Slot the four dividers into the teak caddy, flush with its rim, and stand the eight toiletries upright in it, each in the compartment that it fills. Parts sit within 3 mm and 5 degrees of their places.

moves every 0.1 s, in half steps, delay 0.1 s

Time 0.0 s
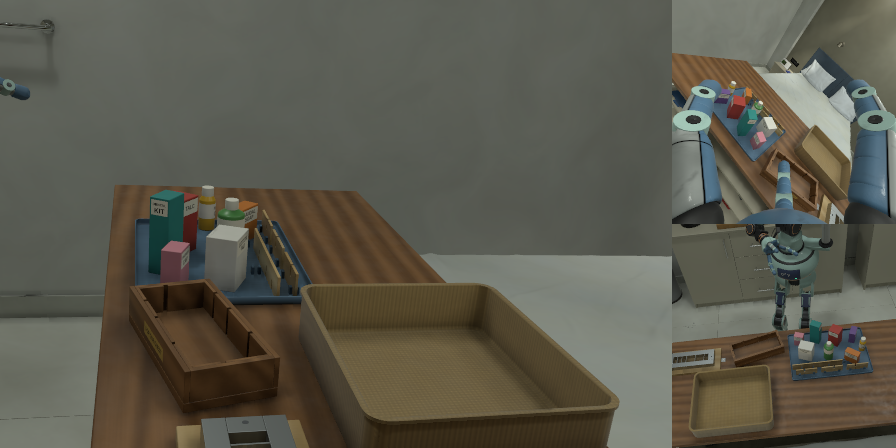C518 R394529510572517568569491429142t500418647i571541647m429541647e305452500

hold
B503502503
B510508511
B519515521
B528523531
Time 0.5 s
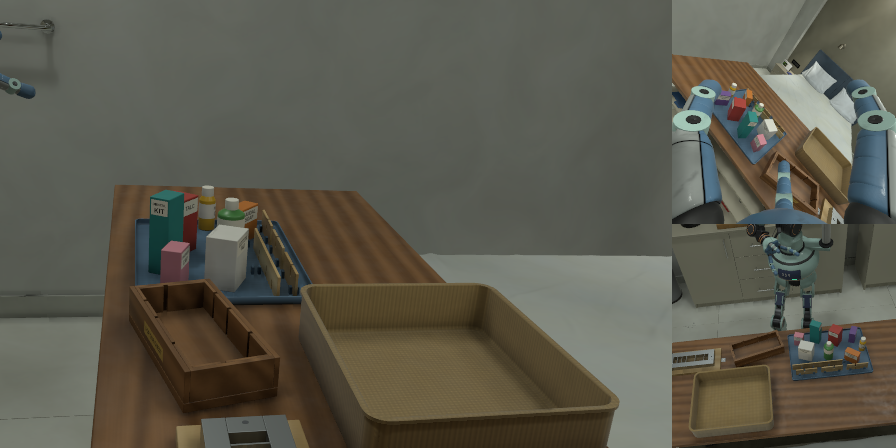C518 R396529513570516569571491430142t500418647i571541647m429541647e307452501

B535529538
B540533544
B542534545
B541534546
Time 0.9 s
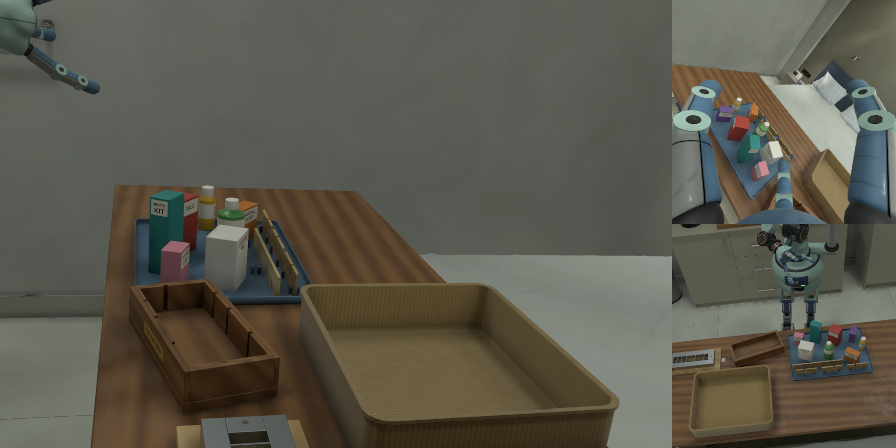C518 R412529542560517578580491440142t500418647i571541647m429541647e326452518

B538531542
B533527538
B526521529
B517514519
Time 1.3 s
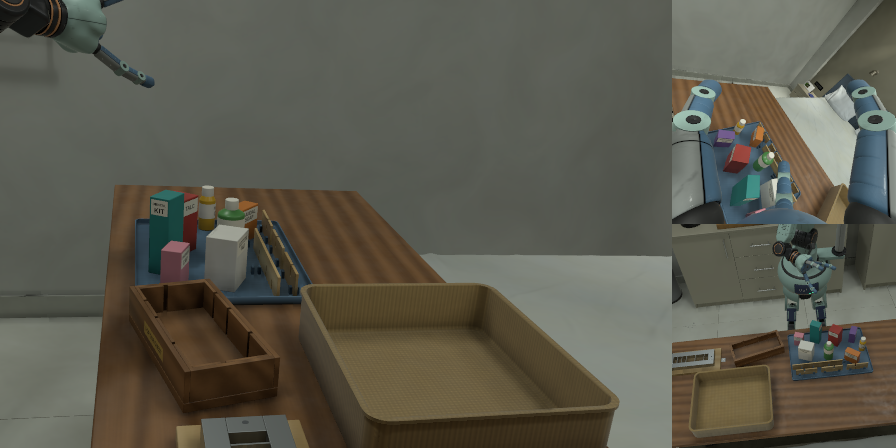C518 R422529565552517584586491449142t500418647i571541647m429541647e336452530

B508506509
hold
hold
hold
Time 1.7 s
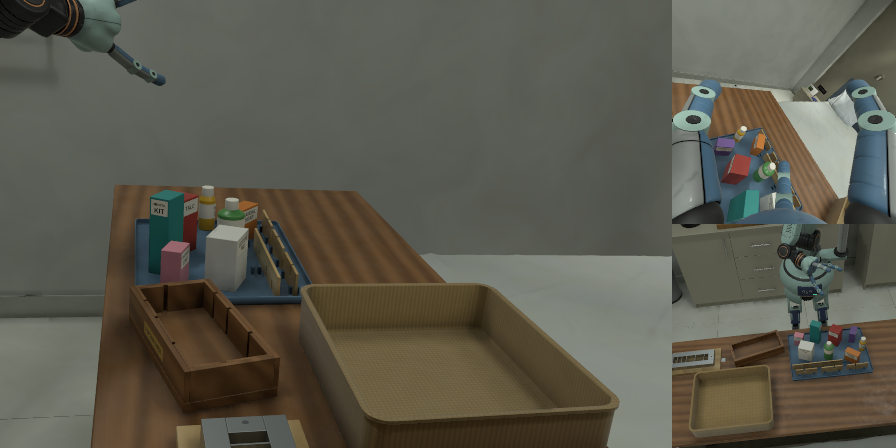C518 R423529569550516585587491451142t500418647i571541647m429541647e340452534

hold
hold
hold
hold
R506506498496500499500t500509500i492495500m508495500
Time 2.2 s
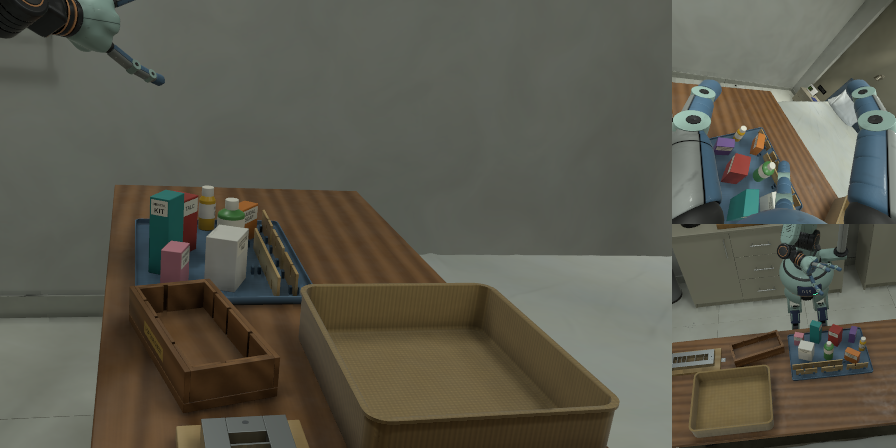C518 R423529569550517585587491451142t500418647i571541647m429541647e340452534

R516514498488500501500t500512500i490494500m510494500
R527524494480500502500t500511500i490495500m510495500
R537534492471500500500t500508499i491495499m509495499
R547542489463500502500t500506500i491495500m509495500
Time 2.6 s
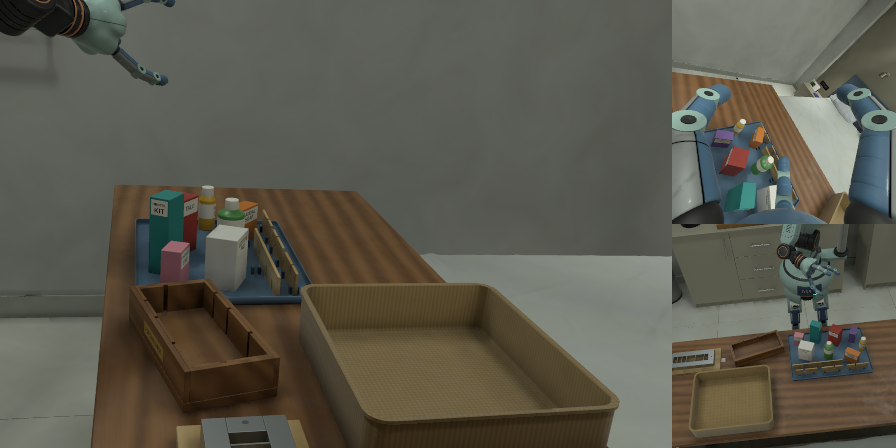C518 R427533569549526583587486453123t500430647i560535647m440535647e342452534

R549544488461500503500t500505500i491494500m509494500
R549544488461500503500t500506500i490494500m510494500
R549546490461498503500t500507500i490494500m510494500
R551546490459498503500t500508500i490495500m510495500
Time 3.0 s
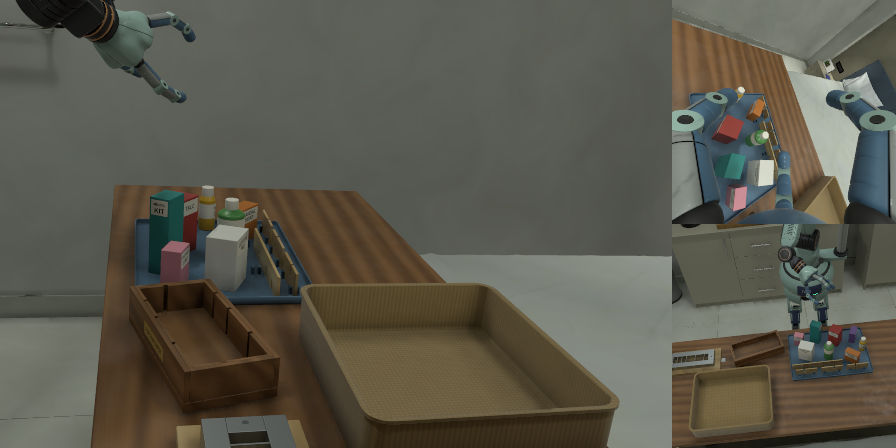C518 R438543566548549573588475459100t500438647i549528647m451528647e347453533

R551546490459496503500t500508500i490494500m510494500
R547544491461496503500t500508500i490494500m510494500
R549546490462496505500t500508500i490494500m510494500
R551546490462494506500t500509500i489494500m511494500
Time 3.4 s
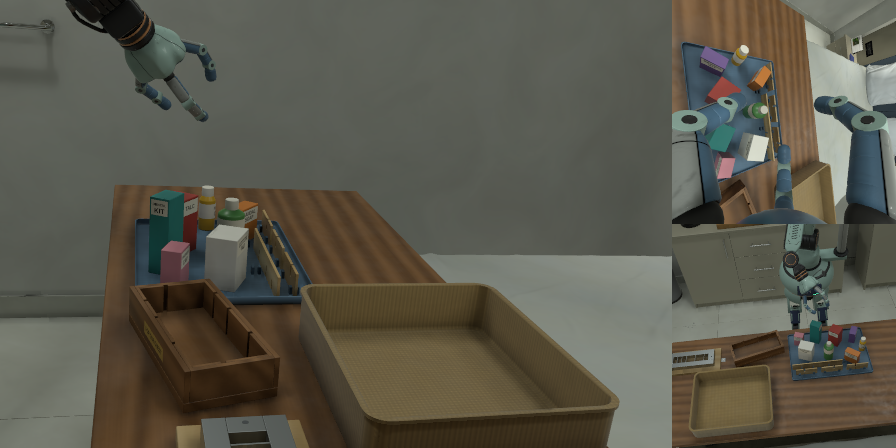C518 R447553564545567559589467469079t500446647i539522647m461522647e354454534

R555548489462492506500t500511500i489494500m511494500
R559554488467490509500t500512500i489494500m511494500
R563558486475486513500t500512500i489494500m511494500
R568564483480482516500t500512500i489494500m511494500
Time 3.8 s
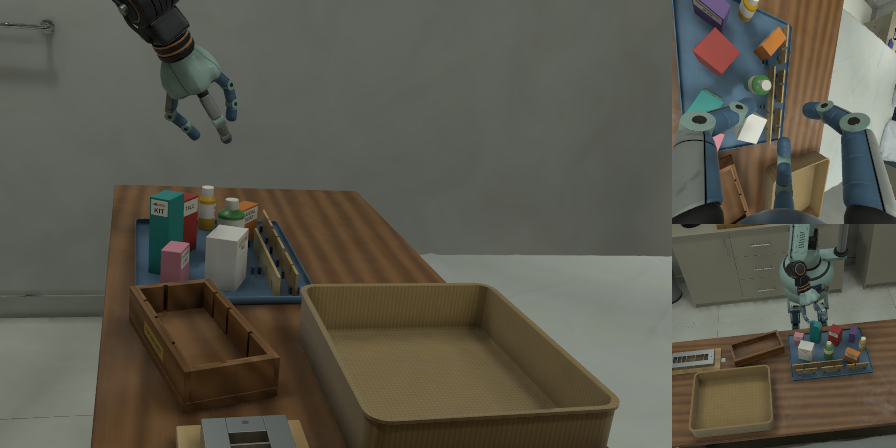C518 R461565561536584541593467486049t500460647i525515647m475515647e372462535

R572566484483480519500t500513500i495497500m505497500
R574568483483478521500t500513500i495497500m505497500
R574568483485478521500i498499499m502499499
R574568483487478520500t500507497i488493494m512493494
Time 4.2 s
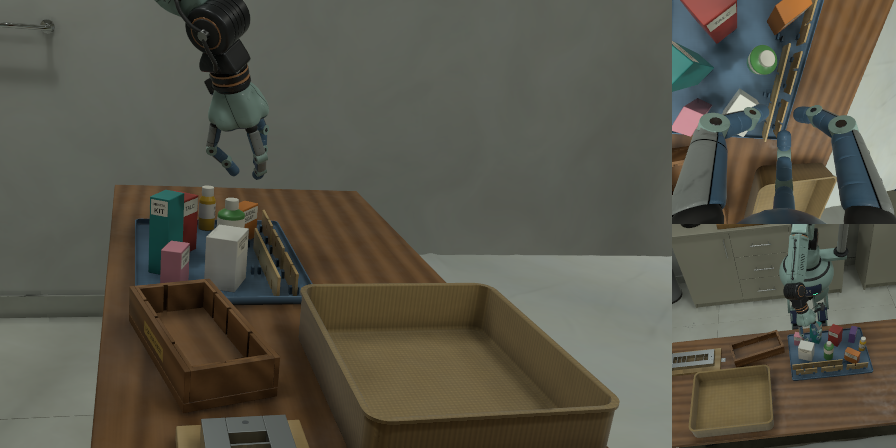C518 R476580557516593533598481505026t500476647i517510647m483510647e395480535

R572568484489478520500t500504500i499499500m501499500
R563568486490482517500t500509497i489494495m511494495
R549568490494486514500t500517492i482490488m518490488
R527566494496492507500t500500501i504502502m496502502
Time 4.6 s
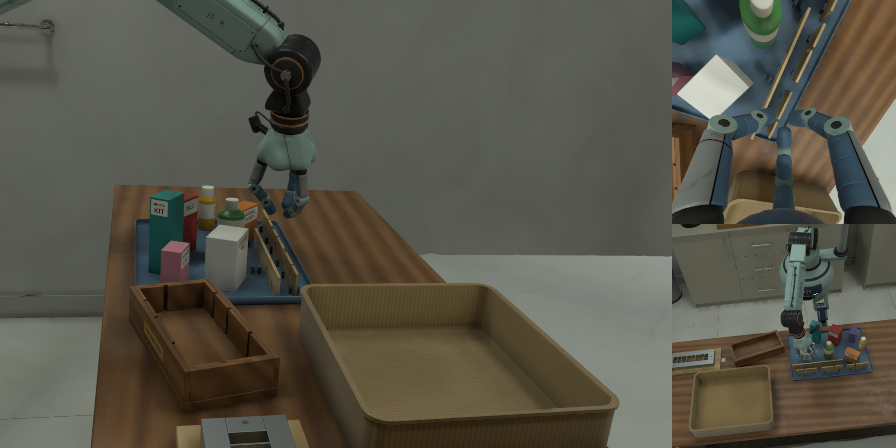C518 R490595553497596527598497521008t500484645i509506644m491506644e413506535

R512564497
R504548499
R502530499
R500512500500500500500
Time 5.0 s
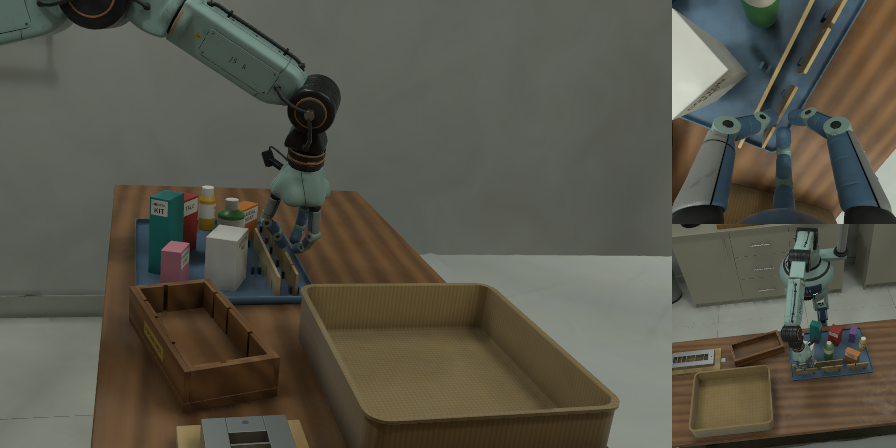C518 R493608553494597525597500523017t500483646i515508646m485508646e416514535

R500504500t500499500i501501500m499501500
hold
hold
R501502502
R503508503501500498500
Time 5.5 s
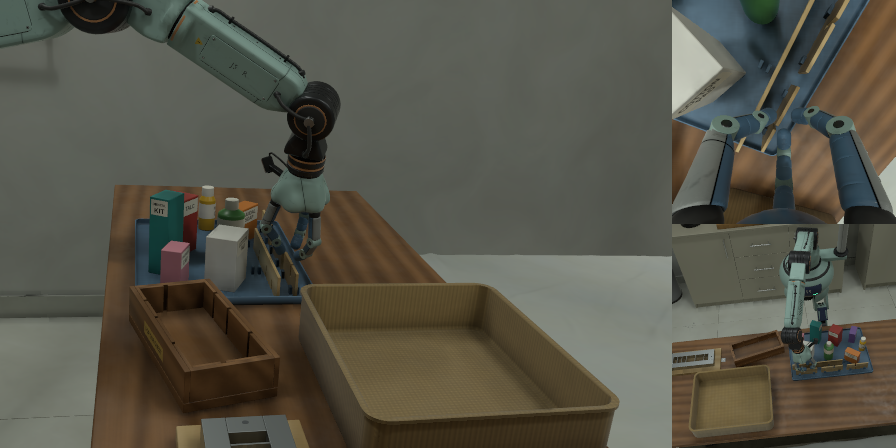C518 R493609553494597525597500524020t500482647i516509647m484509647e416515535

R504518505
R503526503
R502524501
R500518500
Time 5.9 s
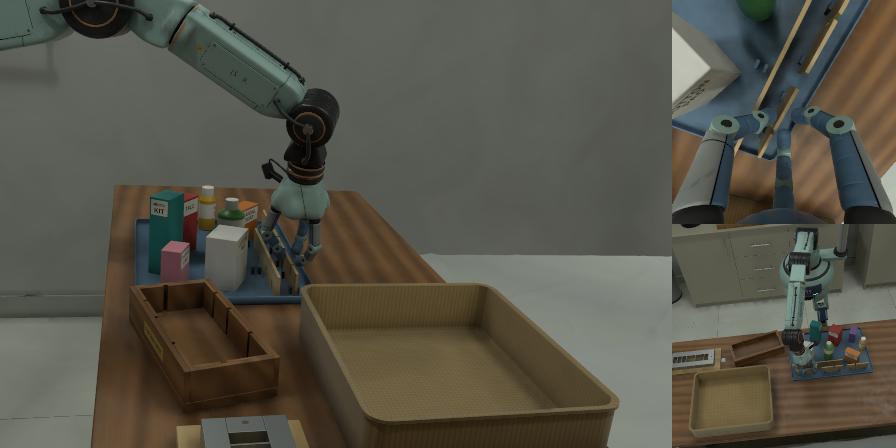C518 R493613554495596526597499524020t500482647i516509647m484509647e417518535

R498510501
R500504500
hold
hold
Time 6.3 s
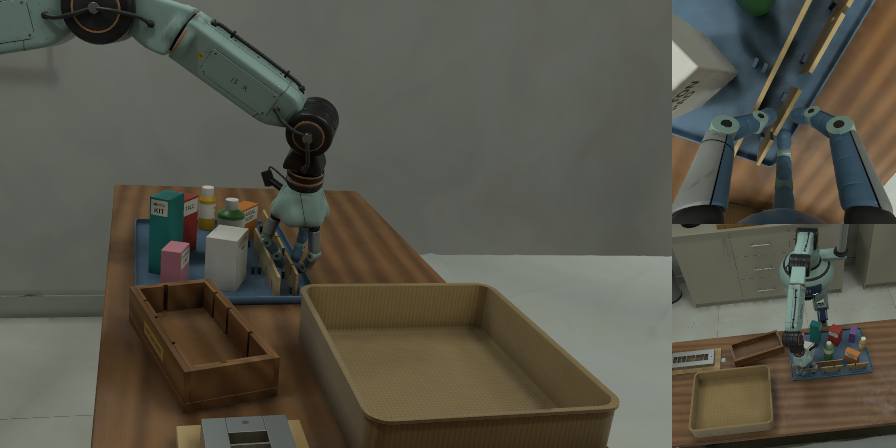C518 R493615554495596526597499524020t500482647i516509647m484509647e417519535

Rt500505500i496498500m504497500
hold
Rt500505500i496497500m505497500
Rt500505500i495497500m505498500
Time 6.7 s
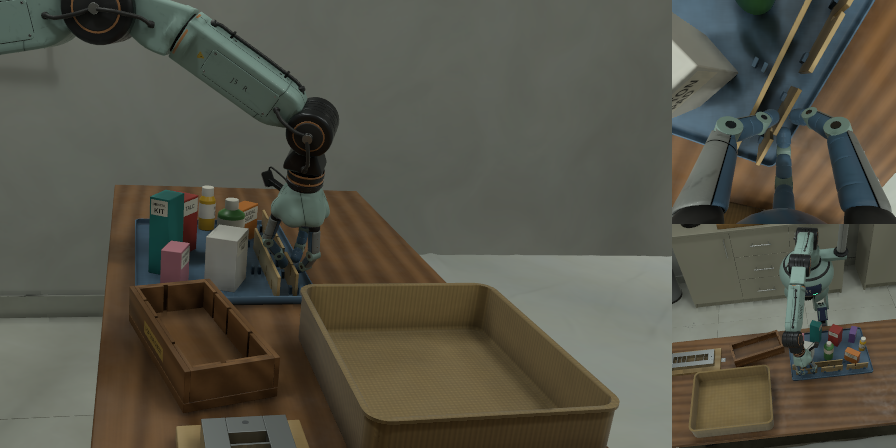C518 R493615554495596526597499524012t500486647i513507647m488507647e417519535

Rt500505500i495497500m505498500
Rt500500499i495497500m505497500
Rt500499499i494496499m500499499
Ri494496499
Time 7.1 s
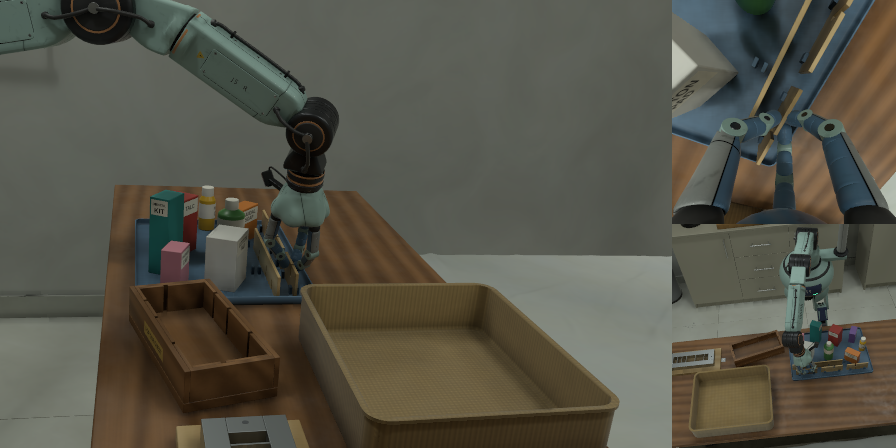C518 R493615554495596526597499524006t500486647i508505647m492506647e417519535

Rt500509496i493495495m508495495
Rt500516493i488492491m516490491
R500498500t500521489i482488485m523487485
R500488500t500519490m520487485
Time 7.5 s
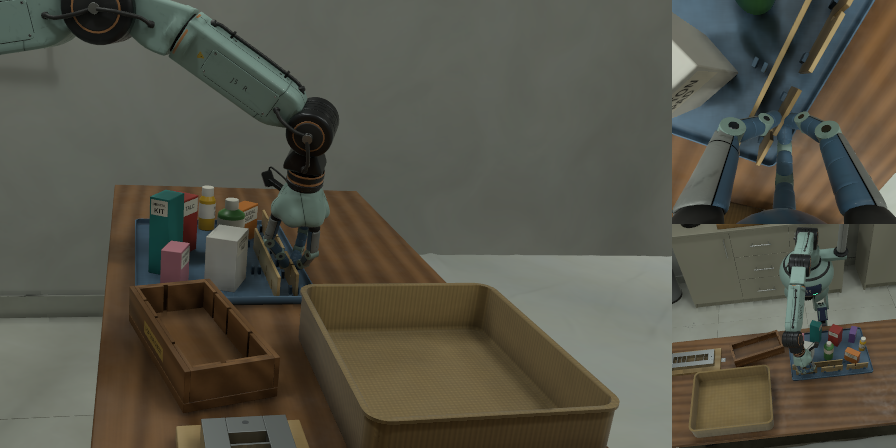C518 R493615554495596526597499524001t500489646i505505646m494505646e417519535

R499474498
R497456488500504500500t500517491i481488485
R495444476498510501500
R490442457496520501500
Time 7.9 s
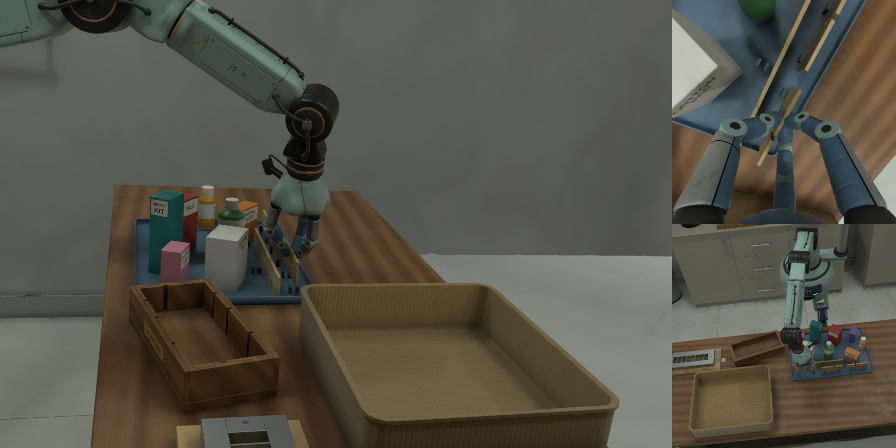C518 R493608552496597526598499521001t500489646i505504646m495505646e416515535

R486446442496526501500
R482452430496532501500
R483456424496536501500
R482458420496536501500
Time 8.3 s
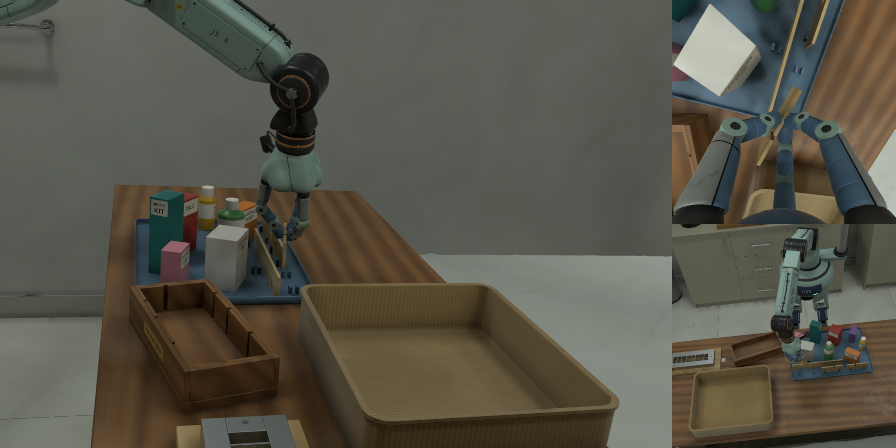C518 R490597539500597524600499500001t500489646i505504646m495505646e411503530

R482456420496536501500
R480456422496536501500
R482460422498536501500
R482470422498536501500
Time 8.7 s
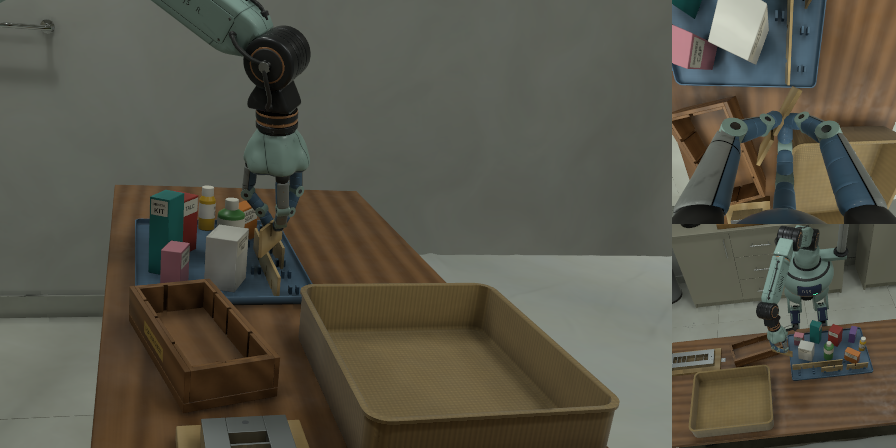C518 R486586519507598521595499470001t500489646i505504646m495505646e403490521

R482480422498534501500
R480496422499536498500
R482510422499536498500
R482520422500536500500
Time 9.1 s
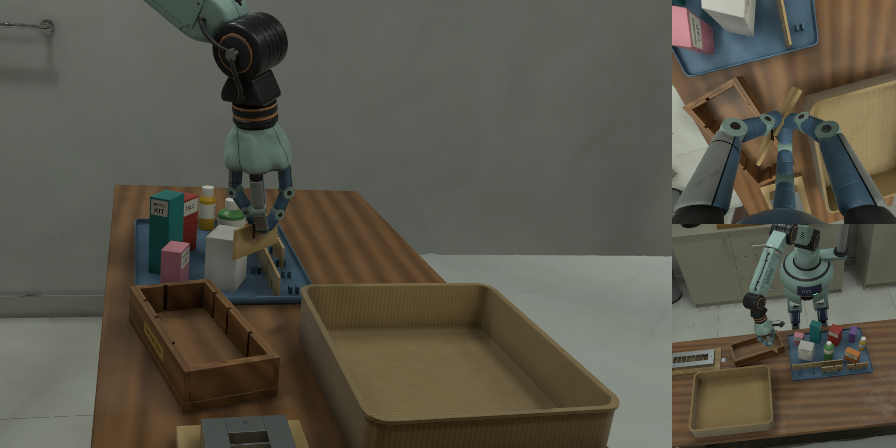C518 R482585504513597518586499448001t500489646i505504646m495505646e400487516

R482524422500536500500
R482524422501536498500
R480522422501534498500
R481522424501534498500
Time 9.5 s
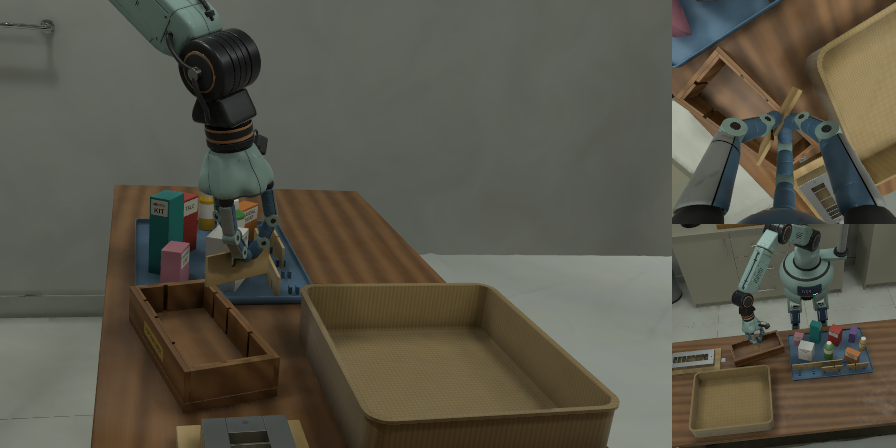C518 R478590485519597515566499425001t500489646i505504646m495505646e397487507

R484524428503534497500
R485528438503530497500
R488530451501522498500
R494526473500512500500
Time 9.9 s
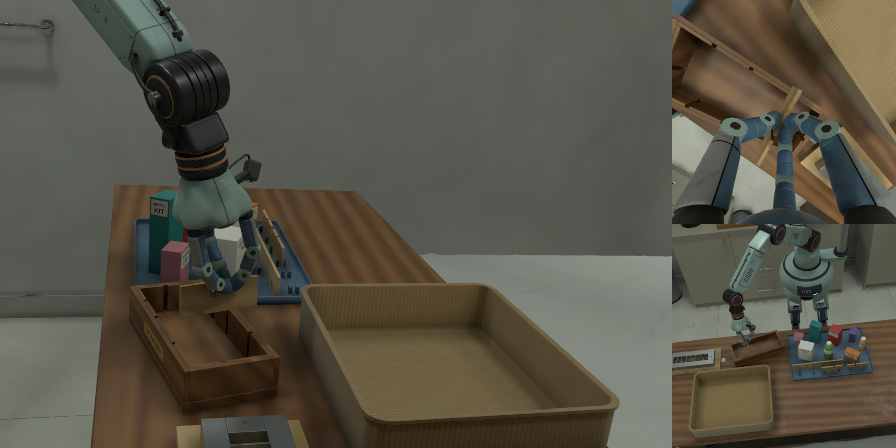C518 R475596471523596513549500413001t500489646i505504646m495505646e397490501

R497518488500506500500
R499508498
hold
hold
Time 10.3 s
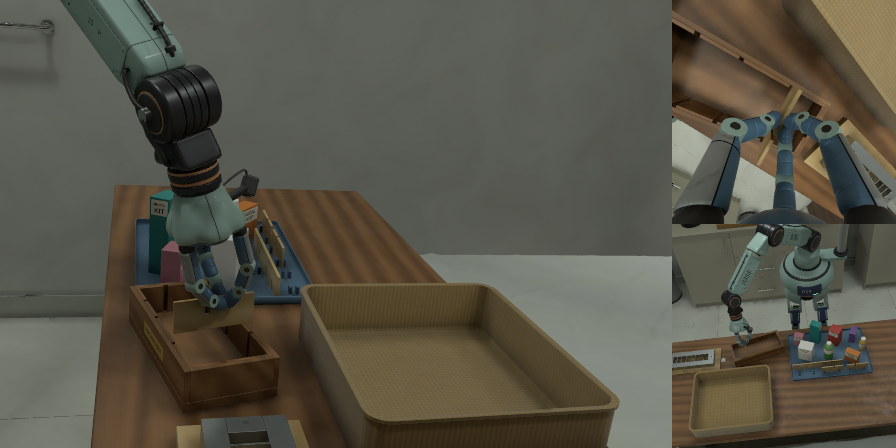C518 R475598470524596512546500411001t500489646i505504646m495505646e397491500

R500500500
hold
R501506498501500502500
R501514498503500503500
R502518499
R502516499502500501500
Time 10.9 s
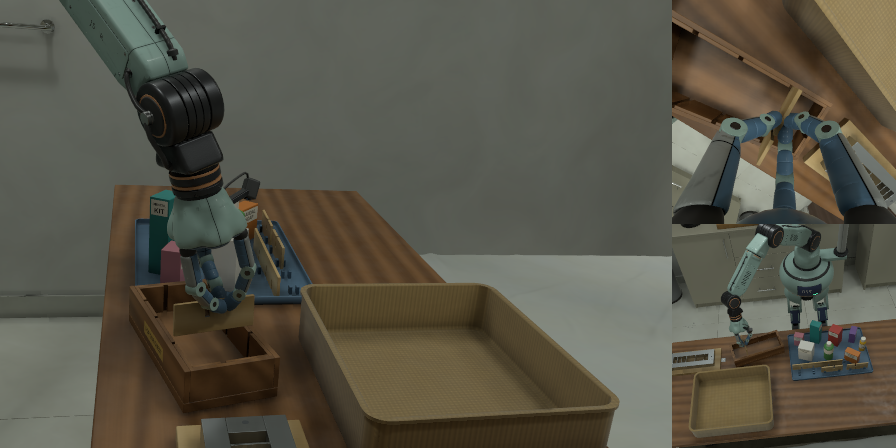C518 R475600469523597513546501411001t500489646i505504646m495505646e398493499

R500514500
R500510500
R500504500
hold
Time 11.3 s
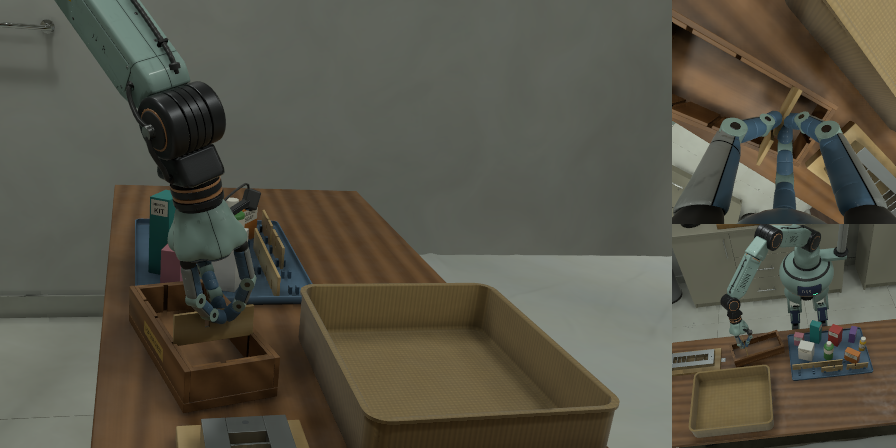C518 R475603469522597514546503411001t500489646i505504646m495505646e399495498

hold
R500508500
R500516500
R500526500
R500532500
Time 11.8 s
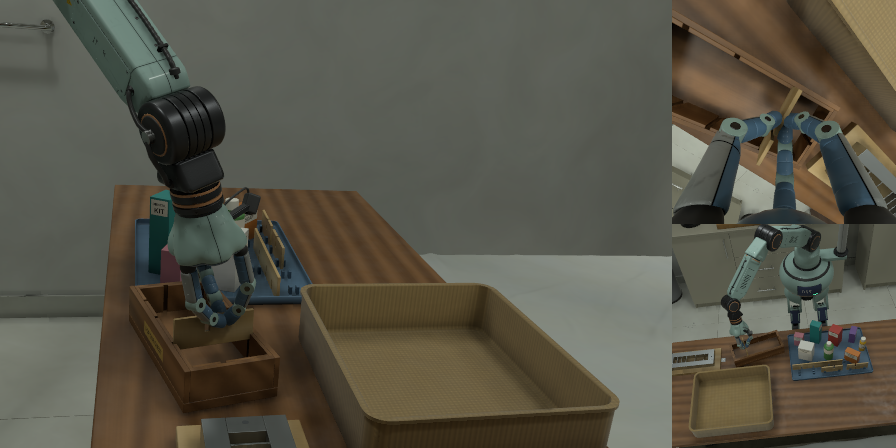C518 R475605469522597514546503411001t500489646i505504646m495505646e400496498

R498532501
R500526500
R500518500
R500512500
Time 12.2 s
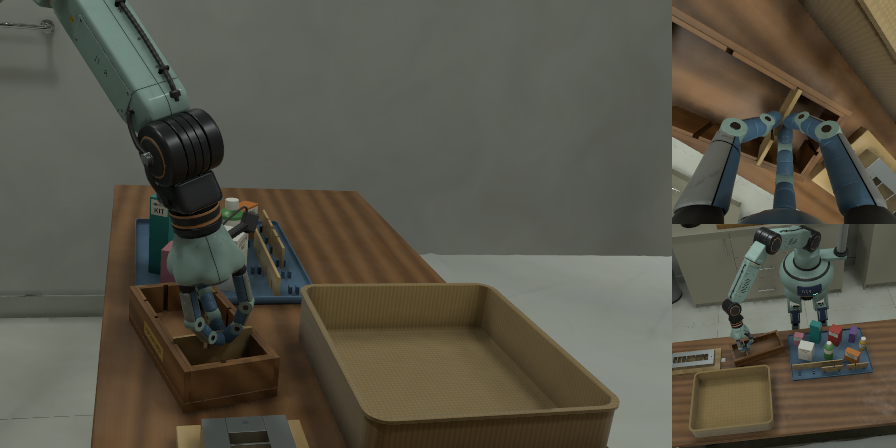C518 R475611469522597514546503411001t500489646i505504646m495505646e402499497

hold
hold
R500500500499500502500t500513493i485490489m515490490
Rt500505498i495497497m505497497
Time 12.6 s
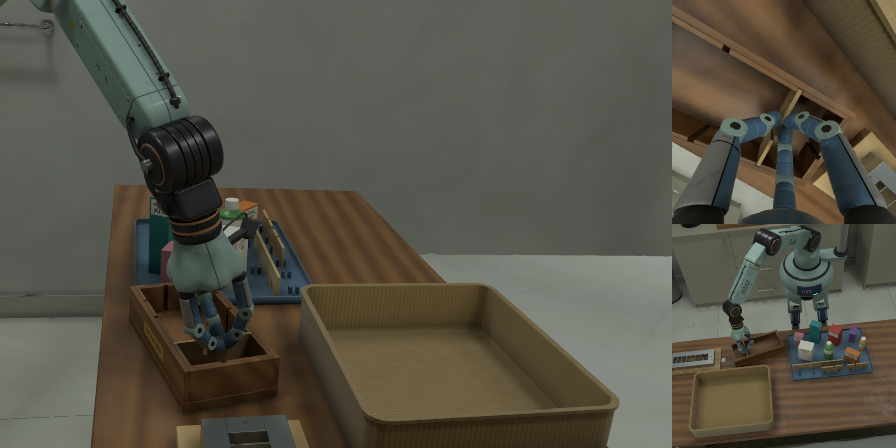C518 R475612469522597514546503411001t500489646i505504646m495505645e402500497

R500502500500500500500t500499500i501501500m499500500
Rt500497500i503501500m497501500
Rt500495500i504502500m496502500
Rt500489499i510505500m490505500
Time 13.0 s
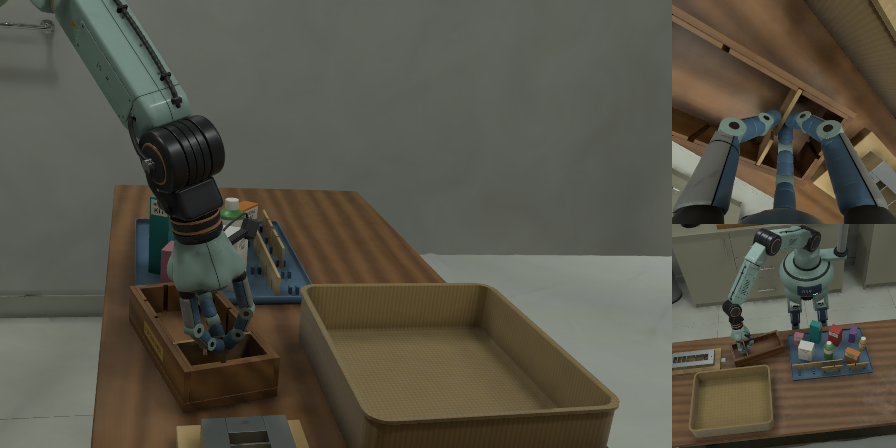C518 R475612469521597514546503411005t500487647i507506647m493506646e402500497

Ri510505500m490505500
Rt500496500m492503501
hold
Ri502500500
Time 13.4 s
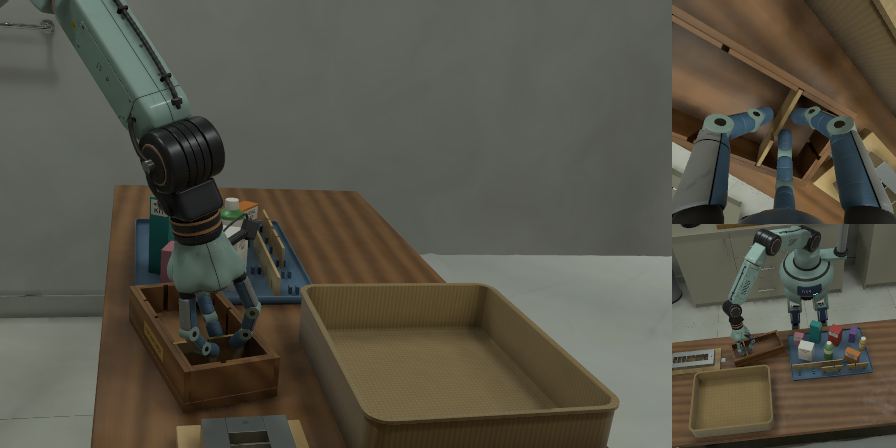C518 R475613469521597514546503411025t500477646i516510646m484510646e402500497

R500496500
R500486500
R501474502
R501458512
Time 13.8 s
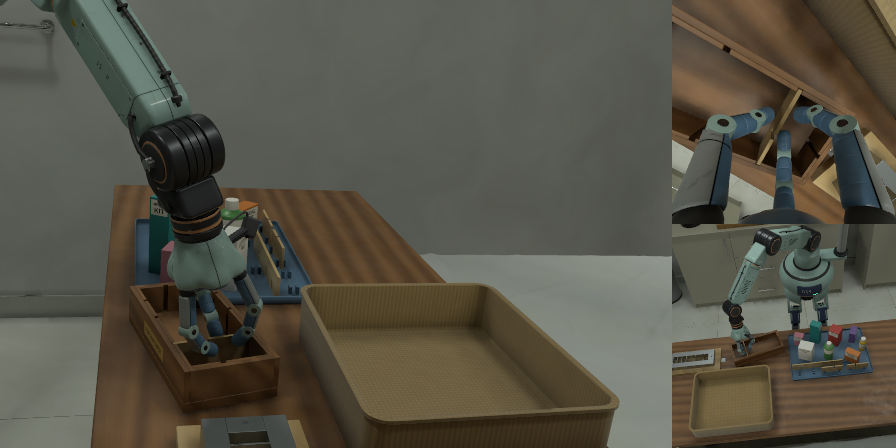C518 R475611469521597514546503411025t500479647i518510646m482510647e402499497

R502446529497498497500
R505452555492496494500
R506466581490496493500
R509478597489496491500
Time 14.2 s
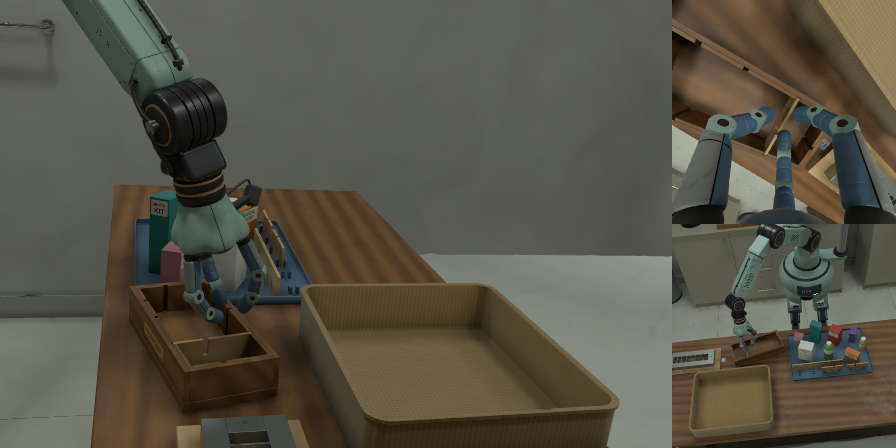C518 R476601478524596511548498412025t500479647i518510646m482510647e398488506

R509482606489494491500
R509484606489494491500
R510484607487494489500
R507484606487494491500
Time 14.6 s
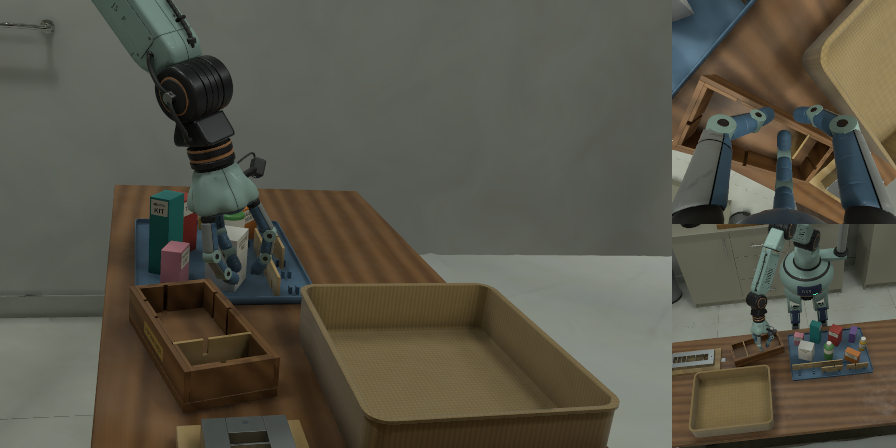C518 R478597500531595503550486415025t500479647i518510646m482510647e395480520

R508486608488494493500
R510490607486494496500
R512496607488494501500
R512504609488494508500
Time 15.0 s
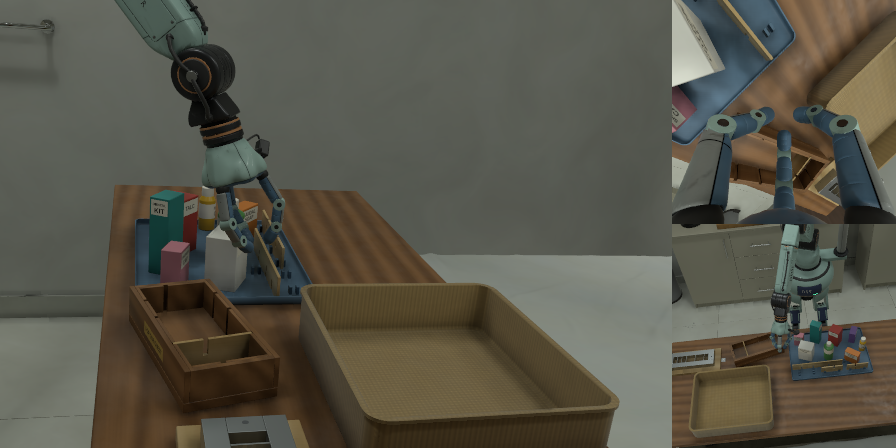C518 R480594524535593495554475419025t500479647i518510646m482510647e393478533

R513510606485496515500
R513510606486496516500
R512512607486496518500
R512514607487494520500
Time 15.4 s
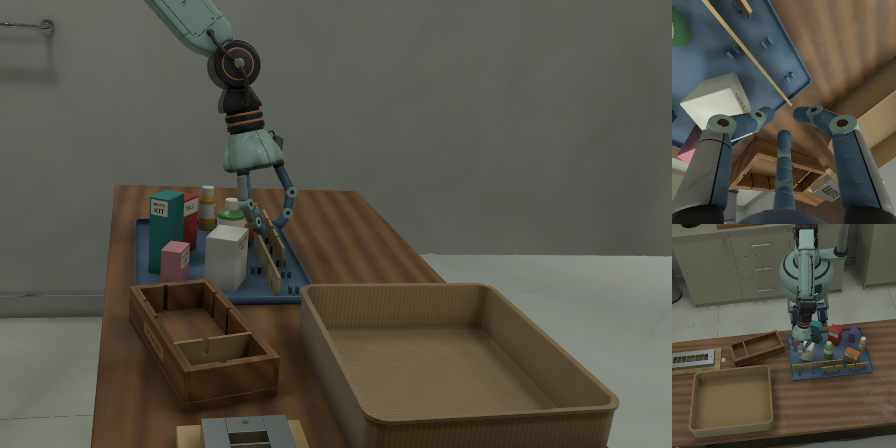C518 R482596547526596487559474424025t500479647i518510646m482510647e399485546

R513516604489494520500
R512516601488496518500
R511520597488496516500
R509530574491496513500
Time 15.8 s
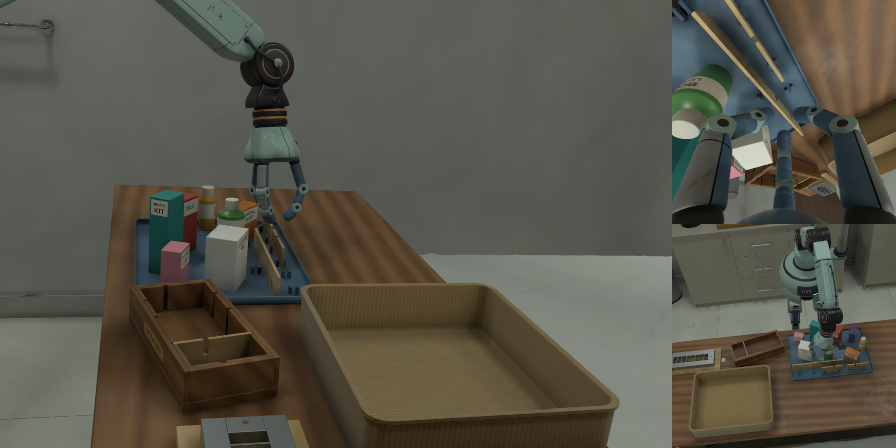C518 R484599570512597478565475428025t500479647i518510646m482510647e405500560

R505538548496496509500
R502534522499498504500
R500526506
R500514500
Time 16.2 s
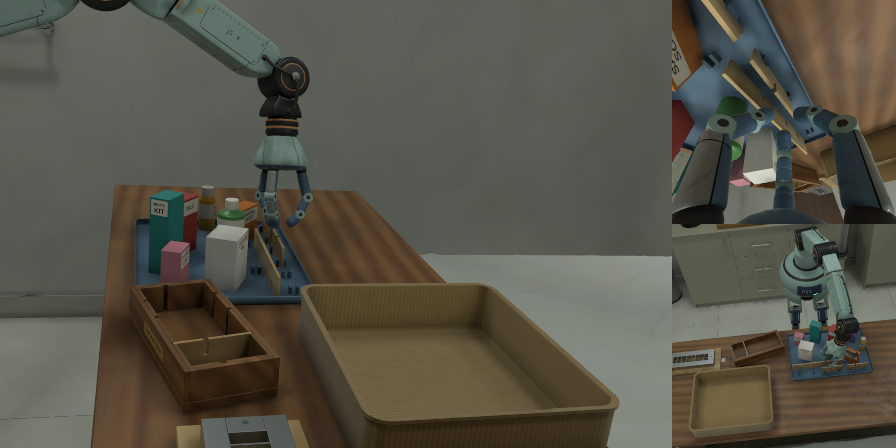C518 R485606579507597475568477431025t500479647i518510646m482510647e408510564

hold
hold
hold
R500504500
R501512502
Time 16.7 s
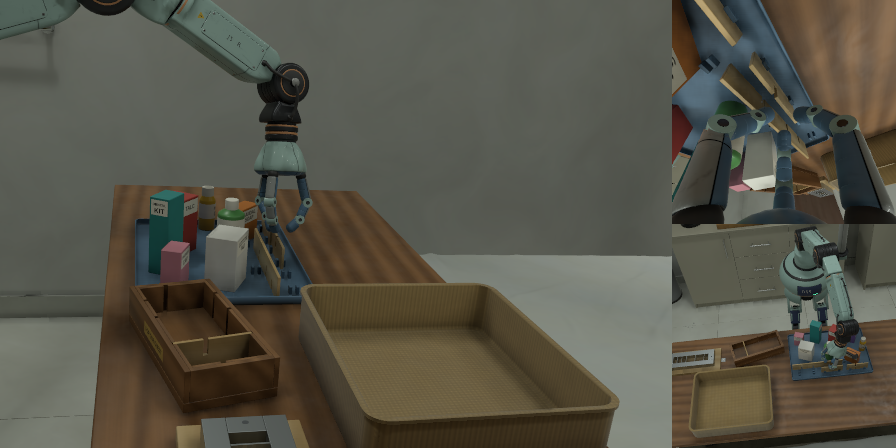C518 R485607579507597475568477431025t500479647i518510646m482510647e408510564

R499524502
R499532502501500498500
R498532501
R500524500
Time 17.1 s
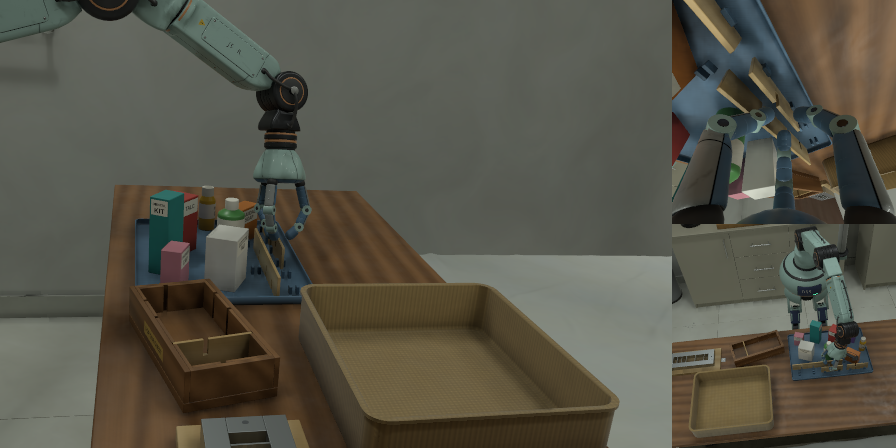C518 R485612579507597475568477430025t500479647i518510646m482510647e409512565

R500512500
hold
R500500500
hold
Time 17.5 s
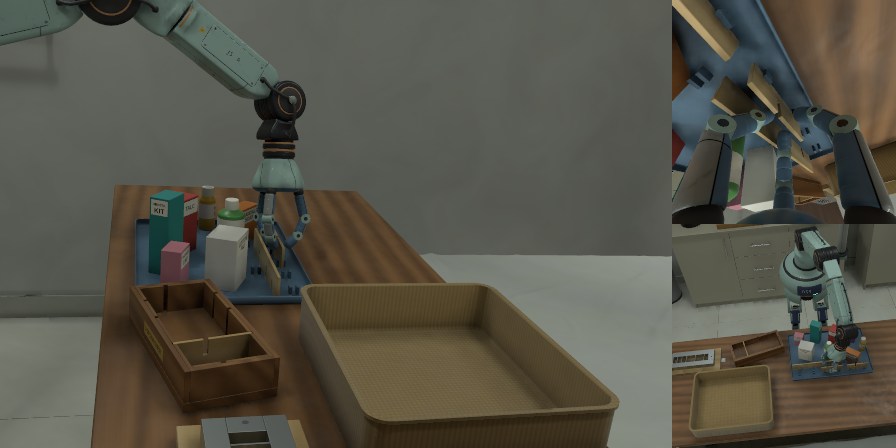C518 R485615579508597476568477430025t500479647i518510646m482510647e410513565

Rt500505500i496498500m504497500
hold
Rt500505500m505497500
Rt500505500i496498500m505497500
Rt500505500i496498500m505497500
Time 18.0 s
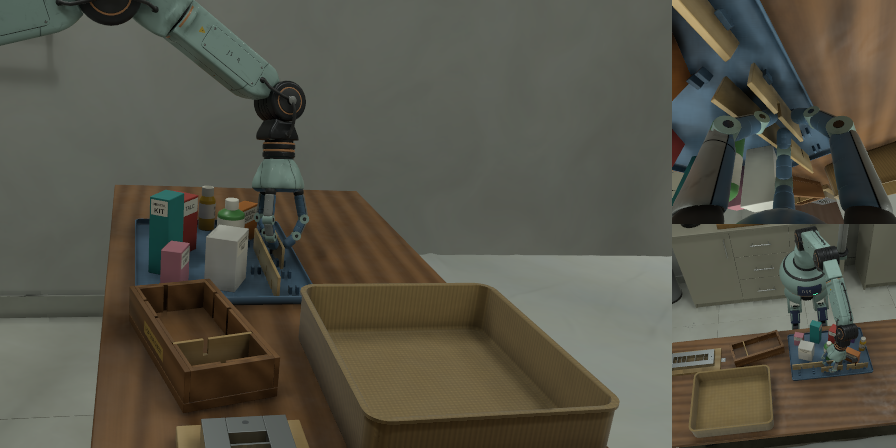C518 R485615579508597476568477430016t500484647i515508646m486508647e410513565

Rt500505500i496498500m505497500
Rt500505500i496498500m505497500
Rt500505500i496497500m505497500
Rt500505500i500500499
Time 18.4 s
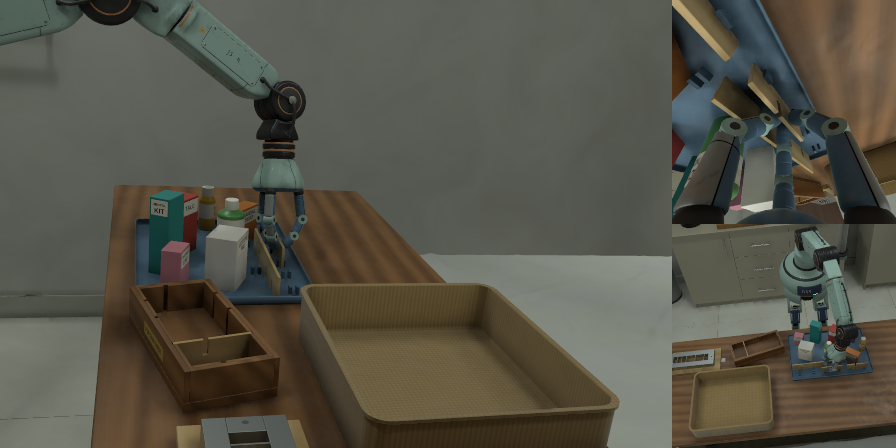C518 R485615579508597476568477430006t500490647i512507647m491504647e410513565

Ri498499499m502499499
Rt500507496i490494495m510495494
Rt500512492i482489489m517491488
R500498500t500517489i477486484m522488483
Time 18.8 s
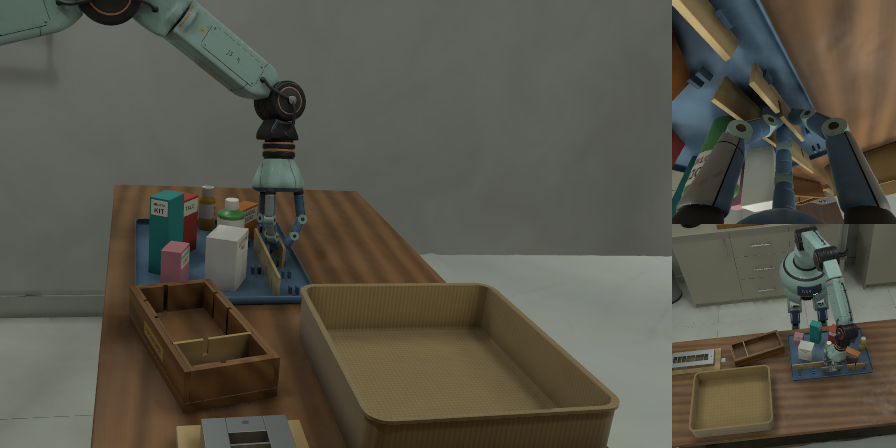C518 R485615579508597476568477430002t500492647i511507647m494503647e410513565

R500488500t500516490
R500476500i478487485
R500456500
R500438500501498502500
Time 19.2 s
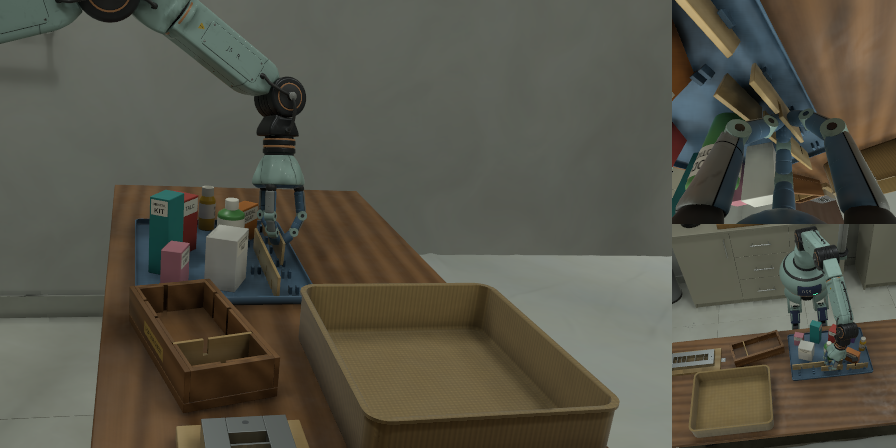C518 R485612579508597476568477430000t500493646i510506646m495503646e408510564

R498428492501494502500
R496434480501490502500
R492446465501482504500
R491458453504474505500
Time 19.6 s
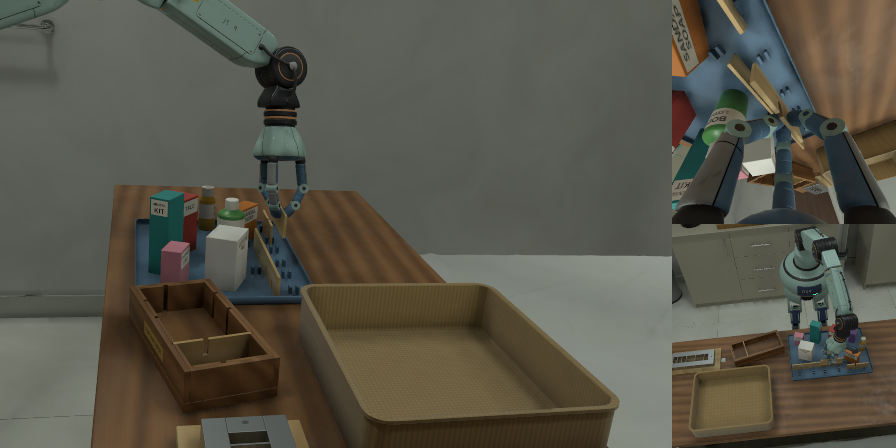C518 R484597576509597477572478435000t500493646i510506646m495502646e405500561

R488468443504470505500
R487474439504468505500
R487474439504466505500
R486474437503464503500
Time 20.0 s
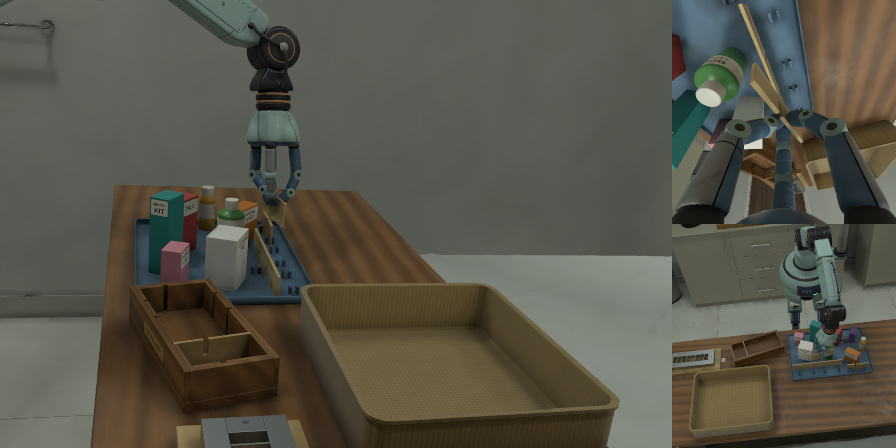C518 R482591566510598481585481450000t500493646i510506646m495502646e402492554

R486476435503464503500
R486476437503466503500
R487474439503466503500
R487474439502466501500
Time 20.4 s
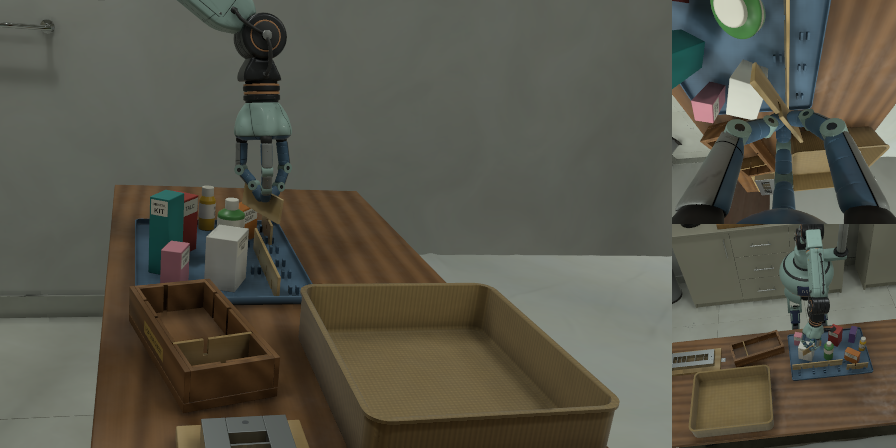C518 R479586552513598486595484474000t500493646i510506646m495502646e397483546

R486476437502466501500
R486478435502466501500
R486484437502464501500
R487492439502464499500
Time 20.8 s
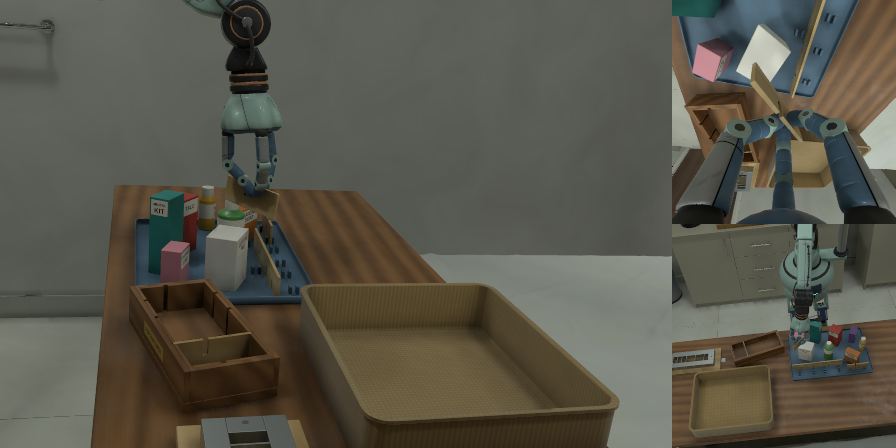C518 R476580537515599492599485502000t500493646i510506646m495502646e391475537

R486504437502464499500
R486514437502466499500
R487520439501466498500
R486522437499464498500
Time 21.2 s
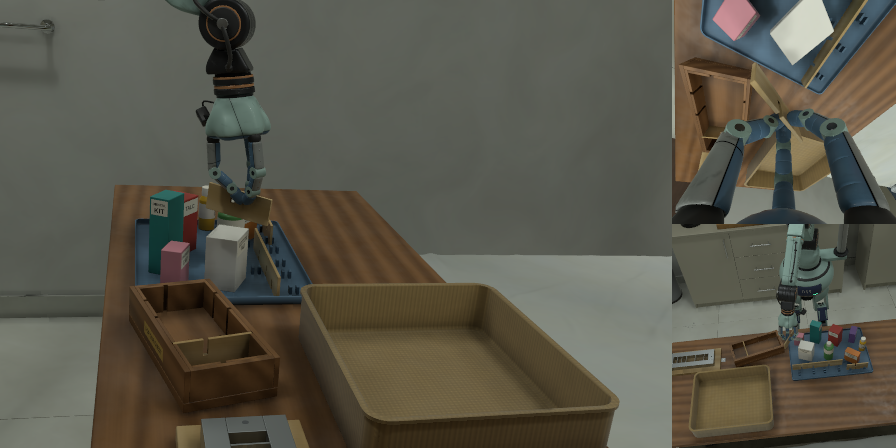C518 R474581525517598497596484525000t500493646i510506646m495502646e389474532

R485522438499464498500
R487522439501466496500
R487522439501466496500
R486522437501464496500
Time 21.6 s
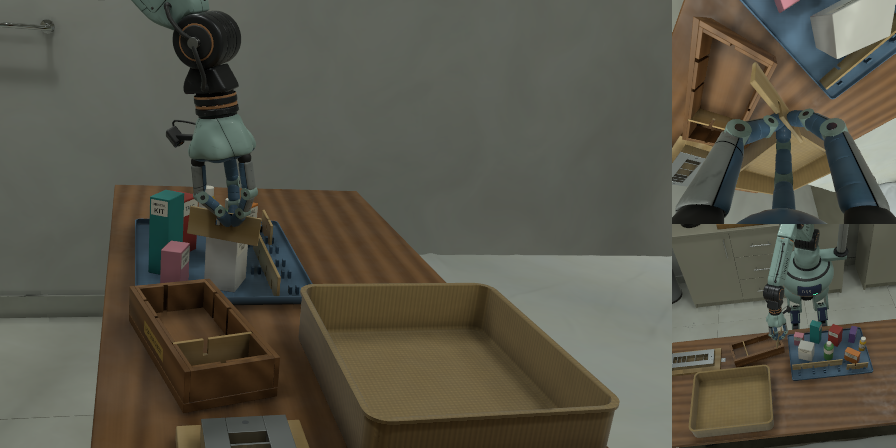C518 R470587510520598503584481552000t500493646i510506646m495502646e389475523

R486522437499464496500
R486522437498466494500
R488522441500466494500
R486524444500468494500
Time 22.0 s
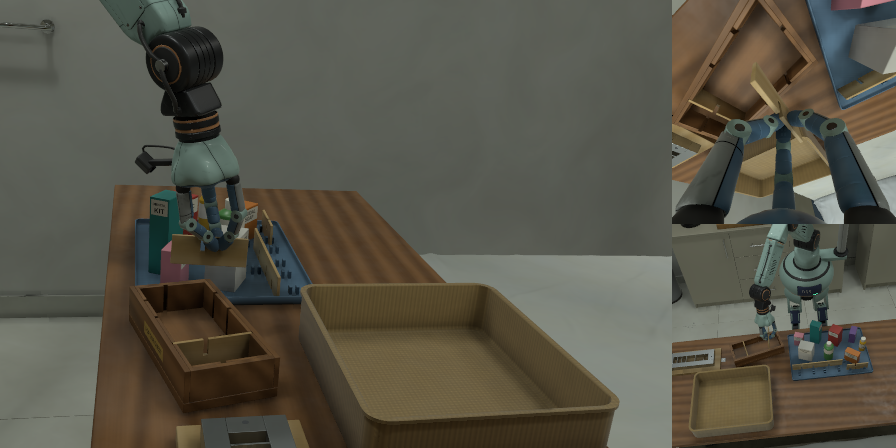C518 R468591496522597508567479572000t500493646i510506646m495502646e390477515

R489526453498474494500
R492528465499480496500
R496524480499488498500
R500516492
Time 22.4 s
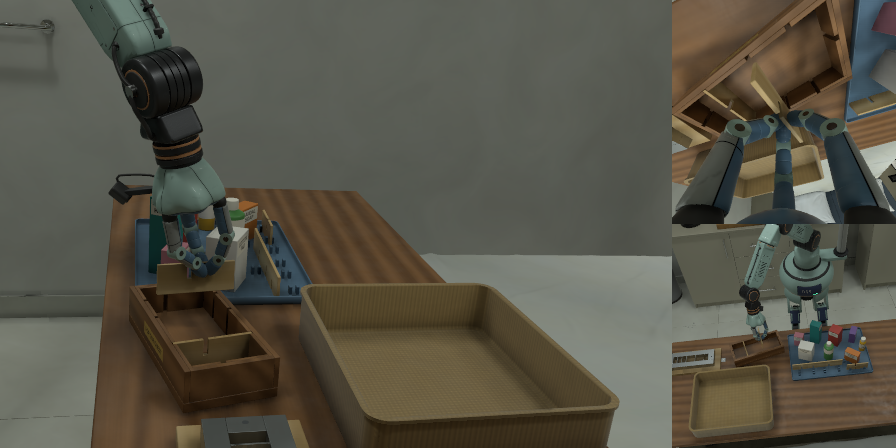C518 R466596488524596512553477582000t500493646i510506646m495502646e392480510

R499508498
hold
hold
R500504500501496502500
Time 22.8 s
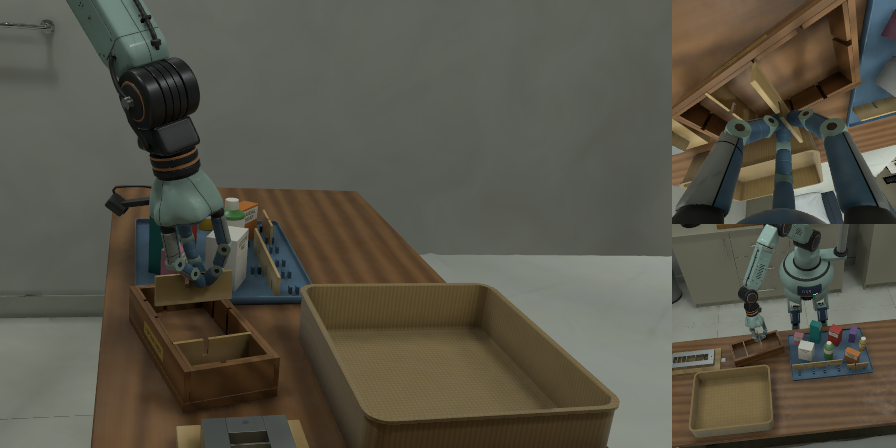C518 R466599487524596512551477583000t500493646i510506646m495502646e393481509

R502508499502494501500
R501514498505496503500
R501518498503496503500
R502518499
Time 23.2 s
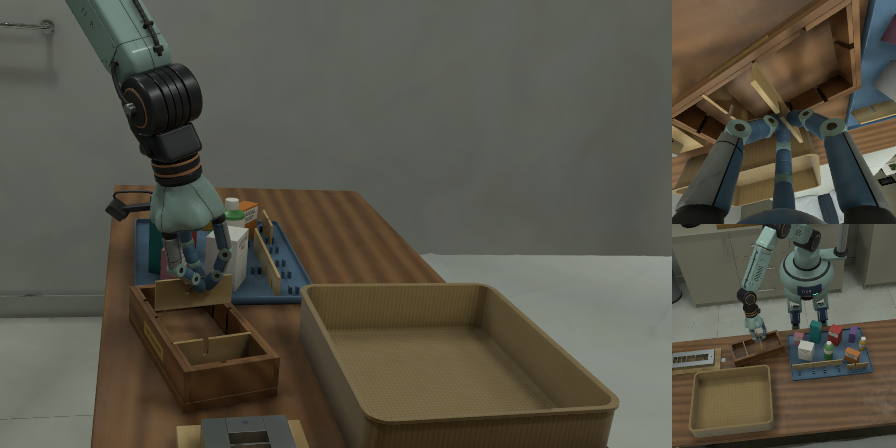C518 R466601486521597515549476584000t500493646i510506646m495502646e395484507

R501512502
R498508501
R500506500
hold
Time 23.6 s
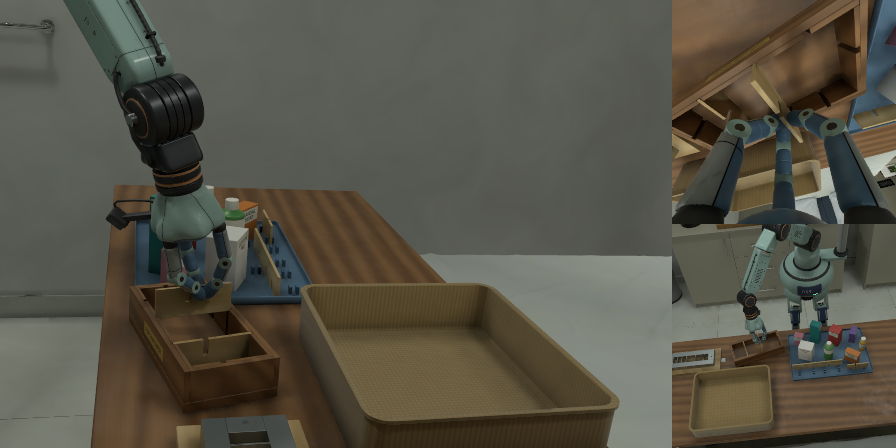C518 R466603486521597515548476584000t500493646i510506646m495502646e395485507

hold
hold
R500508500
R500516500
R500524500
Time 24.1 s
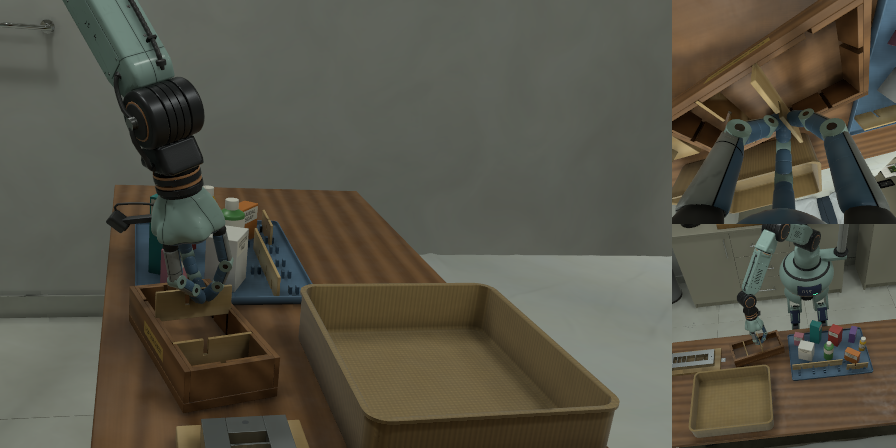C518 R466605487521597515548476584000t500493646i510506646m495502646e396486507

R500530500
R500532500501500502500
R499526498
R499518498
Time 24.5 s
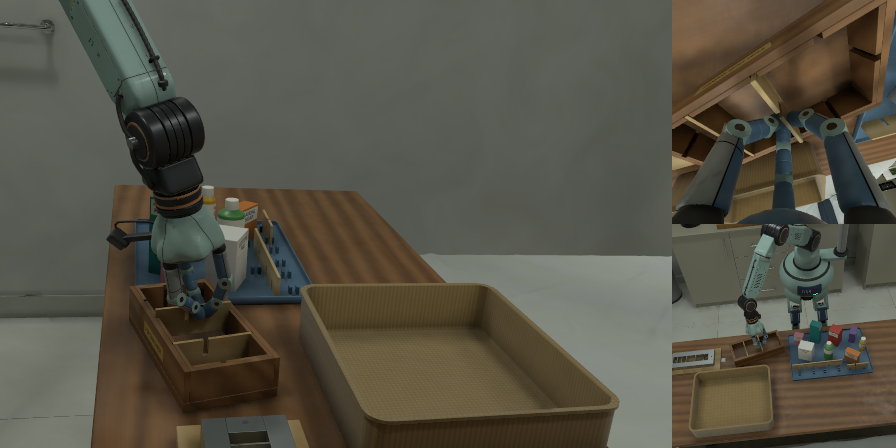C518 R466612486520597515548477584000t500493646i510506646m495502646e399490505

R500510500
hold
R500500500
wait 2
Rt500508495i488493493m511494493
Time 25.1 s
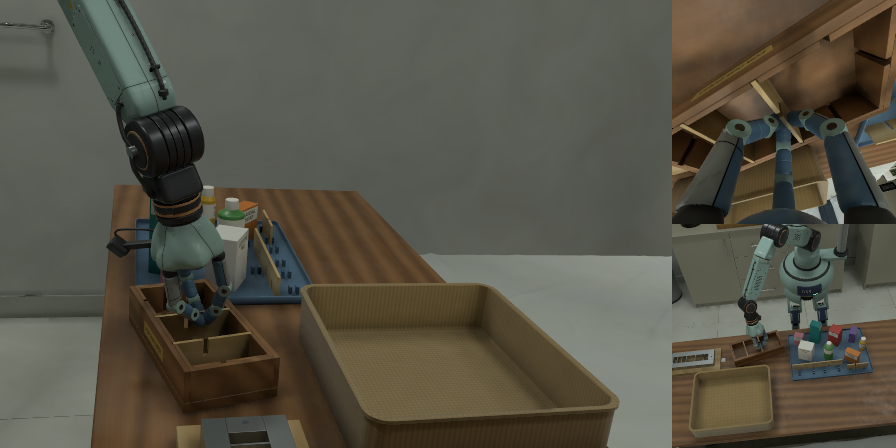C518 R466613486520597515548477584000t500493646i510506646m495502646e399491505

Rt500499500i499500500m501500500
Rt500498500i502501500m498501500
Rt500496500i503502500m497502500
Rt500490500i508505499m490506500
Rt500489500i510506499m490507500
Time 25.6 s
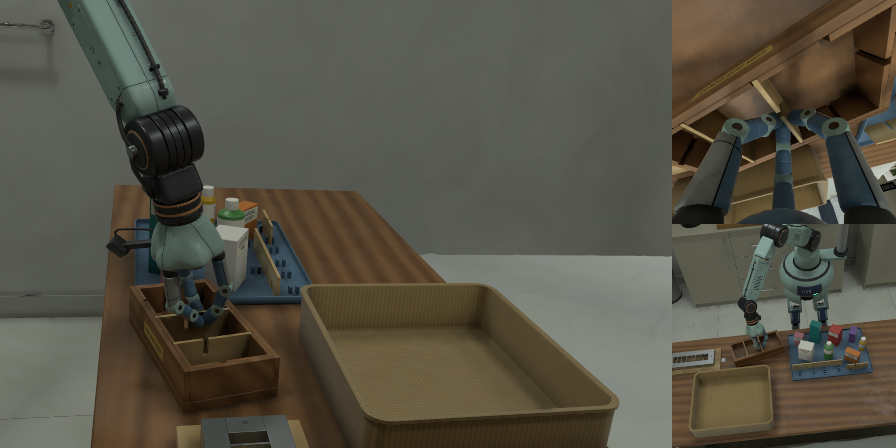C518 R466613486520597515548477584006t500490646i513508647m492503646e399491505

Ri506503500m491506500
Ri501500500
hold
hold
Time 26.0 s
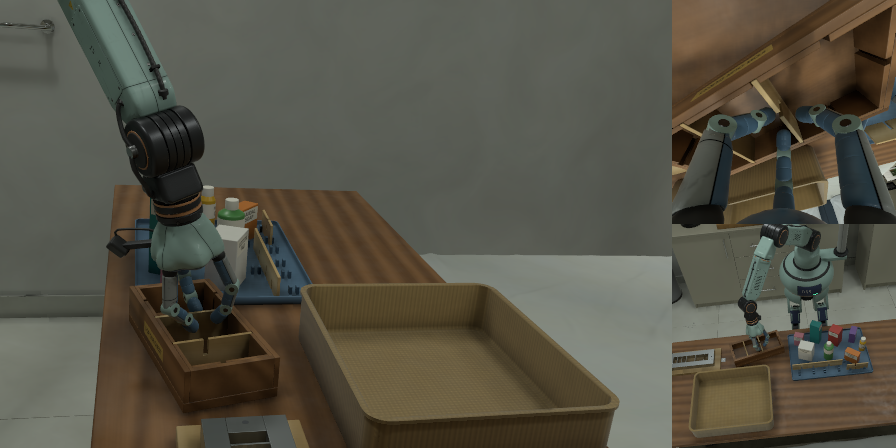C518 R466613486520597515548477584026t500480646i520512646m483510646e399491505

R500494500
R500484500
R500468500
R499448502
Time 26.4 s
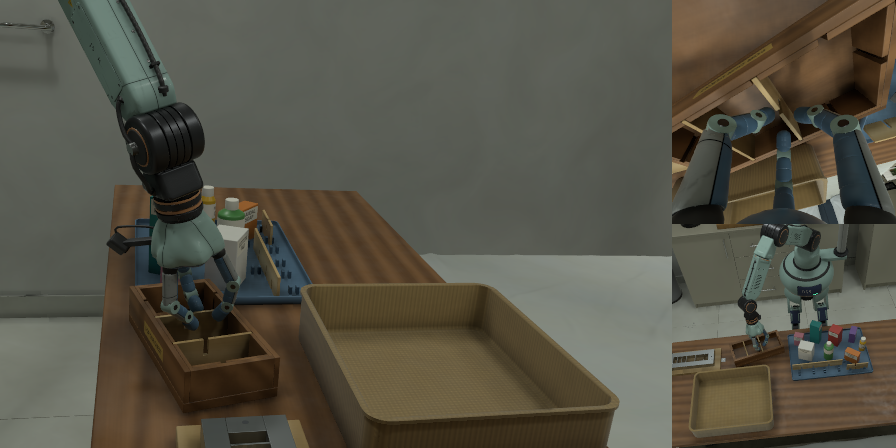C518 R466611486520597515548477584025t500479646i518511646m482510646e399490506

R500438515499498498500
R503438534
R506448559501498498500
R506462579501496496500
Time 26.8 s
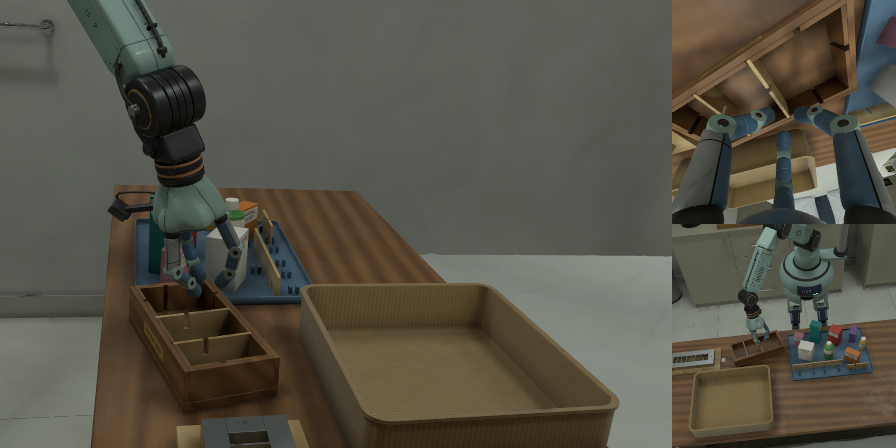C518 R466598492522596515547476585025t500479646i518511646m482510646e392480512

R507472592500494494500
R509474599500494494500
R508474602500494494500
R507476600500494494500
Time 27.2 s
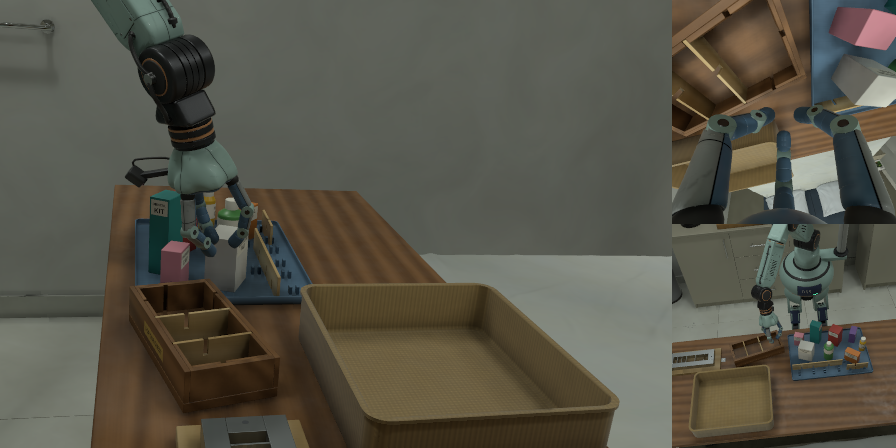C518 R468592509525596516544474586025t500479646i518511646m482510646e390476520

R507478600500496494500
R509478599500496494500
R509476599501494496500
R507480600503494497500
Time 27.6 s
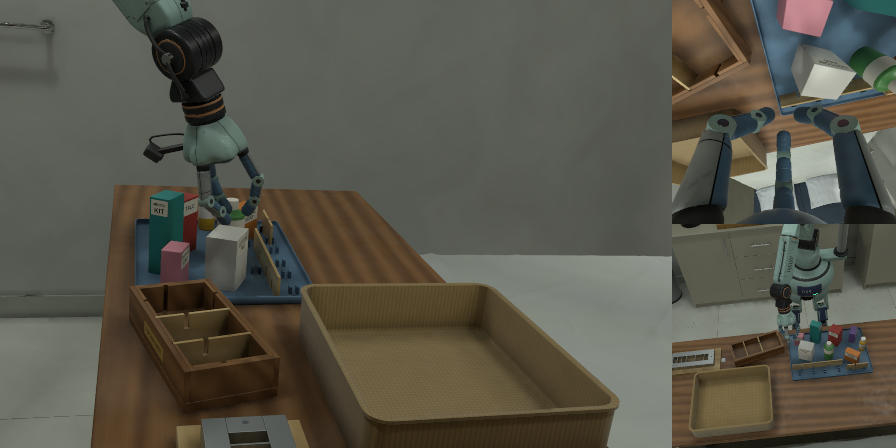C518 R470586534529594516539473588025t500479646i518511646m482510646e385471532

R509490599504494499500
R511500599505492503500
R511514599507492509500
R511524599510492514500
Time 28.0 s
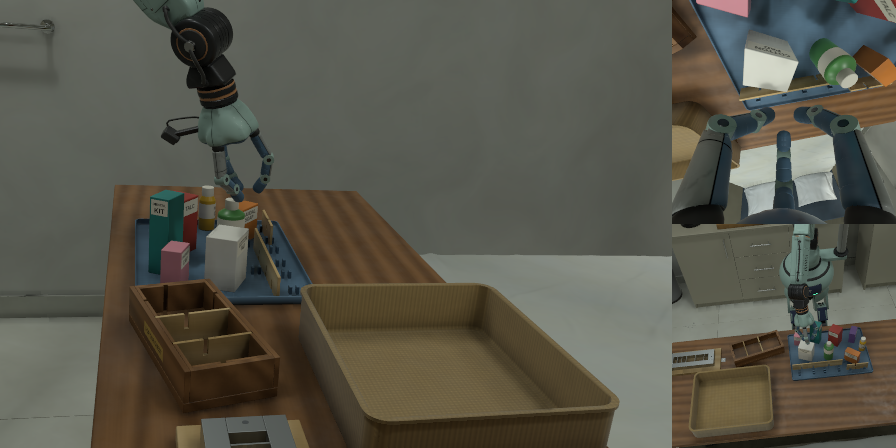C518 R472585556528594520534471589025t500479646i518511646m482510646e388473539

R511530597511490518500
R511532597511490518500
R511532597511492518500
R509530599511492518500
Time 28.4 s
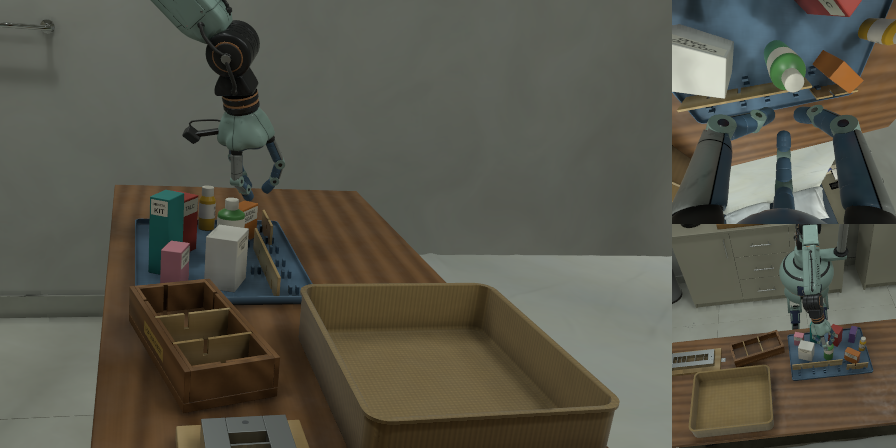C518 R474591578514595528532469589025t500479646i518511646m482510646e397483547

R511530597513490515500
R511532597513490515500
R510532593513492515500
R509528585512492513500
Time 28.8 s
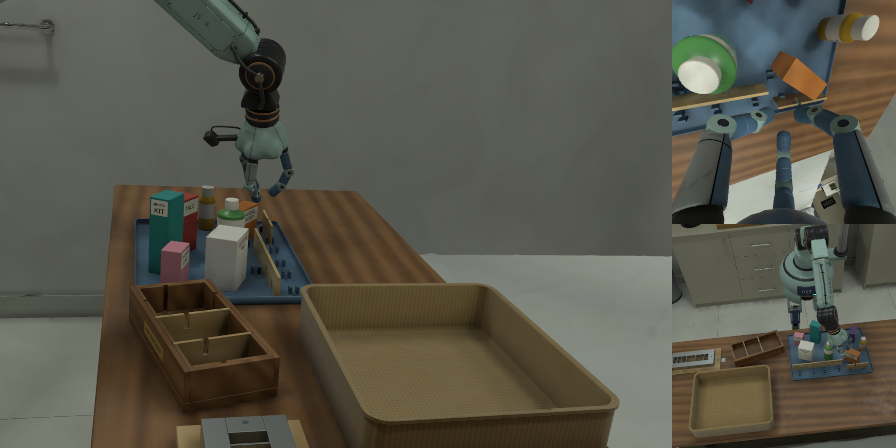C518 R475597596501594535531466589025t500479646i518511646m482510646e403494553

R508522566509494510500
R504514545506496507500
R503508524505498503500
R500504508502500501500
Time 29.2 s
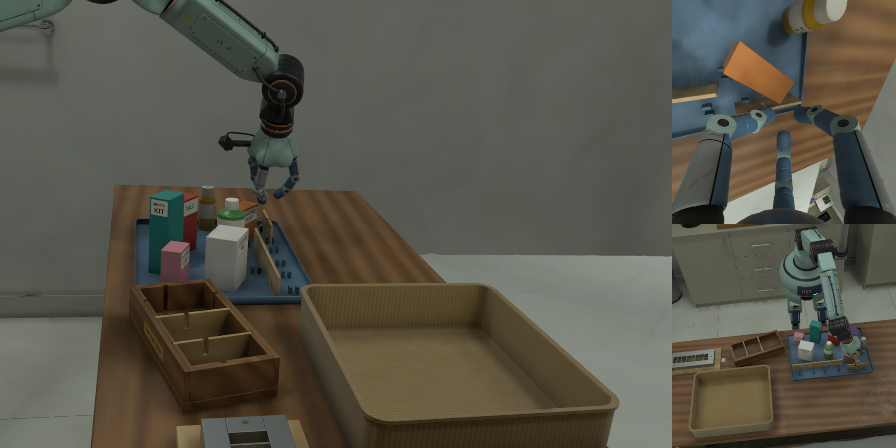C518 R476602612491591541529463588025t500479646i518511646m482510646e409507560

hold
hold
R502506499
R502516499
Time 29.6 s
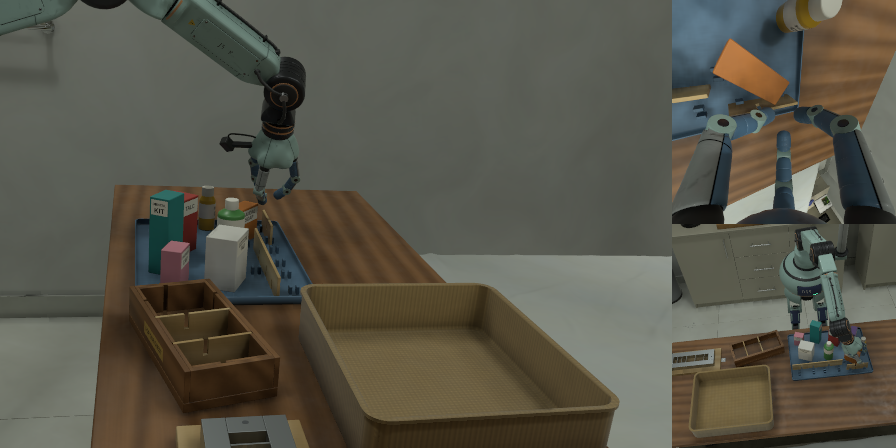C518 R476603613491591541530463588025t500479646i518511646m482510646e409508560

R500528500
R501538502501500502500
R499544502
R500542500
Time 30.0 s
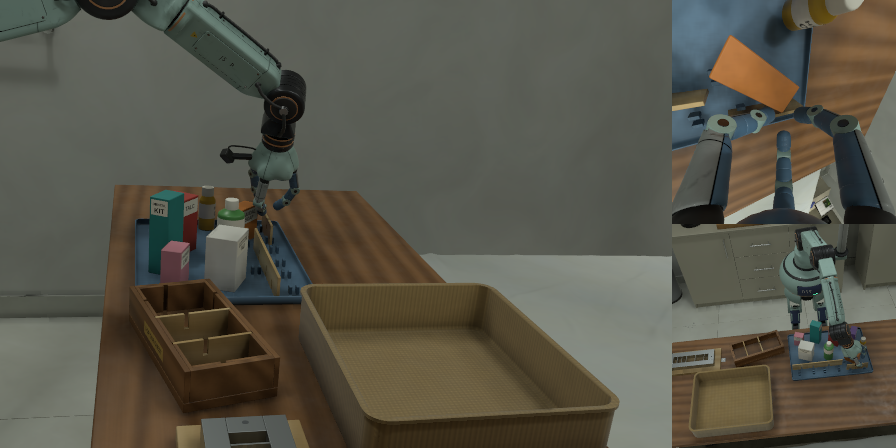C518 R476609613490590542530463588025t500479646i518511646m482510646e410511561

R500534500
R500522500
R500512500
hold
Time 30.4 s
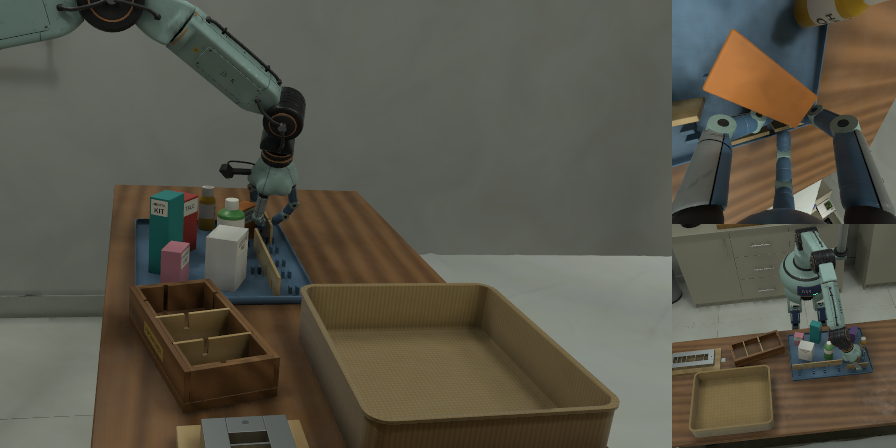C518 R476616613490590542530463588025t500479646i518511646m482510646e412516561

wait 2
Rt500504500i497498500m504498500
hold
Rt500504500i497498500
Rt500504500i496498500m504498500
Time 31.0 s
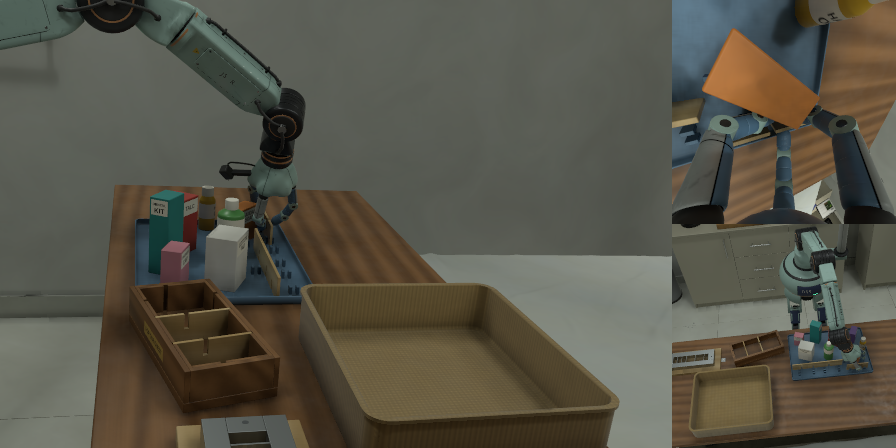C518 R477616613490590542530463588019t500483646i516509646m484509646e412516561

Rt500504500m504498500
Rt500504500i496498500m504498500
Rt500504500i496498500m504498500
Rt500504500i496498500m504498500
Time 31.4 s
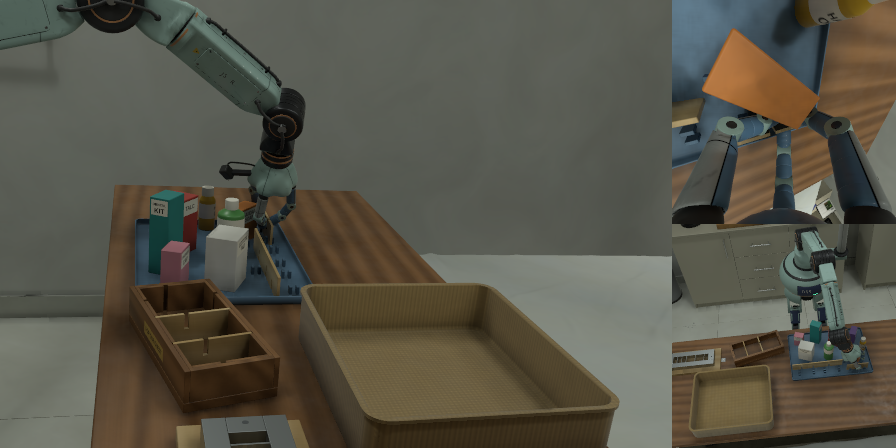C518 R476616613490590542530463588011t500487646i513507646m488507646e412516561

Rt500501500i496498500m500499500
Rt500499500i496497500m500500499
Ri496497500
Ri495497500
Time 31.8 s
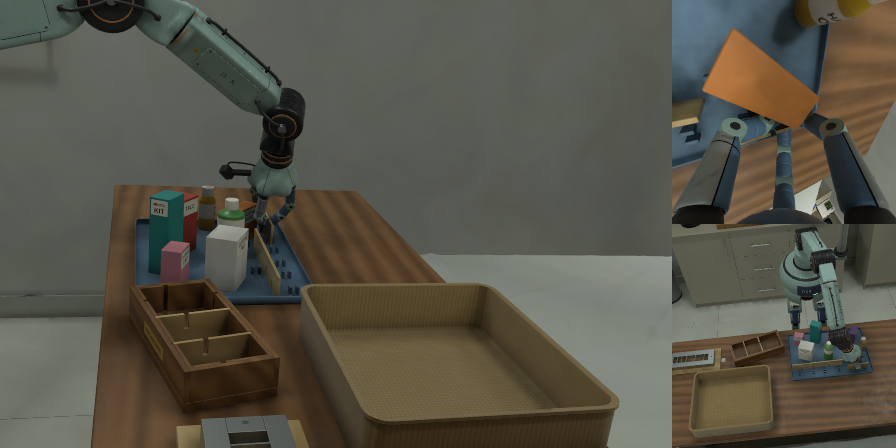C518 R476616613490590542530463588008t500488647i509505647m488507647e412516561

Rt500503499i496498498m505497498
Rt500510495i489494492m513493493
Rt500516492i482491486m520489488
Rt500516491i481491485m521488485
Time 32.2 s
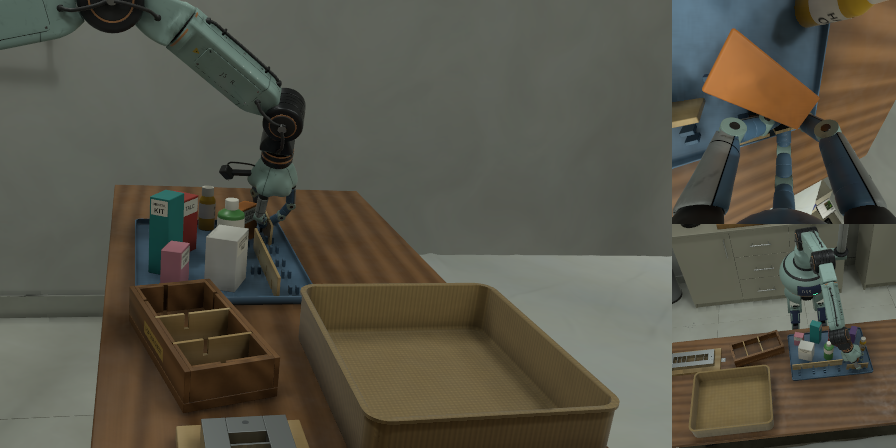C518 R476616613490590542530463588003t500490646i507502646m489506646e412516561

R500494500m521488486
R500484500i482491487
R500466500
R499446498
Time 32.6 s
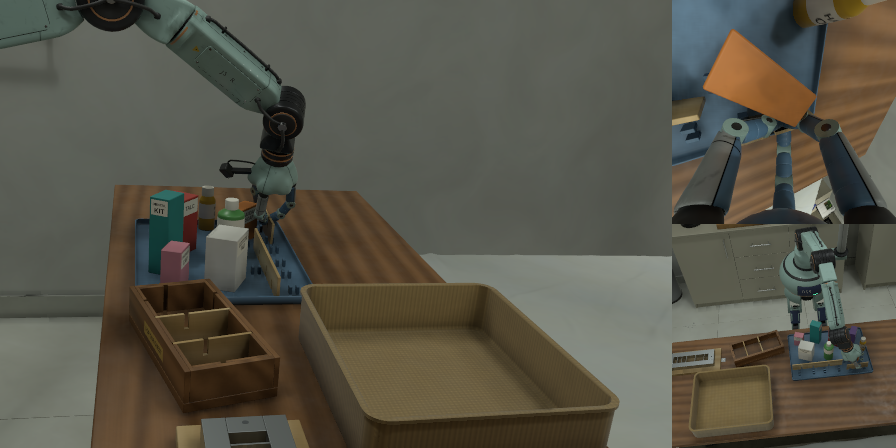C518 R476613613490590542530463588001t500492645i505501645m490506646e411514561

R498432492500502500500
R496428480498506501500
R493436460496512501500
R489448439494520502500
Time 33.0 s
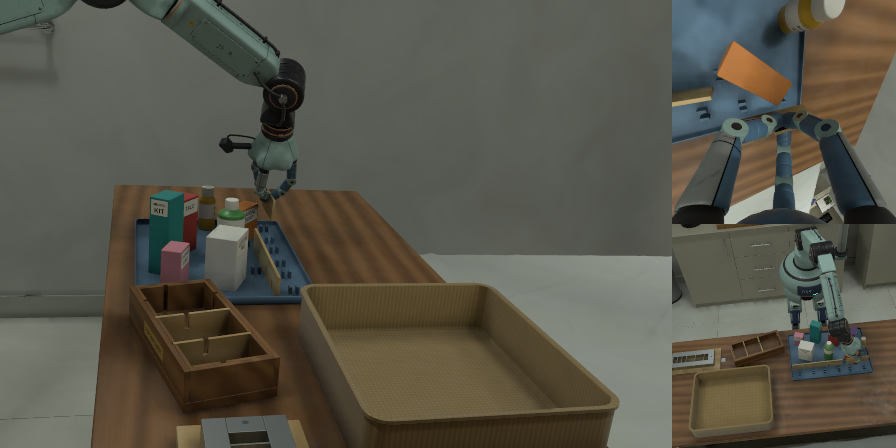C518 R476599610492591541533463587001t500492645i505501645m490506646e407502558

R484458421494526502500
R483464409494530502500
R481466404492532500500
R482470405492532500500
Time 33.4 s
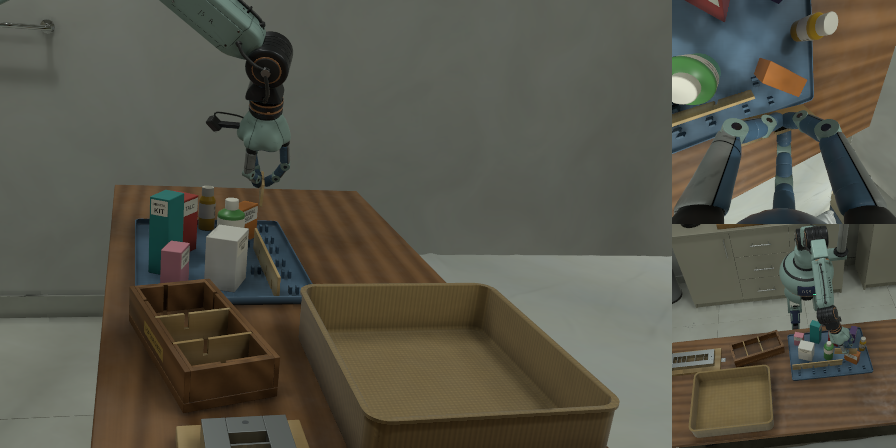C518 R473591595498592539548466581001t500492645i505501645m490506646e402490551

R482470405494532502500
R483468403496534501500
R482470405496534499500
R481474404496532499500
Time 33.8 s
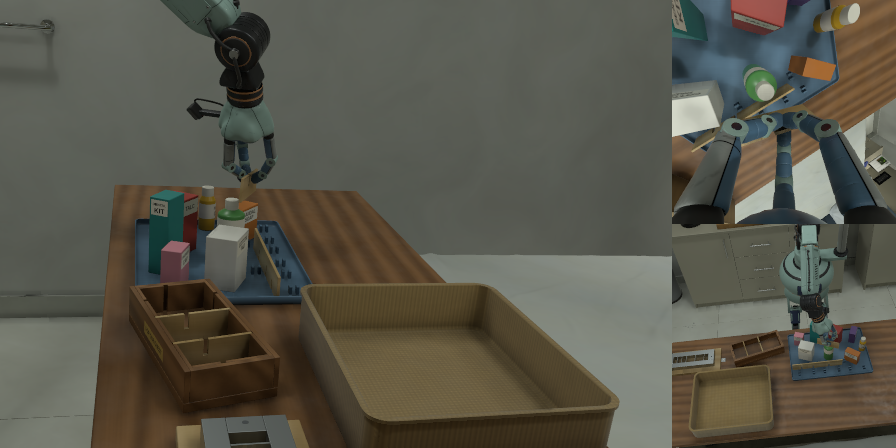C518 R469583571509593535569469566001t500492645i506501645m490506646e391476540

R482484405498532501500
R484498407498532501500
R484512405498532499500
R482522405499534498500
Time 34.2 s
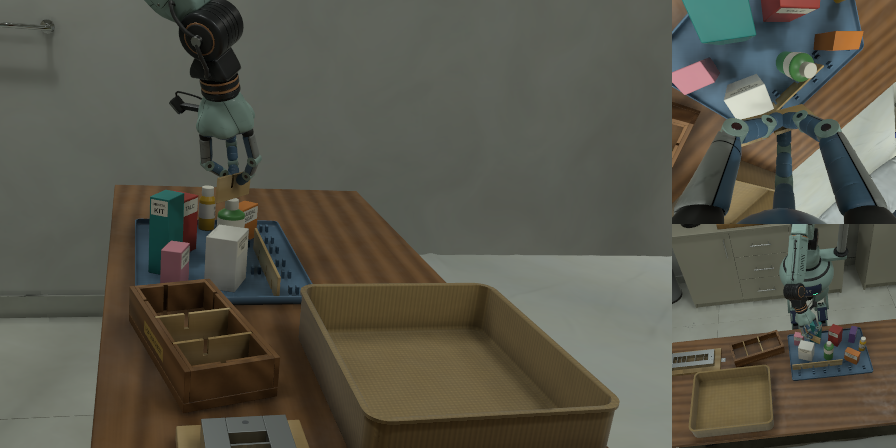C518 R466581550517594530583469547001t500492645i506501645m490506646e385470532

R482526405501534498500
R482528405501532498500
R482530405501532496500
R483530403501534496500
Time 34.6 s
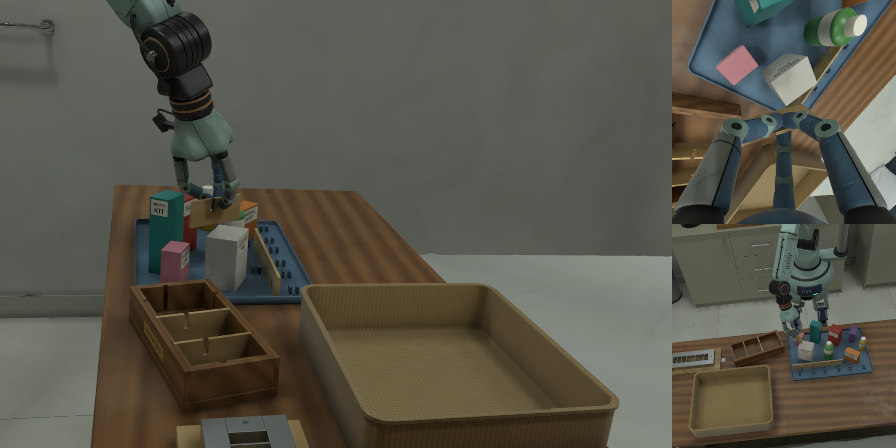C518 R462586531525593527590467528001t500492645i506501645m490506646e384470527

R482530405503532497500
R482530407505532496500
R485530419503528495500
R488532437503522497500
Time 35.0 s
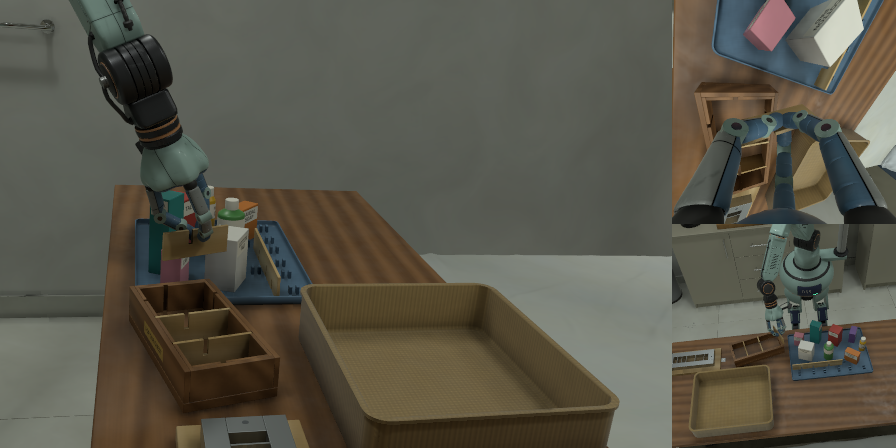C518 R458593508535591522593464501001t500492645i506501645m490506646e384472516

R492528458501514498500
R496522480499508498500
R498512494
hold
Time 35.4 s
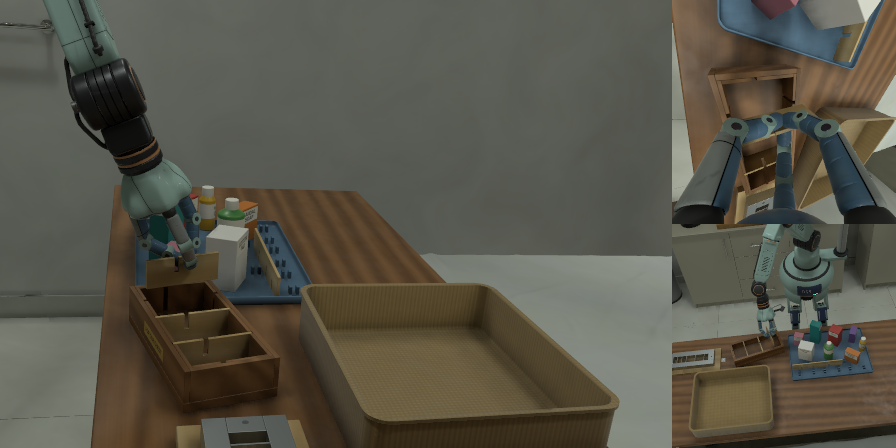C518 R457599500539590520592462492001t500492645i506501645m490506646e386474513

R500502500
hold
hold
R501506502498504501500
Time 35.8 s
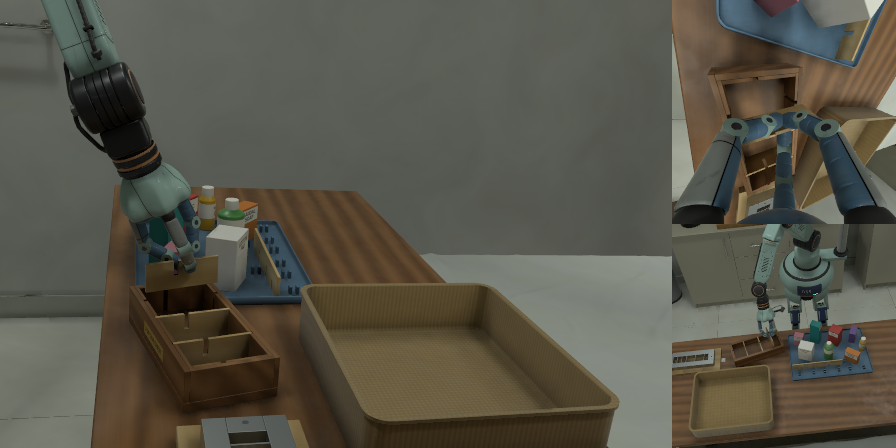C518 R457599500539590519592462492001t500492645i506501645m490506646e386474513

R499514502494508502500
R499520502
R501518502498504501500
R500516500
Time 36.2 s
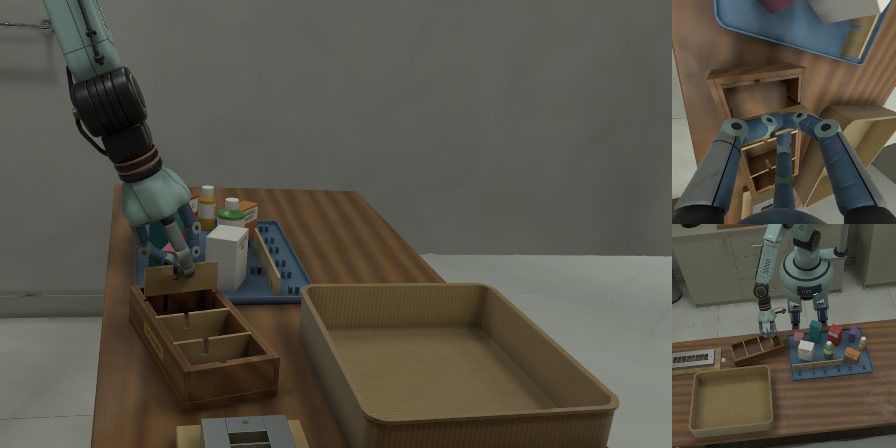C518 R457602500539591516592463490001t500492645i506501645m490506646e388475514

R500510500
hold
hold
hold
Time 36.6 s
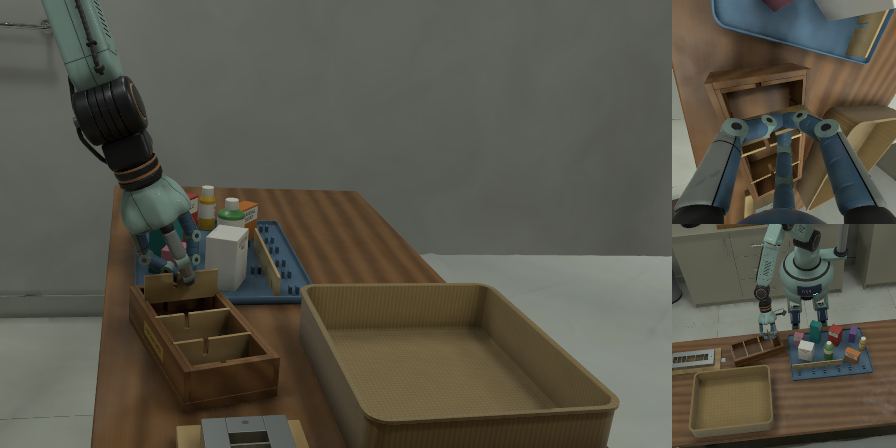C518 R457604501539591515592463489001t500492645i506501645m490506646e389476513

R500508500
R500516500
R500526500
R500530500
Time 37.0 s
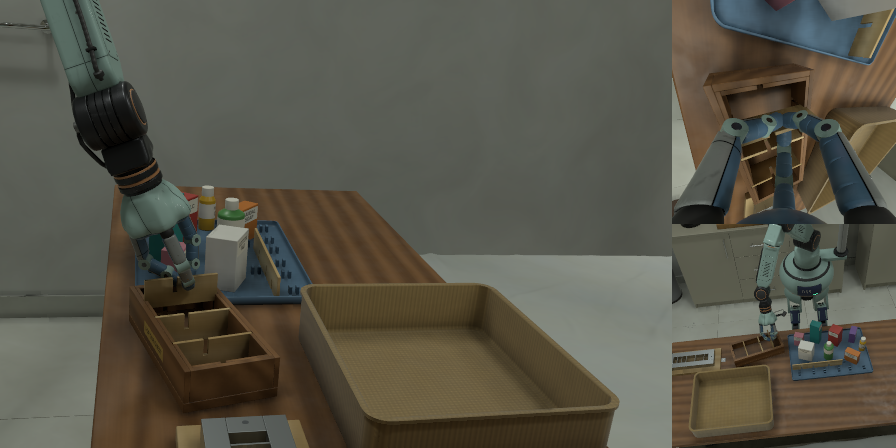C518 R457607500539591515592463489001t500492645i506501645m490506646e390477513

R500530500498500501500
R500526500
R500518500
R500510500
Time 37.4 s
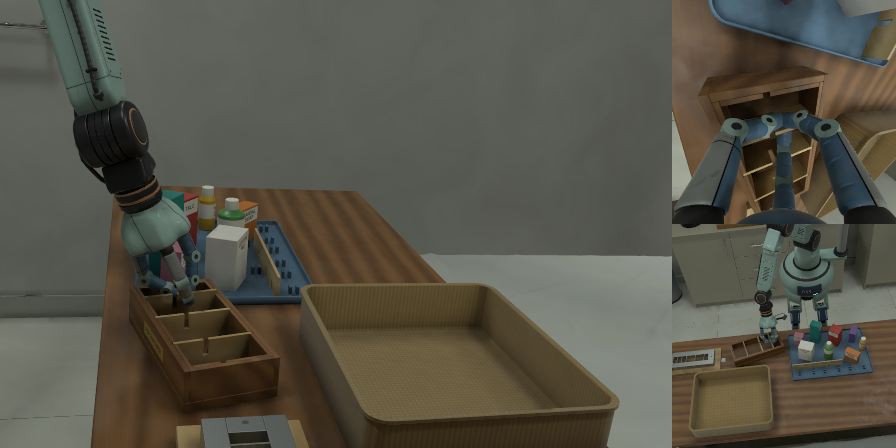C518 R457613500538591514592463489001t500492645i506501645m490506646e394481512

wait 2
Rt500510494i486493490m516491490
Rt500504498i495498497m506497497
Rt500499500i501501500m499500500
Rt500497500i503502500m497501500
Rt500495500i504502500m496502500
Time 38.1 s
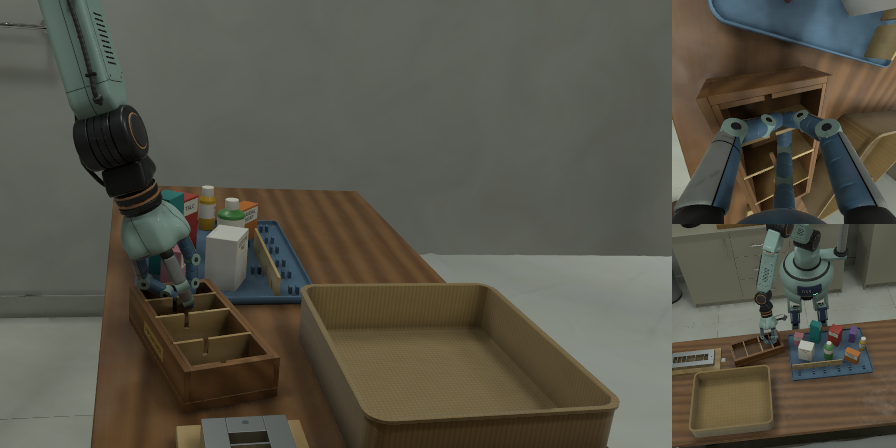C518 R457613500538591514592463489004t500490645i507502645m489507646e394482512

Rt500491501i510507501m492505500
Rt500491501i510508501m492505500
Ri508506501m496502500
Ri504503501
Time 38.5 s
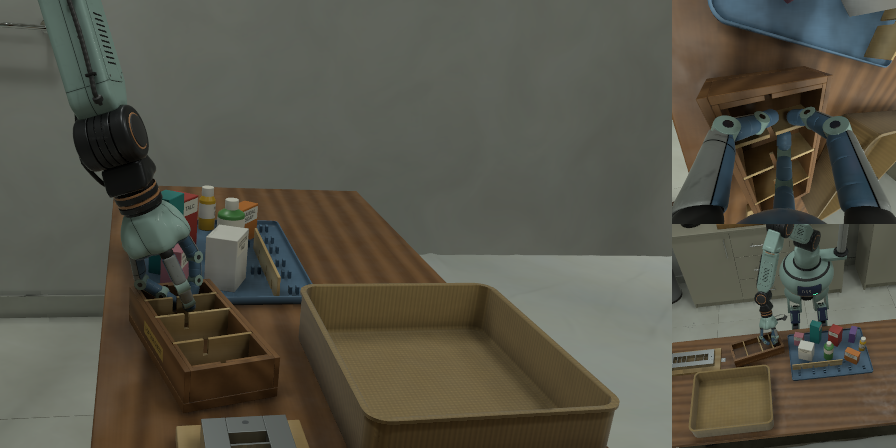C518 R457613500538591514592463489019t500482646i514507646m483510646e394482512

hold
Rt500499500
R500490500
R501476502
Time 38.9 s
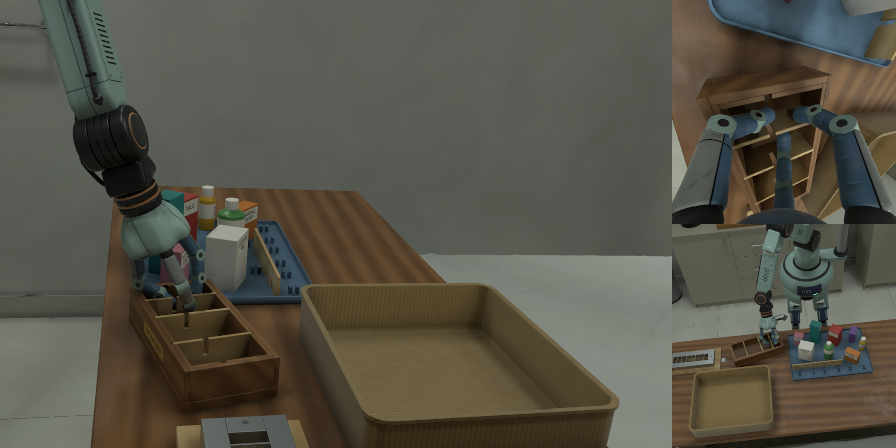C518 R457613500538591514592463489026t500479646i518510646m481511646e393481512

R503460512500498500500
R509448524498496501500
R517444545496494499500
R522446564494494500500
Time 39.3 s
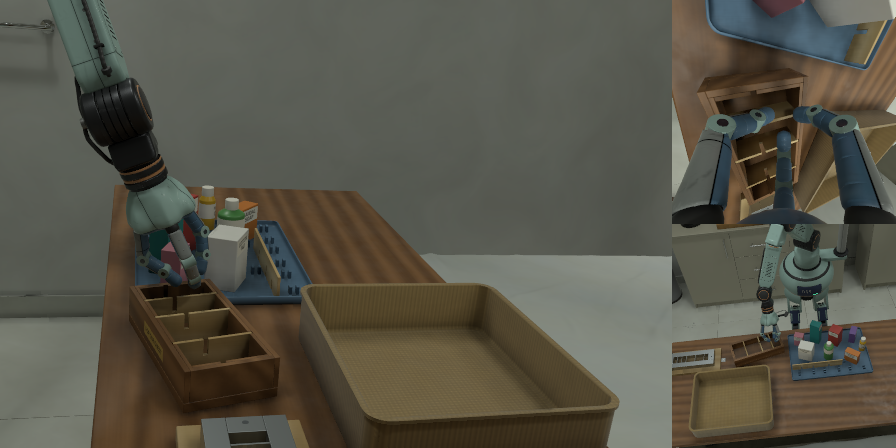C518 R459602506538591514592462492026t500479646i518510646m481511646e388475517

R526448578494492500500
R530450583494490500500
R531452587494488500500
R529458587494488502500
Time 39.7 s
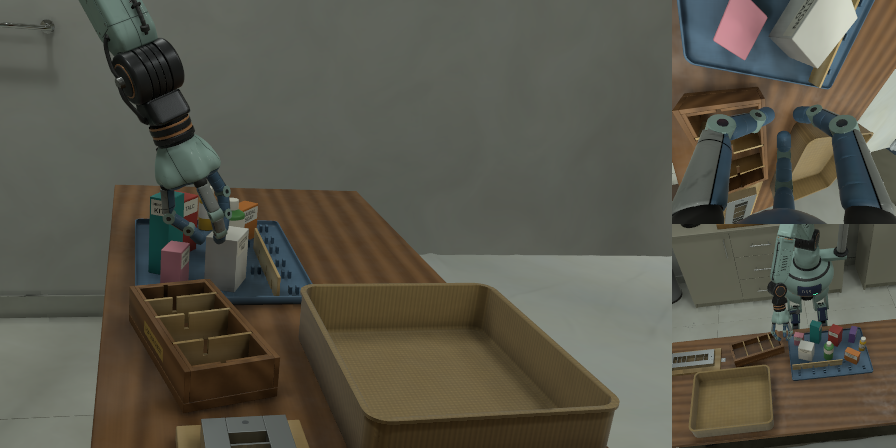C518 R465591524538592512592462501026t500479646i518510646m481511646e384470527

R531470587496488507500
R532490584500488515500
R532512584504488522500
R532526584507486525500
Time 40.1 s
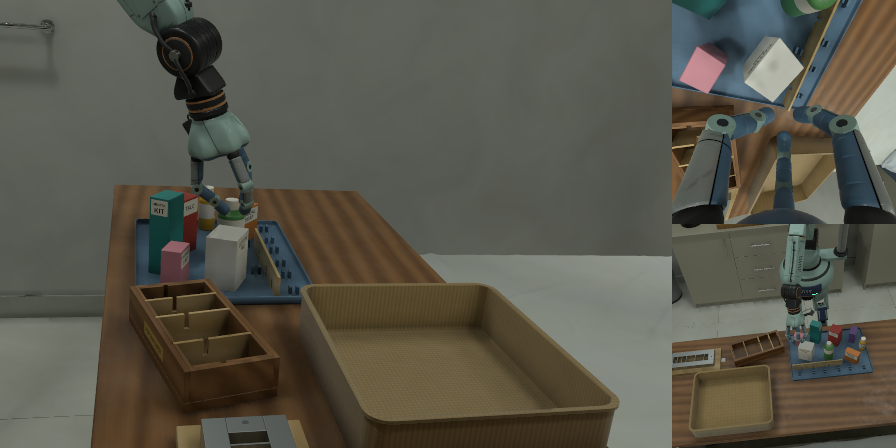C518 R471588541530595513595469509026t500479646i518510646m481511646e386471533

R534534584508484527500
R534538584510484528500
R531542581510486526500
R526546572510488522500
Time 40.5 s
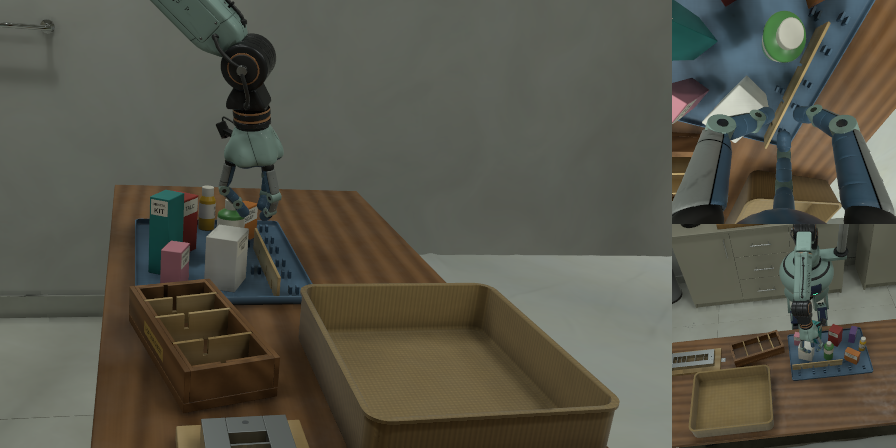C518 R477595559508598521598489518026t500479646i518510646m481510646e399484539

R519548553509490516500
R513546532507494510500
R506536515504498505500
R501524504
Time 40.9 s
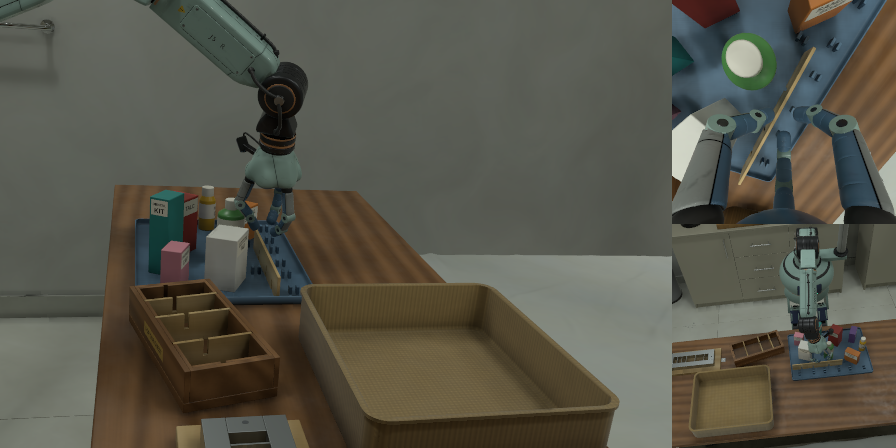C518 R481605569495597525597499524026t500479646i518510646m481510646e409500544

hold
R500504500
R500500500
hold
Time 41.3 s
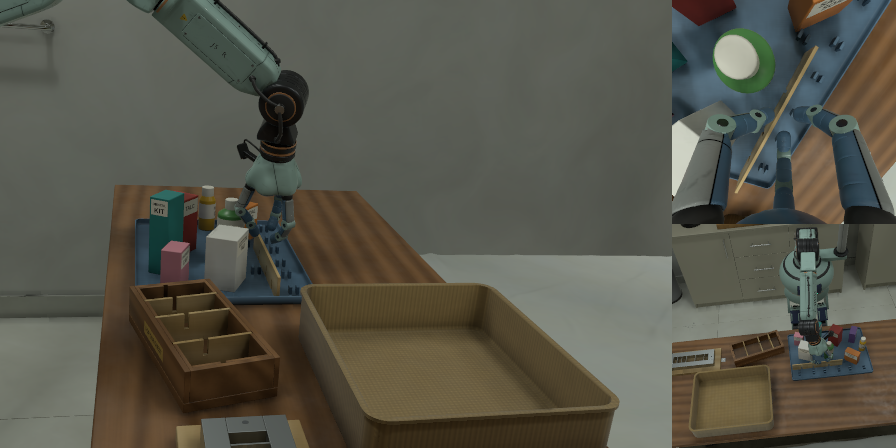C518 R481608570495597526597499524026t500479646i518510646m481510646e410502544

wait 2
R500508500
R500516500
R502526499
R502532499
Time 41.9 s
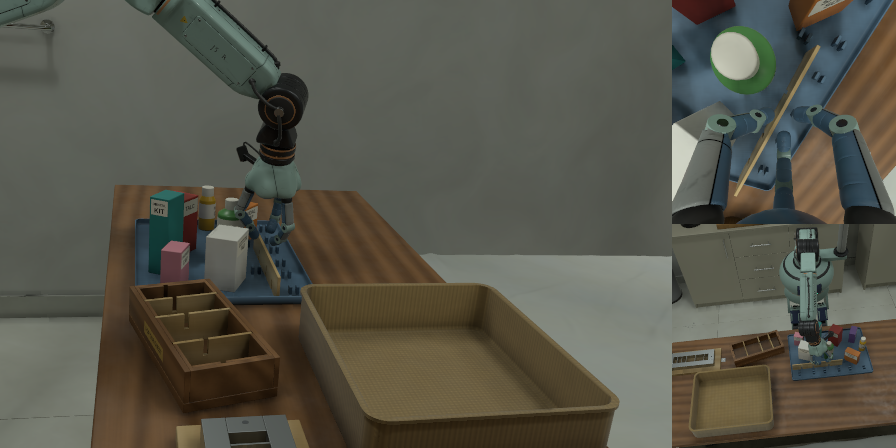C518 R481610570495597526597499524026t500479646i518510646m481510646e411504544

R500530500
R500520500
R500510500
hold
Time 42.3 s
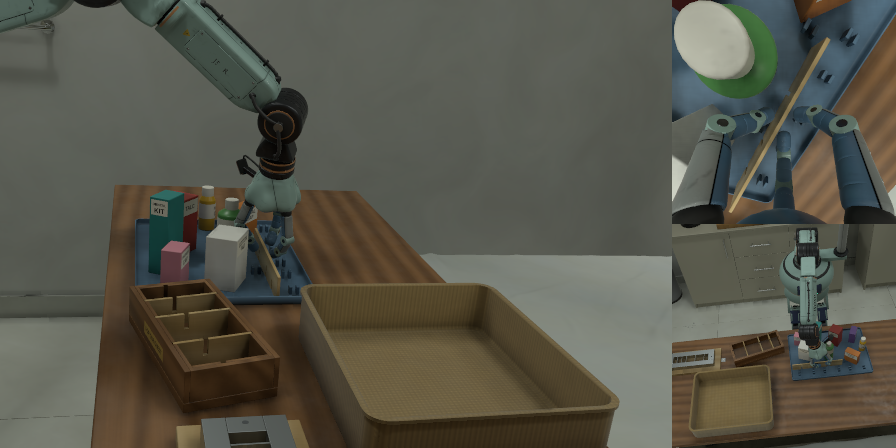C518 R481615570495597526597499524026t500479646i518510646m481510646e412507544

hold
Rt500504500i496498500m503498500
hold
Rt500504500i496498500m503498500
Rt500504500i495498500m504498500
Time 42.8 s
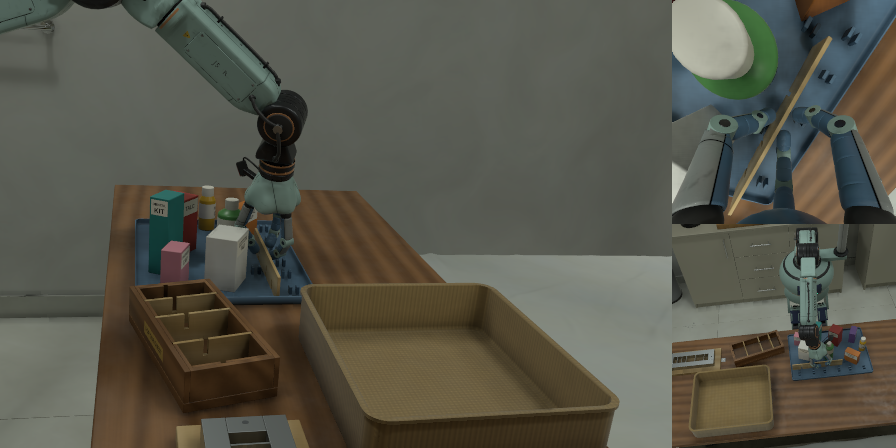C518 R481615570495597526597499524020t500482646i515509647m484509646e412507544

Rt500504500i496498500
Rt500504500i495498500m504498500
Rt500504500i495497500m504498500
Rt500504500i495497500
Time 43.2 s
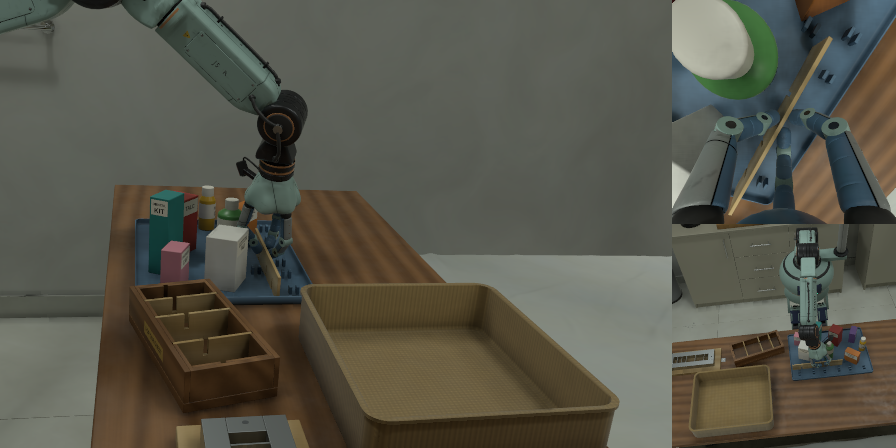C518 R481615570495597526597499524012t500486646i512507647m487507646e412507544

Rt500499500i495497499m504498500
Rt500499500i495496499m504498500
Rt500505498i495496497m504497498
Rt500513494i489492492m511493493
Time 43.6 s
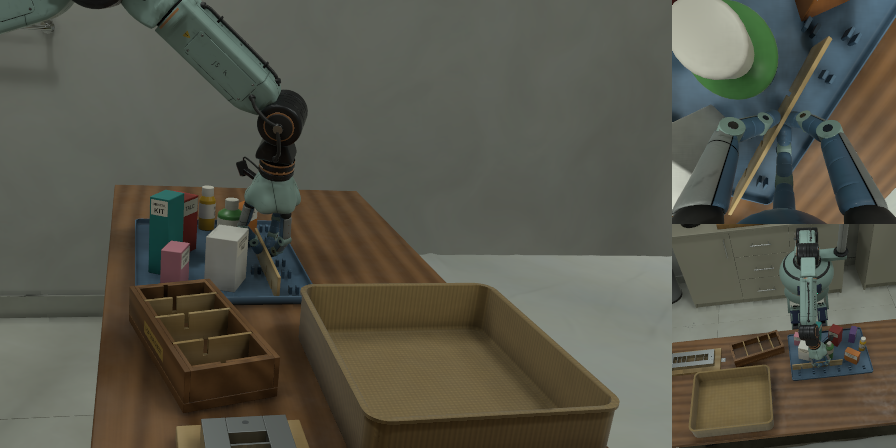C518 R481615570495597526597499524006t500486647i507505647m491506647e412507544

Rt500519490i482489486m517490487
Rt500518490i482488486m518489487
R500498500t500518490i482487486m517489487
R500490500
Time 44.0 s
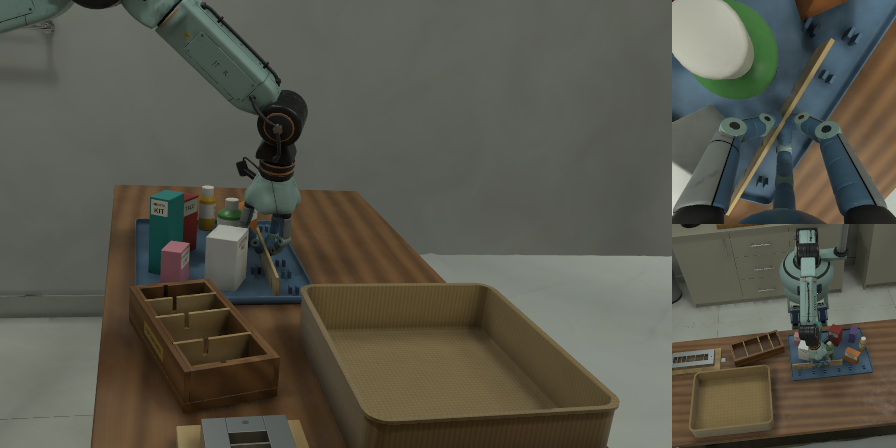C518 R481615570495597526597499524001t500489646i504505646m493505645e412507544

R500476500i483487486
R500454500
R500434500
R499422498
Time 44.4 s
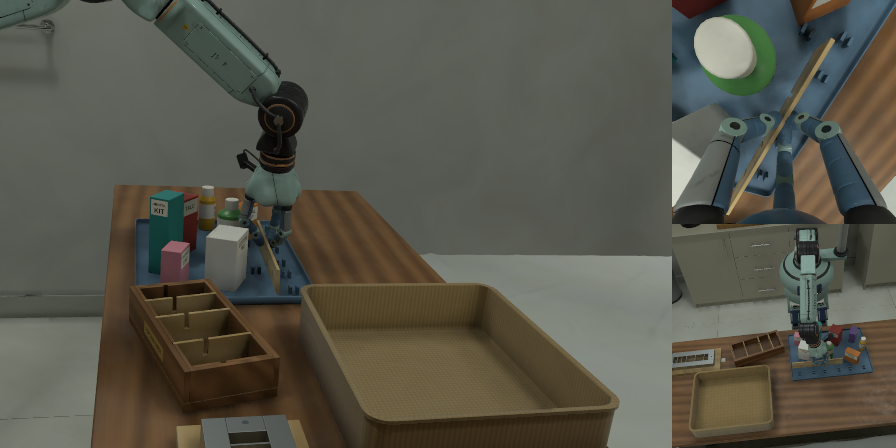C518 R481608570495597526597499524001t500489646i504505645m493505645e410501544

R498422494499504502500
R498438486497512503500
R498454478495518504500
R496474470495526505500
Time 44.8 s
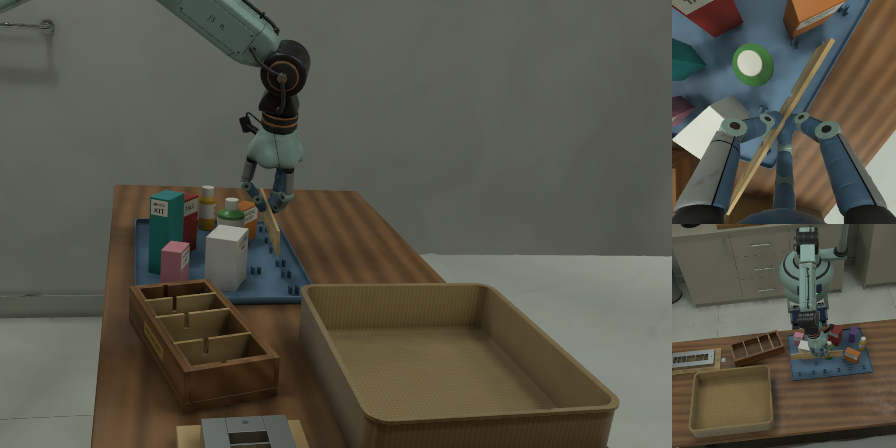C518 R481594568495597525598500520001t500489646i504505645m493505645e406495543

R494486462493532506500i484486487
R493494460491534507500
R493494460491536505500
R493496460491536505500i482487486
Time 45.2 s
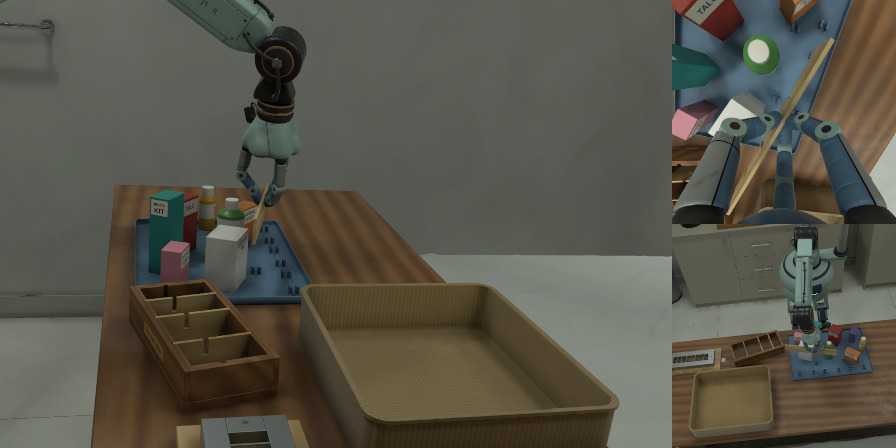C518 R479590559497598521600505494001t500489646i504504645m494505645e403490540

R492494458493536504500
R495494460493534504500
R492496458493536504500
R493494460493536504500
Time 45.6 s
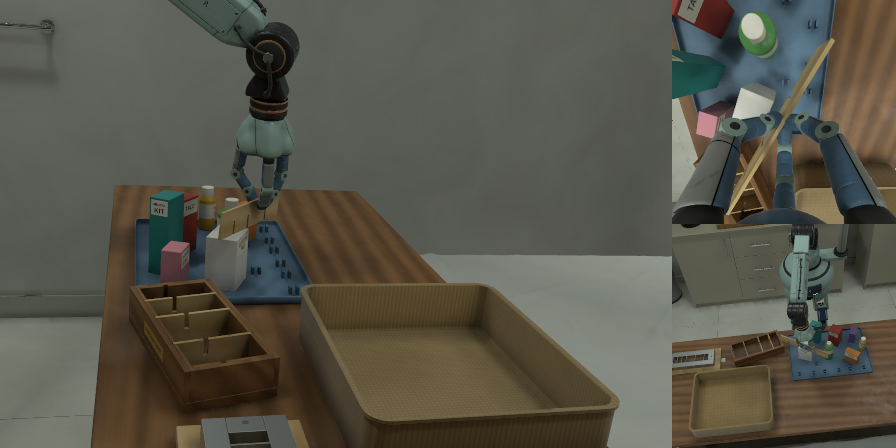C518 R478589550499599516594507467001t500489646i504505645m493505645e401487537

R493494460492534502500
R493494460492534502500
R493494460492536502500
R493494460492536502500
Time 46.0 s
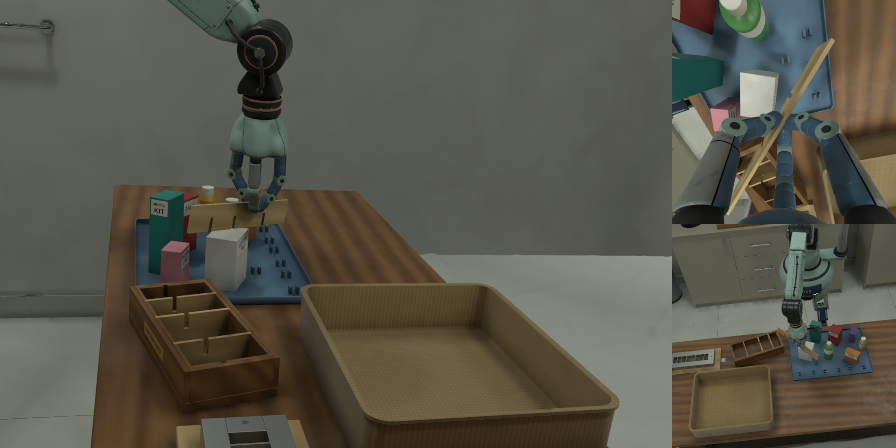C518 R476588543500599512584506446001t500489646i504505645m493505645e400485535

R493496460494536502500
R493496460494536502500
R493494460494536500500
R495494460494536500500
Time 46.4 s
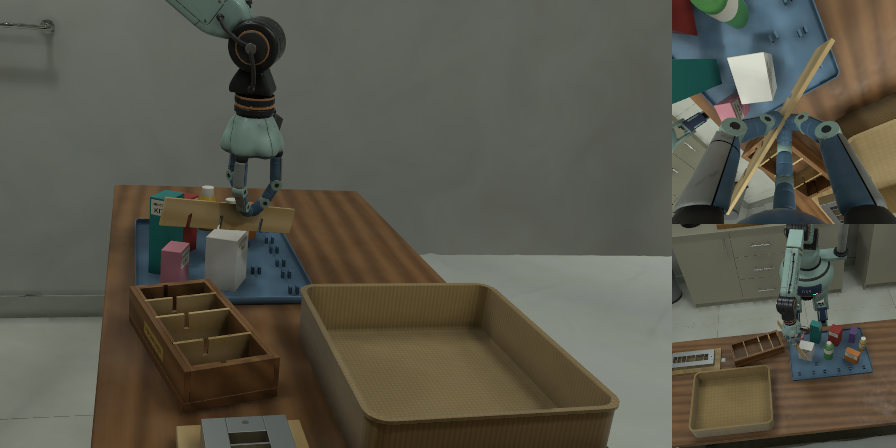C518 R475587533502600507564504423001t500489646i504505645m493505645e398482532

R492494458494536500500
R493496460494534500500
R493498460494536500500
R493502460493536498500
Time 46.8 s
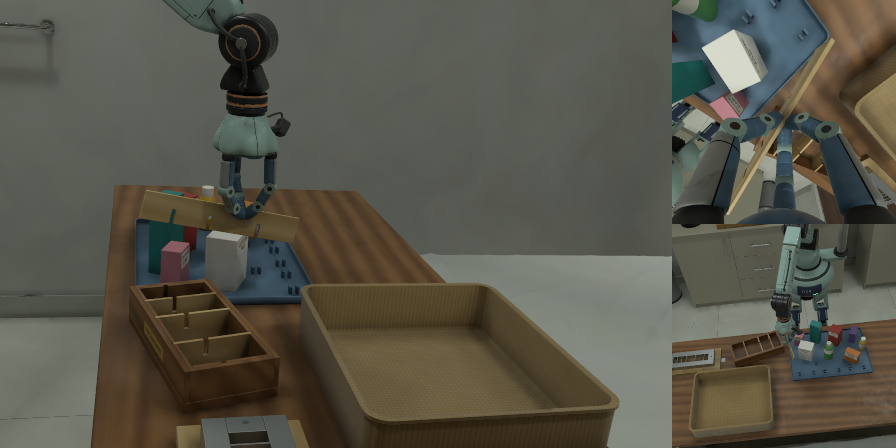C518 R473586524504600502540501408001t500489646i504505645m493505645e396481529

R493504460493536498500
R493506460495536497500
R495506460495536497500
R493508460495536497500
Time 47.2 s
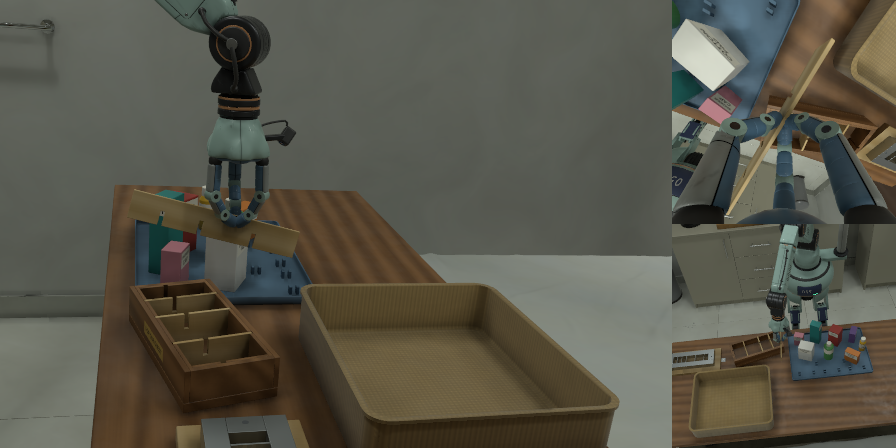C518 R472587515505600497514497401001t500489646i504505645m493505645e395480526

R492508458495536495500
R492508458495536495500
R493506460496536495500
R493508460496536495500
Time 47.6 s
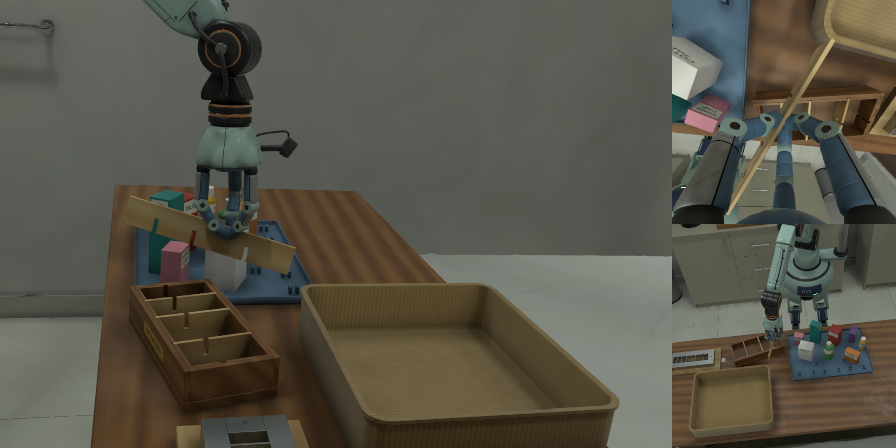C518 R471589506507599493486494401001t500489646i504505645m493505645e395480524

R493508460496536495500
R493508460496536493500
R493508460496534493500
R493508460496536493500
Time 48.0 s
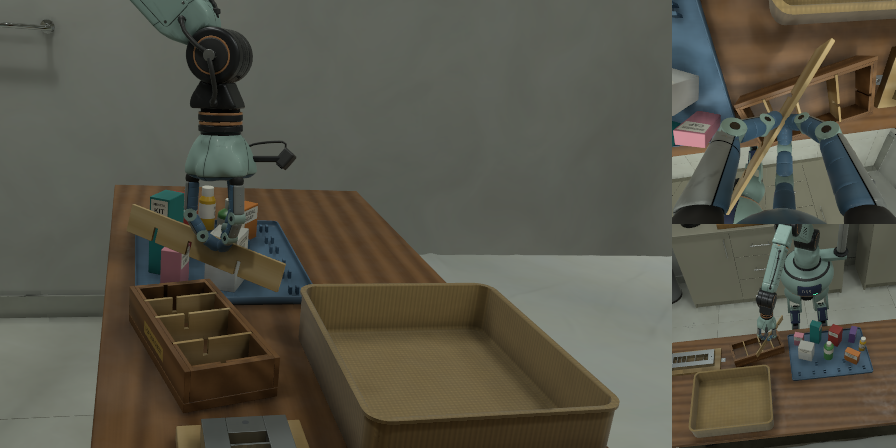C518 R469591497509599488460493409001t500489646i504505645m493505645e394480521

R493508460496536493500
R493506460496534493500
R493506460496534493500
R492508458496536493500
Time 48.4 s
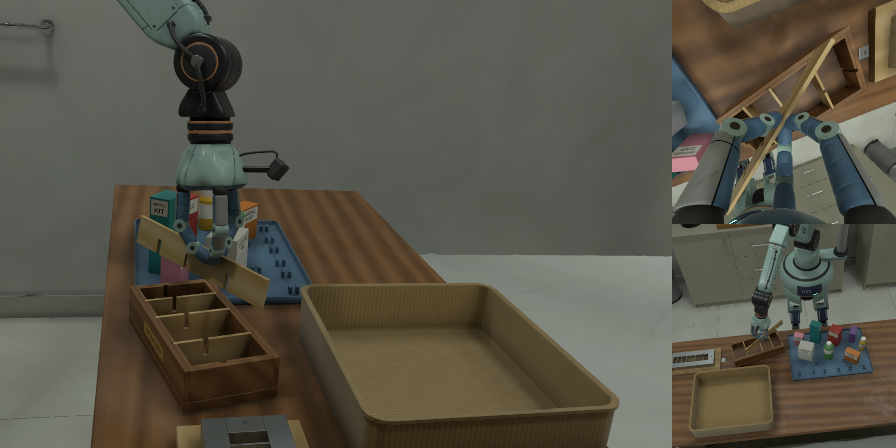C518 R468592488510598484437494423001t500489646i504505645m493505645e394480518

R493508460498536492500
R493510460497534490500
R494512462497532490500
R496516470498528492500
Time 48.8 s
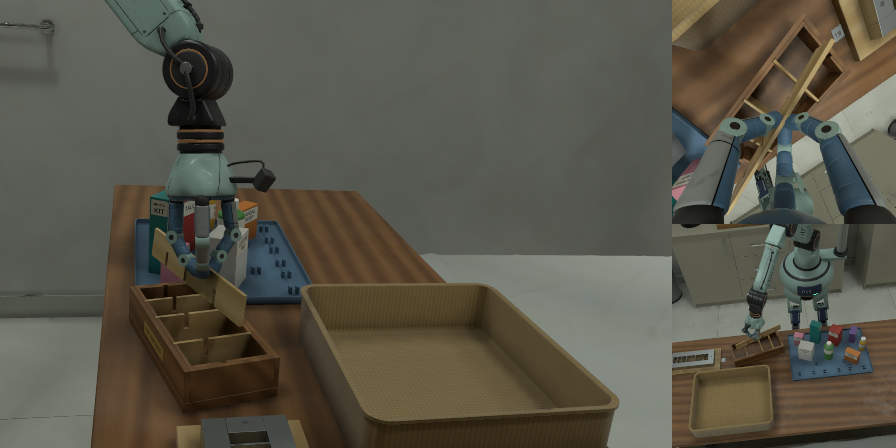C518 R466594479512597479418498442001t500489646i504505645m493505645e394481515

R498518478498520494500
R499516488499510496500
R498514494499504498500
hold
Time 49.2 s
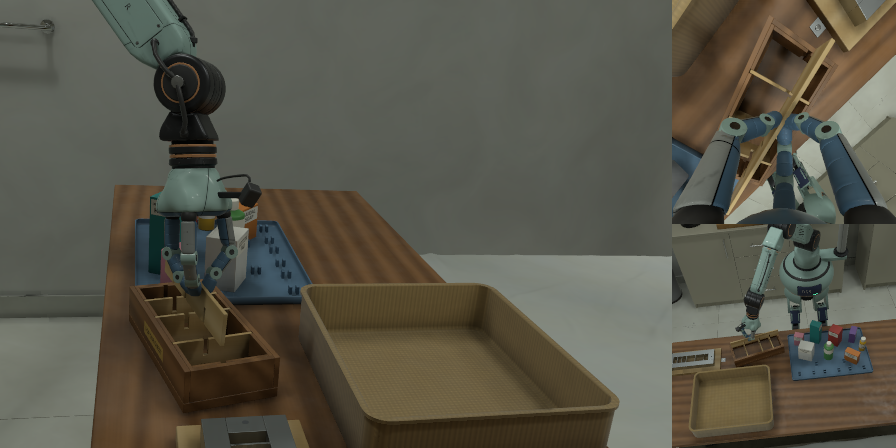C518 R466598475513596477412501453001t500489646i504505645m493505645e395483514

hold
hold
R500504500501498498500
R500510500503498495500
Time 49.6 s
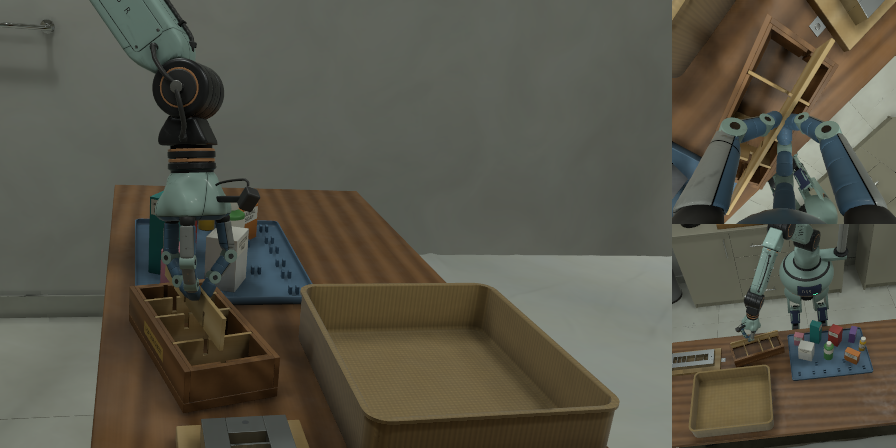C518 R466599475514596477412501453001t500489646i504505645m493505645e396483513

R500516500505498495500
R498518501503498495500
R500516500501498498500
R500514500
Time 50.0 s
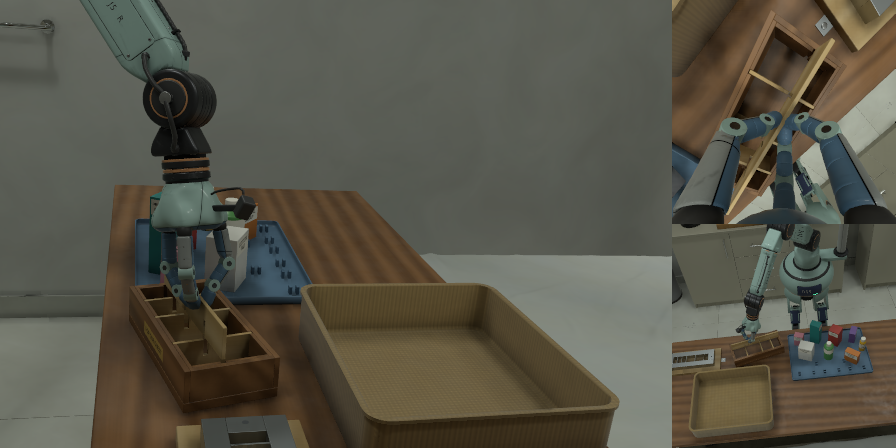C518 R466602475517596479413505452001t500489646i504505645m493505645e396484512

R500510500
hold
R500502500
hold
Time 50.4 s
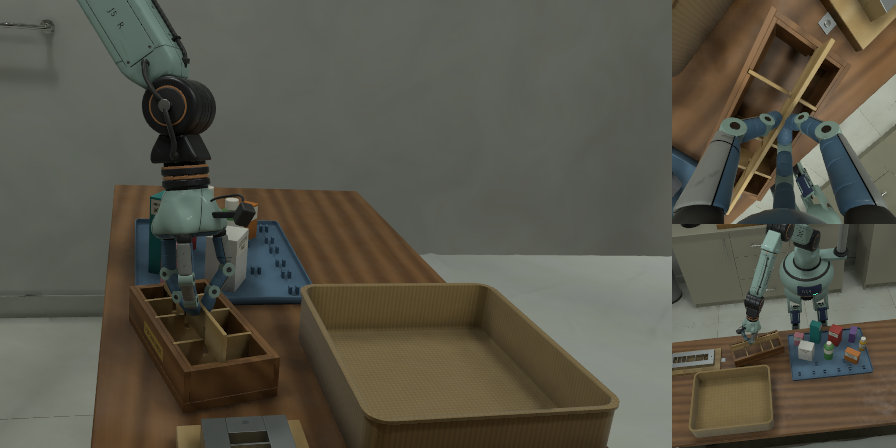C518 R466604475517596480413505452001t500489646i504505645m493505645e397484512

hold
hold
R500508500
R500516500
R500520500
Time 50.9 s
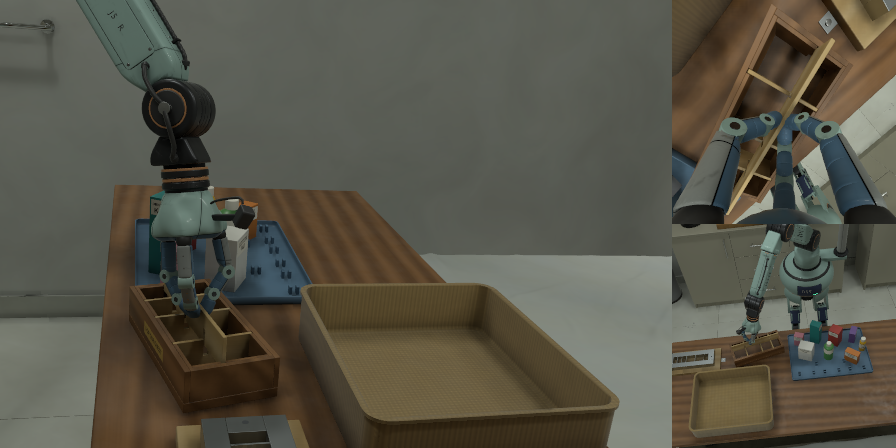C518 R466605475517596480413505452001t500489646i504505645m493505645e397485512

R500518500
R500514500
R500510500
hold
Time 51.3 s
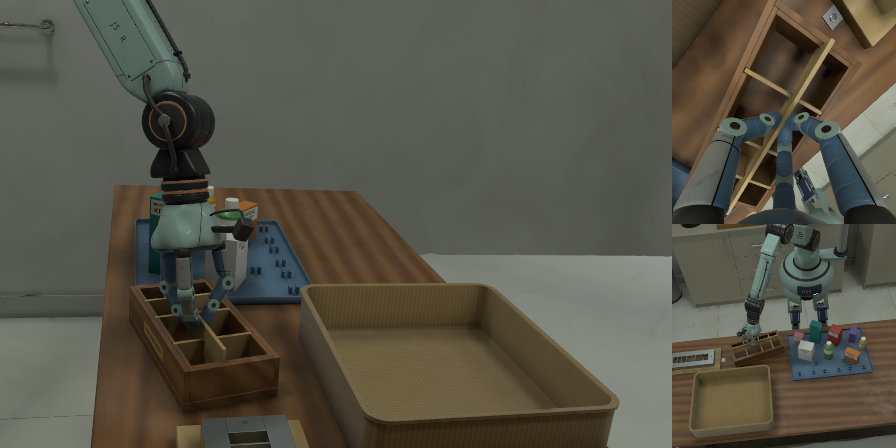C518 R466609475517596480413505452001t500489646i504505645m493505645e399487511

hold
hold
R500506500
R500512500502500499500
R500516500
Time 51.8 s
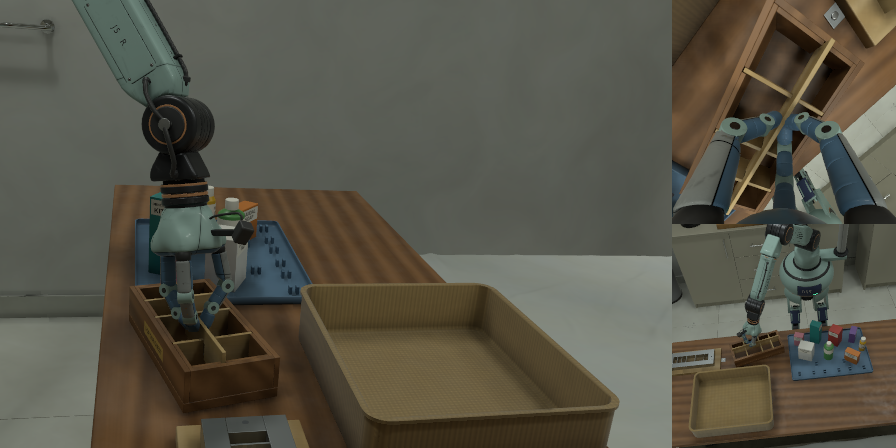C518 R466610475517597480413505452001t500489646i504505645m493505645e399488511

R500516500
R500512500
R500508500
hold
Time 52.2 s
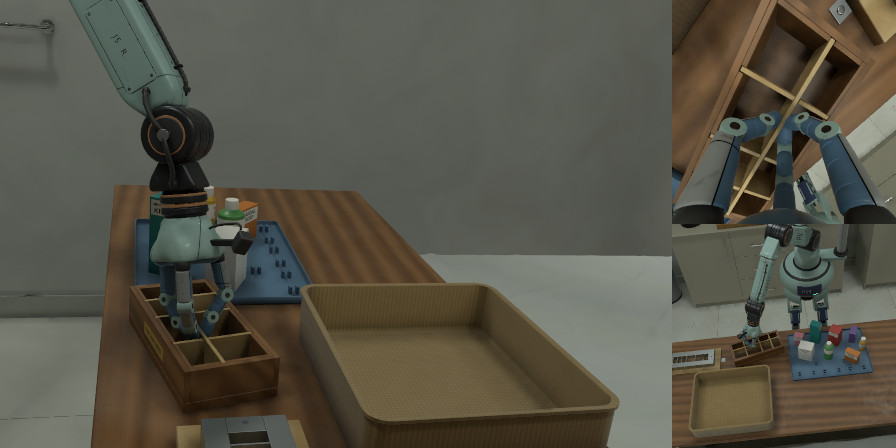C518 R466613475517597480413506452001t500489646i504505645m494505645e400490510

hold
Rt500513493i486489490m513492491
Rt500504498i495496497m505497497
Rt500499500i501501500m499501500
Rt500497500i503502500m497502500
Rt500495500i504502500m496502500
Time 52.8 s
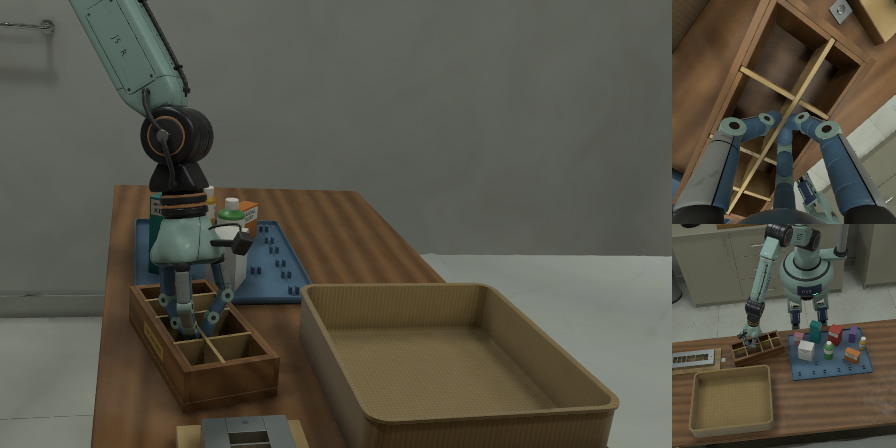C518 R466613475517597480413506452004t500487647i506506646m492506645e400490510

Rt500494499i508503500m495502500
Rt500496500i508503501m495502501
Rt500499500
Ri503501501
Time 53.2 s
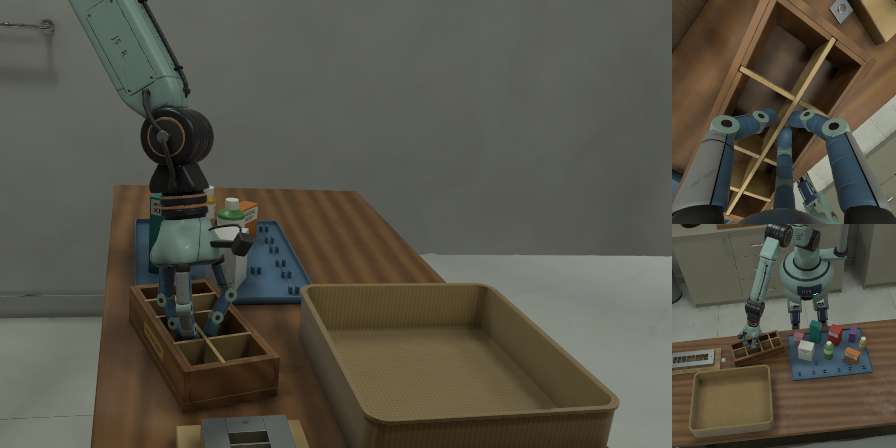C518 R466613475517597480413506452016t500482646i513509646m487508645e400490510

R500492500m498500501
R500484500
R500472500m499500501
R500464500
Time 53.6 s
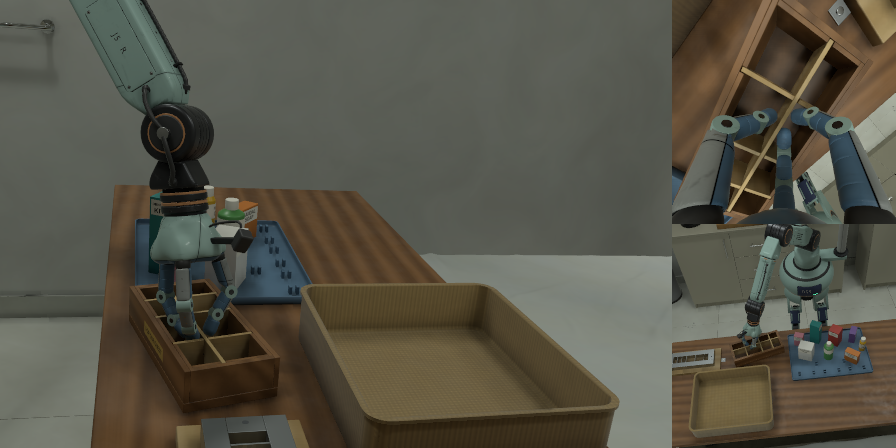C518 R466611475517597480413506452018t500483646i515509647m485508646e400489511

R500468500
R500478500
hold
hold
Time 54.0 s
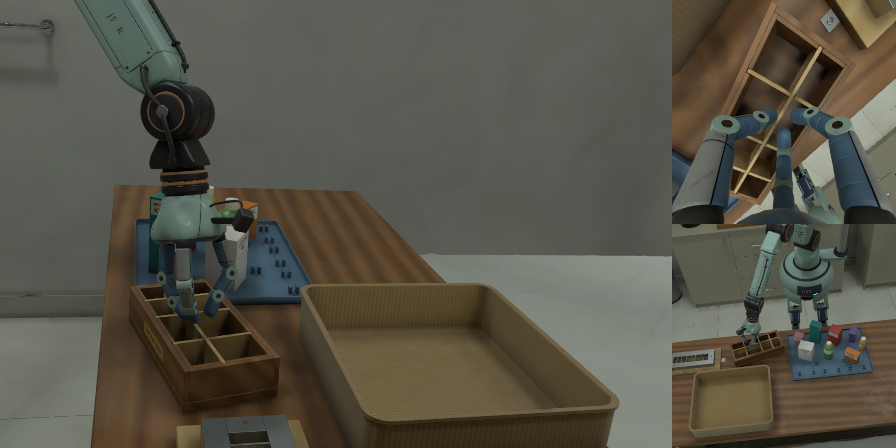C518 R466605475517597480413506452018t500483646i515509647m485508647e397485512

R500500500
hold
Rt500494500i506503500m495503500
R501496510500498500500t500483500i515508500m485509500
R501492525502496499500
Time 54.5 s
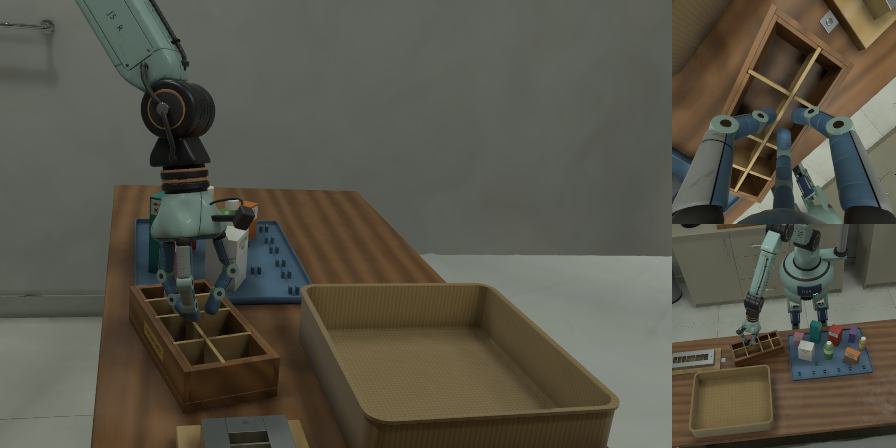C518 R466604475517597481413506451029t500476646i519512647m481511647e397485512

R499484548501492498500
R501476568503490497500t500496500
R502470587505488496500i502501500
R500468596505486495500
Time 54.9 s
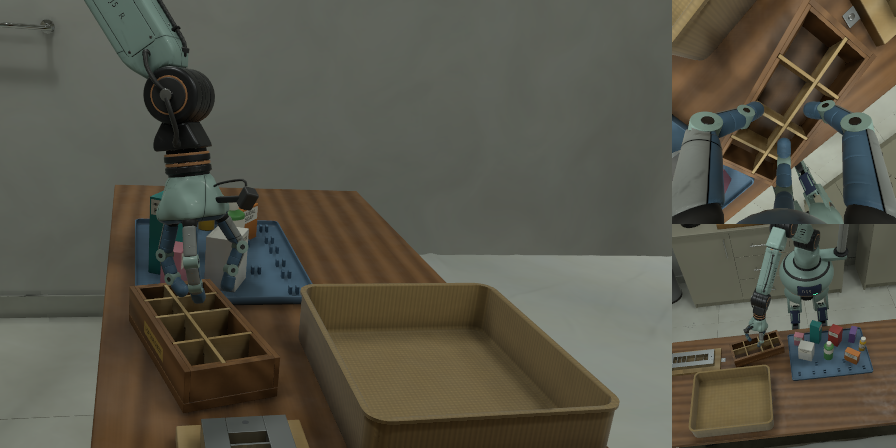C518 R466600489521597484417509445052t500465646i529517647m470517647e394479519

R499466598505484495500
R501466598505484496500
R501468598505486496500
R501468598505486495500
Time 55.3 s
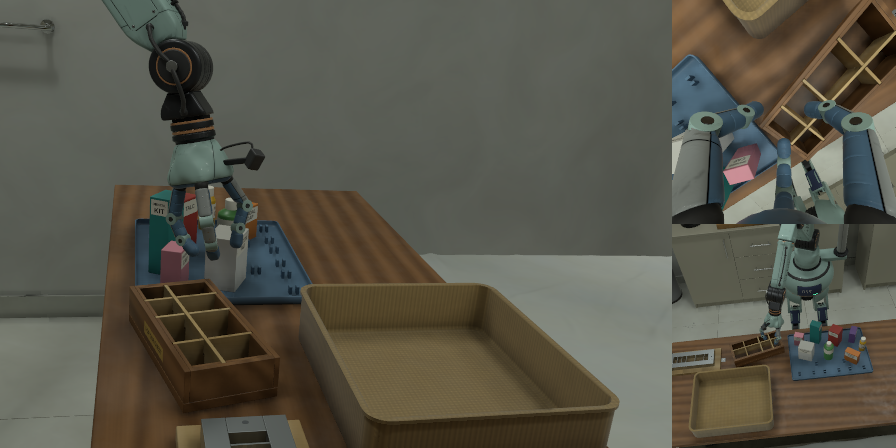C518 R466593508525596489423513437053t500465646i530517647m470517647e389474526

R501466598505484495500
R501468598503484495500
R501470599503486495500
R501476598503486497500
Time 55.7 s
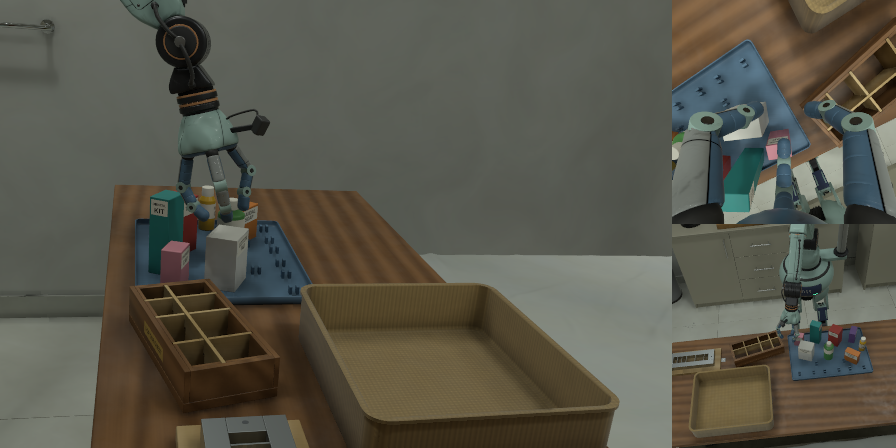C518 R466585533531595494432518429053t500465646i530517647m470517647e382468536

R501486598503486503500
R501498599500486508500
R504510603499486511500
R504516603499486513500
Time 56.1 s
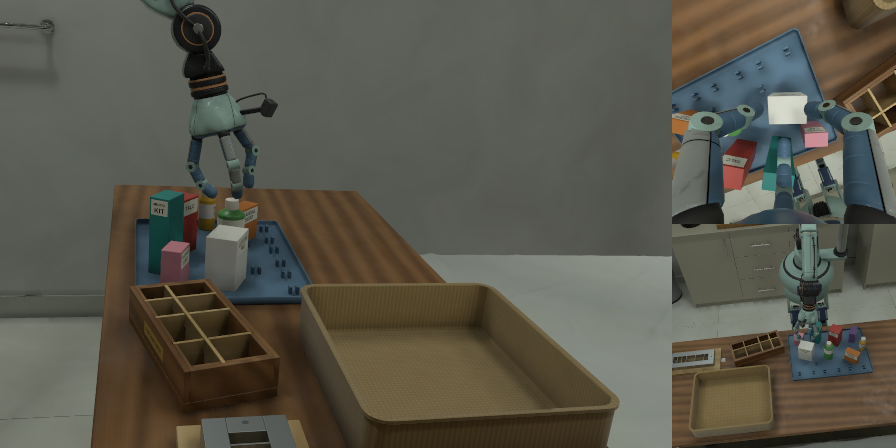C518 R466584552528596497438515423053t500465646i530517647m470517647e382469541

R504518601500486515500
R502518601500484515500
R502520603500484515500
R502520603500486515500
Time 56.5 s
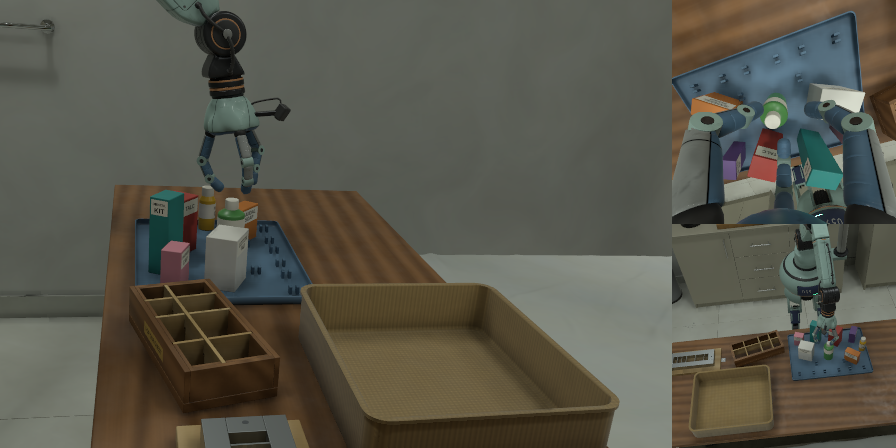C518 R466588577516599498447508415053t500465646i530517647m470517647e389477553

R502520603500486515500
R503520599502486514500
R504524595502486514500
R504528586503488512500
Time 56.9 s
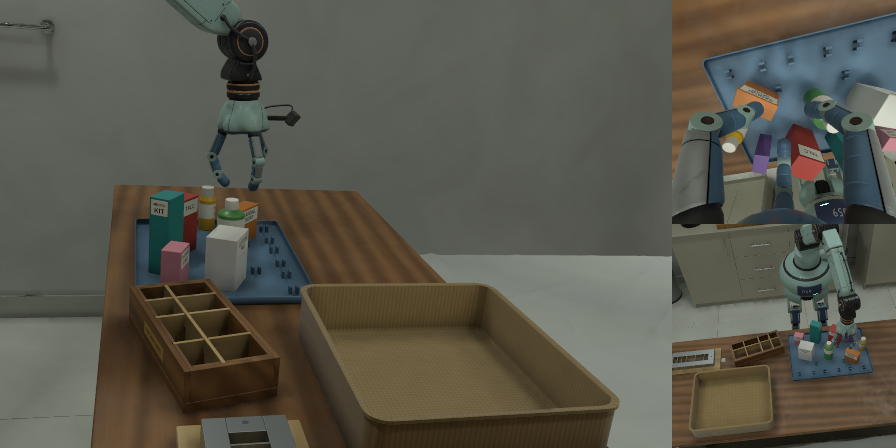C518 R467593599505600499456502410053t500465646i530517647m470517647e396489564

R501534562502492508500
R500536537502494506500
R501532516
R501524504
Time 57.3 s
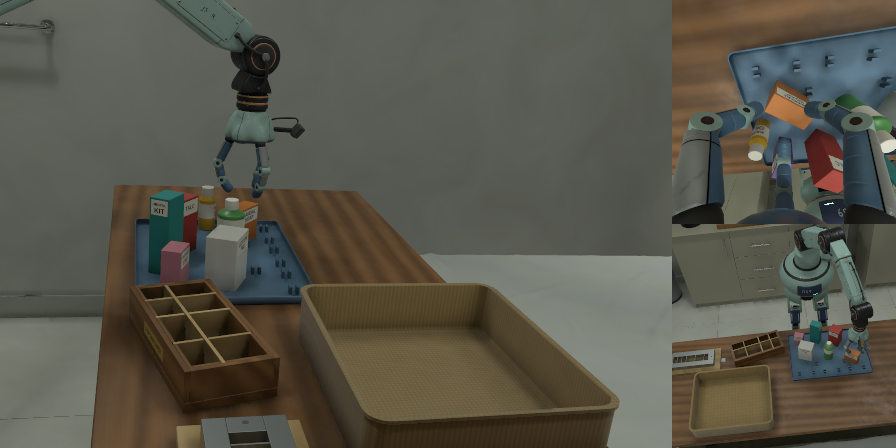C518 R467600608501600500460500408053t500465646i530517647m470517647e399497569

R500510500
hold
hold
hold
R500508500
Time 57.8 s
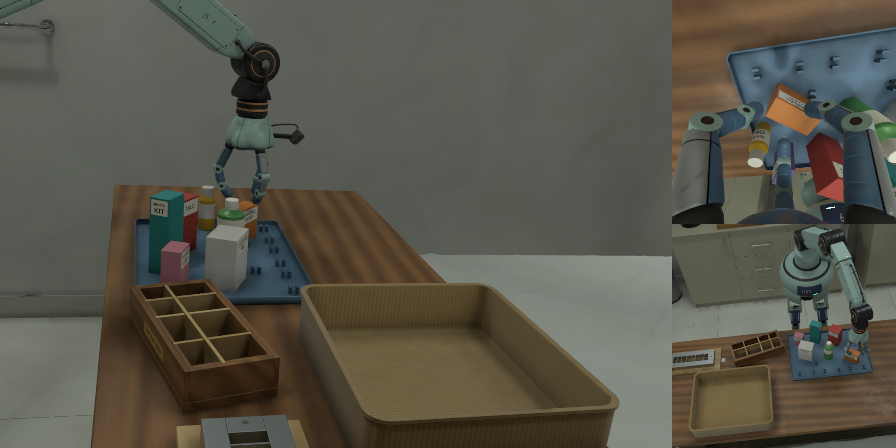C518 R467602608501600501460501408053t500465646i530517647m470517647e400498570

R500516500
R500526500
R500532500
R500528500
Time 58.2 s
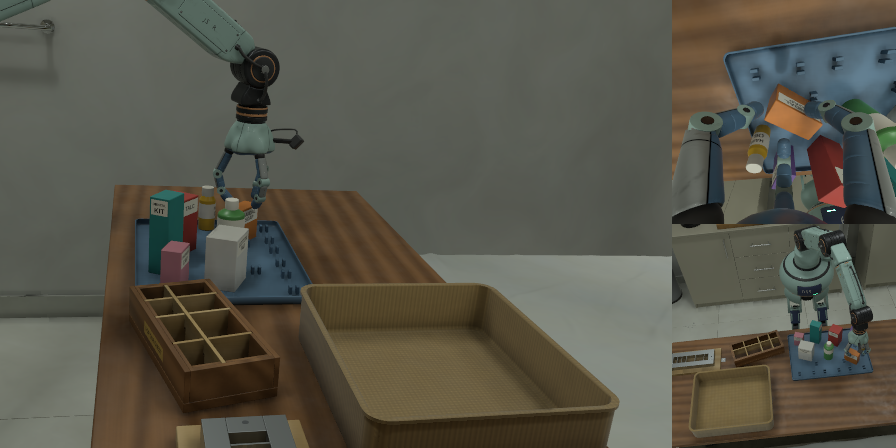C518 R467605608501600501460501408053t500465646i530517647m470517647e400500570

R500520500
R500510500
hold
hold
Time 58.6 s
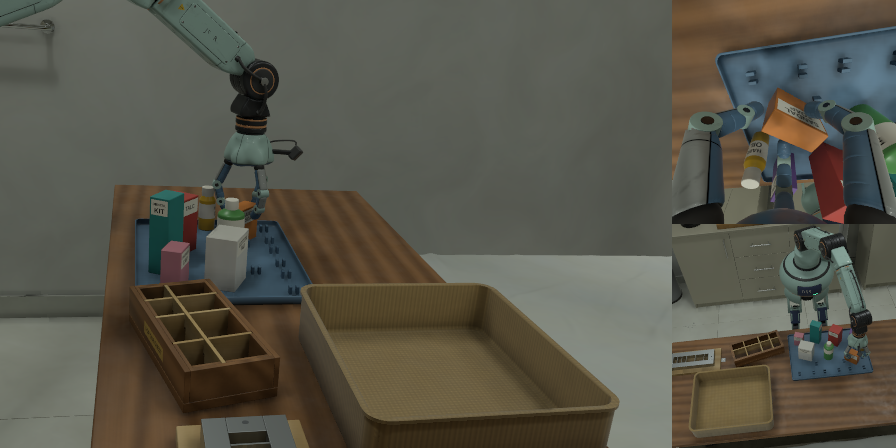C518 R467610608501600501460501408053t500465646i530517647m470517647e402503571

Rt500505500i495497500m505497500
hold
Ri495497500m505497500
Rt500505500i495497500m505497500
Rt500505500i495497500m505497500
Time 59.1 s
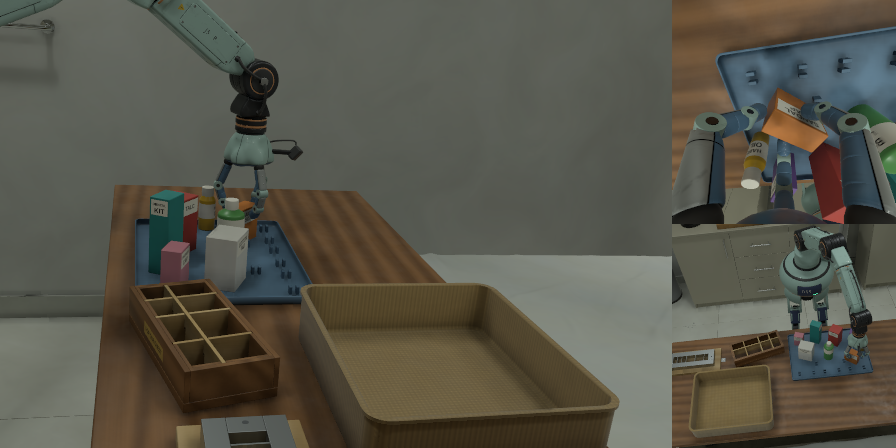C518 R467609608501600501460501408042t500470646i525515647m475515647e402502571

Ri495497500m505497500
Rt500499500i499499500m502499500
Rt500503499i495497498m505497498
Rt500507498i490495496m509495496
Rt500510496i487493494m512493494
R500498500t500508497i489494495m510495495
R500488500t500506498i491495496m508496497
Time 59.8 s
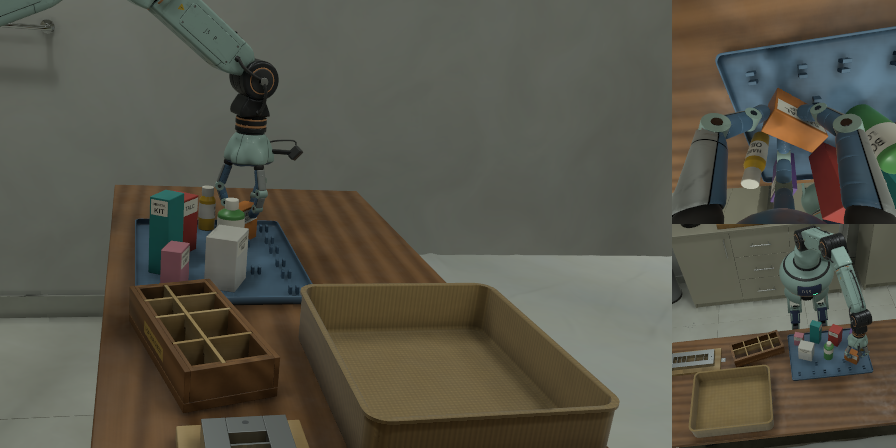C518 R467610608501600501460501408034t500474646i522513647m478512647e402502571

R500474500
R500452500t500505498
R500432500i492496497
R500418500t500506498i491495496m509495496
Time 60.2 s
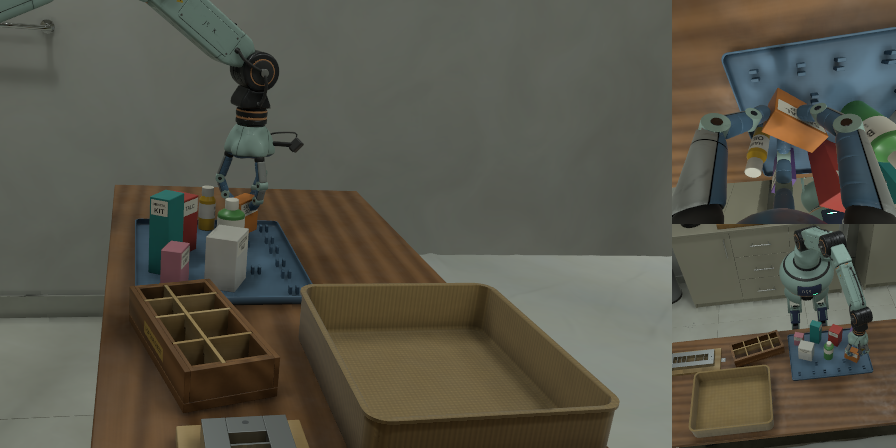C518 R467602608501600501460501408035t500474646i522512647m478512647e399497570

R499414498t500507498i489495496m511495496
R499414490t500508497i488494495m512494495
R500424477498496501500
R497440453498490501500
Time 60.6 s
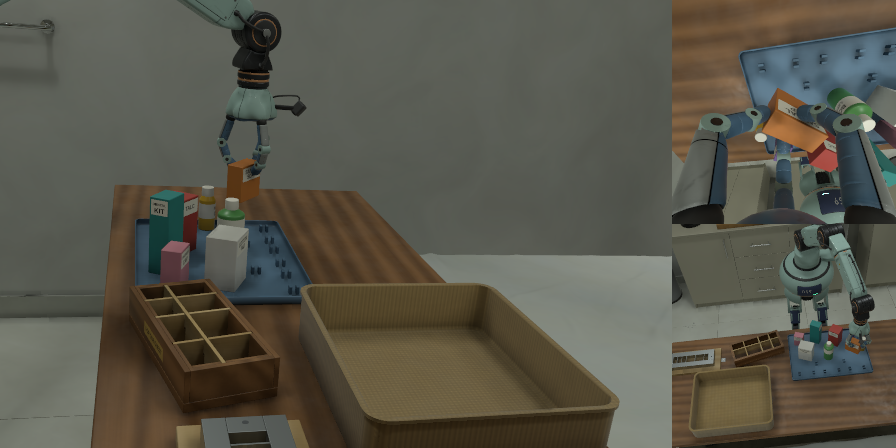C518 R466584607501600501460501408034t500474646i522512647m478512647e395489566

R497454430501486502500
R495468410501482502500
R494476398500480500500
R493480394498480501500
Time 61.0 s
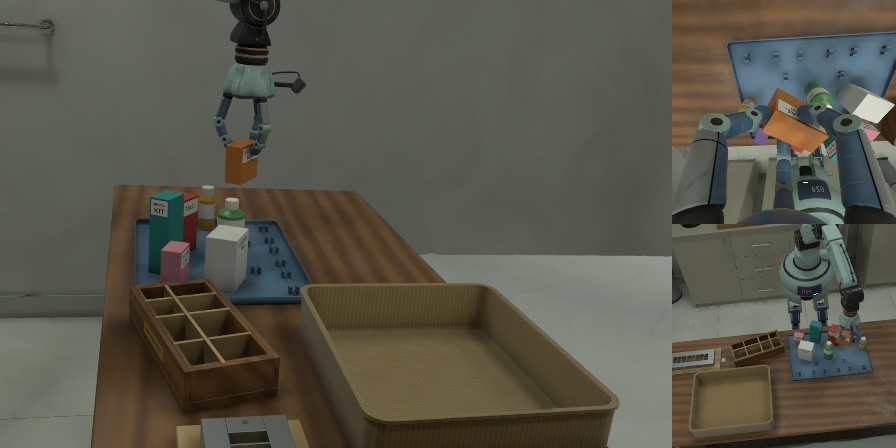C518 R466575591501600501471501404034t500475646i522513647m478512647e390480556

R492478392498478501500
R493480394498478501500
R493480394500480500500
R493480396501480502500
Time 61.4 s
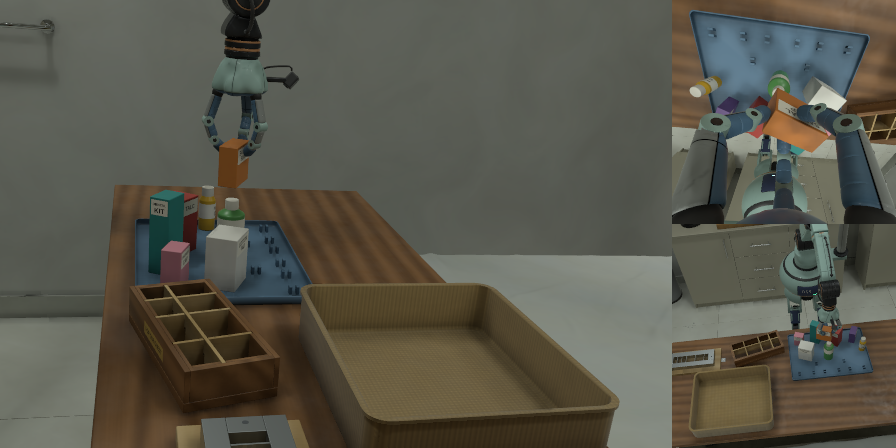C518 R464571567502600501487501401034t500475646i522513647m478512647e386473546

R493480394499478502500
R493490396498480501500
R493500396498480501500
R494514398498480501500
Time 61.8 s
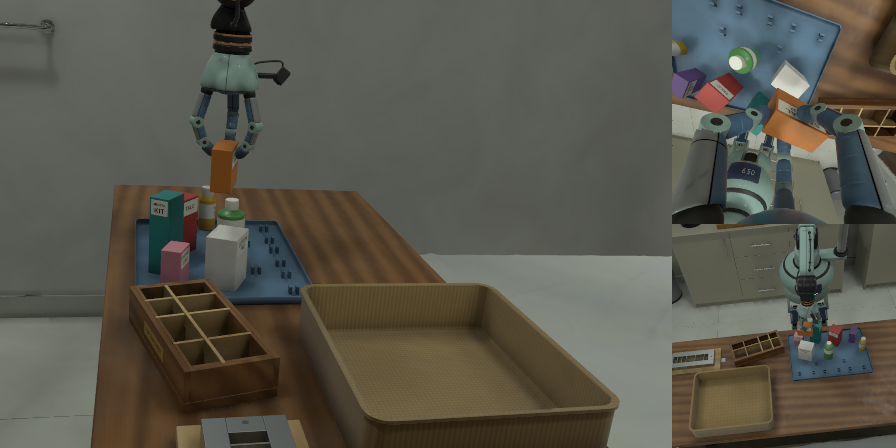C518 R463568544501600501502501400034t500475646i522513647m478512647e383469537

R495524400498480501500
R494532398498480501500
R495534400500480500500
R494536398499480498500
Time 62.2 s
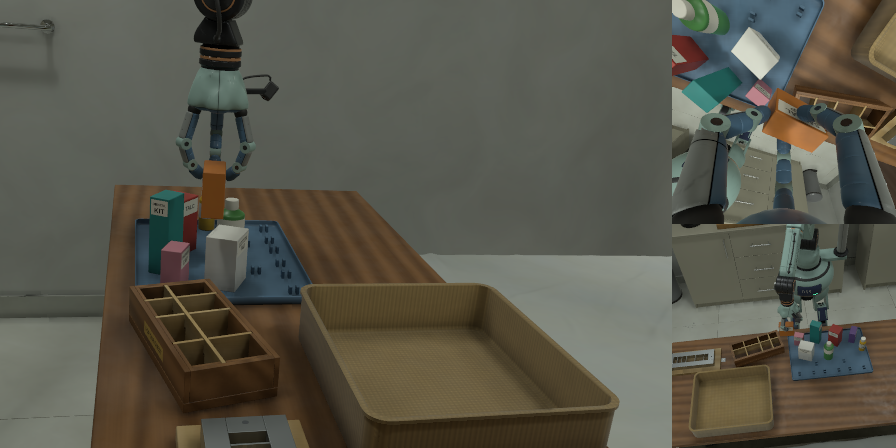C518 R462574522501600500518500402034t500475646i522513647m478512647e385471529

R492534398498480499500
R492536398498480501500
R495534400498480501500
R495536400500480500500
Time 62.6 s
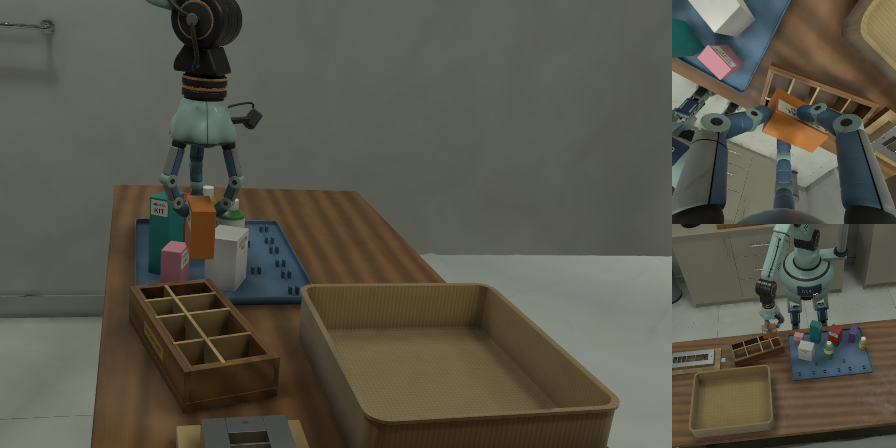C518 R460581500501600500533500405034t500475646i522513647m478512647e389475519

R494536406500482500500
R495536423498484499500
R497534445498488499500
R497526468
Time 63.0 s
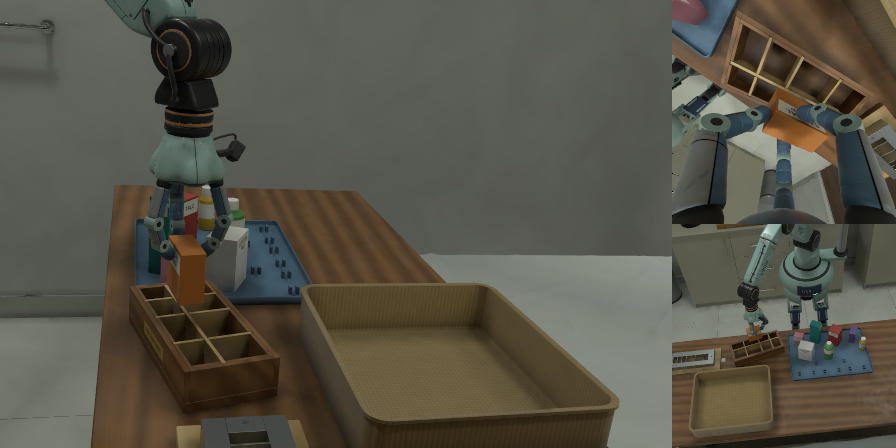C518 R459588483501600500544500410034t500475646i522513647m478512647e392479512

R498518486
R499508496
hold
hold
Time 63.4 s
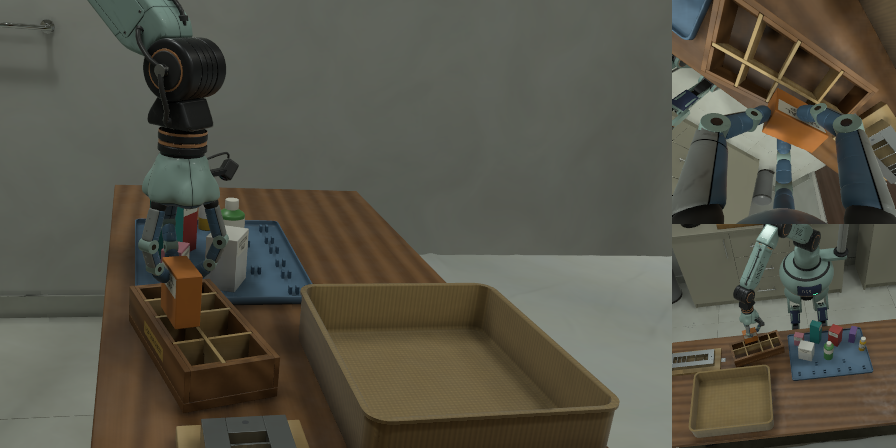C518 R459593478501600500546499411034t500475646i522513647m478512647e393482509

R500504500498498499500
R502512499497496497500
R502520499
R500526500498498499500
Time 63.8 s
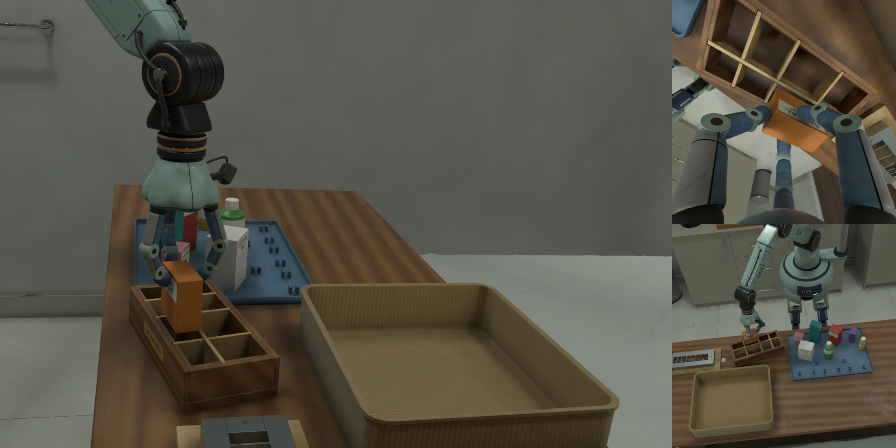C518 R459595478502600498547497412034t500475646i522513647m478512647e394482509

R500534500
R500538500
R500538500t500507498i488495495m513495495
R500534500
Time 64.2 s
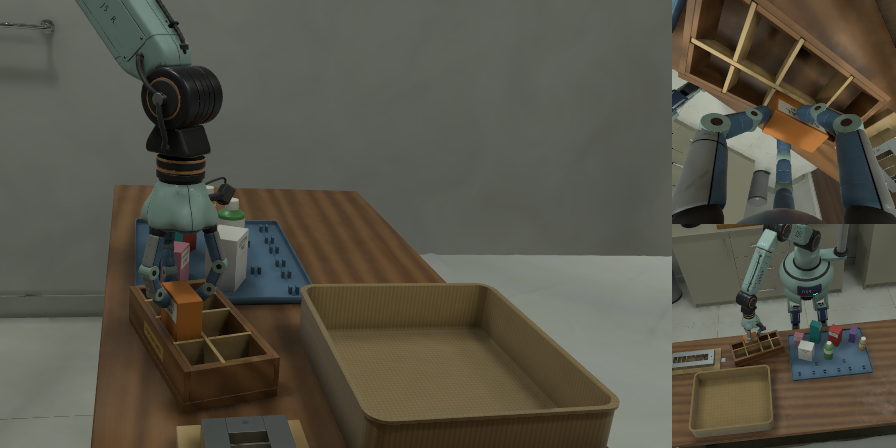C518 R459602478503600498548497412034t500475646i522513647m478512647e396485509

R498526501
R498516501
hold
hold
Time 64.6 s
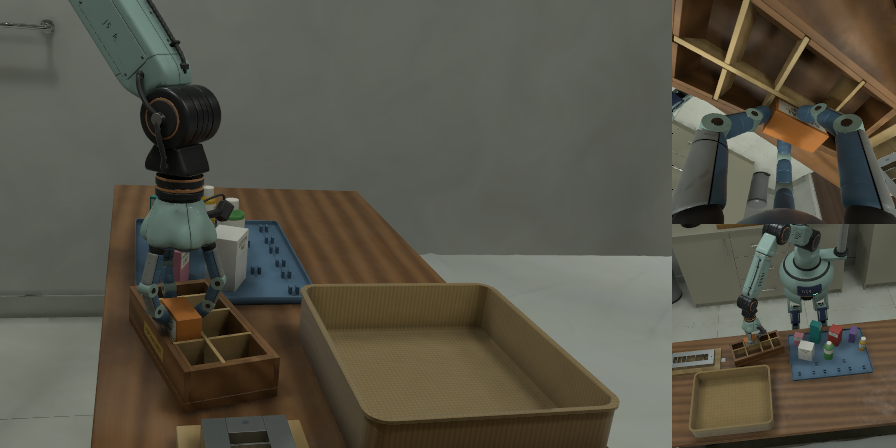C518 R459607478503600497548496412034t500475646i522513647m478513647e398488508

R500502500t500505498i490495496m509496496
Rt500502500i497498499m503498499
Rt500499500i501501500m499501500
Rt500497500i503502500m497502500
Rt500495500i504503500m496503500
Rt500491500i508504500m492504500
Rt500493500i506503500m494503500
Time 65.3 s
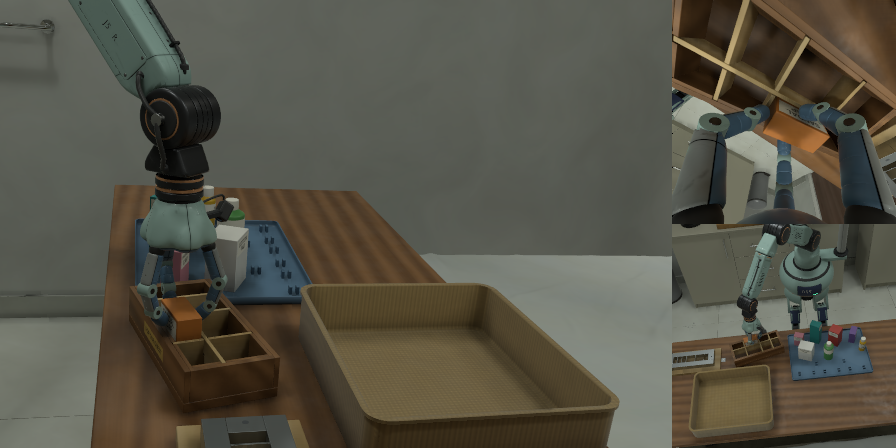C518 R459607478503600497548496412042t500471646i525515647m475515647e398488508

hold
R500498500i501500500
R501488502
R499476504500502500500
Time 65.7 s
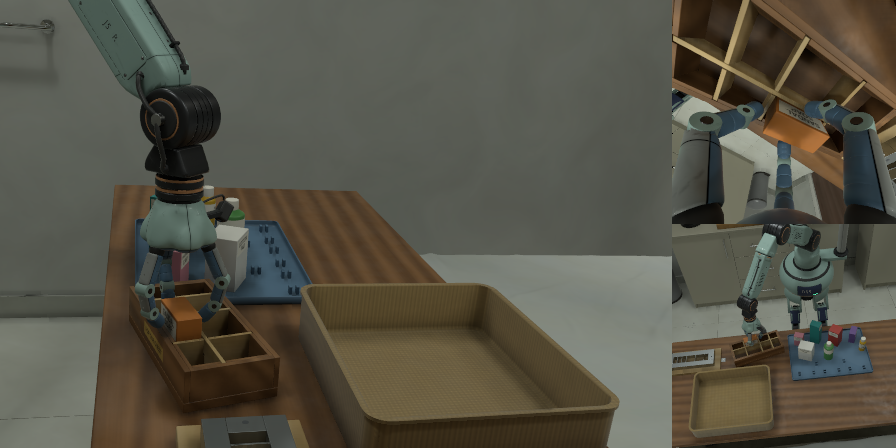C518 R459607478503600497548496412053t500465646i530518647m470518647e398488508

R497462513499504498500
R493450527498508494500
R489442551496514487500
R484444569497520482500
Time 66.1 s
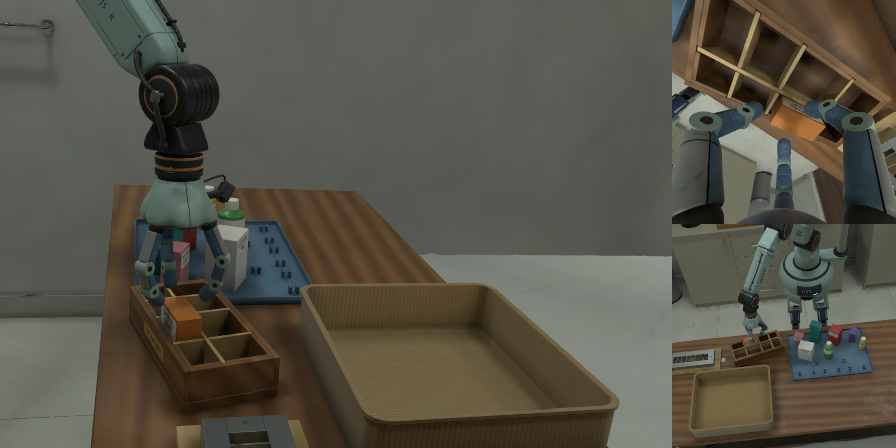C518 R458598482506600496544494410053t500465646i530517647m470518647e392479513

R482444582496524480500
R481448586496524480500
R481462586498524484500
R481476588497526490500
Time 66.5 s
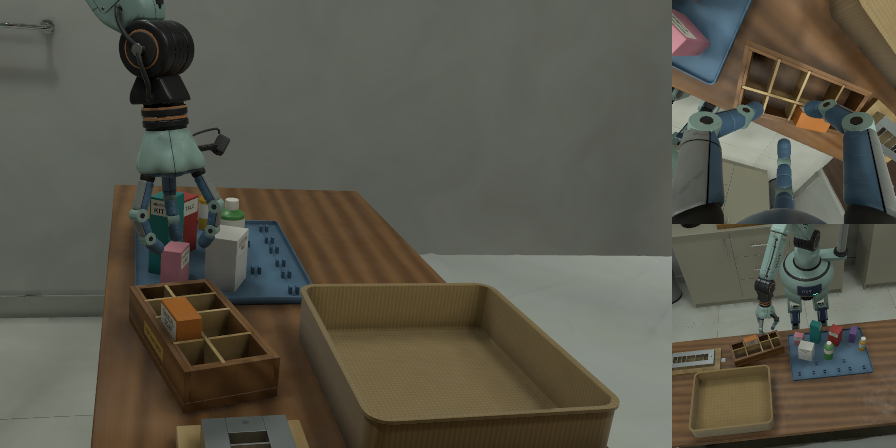C518 R455587497519598492528487405053t500465646i530517647m470518647e382469522

R483502588498526501500
R485522587498526509500
R485540585496528516500
R487546585495528518500
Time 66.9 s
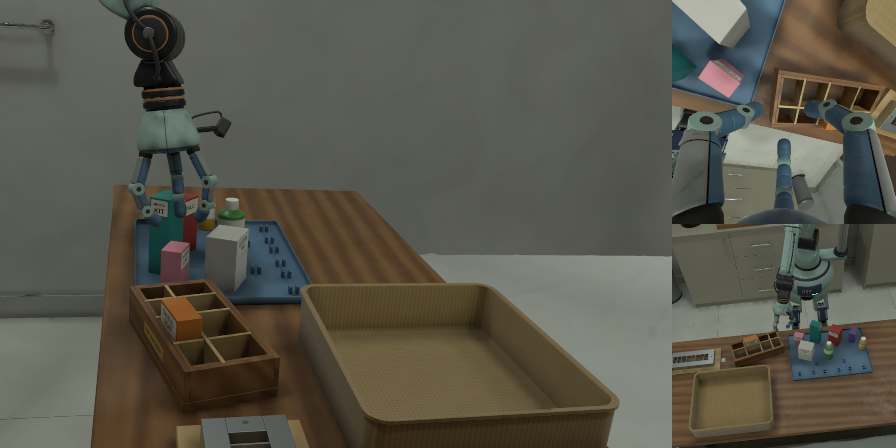C518 R451588519516598486507484401053t500465646i530517647m470518647e380467534

R487546579494524516500
R488540568496522514500
R491528548496516509500
R494518529498510507500
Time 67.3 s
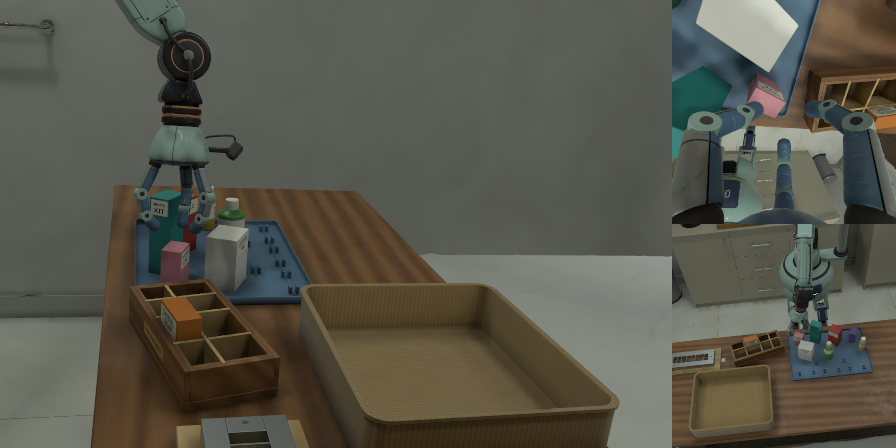C518 R448597535502598480491480402053t500465646i530517647m470518647e388473541

R497508511
hold
hold
hold
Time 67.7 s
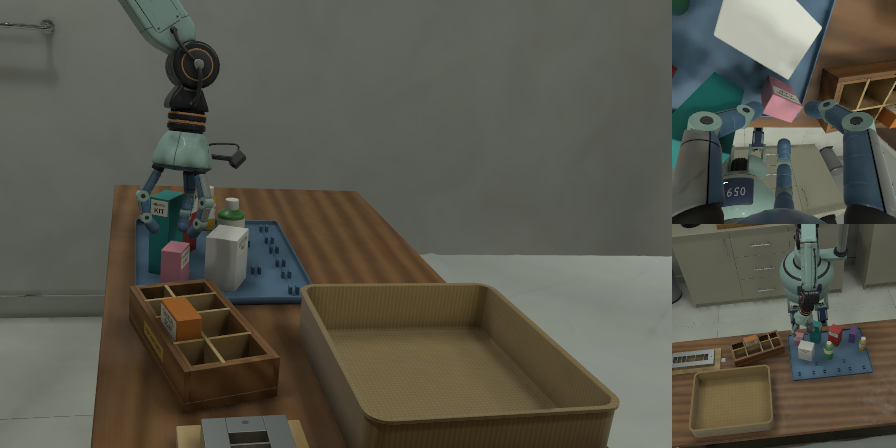C518 R447599537499598479489479403053t500465646i530517647m470518647e389474542

hold
R501508502
R501520502
R501534502
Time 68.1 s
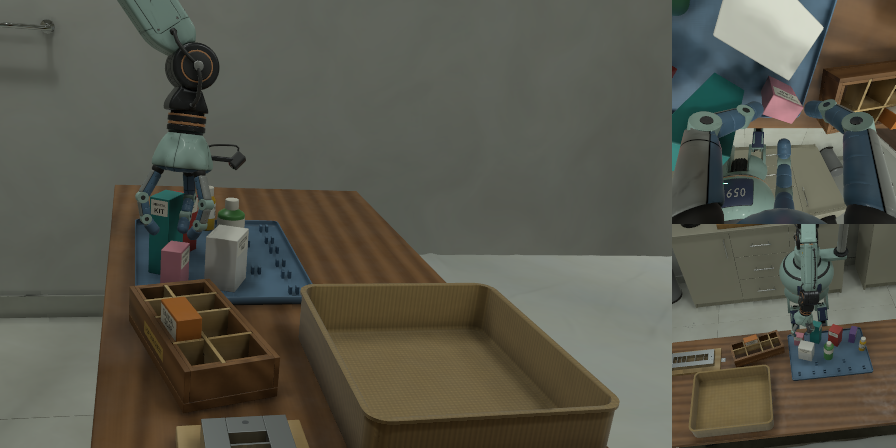C518 R447601537499598479489479403053t500465646i530517647m470518647e390475542

R500544500
R500538500
R500528500
hold
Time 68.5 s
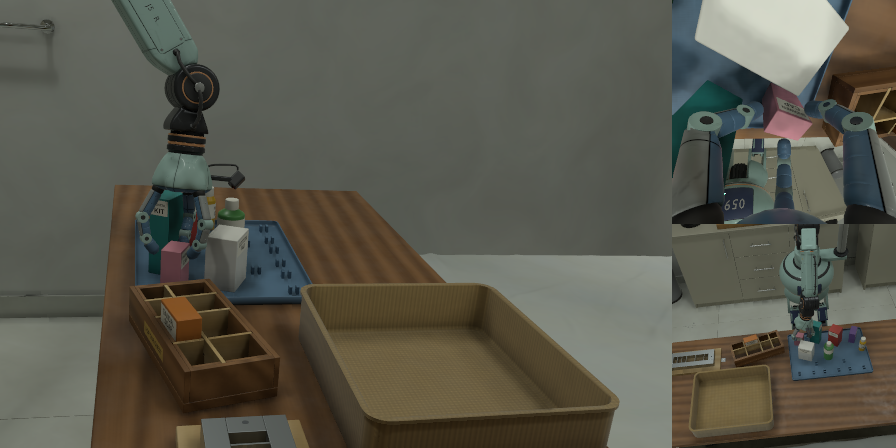C518 R447608537499598479489479403053t500465646i530517647m470518647e394479543

R500504500
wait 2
Rt500504501i495497500m504497500
hold
Rt500504500i495497500m504497500
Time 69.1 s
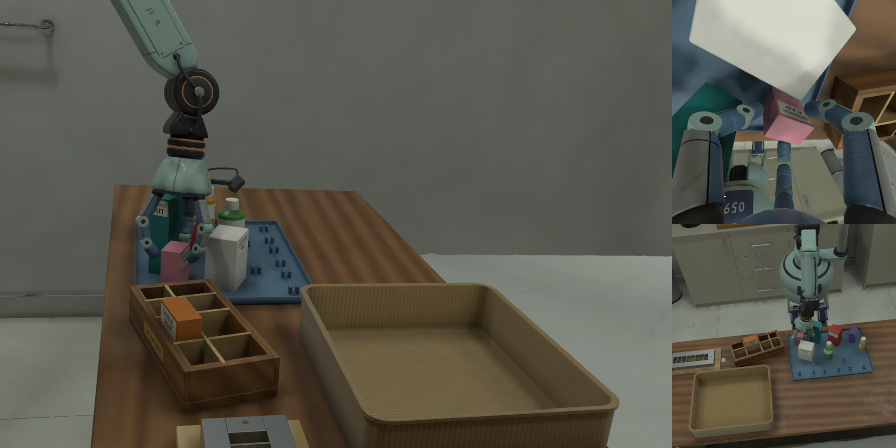C518 R447609537499598479489479403050t500467647i528516647m471517647e394480543

Rt500506500i495497500m505498500
Rt500506500i495497500m505498500
Rt500505500i495497500m505498500
Rt500505500i495497500m504497500
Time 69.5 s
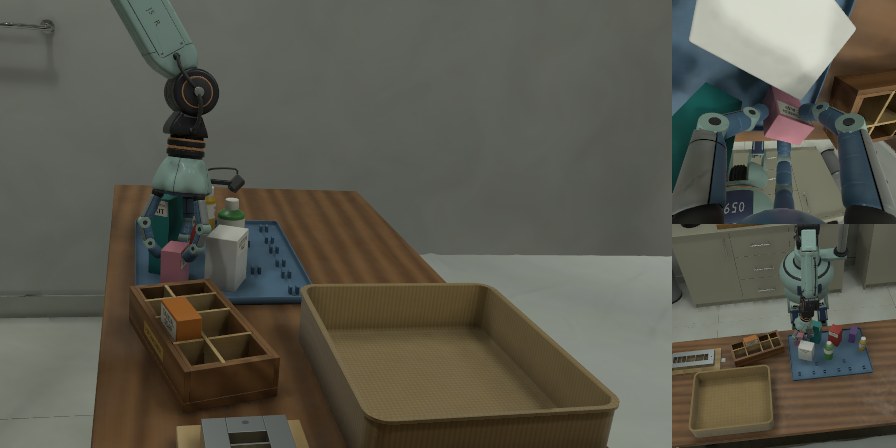C518 R447609537499598479489479403037t500473647i523513647m476514647e394480543

Rt500503499i496498498m503498499
Rt500506498i492496496m507496497
Rt500509496i488494494m512494495
R500496500i488494495m512494495
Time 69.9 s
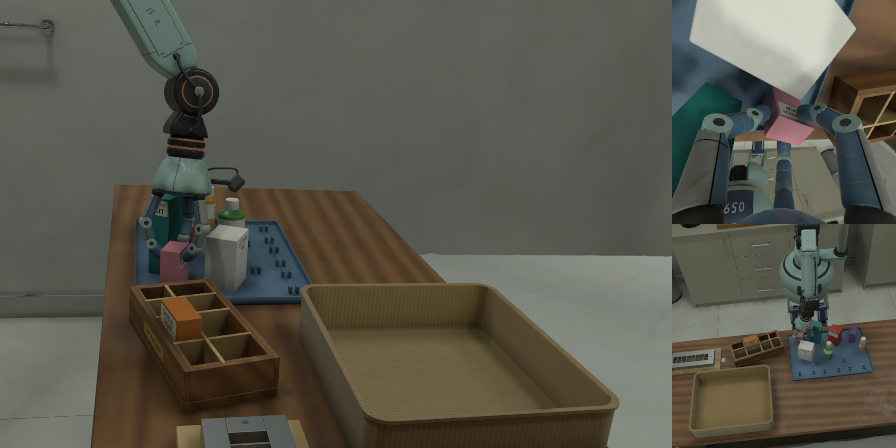C518 R447609537499598479489479403034t500475647i522512647m477513647e394480543

R501486498
R501470489500498500500
R503452474500492500500
R505442457500484500500
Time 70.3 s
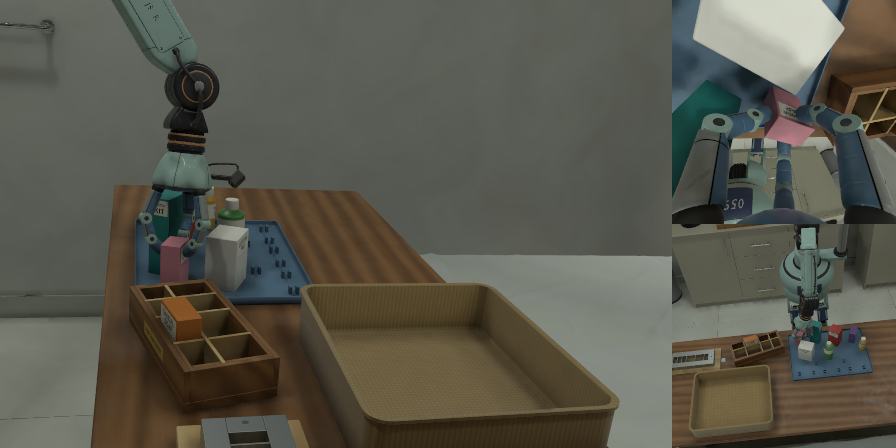C518 R447606536499598479490479403033t500476646i521512646m478513646e393478542

R505438438501478502500
R507438427501472502500
R509440421500470500500
R508448417500470500500
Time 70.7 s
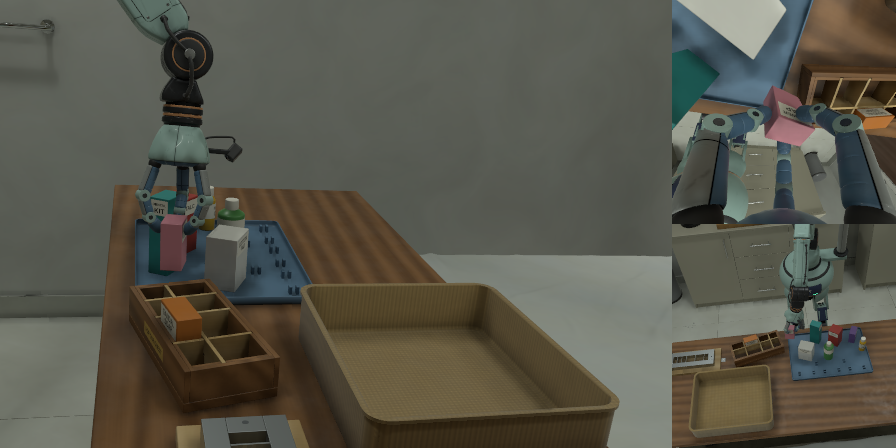C518 R449591522503598480508480402033t500476646i521512646m478513646e383469534

R508460412500468500500
R508474412500468500500
R509484414498468501500
R509494423498470501500
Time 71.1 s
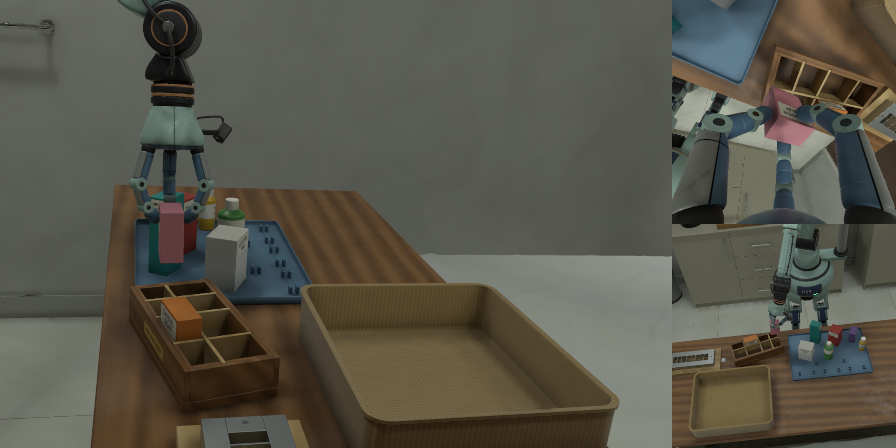C518 R451583503508598482531480407033t500476646i521512646m478513646e380467527

R506504440498478499500
R504512462498486499500
R501514483498492501500
R502510493
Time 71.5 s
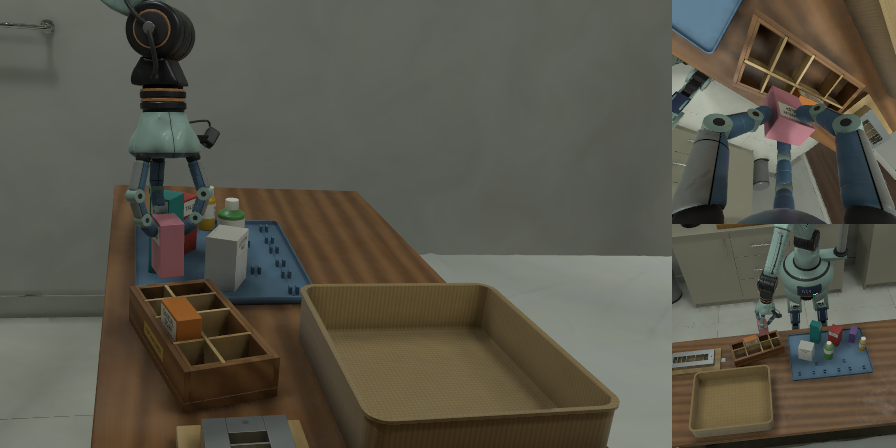C518 R452584492511598482544479413033t500476646i521512646m478513646e381468523

hold
hold
hold
R500506500
R500516500501498502500
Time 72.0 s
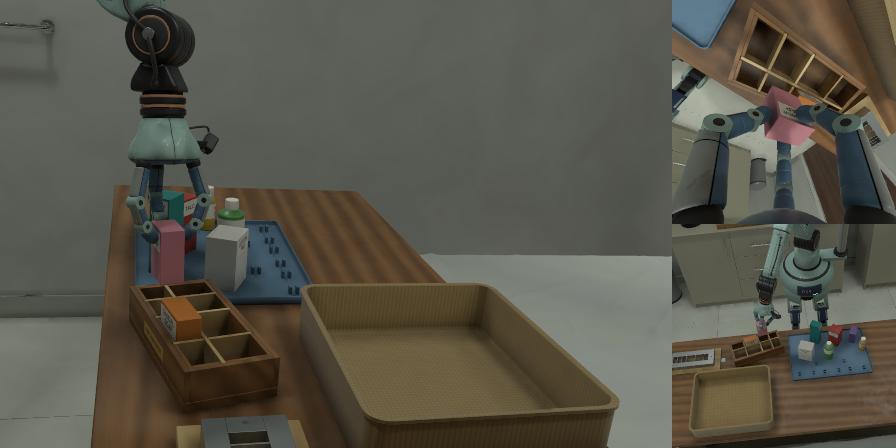C518 R452585491511598481545478413033t500476646i521512646m478513646e382469522

R500532500
R501544502501500502500
R501544502
R500540500
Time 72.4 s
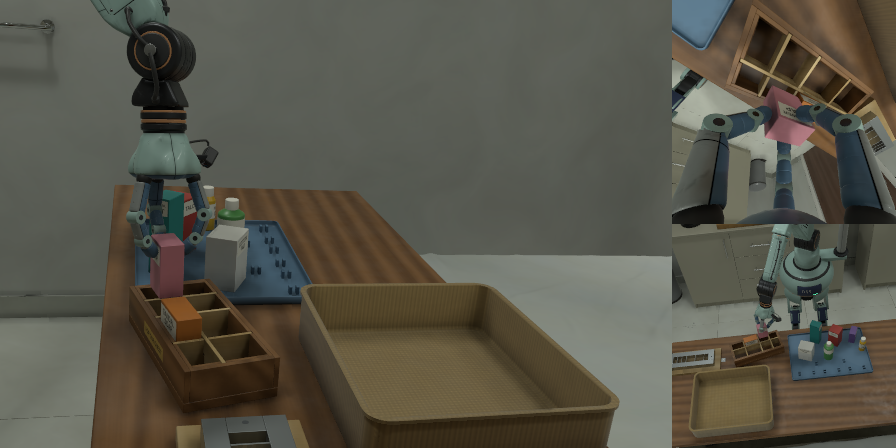C518 R452592491510598482546479414033t500476646i521512646m478513646e385472522

R500538500t500507497m512495495
R500540500
R500540500
R500536500
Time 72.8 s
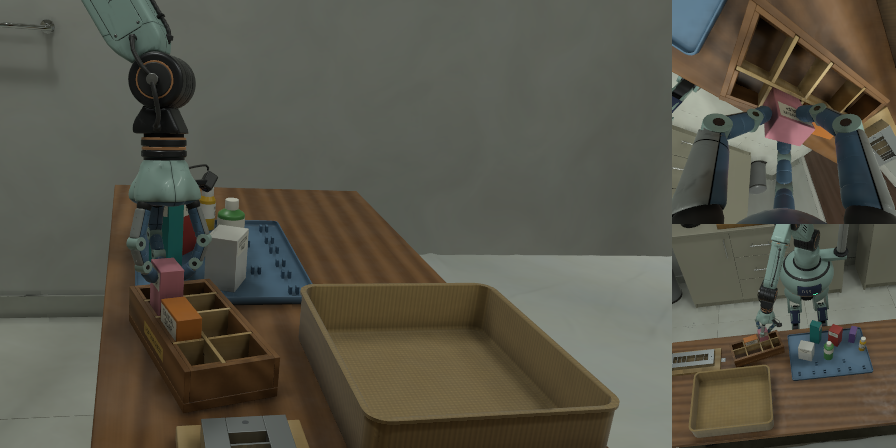C518 R452602491509598482546480413033t500476646i521512646m478513646e391477520

R498528501
R500514500
R500506500
hold
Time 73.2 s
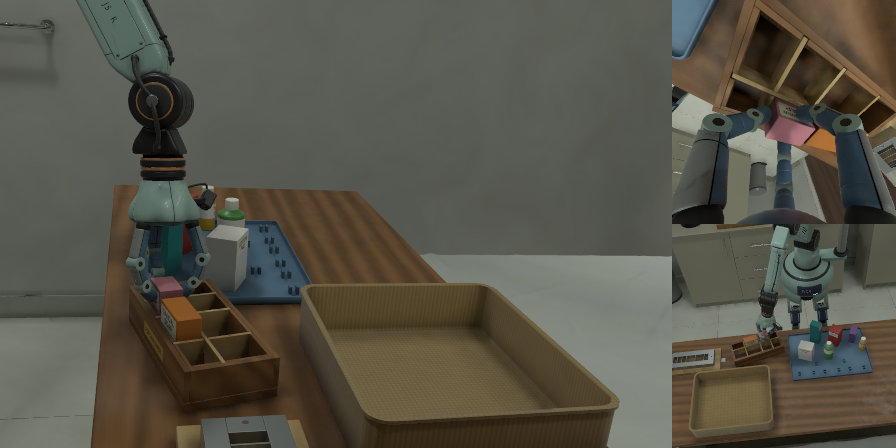C518 R452606491509598482546479414033t500476646i521512646m478513646e393479520

hold
Rt500505498i491496497m509496496
Rt500502499i497499499m503499499
Rt500499500i501501500m499501500
Rt500497500i503502500m497502500
Rt500495500i504502500m496502500
Rt500493500i506504500m495503500
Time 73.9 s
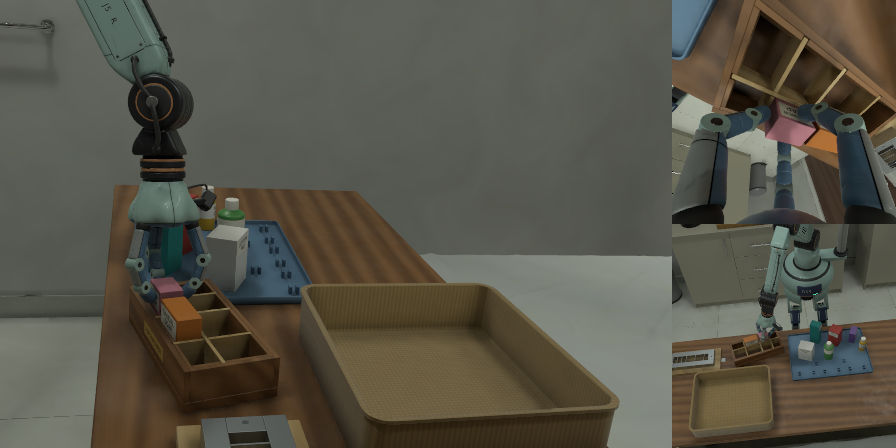C518 R452607491510598482546479414039t500473646i524513647m475515646e393479520

Rm496502500
Ri503502500m498501500
R500498500
R500490500
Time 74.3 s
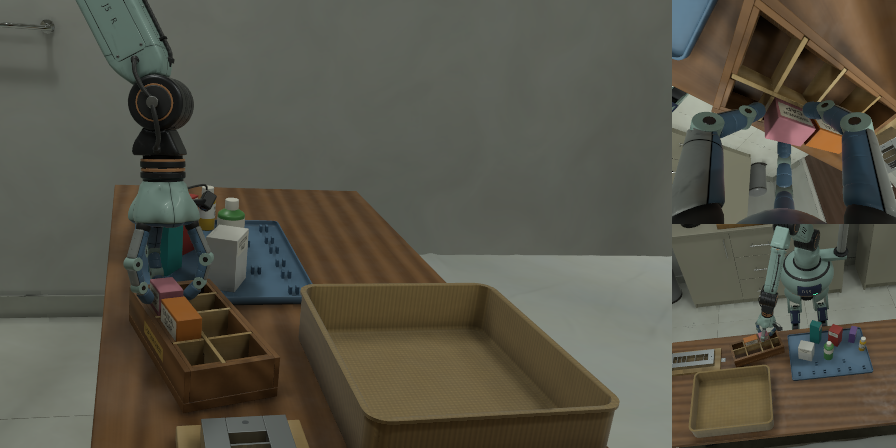C518 R452606491509598482546479414049t500467646i529516647m472517646e393479520

R500478500
R498462509500496500500
R500450521500492500500
R497452542501484498500
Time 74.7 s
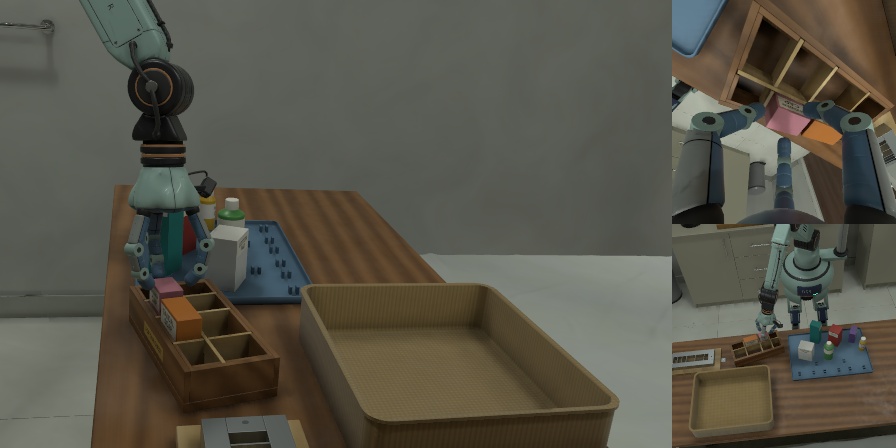C518 R452600492510598482548479414049t500467646i529516647m472517646e391476521

R497458563503478497500
R496464580503472497500
R496472588503468495500
R495476591503466495500
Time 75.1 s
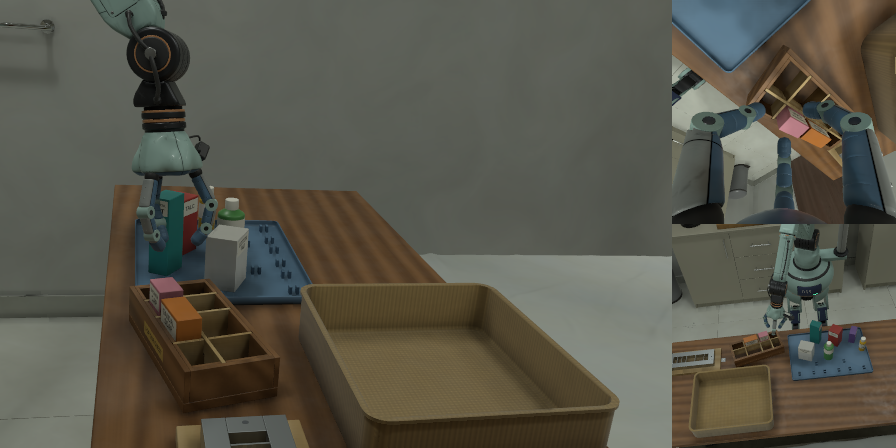C518 R452592507516598485562479424049t500467646i529516647m472517646e383469527

R495474591503466495500
R495474591502466493500
R495476591502466493500
R495476591502468493500
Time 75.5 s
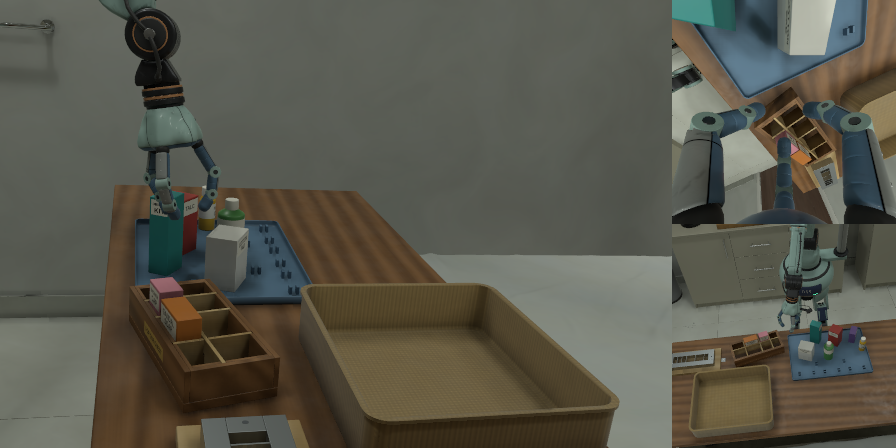C518 R450585530524597492580475445049t500467646i529516647m472517646e374463535

R495476591500468494500
R497478592500466492500
R496482595498466492500
R495494593497468497500
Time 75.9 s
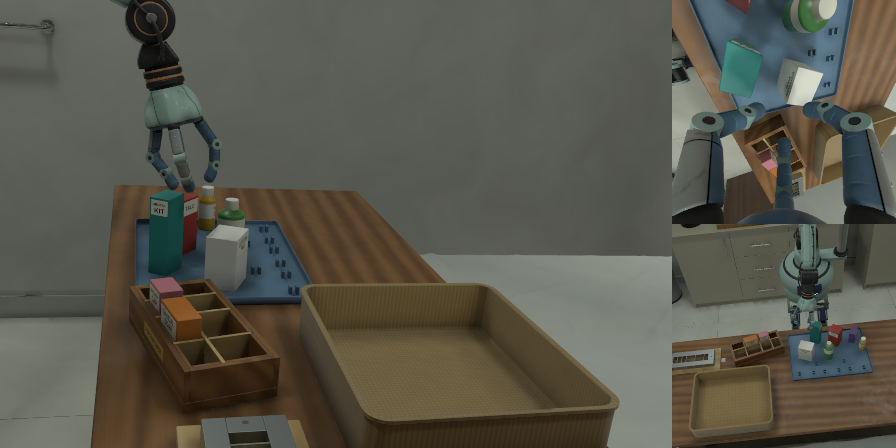C518 R449580550531595497589470466049t500467646i529516647m472517646e369461540

R496506595494468500500
R496518595492466502500
R497524599491466505500
R496526597491466507500
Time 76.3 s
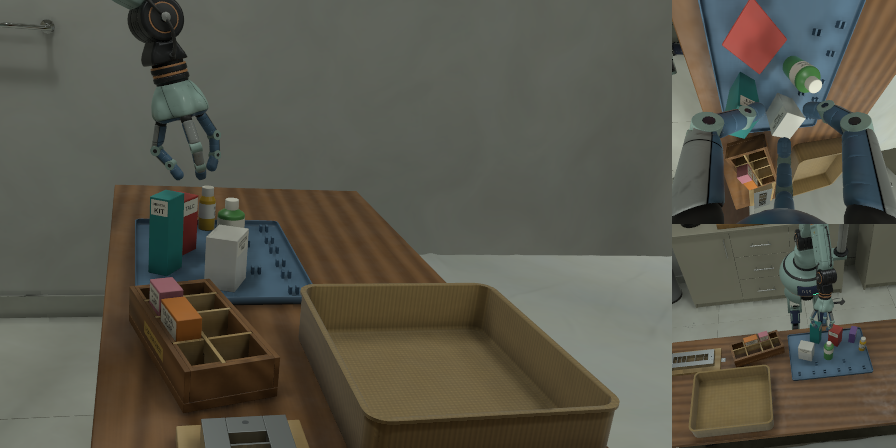C518 R448583571530595499595470491049t500467646i529516647m472517646e372464548

R497526599491466507500
R497528599493466506500
R497528599493466506500
R496528597493466504500
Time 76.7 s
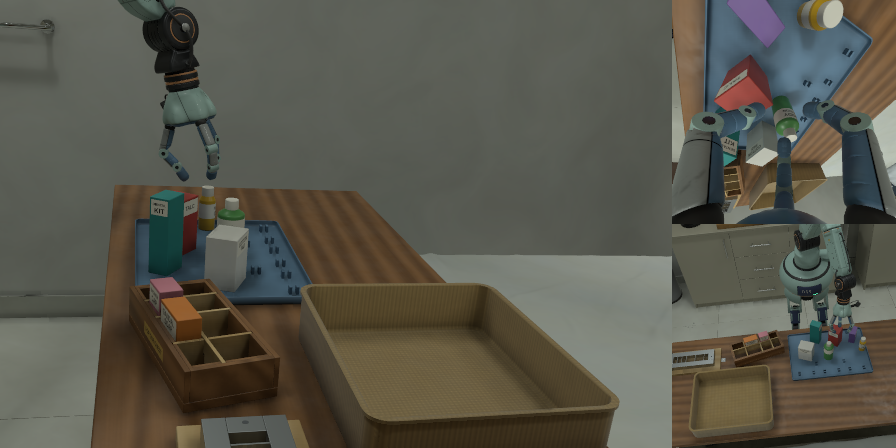C518 R447589590526597499596474514049t500467646i529516647m472517646e376468556

R496528595493466504500
R496524588493470506500
R497520578495474505500
R497516557497480503500
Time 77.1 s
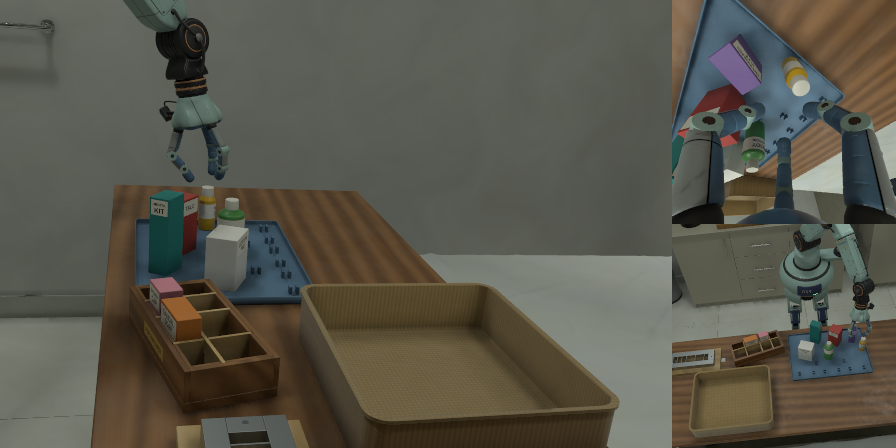C518 R446595613522598499589480540049t500467646i529516647m472517646e382478570

R499510532498488501500
R500504515500494500500
hold
R500500500
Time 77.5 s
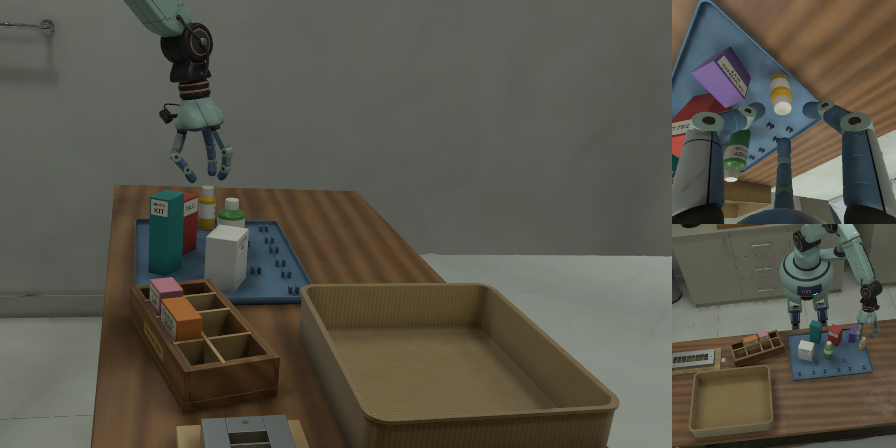C518 R446596617521598500587481546049t500467646i529516647m472517646e382480572

hold
Rt500504500i495498500m504497500
R500506500
R500514500i495498500
R501526502t500501500i498499499
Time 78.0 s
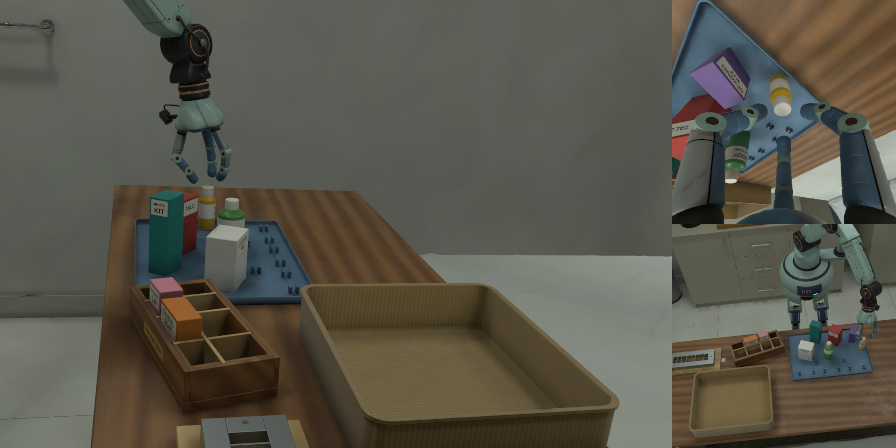C518 R446597617522598500587481545042t500471646i525515647m475514646e383480572

R501532502t500505499i493496498m507496498
R500530500502500499500t500501500i497498499m503499499
R500520500t500506498i492495497m508495497
R498510499t500499501i503501501m498502501
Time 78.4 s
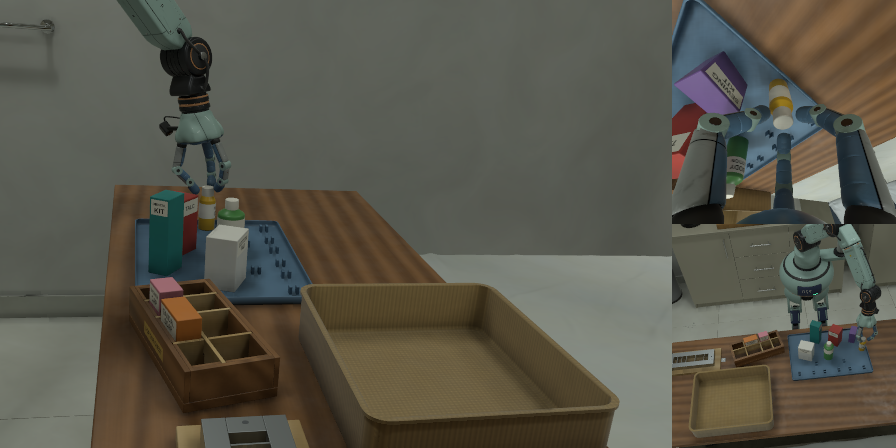C518 R446603617522598500587480545033t500474646i520512645m479512645e385483574

hold
Rm495503502
hold
Rt500505500i497498500m503498500
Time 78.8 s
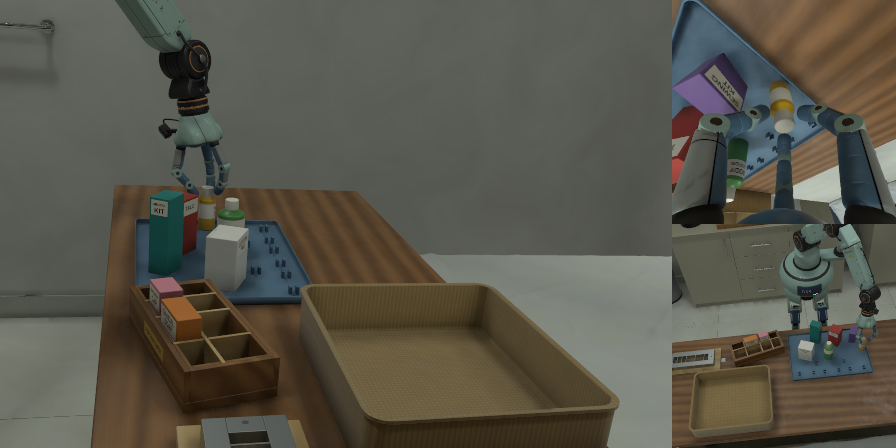C518 R446604617522598501587480545037t500473647i523513646m477514646e385484574

Rt500505500
Rt500505500i496498500
Rt500505500i496498500m504498500
Rt500505500i496498500m503498500
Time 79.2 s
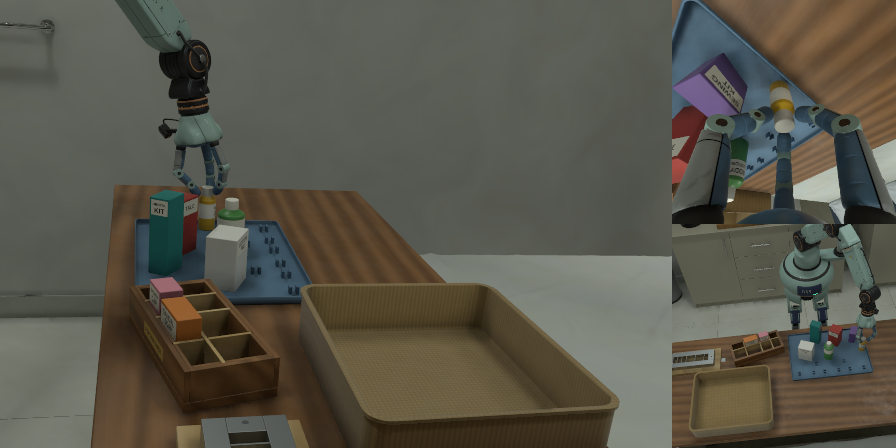C518 R446604617522598501587480545027t500479647i519511646m481511646e385484574

Rt500505500i496498500m503498500
Rt500505500i496498500m504498500
Rt500500499i501500500m504498500
Rt500503498i496498498m503498498
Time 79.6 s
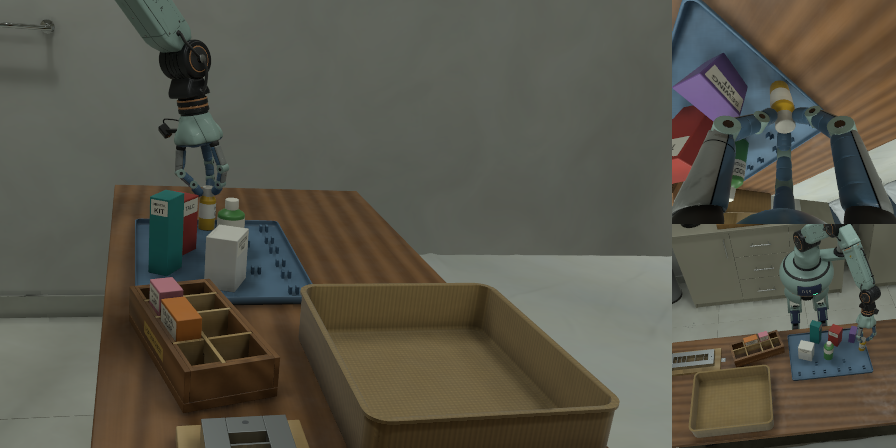C518 R446604617522598501587480545021t500483647i516510647m483510647e385484574

Rt500508496i490494495m509494495
R500498500t500510496i487493494m510494494
R500488500
R500474500i489493494
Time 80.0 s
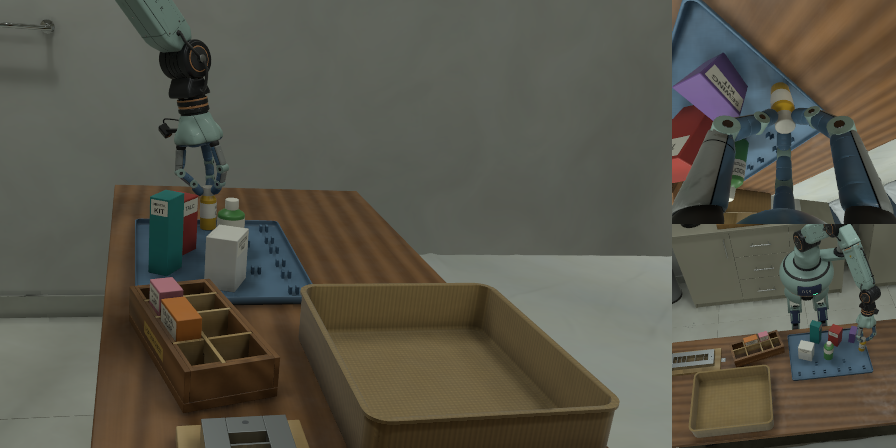C518 R446603617522598501587480545018t500484646i515509646m484509646e385483574

R501452502
R500432500
R500420494
R500420485498498501500t500509496i488493494m511494495
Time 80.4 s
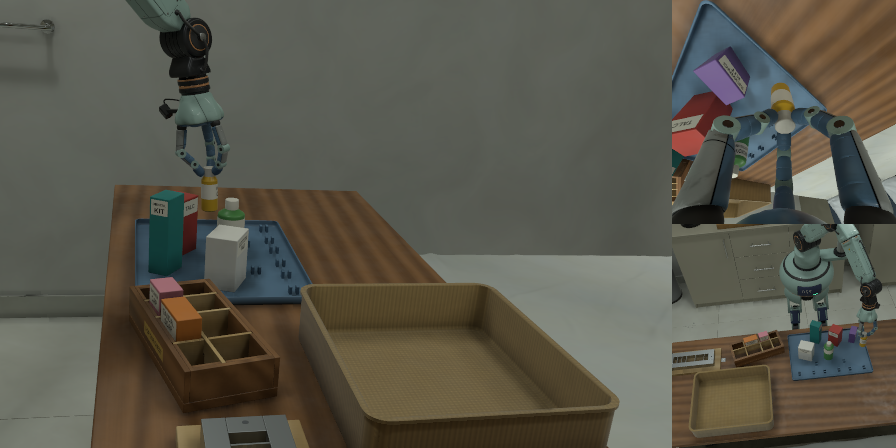C518 R446589617522598501587480545018t500484646i515509646m484509646e380477570

R501428466499496502500t500511495i487492493m512493494
R503440443501492502500t500512495i485491492m514492493
R502454418500490500500t500512494i485491491m514492492
R500460404500488500500
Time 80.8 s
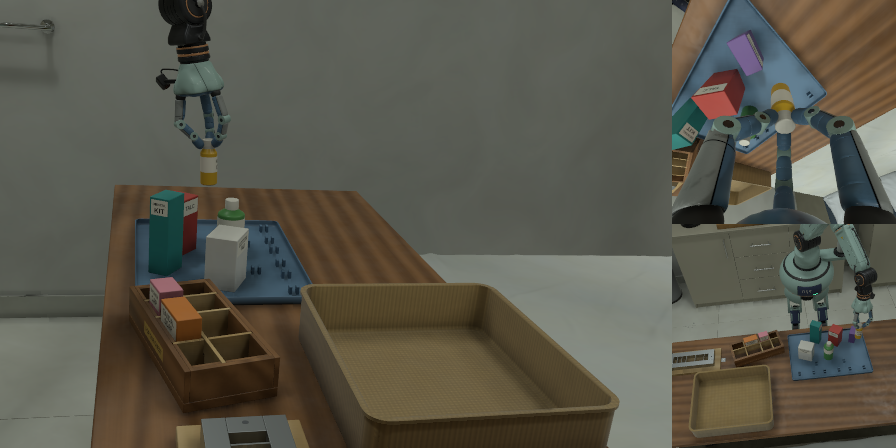C518 R446576605522598502584480550018t500484646i515509646m485509646e374468560

R498464399499488502500
R500464398499486502500
R502466398498486501500
R500466398498488501500
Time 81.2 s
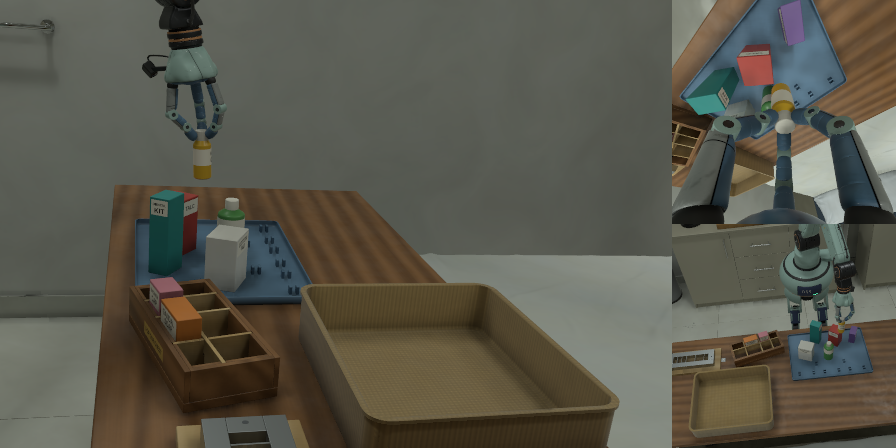C518 R446568583521598504579481559018t500484646i515509646m485509645e367461548

R500466398498488501500
R500470398498486501500
R500480398498486501500
R500494398498488501500
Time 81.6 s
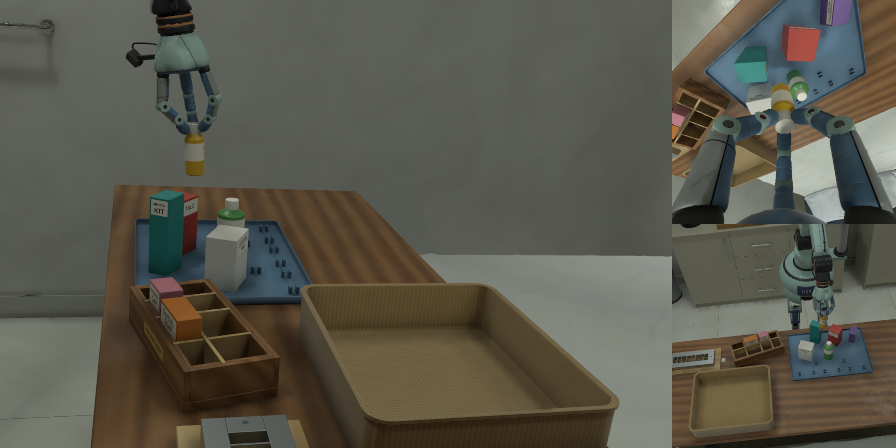C518 R446562563521598505573481565018t500484646i515509646m485509645e362458541

R502508396500486500500
R500520396500486500500
R500524396498486501500
R500526396498486501500
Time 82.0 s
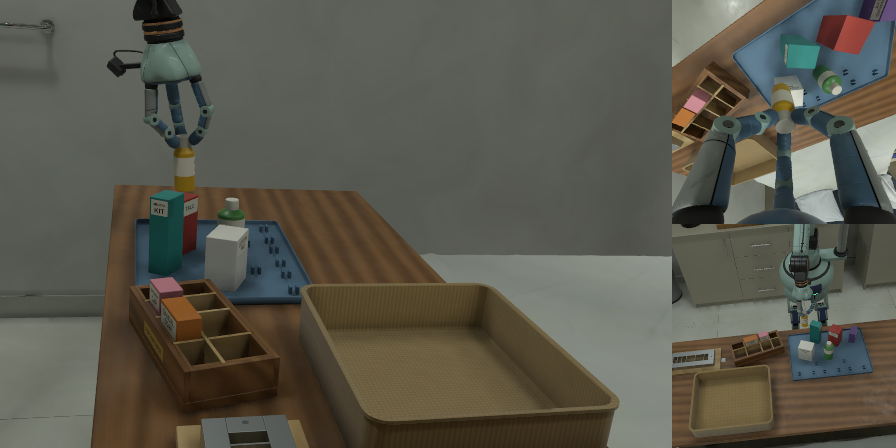C518 R447565537520598508565481574018t500484646i515509646m485509645e361457534

R500528396498486501500
R502528396498486499500
R502528396499488498500
R499528401500488500500
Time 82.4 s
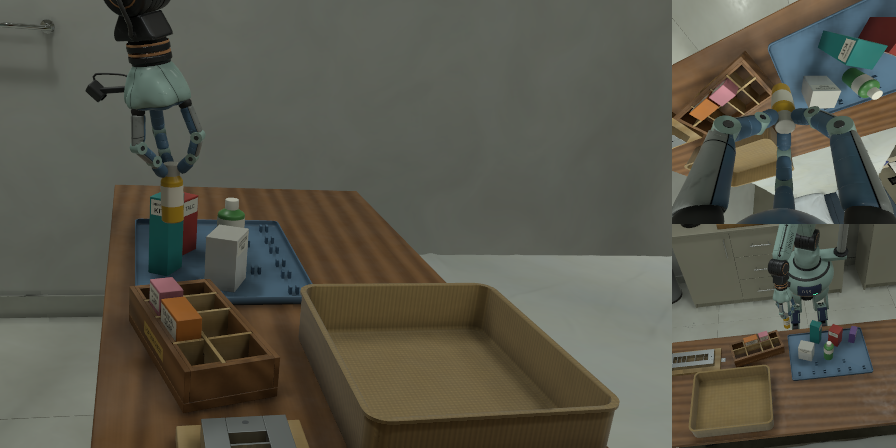C518 R447571515520598510557481580018t500484646i515509646m485509645e367460528

R500530419498490501500
R501530437498492499500
R500524465
R500518485498498501500
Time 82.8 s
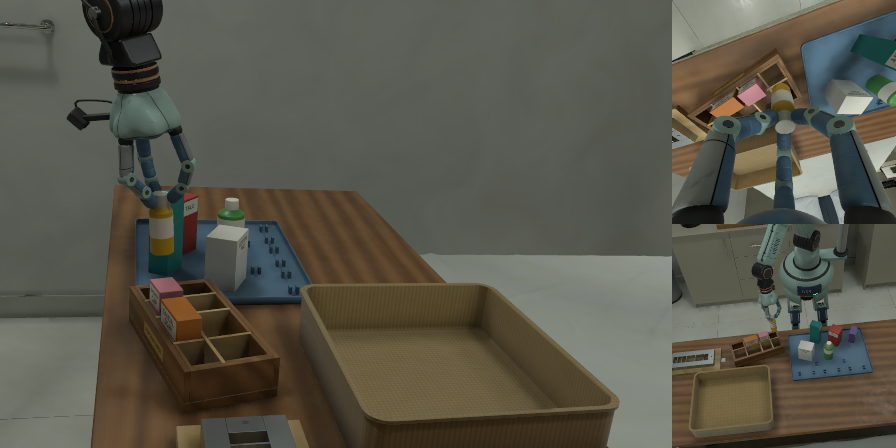C518 R447578501519598510552481583018t500484646i515509646m485509645e372463521

R499510498
hold
hold
R500504500497500503500
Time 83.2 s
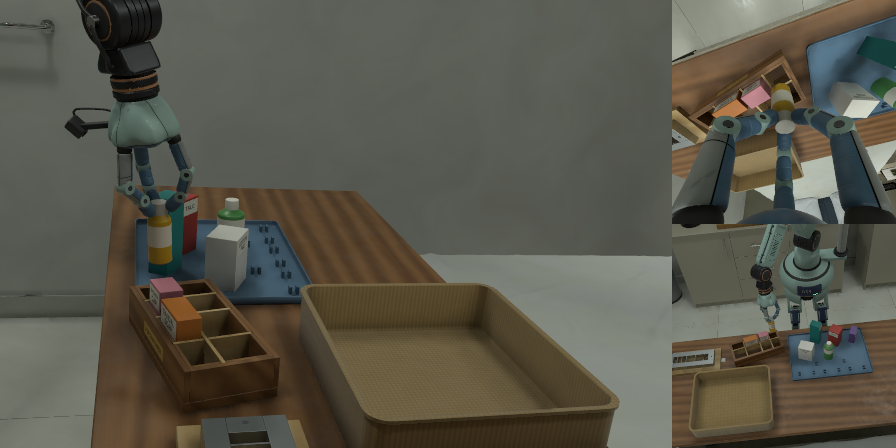C518 R447579500519598510552482583018t500484646i515509646m485509645e373463521

R500510500495500505500
R501524502496500507500
R500538500496500507500
R502544499
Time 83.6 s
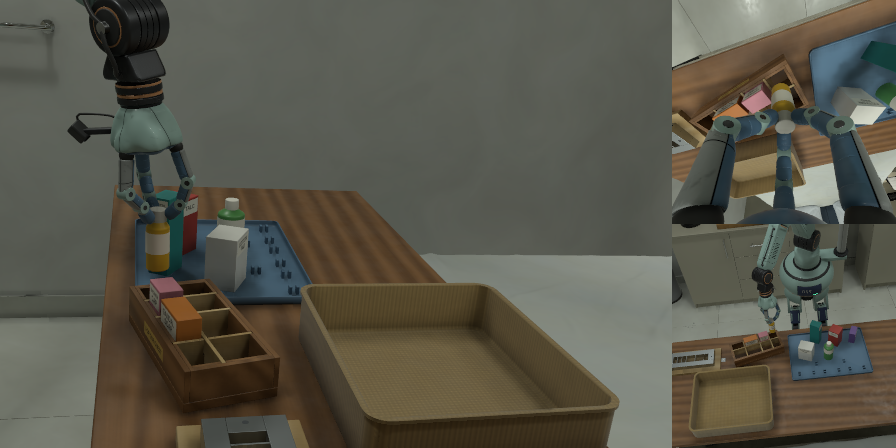C518 R447583500514599507553486584018t500484646i515509646m485509645e375465521

R500544500
R498540501
R498534501
R500532500
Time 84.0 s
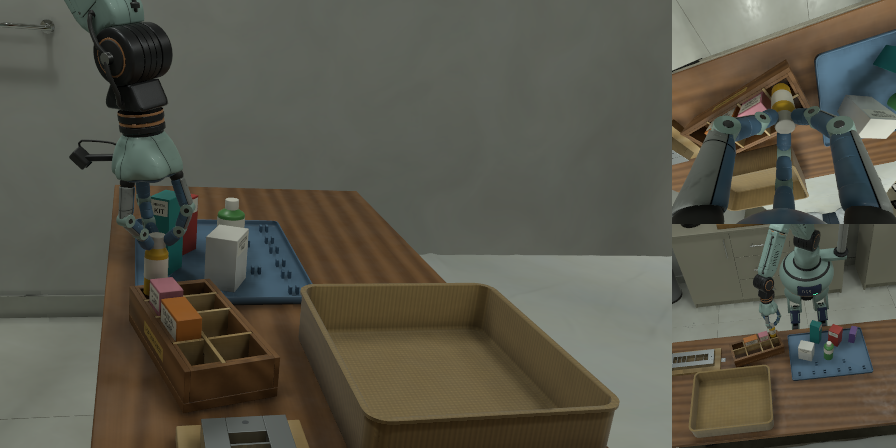C518 R447592500513599506553487584018t500484646i515509646m485509645e381469519

R500536500
R500532500i486490492m515493493
R500524500
R500510500
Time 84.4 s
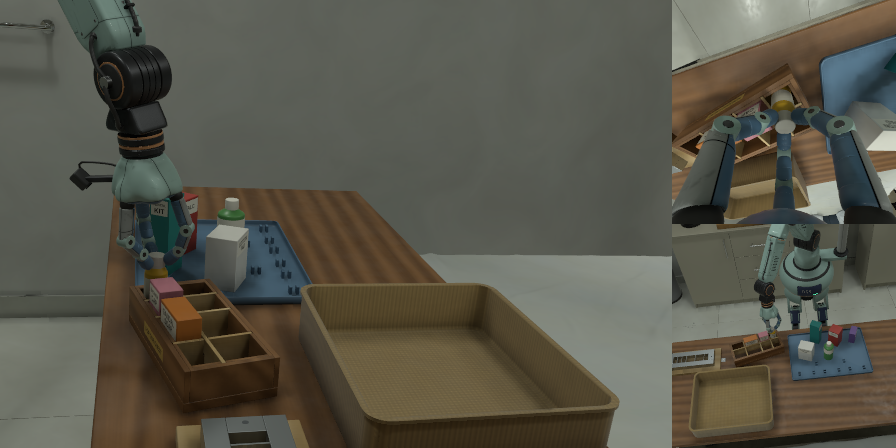C518 R447599500513599506553487584018t500484646i515509646m485509646e385472518

hold
hold
R500504500
R500508500501500498500
R500508500
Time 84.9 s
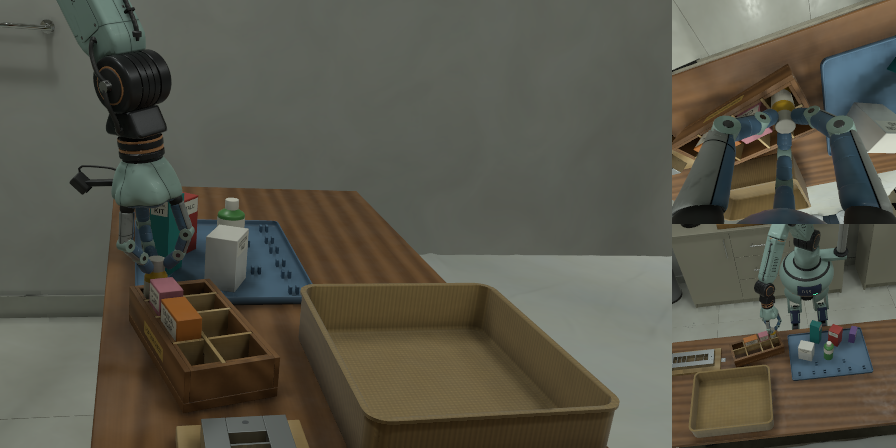C518 R447600500514599506553487584018t500484646i516508646m485509646e386473518

R500506500
hold
hold
Rt500509496i488493494m510494495
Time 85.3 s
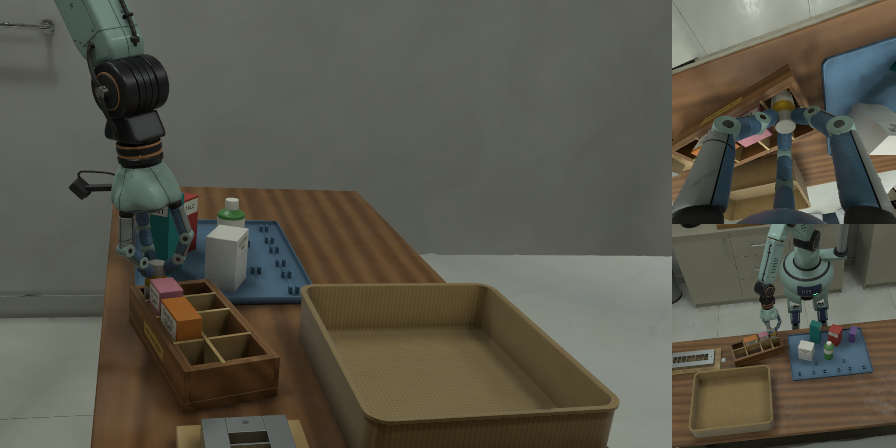C518 R447601500515599507553486584018t500484646i516508646m485509646e386473517

Rt500503498i496498498m504498498
Rt500499500i501500500m499501500
Rt500497500i503501500m498502500
Rt500495500i504502500m496503500
Rt500493500i505503500m494503500
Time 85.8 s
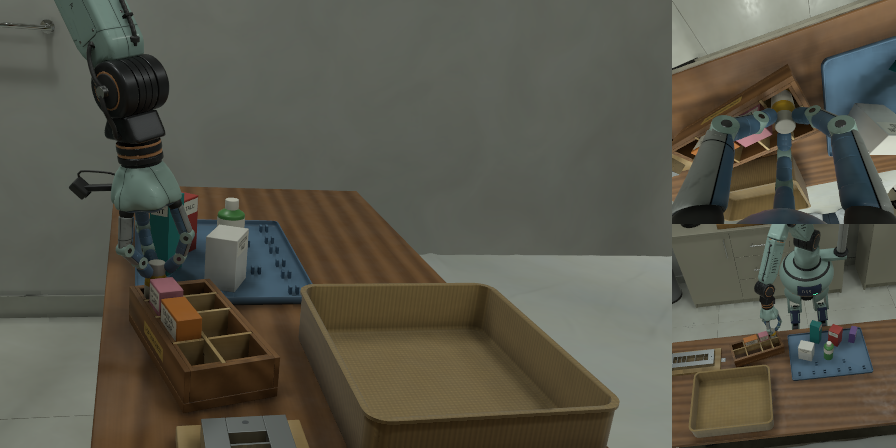C518 R447601500515599507553486584023t500481646i518509646m483511646e386473517

Rm496502500
Rm498501501
hold
R500494500
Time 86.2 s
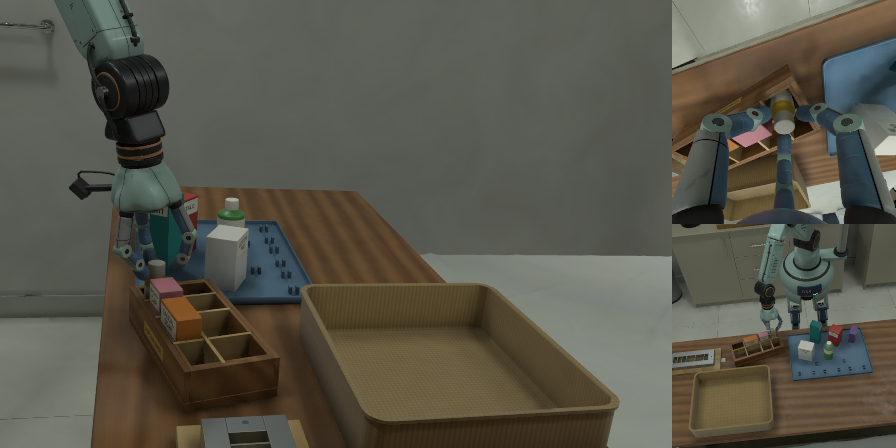C518 R447601500515599507553486584033t500475646i522512646m479513647e386473517

R500486500
R499474498
R499466498
R500472500
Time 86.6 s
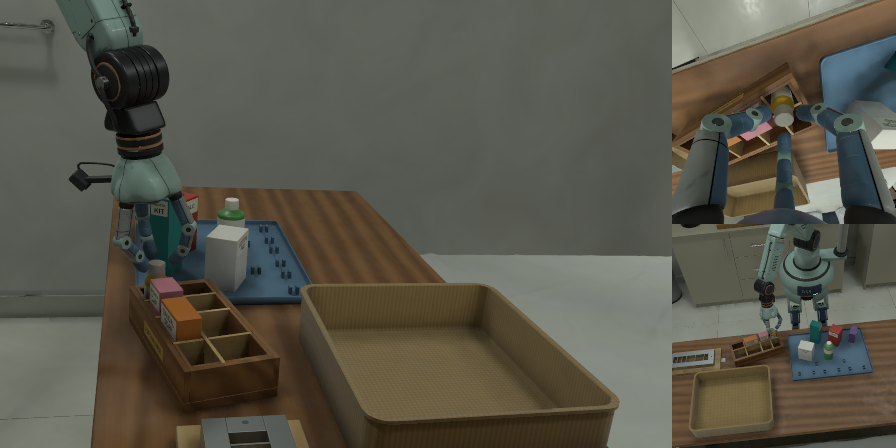C518 R447596500515599507553486584034t500475646i522512646m479513647e383471518

R501482502
R501490502
R500496500
hold
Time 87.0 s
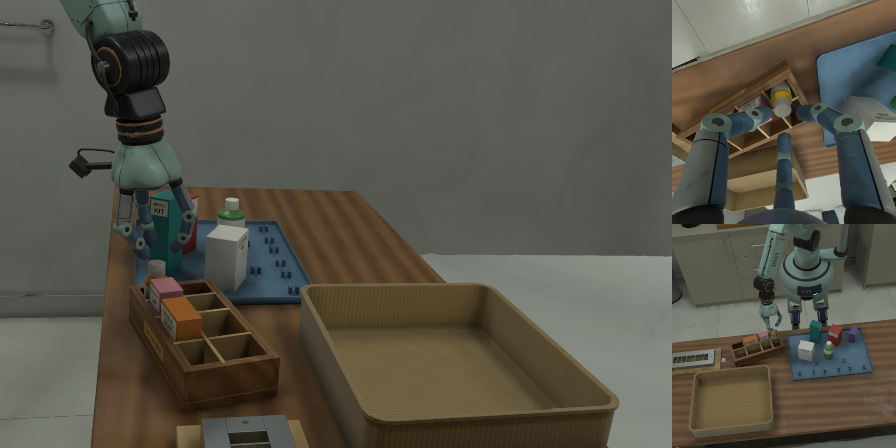C518 R447594500515599507553486584034t500475646i522512646m479513647e382469519

hold
Rt500492501i496498501m504497501
Rt500491501
Rt500491501m504497500
Rt500491500i495498500m504497499
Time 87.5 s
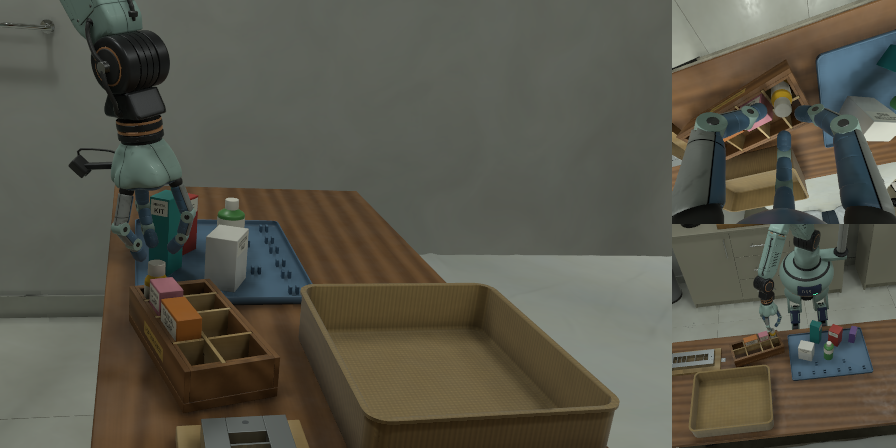C518 R447594500515599507553486584034t500467647i519511647m482510648e382469519

Rt500491500i496498499m503498499
Rt500491499
Rt500492500
hold
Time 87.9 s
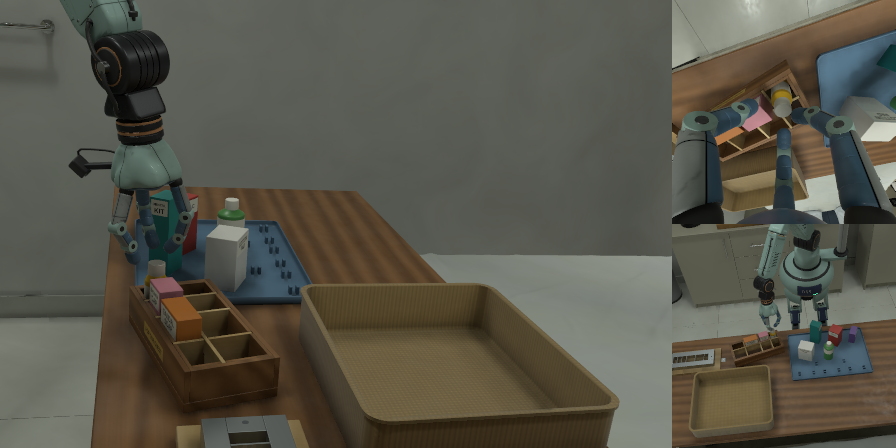C518 R447594500515599507553486584036t500456647i515509646m485509647e382469519

Rt500497500
hold
hold
R497496513499498498500
R496490528498498494500
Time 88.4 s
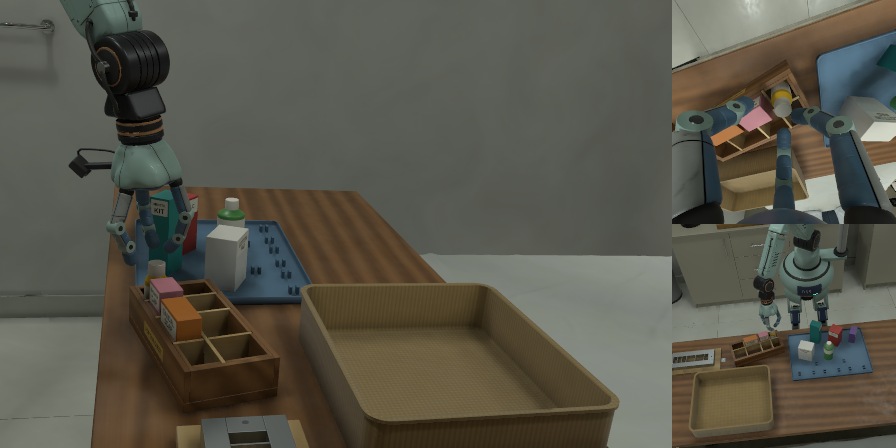C518 R447594500515599507552486584038t500453647i515509646m485509647e382469519

R491480555499496490500
R488470576501492487500
R484464592499490484500
R484462598499490484500
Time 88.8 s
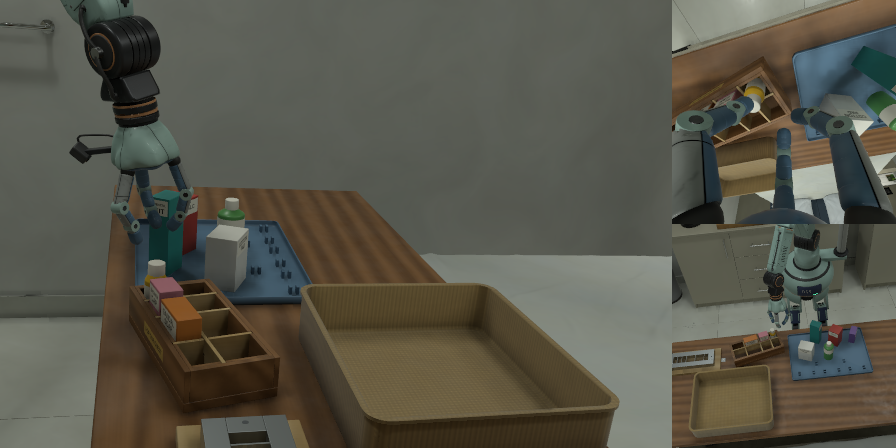C518 R445588514523597507547483586038t500453647i515509646m485509647e376465525

R484462598499492484500
R484464598499492484500
R483462601499490482500
R485464600499490482500
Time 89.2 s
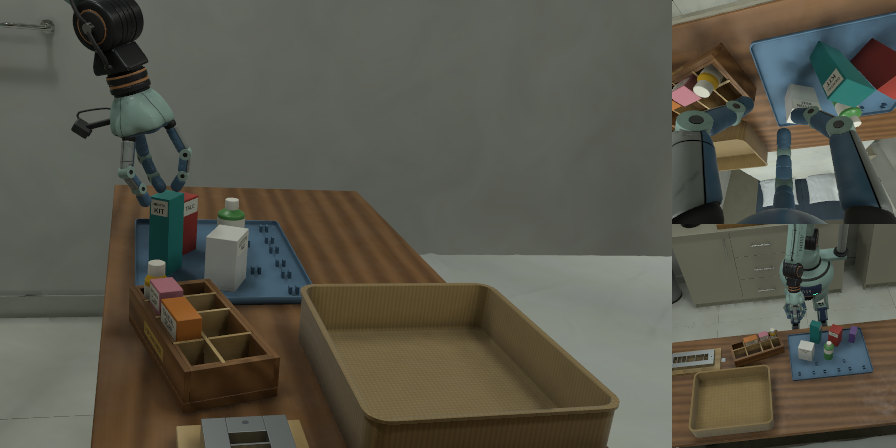C518 R441579538536593508538478590038t500453647i515509646m485509647e360457535

R484470598498492484500
R487480593497492488500
R488492582493492491500
R489504572492494494500
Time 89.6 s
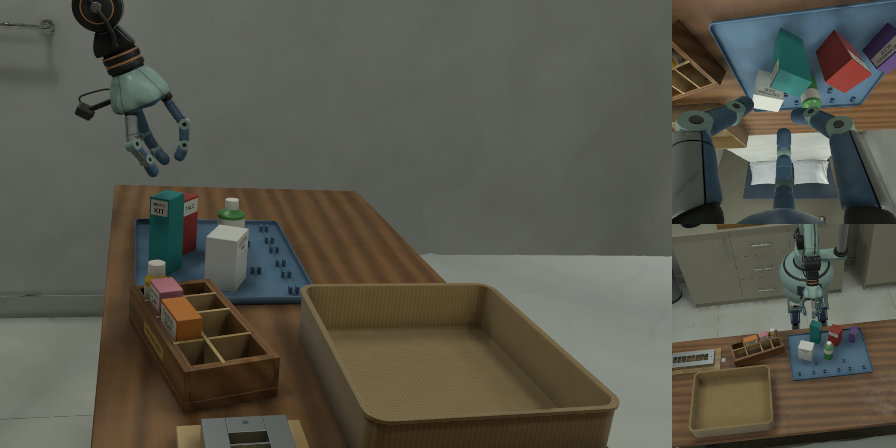C518 R438575558544589507530478593038t500453647i515509646m485509647e354455539

R490510567493496496500
R490516574493496496500
R490522588490494494500
R489526601488494495500
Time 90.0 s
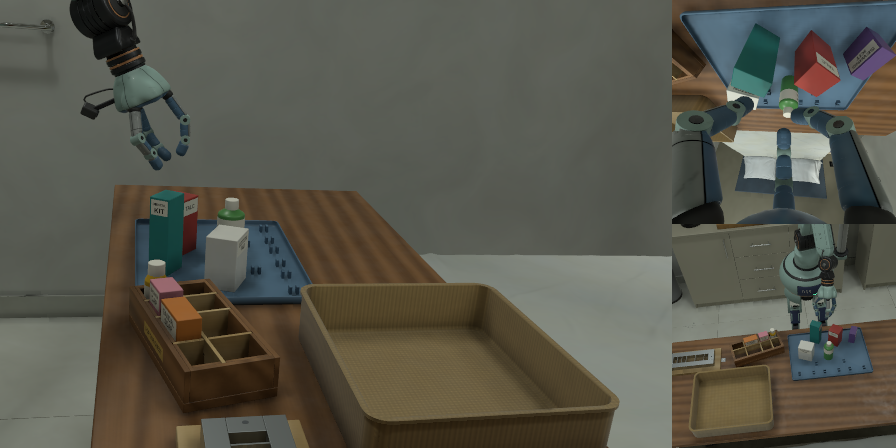C518 R436578574547588502526484595038t500453647i515509646m485509647e358457545

R486528604486494496500
R486528604486494496500
R486526604486492496500
R485532596489494497500
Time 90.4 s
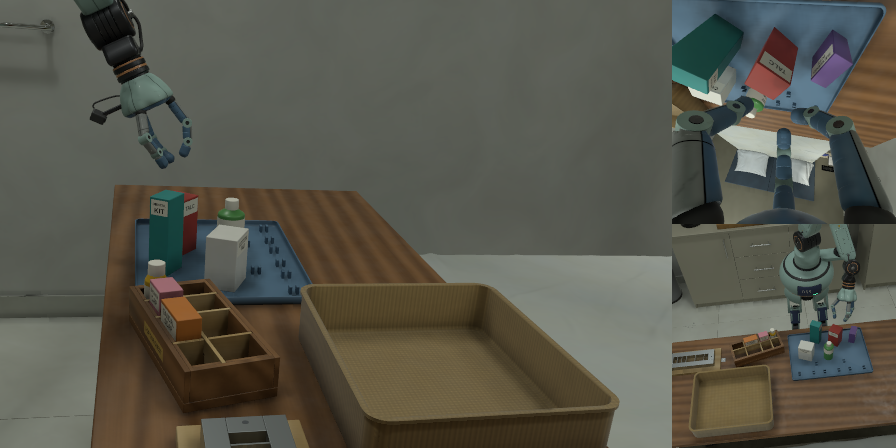C518 R433584597550587495521494598038t500453647i515509646m485509647e364463559

R487540579491494496500
R492548554493496498500
R497556528
R498552509500498500500
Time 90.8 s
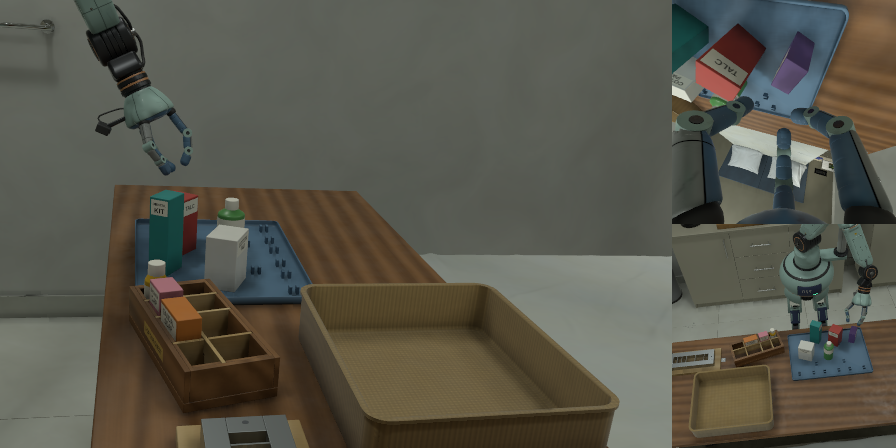C518 R431592609551586491519499598038t500453647i515509646m485509647e368469570

R500536500
R499520498
R500508500
hold
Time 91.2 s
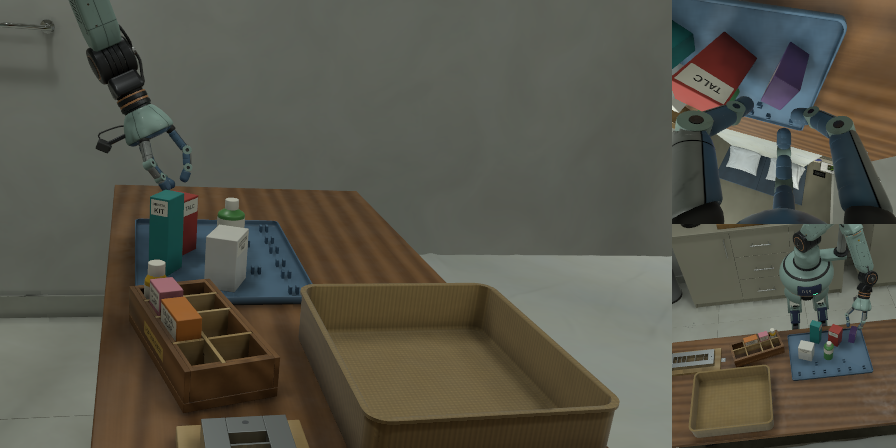C518 R431599609551585492518499598038t500453647i515509646m485509647e371474575

R500500500
hold
R500504500
R498508501
R499520502
R499536502
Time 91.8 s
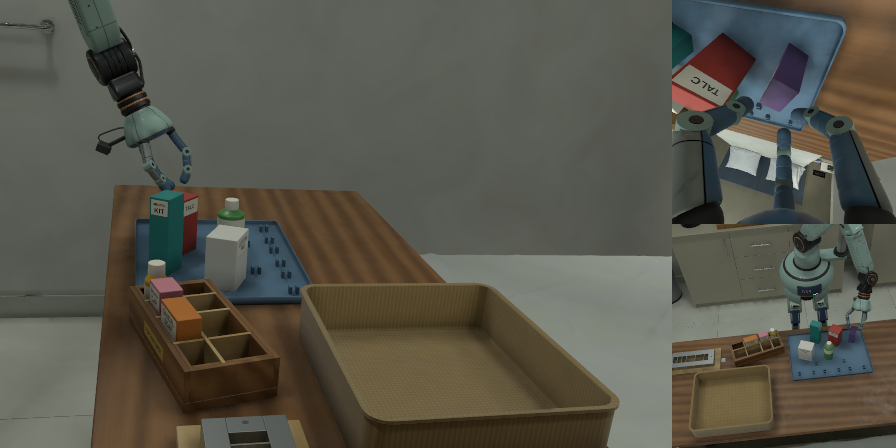C518 R430600609551586492518499598038t500453647i515509646m485509647e372474575

R498540501
R498534501
R500522500
hold
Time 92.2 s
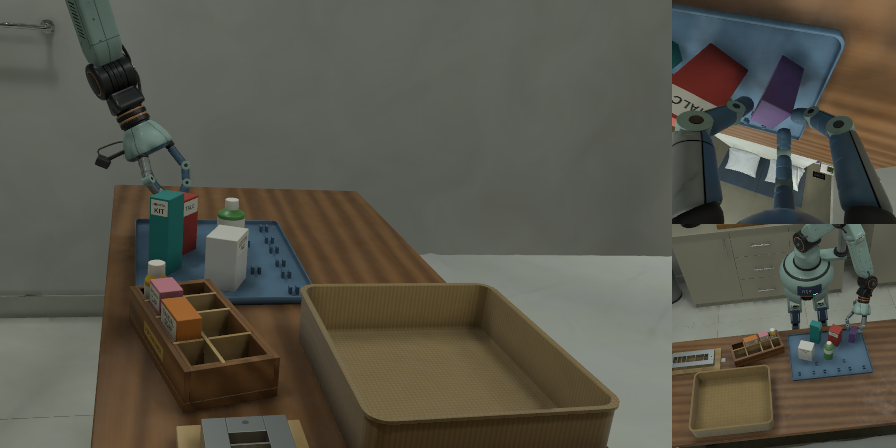C518 R430608610551586492518499598038t500453647i515509646m485509647e375479579

hold
hold
Rt500506500i497499500m503499500
hold
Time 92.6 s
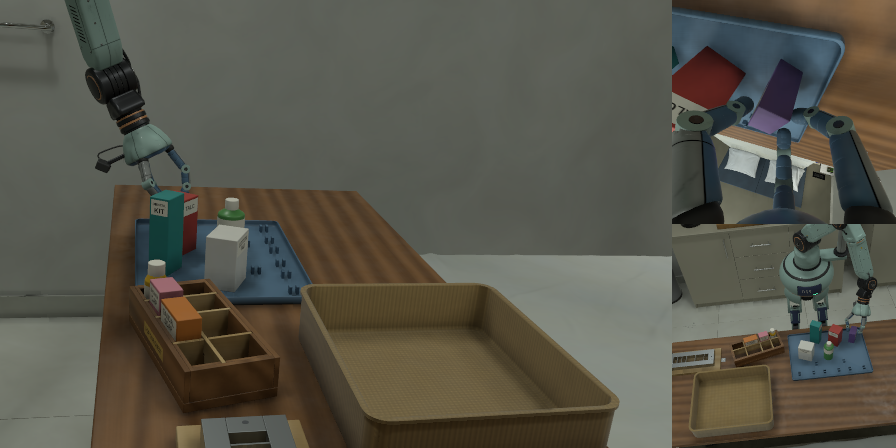C518 R430609610551586492518499598037t500454647i515509646m485508647e375480580

Rt500506500i497498500m503499500
Rt500506500i498498500m502498500
Rt500506500i498498500m502498500
Rt500505500i497498500m502498500
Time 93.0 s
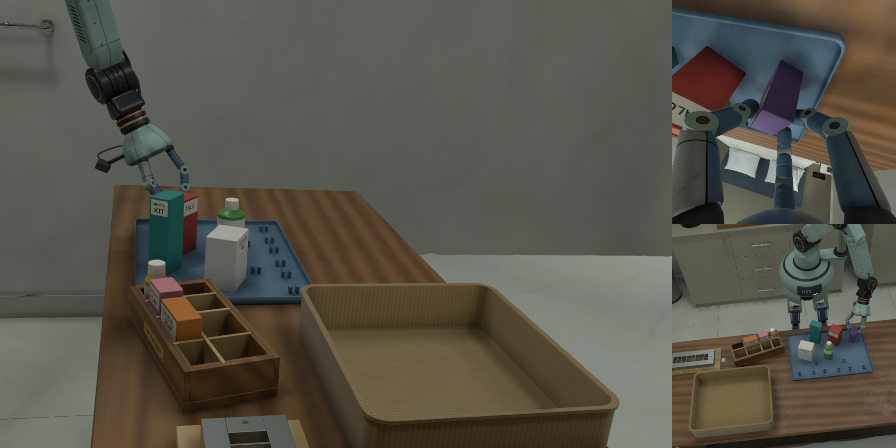C518 R430609610551586492518499598029t500461647i512507647m488508647e375480580

Rt500505500
Rt500506500i498498500m502497500
Ri498497500
hold
Ri499496500m502496500
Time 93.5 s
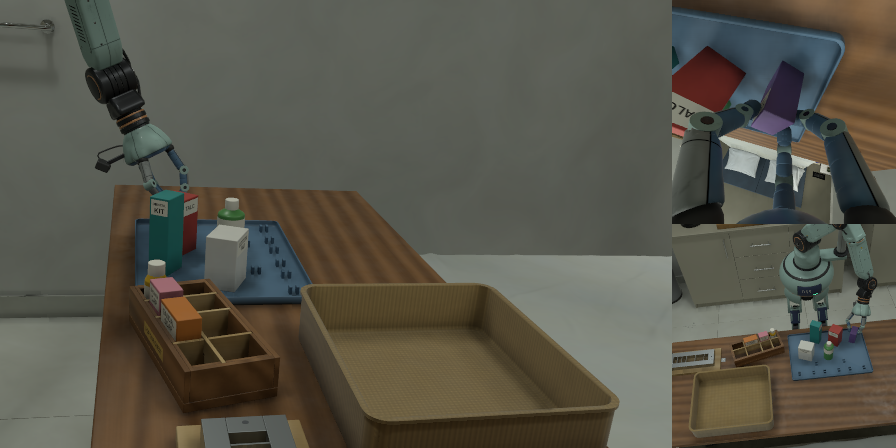C518 R430609610551586492518499598027t500462648i511507648m488507648e375479580

R500502500i499495500
R500500500
R500490500
R500476500
R500454500
R500434500
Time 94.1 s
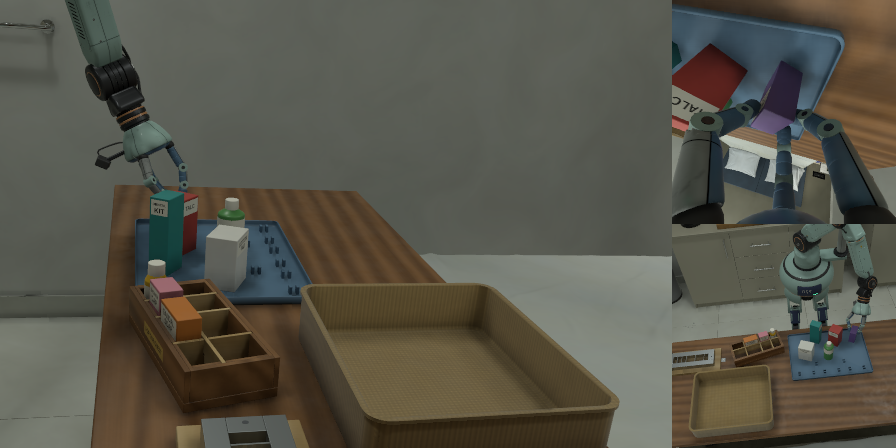C518 R430606610551586492518499598026t500462648i511506649m489507649e374478578

R500420500
R502414499
R504416491501502502500
R507422479501504502500
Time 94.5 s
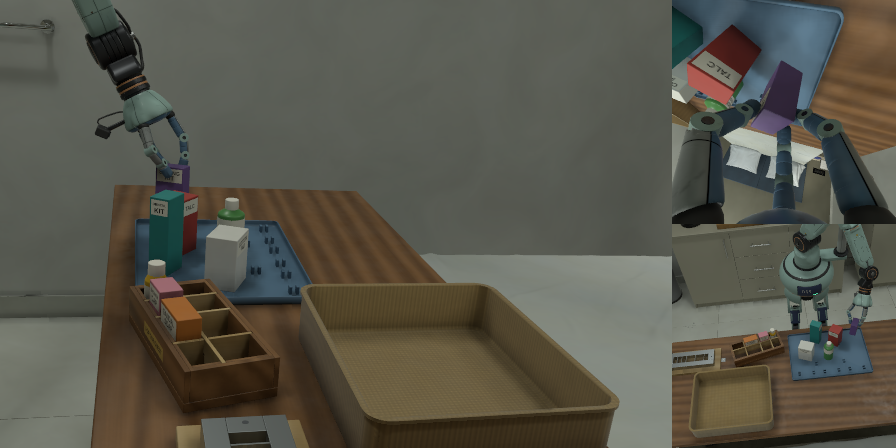C518 R430590609551585492518498598026t500462648i511506649m489507649e367469570

R513440457501508502500
R521454434501512502500
R526468414499516504500
R527476403499518504500
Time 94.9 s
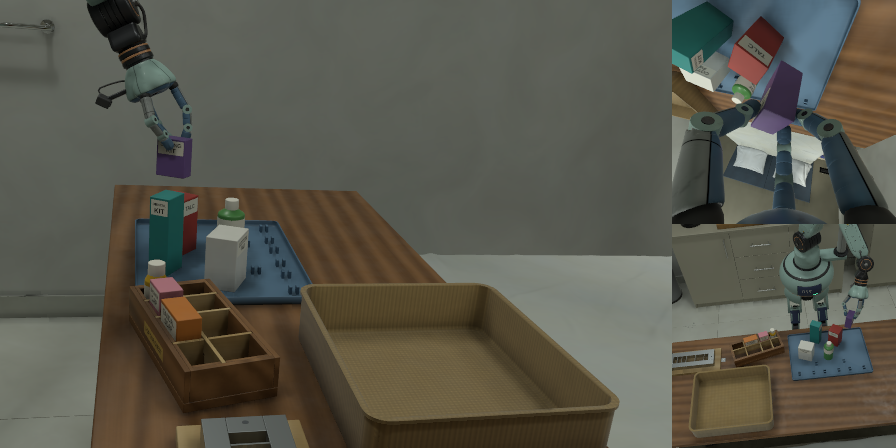C518 R433576601550586490523498597026t500462648i511506649m489507649e362462559

R528478401501518502500
R530478402501518502500
R529478398499518502500
R529478398499518502500
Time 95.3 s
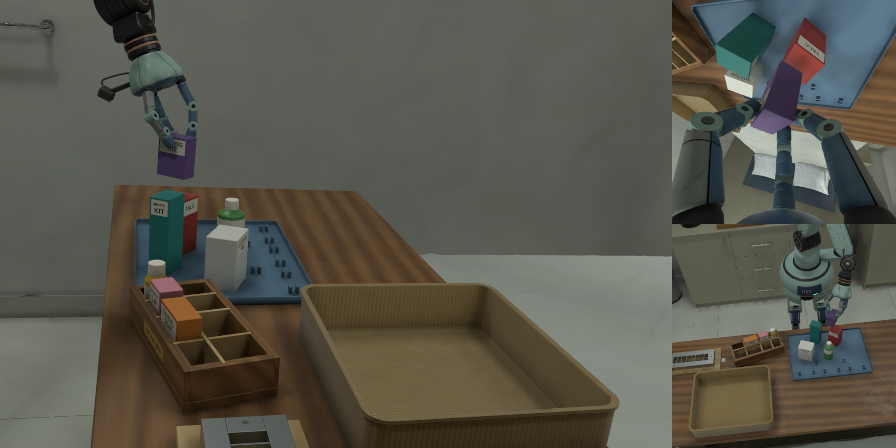C518 R439571579546588485536497593026t500462648i511506649m489507649e359458549

R529478398499520502500
R530478400498520501500
R530478400498518501500
R528480401500518500500
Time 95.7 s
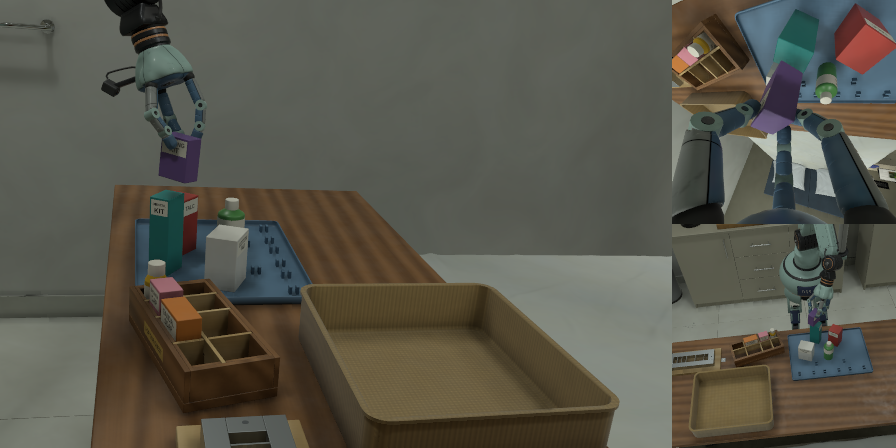C518 R446566554541588478549498587026t500462648i511506649m489507649e358456542

R530486400498518501500
R530494402498518501500
R530506402498518501500
R528516401498518499500
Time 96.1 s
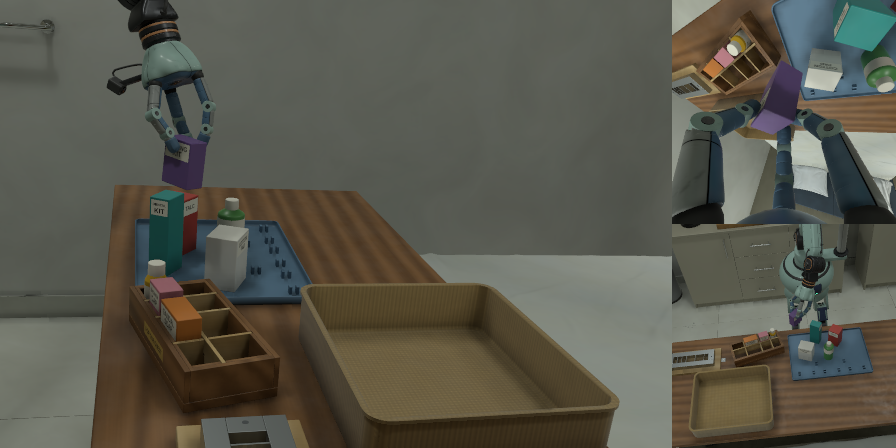C518 R452564534538589474559499581026t500462648i511506649m489507649e360457539

R528522401498520499500
R530524400498520499500
R530526400498518499500
R530528400496518499500
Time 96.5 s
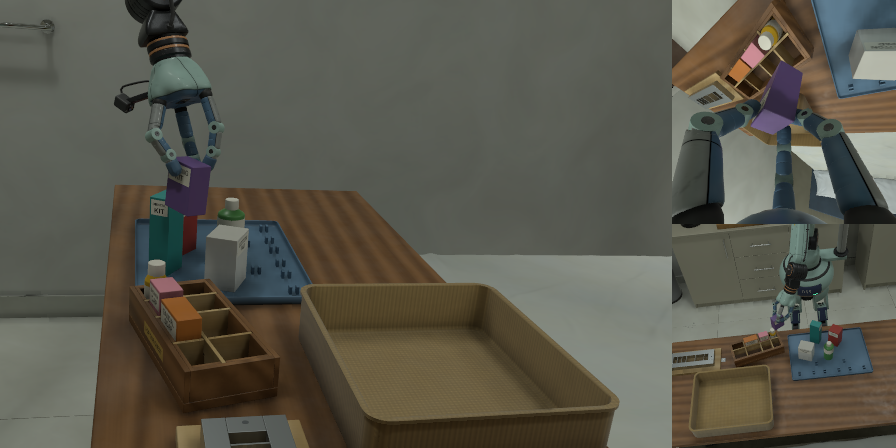C518 R458568513534588468570499571026t500462648i511506649m489507649e368460534

R529528403495518497500
R530528402497518497500
R530526402497518497500
R530526400497518497500
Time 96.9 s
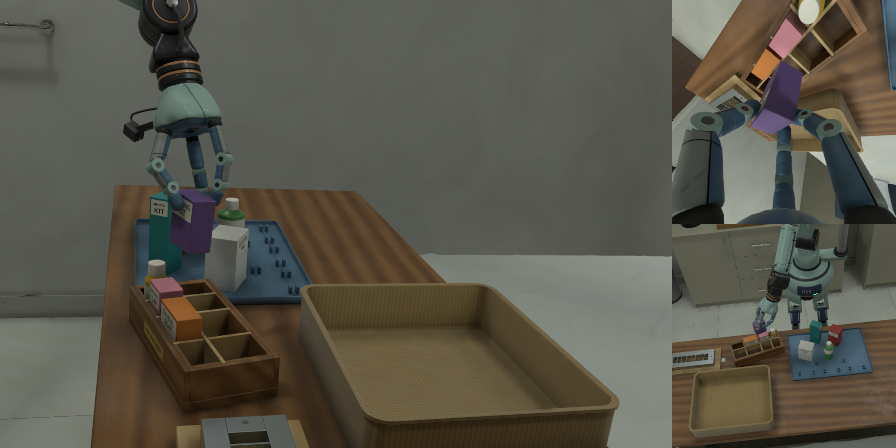C518 R464574491530588462579499561026t500462648i511506649m489507649e378466528

R529528403495516497500
R528528407495516497500
R524530425497514497500
R518530445497510497500
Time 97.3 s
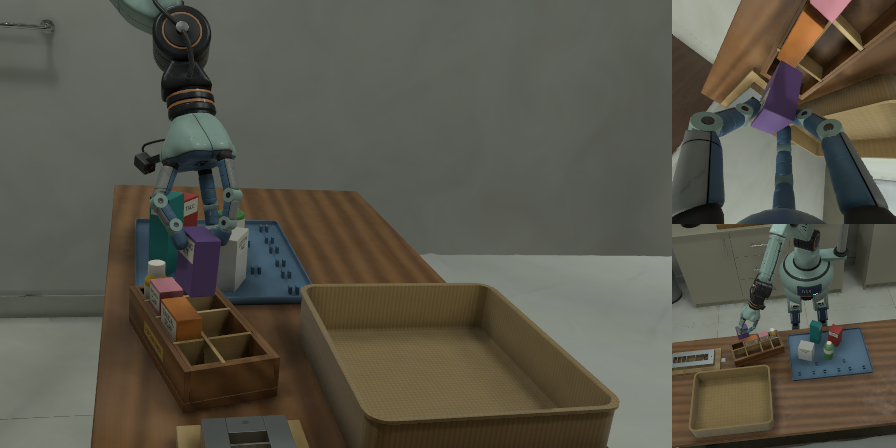C518 R471580467526586456587499550026t500462648i511506649m489507649e390476517

R510524470
R504518486498502499500
R501510498
hold
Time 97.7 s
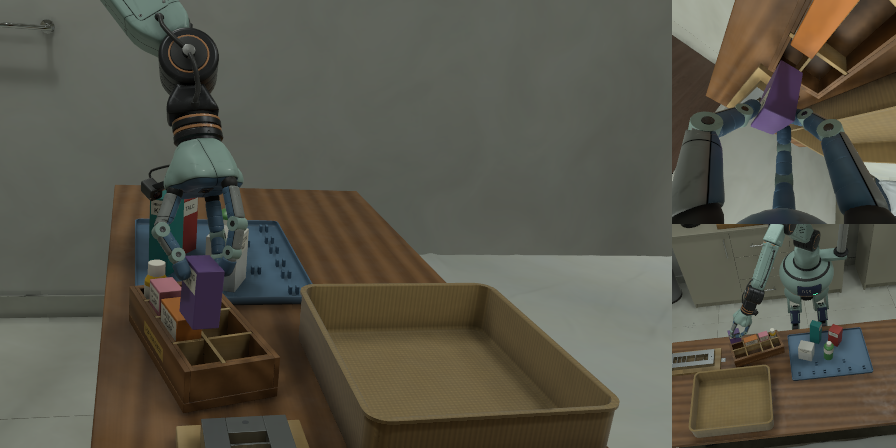C518 R473585461525585454588499547026t500462648i511506649m489507649e393479515

hold
hold
R498506501503498497500
R497514503507496494500
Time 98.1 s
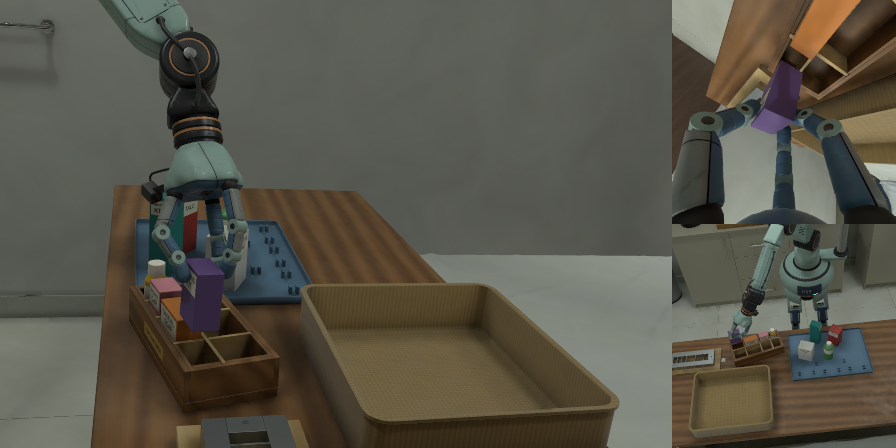C518 R473585461526585455588498547026t500462648i511506649m489507649e392479515

R497530503507496494500
R496542501505498496500
R498544501
R500540500
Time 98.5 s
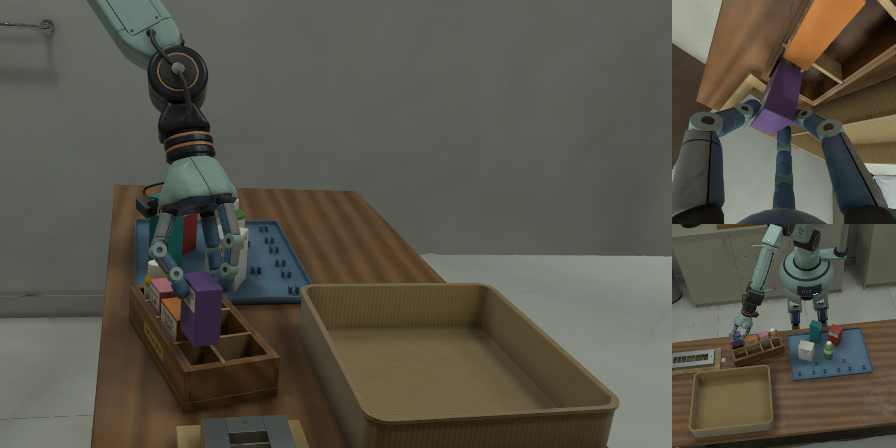C518 R472592462529586459587494548026t500462648i511506649m489507649e394482513

R500538500
R500538500
R500540500
R500536500
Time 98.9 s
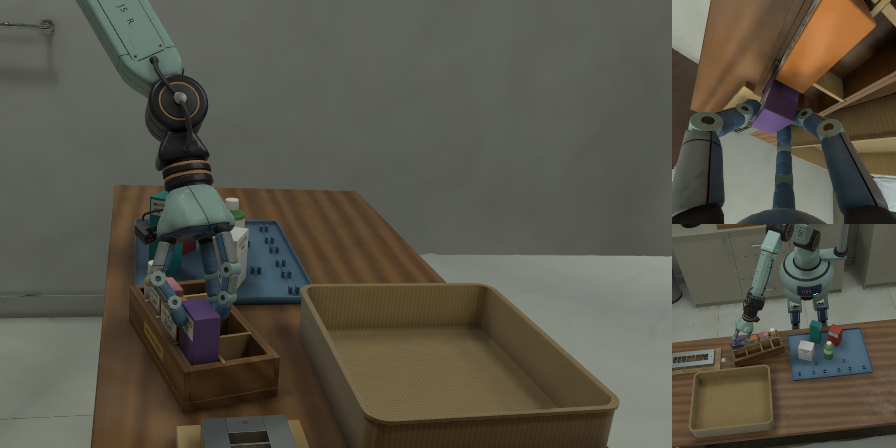C518 R473600462529586459587494548026t500462648i511506649m489507649e397485512

R500526500
R500516500
hold
hold
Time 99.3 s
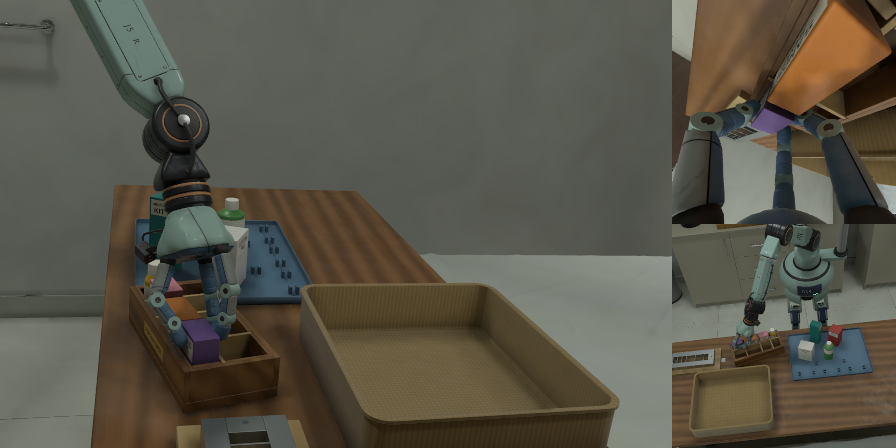C518 R473606462529586459587493548026t500462648i511506649m489507649e400489511

Rt500493500i503502500m497501500
hold
Rt500493500
Rt500494500i503502500m498502500
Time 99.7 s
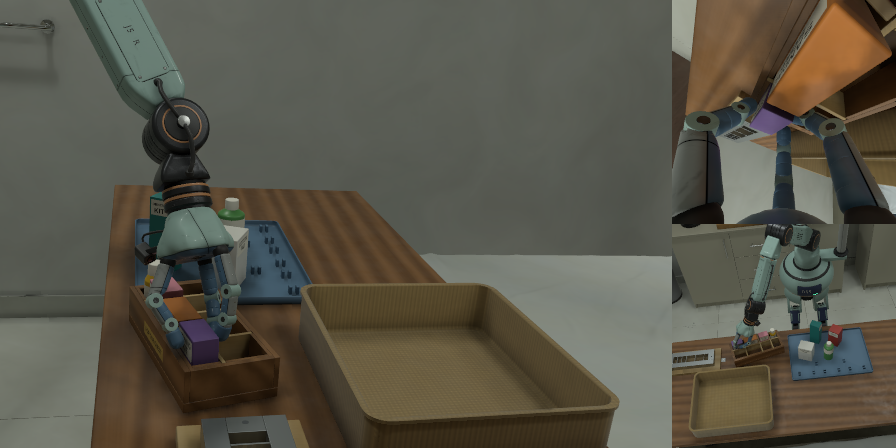C518 R473606462529586459587493548034t500455648i513508649m487507649e400489511

Rt500496499m498502500
Rt500500499m498502500
Ri500500499m499501499
Rt500502499m500500499
hold
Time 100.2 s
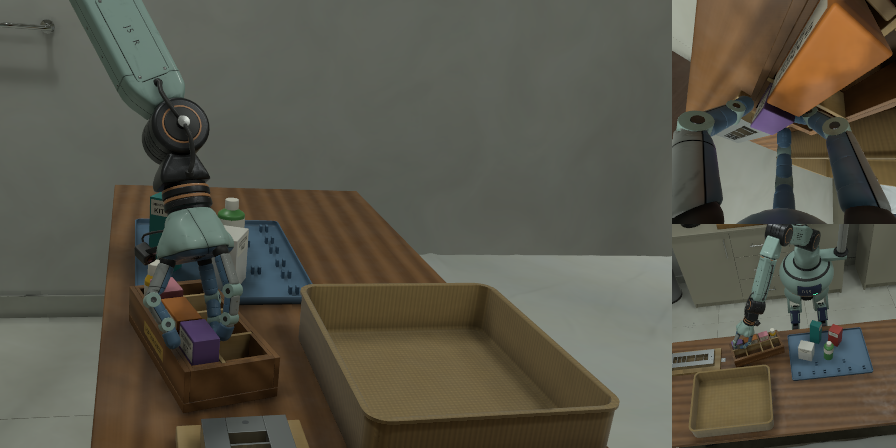C518 R473606462529586459587493548036t500454647i514508648m485509648e400489511

Rt500501500i499499499m501499499
Rt500501500i499499499m501499499
Rm501499499
hold
R500492500
R500482500
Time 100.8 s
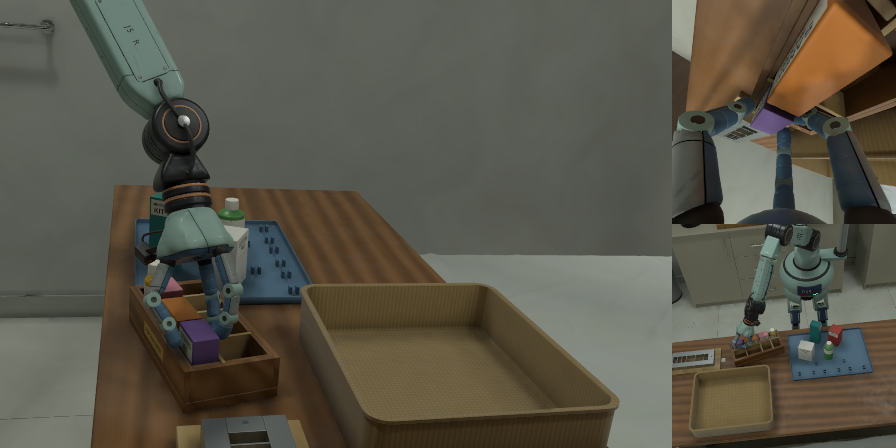C518 R473606462529586459587493548034t500455647i514508647m486508647e400489511

R500472500
R500464500
R500468500
R500478500
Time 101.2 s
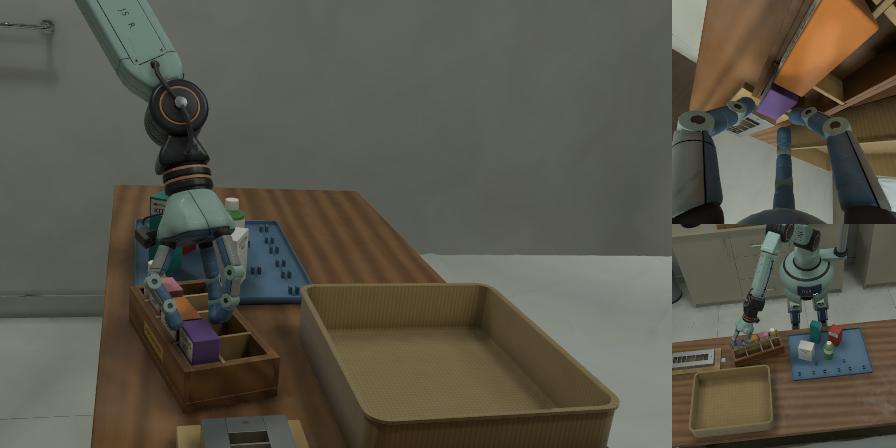C518 R473598462529586459587493549034t500455647i513508647m486508647e397484512

R500488500
hold
hold
hold
R499492504t500503500i523513500m478513500
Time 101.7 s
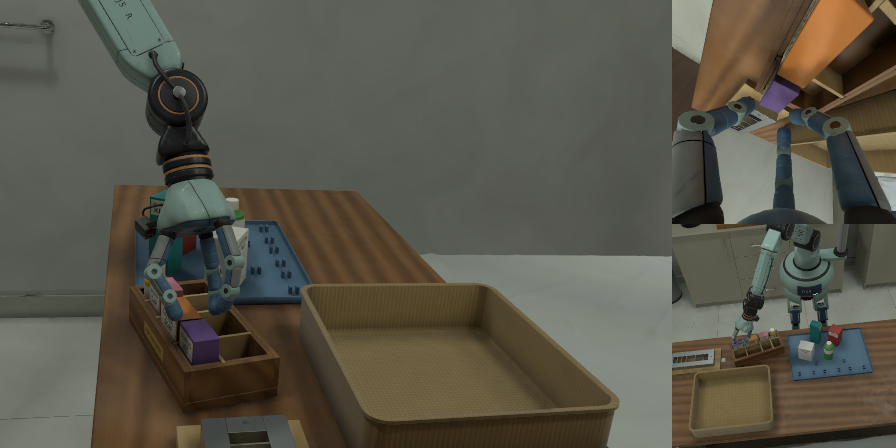C518 R473597462529586459587493548034t500455647i513508647m486508647e396484512

R496480514502498499500t500499500i527516500m474515500
R489468534506492498500t500498500
R482462555508488498500i512507499
R478458577510484497500m495503499
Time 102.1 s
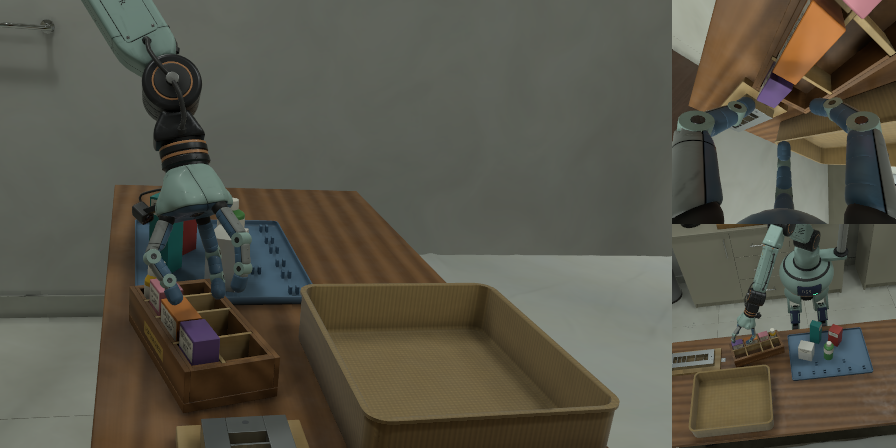C518 R470591469532587463585491553073t500454647i539522647m462522647e391477516

R474460591512482497500
R470462594513482496500
R470462594513482494500
R471462596513480494500
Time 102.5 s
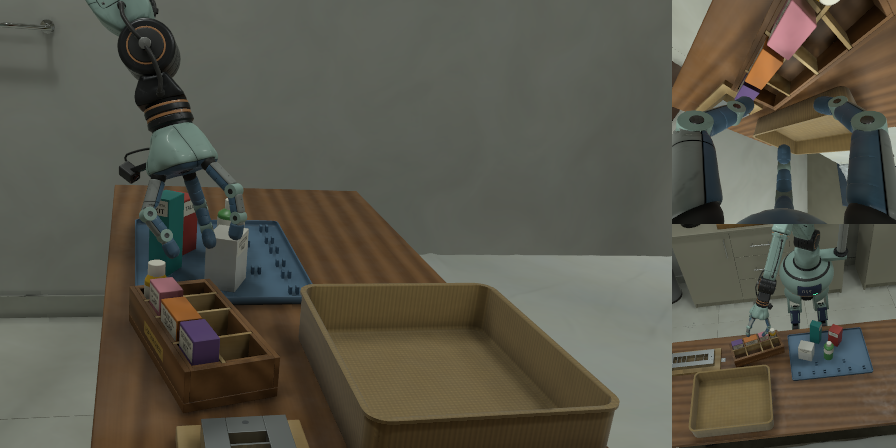C518 R465582489540588475576483562076t500454647i540523647m460523647e379467523

R471462597513480494500
R471462597512480492500
R471464597512480492500
R470468600513480496500
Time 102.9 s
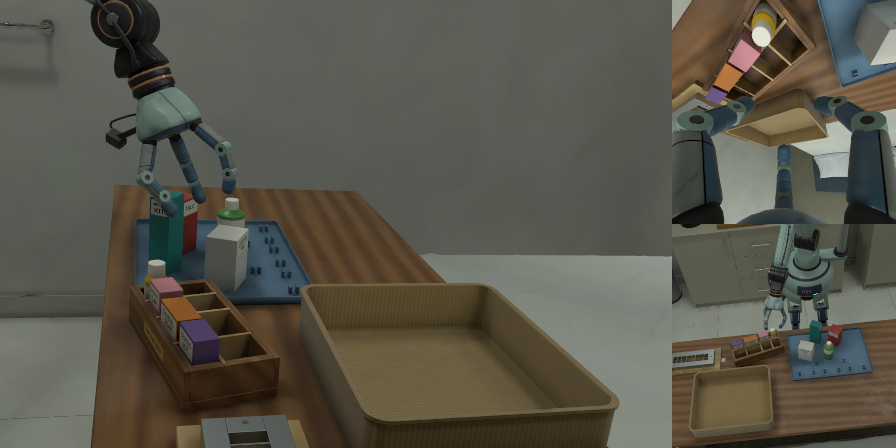C518 R459575507547587487567475570076t500454647i540523647m460523647e370461528

R472476599514478498500
R474490599516478504500
R474504601517478510500
R473514601518478514500
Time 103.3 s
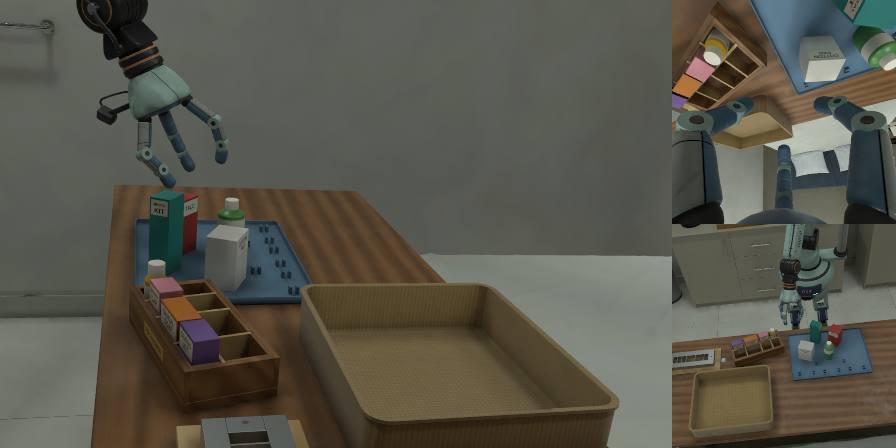C518 R453571528547588502556468576076t500454647i540523647m460523647e360457533

R473516601519478515500
R473518601521476515500
R473518601520476513500
R473518603522476512500
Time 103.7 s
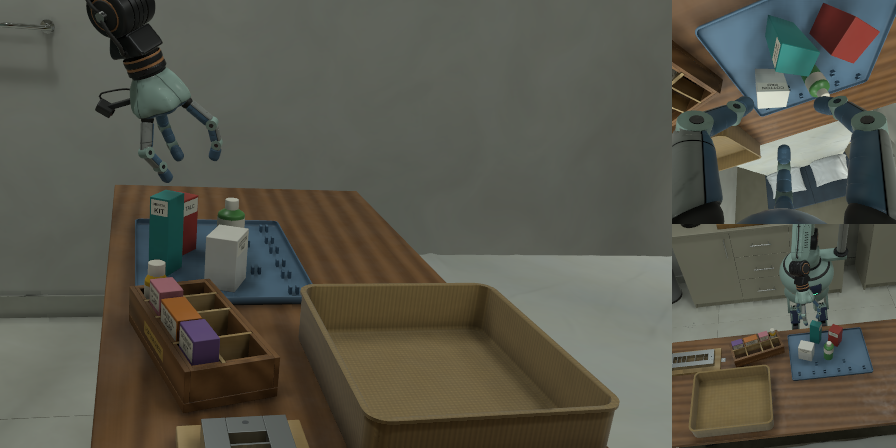C518 R446575551536591521546463580076t500454647i540523647m460523647e361457535

R473520601522478512500
R473522597522478510500
R475526588521480509500
R480534568519484507500
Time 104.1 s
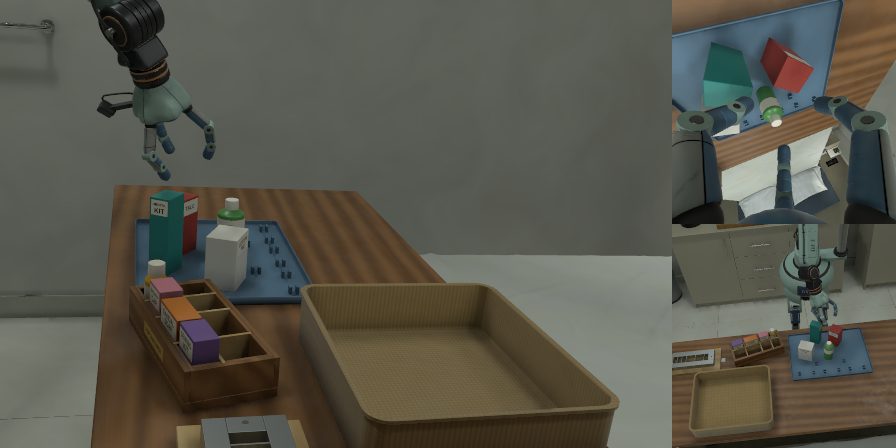C518 R440579572524589539537454581076t500454647i540523647m460523647e366459539

R489540543512490505500
R496534522507494502500
R498526507
hold
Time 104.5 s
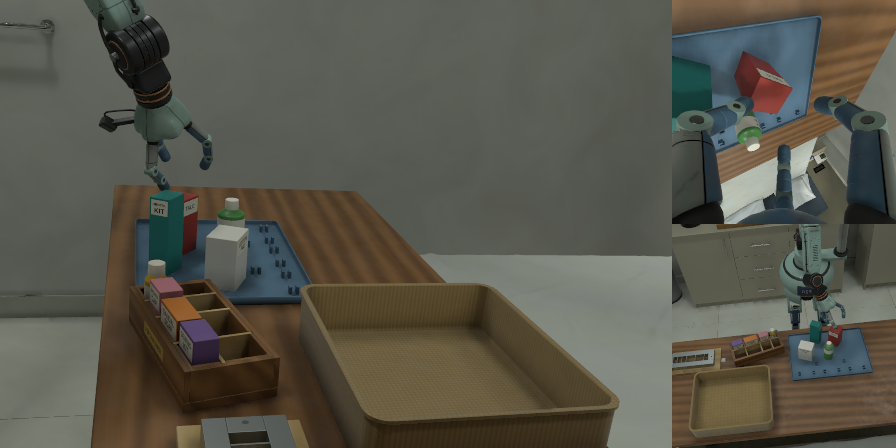C518 R438586581519586547533450580076t500454647i540523647m460523647e373463541

hold
R500500500
hold
R500502500
R500508500
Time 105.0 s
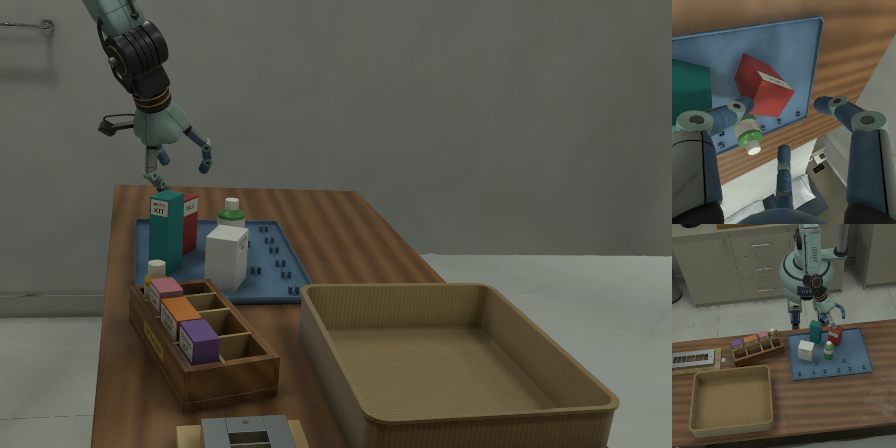C518 R438588580519586547533449580076t500454647i540523647m460523647e375464542

R500518500
R502532499
R502544499
R500552500499502498500
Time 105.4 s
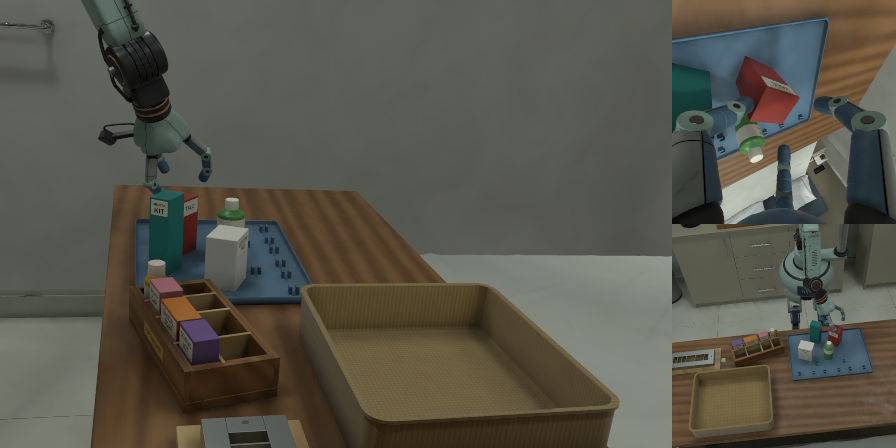C518 R438594580519586547533450580076t500454647i540523647m460523647e380467542

R499550498
R499540498
R500526500
R500512500
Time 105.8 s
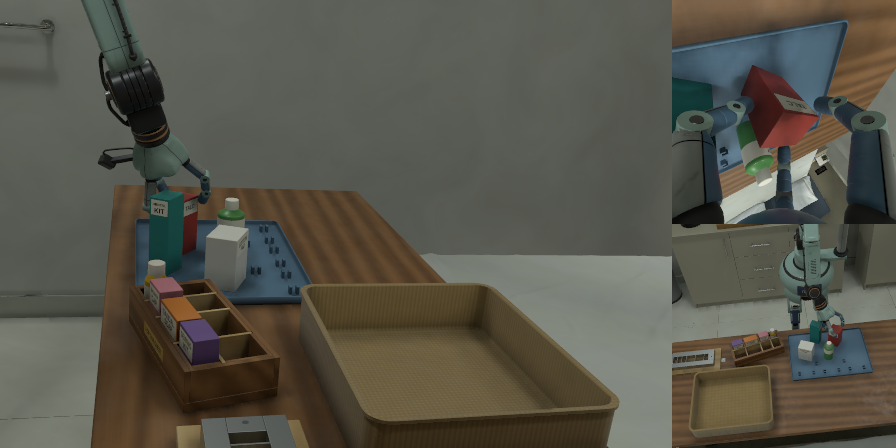C518 R438603580520586547533449580076t500454647i540523647m460523647e386472544

hold
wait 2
Rt500505500i496497500m504497500
hold
Rt500505500i495498500m504497500
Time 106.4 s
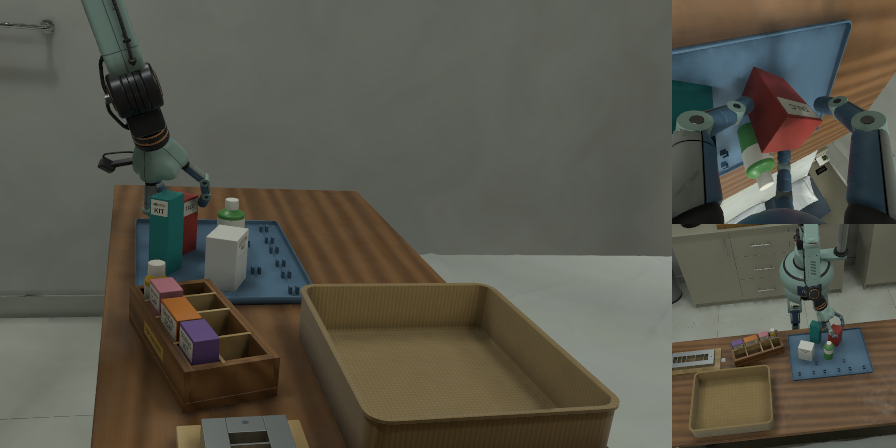C518 R438603580520586546533450580075t500454647i539523647m460523647e386472544

Rt500505500i495498500m504498500
Rt500505500i495498500m505498500
Rt500505500i495497500m505498500
Rt500506500i495497500m505497500
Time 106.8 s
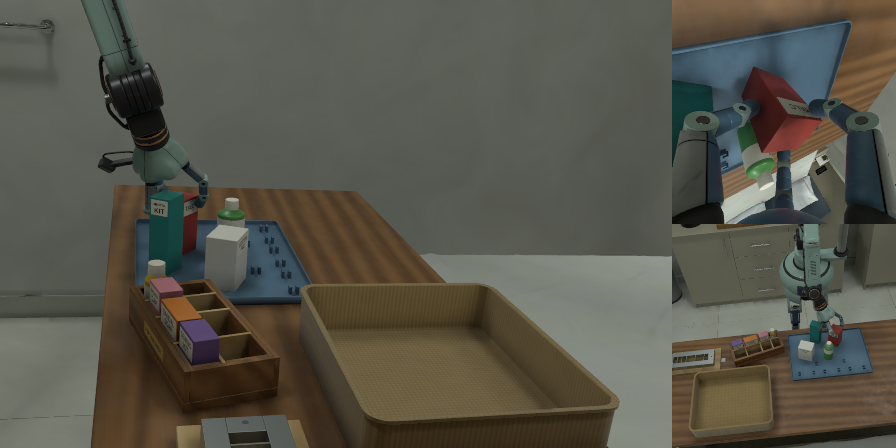C518 R438603580520586546533450580061t500462647i533519647m466520647e386472544

Rt500502499i498499499m501499499
Rt500505498i494496498m506497498
Rt500508498i490494497m510494497
Rt500509498i488493497m512493497
Ri488494497m512494497
R500494500
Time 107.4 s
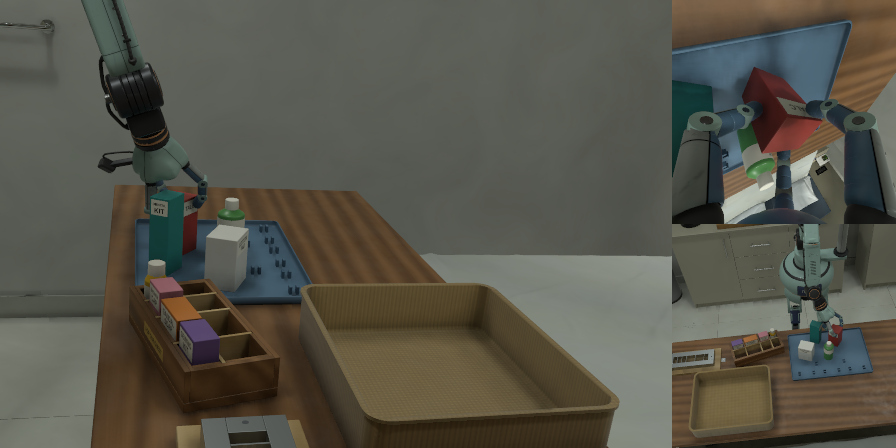C518 R438603580520586546533450580056t500465646i531518646m468518646e386472544

R500484500
R500464500
R500442500
R500424500
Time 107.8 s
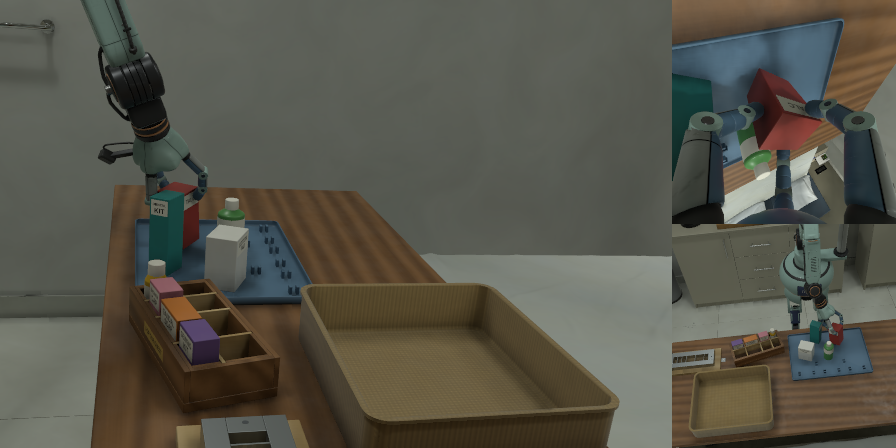C518 R438596580520586546533449580054t500466646i531517646m468517646e380468543

R500414500
R500410500i488496496m512496497
R502408499
R501412498501500502500
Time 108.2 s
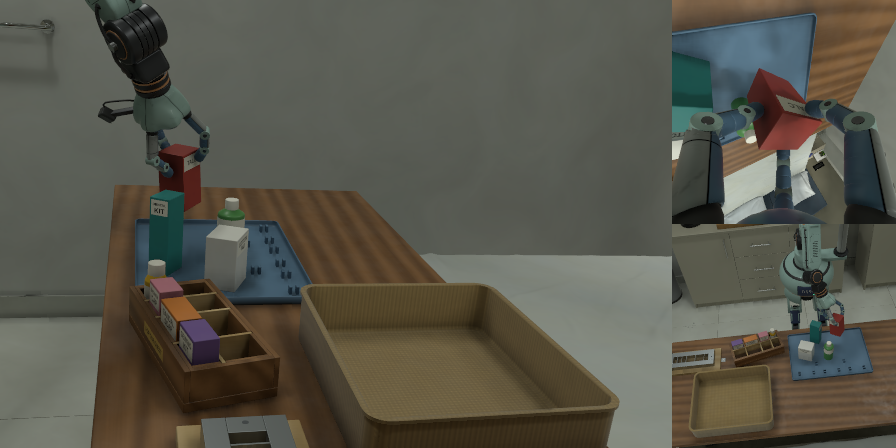C518 R438576580520586546533449580054t500466646i531517646m468517646e366460540

R504424491499504502500
R509442479497510505500
R514466467496518509500
R519484455495524512500i487497497m513497497
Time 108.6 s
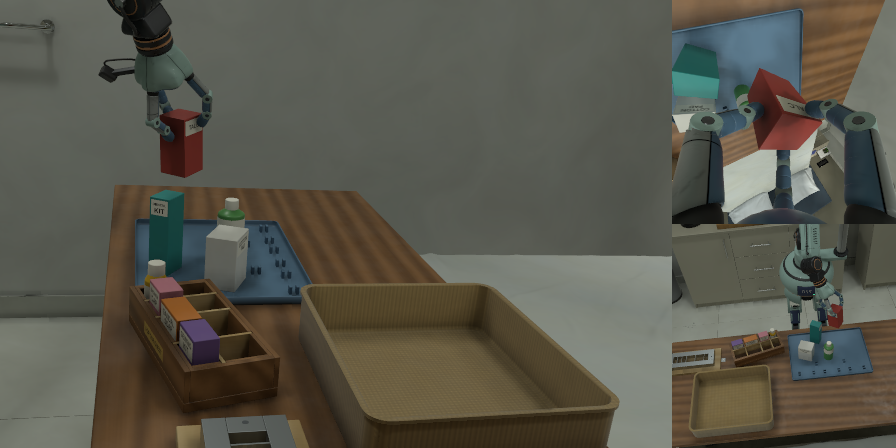C518 R439564576520588544541452577054t500466646i531517646m468517646e359456538

R521498448493528512500
R522506444491532513500
R523506442493534510500
R521506442493532510500t500505499
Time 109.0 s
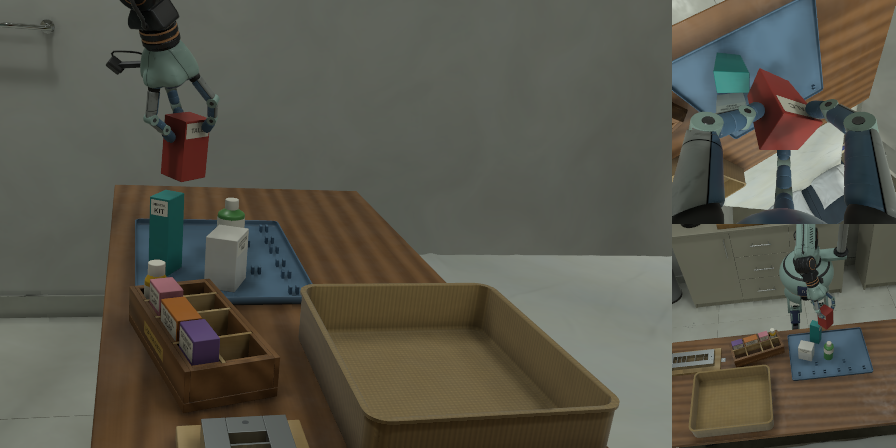C518 R444564564521591534562460568054t500467646i531518646m468518646e360457537

R521506442493532510500
R523506442492534508500
R521506442491534507500
R521506442491534507500
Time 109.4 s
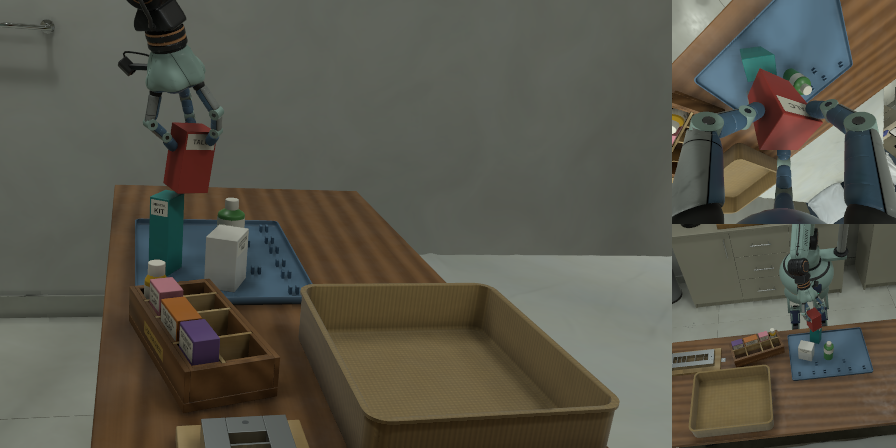C518 R449566550522594524580468552054t500467646i531518646m468518646e363458535

R521506442491534507500
R521506442491534507500t500504499
R522506444493534504500m513497497
R521506442492536502500i486497497
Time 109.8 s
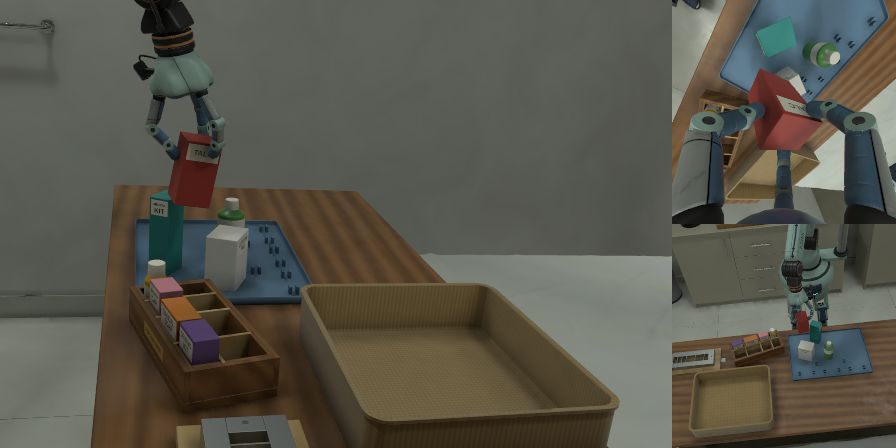C518 R453567539522596515591474534054t500467646i531518646m468518646e366459534

R521506442492534502500
R521506442492534502500
R522506444492534500500
R522506444491536498500
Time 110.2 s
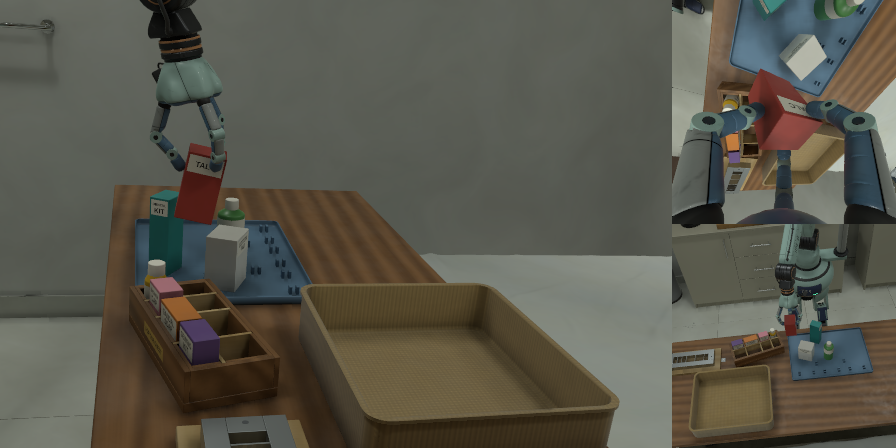C518 R458569524523597503597477507054t500467646i531518647m468519646e371462531

R521506442493534498500
R522508440493534498500t500503499
R523506442493534496500
R522506444493536496500i486497496m513497497
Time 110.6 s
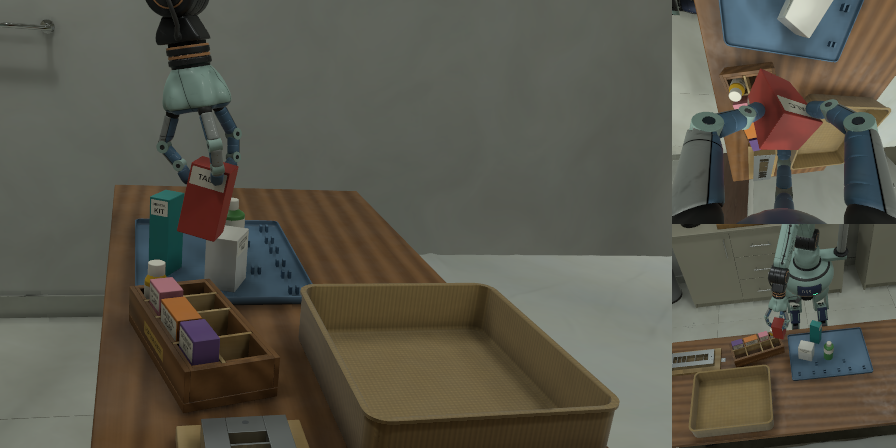C518 R463570511524597492595475483054t500467646i531518647m468518646e376464529

R521506442493536496500
R521508442492534494500
R521506442492534492500
R522506444493534491500m514498496
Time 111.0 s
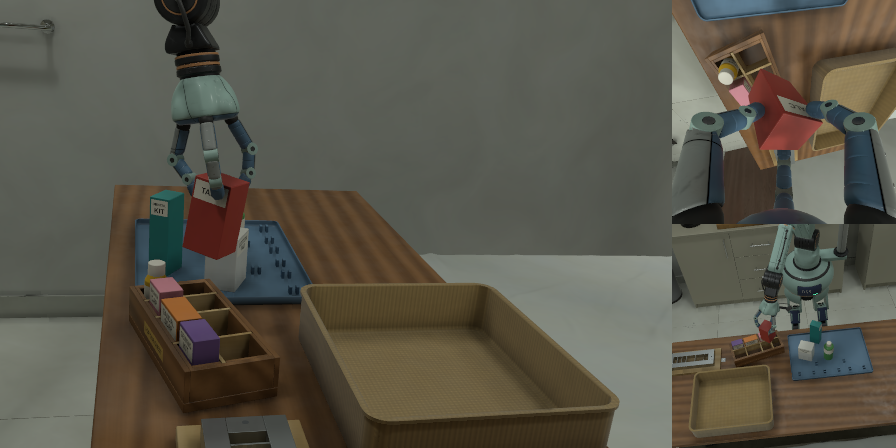C518 R468572500524595483588471462054t500467646i531519646m468519646e379467527

R521506442493534491500
R521506442493532490500t500502499
R523506442493534490500
R521506442493532490500
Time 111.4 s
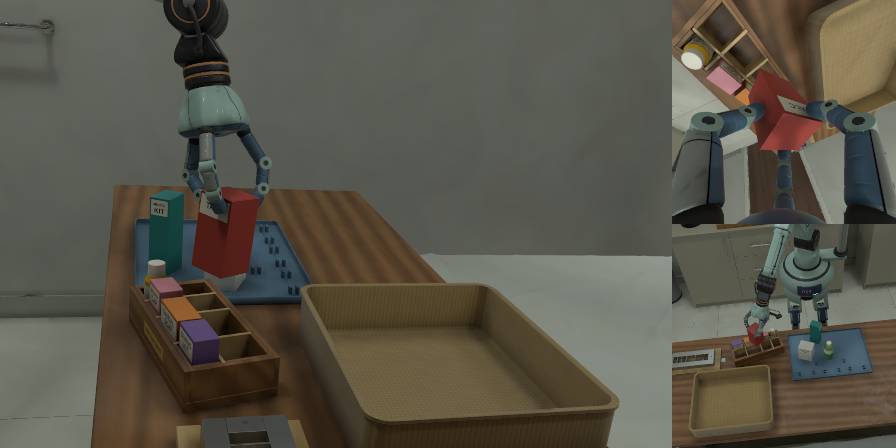C518 R472573487525593473574464443054t500467646i531519646m468519646e384470524

R523508442492532488500
R522506444492532486500
R520508445492532486500
R519512451494528487500
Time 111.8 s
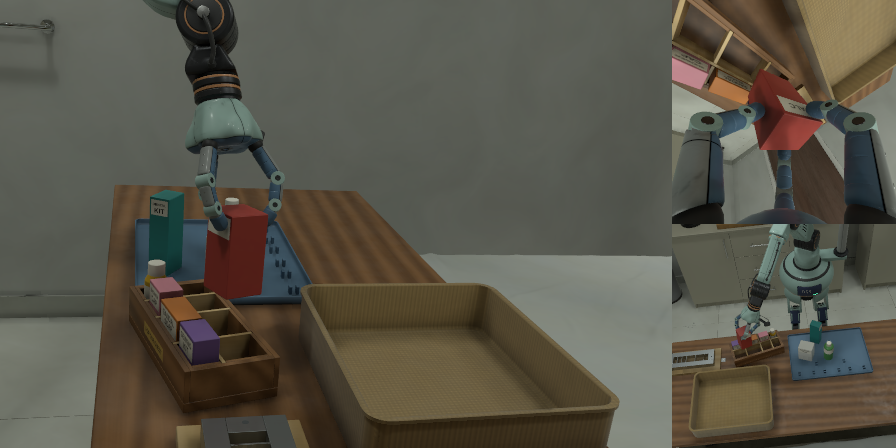C518 R478575472525589461551454427054t500467646i531519646m468519646e390476519

R516516460495520489500
R509518473496514493500
R503516489
R501512498499502498500
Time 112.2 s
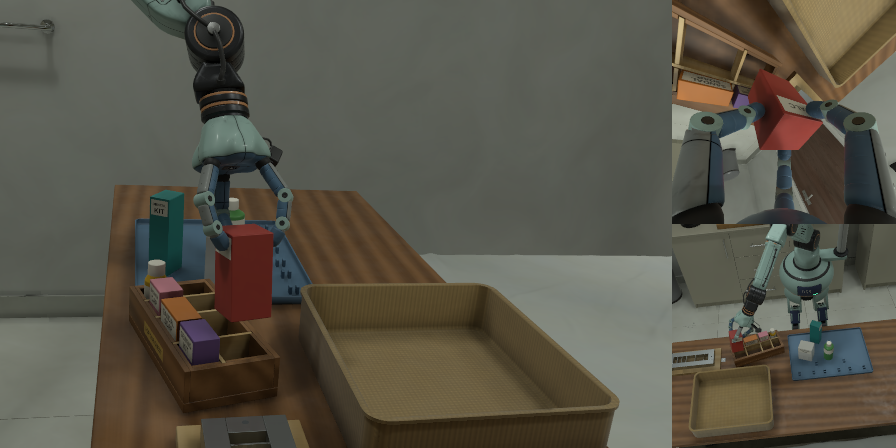C518 R480578466525587456540450423054t500467646i531519646m468519646e393480517

R500504500
hold
hold
hold
R500504500507500504500
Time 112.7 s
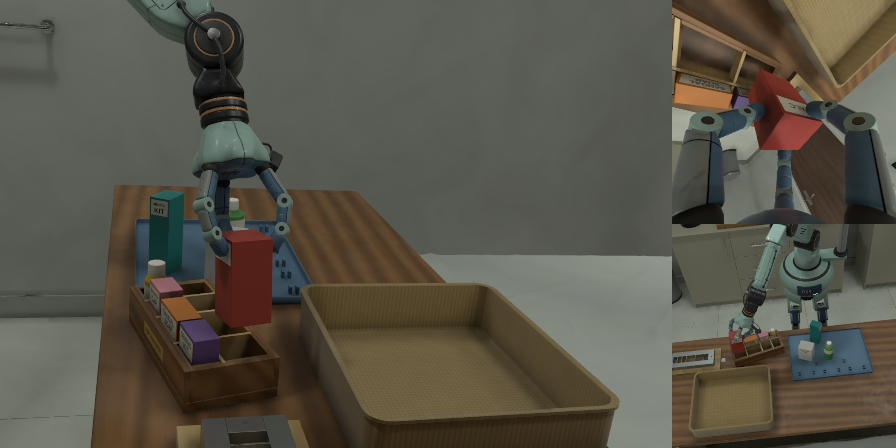C518 R480579466525586456540450423054t500467646i531519646m468519646e394480517

R502512499515500510500
R502528499513500511500
R502540501508500506500
R501544502505500503500
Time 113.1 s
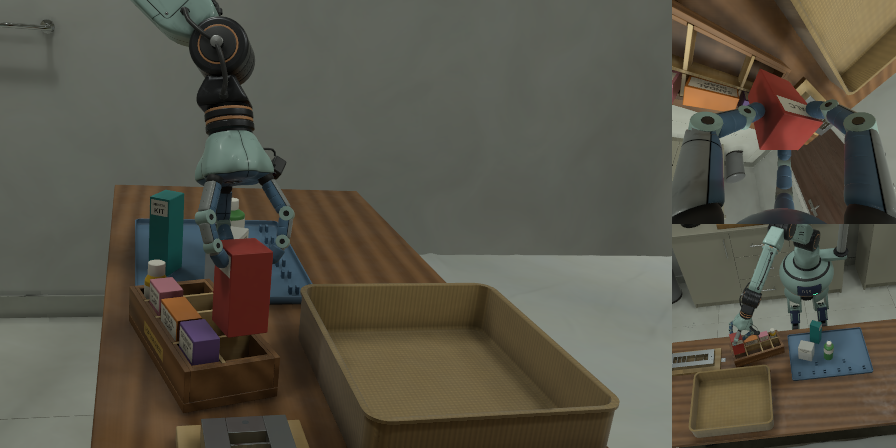C518 R480584466520591463542458420054t500467646i531519646m468519646e396483515

R500540500
R499538498
R500536500
R500540500
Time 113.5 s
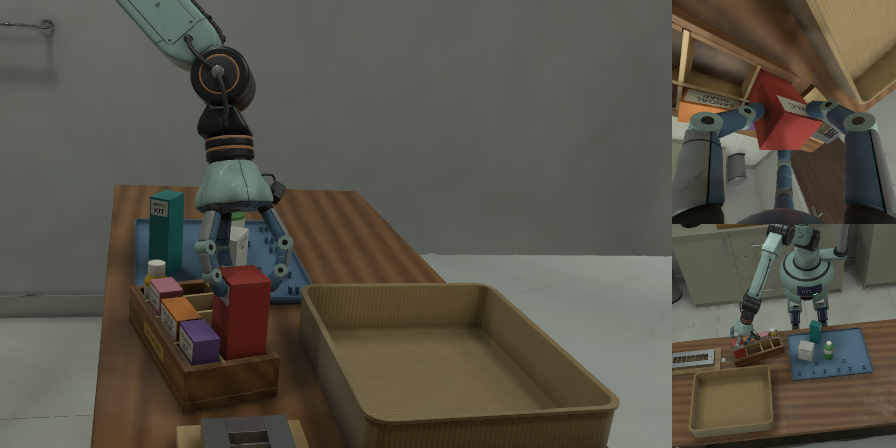C518 R480592466519592465542460419054t500467646i531519646m468519646e400488513

R500538500t500502500
R498528501
R498516501
R500506500
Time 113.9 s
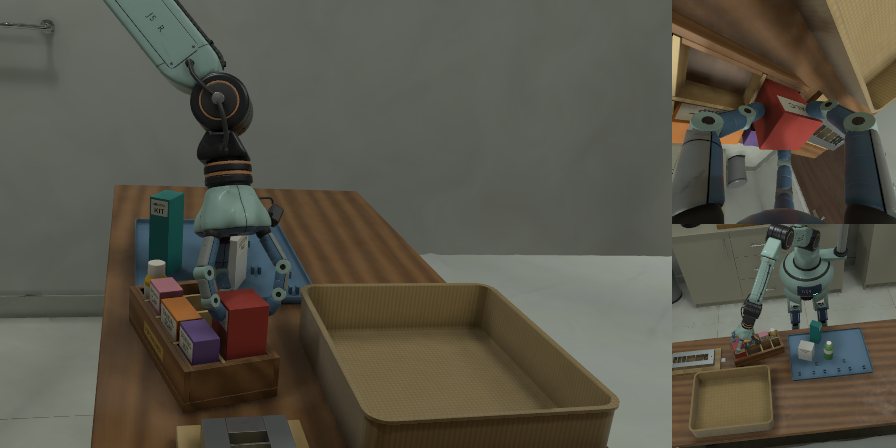C518 R480600466519592465543460419054t500467646i531519646m468519646e402492512

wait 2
Rt500501500i493498499m507499499
Rt500499500i500499500m500499500
Rt500498500i502501500m498501500
Rt500495500i504502500m497502500
Rt500488500i509505500m492505500
Rm491506500
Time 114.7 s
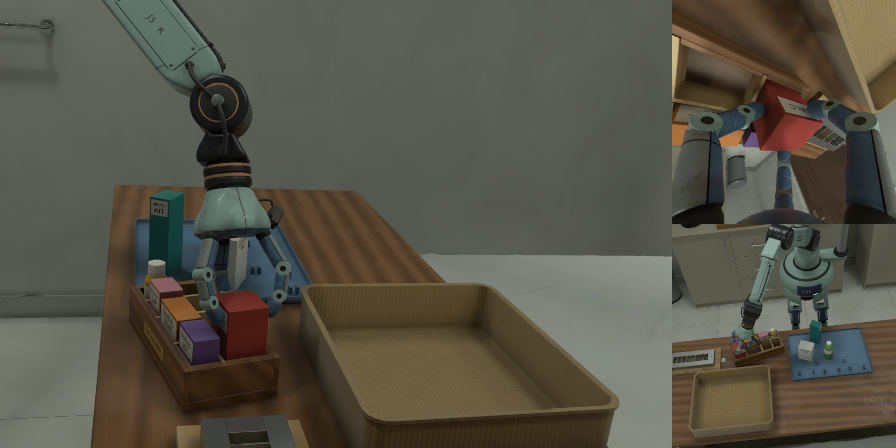C518 R480600466519592465543460419061t500464646i534520647m465520646e402492512

Ri505503500m495503500
Rm499500500
R500494500m502499500
R500484500
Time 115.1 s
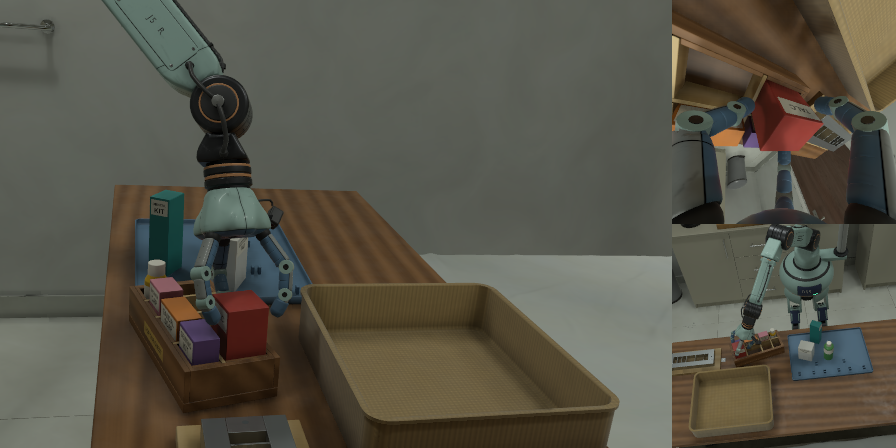C518 R480600466519592465543460419077t500455646i540524647m458524647e402492512

R499468502m501499500
R499452504
R497448518503504497500
R494456537506508492500
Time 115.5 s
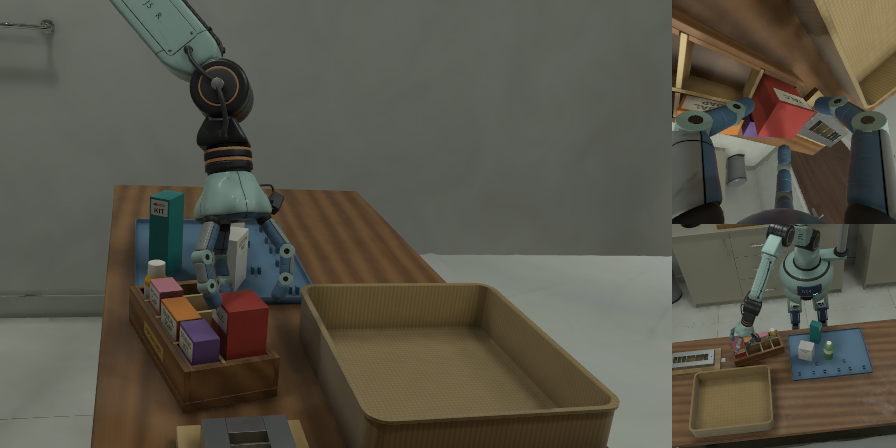C518 R480593467519592465543460419076t500455646i540524647m460523647e400488513

R490472559509510489500
R485490579513514486500
R482504592517516485500i500499500
R482510599518516484500
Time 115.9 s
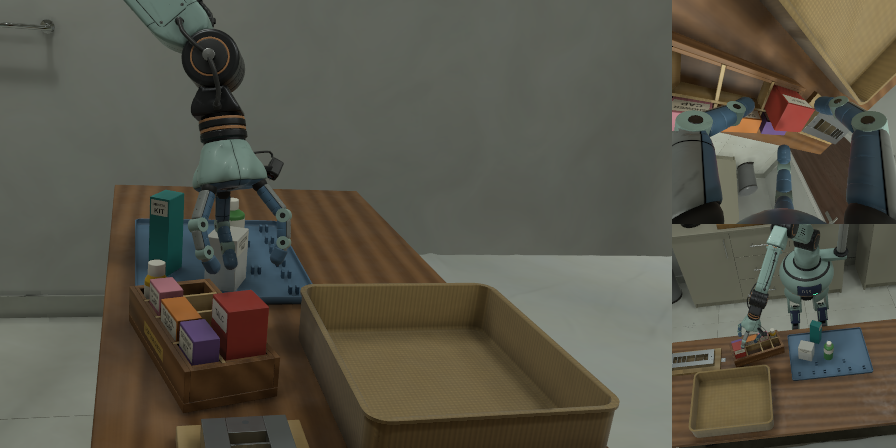C518 R478587479524592469533462413076t500455646i540524647m460523647e395481519

R483510601518518484500
R482510597518518489500
R484510596517520493500
R485510600513522501500
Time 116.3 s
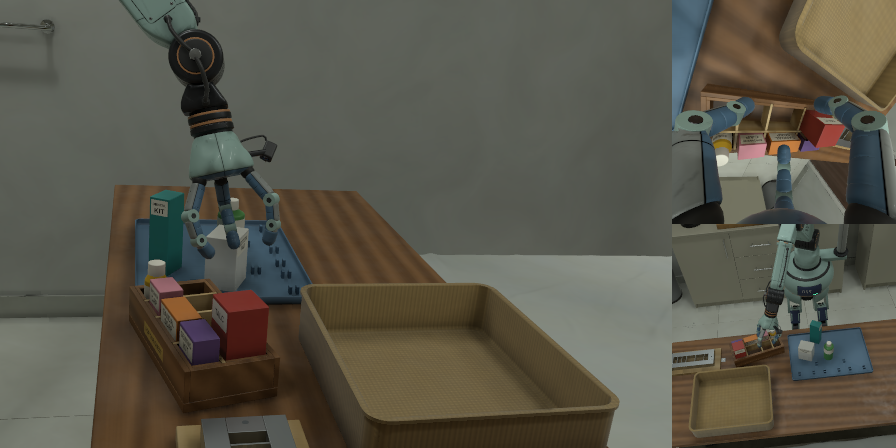C518 R474590503531593478515473405076t500454646i540523647m460523647e390475528

R485510600509522510500
R485510600507522517500
R487510599506524521500
R487512599504524522500
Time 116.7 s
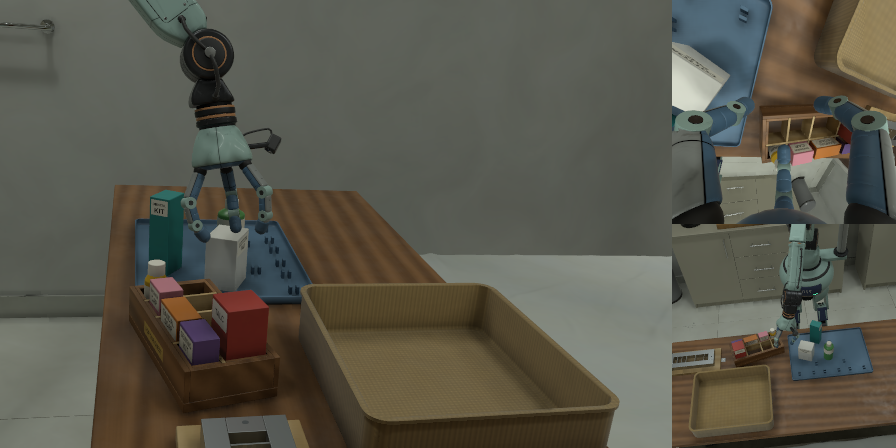C518 R470592525520596480500479402076t500454646i540523647m460523647e392477537

R487510595502522520500
R487508587501522518500
R490506567502518516500
R494506543501510510500
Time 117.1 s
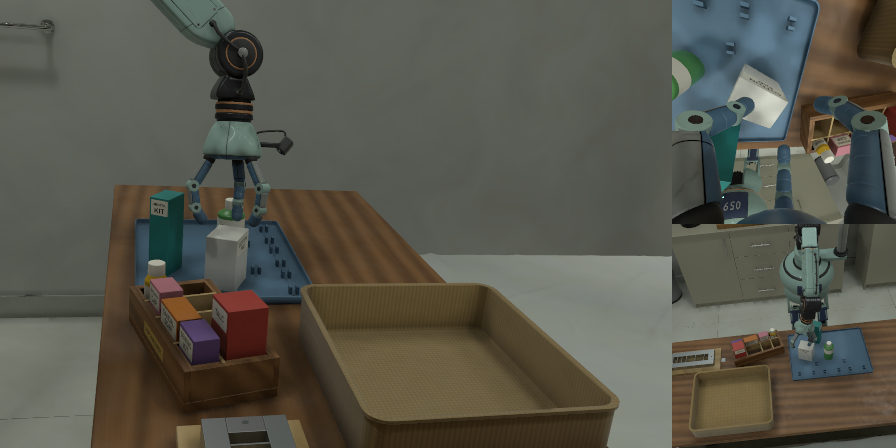C518 R467594543504598479488480403076t500454646i540523647m460523647e396481544

R496504524500506506500
R498500509501502502500
hold
hold
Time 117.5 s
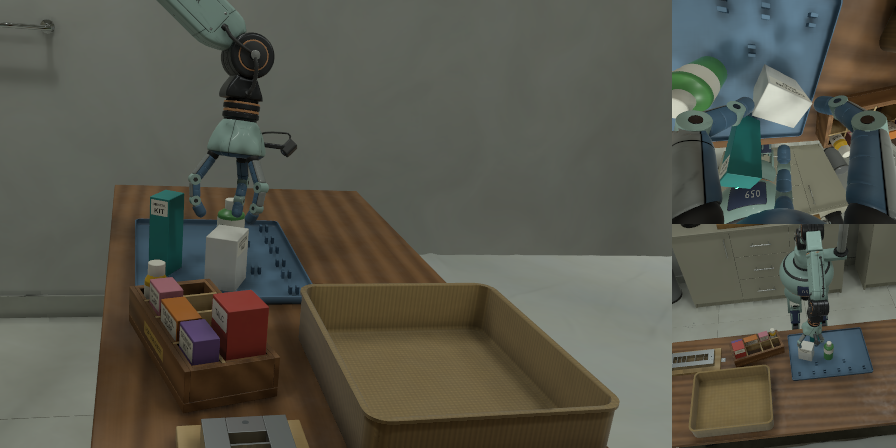C518 R466594549498598479484479404076t500454646i540523647m460523647e397484547

hold
R502510499
R502520499
R500532500
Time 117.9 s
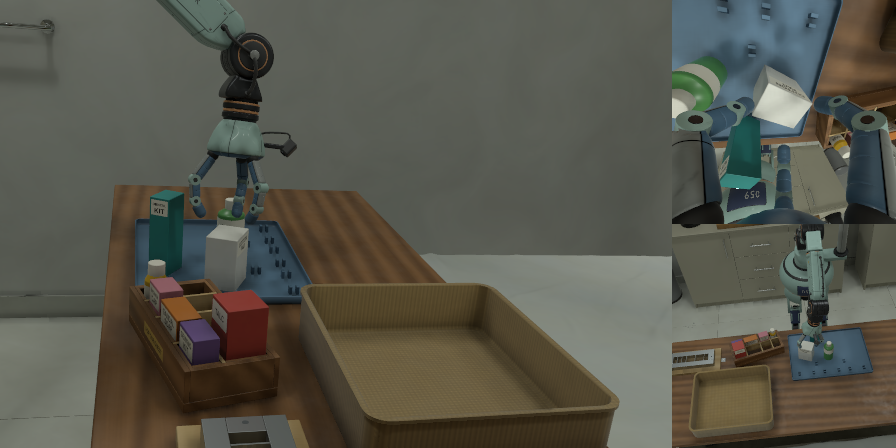C518 R466595549498598479484479403076t500454646i540523647m460523647e398484547

R500540500
R500536500
R500526500
R500514500
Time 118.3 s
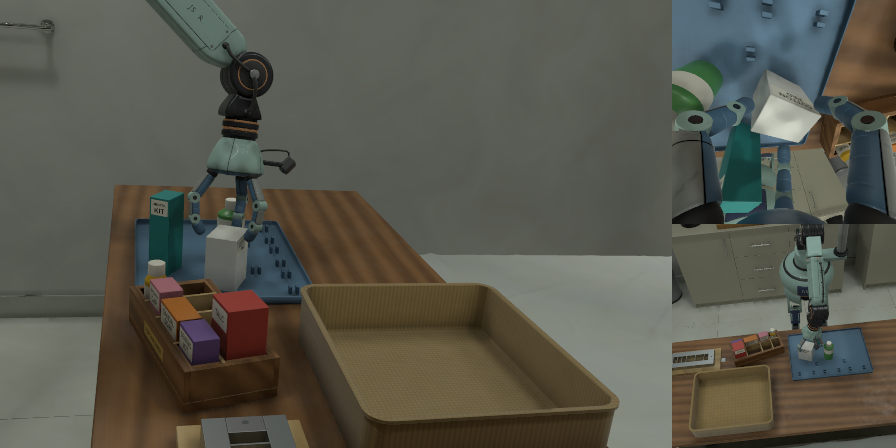C518 R466603549498598479484479403076t500454646i540523647m460523647e401489548

hold
hold
hold
Rt500505501i495498500m504498500
hold
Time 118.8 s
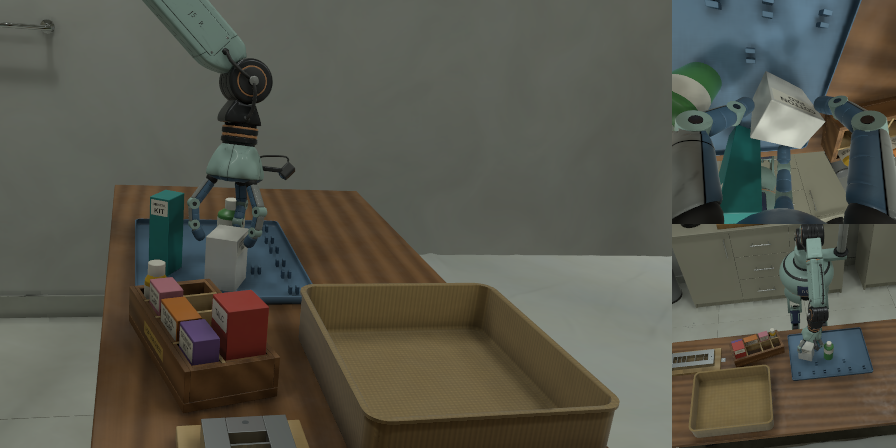C518 R466604549498598479484479403074t500455646i540523647m460523647e401489548

Ri495498500m504498500
Rt500505500i496497500m504497500
Rt500506500i496497500m504497500
Rt500506500i495497500m504497500
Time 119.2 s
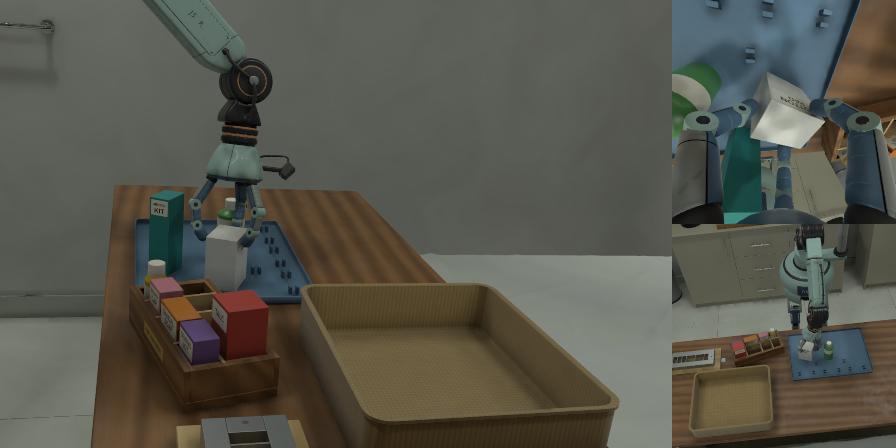C518 R466604549498598479484479403062t500462647i534520647m465520647e401489548

Rt500506500i495497500m505498500
Rt500501500i499500500m501500500
Rt500504499i495497499m505497499
Rt500507497i490495497m510494497
Rt500510497i487493496m513493496
hold
R500494500
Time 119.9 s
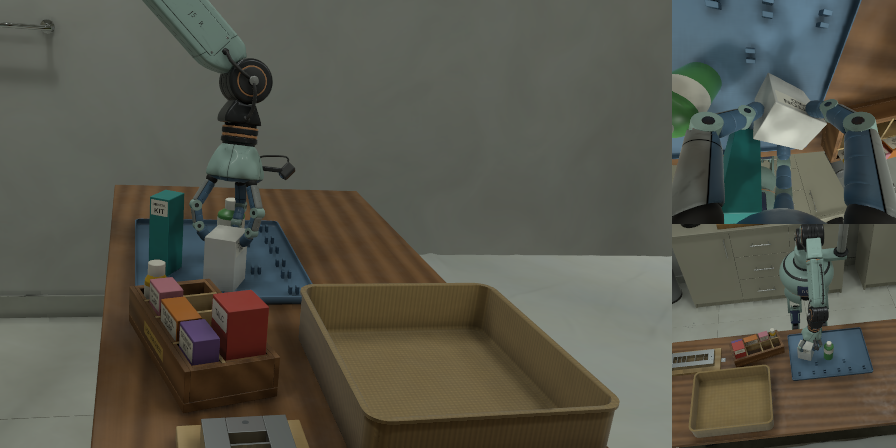C518 R466604549498598479484479403054t500467646i531518647m468518646e401489548

R500484500m511494497
R501468496
R502454485500496500500
R503448466502490499500
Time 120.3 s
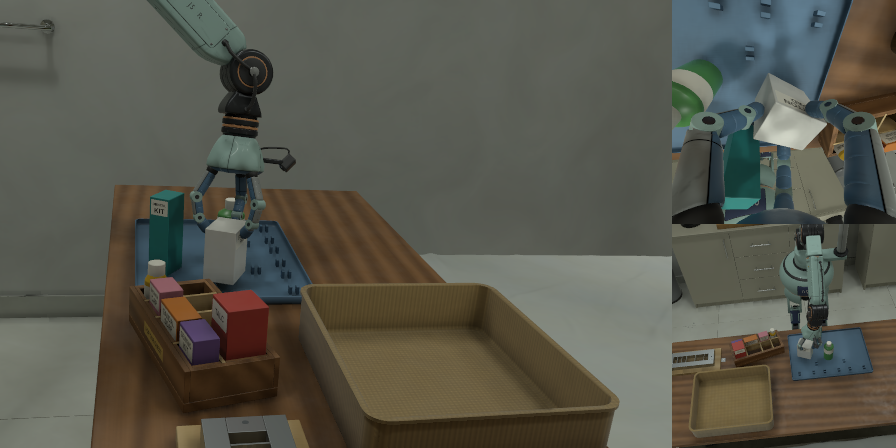C518 R466598548499598479485479403054t500467646i531518647m468518646e399485547

R503450445502484501500
R504452426501480502500
R507458413500476500500
R507462407500474500500
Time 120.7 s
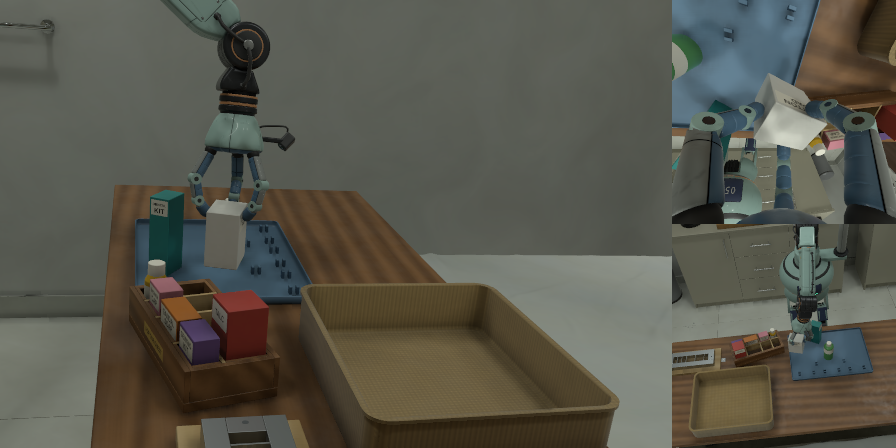C518 R467589535501598480497480402054t500467646i531518647m468518646e395481542

R507464407500476500500
R506462405500474500500
R507464407498474501500
R507462407498474501500
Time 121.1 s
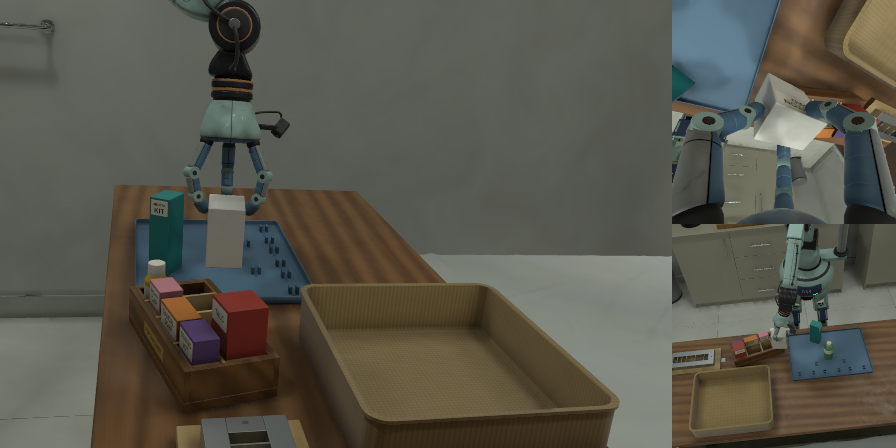C518 R469580512505598481519480404054t500467646i531518647m468518646e391475530

R507464407498474501500
R507464407498474499500
R507466409498476499500
R507474421498478501500
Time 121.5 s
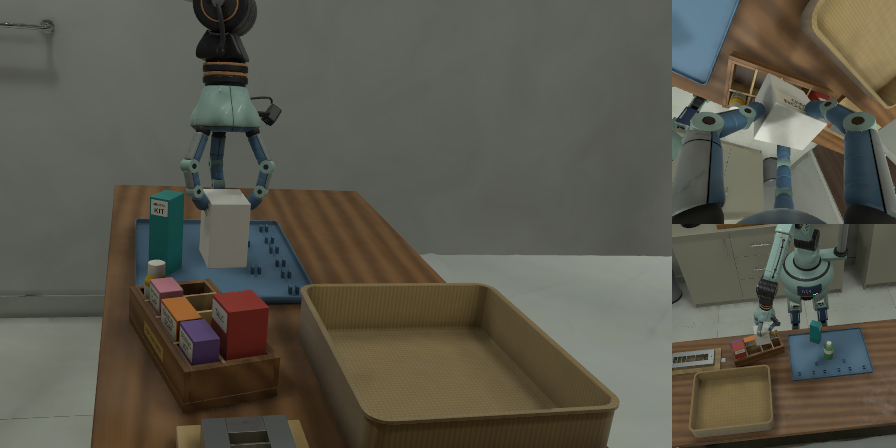C518 R471572492509598481537479409054t500467646i531518647m468518646e389474522

R503490439498482501500
R503500460498488501500
R501508481
R500508494
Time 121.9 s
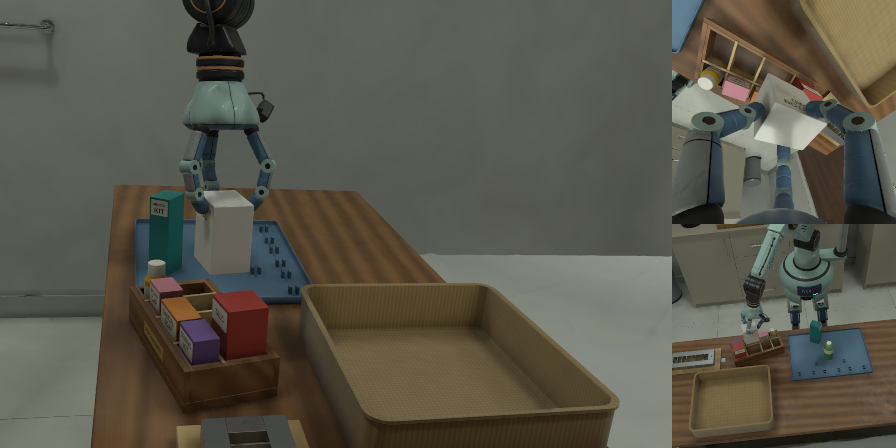C518 R471571482510598481545479413054t500467646i531518647m468518646e389475518

R500504500499500498500
hold
hold
hold
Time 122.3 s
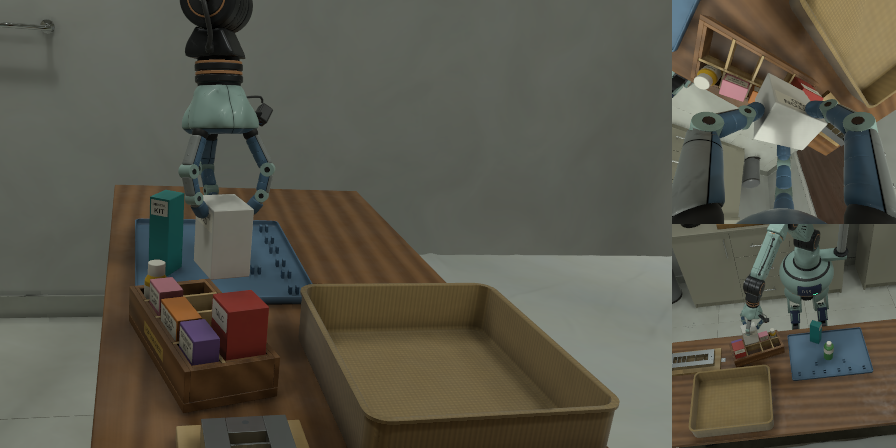C518 R471572482511598481545478414054t500467646i531518647m468518646e389475518

R501504502
R499512504500498500500
R499526504
R499538502500498500500
R500548500
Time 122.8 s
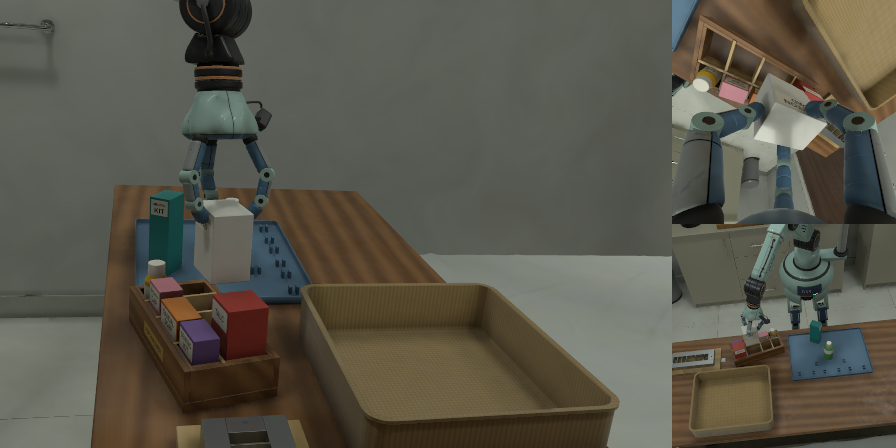C518 R471575483511598481546478414054t500467646i531518647m468518646e390476518

R500552500
R500554500
R500552500
R500542500
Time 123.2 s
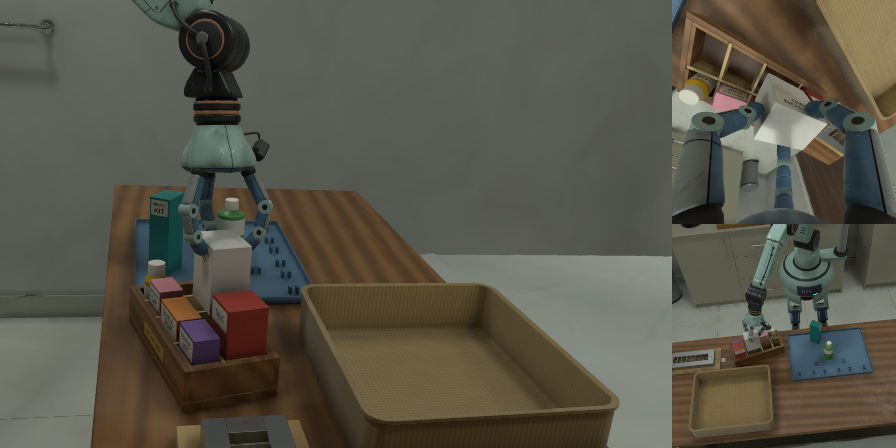C518 R471586483511598481546478414054t500467646i531518647m468518646e394480517

R498534501t500507498i488495496m512495497
R500534500
R500538500
R500538500
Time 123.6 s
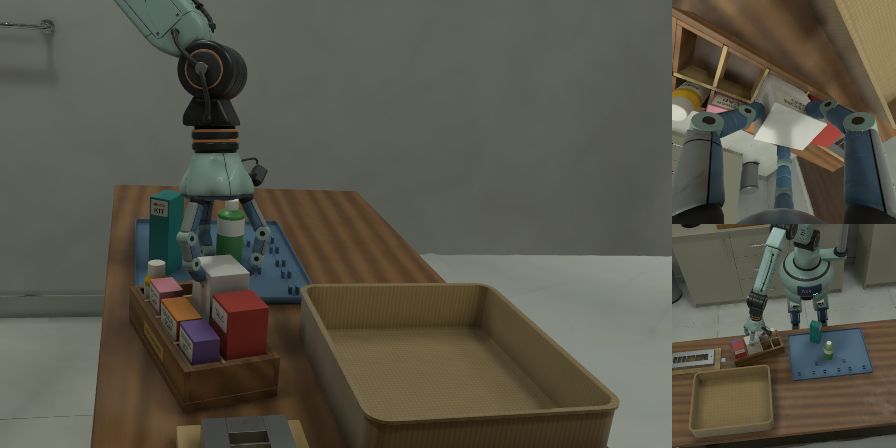C518 R471595483512598481546478414054t500467646i531518646m468518646e398484516

R500532500
R498522501
R498512501
R500504500
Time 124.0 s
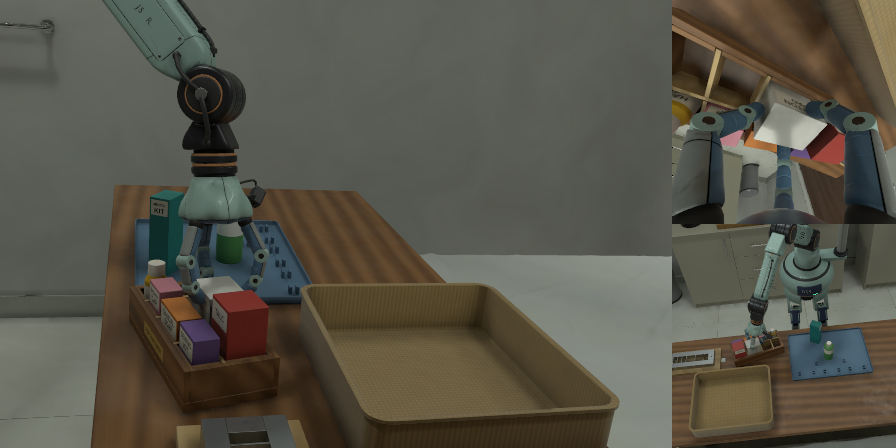C518 R471601483511598481546478414054t500467646i531518646m468518646e399487516

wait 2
Rt500504499i494497499m506497499
Rt500499500i499500500m500499500
Rt500498500i502501500m498501500
Rt500496500i503502500m497502500
Rt500490500i507504500m493504500
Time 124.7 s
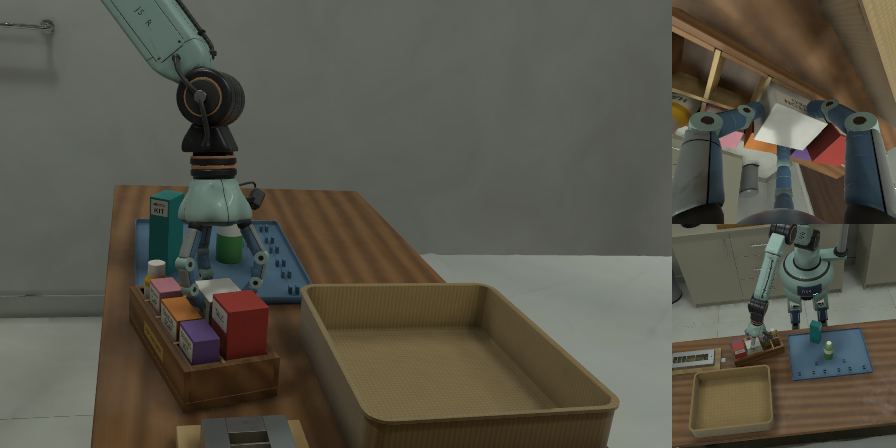C518 R471602483512598481546478414059t500465646i533519646m466519646e400487516

Ri507504500m494504500
Ri504502500m497502500
hold
R500494500m501500500
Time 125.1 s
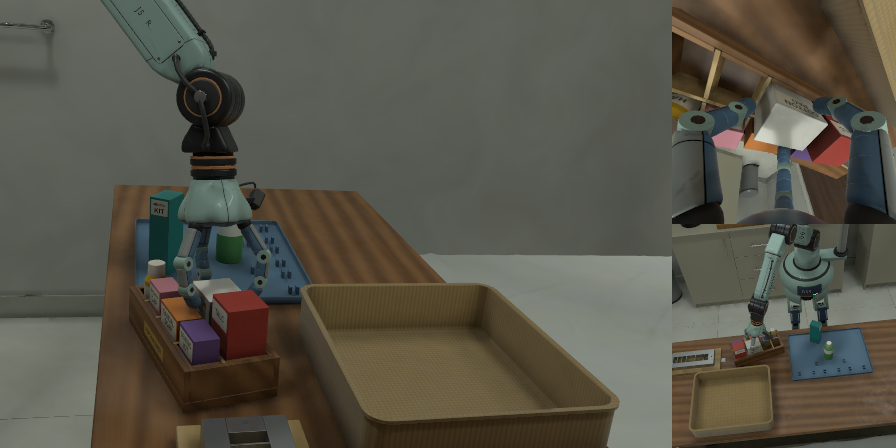C518 R471602483512598481546478414073t500456646i539523646m461522646e400487516

R500484500
R497470505502500499500
R494454514503504497500
R486450531507508494500
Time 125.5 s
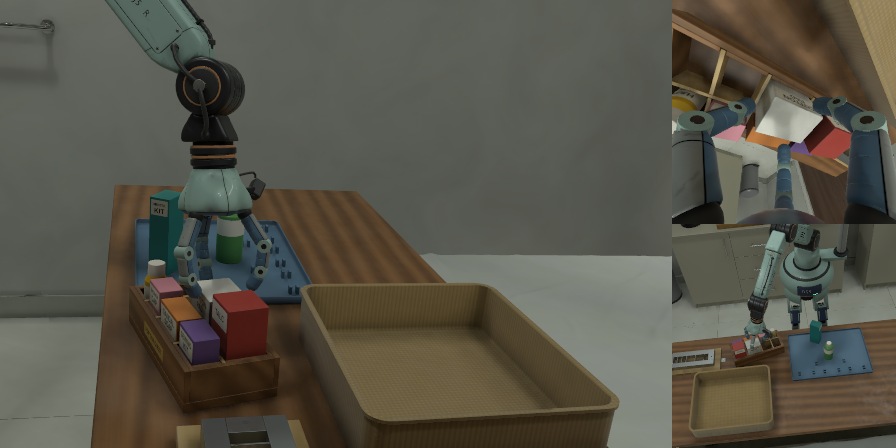C518 R471595484513598482545478413073t500456646i539522646m461522647e396483517

R475454553511514488500
R468460571515520485500
R463468583518524484500
R460472588522524483500
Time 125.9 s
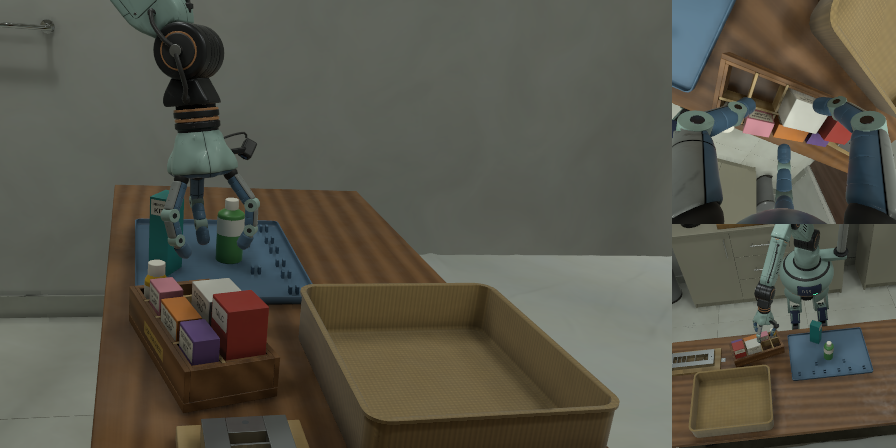C518 R466588496520597489533483407073t500456646i539522646m461522647e389475521

R460474588523524485500
R460476586523524487500
R460482586525524493500
R461488584527524499500
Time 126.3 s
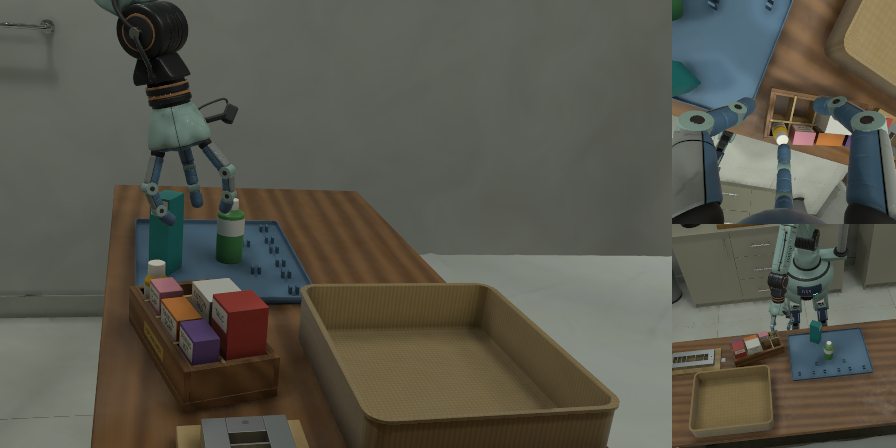C518 R457582516529596500514496401073t500456646i539522646m461522647e377465528

R465496581529522506500
R467504580530520512500
R468508578532520516500
R468508578530518517500
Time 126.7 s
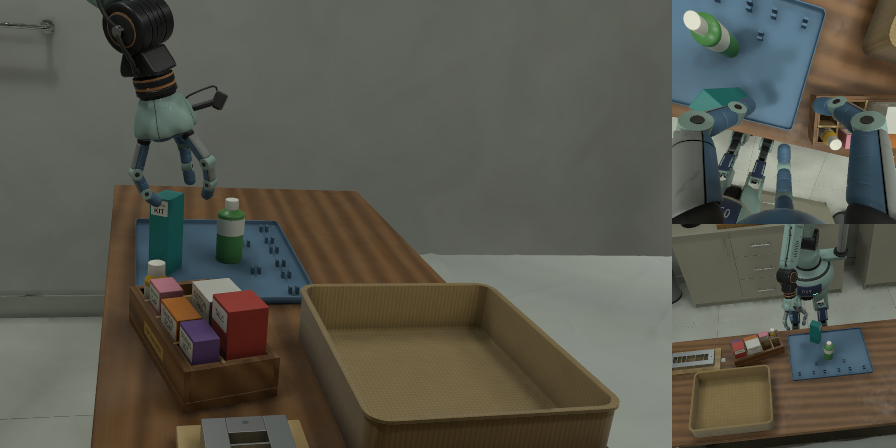C518 R448582536525595518495519402073t500456646i539522646m461522647e371462532

R468508578530518518500
R469508573528518519500
R473508566524516518500
R477506552518512514500
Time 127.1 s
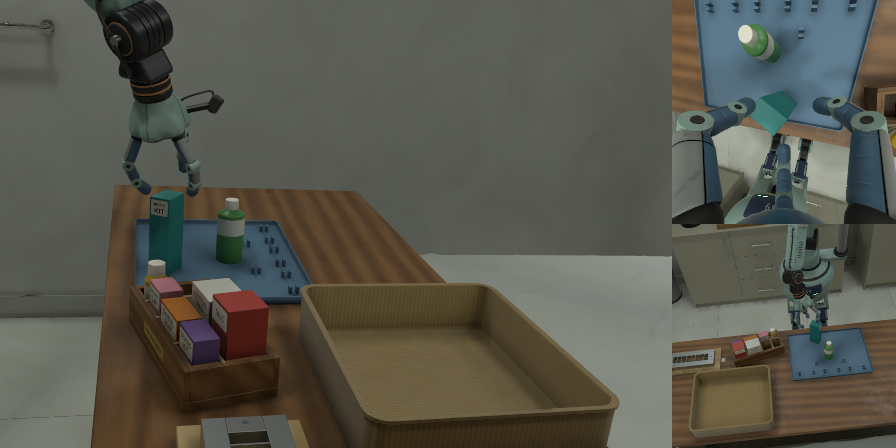C518 R442583550517593532480535408073t500456646i539522646m461522647e372462533

R485504535513508509500
R493502519508504506500
R498502507505502503500
R500500500
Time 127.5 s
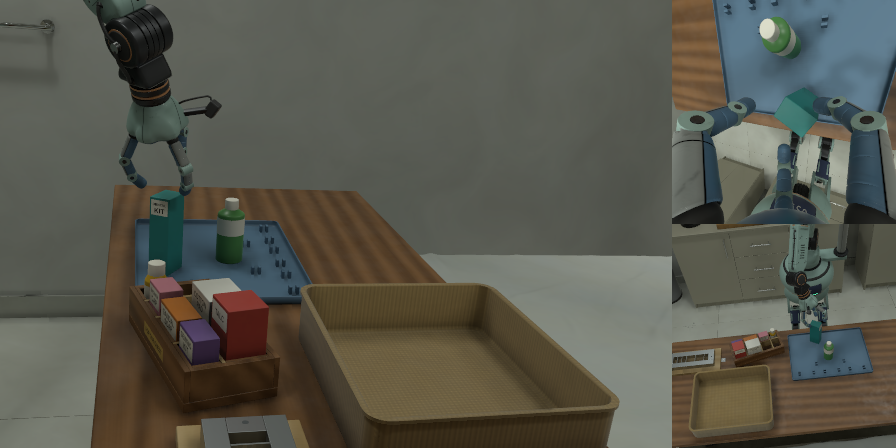C518 R439584557513591538473540413073t500456646i539522646m461522647e373463535

hold
hold
hold
R500506500t500505500i496497500m504497500
R500516500
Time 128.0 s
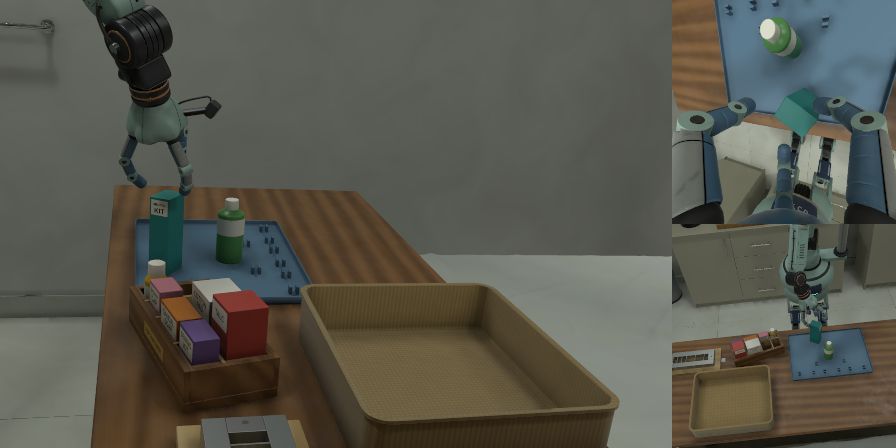C518 R439584557513591539473541413073t500456646i539522646m461522647e373463534

R500526500i496498500m504497500
R500536500t500504500i496498500m504498500
R500540500i495498499m505498499
R500540500i497499500m502499500
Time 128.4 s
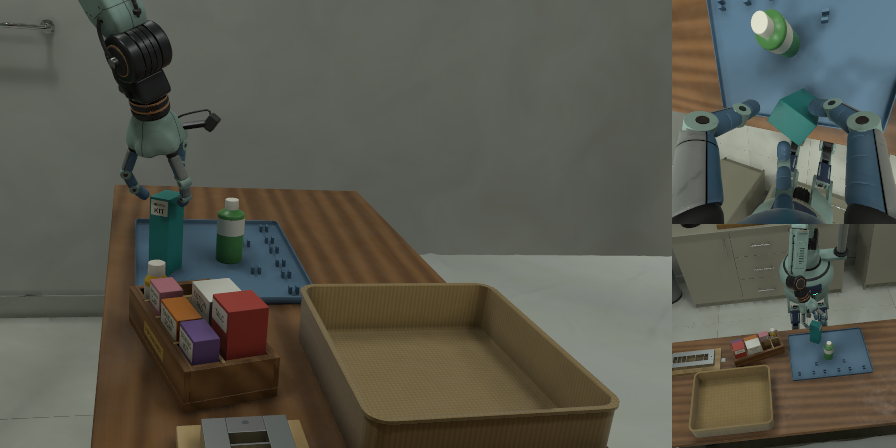C518 R439592557513591539473541413060t500462646i533519646m467519646e378466534

R500532500t500503499i496498499m504498499
R500520500t500501500i500500501m500500501
R500510500
Rt500499501
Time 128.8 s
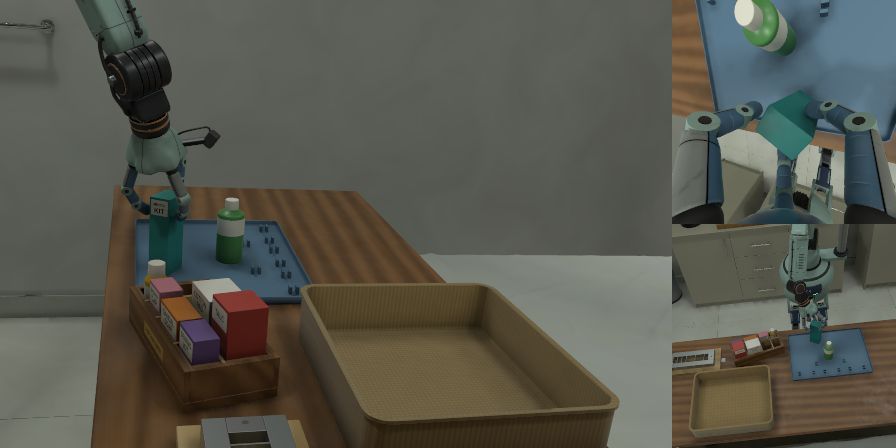C518 R439597557513591539473541413056t500464646i531519647m468518647e382468534

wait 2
Rt500505500i495497500m505497500
hold
Rt500505500i495497500m505497500
Rt500505500i495497500m505497500
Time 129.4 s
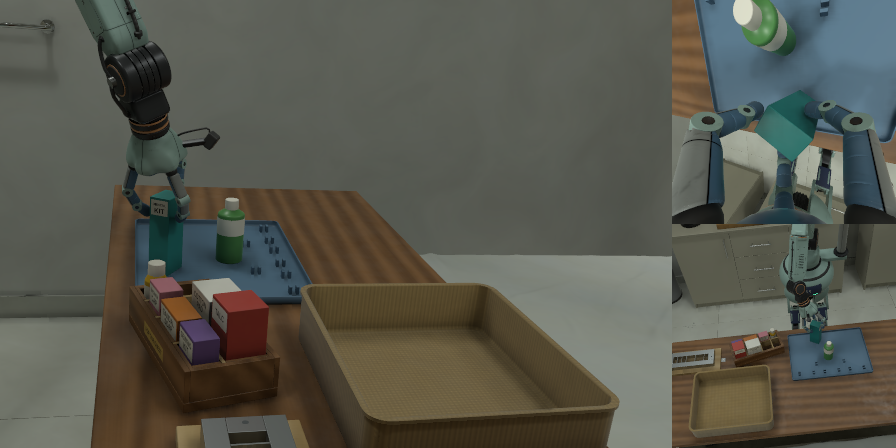C518 R439597557513591539473541413049t500467647i528517647m472516647e382468534

Rt500505500i495497500m505497500
Rt500505500i495497500m505497500
Rt500501499i498499499m502499499
Rt500504498i494496497m506497497
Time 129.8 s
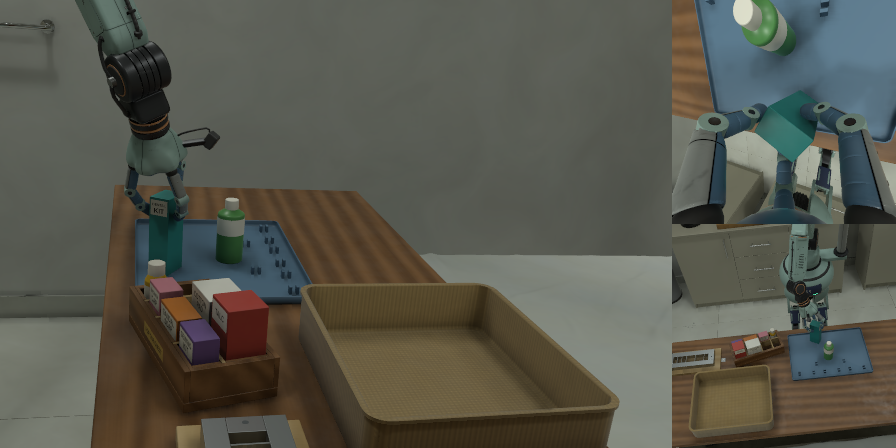C518 R439597557513591539473541413041t500471647i525515648m475514648e382468534

Rt500507497i490494495m510494495
Rt500509497i487493495m512493495
R500494500500502500500
R501484498
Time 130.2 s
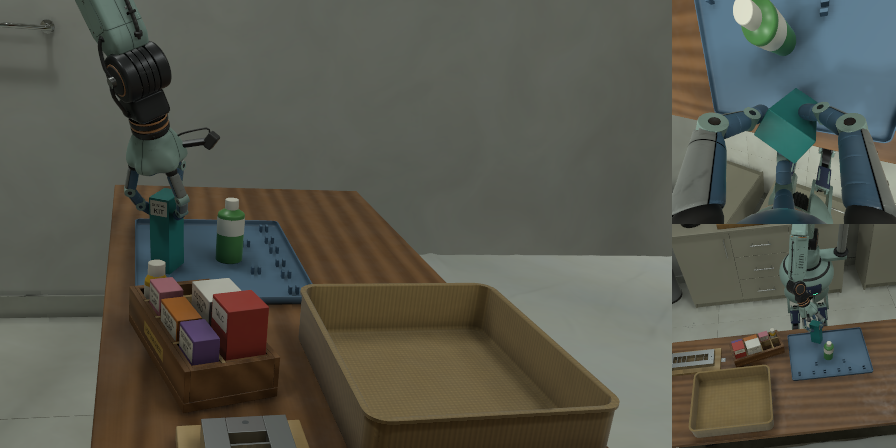C518 R439597557513591539473541413038t500473646i524513646m476513646e381468534

R505472488498504501500m512495496
R509460474498512501500
R517456458498520501500
R523460442496526501500
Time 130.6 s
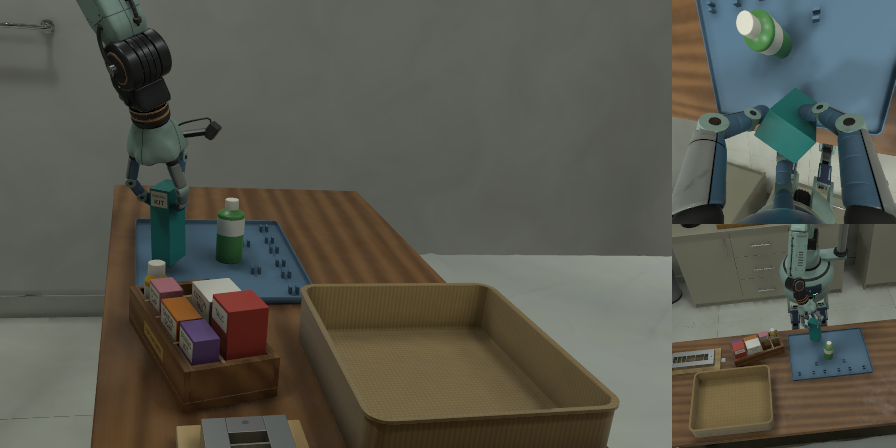C518 R441590553515592537467540415037t500473646i524513646m476513646e376464533

R528464432497530503500
R530464429499534502500
R531466425498536501500
R529468425498534501500
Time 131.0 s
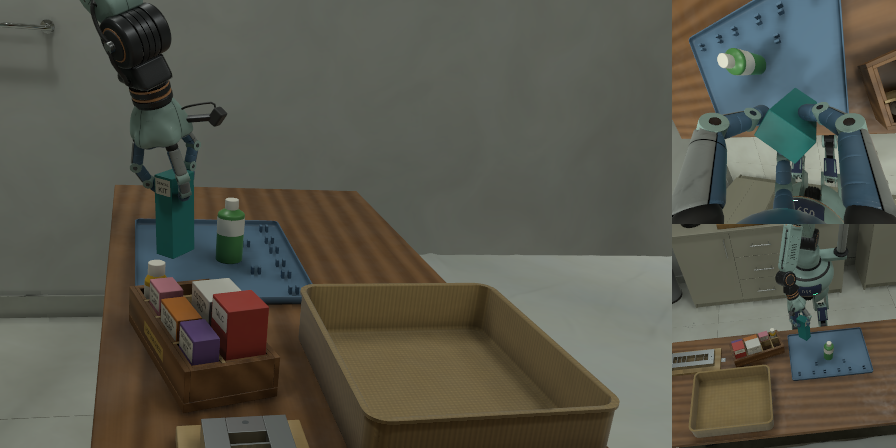C518 R446582540521592532450539423037t500473646i524513646m476513646e373463530

R531466425498534499500
R531466425499534498500
R529466427499534498500
R528470430499534498500
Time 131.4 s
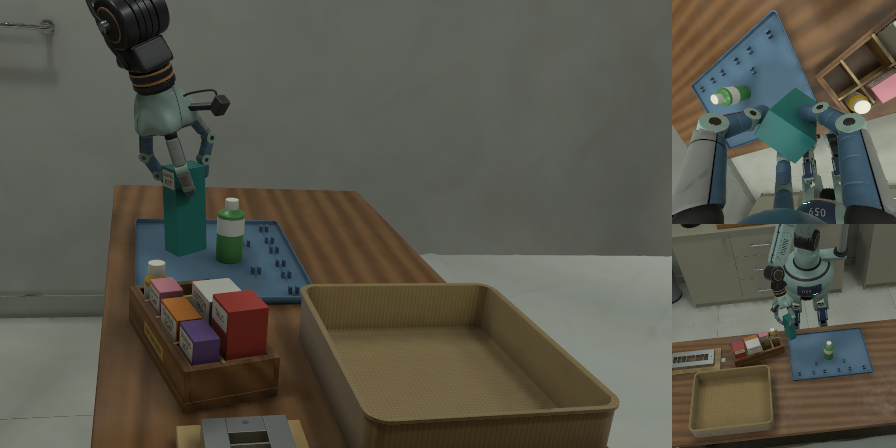C518 R453575523529592526432539438037t500473646i524513646m476513646e371462526

R526476437501530498500i488496496m512496496
R521490448501524498500
R514502467501516498500
R506508486499508498500
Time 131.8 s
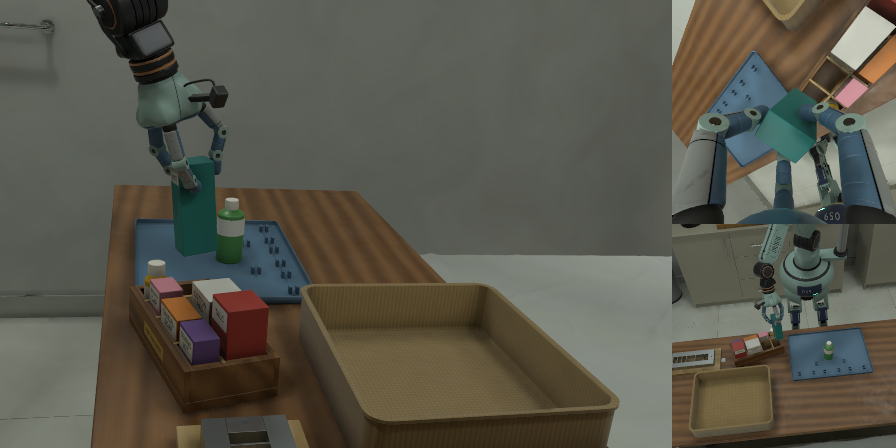C518 R459570508536591519420541456037t500474646i524514646m476513646e372462522

R503508495
hold
hold
hold
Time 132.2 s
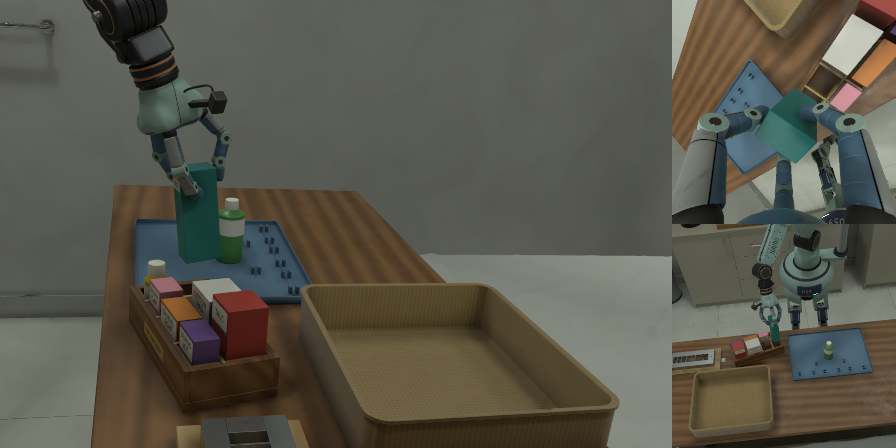C518 R460572507537591518419541458037t500474646i524514646m476513646e372463522

R500504500498500507500
R502510499493500512500
R504522501492502515500
R502532501493502512500t500506498i487495495m513496495
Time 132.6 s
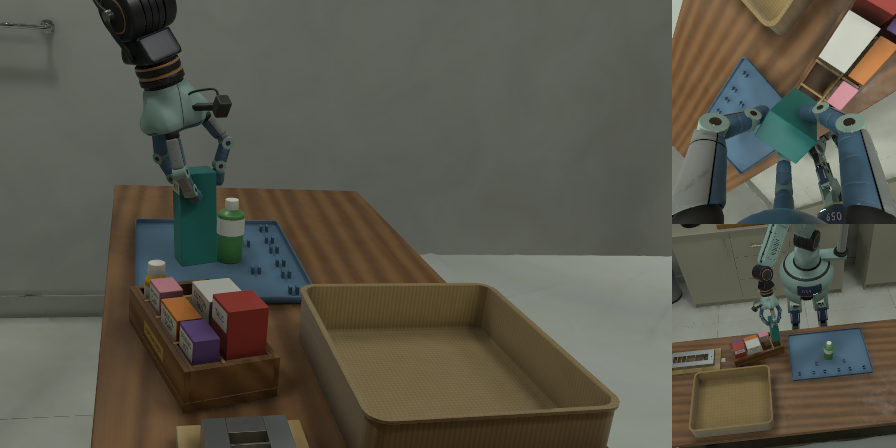C518 R460574507530594515416533457037t500474646i524514646m476513646e375464522

R500542500
R500546500499500502500
R500540500
R500532500
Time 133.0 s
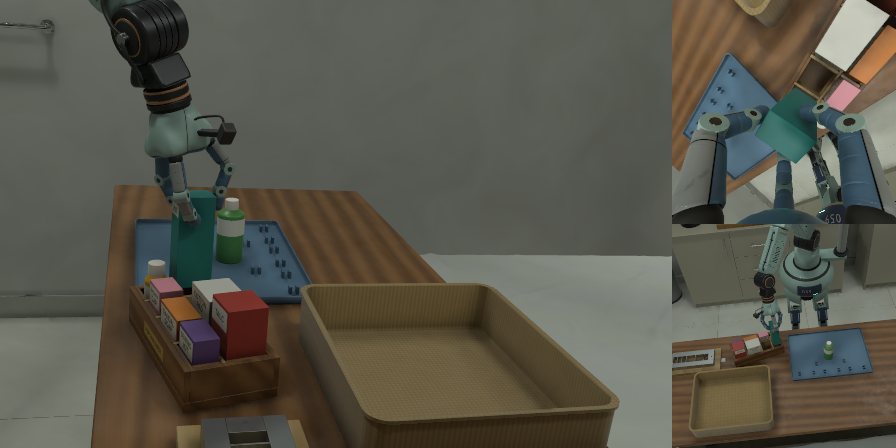C518 R460583507527595513415530457037t500474646i524514646m477514646e380468521

R500534500
R500536500
R500536500
R500532500
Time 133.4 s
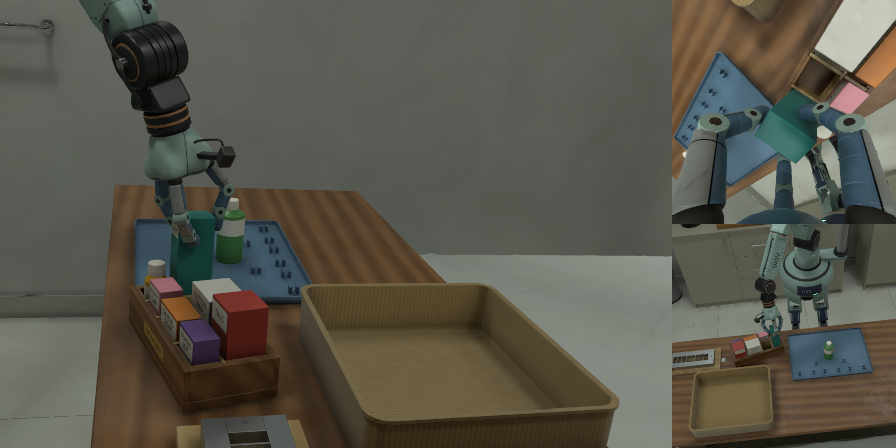C518 R460590507527595513415530457037t500474646i524514646m477514646e383470520

R498522501
R498512501
R500504500
hold
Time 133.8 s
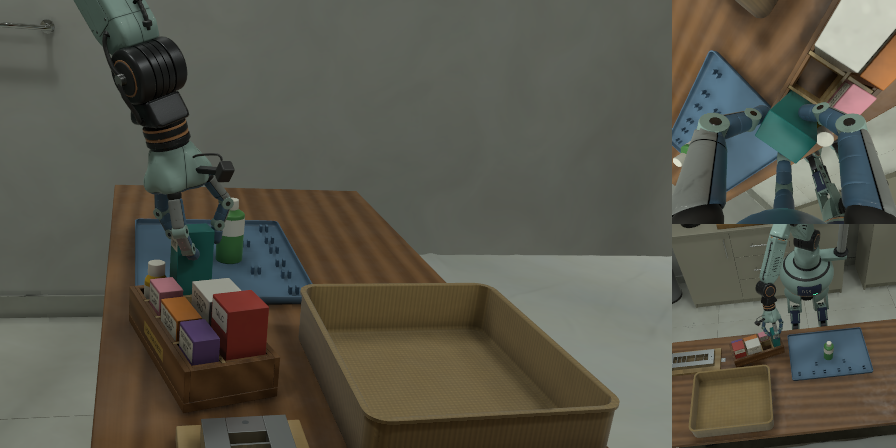C518 R460594507527595513415530457037t500474646i524514646m477514646e386472520

hold
Rt500503499i493498498m507498498
Rt500501500i499500500m501500500
Rt500498500i502501500m498501500
Rt500496500i503502500m497502500
Rt500493500i505503500m495503500
Rt500494501i505503500m495503500
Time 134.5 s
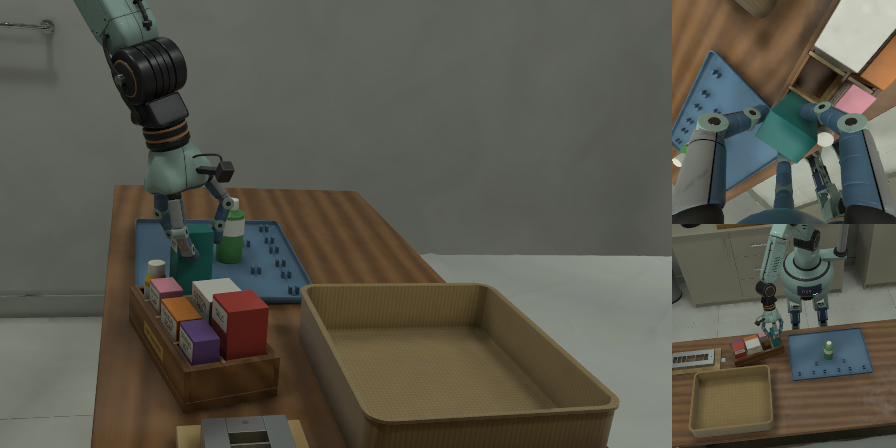C518 R460594507527595513415530457043t500471646i526515647m474515646e386472520

hold
Rt500498501
R500494500
R500484500t500499500
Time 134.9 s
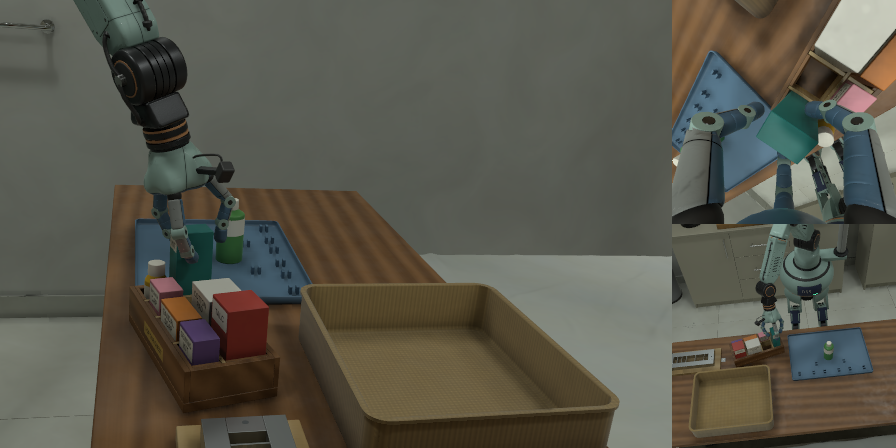C518 R460594507527595513415530457053t500466647i530518647m470518647e386472520

R500464500
R500442500
R500432506499498498500
R501432518499496496500
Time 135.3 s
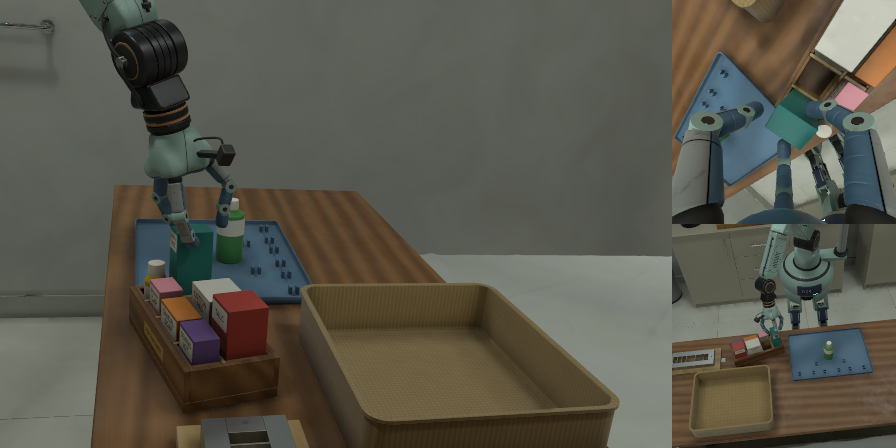C518 R460585507527595513415530456054t500465647i531518647m469518647e380467522

R501444539495492491500
R502464566489488482500
R504484588485484477500
R504496603484482473500
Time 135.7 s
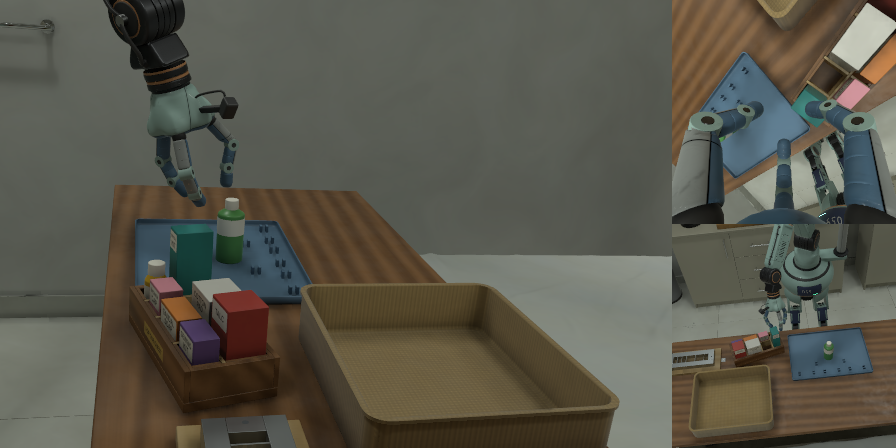C518 R460574518536593510422535449054t500465647i531518647m469518647e371462529

R503504607483482476500
R503510605483482484500
R506518602489480497500
R507528600492478508500
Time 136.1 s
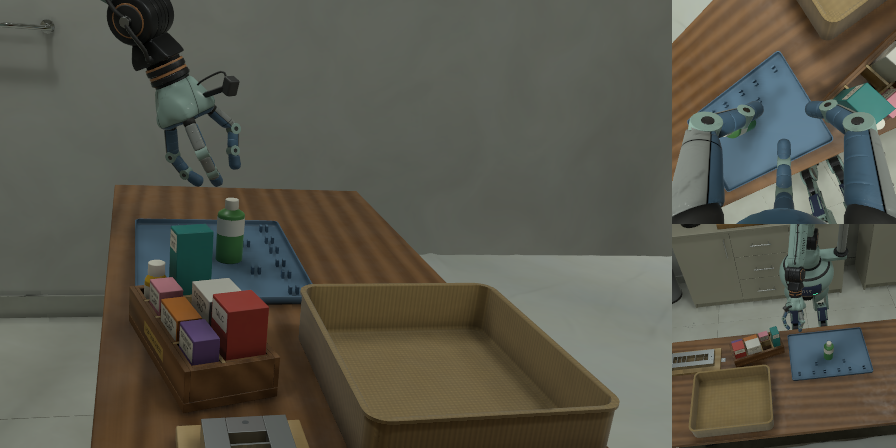C518 R461576541548588504435538434054t500465647i531518647m469518647e370461537

R506534596493480519500
R509538597497480526500
R508540593499480527500
R507538583501480525500
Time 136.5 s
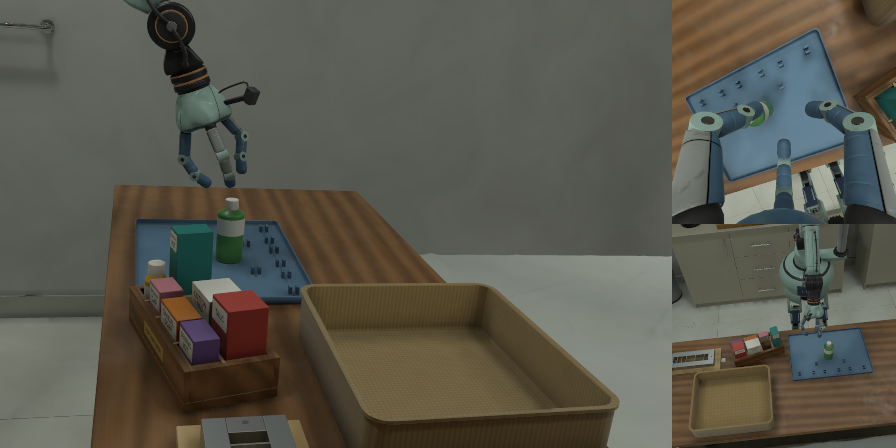C518 R463583562533594507441526423054t500465647i531518647m469518647e380468545

R504530565502484520500
R504518543501490512500
R502510522502494506500
R500504508
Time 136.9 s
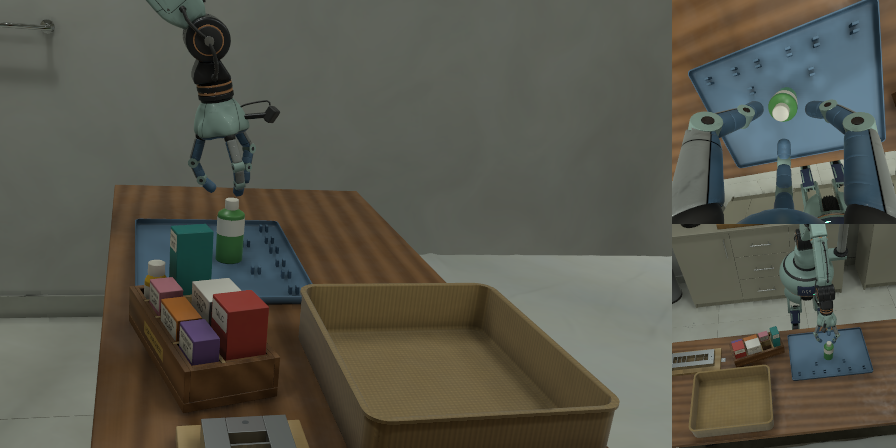C518 R463589575520598509447519417054t500465647i531518647m469518647e386474549

hold
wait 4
R499500498
hold
hold
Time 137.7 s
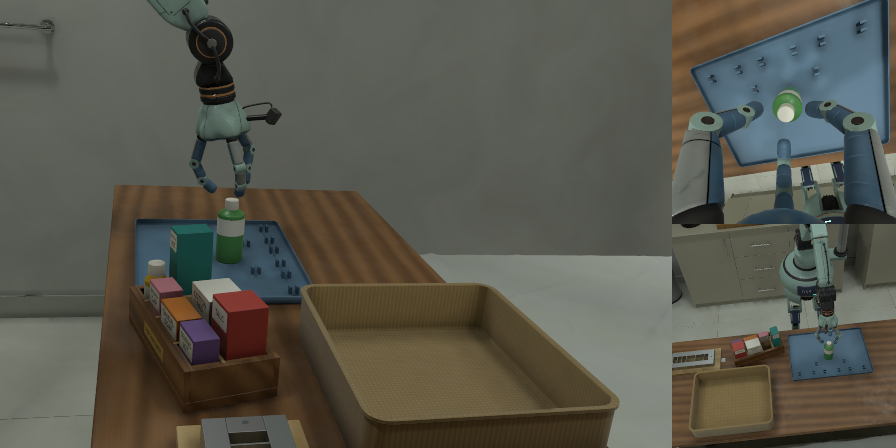C518 R463589575520598510447519417054t500465647i531518647m469518647e386474549

hold
R500506500t500505500i496497500m504498500
R500514500
R500526500t500505500i496497500m504498500
R500534500t500504500i495497500m504497500
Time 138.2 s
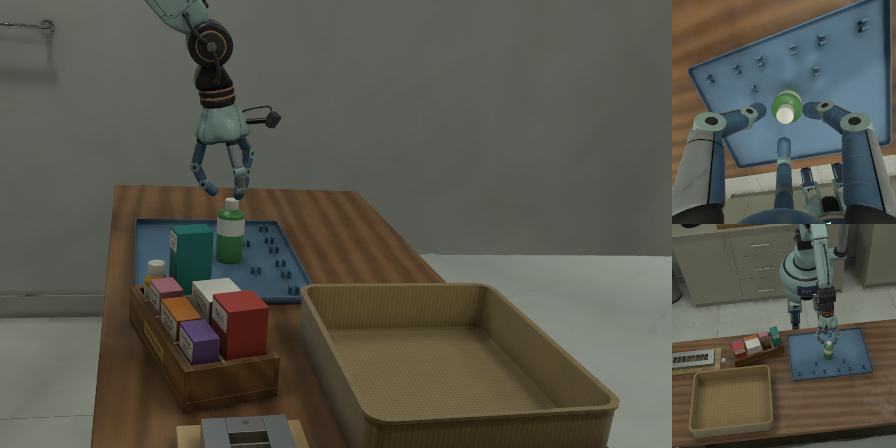C518 R463592575520598510447519417047t500469647i528516647m472516647e387474549

R500530500t500502500i498499500m502499500
R500520500t500506498i493496498m507496498
R500510500500500500500t500503499i497498499m503498499
Rt500507498i491495497m509495497
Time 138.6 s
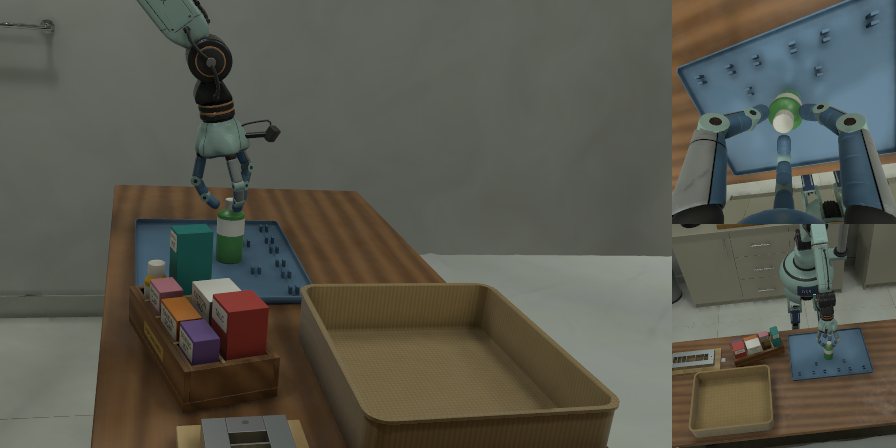C518 R463597575520598510447519417036t500474646i523513646m477513646e390477550

Rt500498501i501501501m499501501
hold
Rt500502502i499500502m501500502
Rt500504501
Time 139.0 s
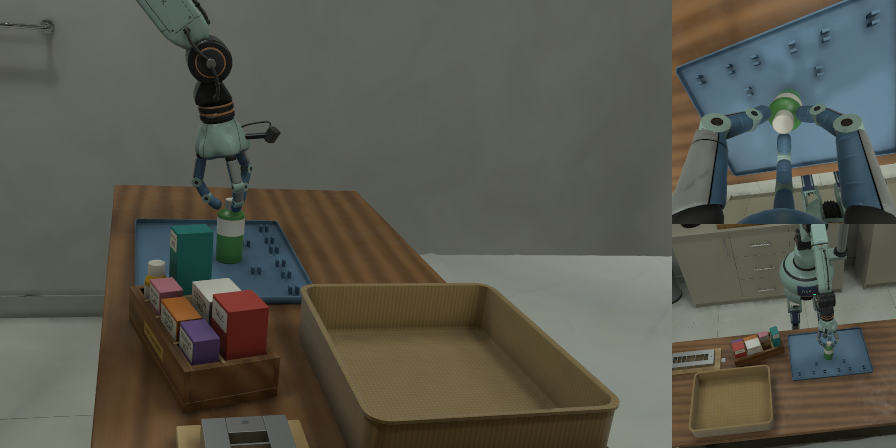C518 R463597575520598510447519417034t500474646i522512646m478513646e390477550

Rt500505500i496498500m504498500
Rt500506500i495497500m504497500
Rt500506500i495497500m504497500
Rt500506500m504497500
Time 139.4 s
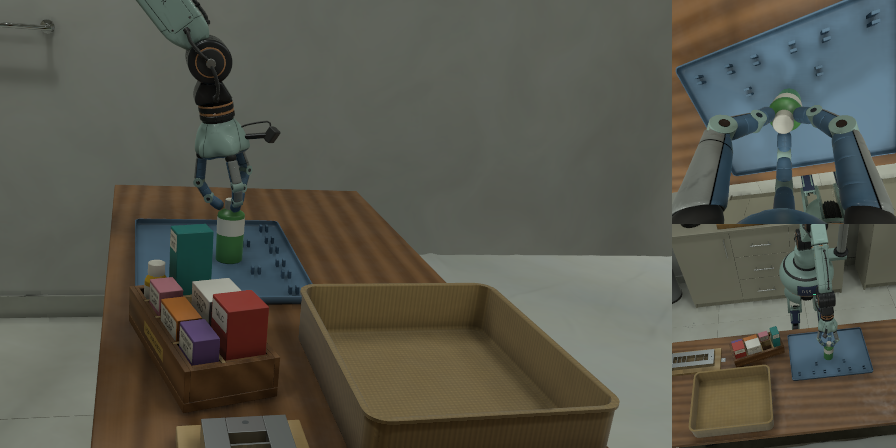C518 R463597575520598510447519417022t500481647i517510647m483510647e390477550

Rt500500499i500499500m504497500
Rt500504498i495497498m504498498
Rt500510496i489493494m509495495
Rt500513495i486492493m511494494
R500498500t500511495
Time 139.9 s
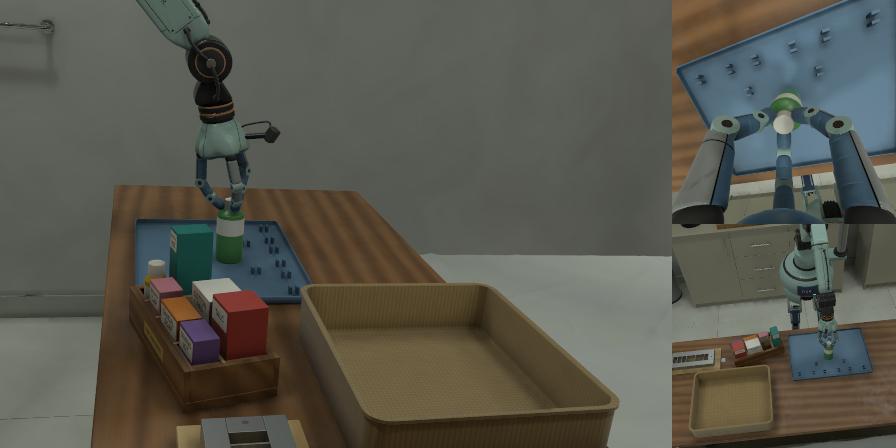C518 R463597575520598510447519417019t500483647i515509647m485509646e390477550

R499488498m511493494
R500476494
R501456481
R501440466
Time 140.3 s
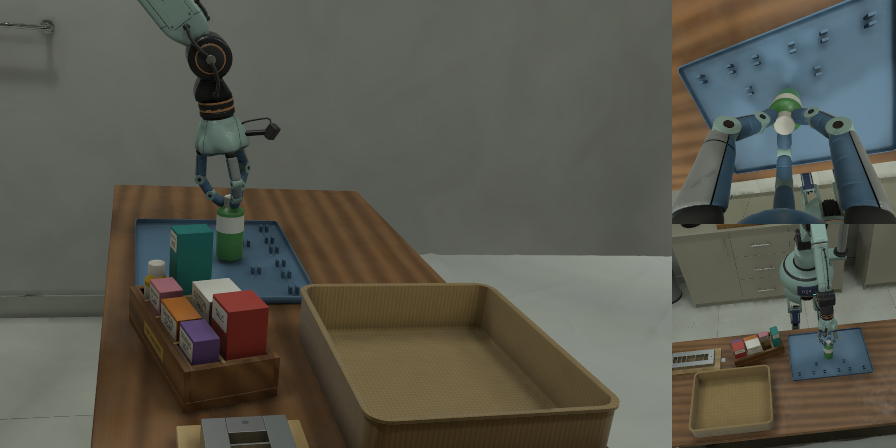C518 R463595575520598510447519417018t500483647i515510647m485509646e389476550

R501430446t500511495i486491492m512492493
R501426431t500512494i485490491m514491492
R501424423499498502500t500513494i483489490m516490491
R501428423
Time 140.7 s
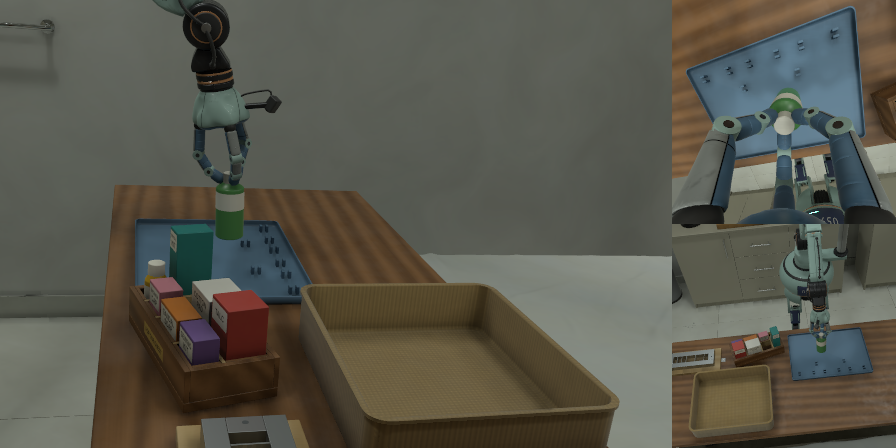C518 R463579562520598510447519417018t500484647i515509647m485509646e380467542

R500428421
R500428419
R502432418
R501440416
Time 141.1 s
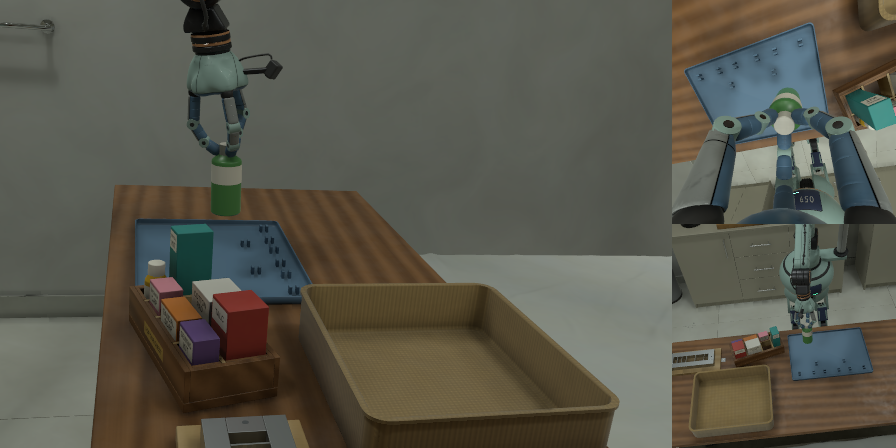C518 R463563544519598510448518417018t500484647i515509647m485509646e373463535

R502456410
R502470404
R502482398
R501492394
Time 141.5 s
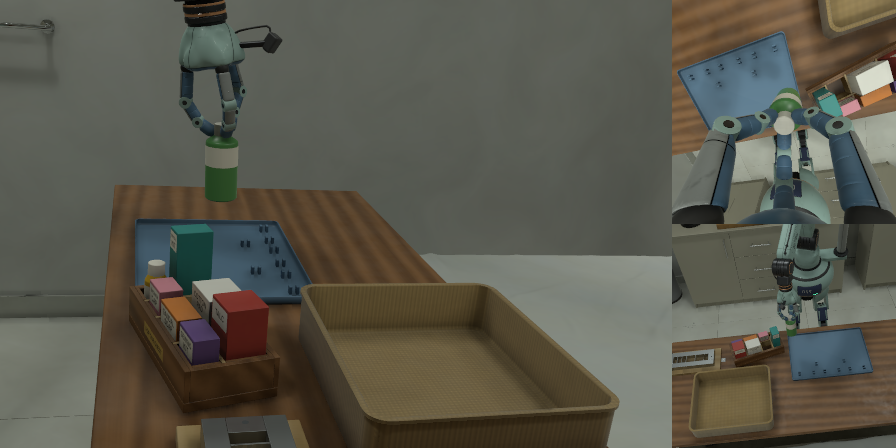C518 R464555527519598510448518417018t500484647i515509647m485509646e372462531

R502498396
R500500398
R499506417
R500512440
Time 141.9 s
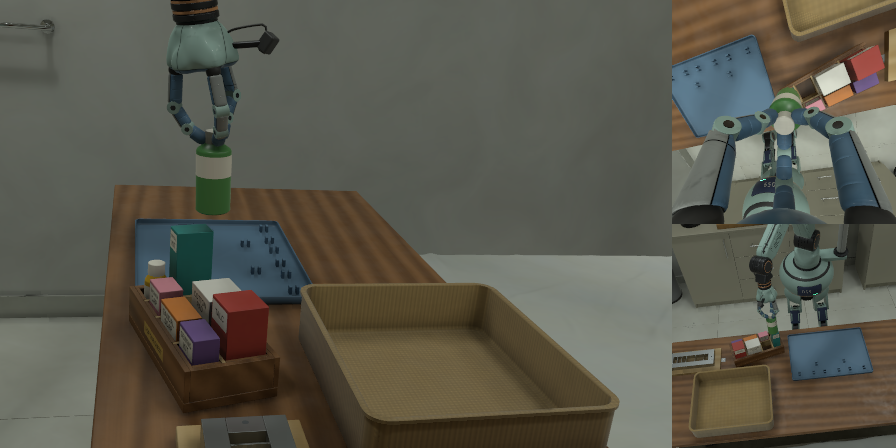C518 R464554502519598509448518417018t500484647i515509647m485509646e375464522

R501514466
R500512485
hold
R500502500i484488490
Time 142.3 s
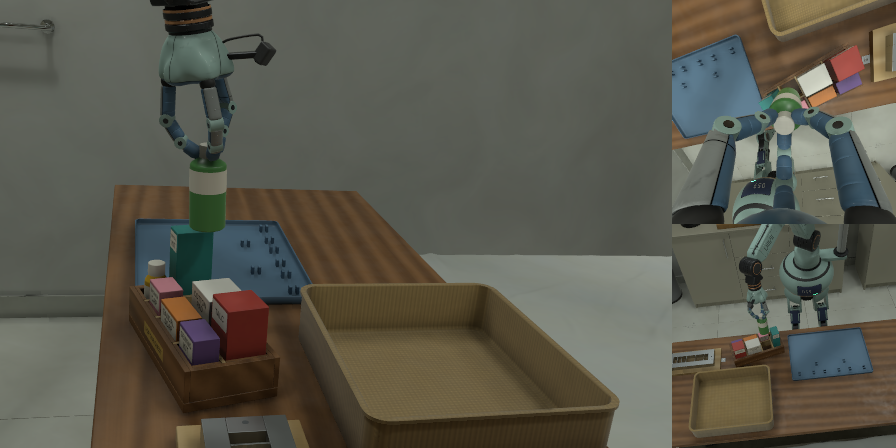C518 R464557495519598509448518417018t500484647i515509647m485509646e377466520

hold
hold
R502504501499500502500
R505510503497500505500
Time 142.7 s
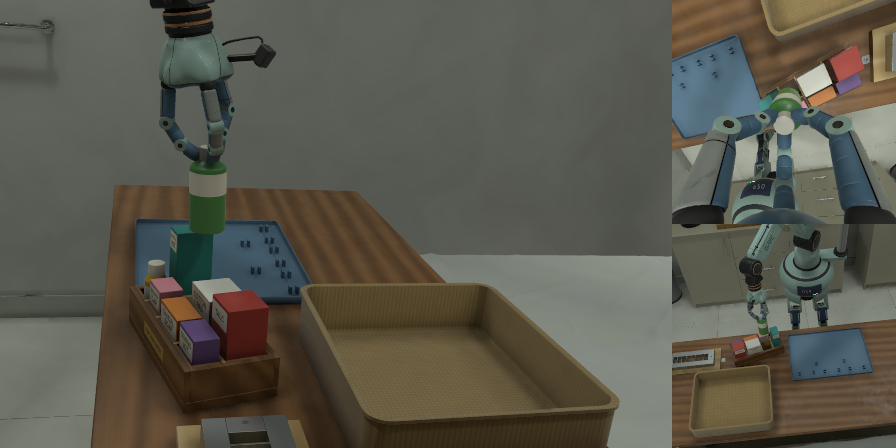C518 R464557495519598509448518417018t500483647i515509647m485509646e377466520

R505524505495500505500
R505536503497500505500
R502548501
R502554499
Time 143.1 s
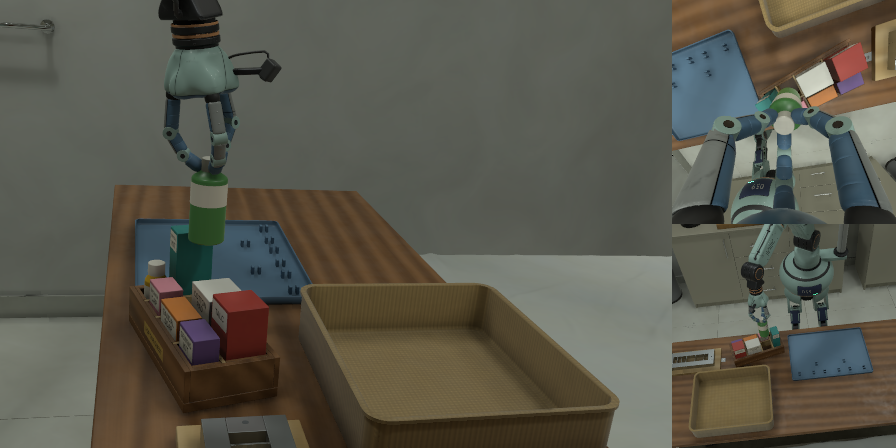C518 R465564496515599507447514416018t500483647i515509647m485509646e381469519

R500556500
R498558501
R498556501
R498554501
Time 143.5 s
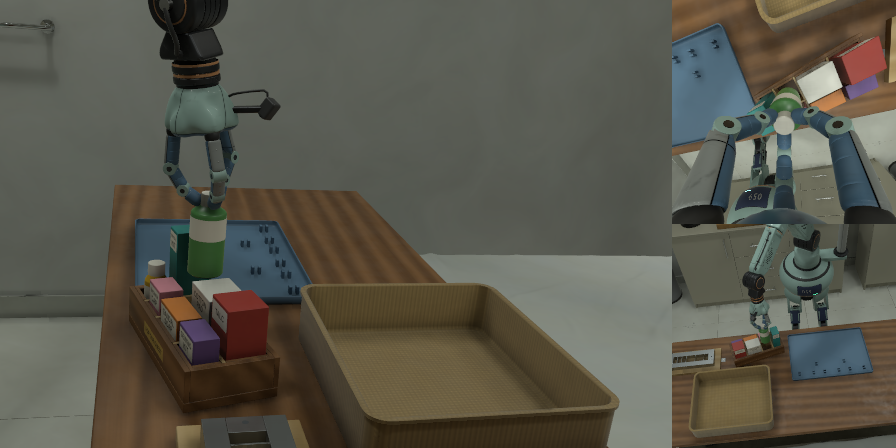C518 R465574496515599507447514416018t500483647i515509647m485509646e385472518

R500544500
R500536500
R500534500
R498536501
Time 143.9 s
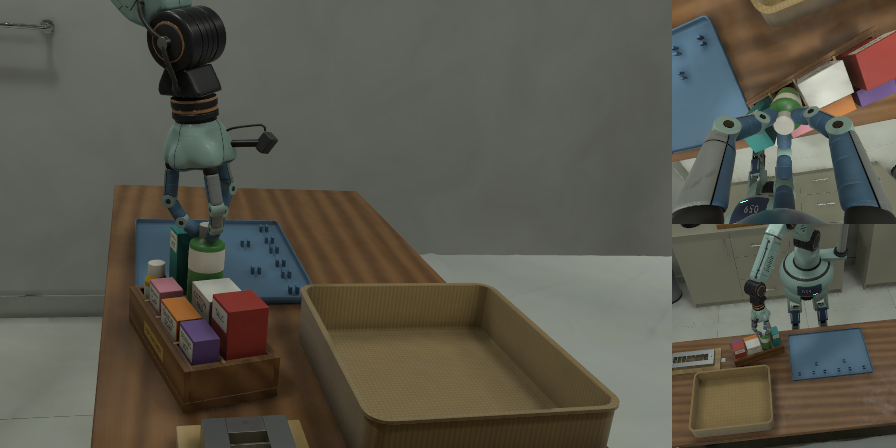C518 R465585495515599507447514416018t500483647i515509647m485509646e388475517

R500530500
R499524498
R499512498
hold
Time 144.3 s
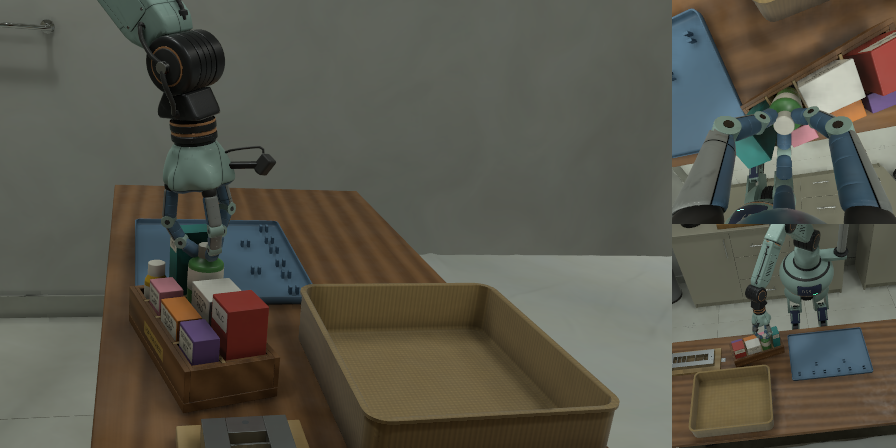C518 R465592495515599507447514416018t500483647i515509647m485509646e391478516

hold
hold
R498502501
R496506499499500498500
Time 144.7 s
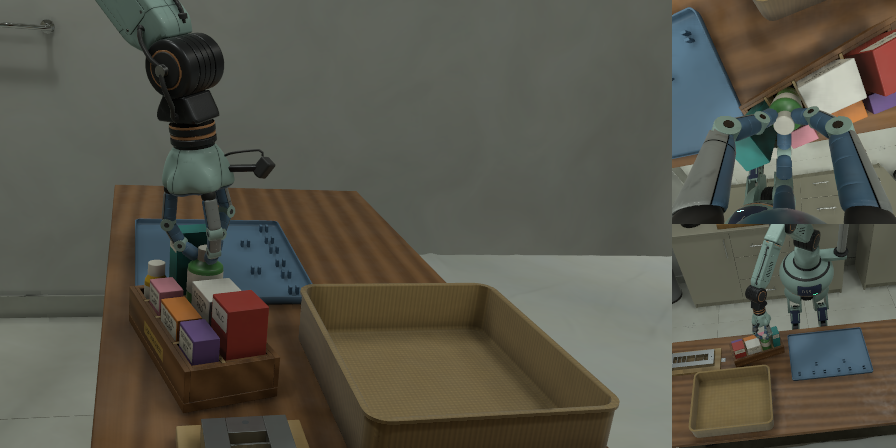C518 R465592495515599507447514416018t500483647i515509647m485509646e391478516

R496506499
R498506501
R498506501
hold
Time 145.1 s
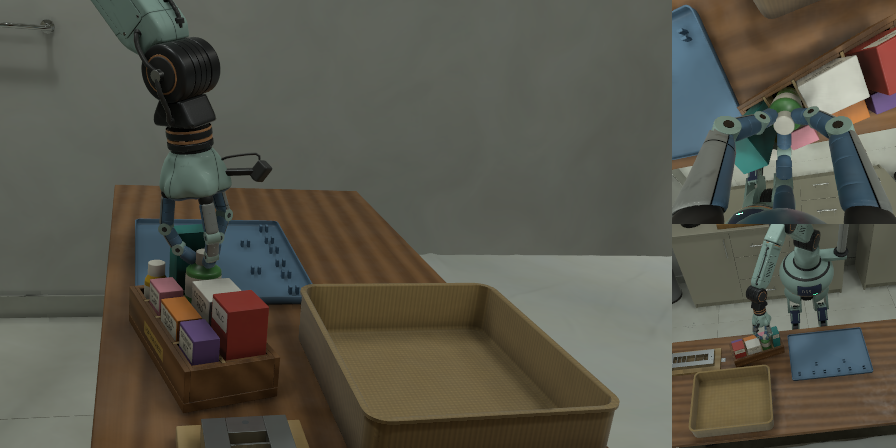C518 R464594495516599506447514416018t500483647i515509647m485509646e391478516

R500500500
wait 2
R500500500t500507498i491494496m508495496
Rt500499500i499500500m501500500
Rt500498500i502501500m498501500
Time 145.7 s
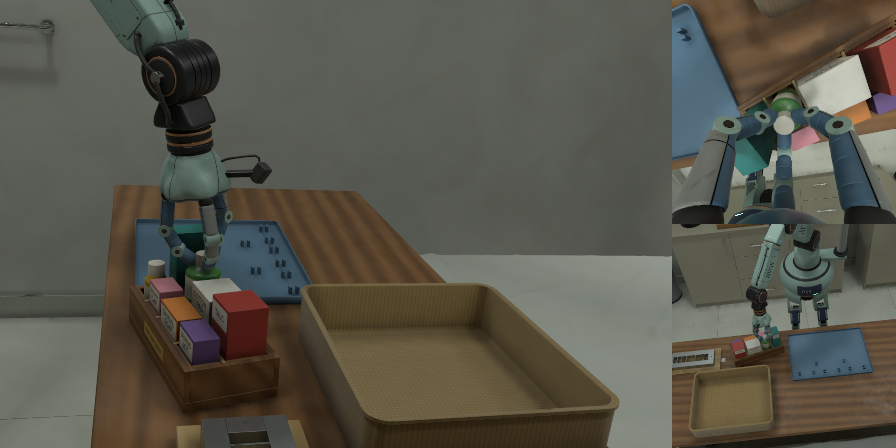C518 R464594495516599506447514416018t500483647i515509647m485509646e392478515

Rt500496500i504502500m496502500
Rt500493499i506503499m494503499
Rm494503499
Rm496502500
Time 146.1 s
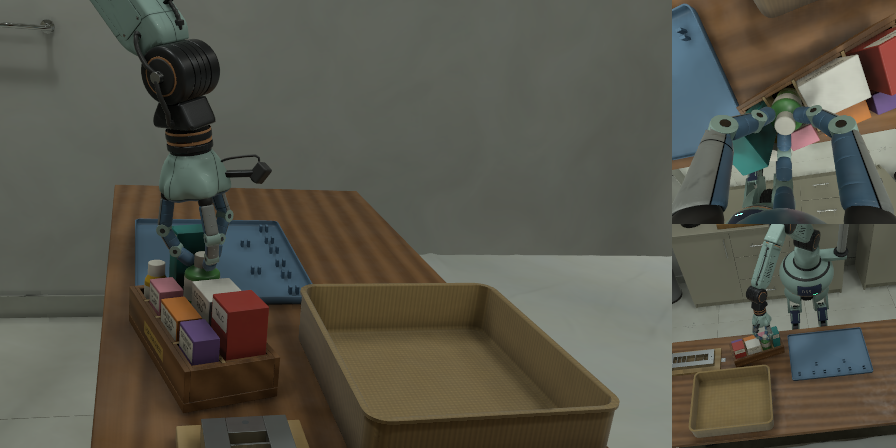C518 R464594495516599506447514416029t500477647i520511647m481511646e392478516

Rt500499500i501501500m499501500
R500496500
R500486500
R500468500
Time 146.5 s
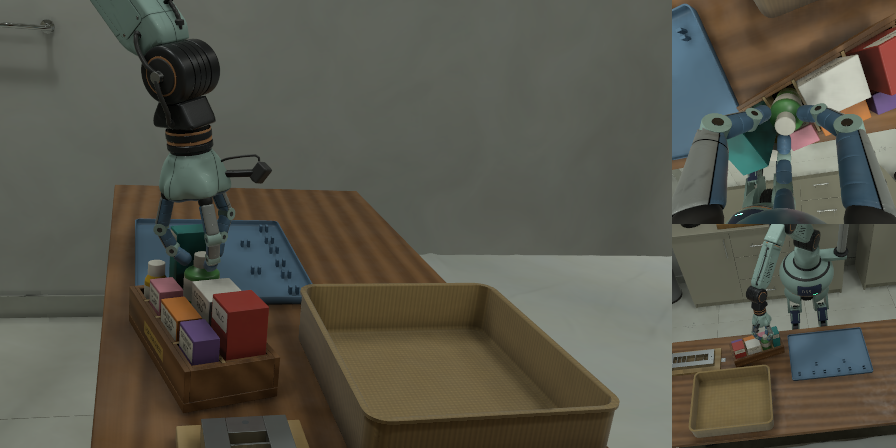C518 R464594495516599506447514416034t500475646i522513646m478513646e391478516

R500448500
R500432500
R500418500
R499418498
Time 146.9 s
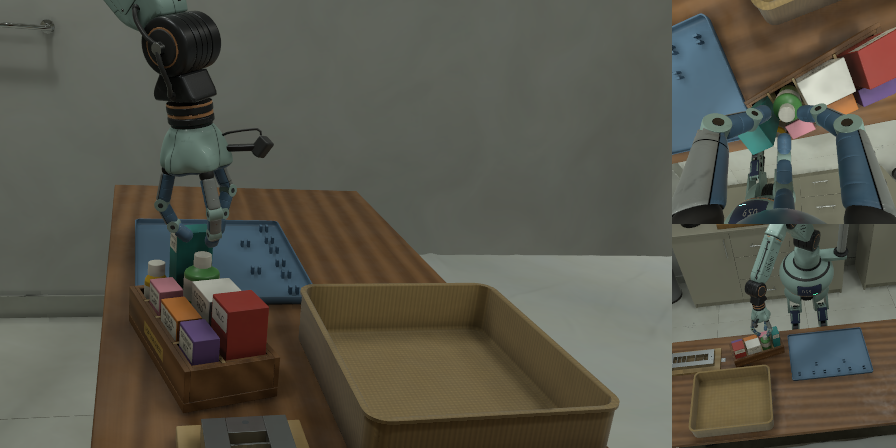C518 R464581495516599506447514416034t500475647i522513646m478513646e385472518

R501422498
R500440500
R502458499
R500478500
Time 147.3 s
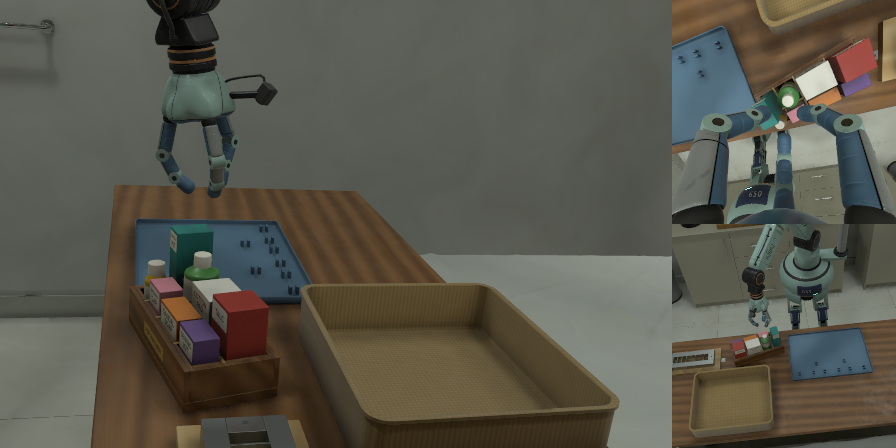C518 R464567495516599506447514416034t500475647i522513646m478513646e381469519

hold
hold
hold
hold
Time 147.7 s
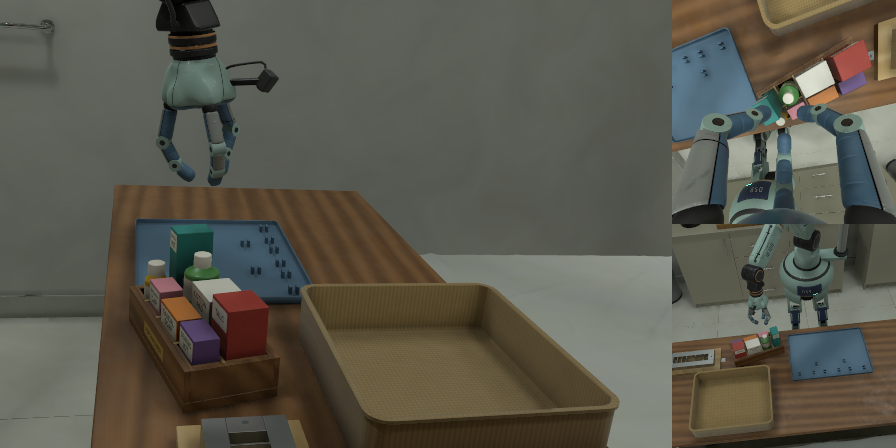C518 R464564495516599506447514416034t500475647i522513646m478513646e380468519

hold
hold
hold
hold
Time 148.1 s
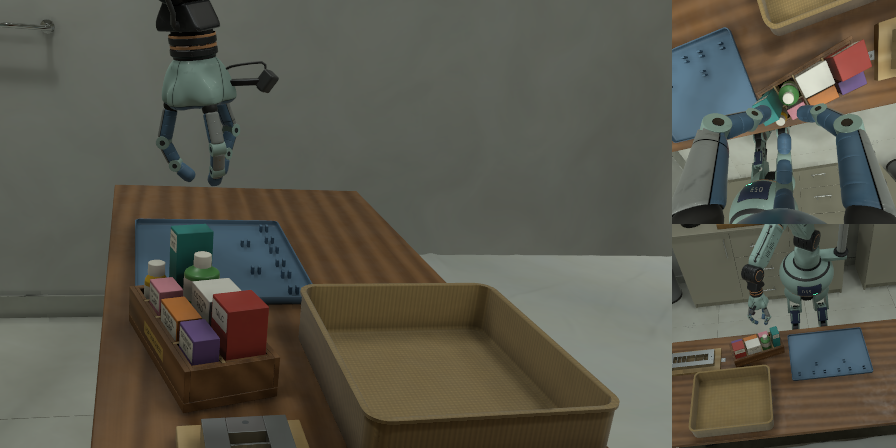C518 R464564495516599507447514416034t500475647i522513646m478513646e380468519

hold
hold
hold
hold
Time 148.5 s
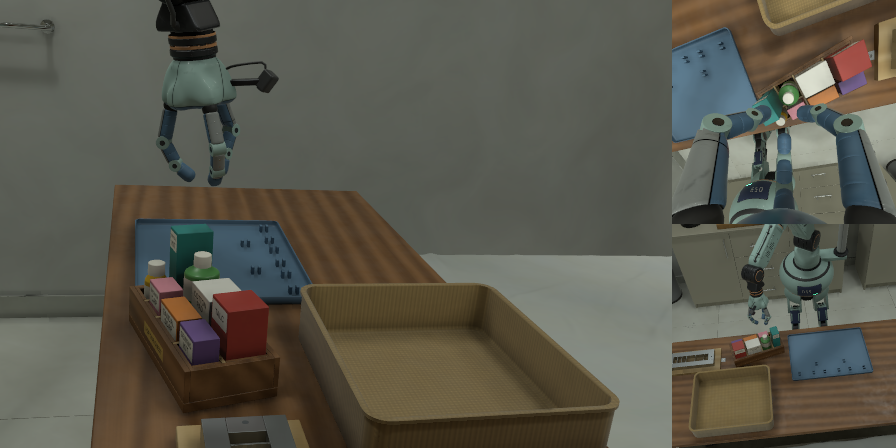C518 R464564495516599507447514416034t500475647i522513646m478513646e380468519

done
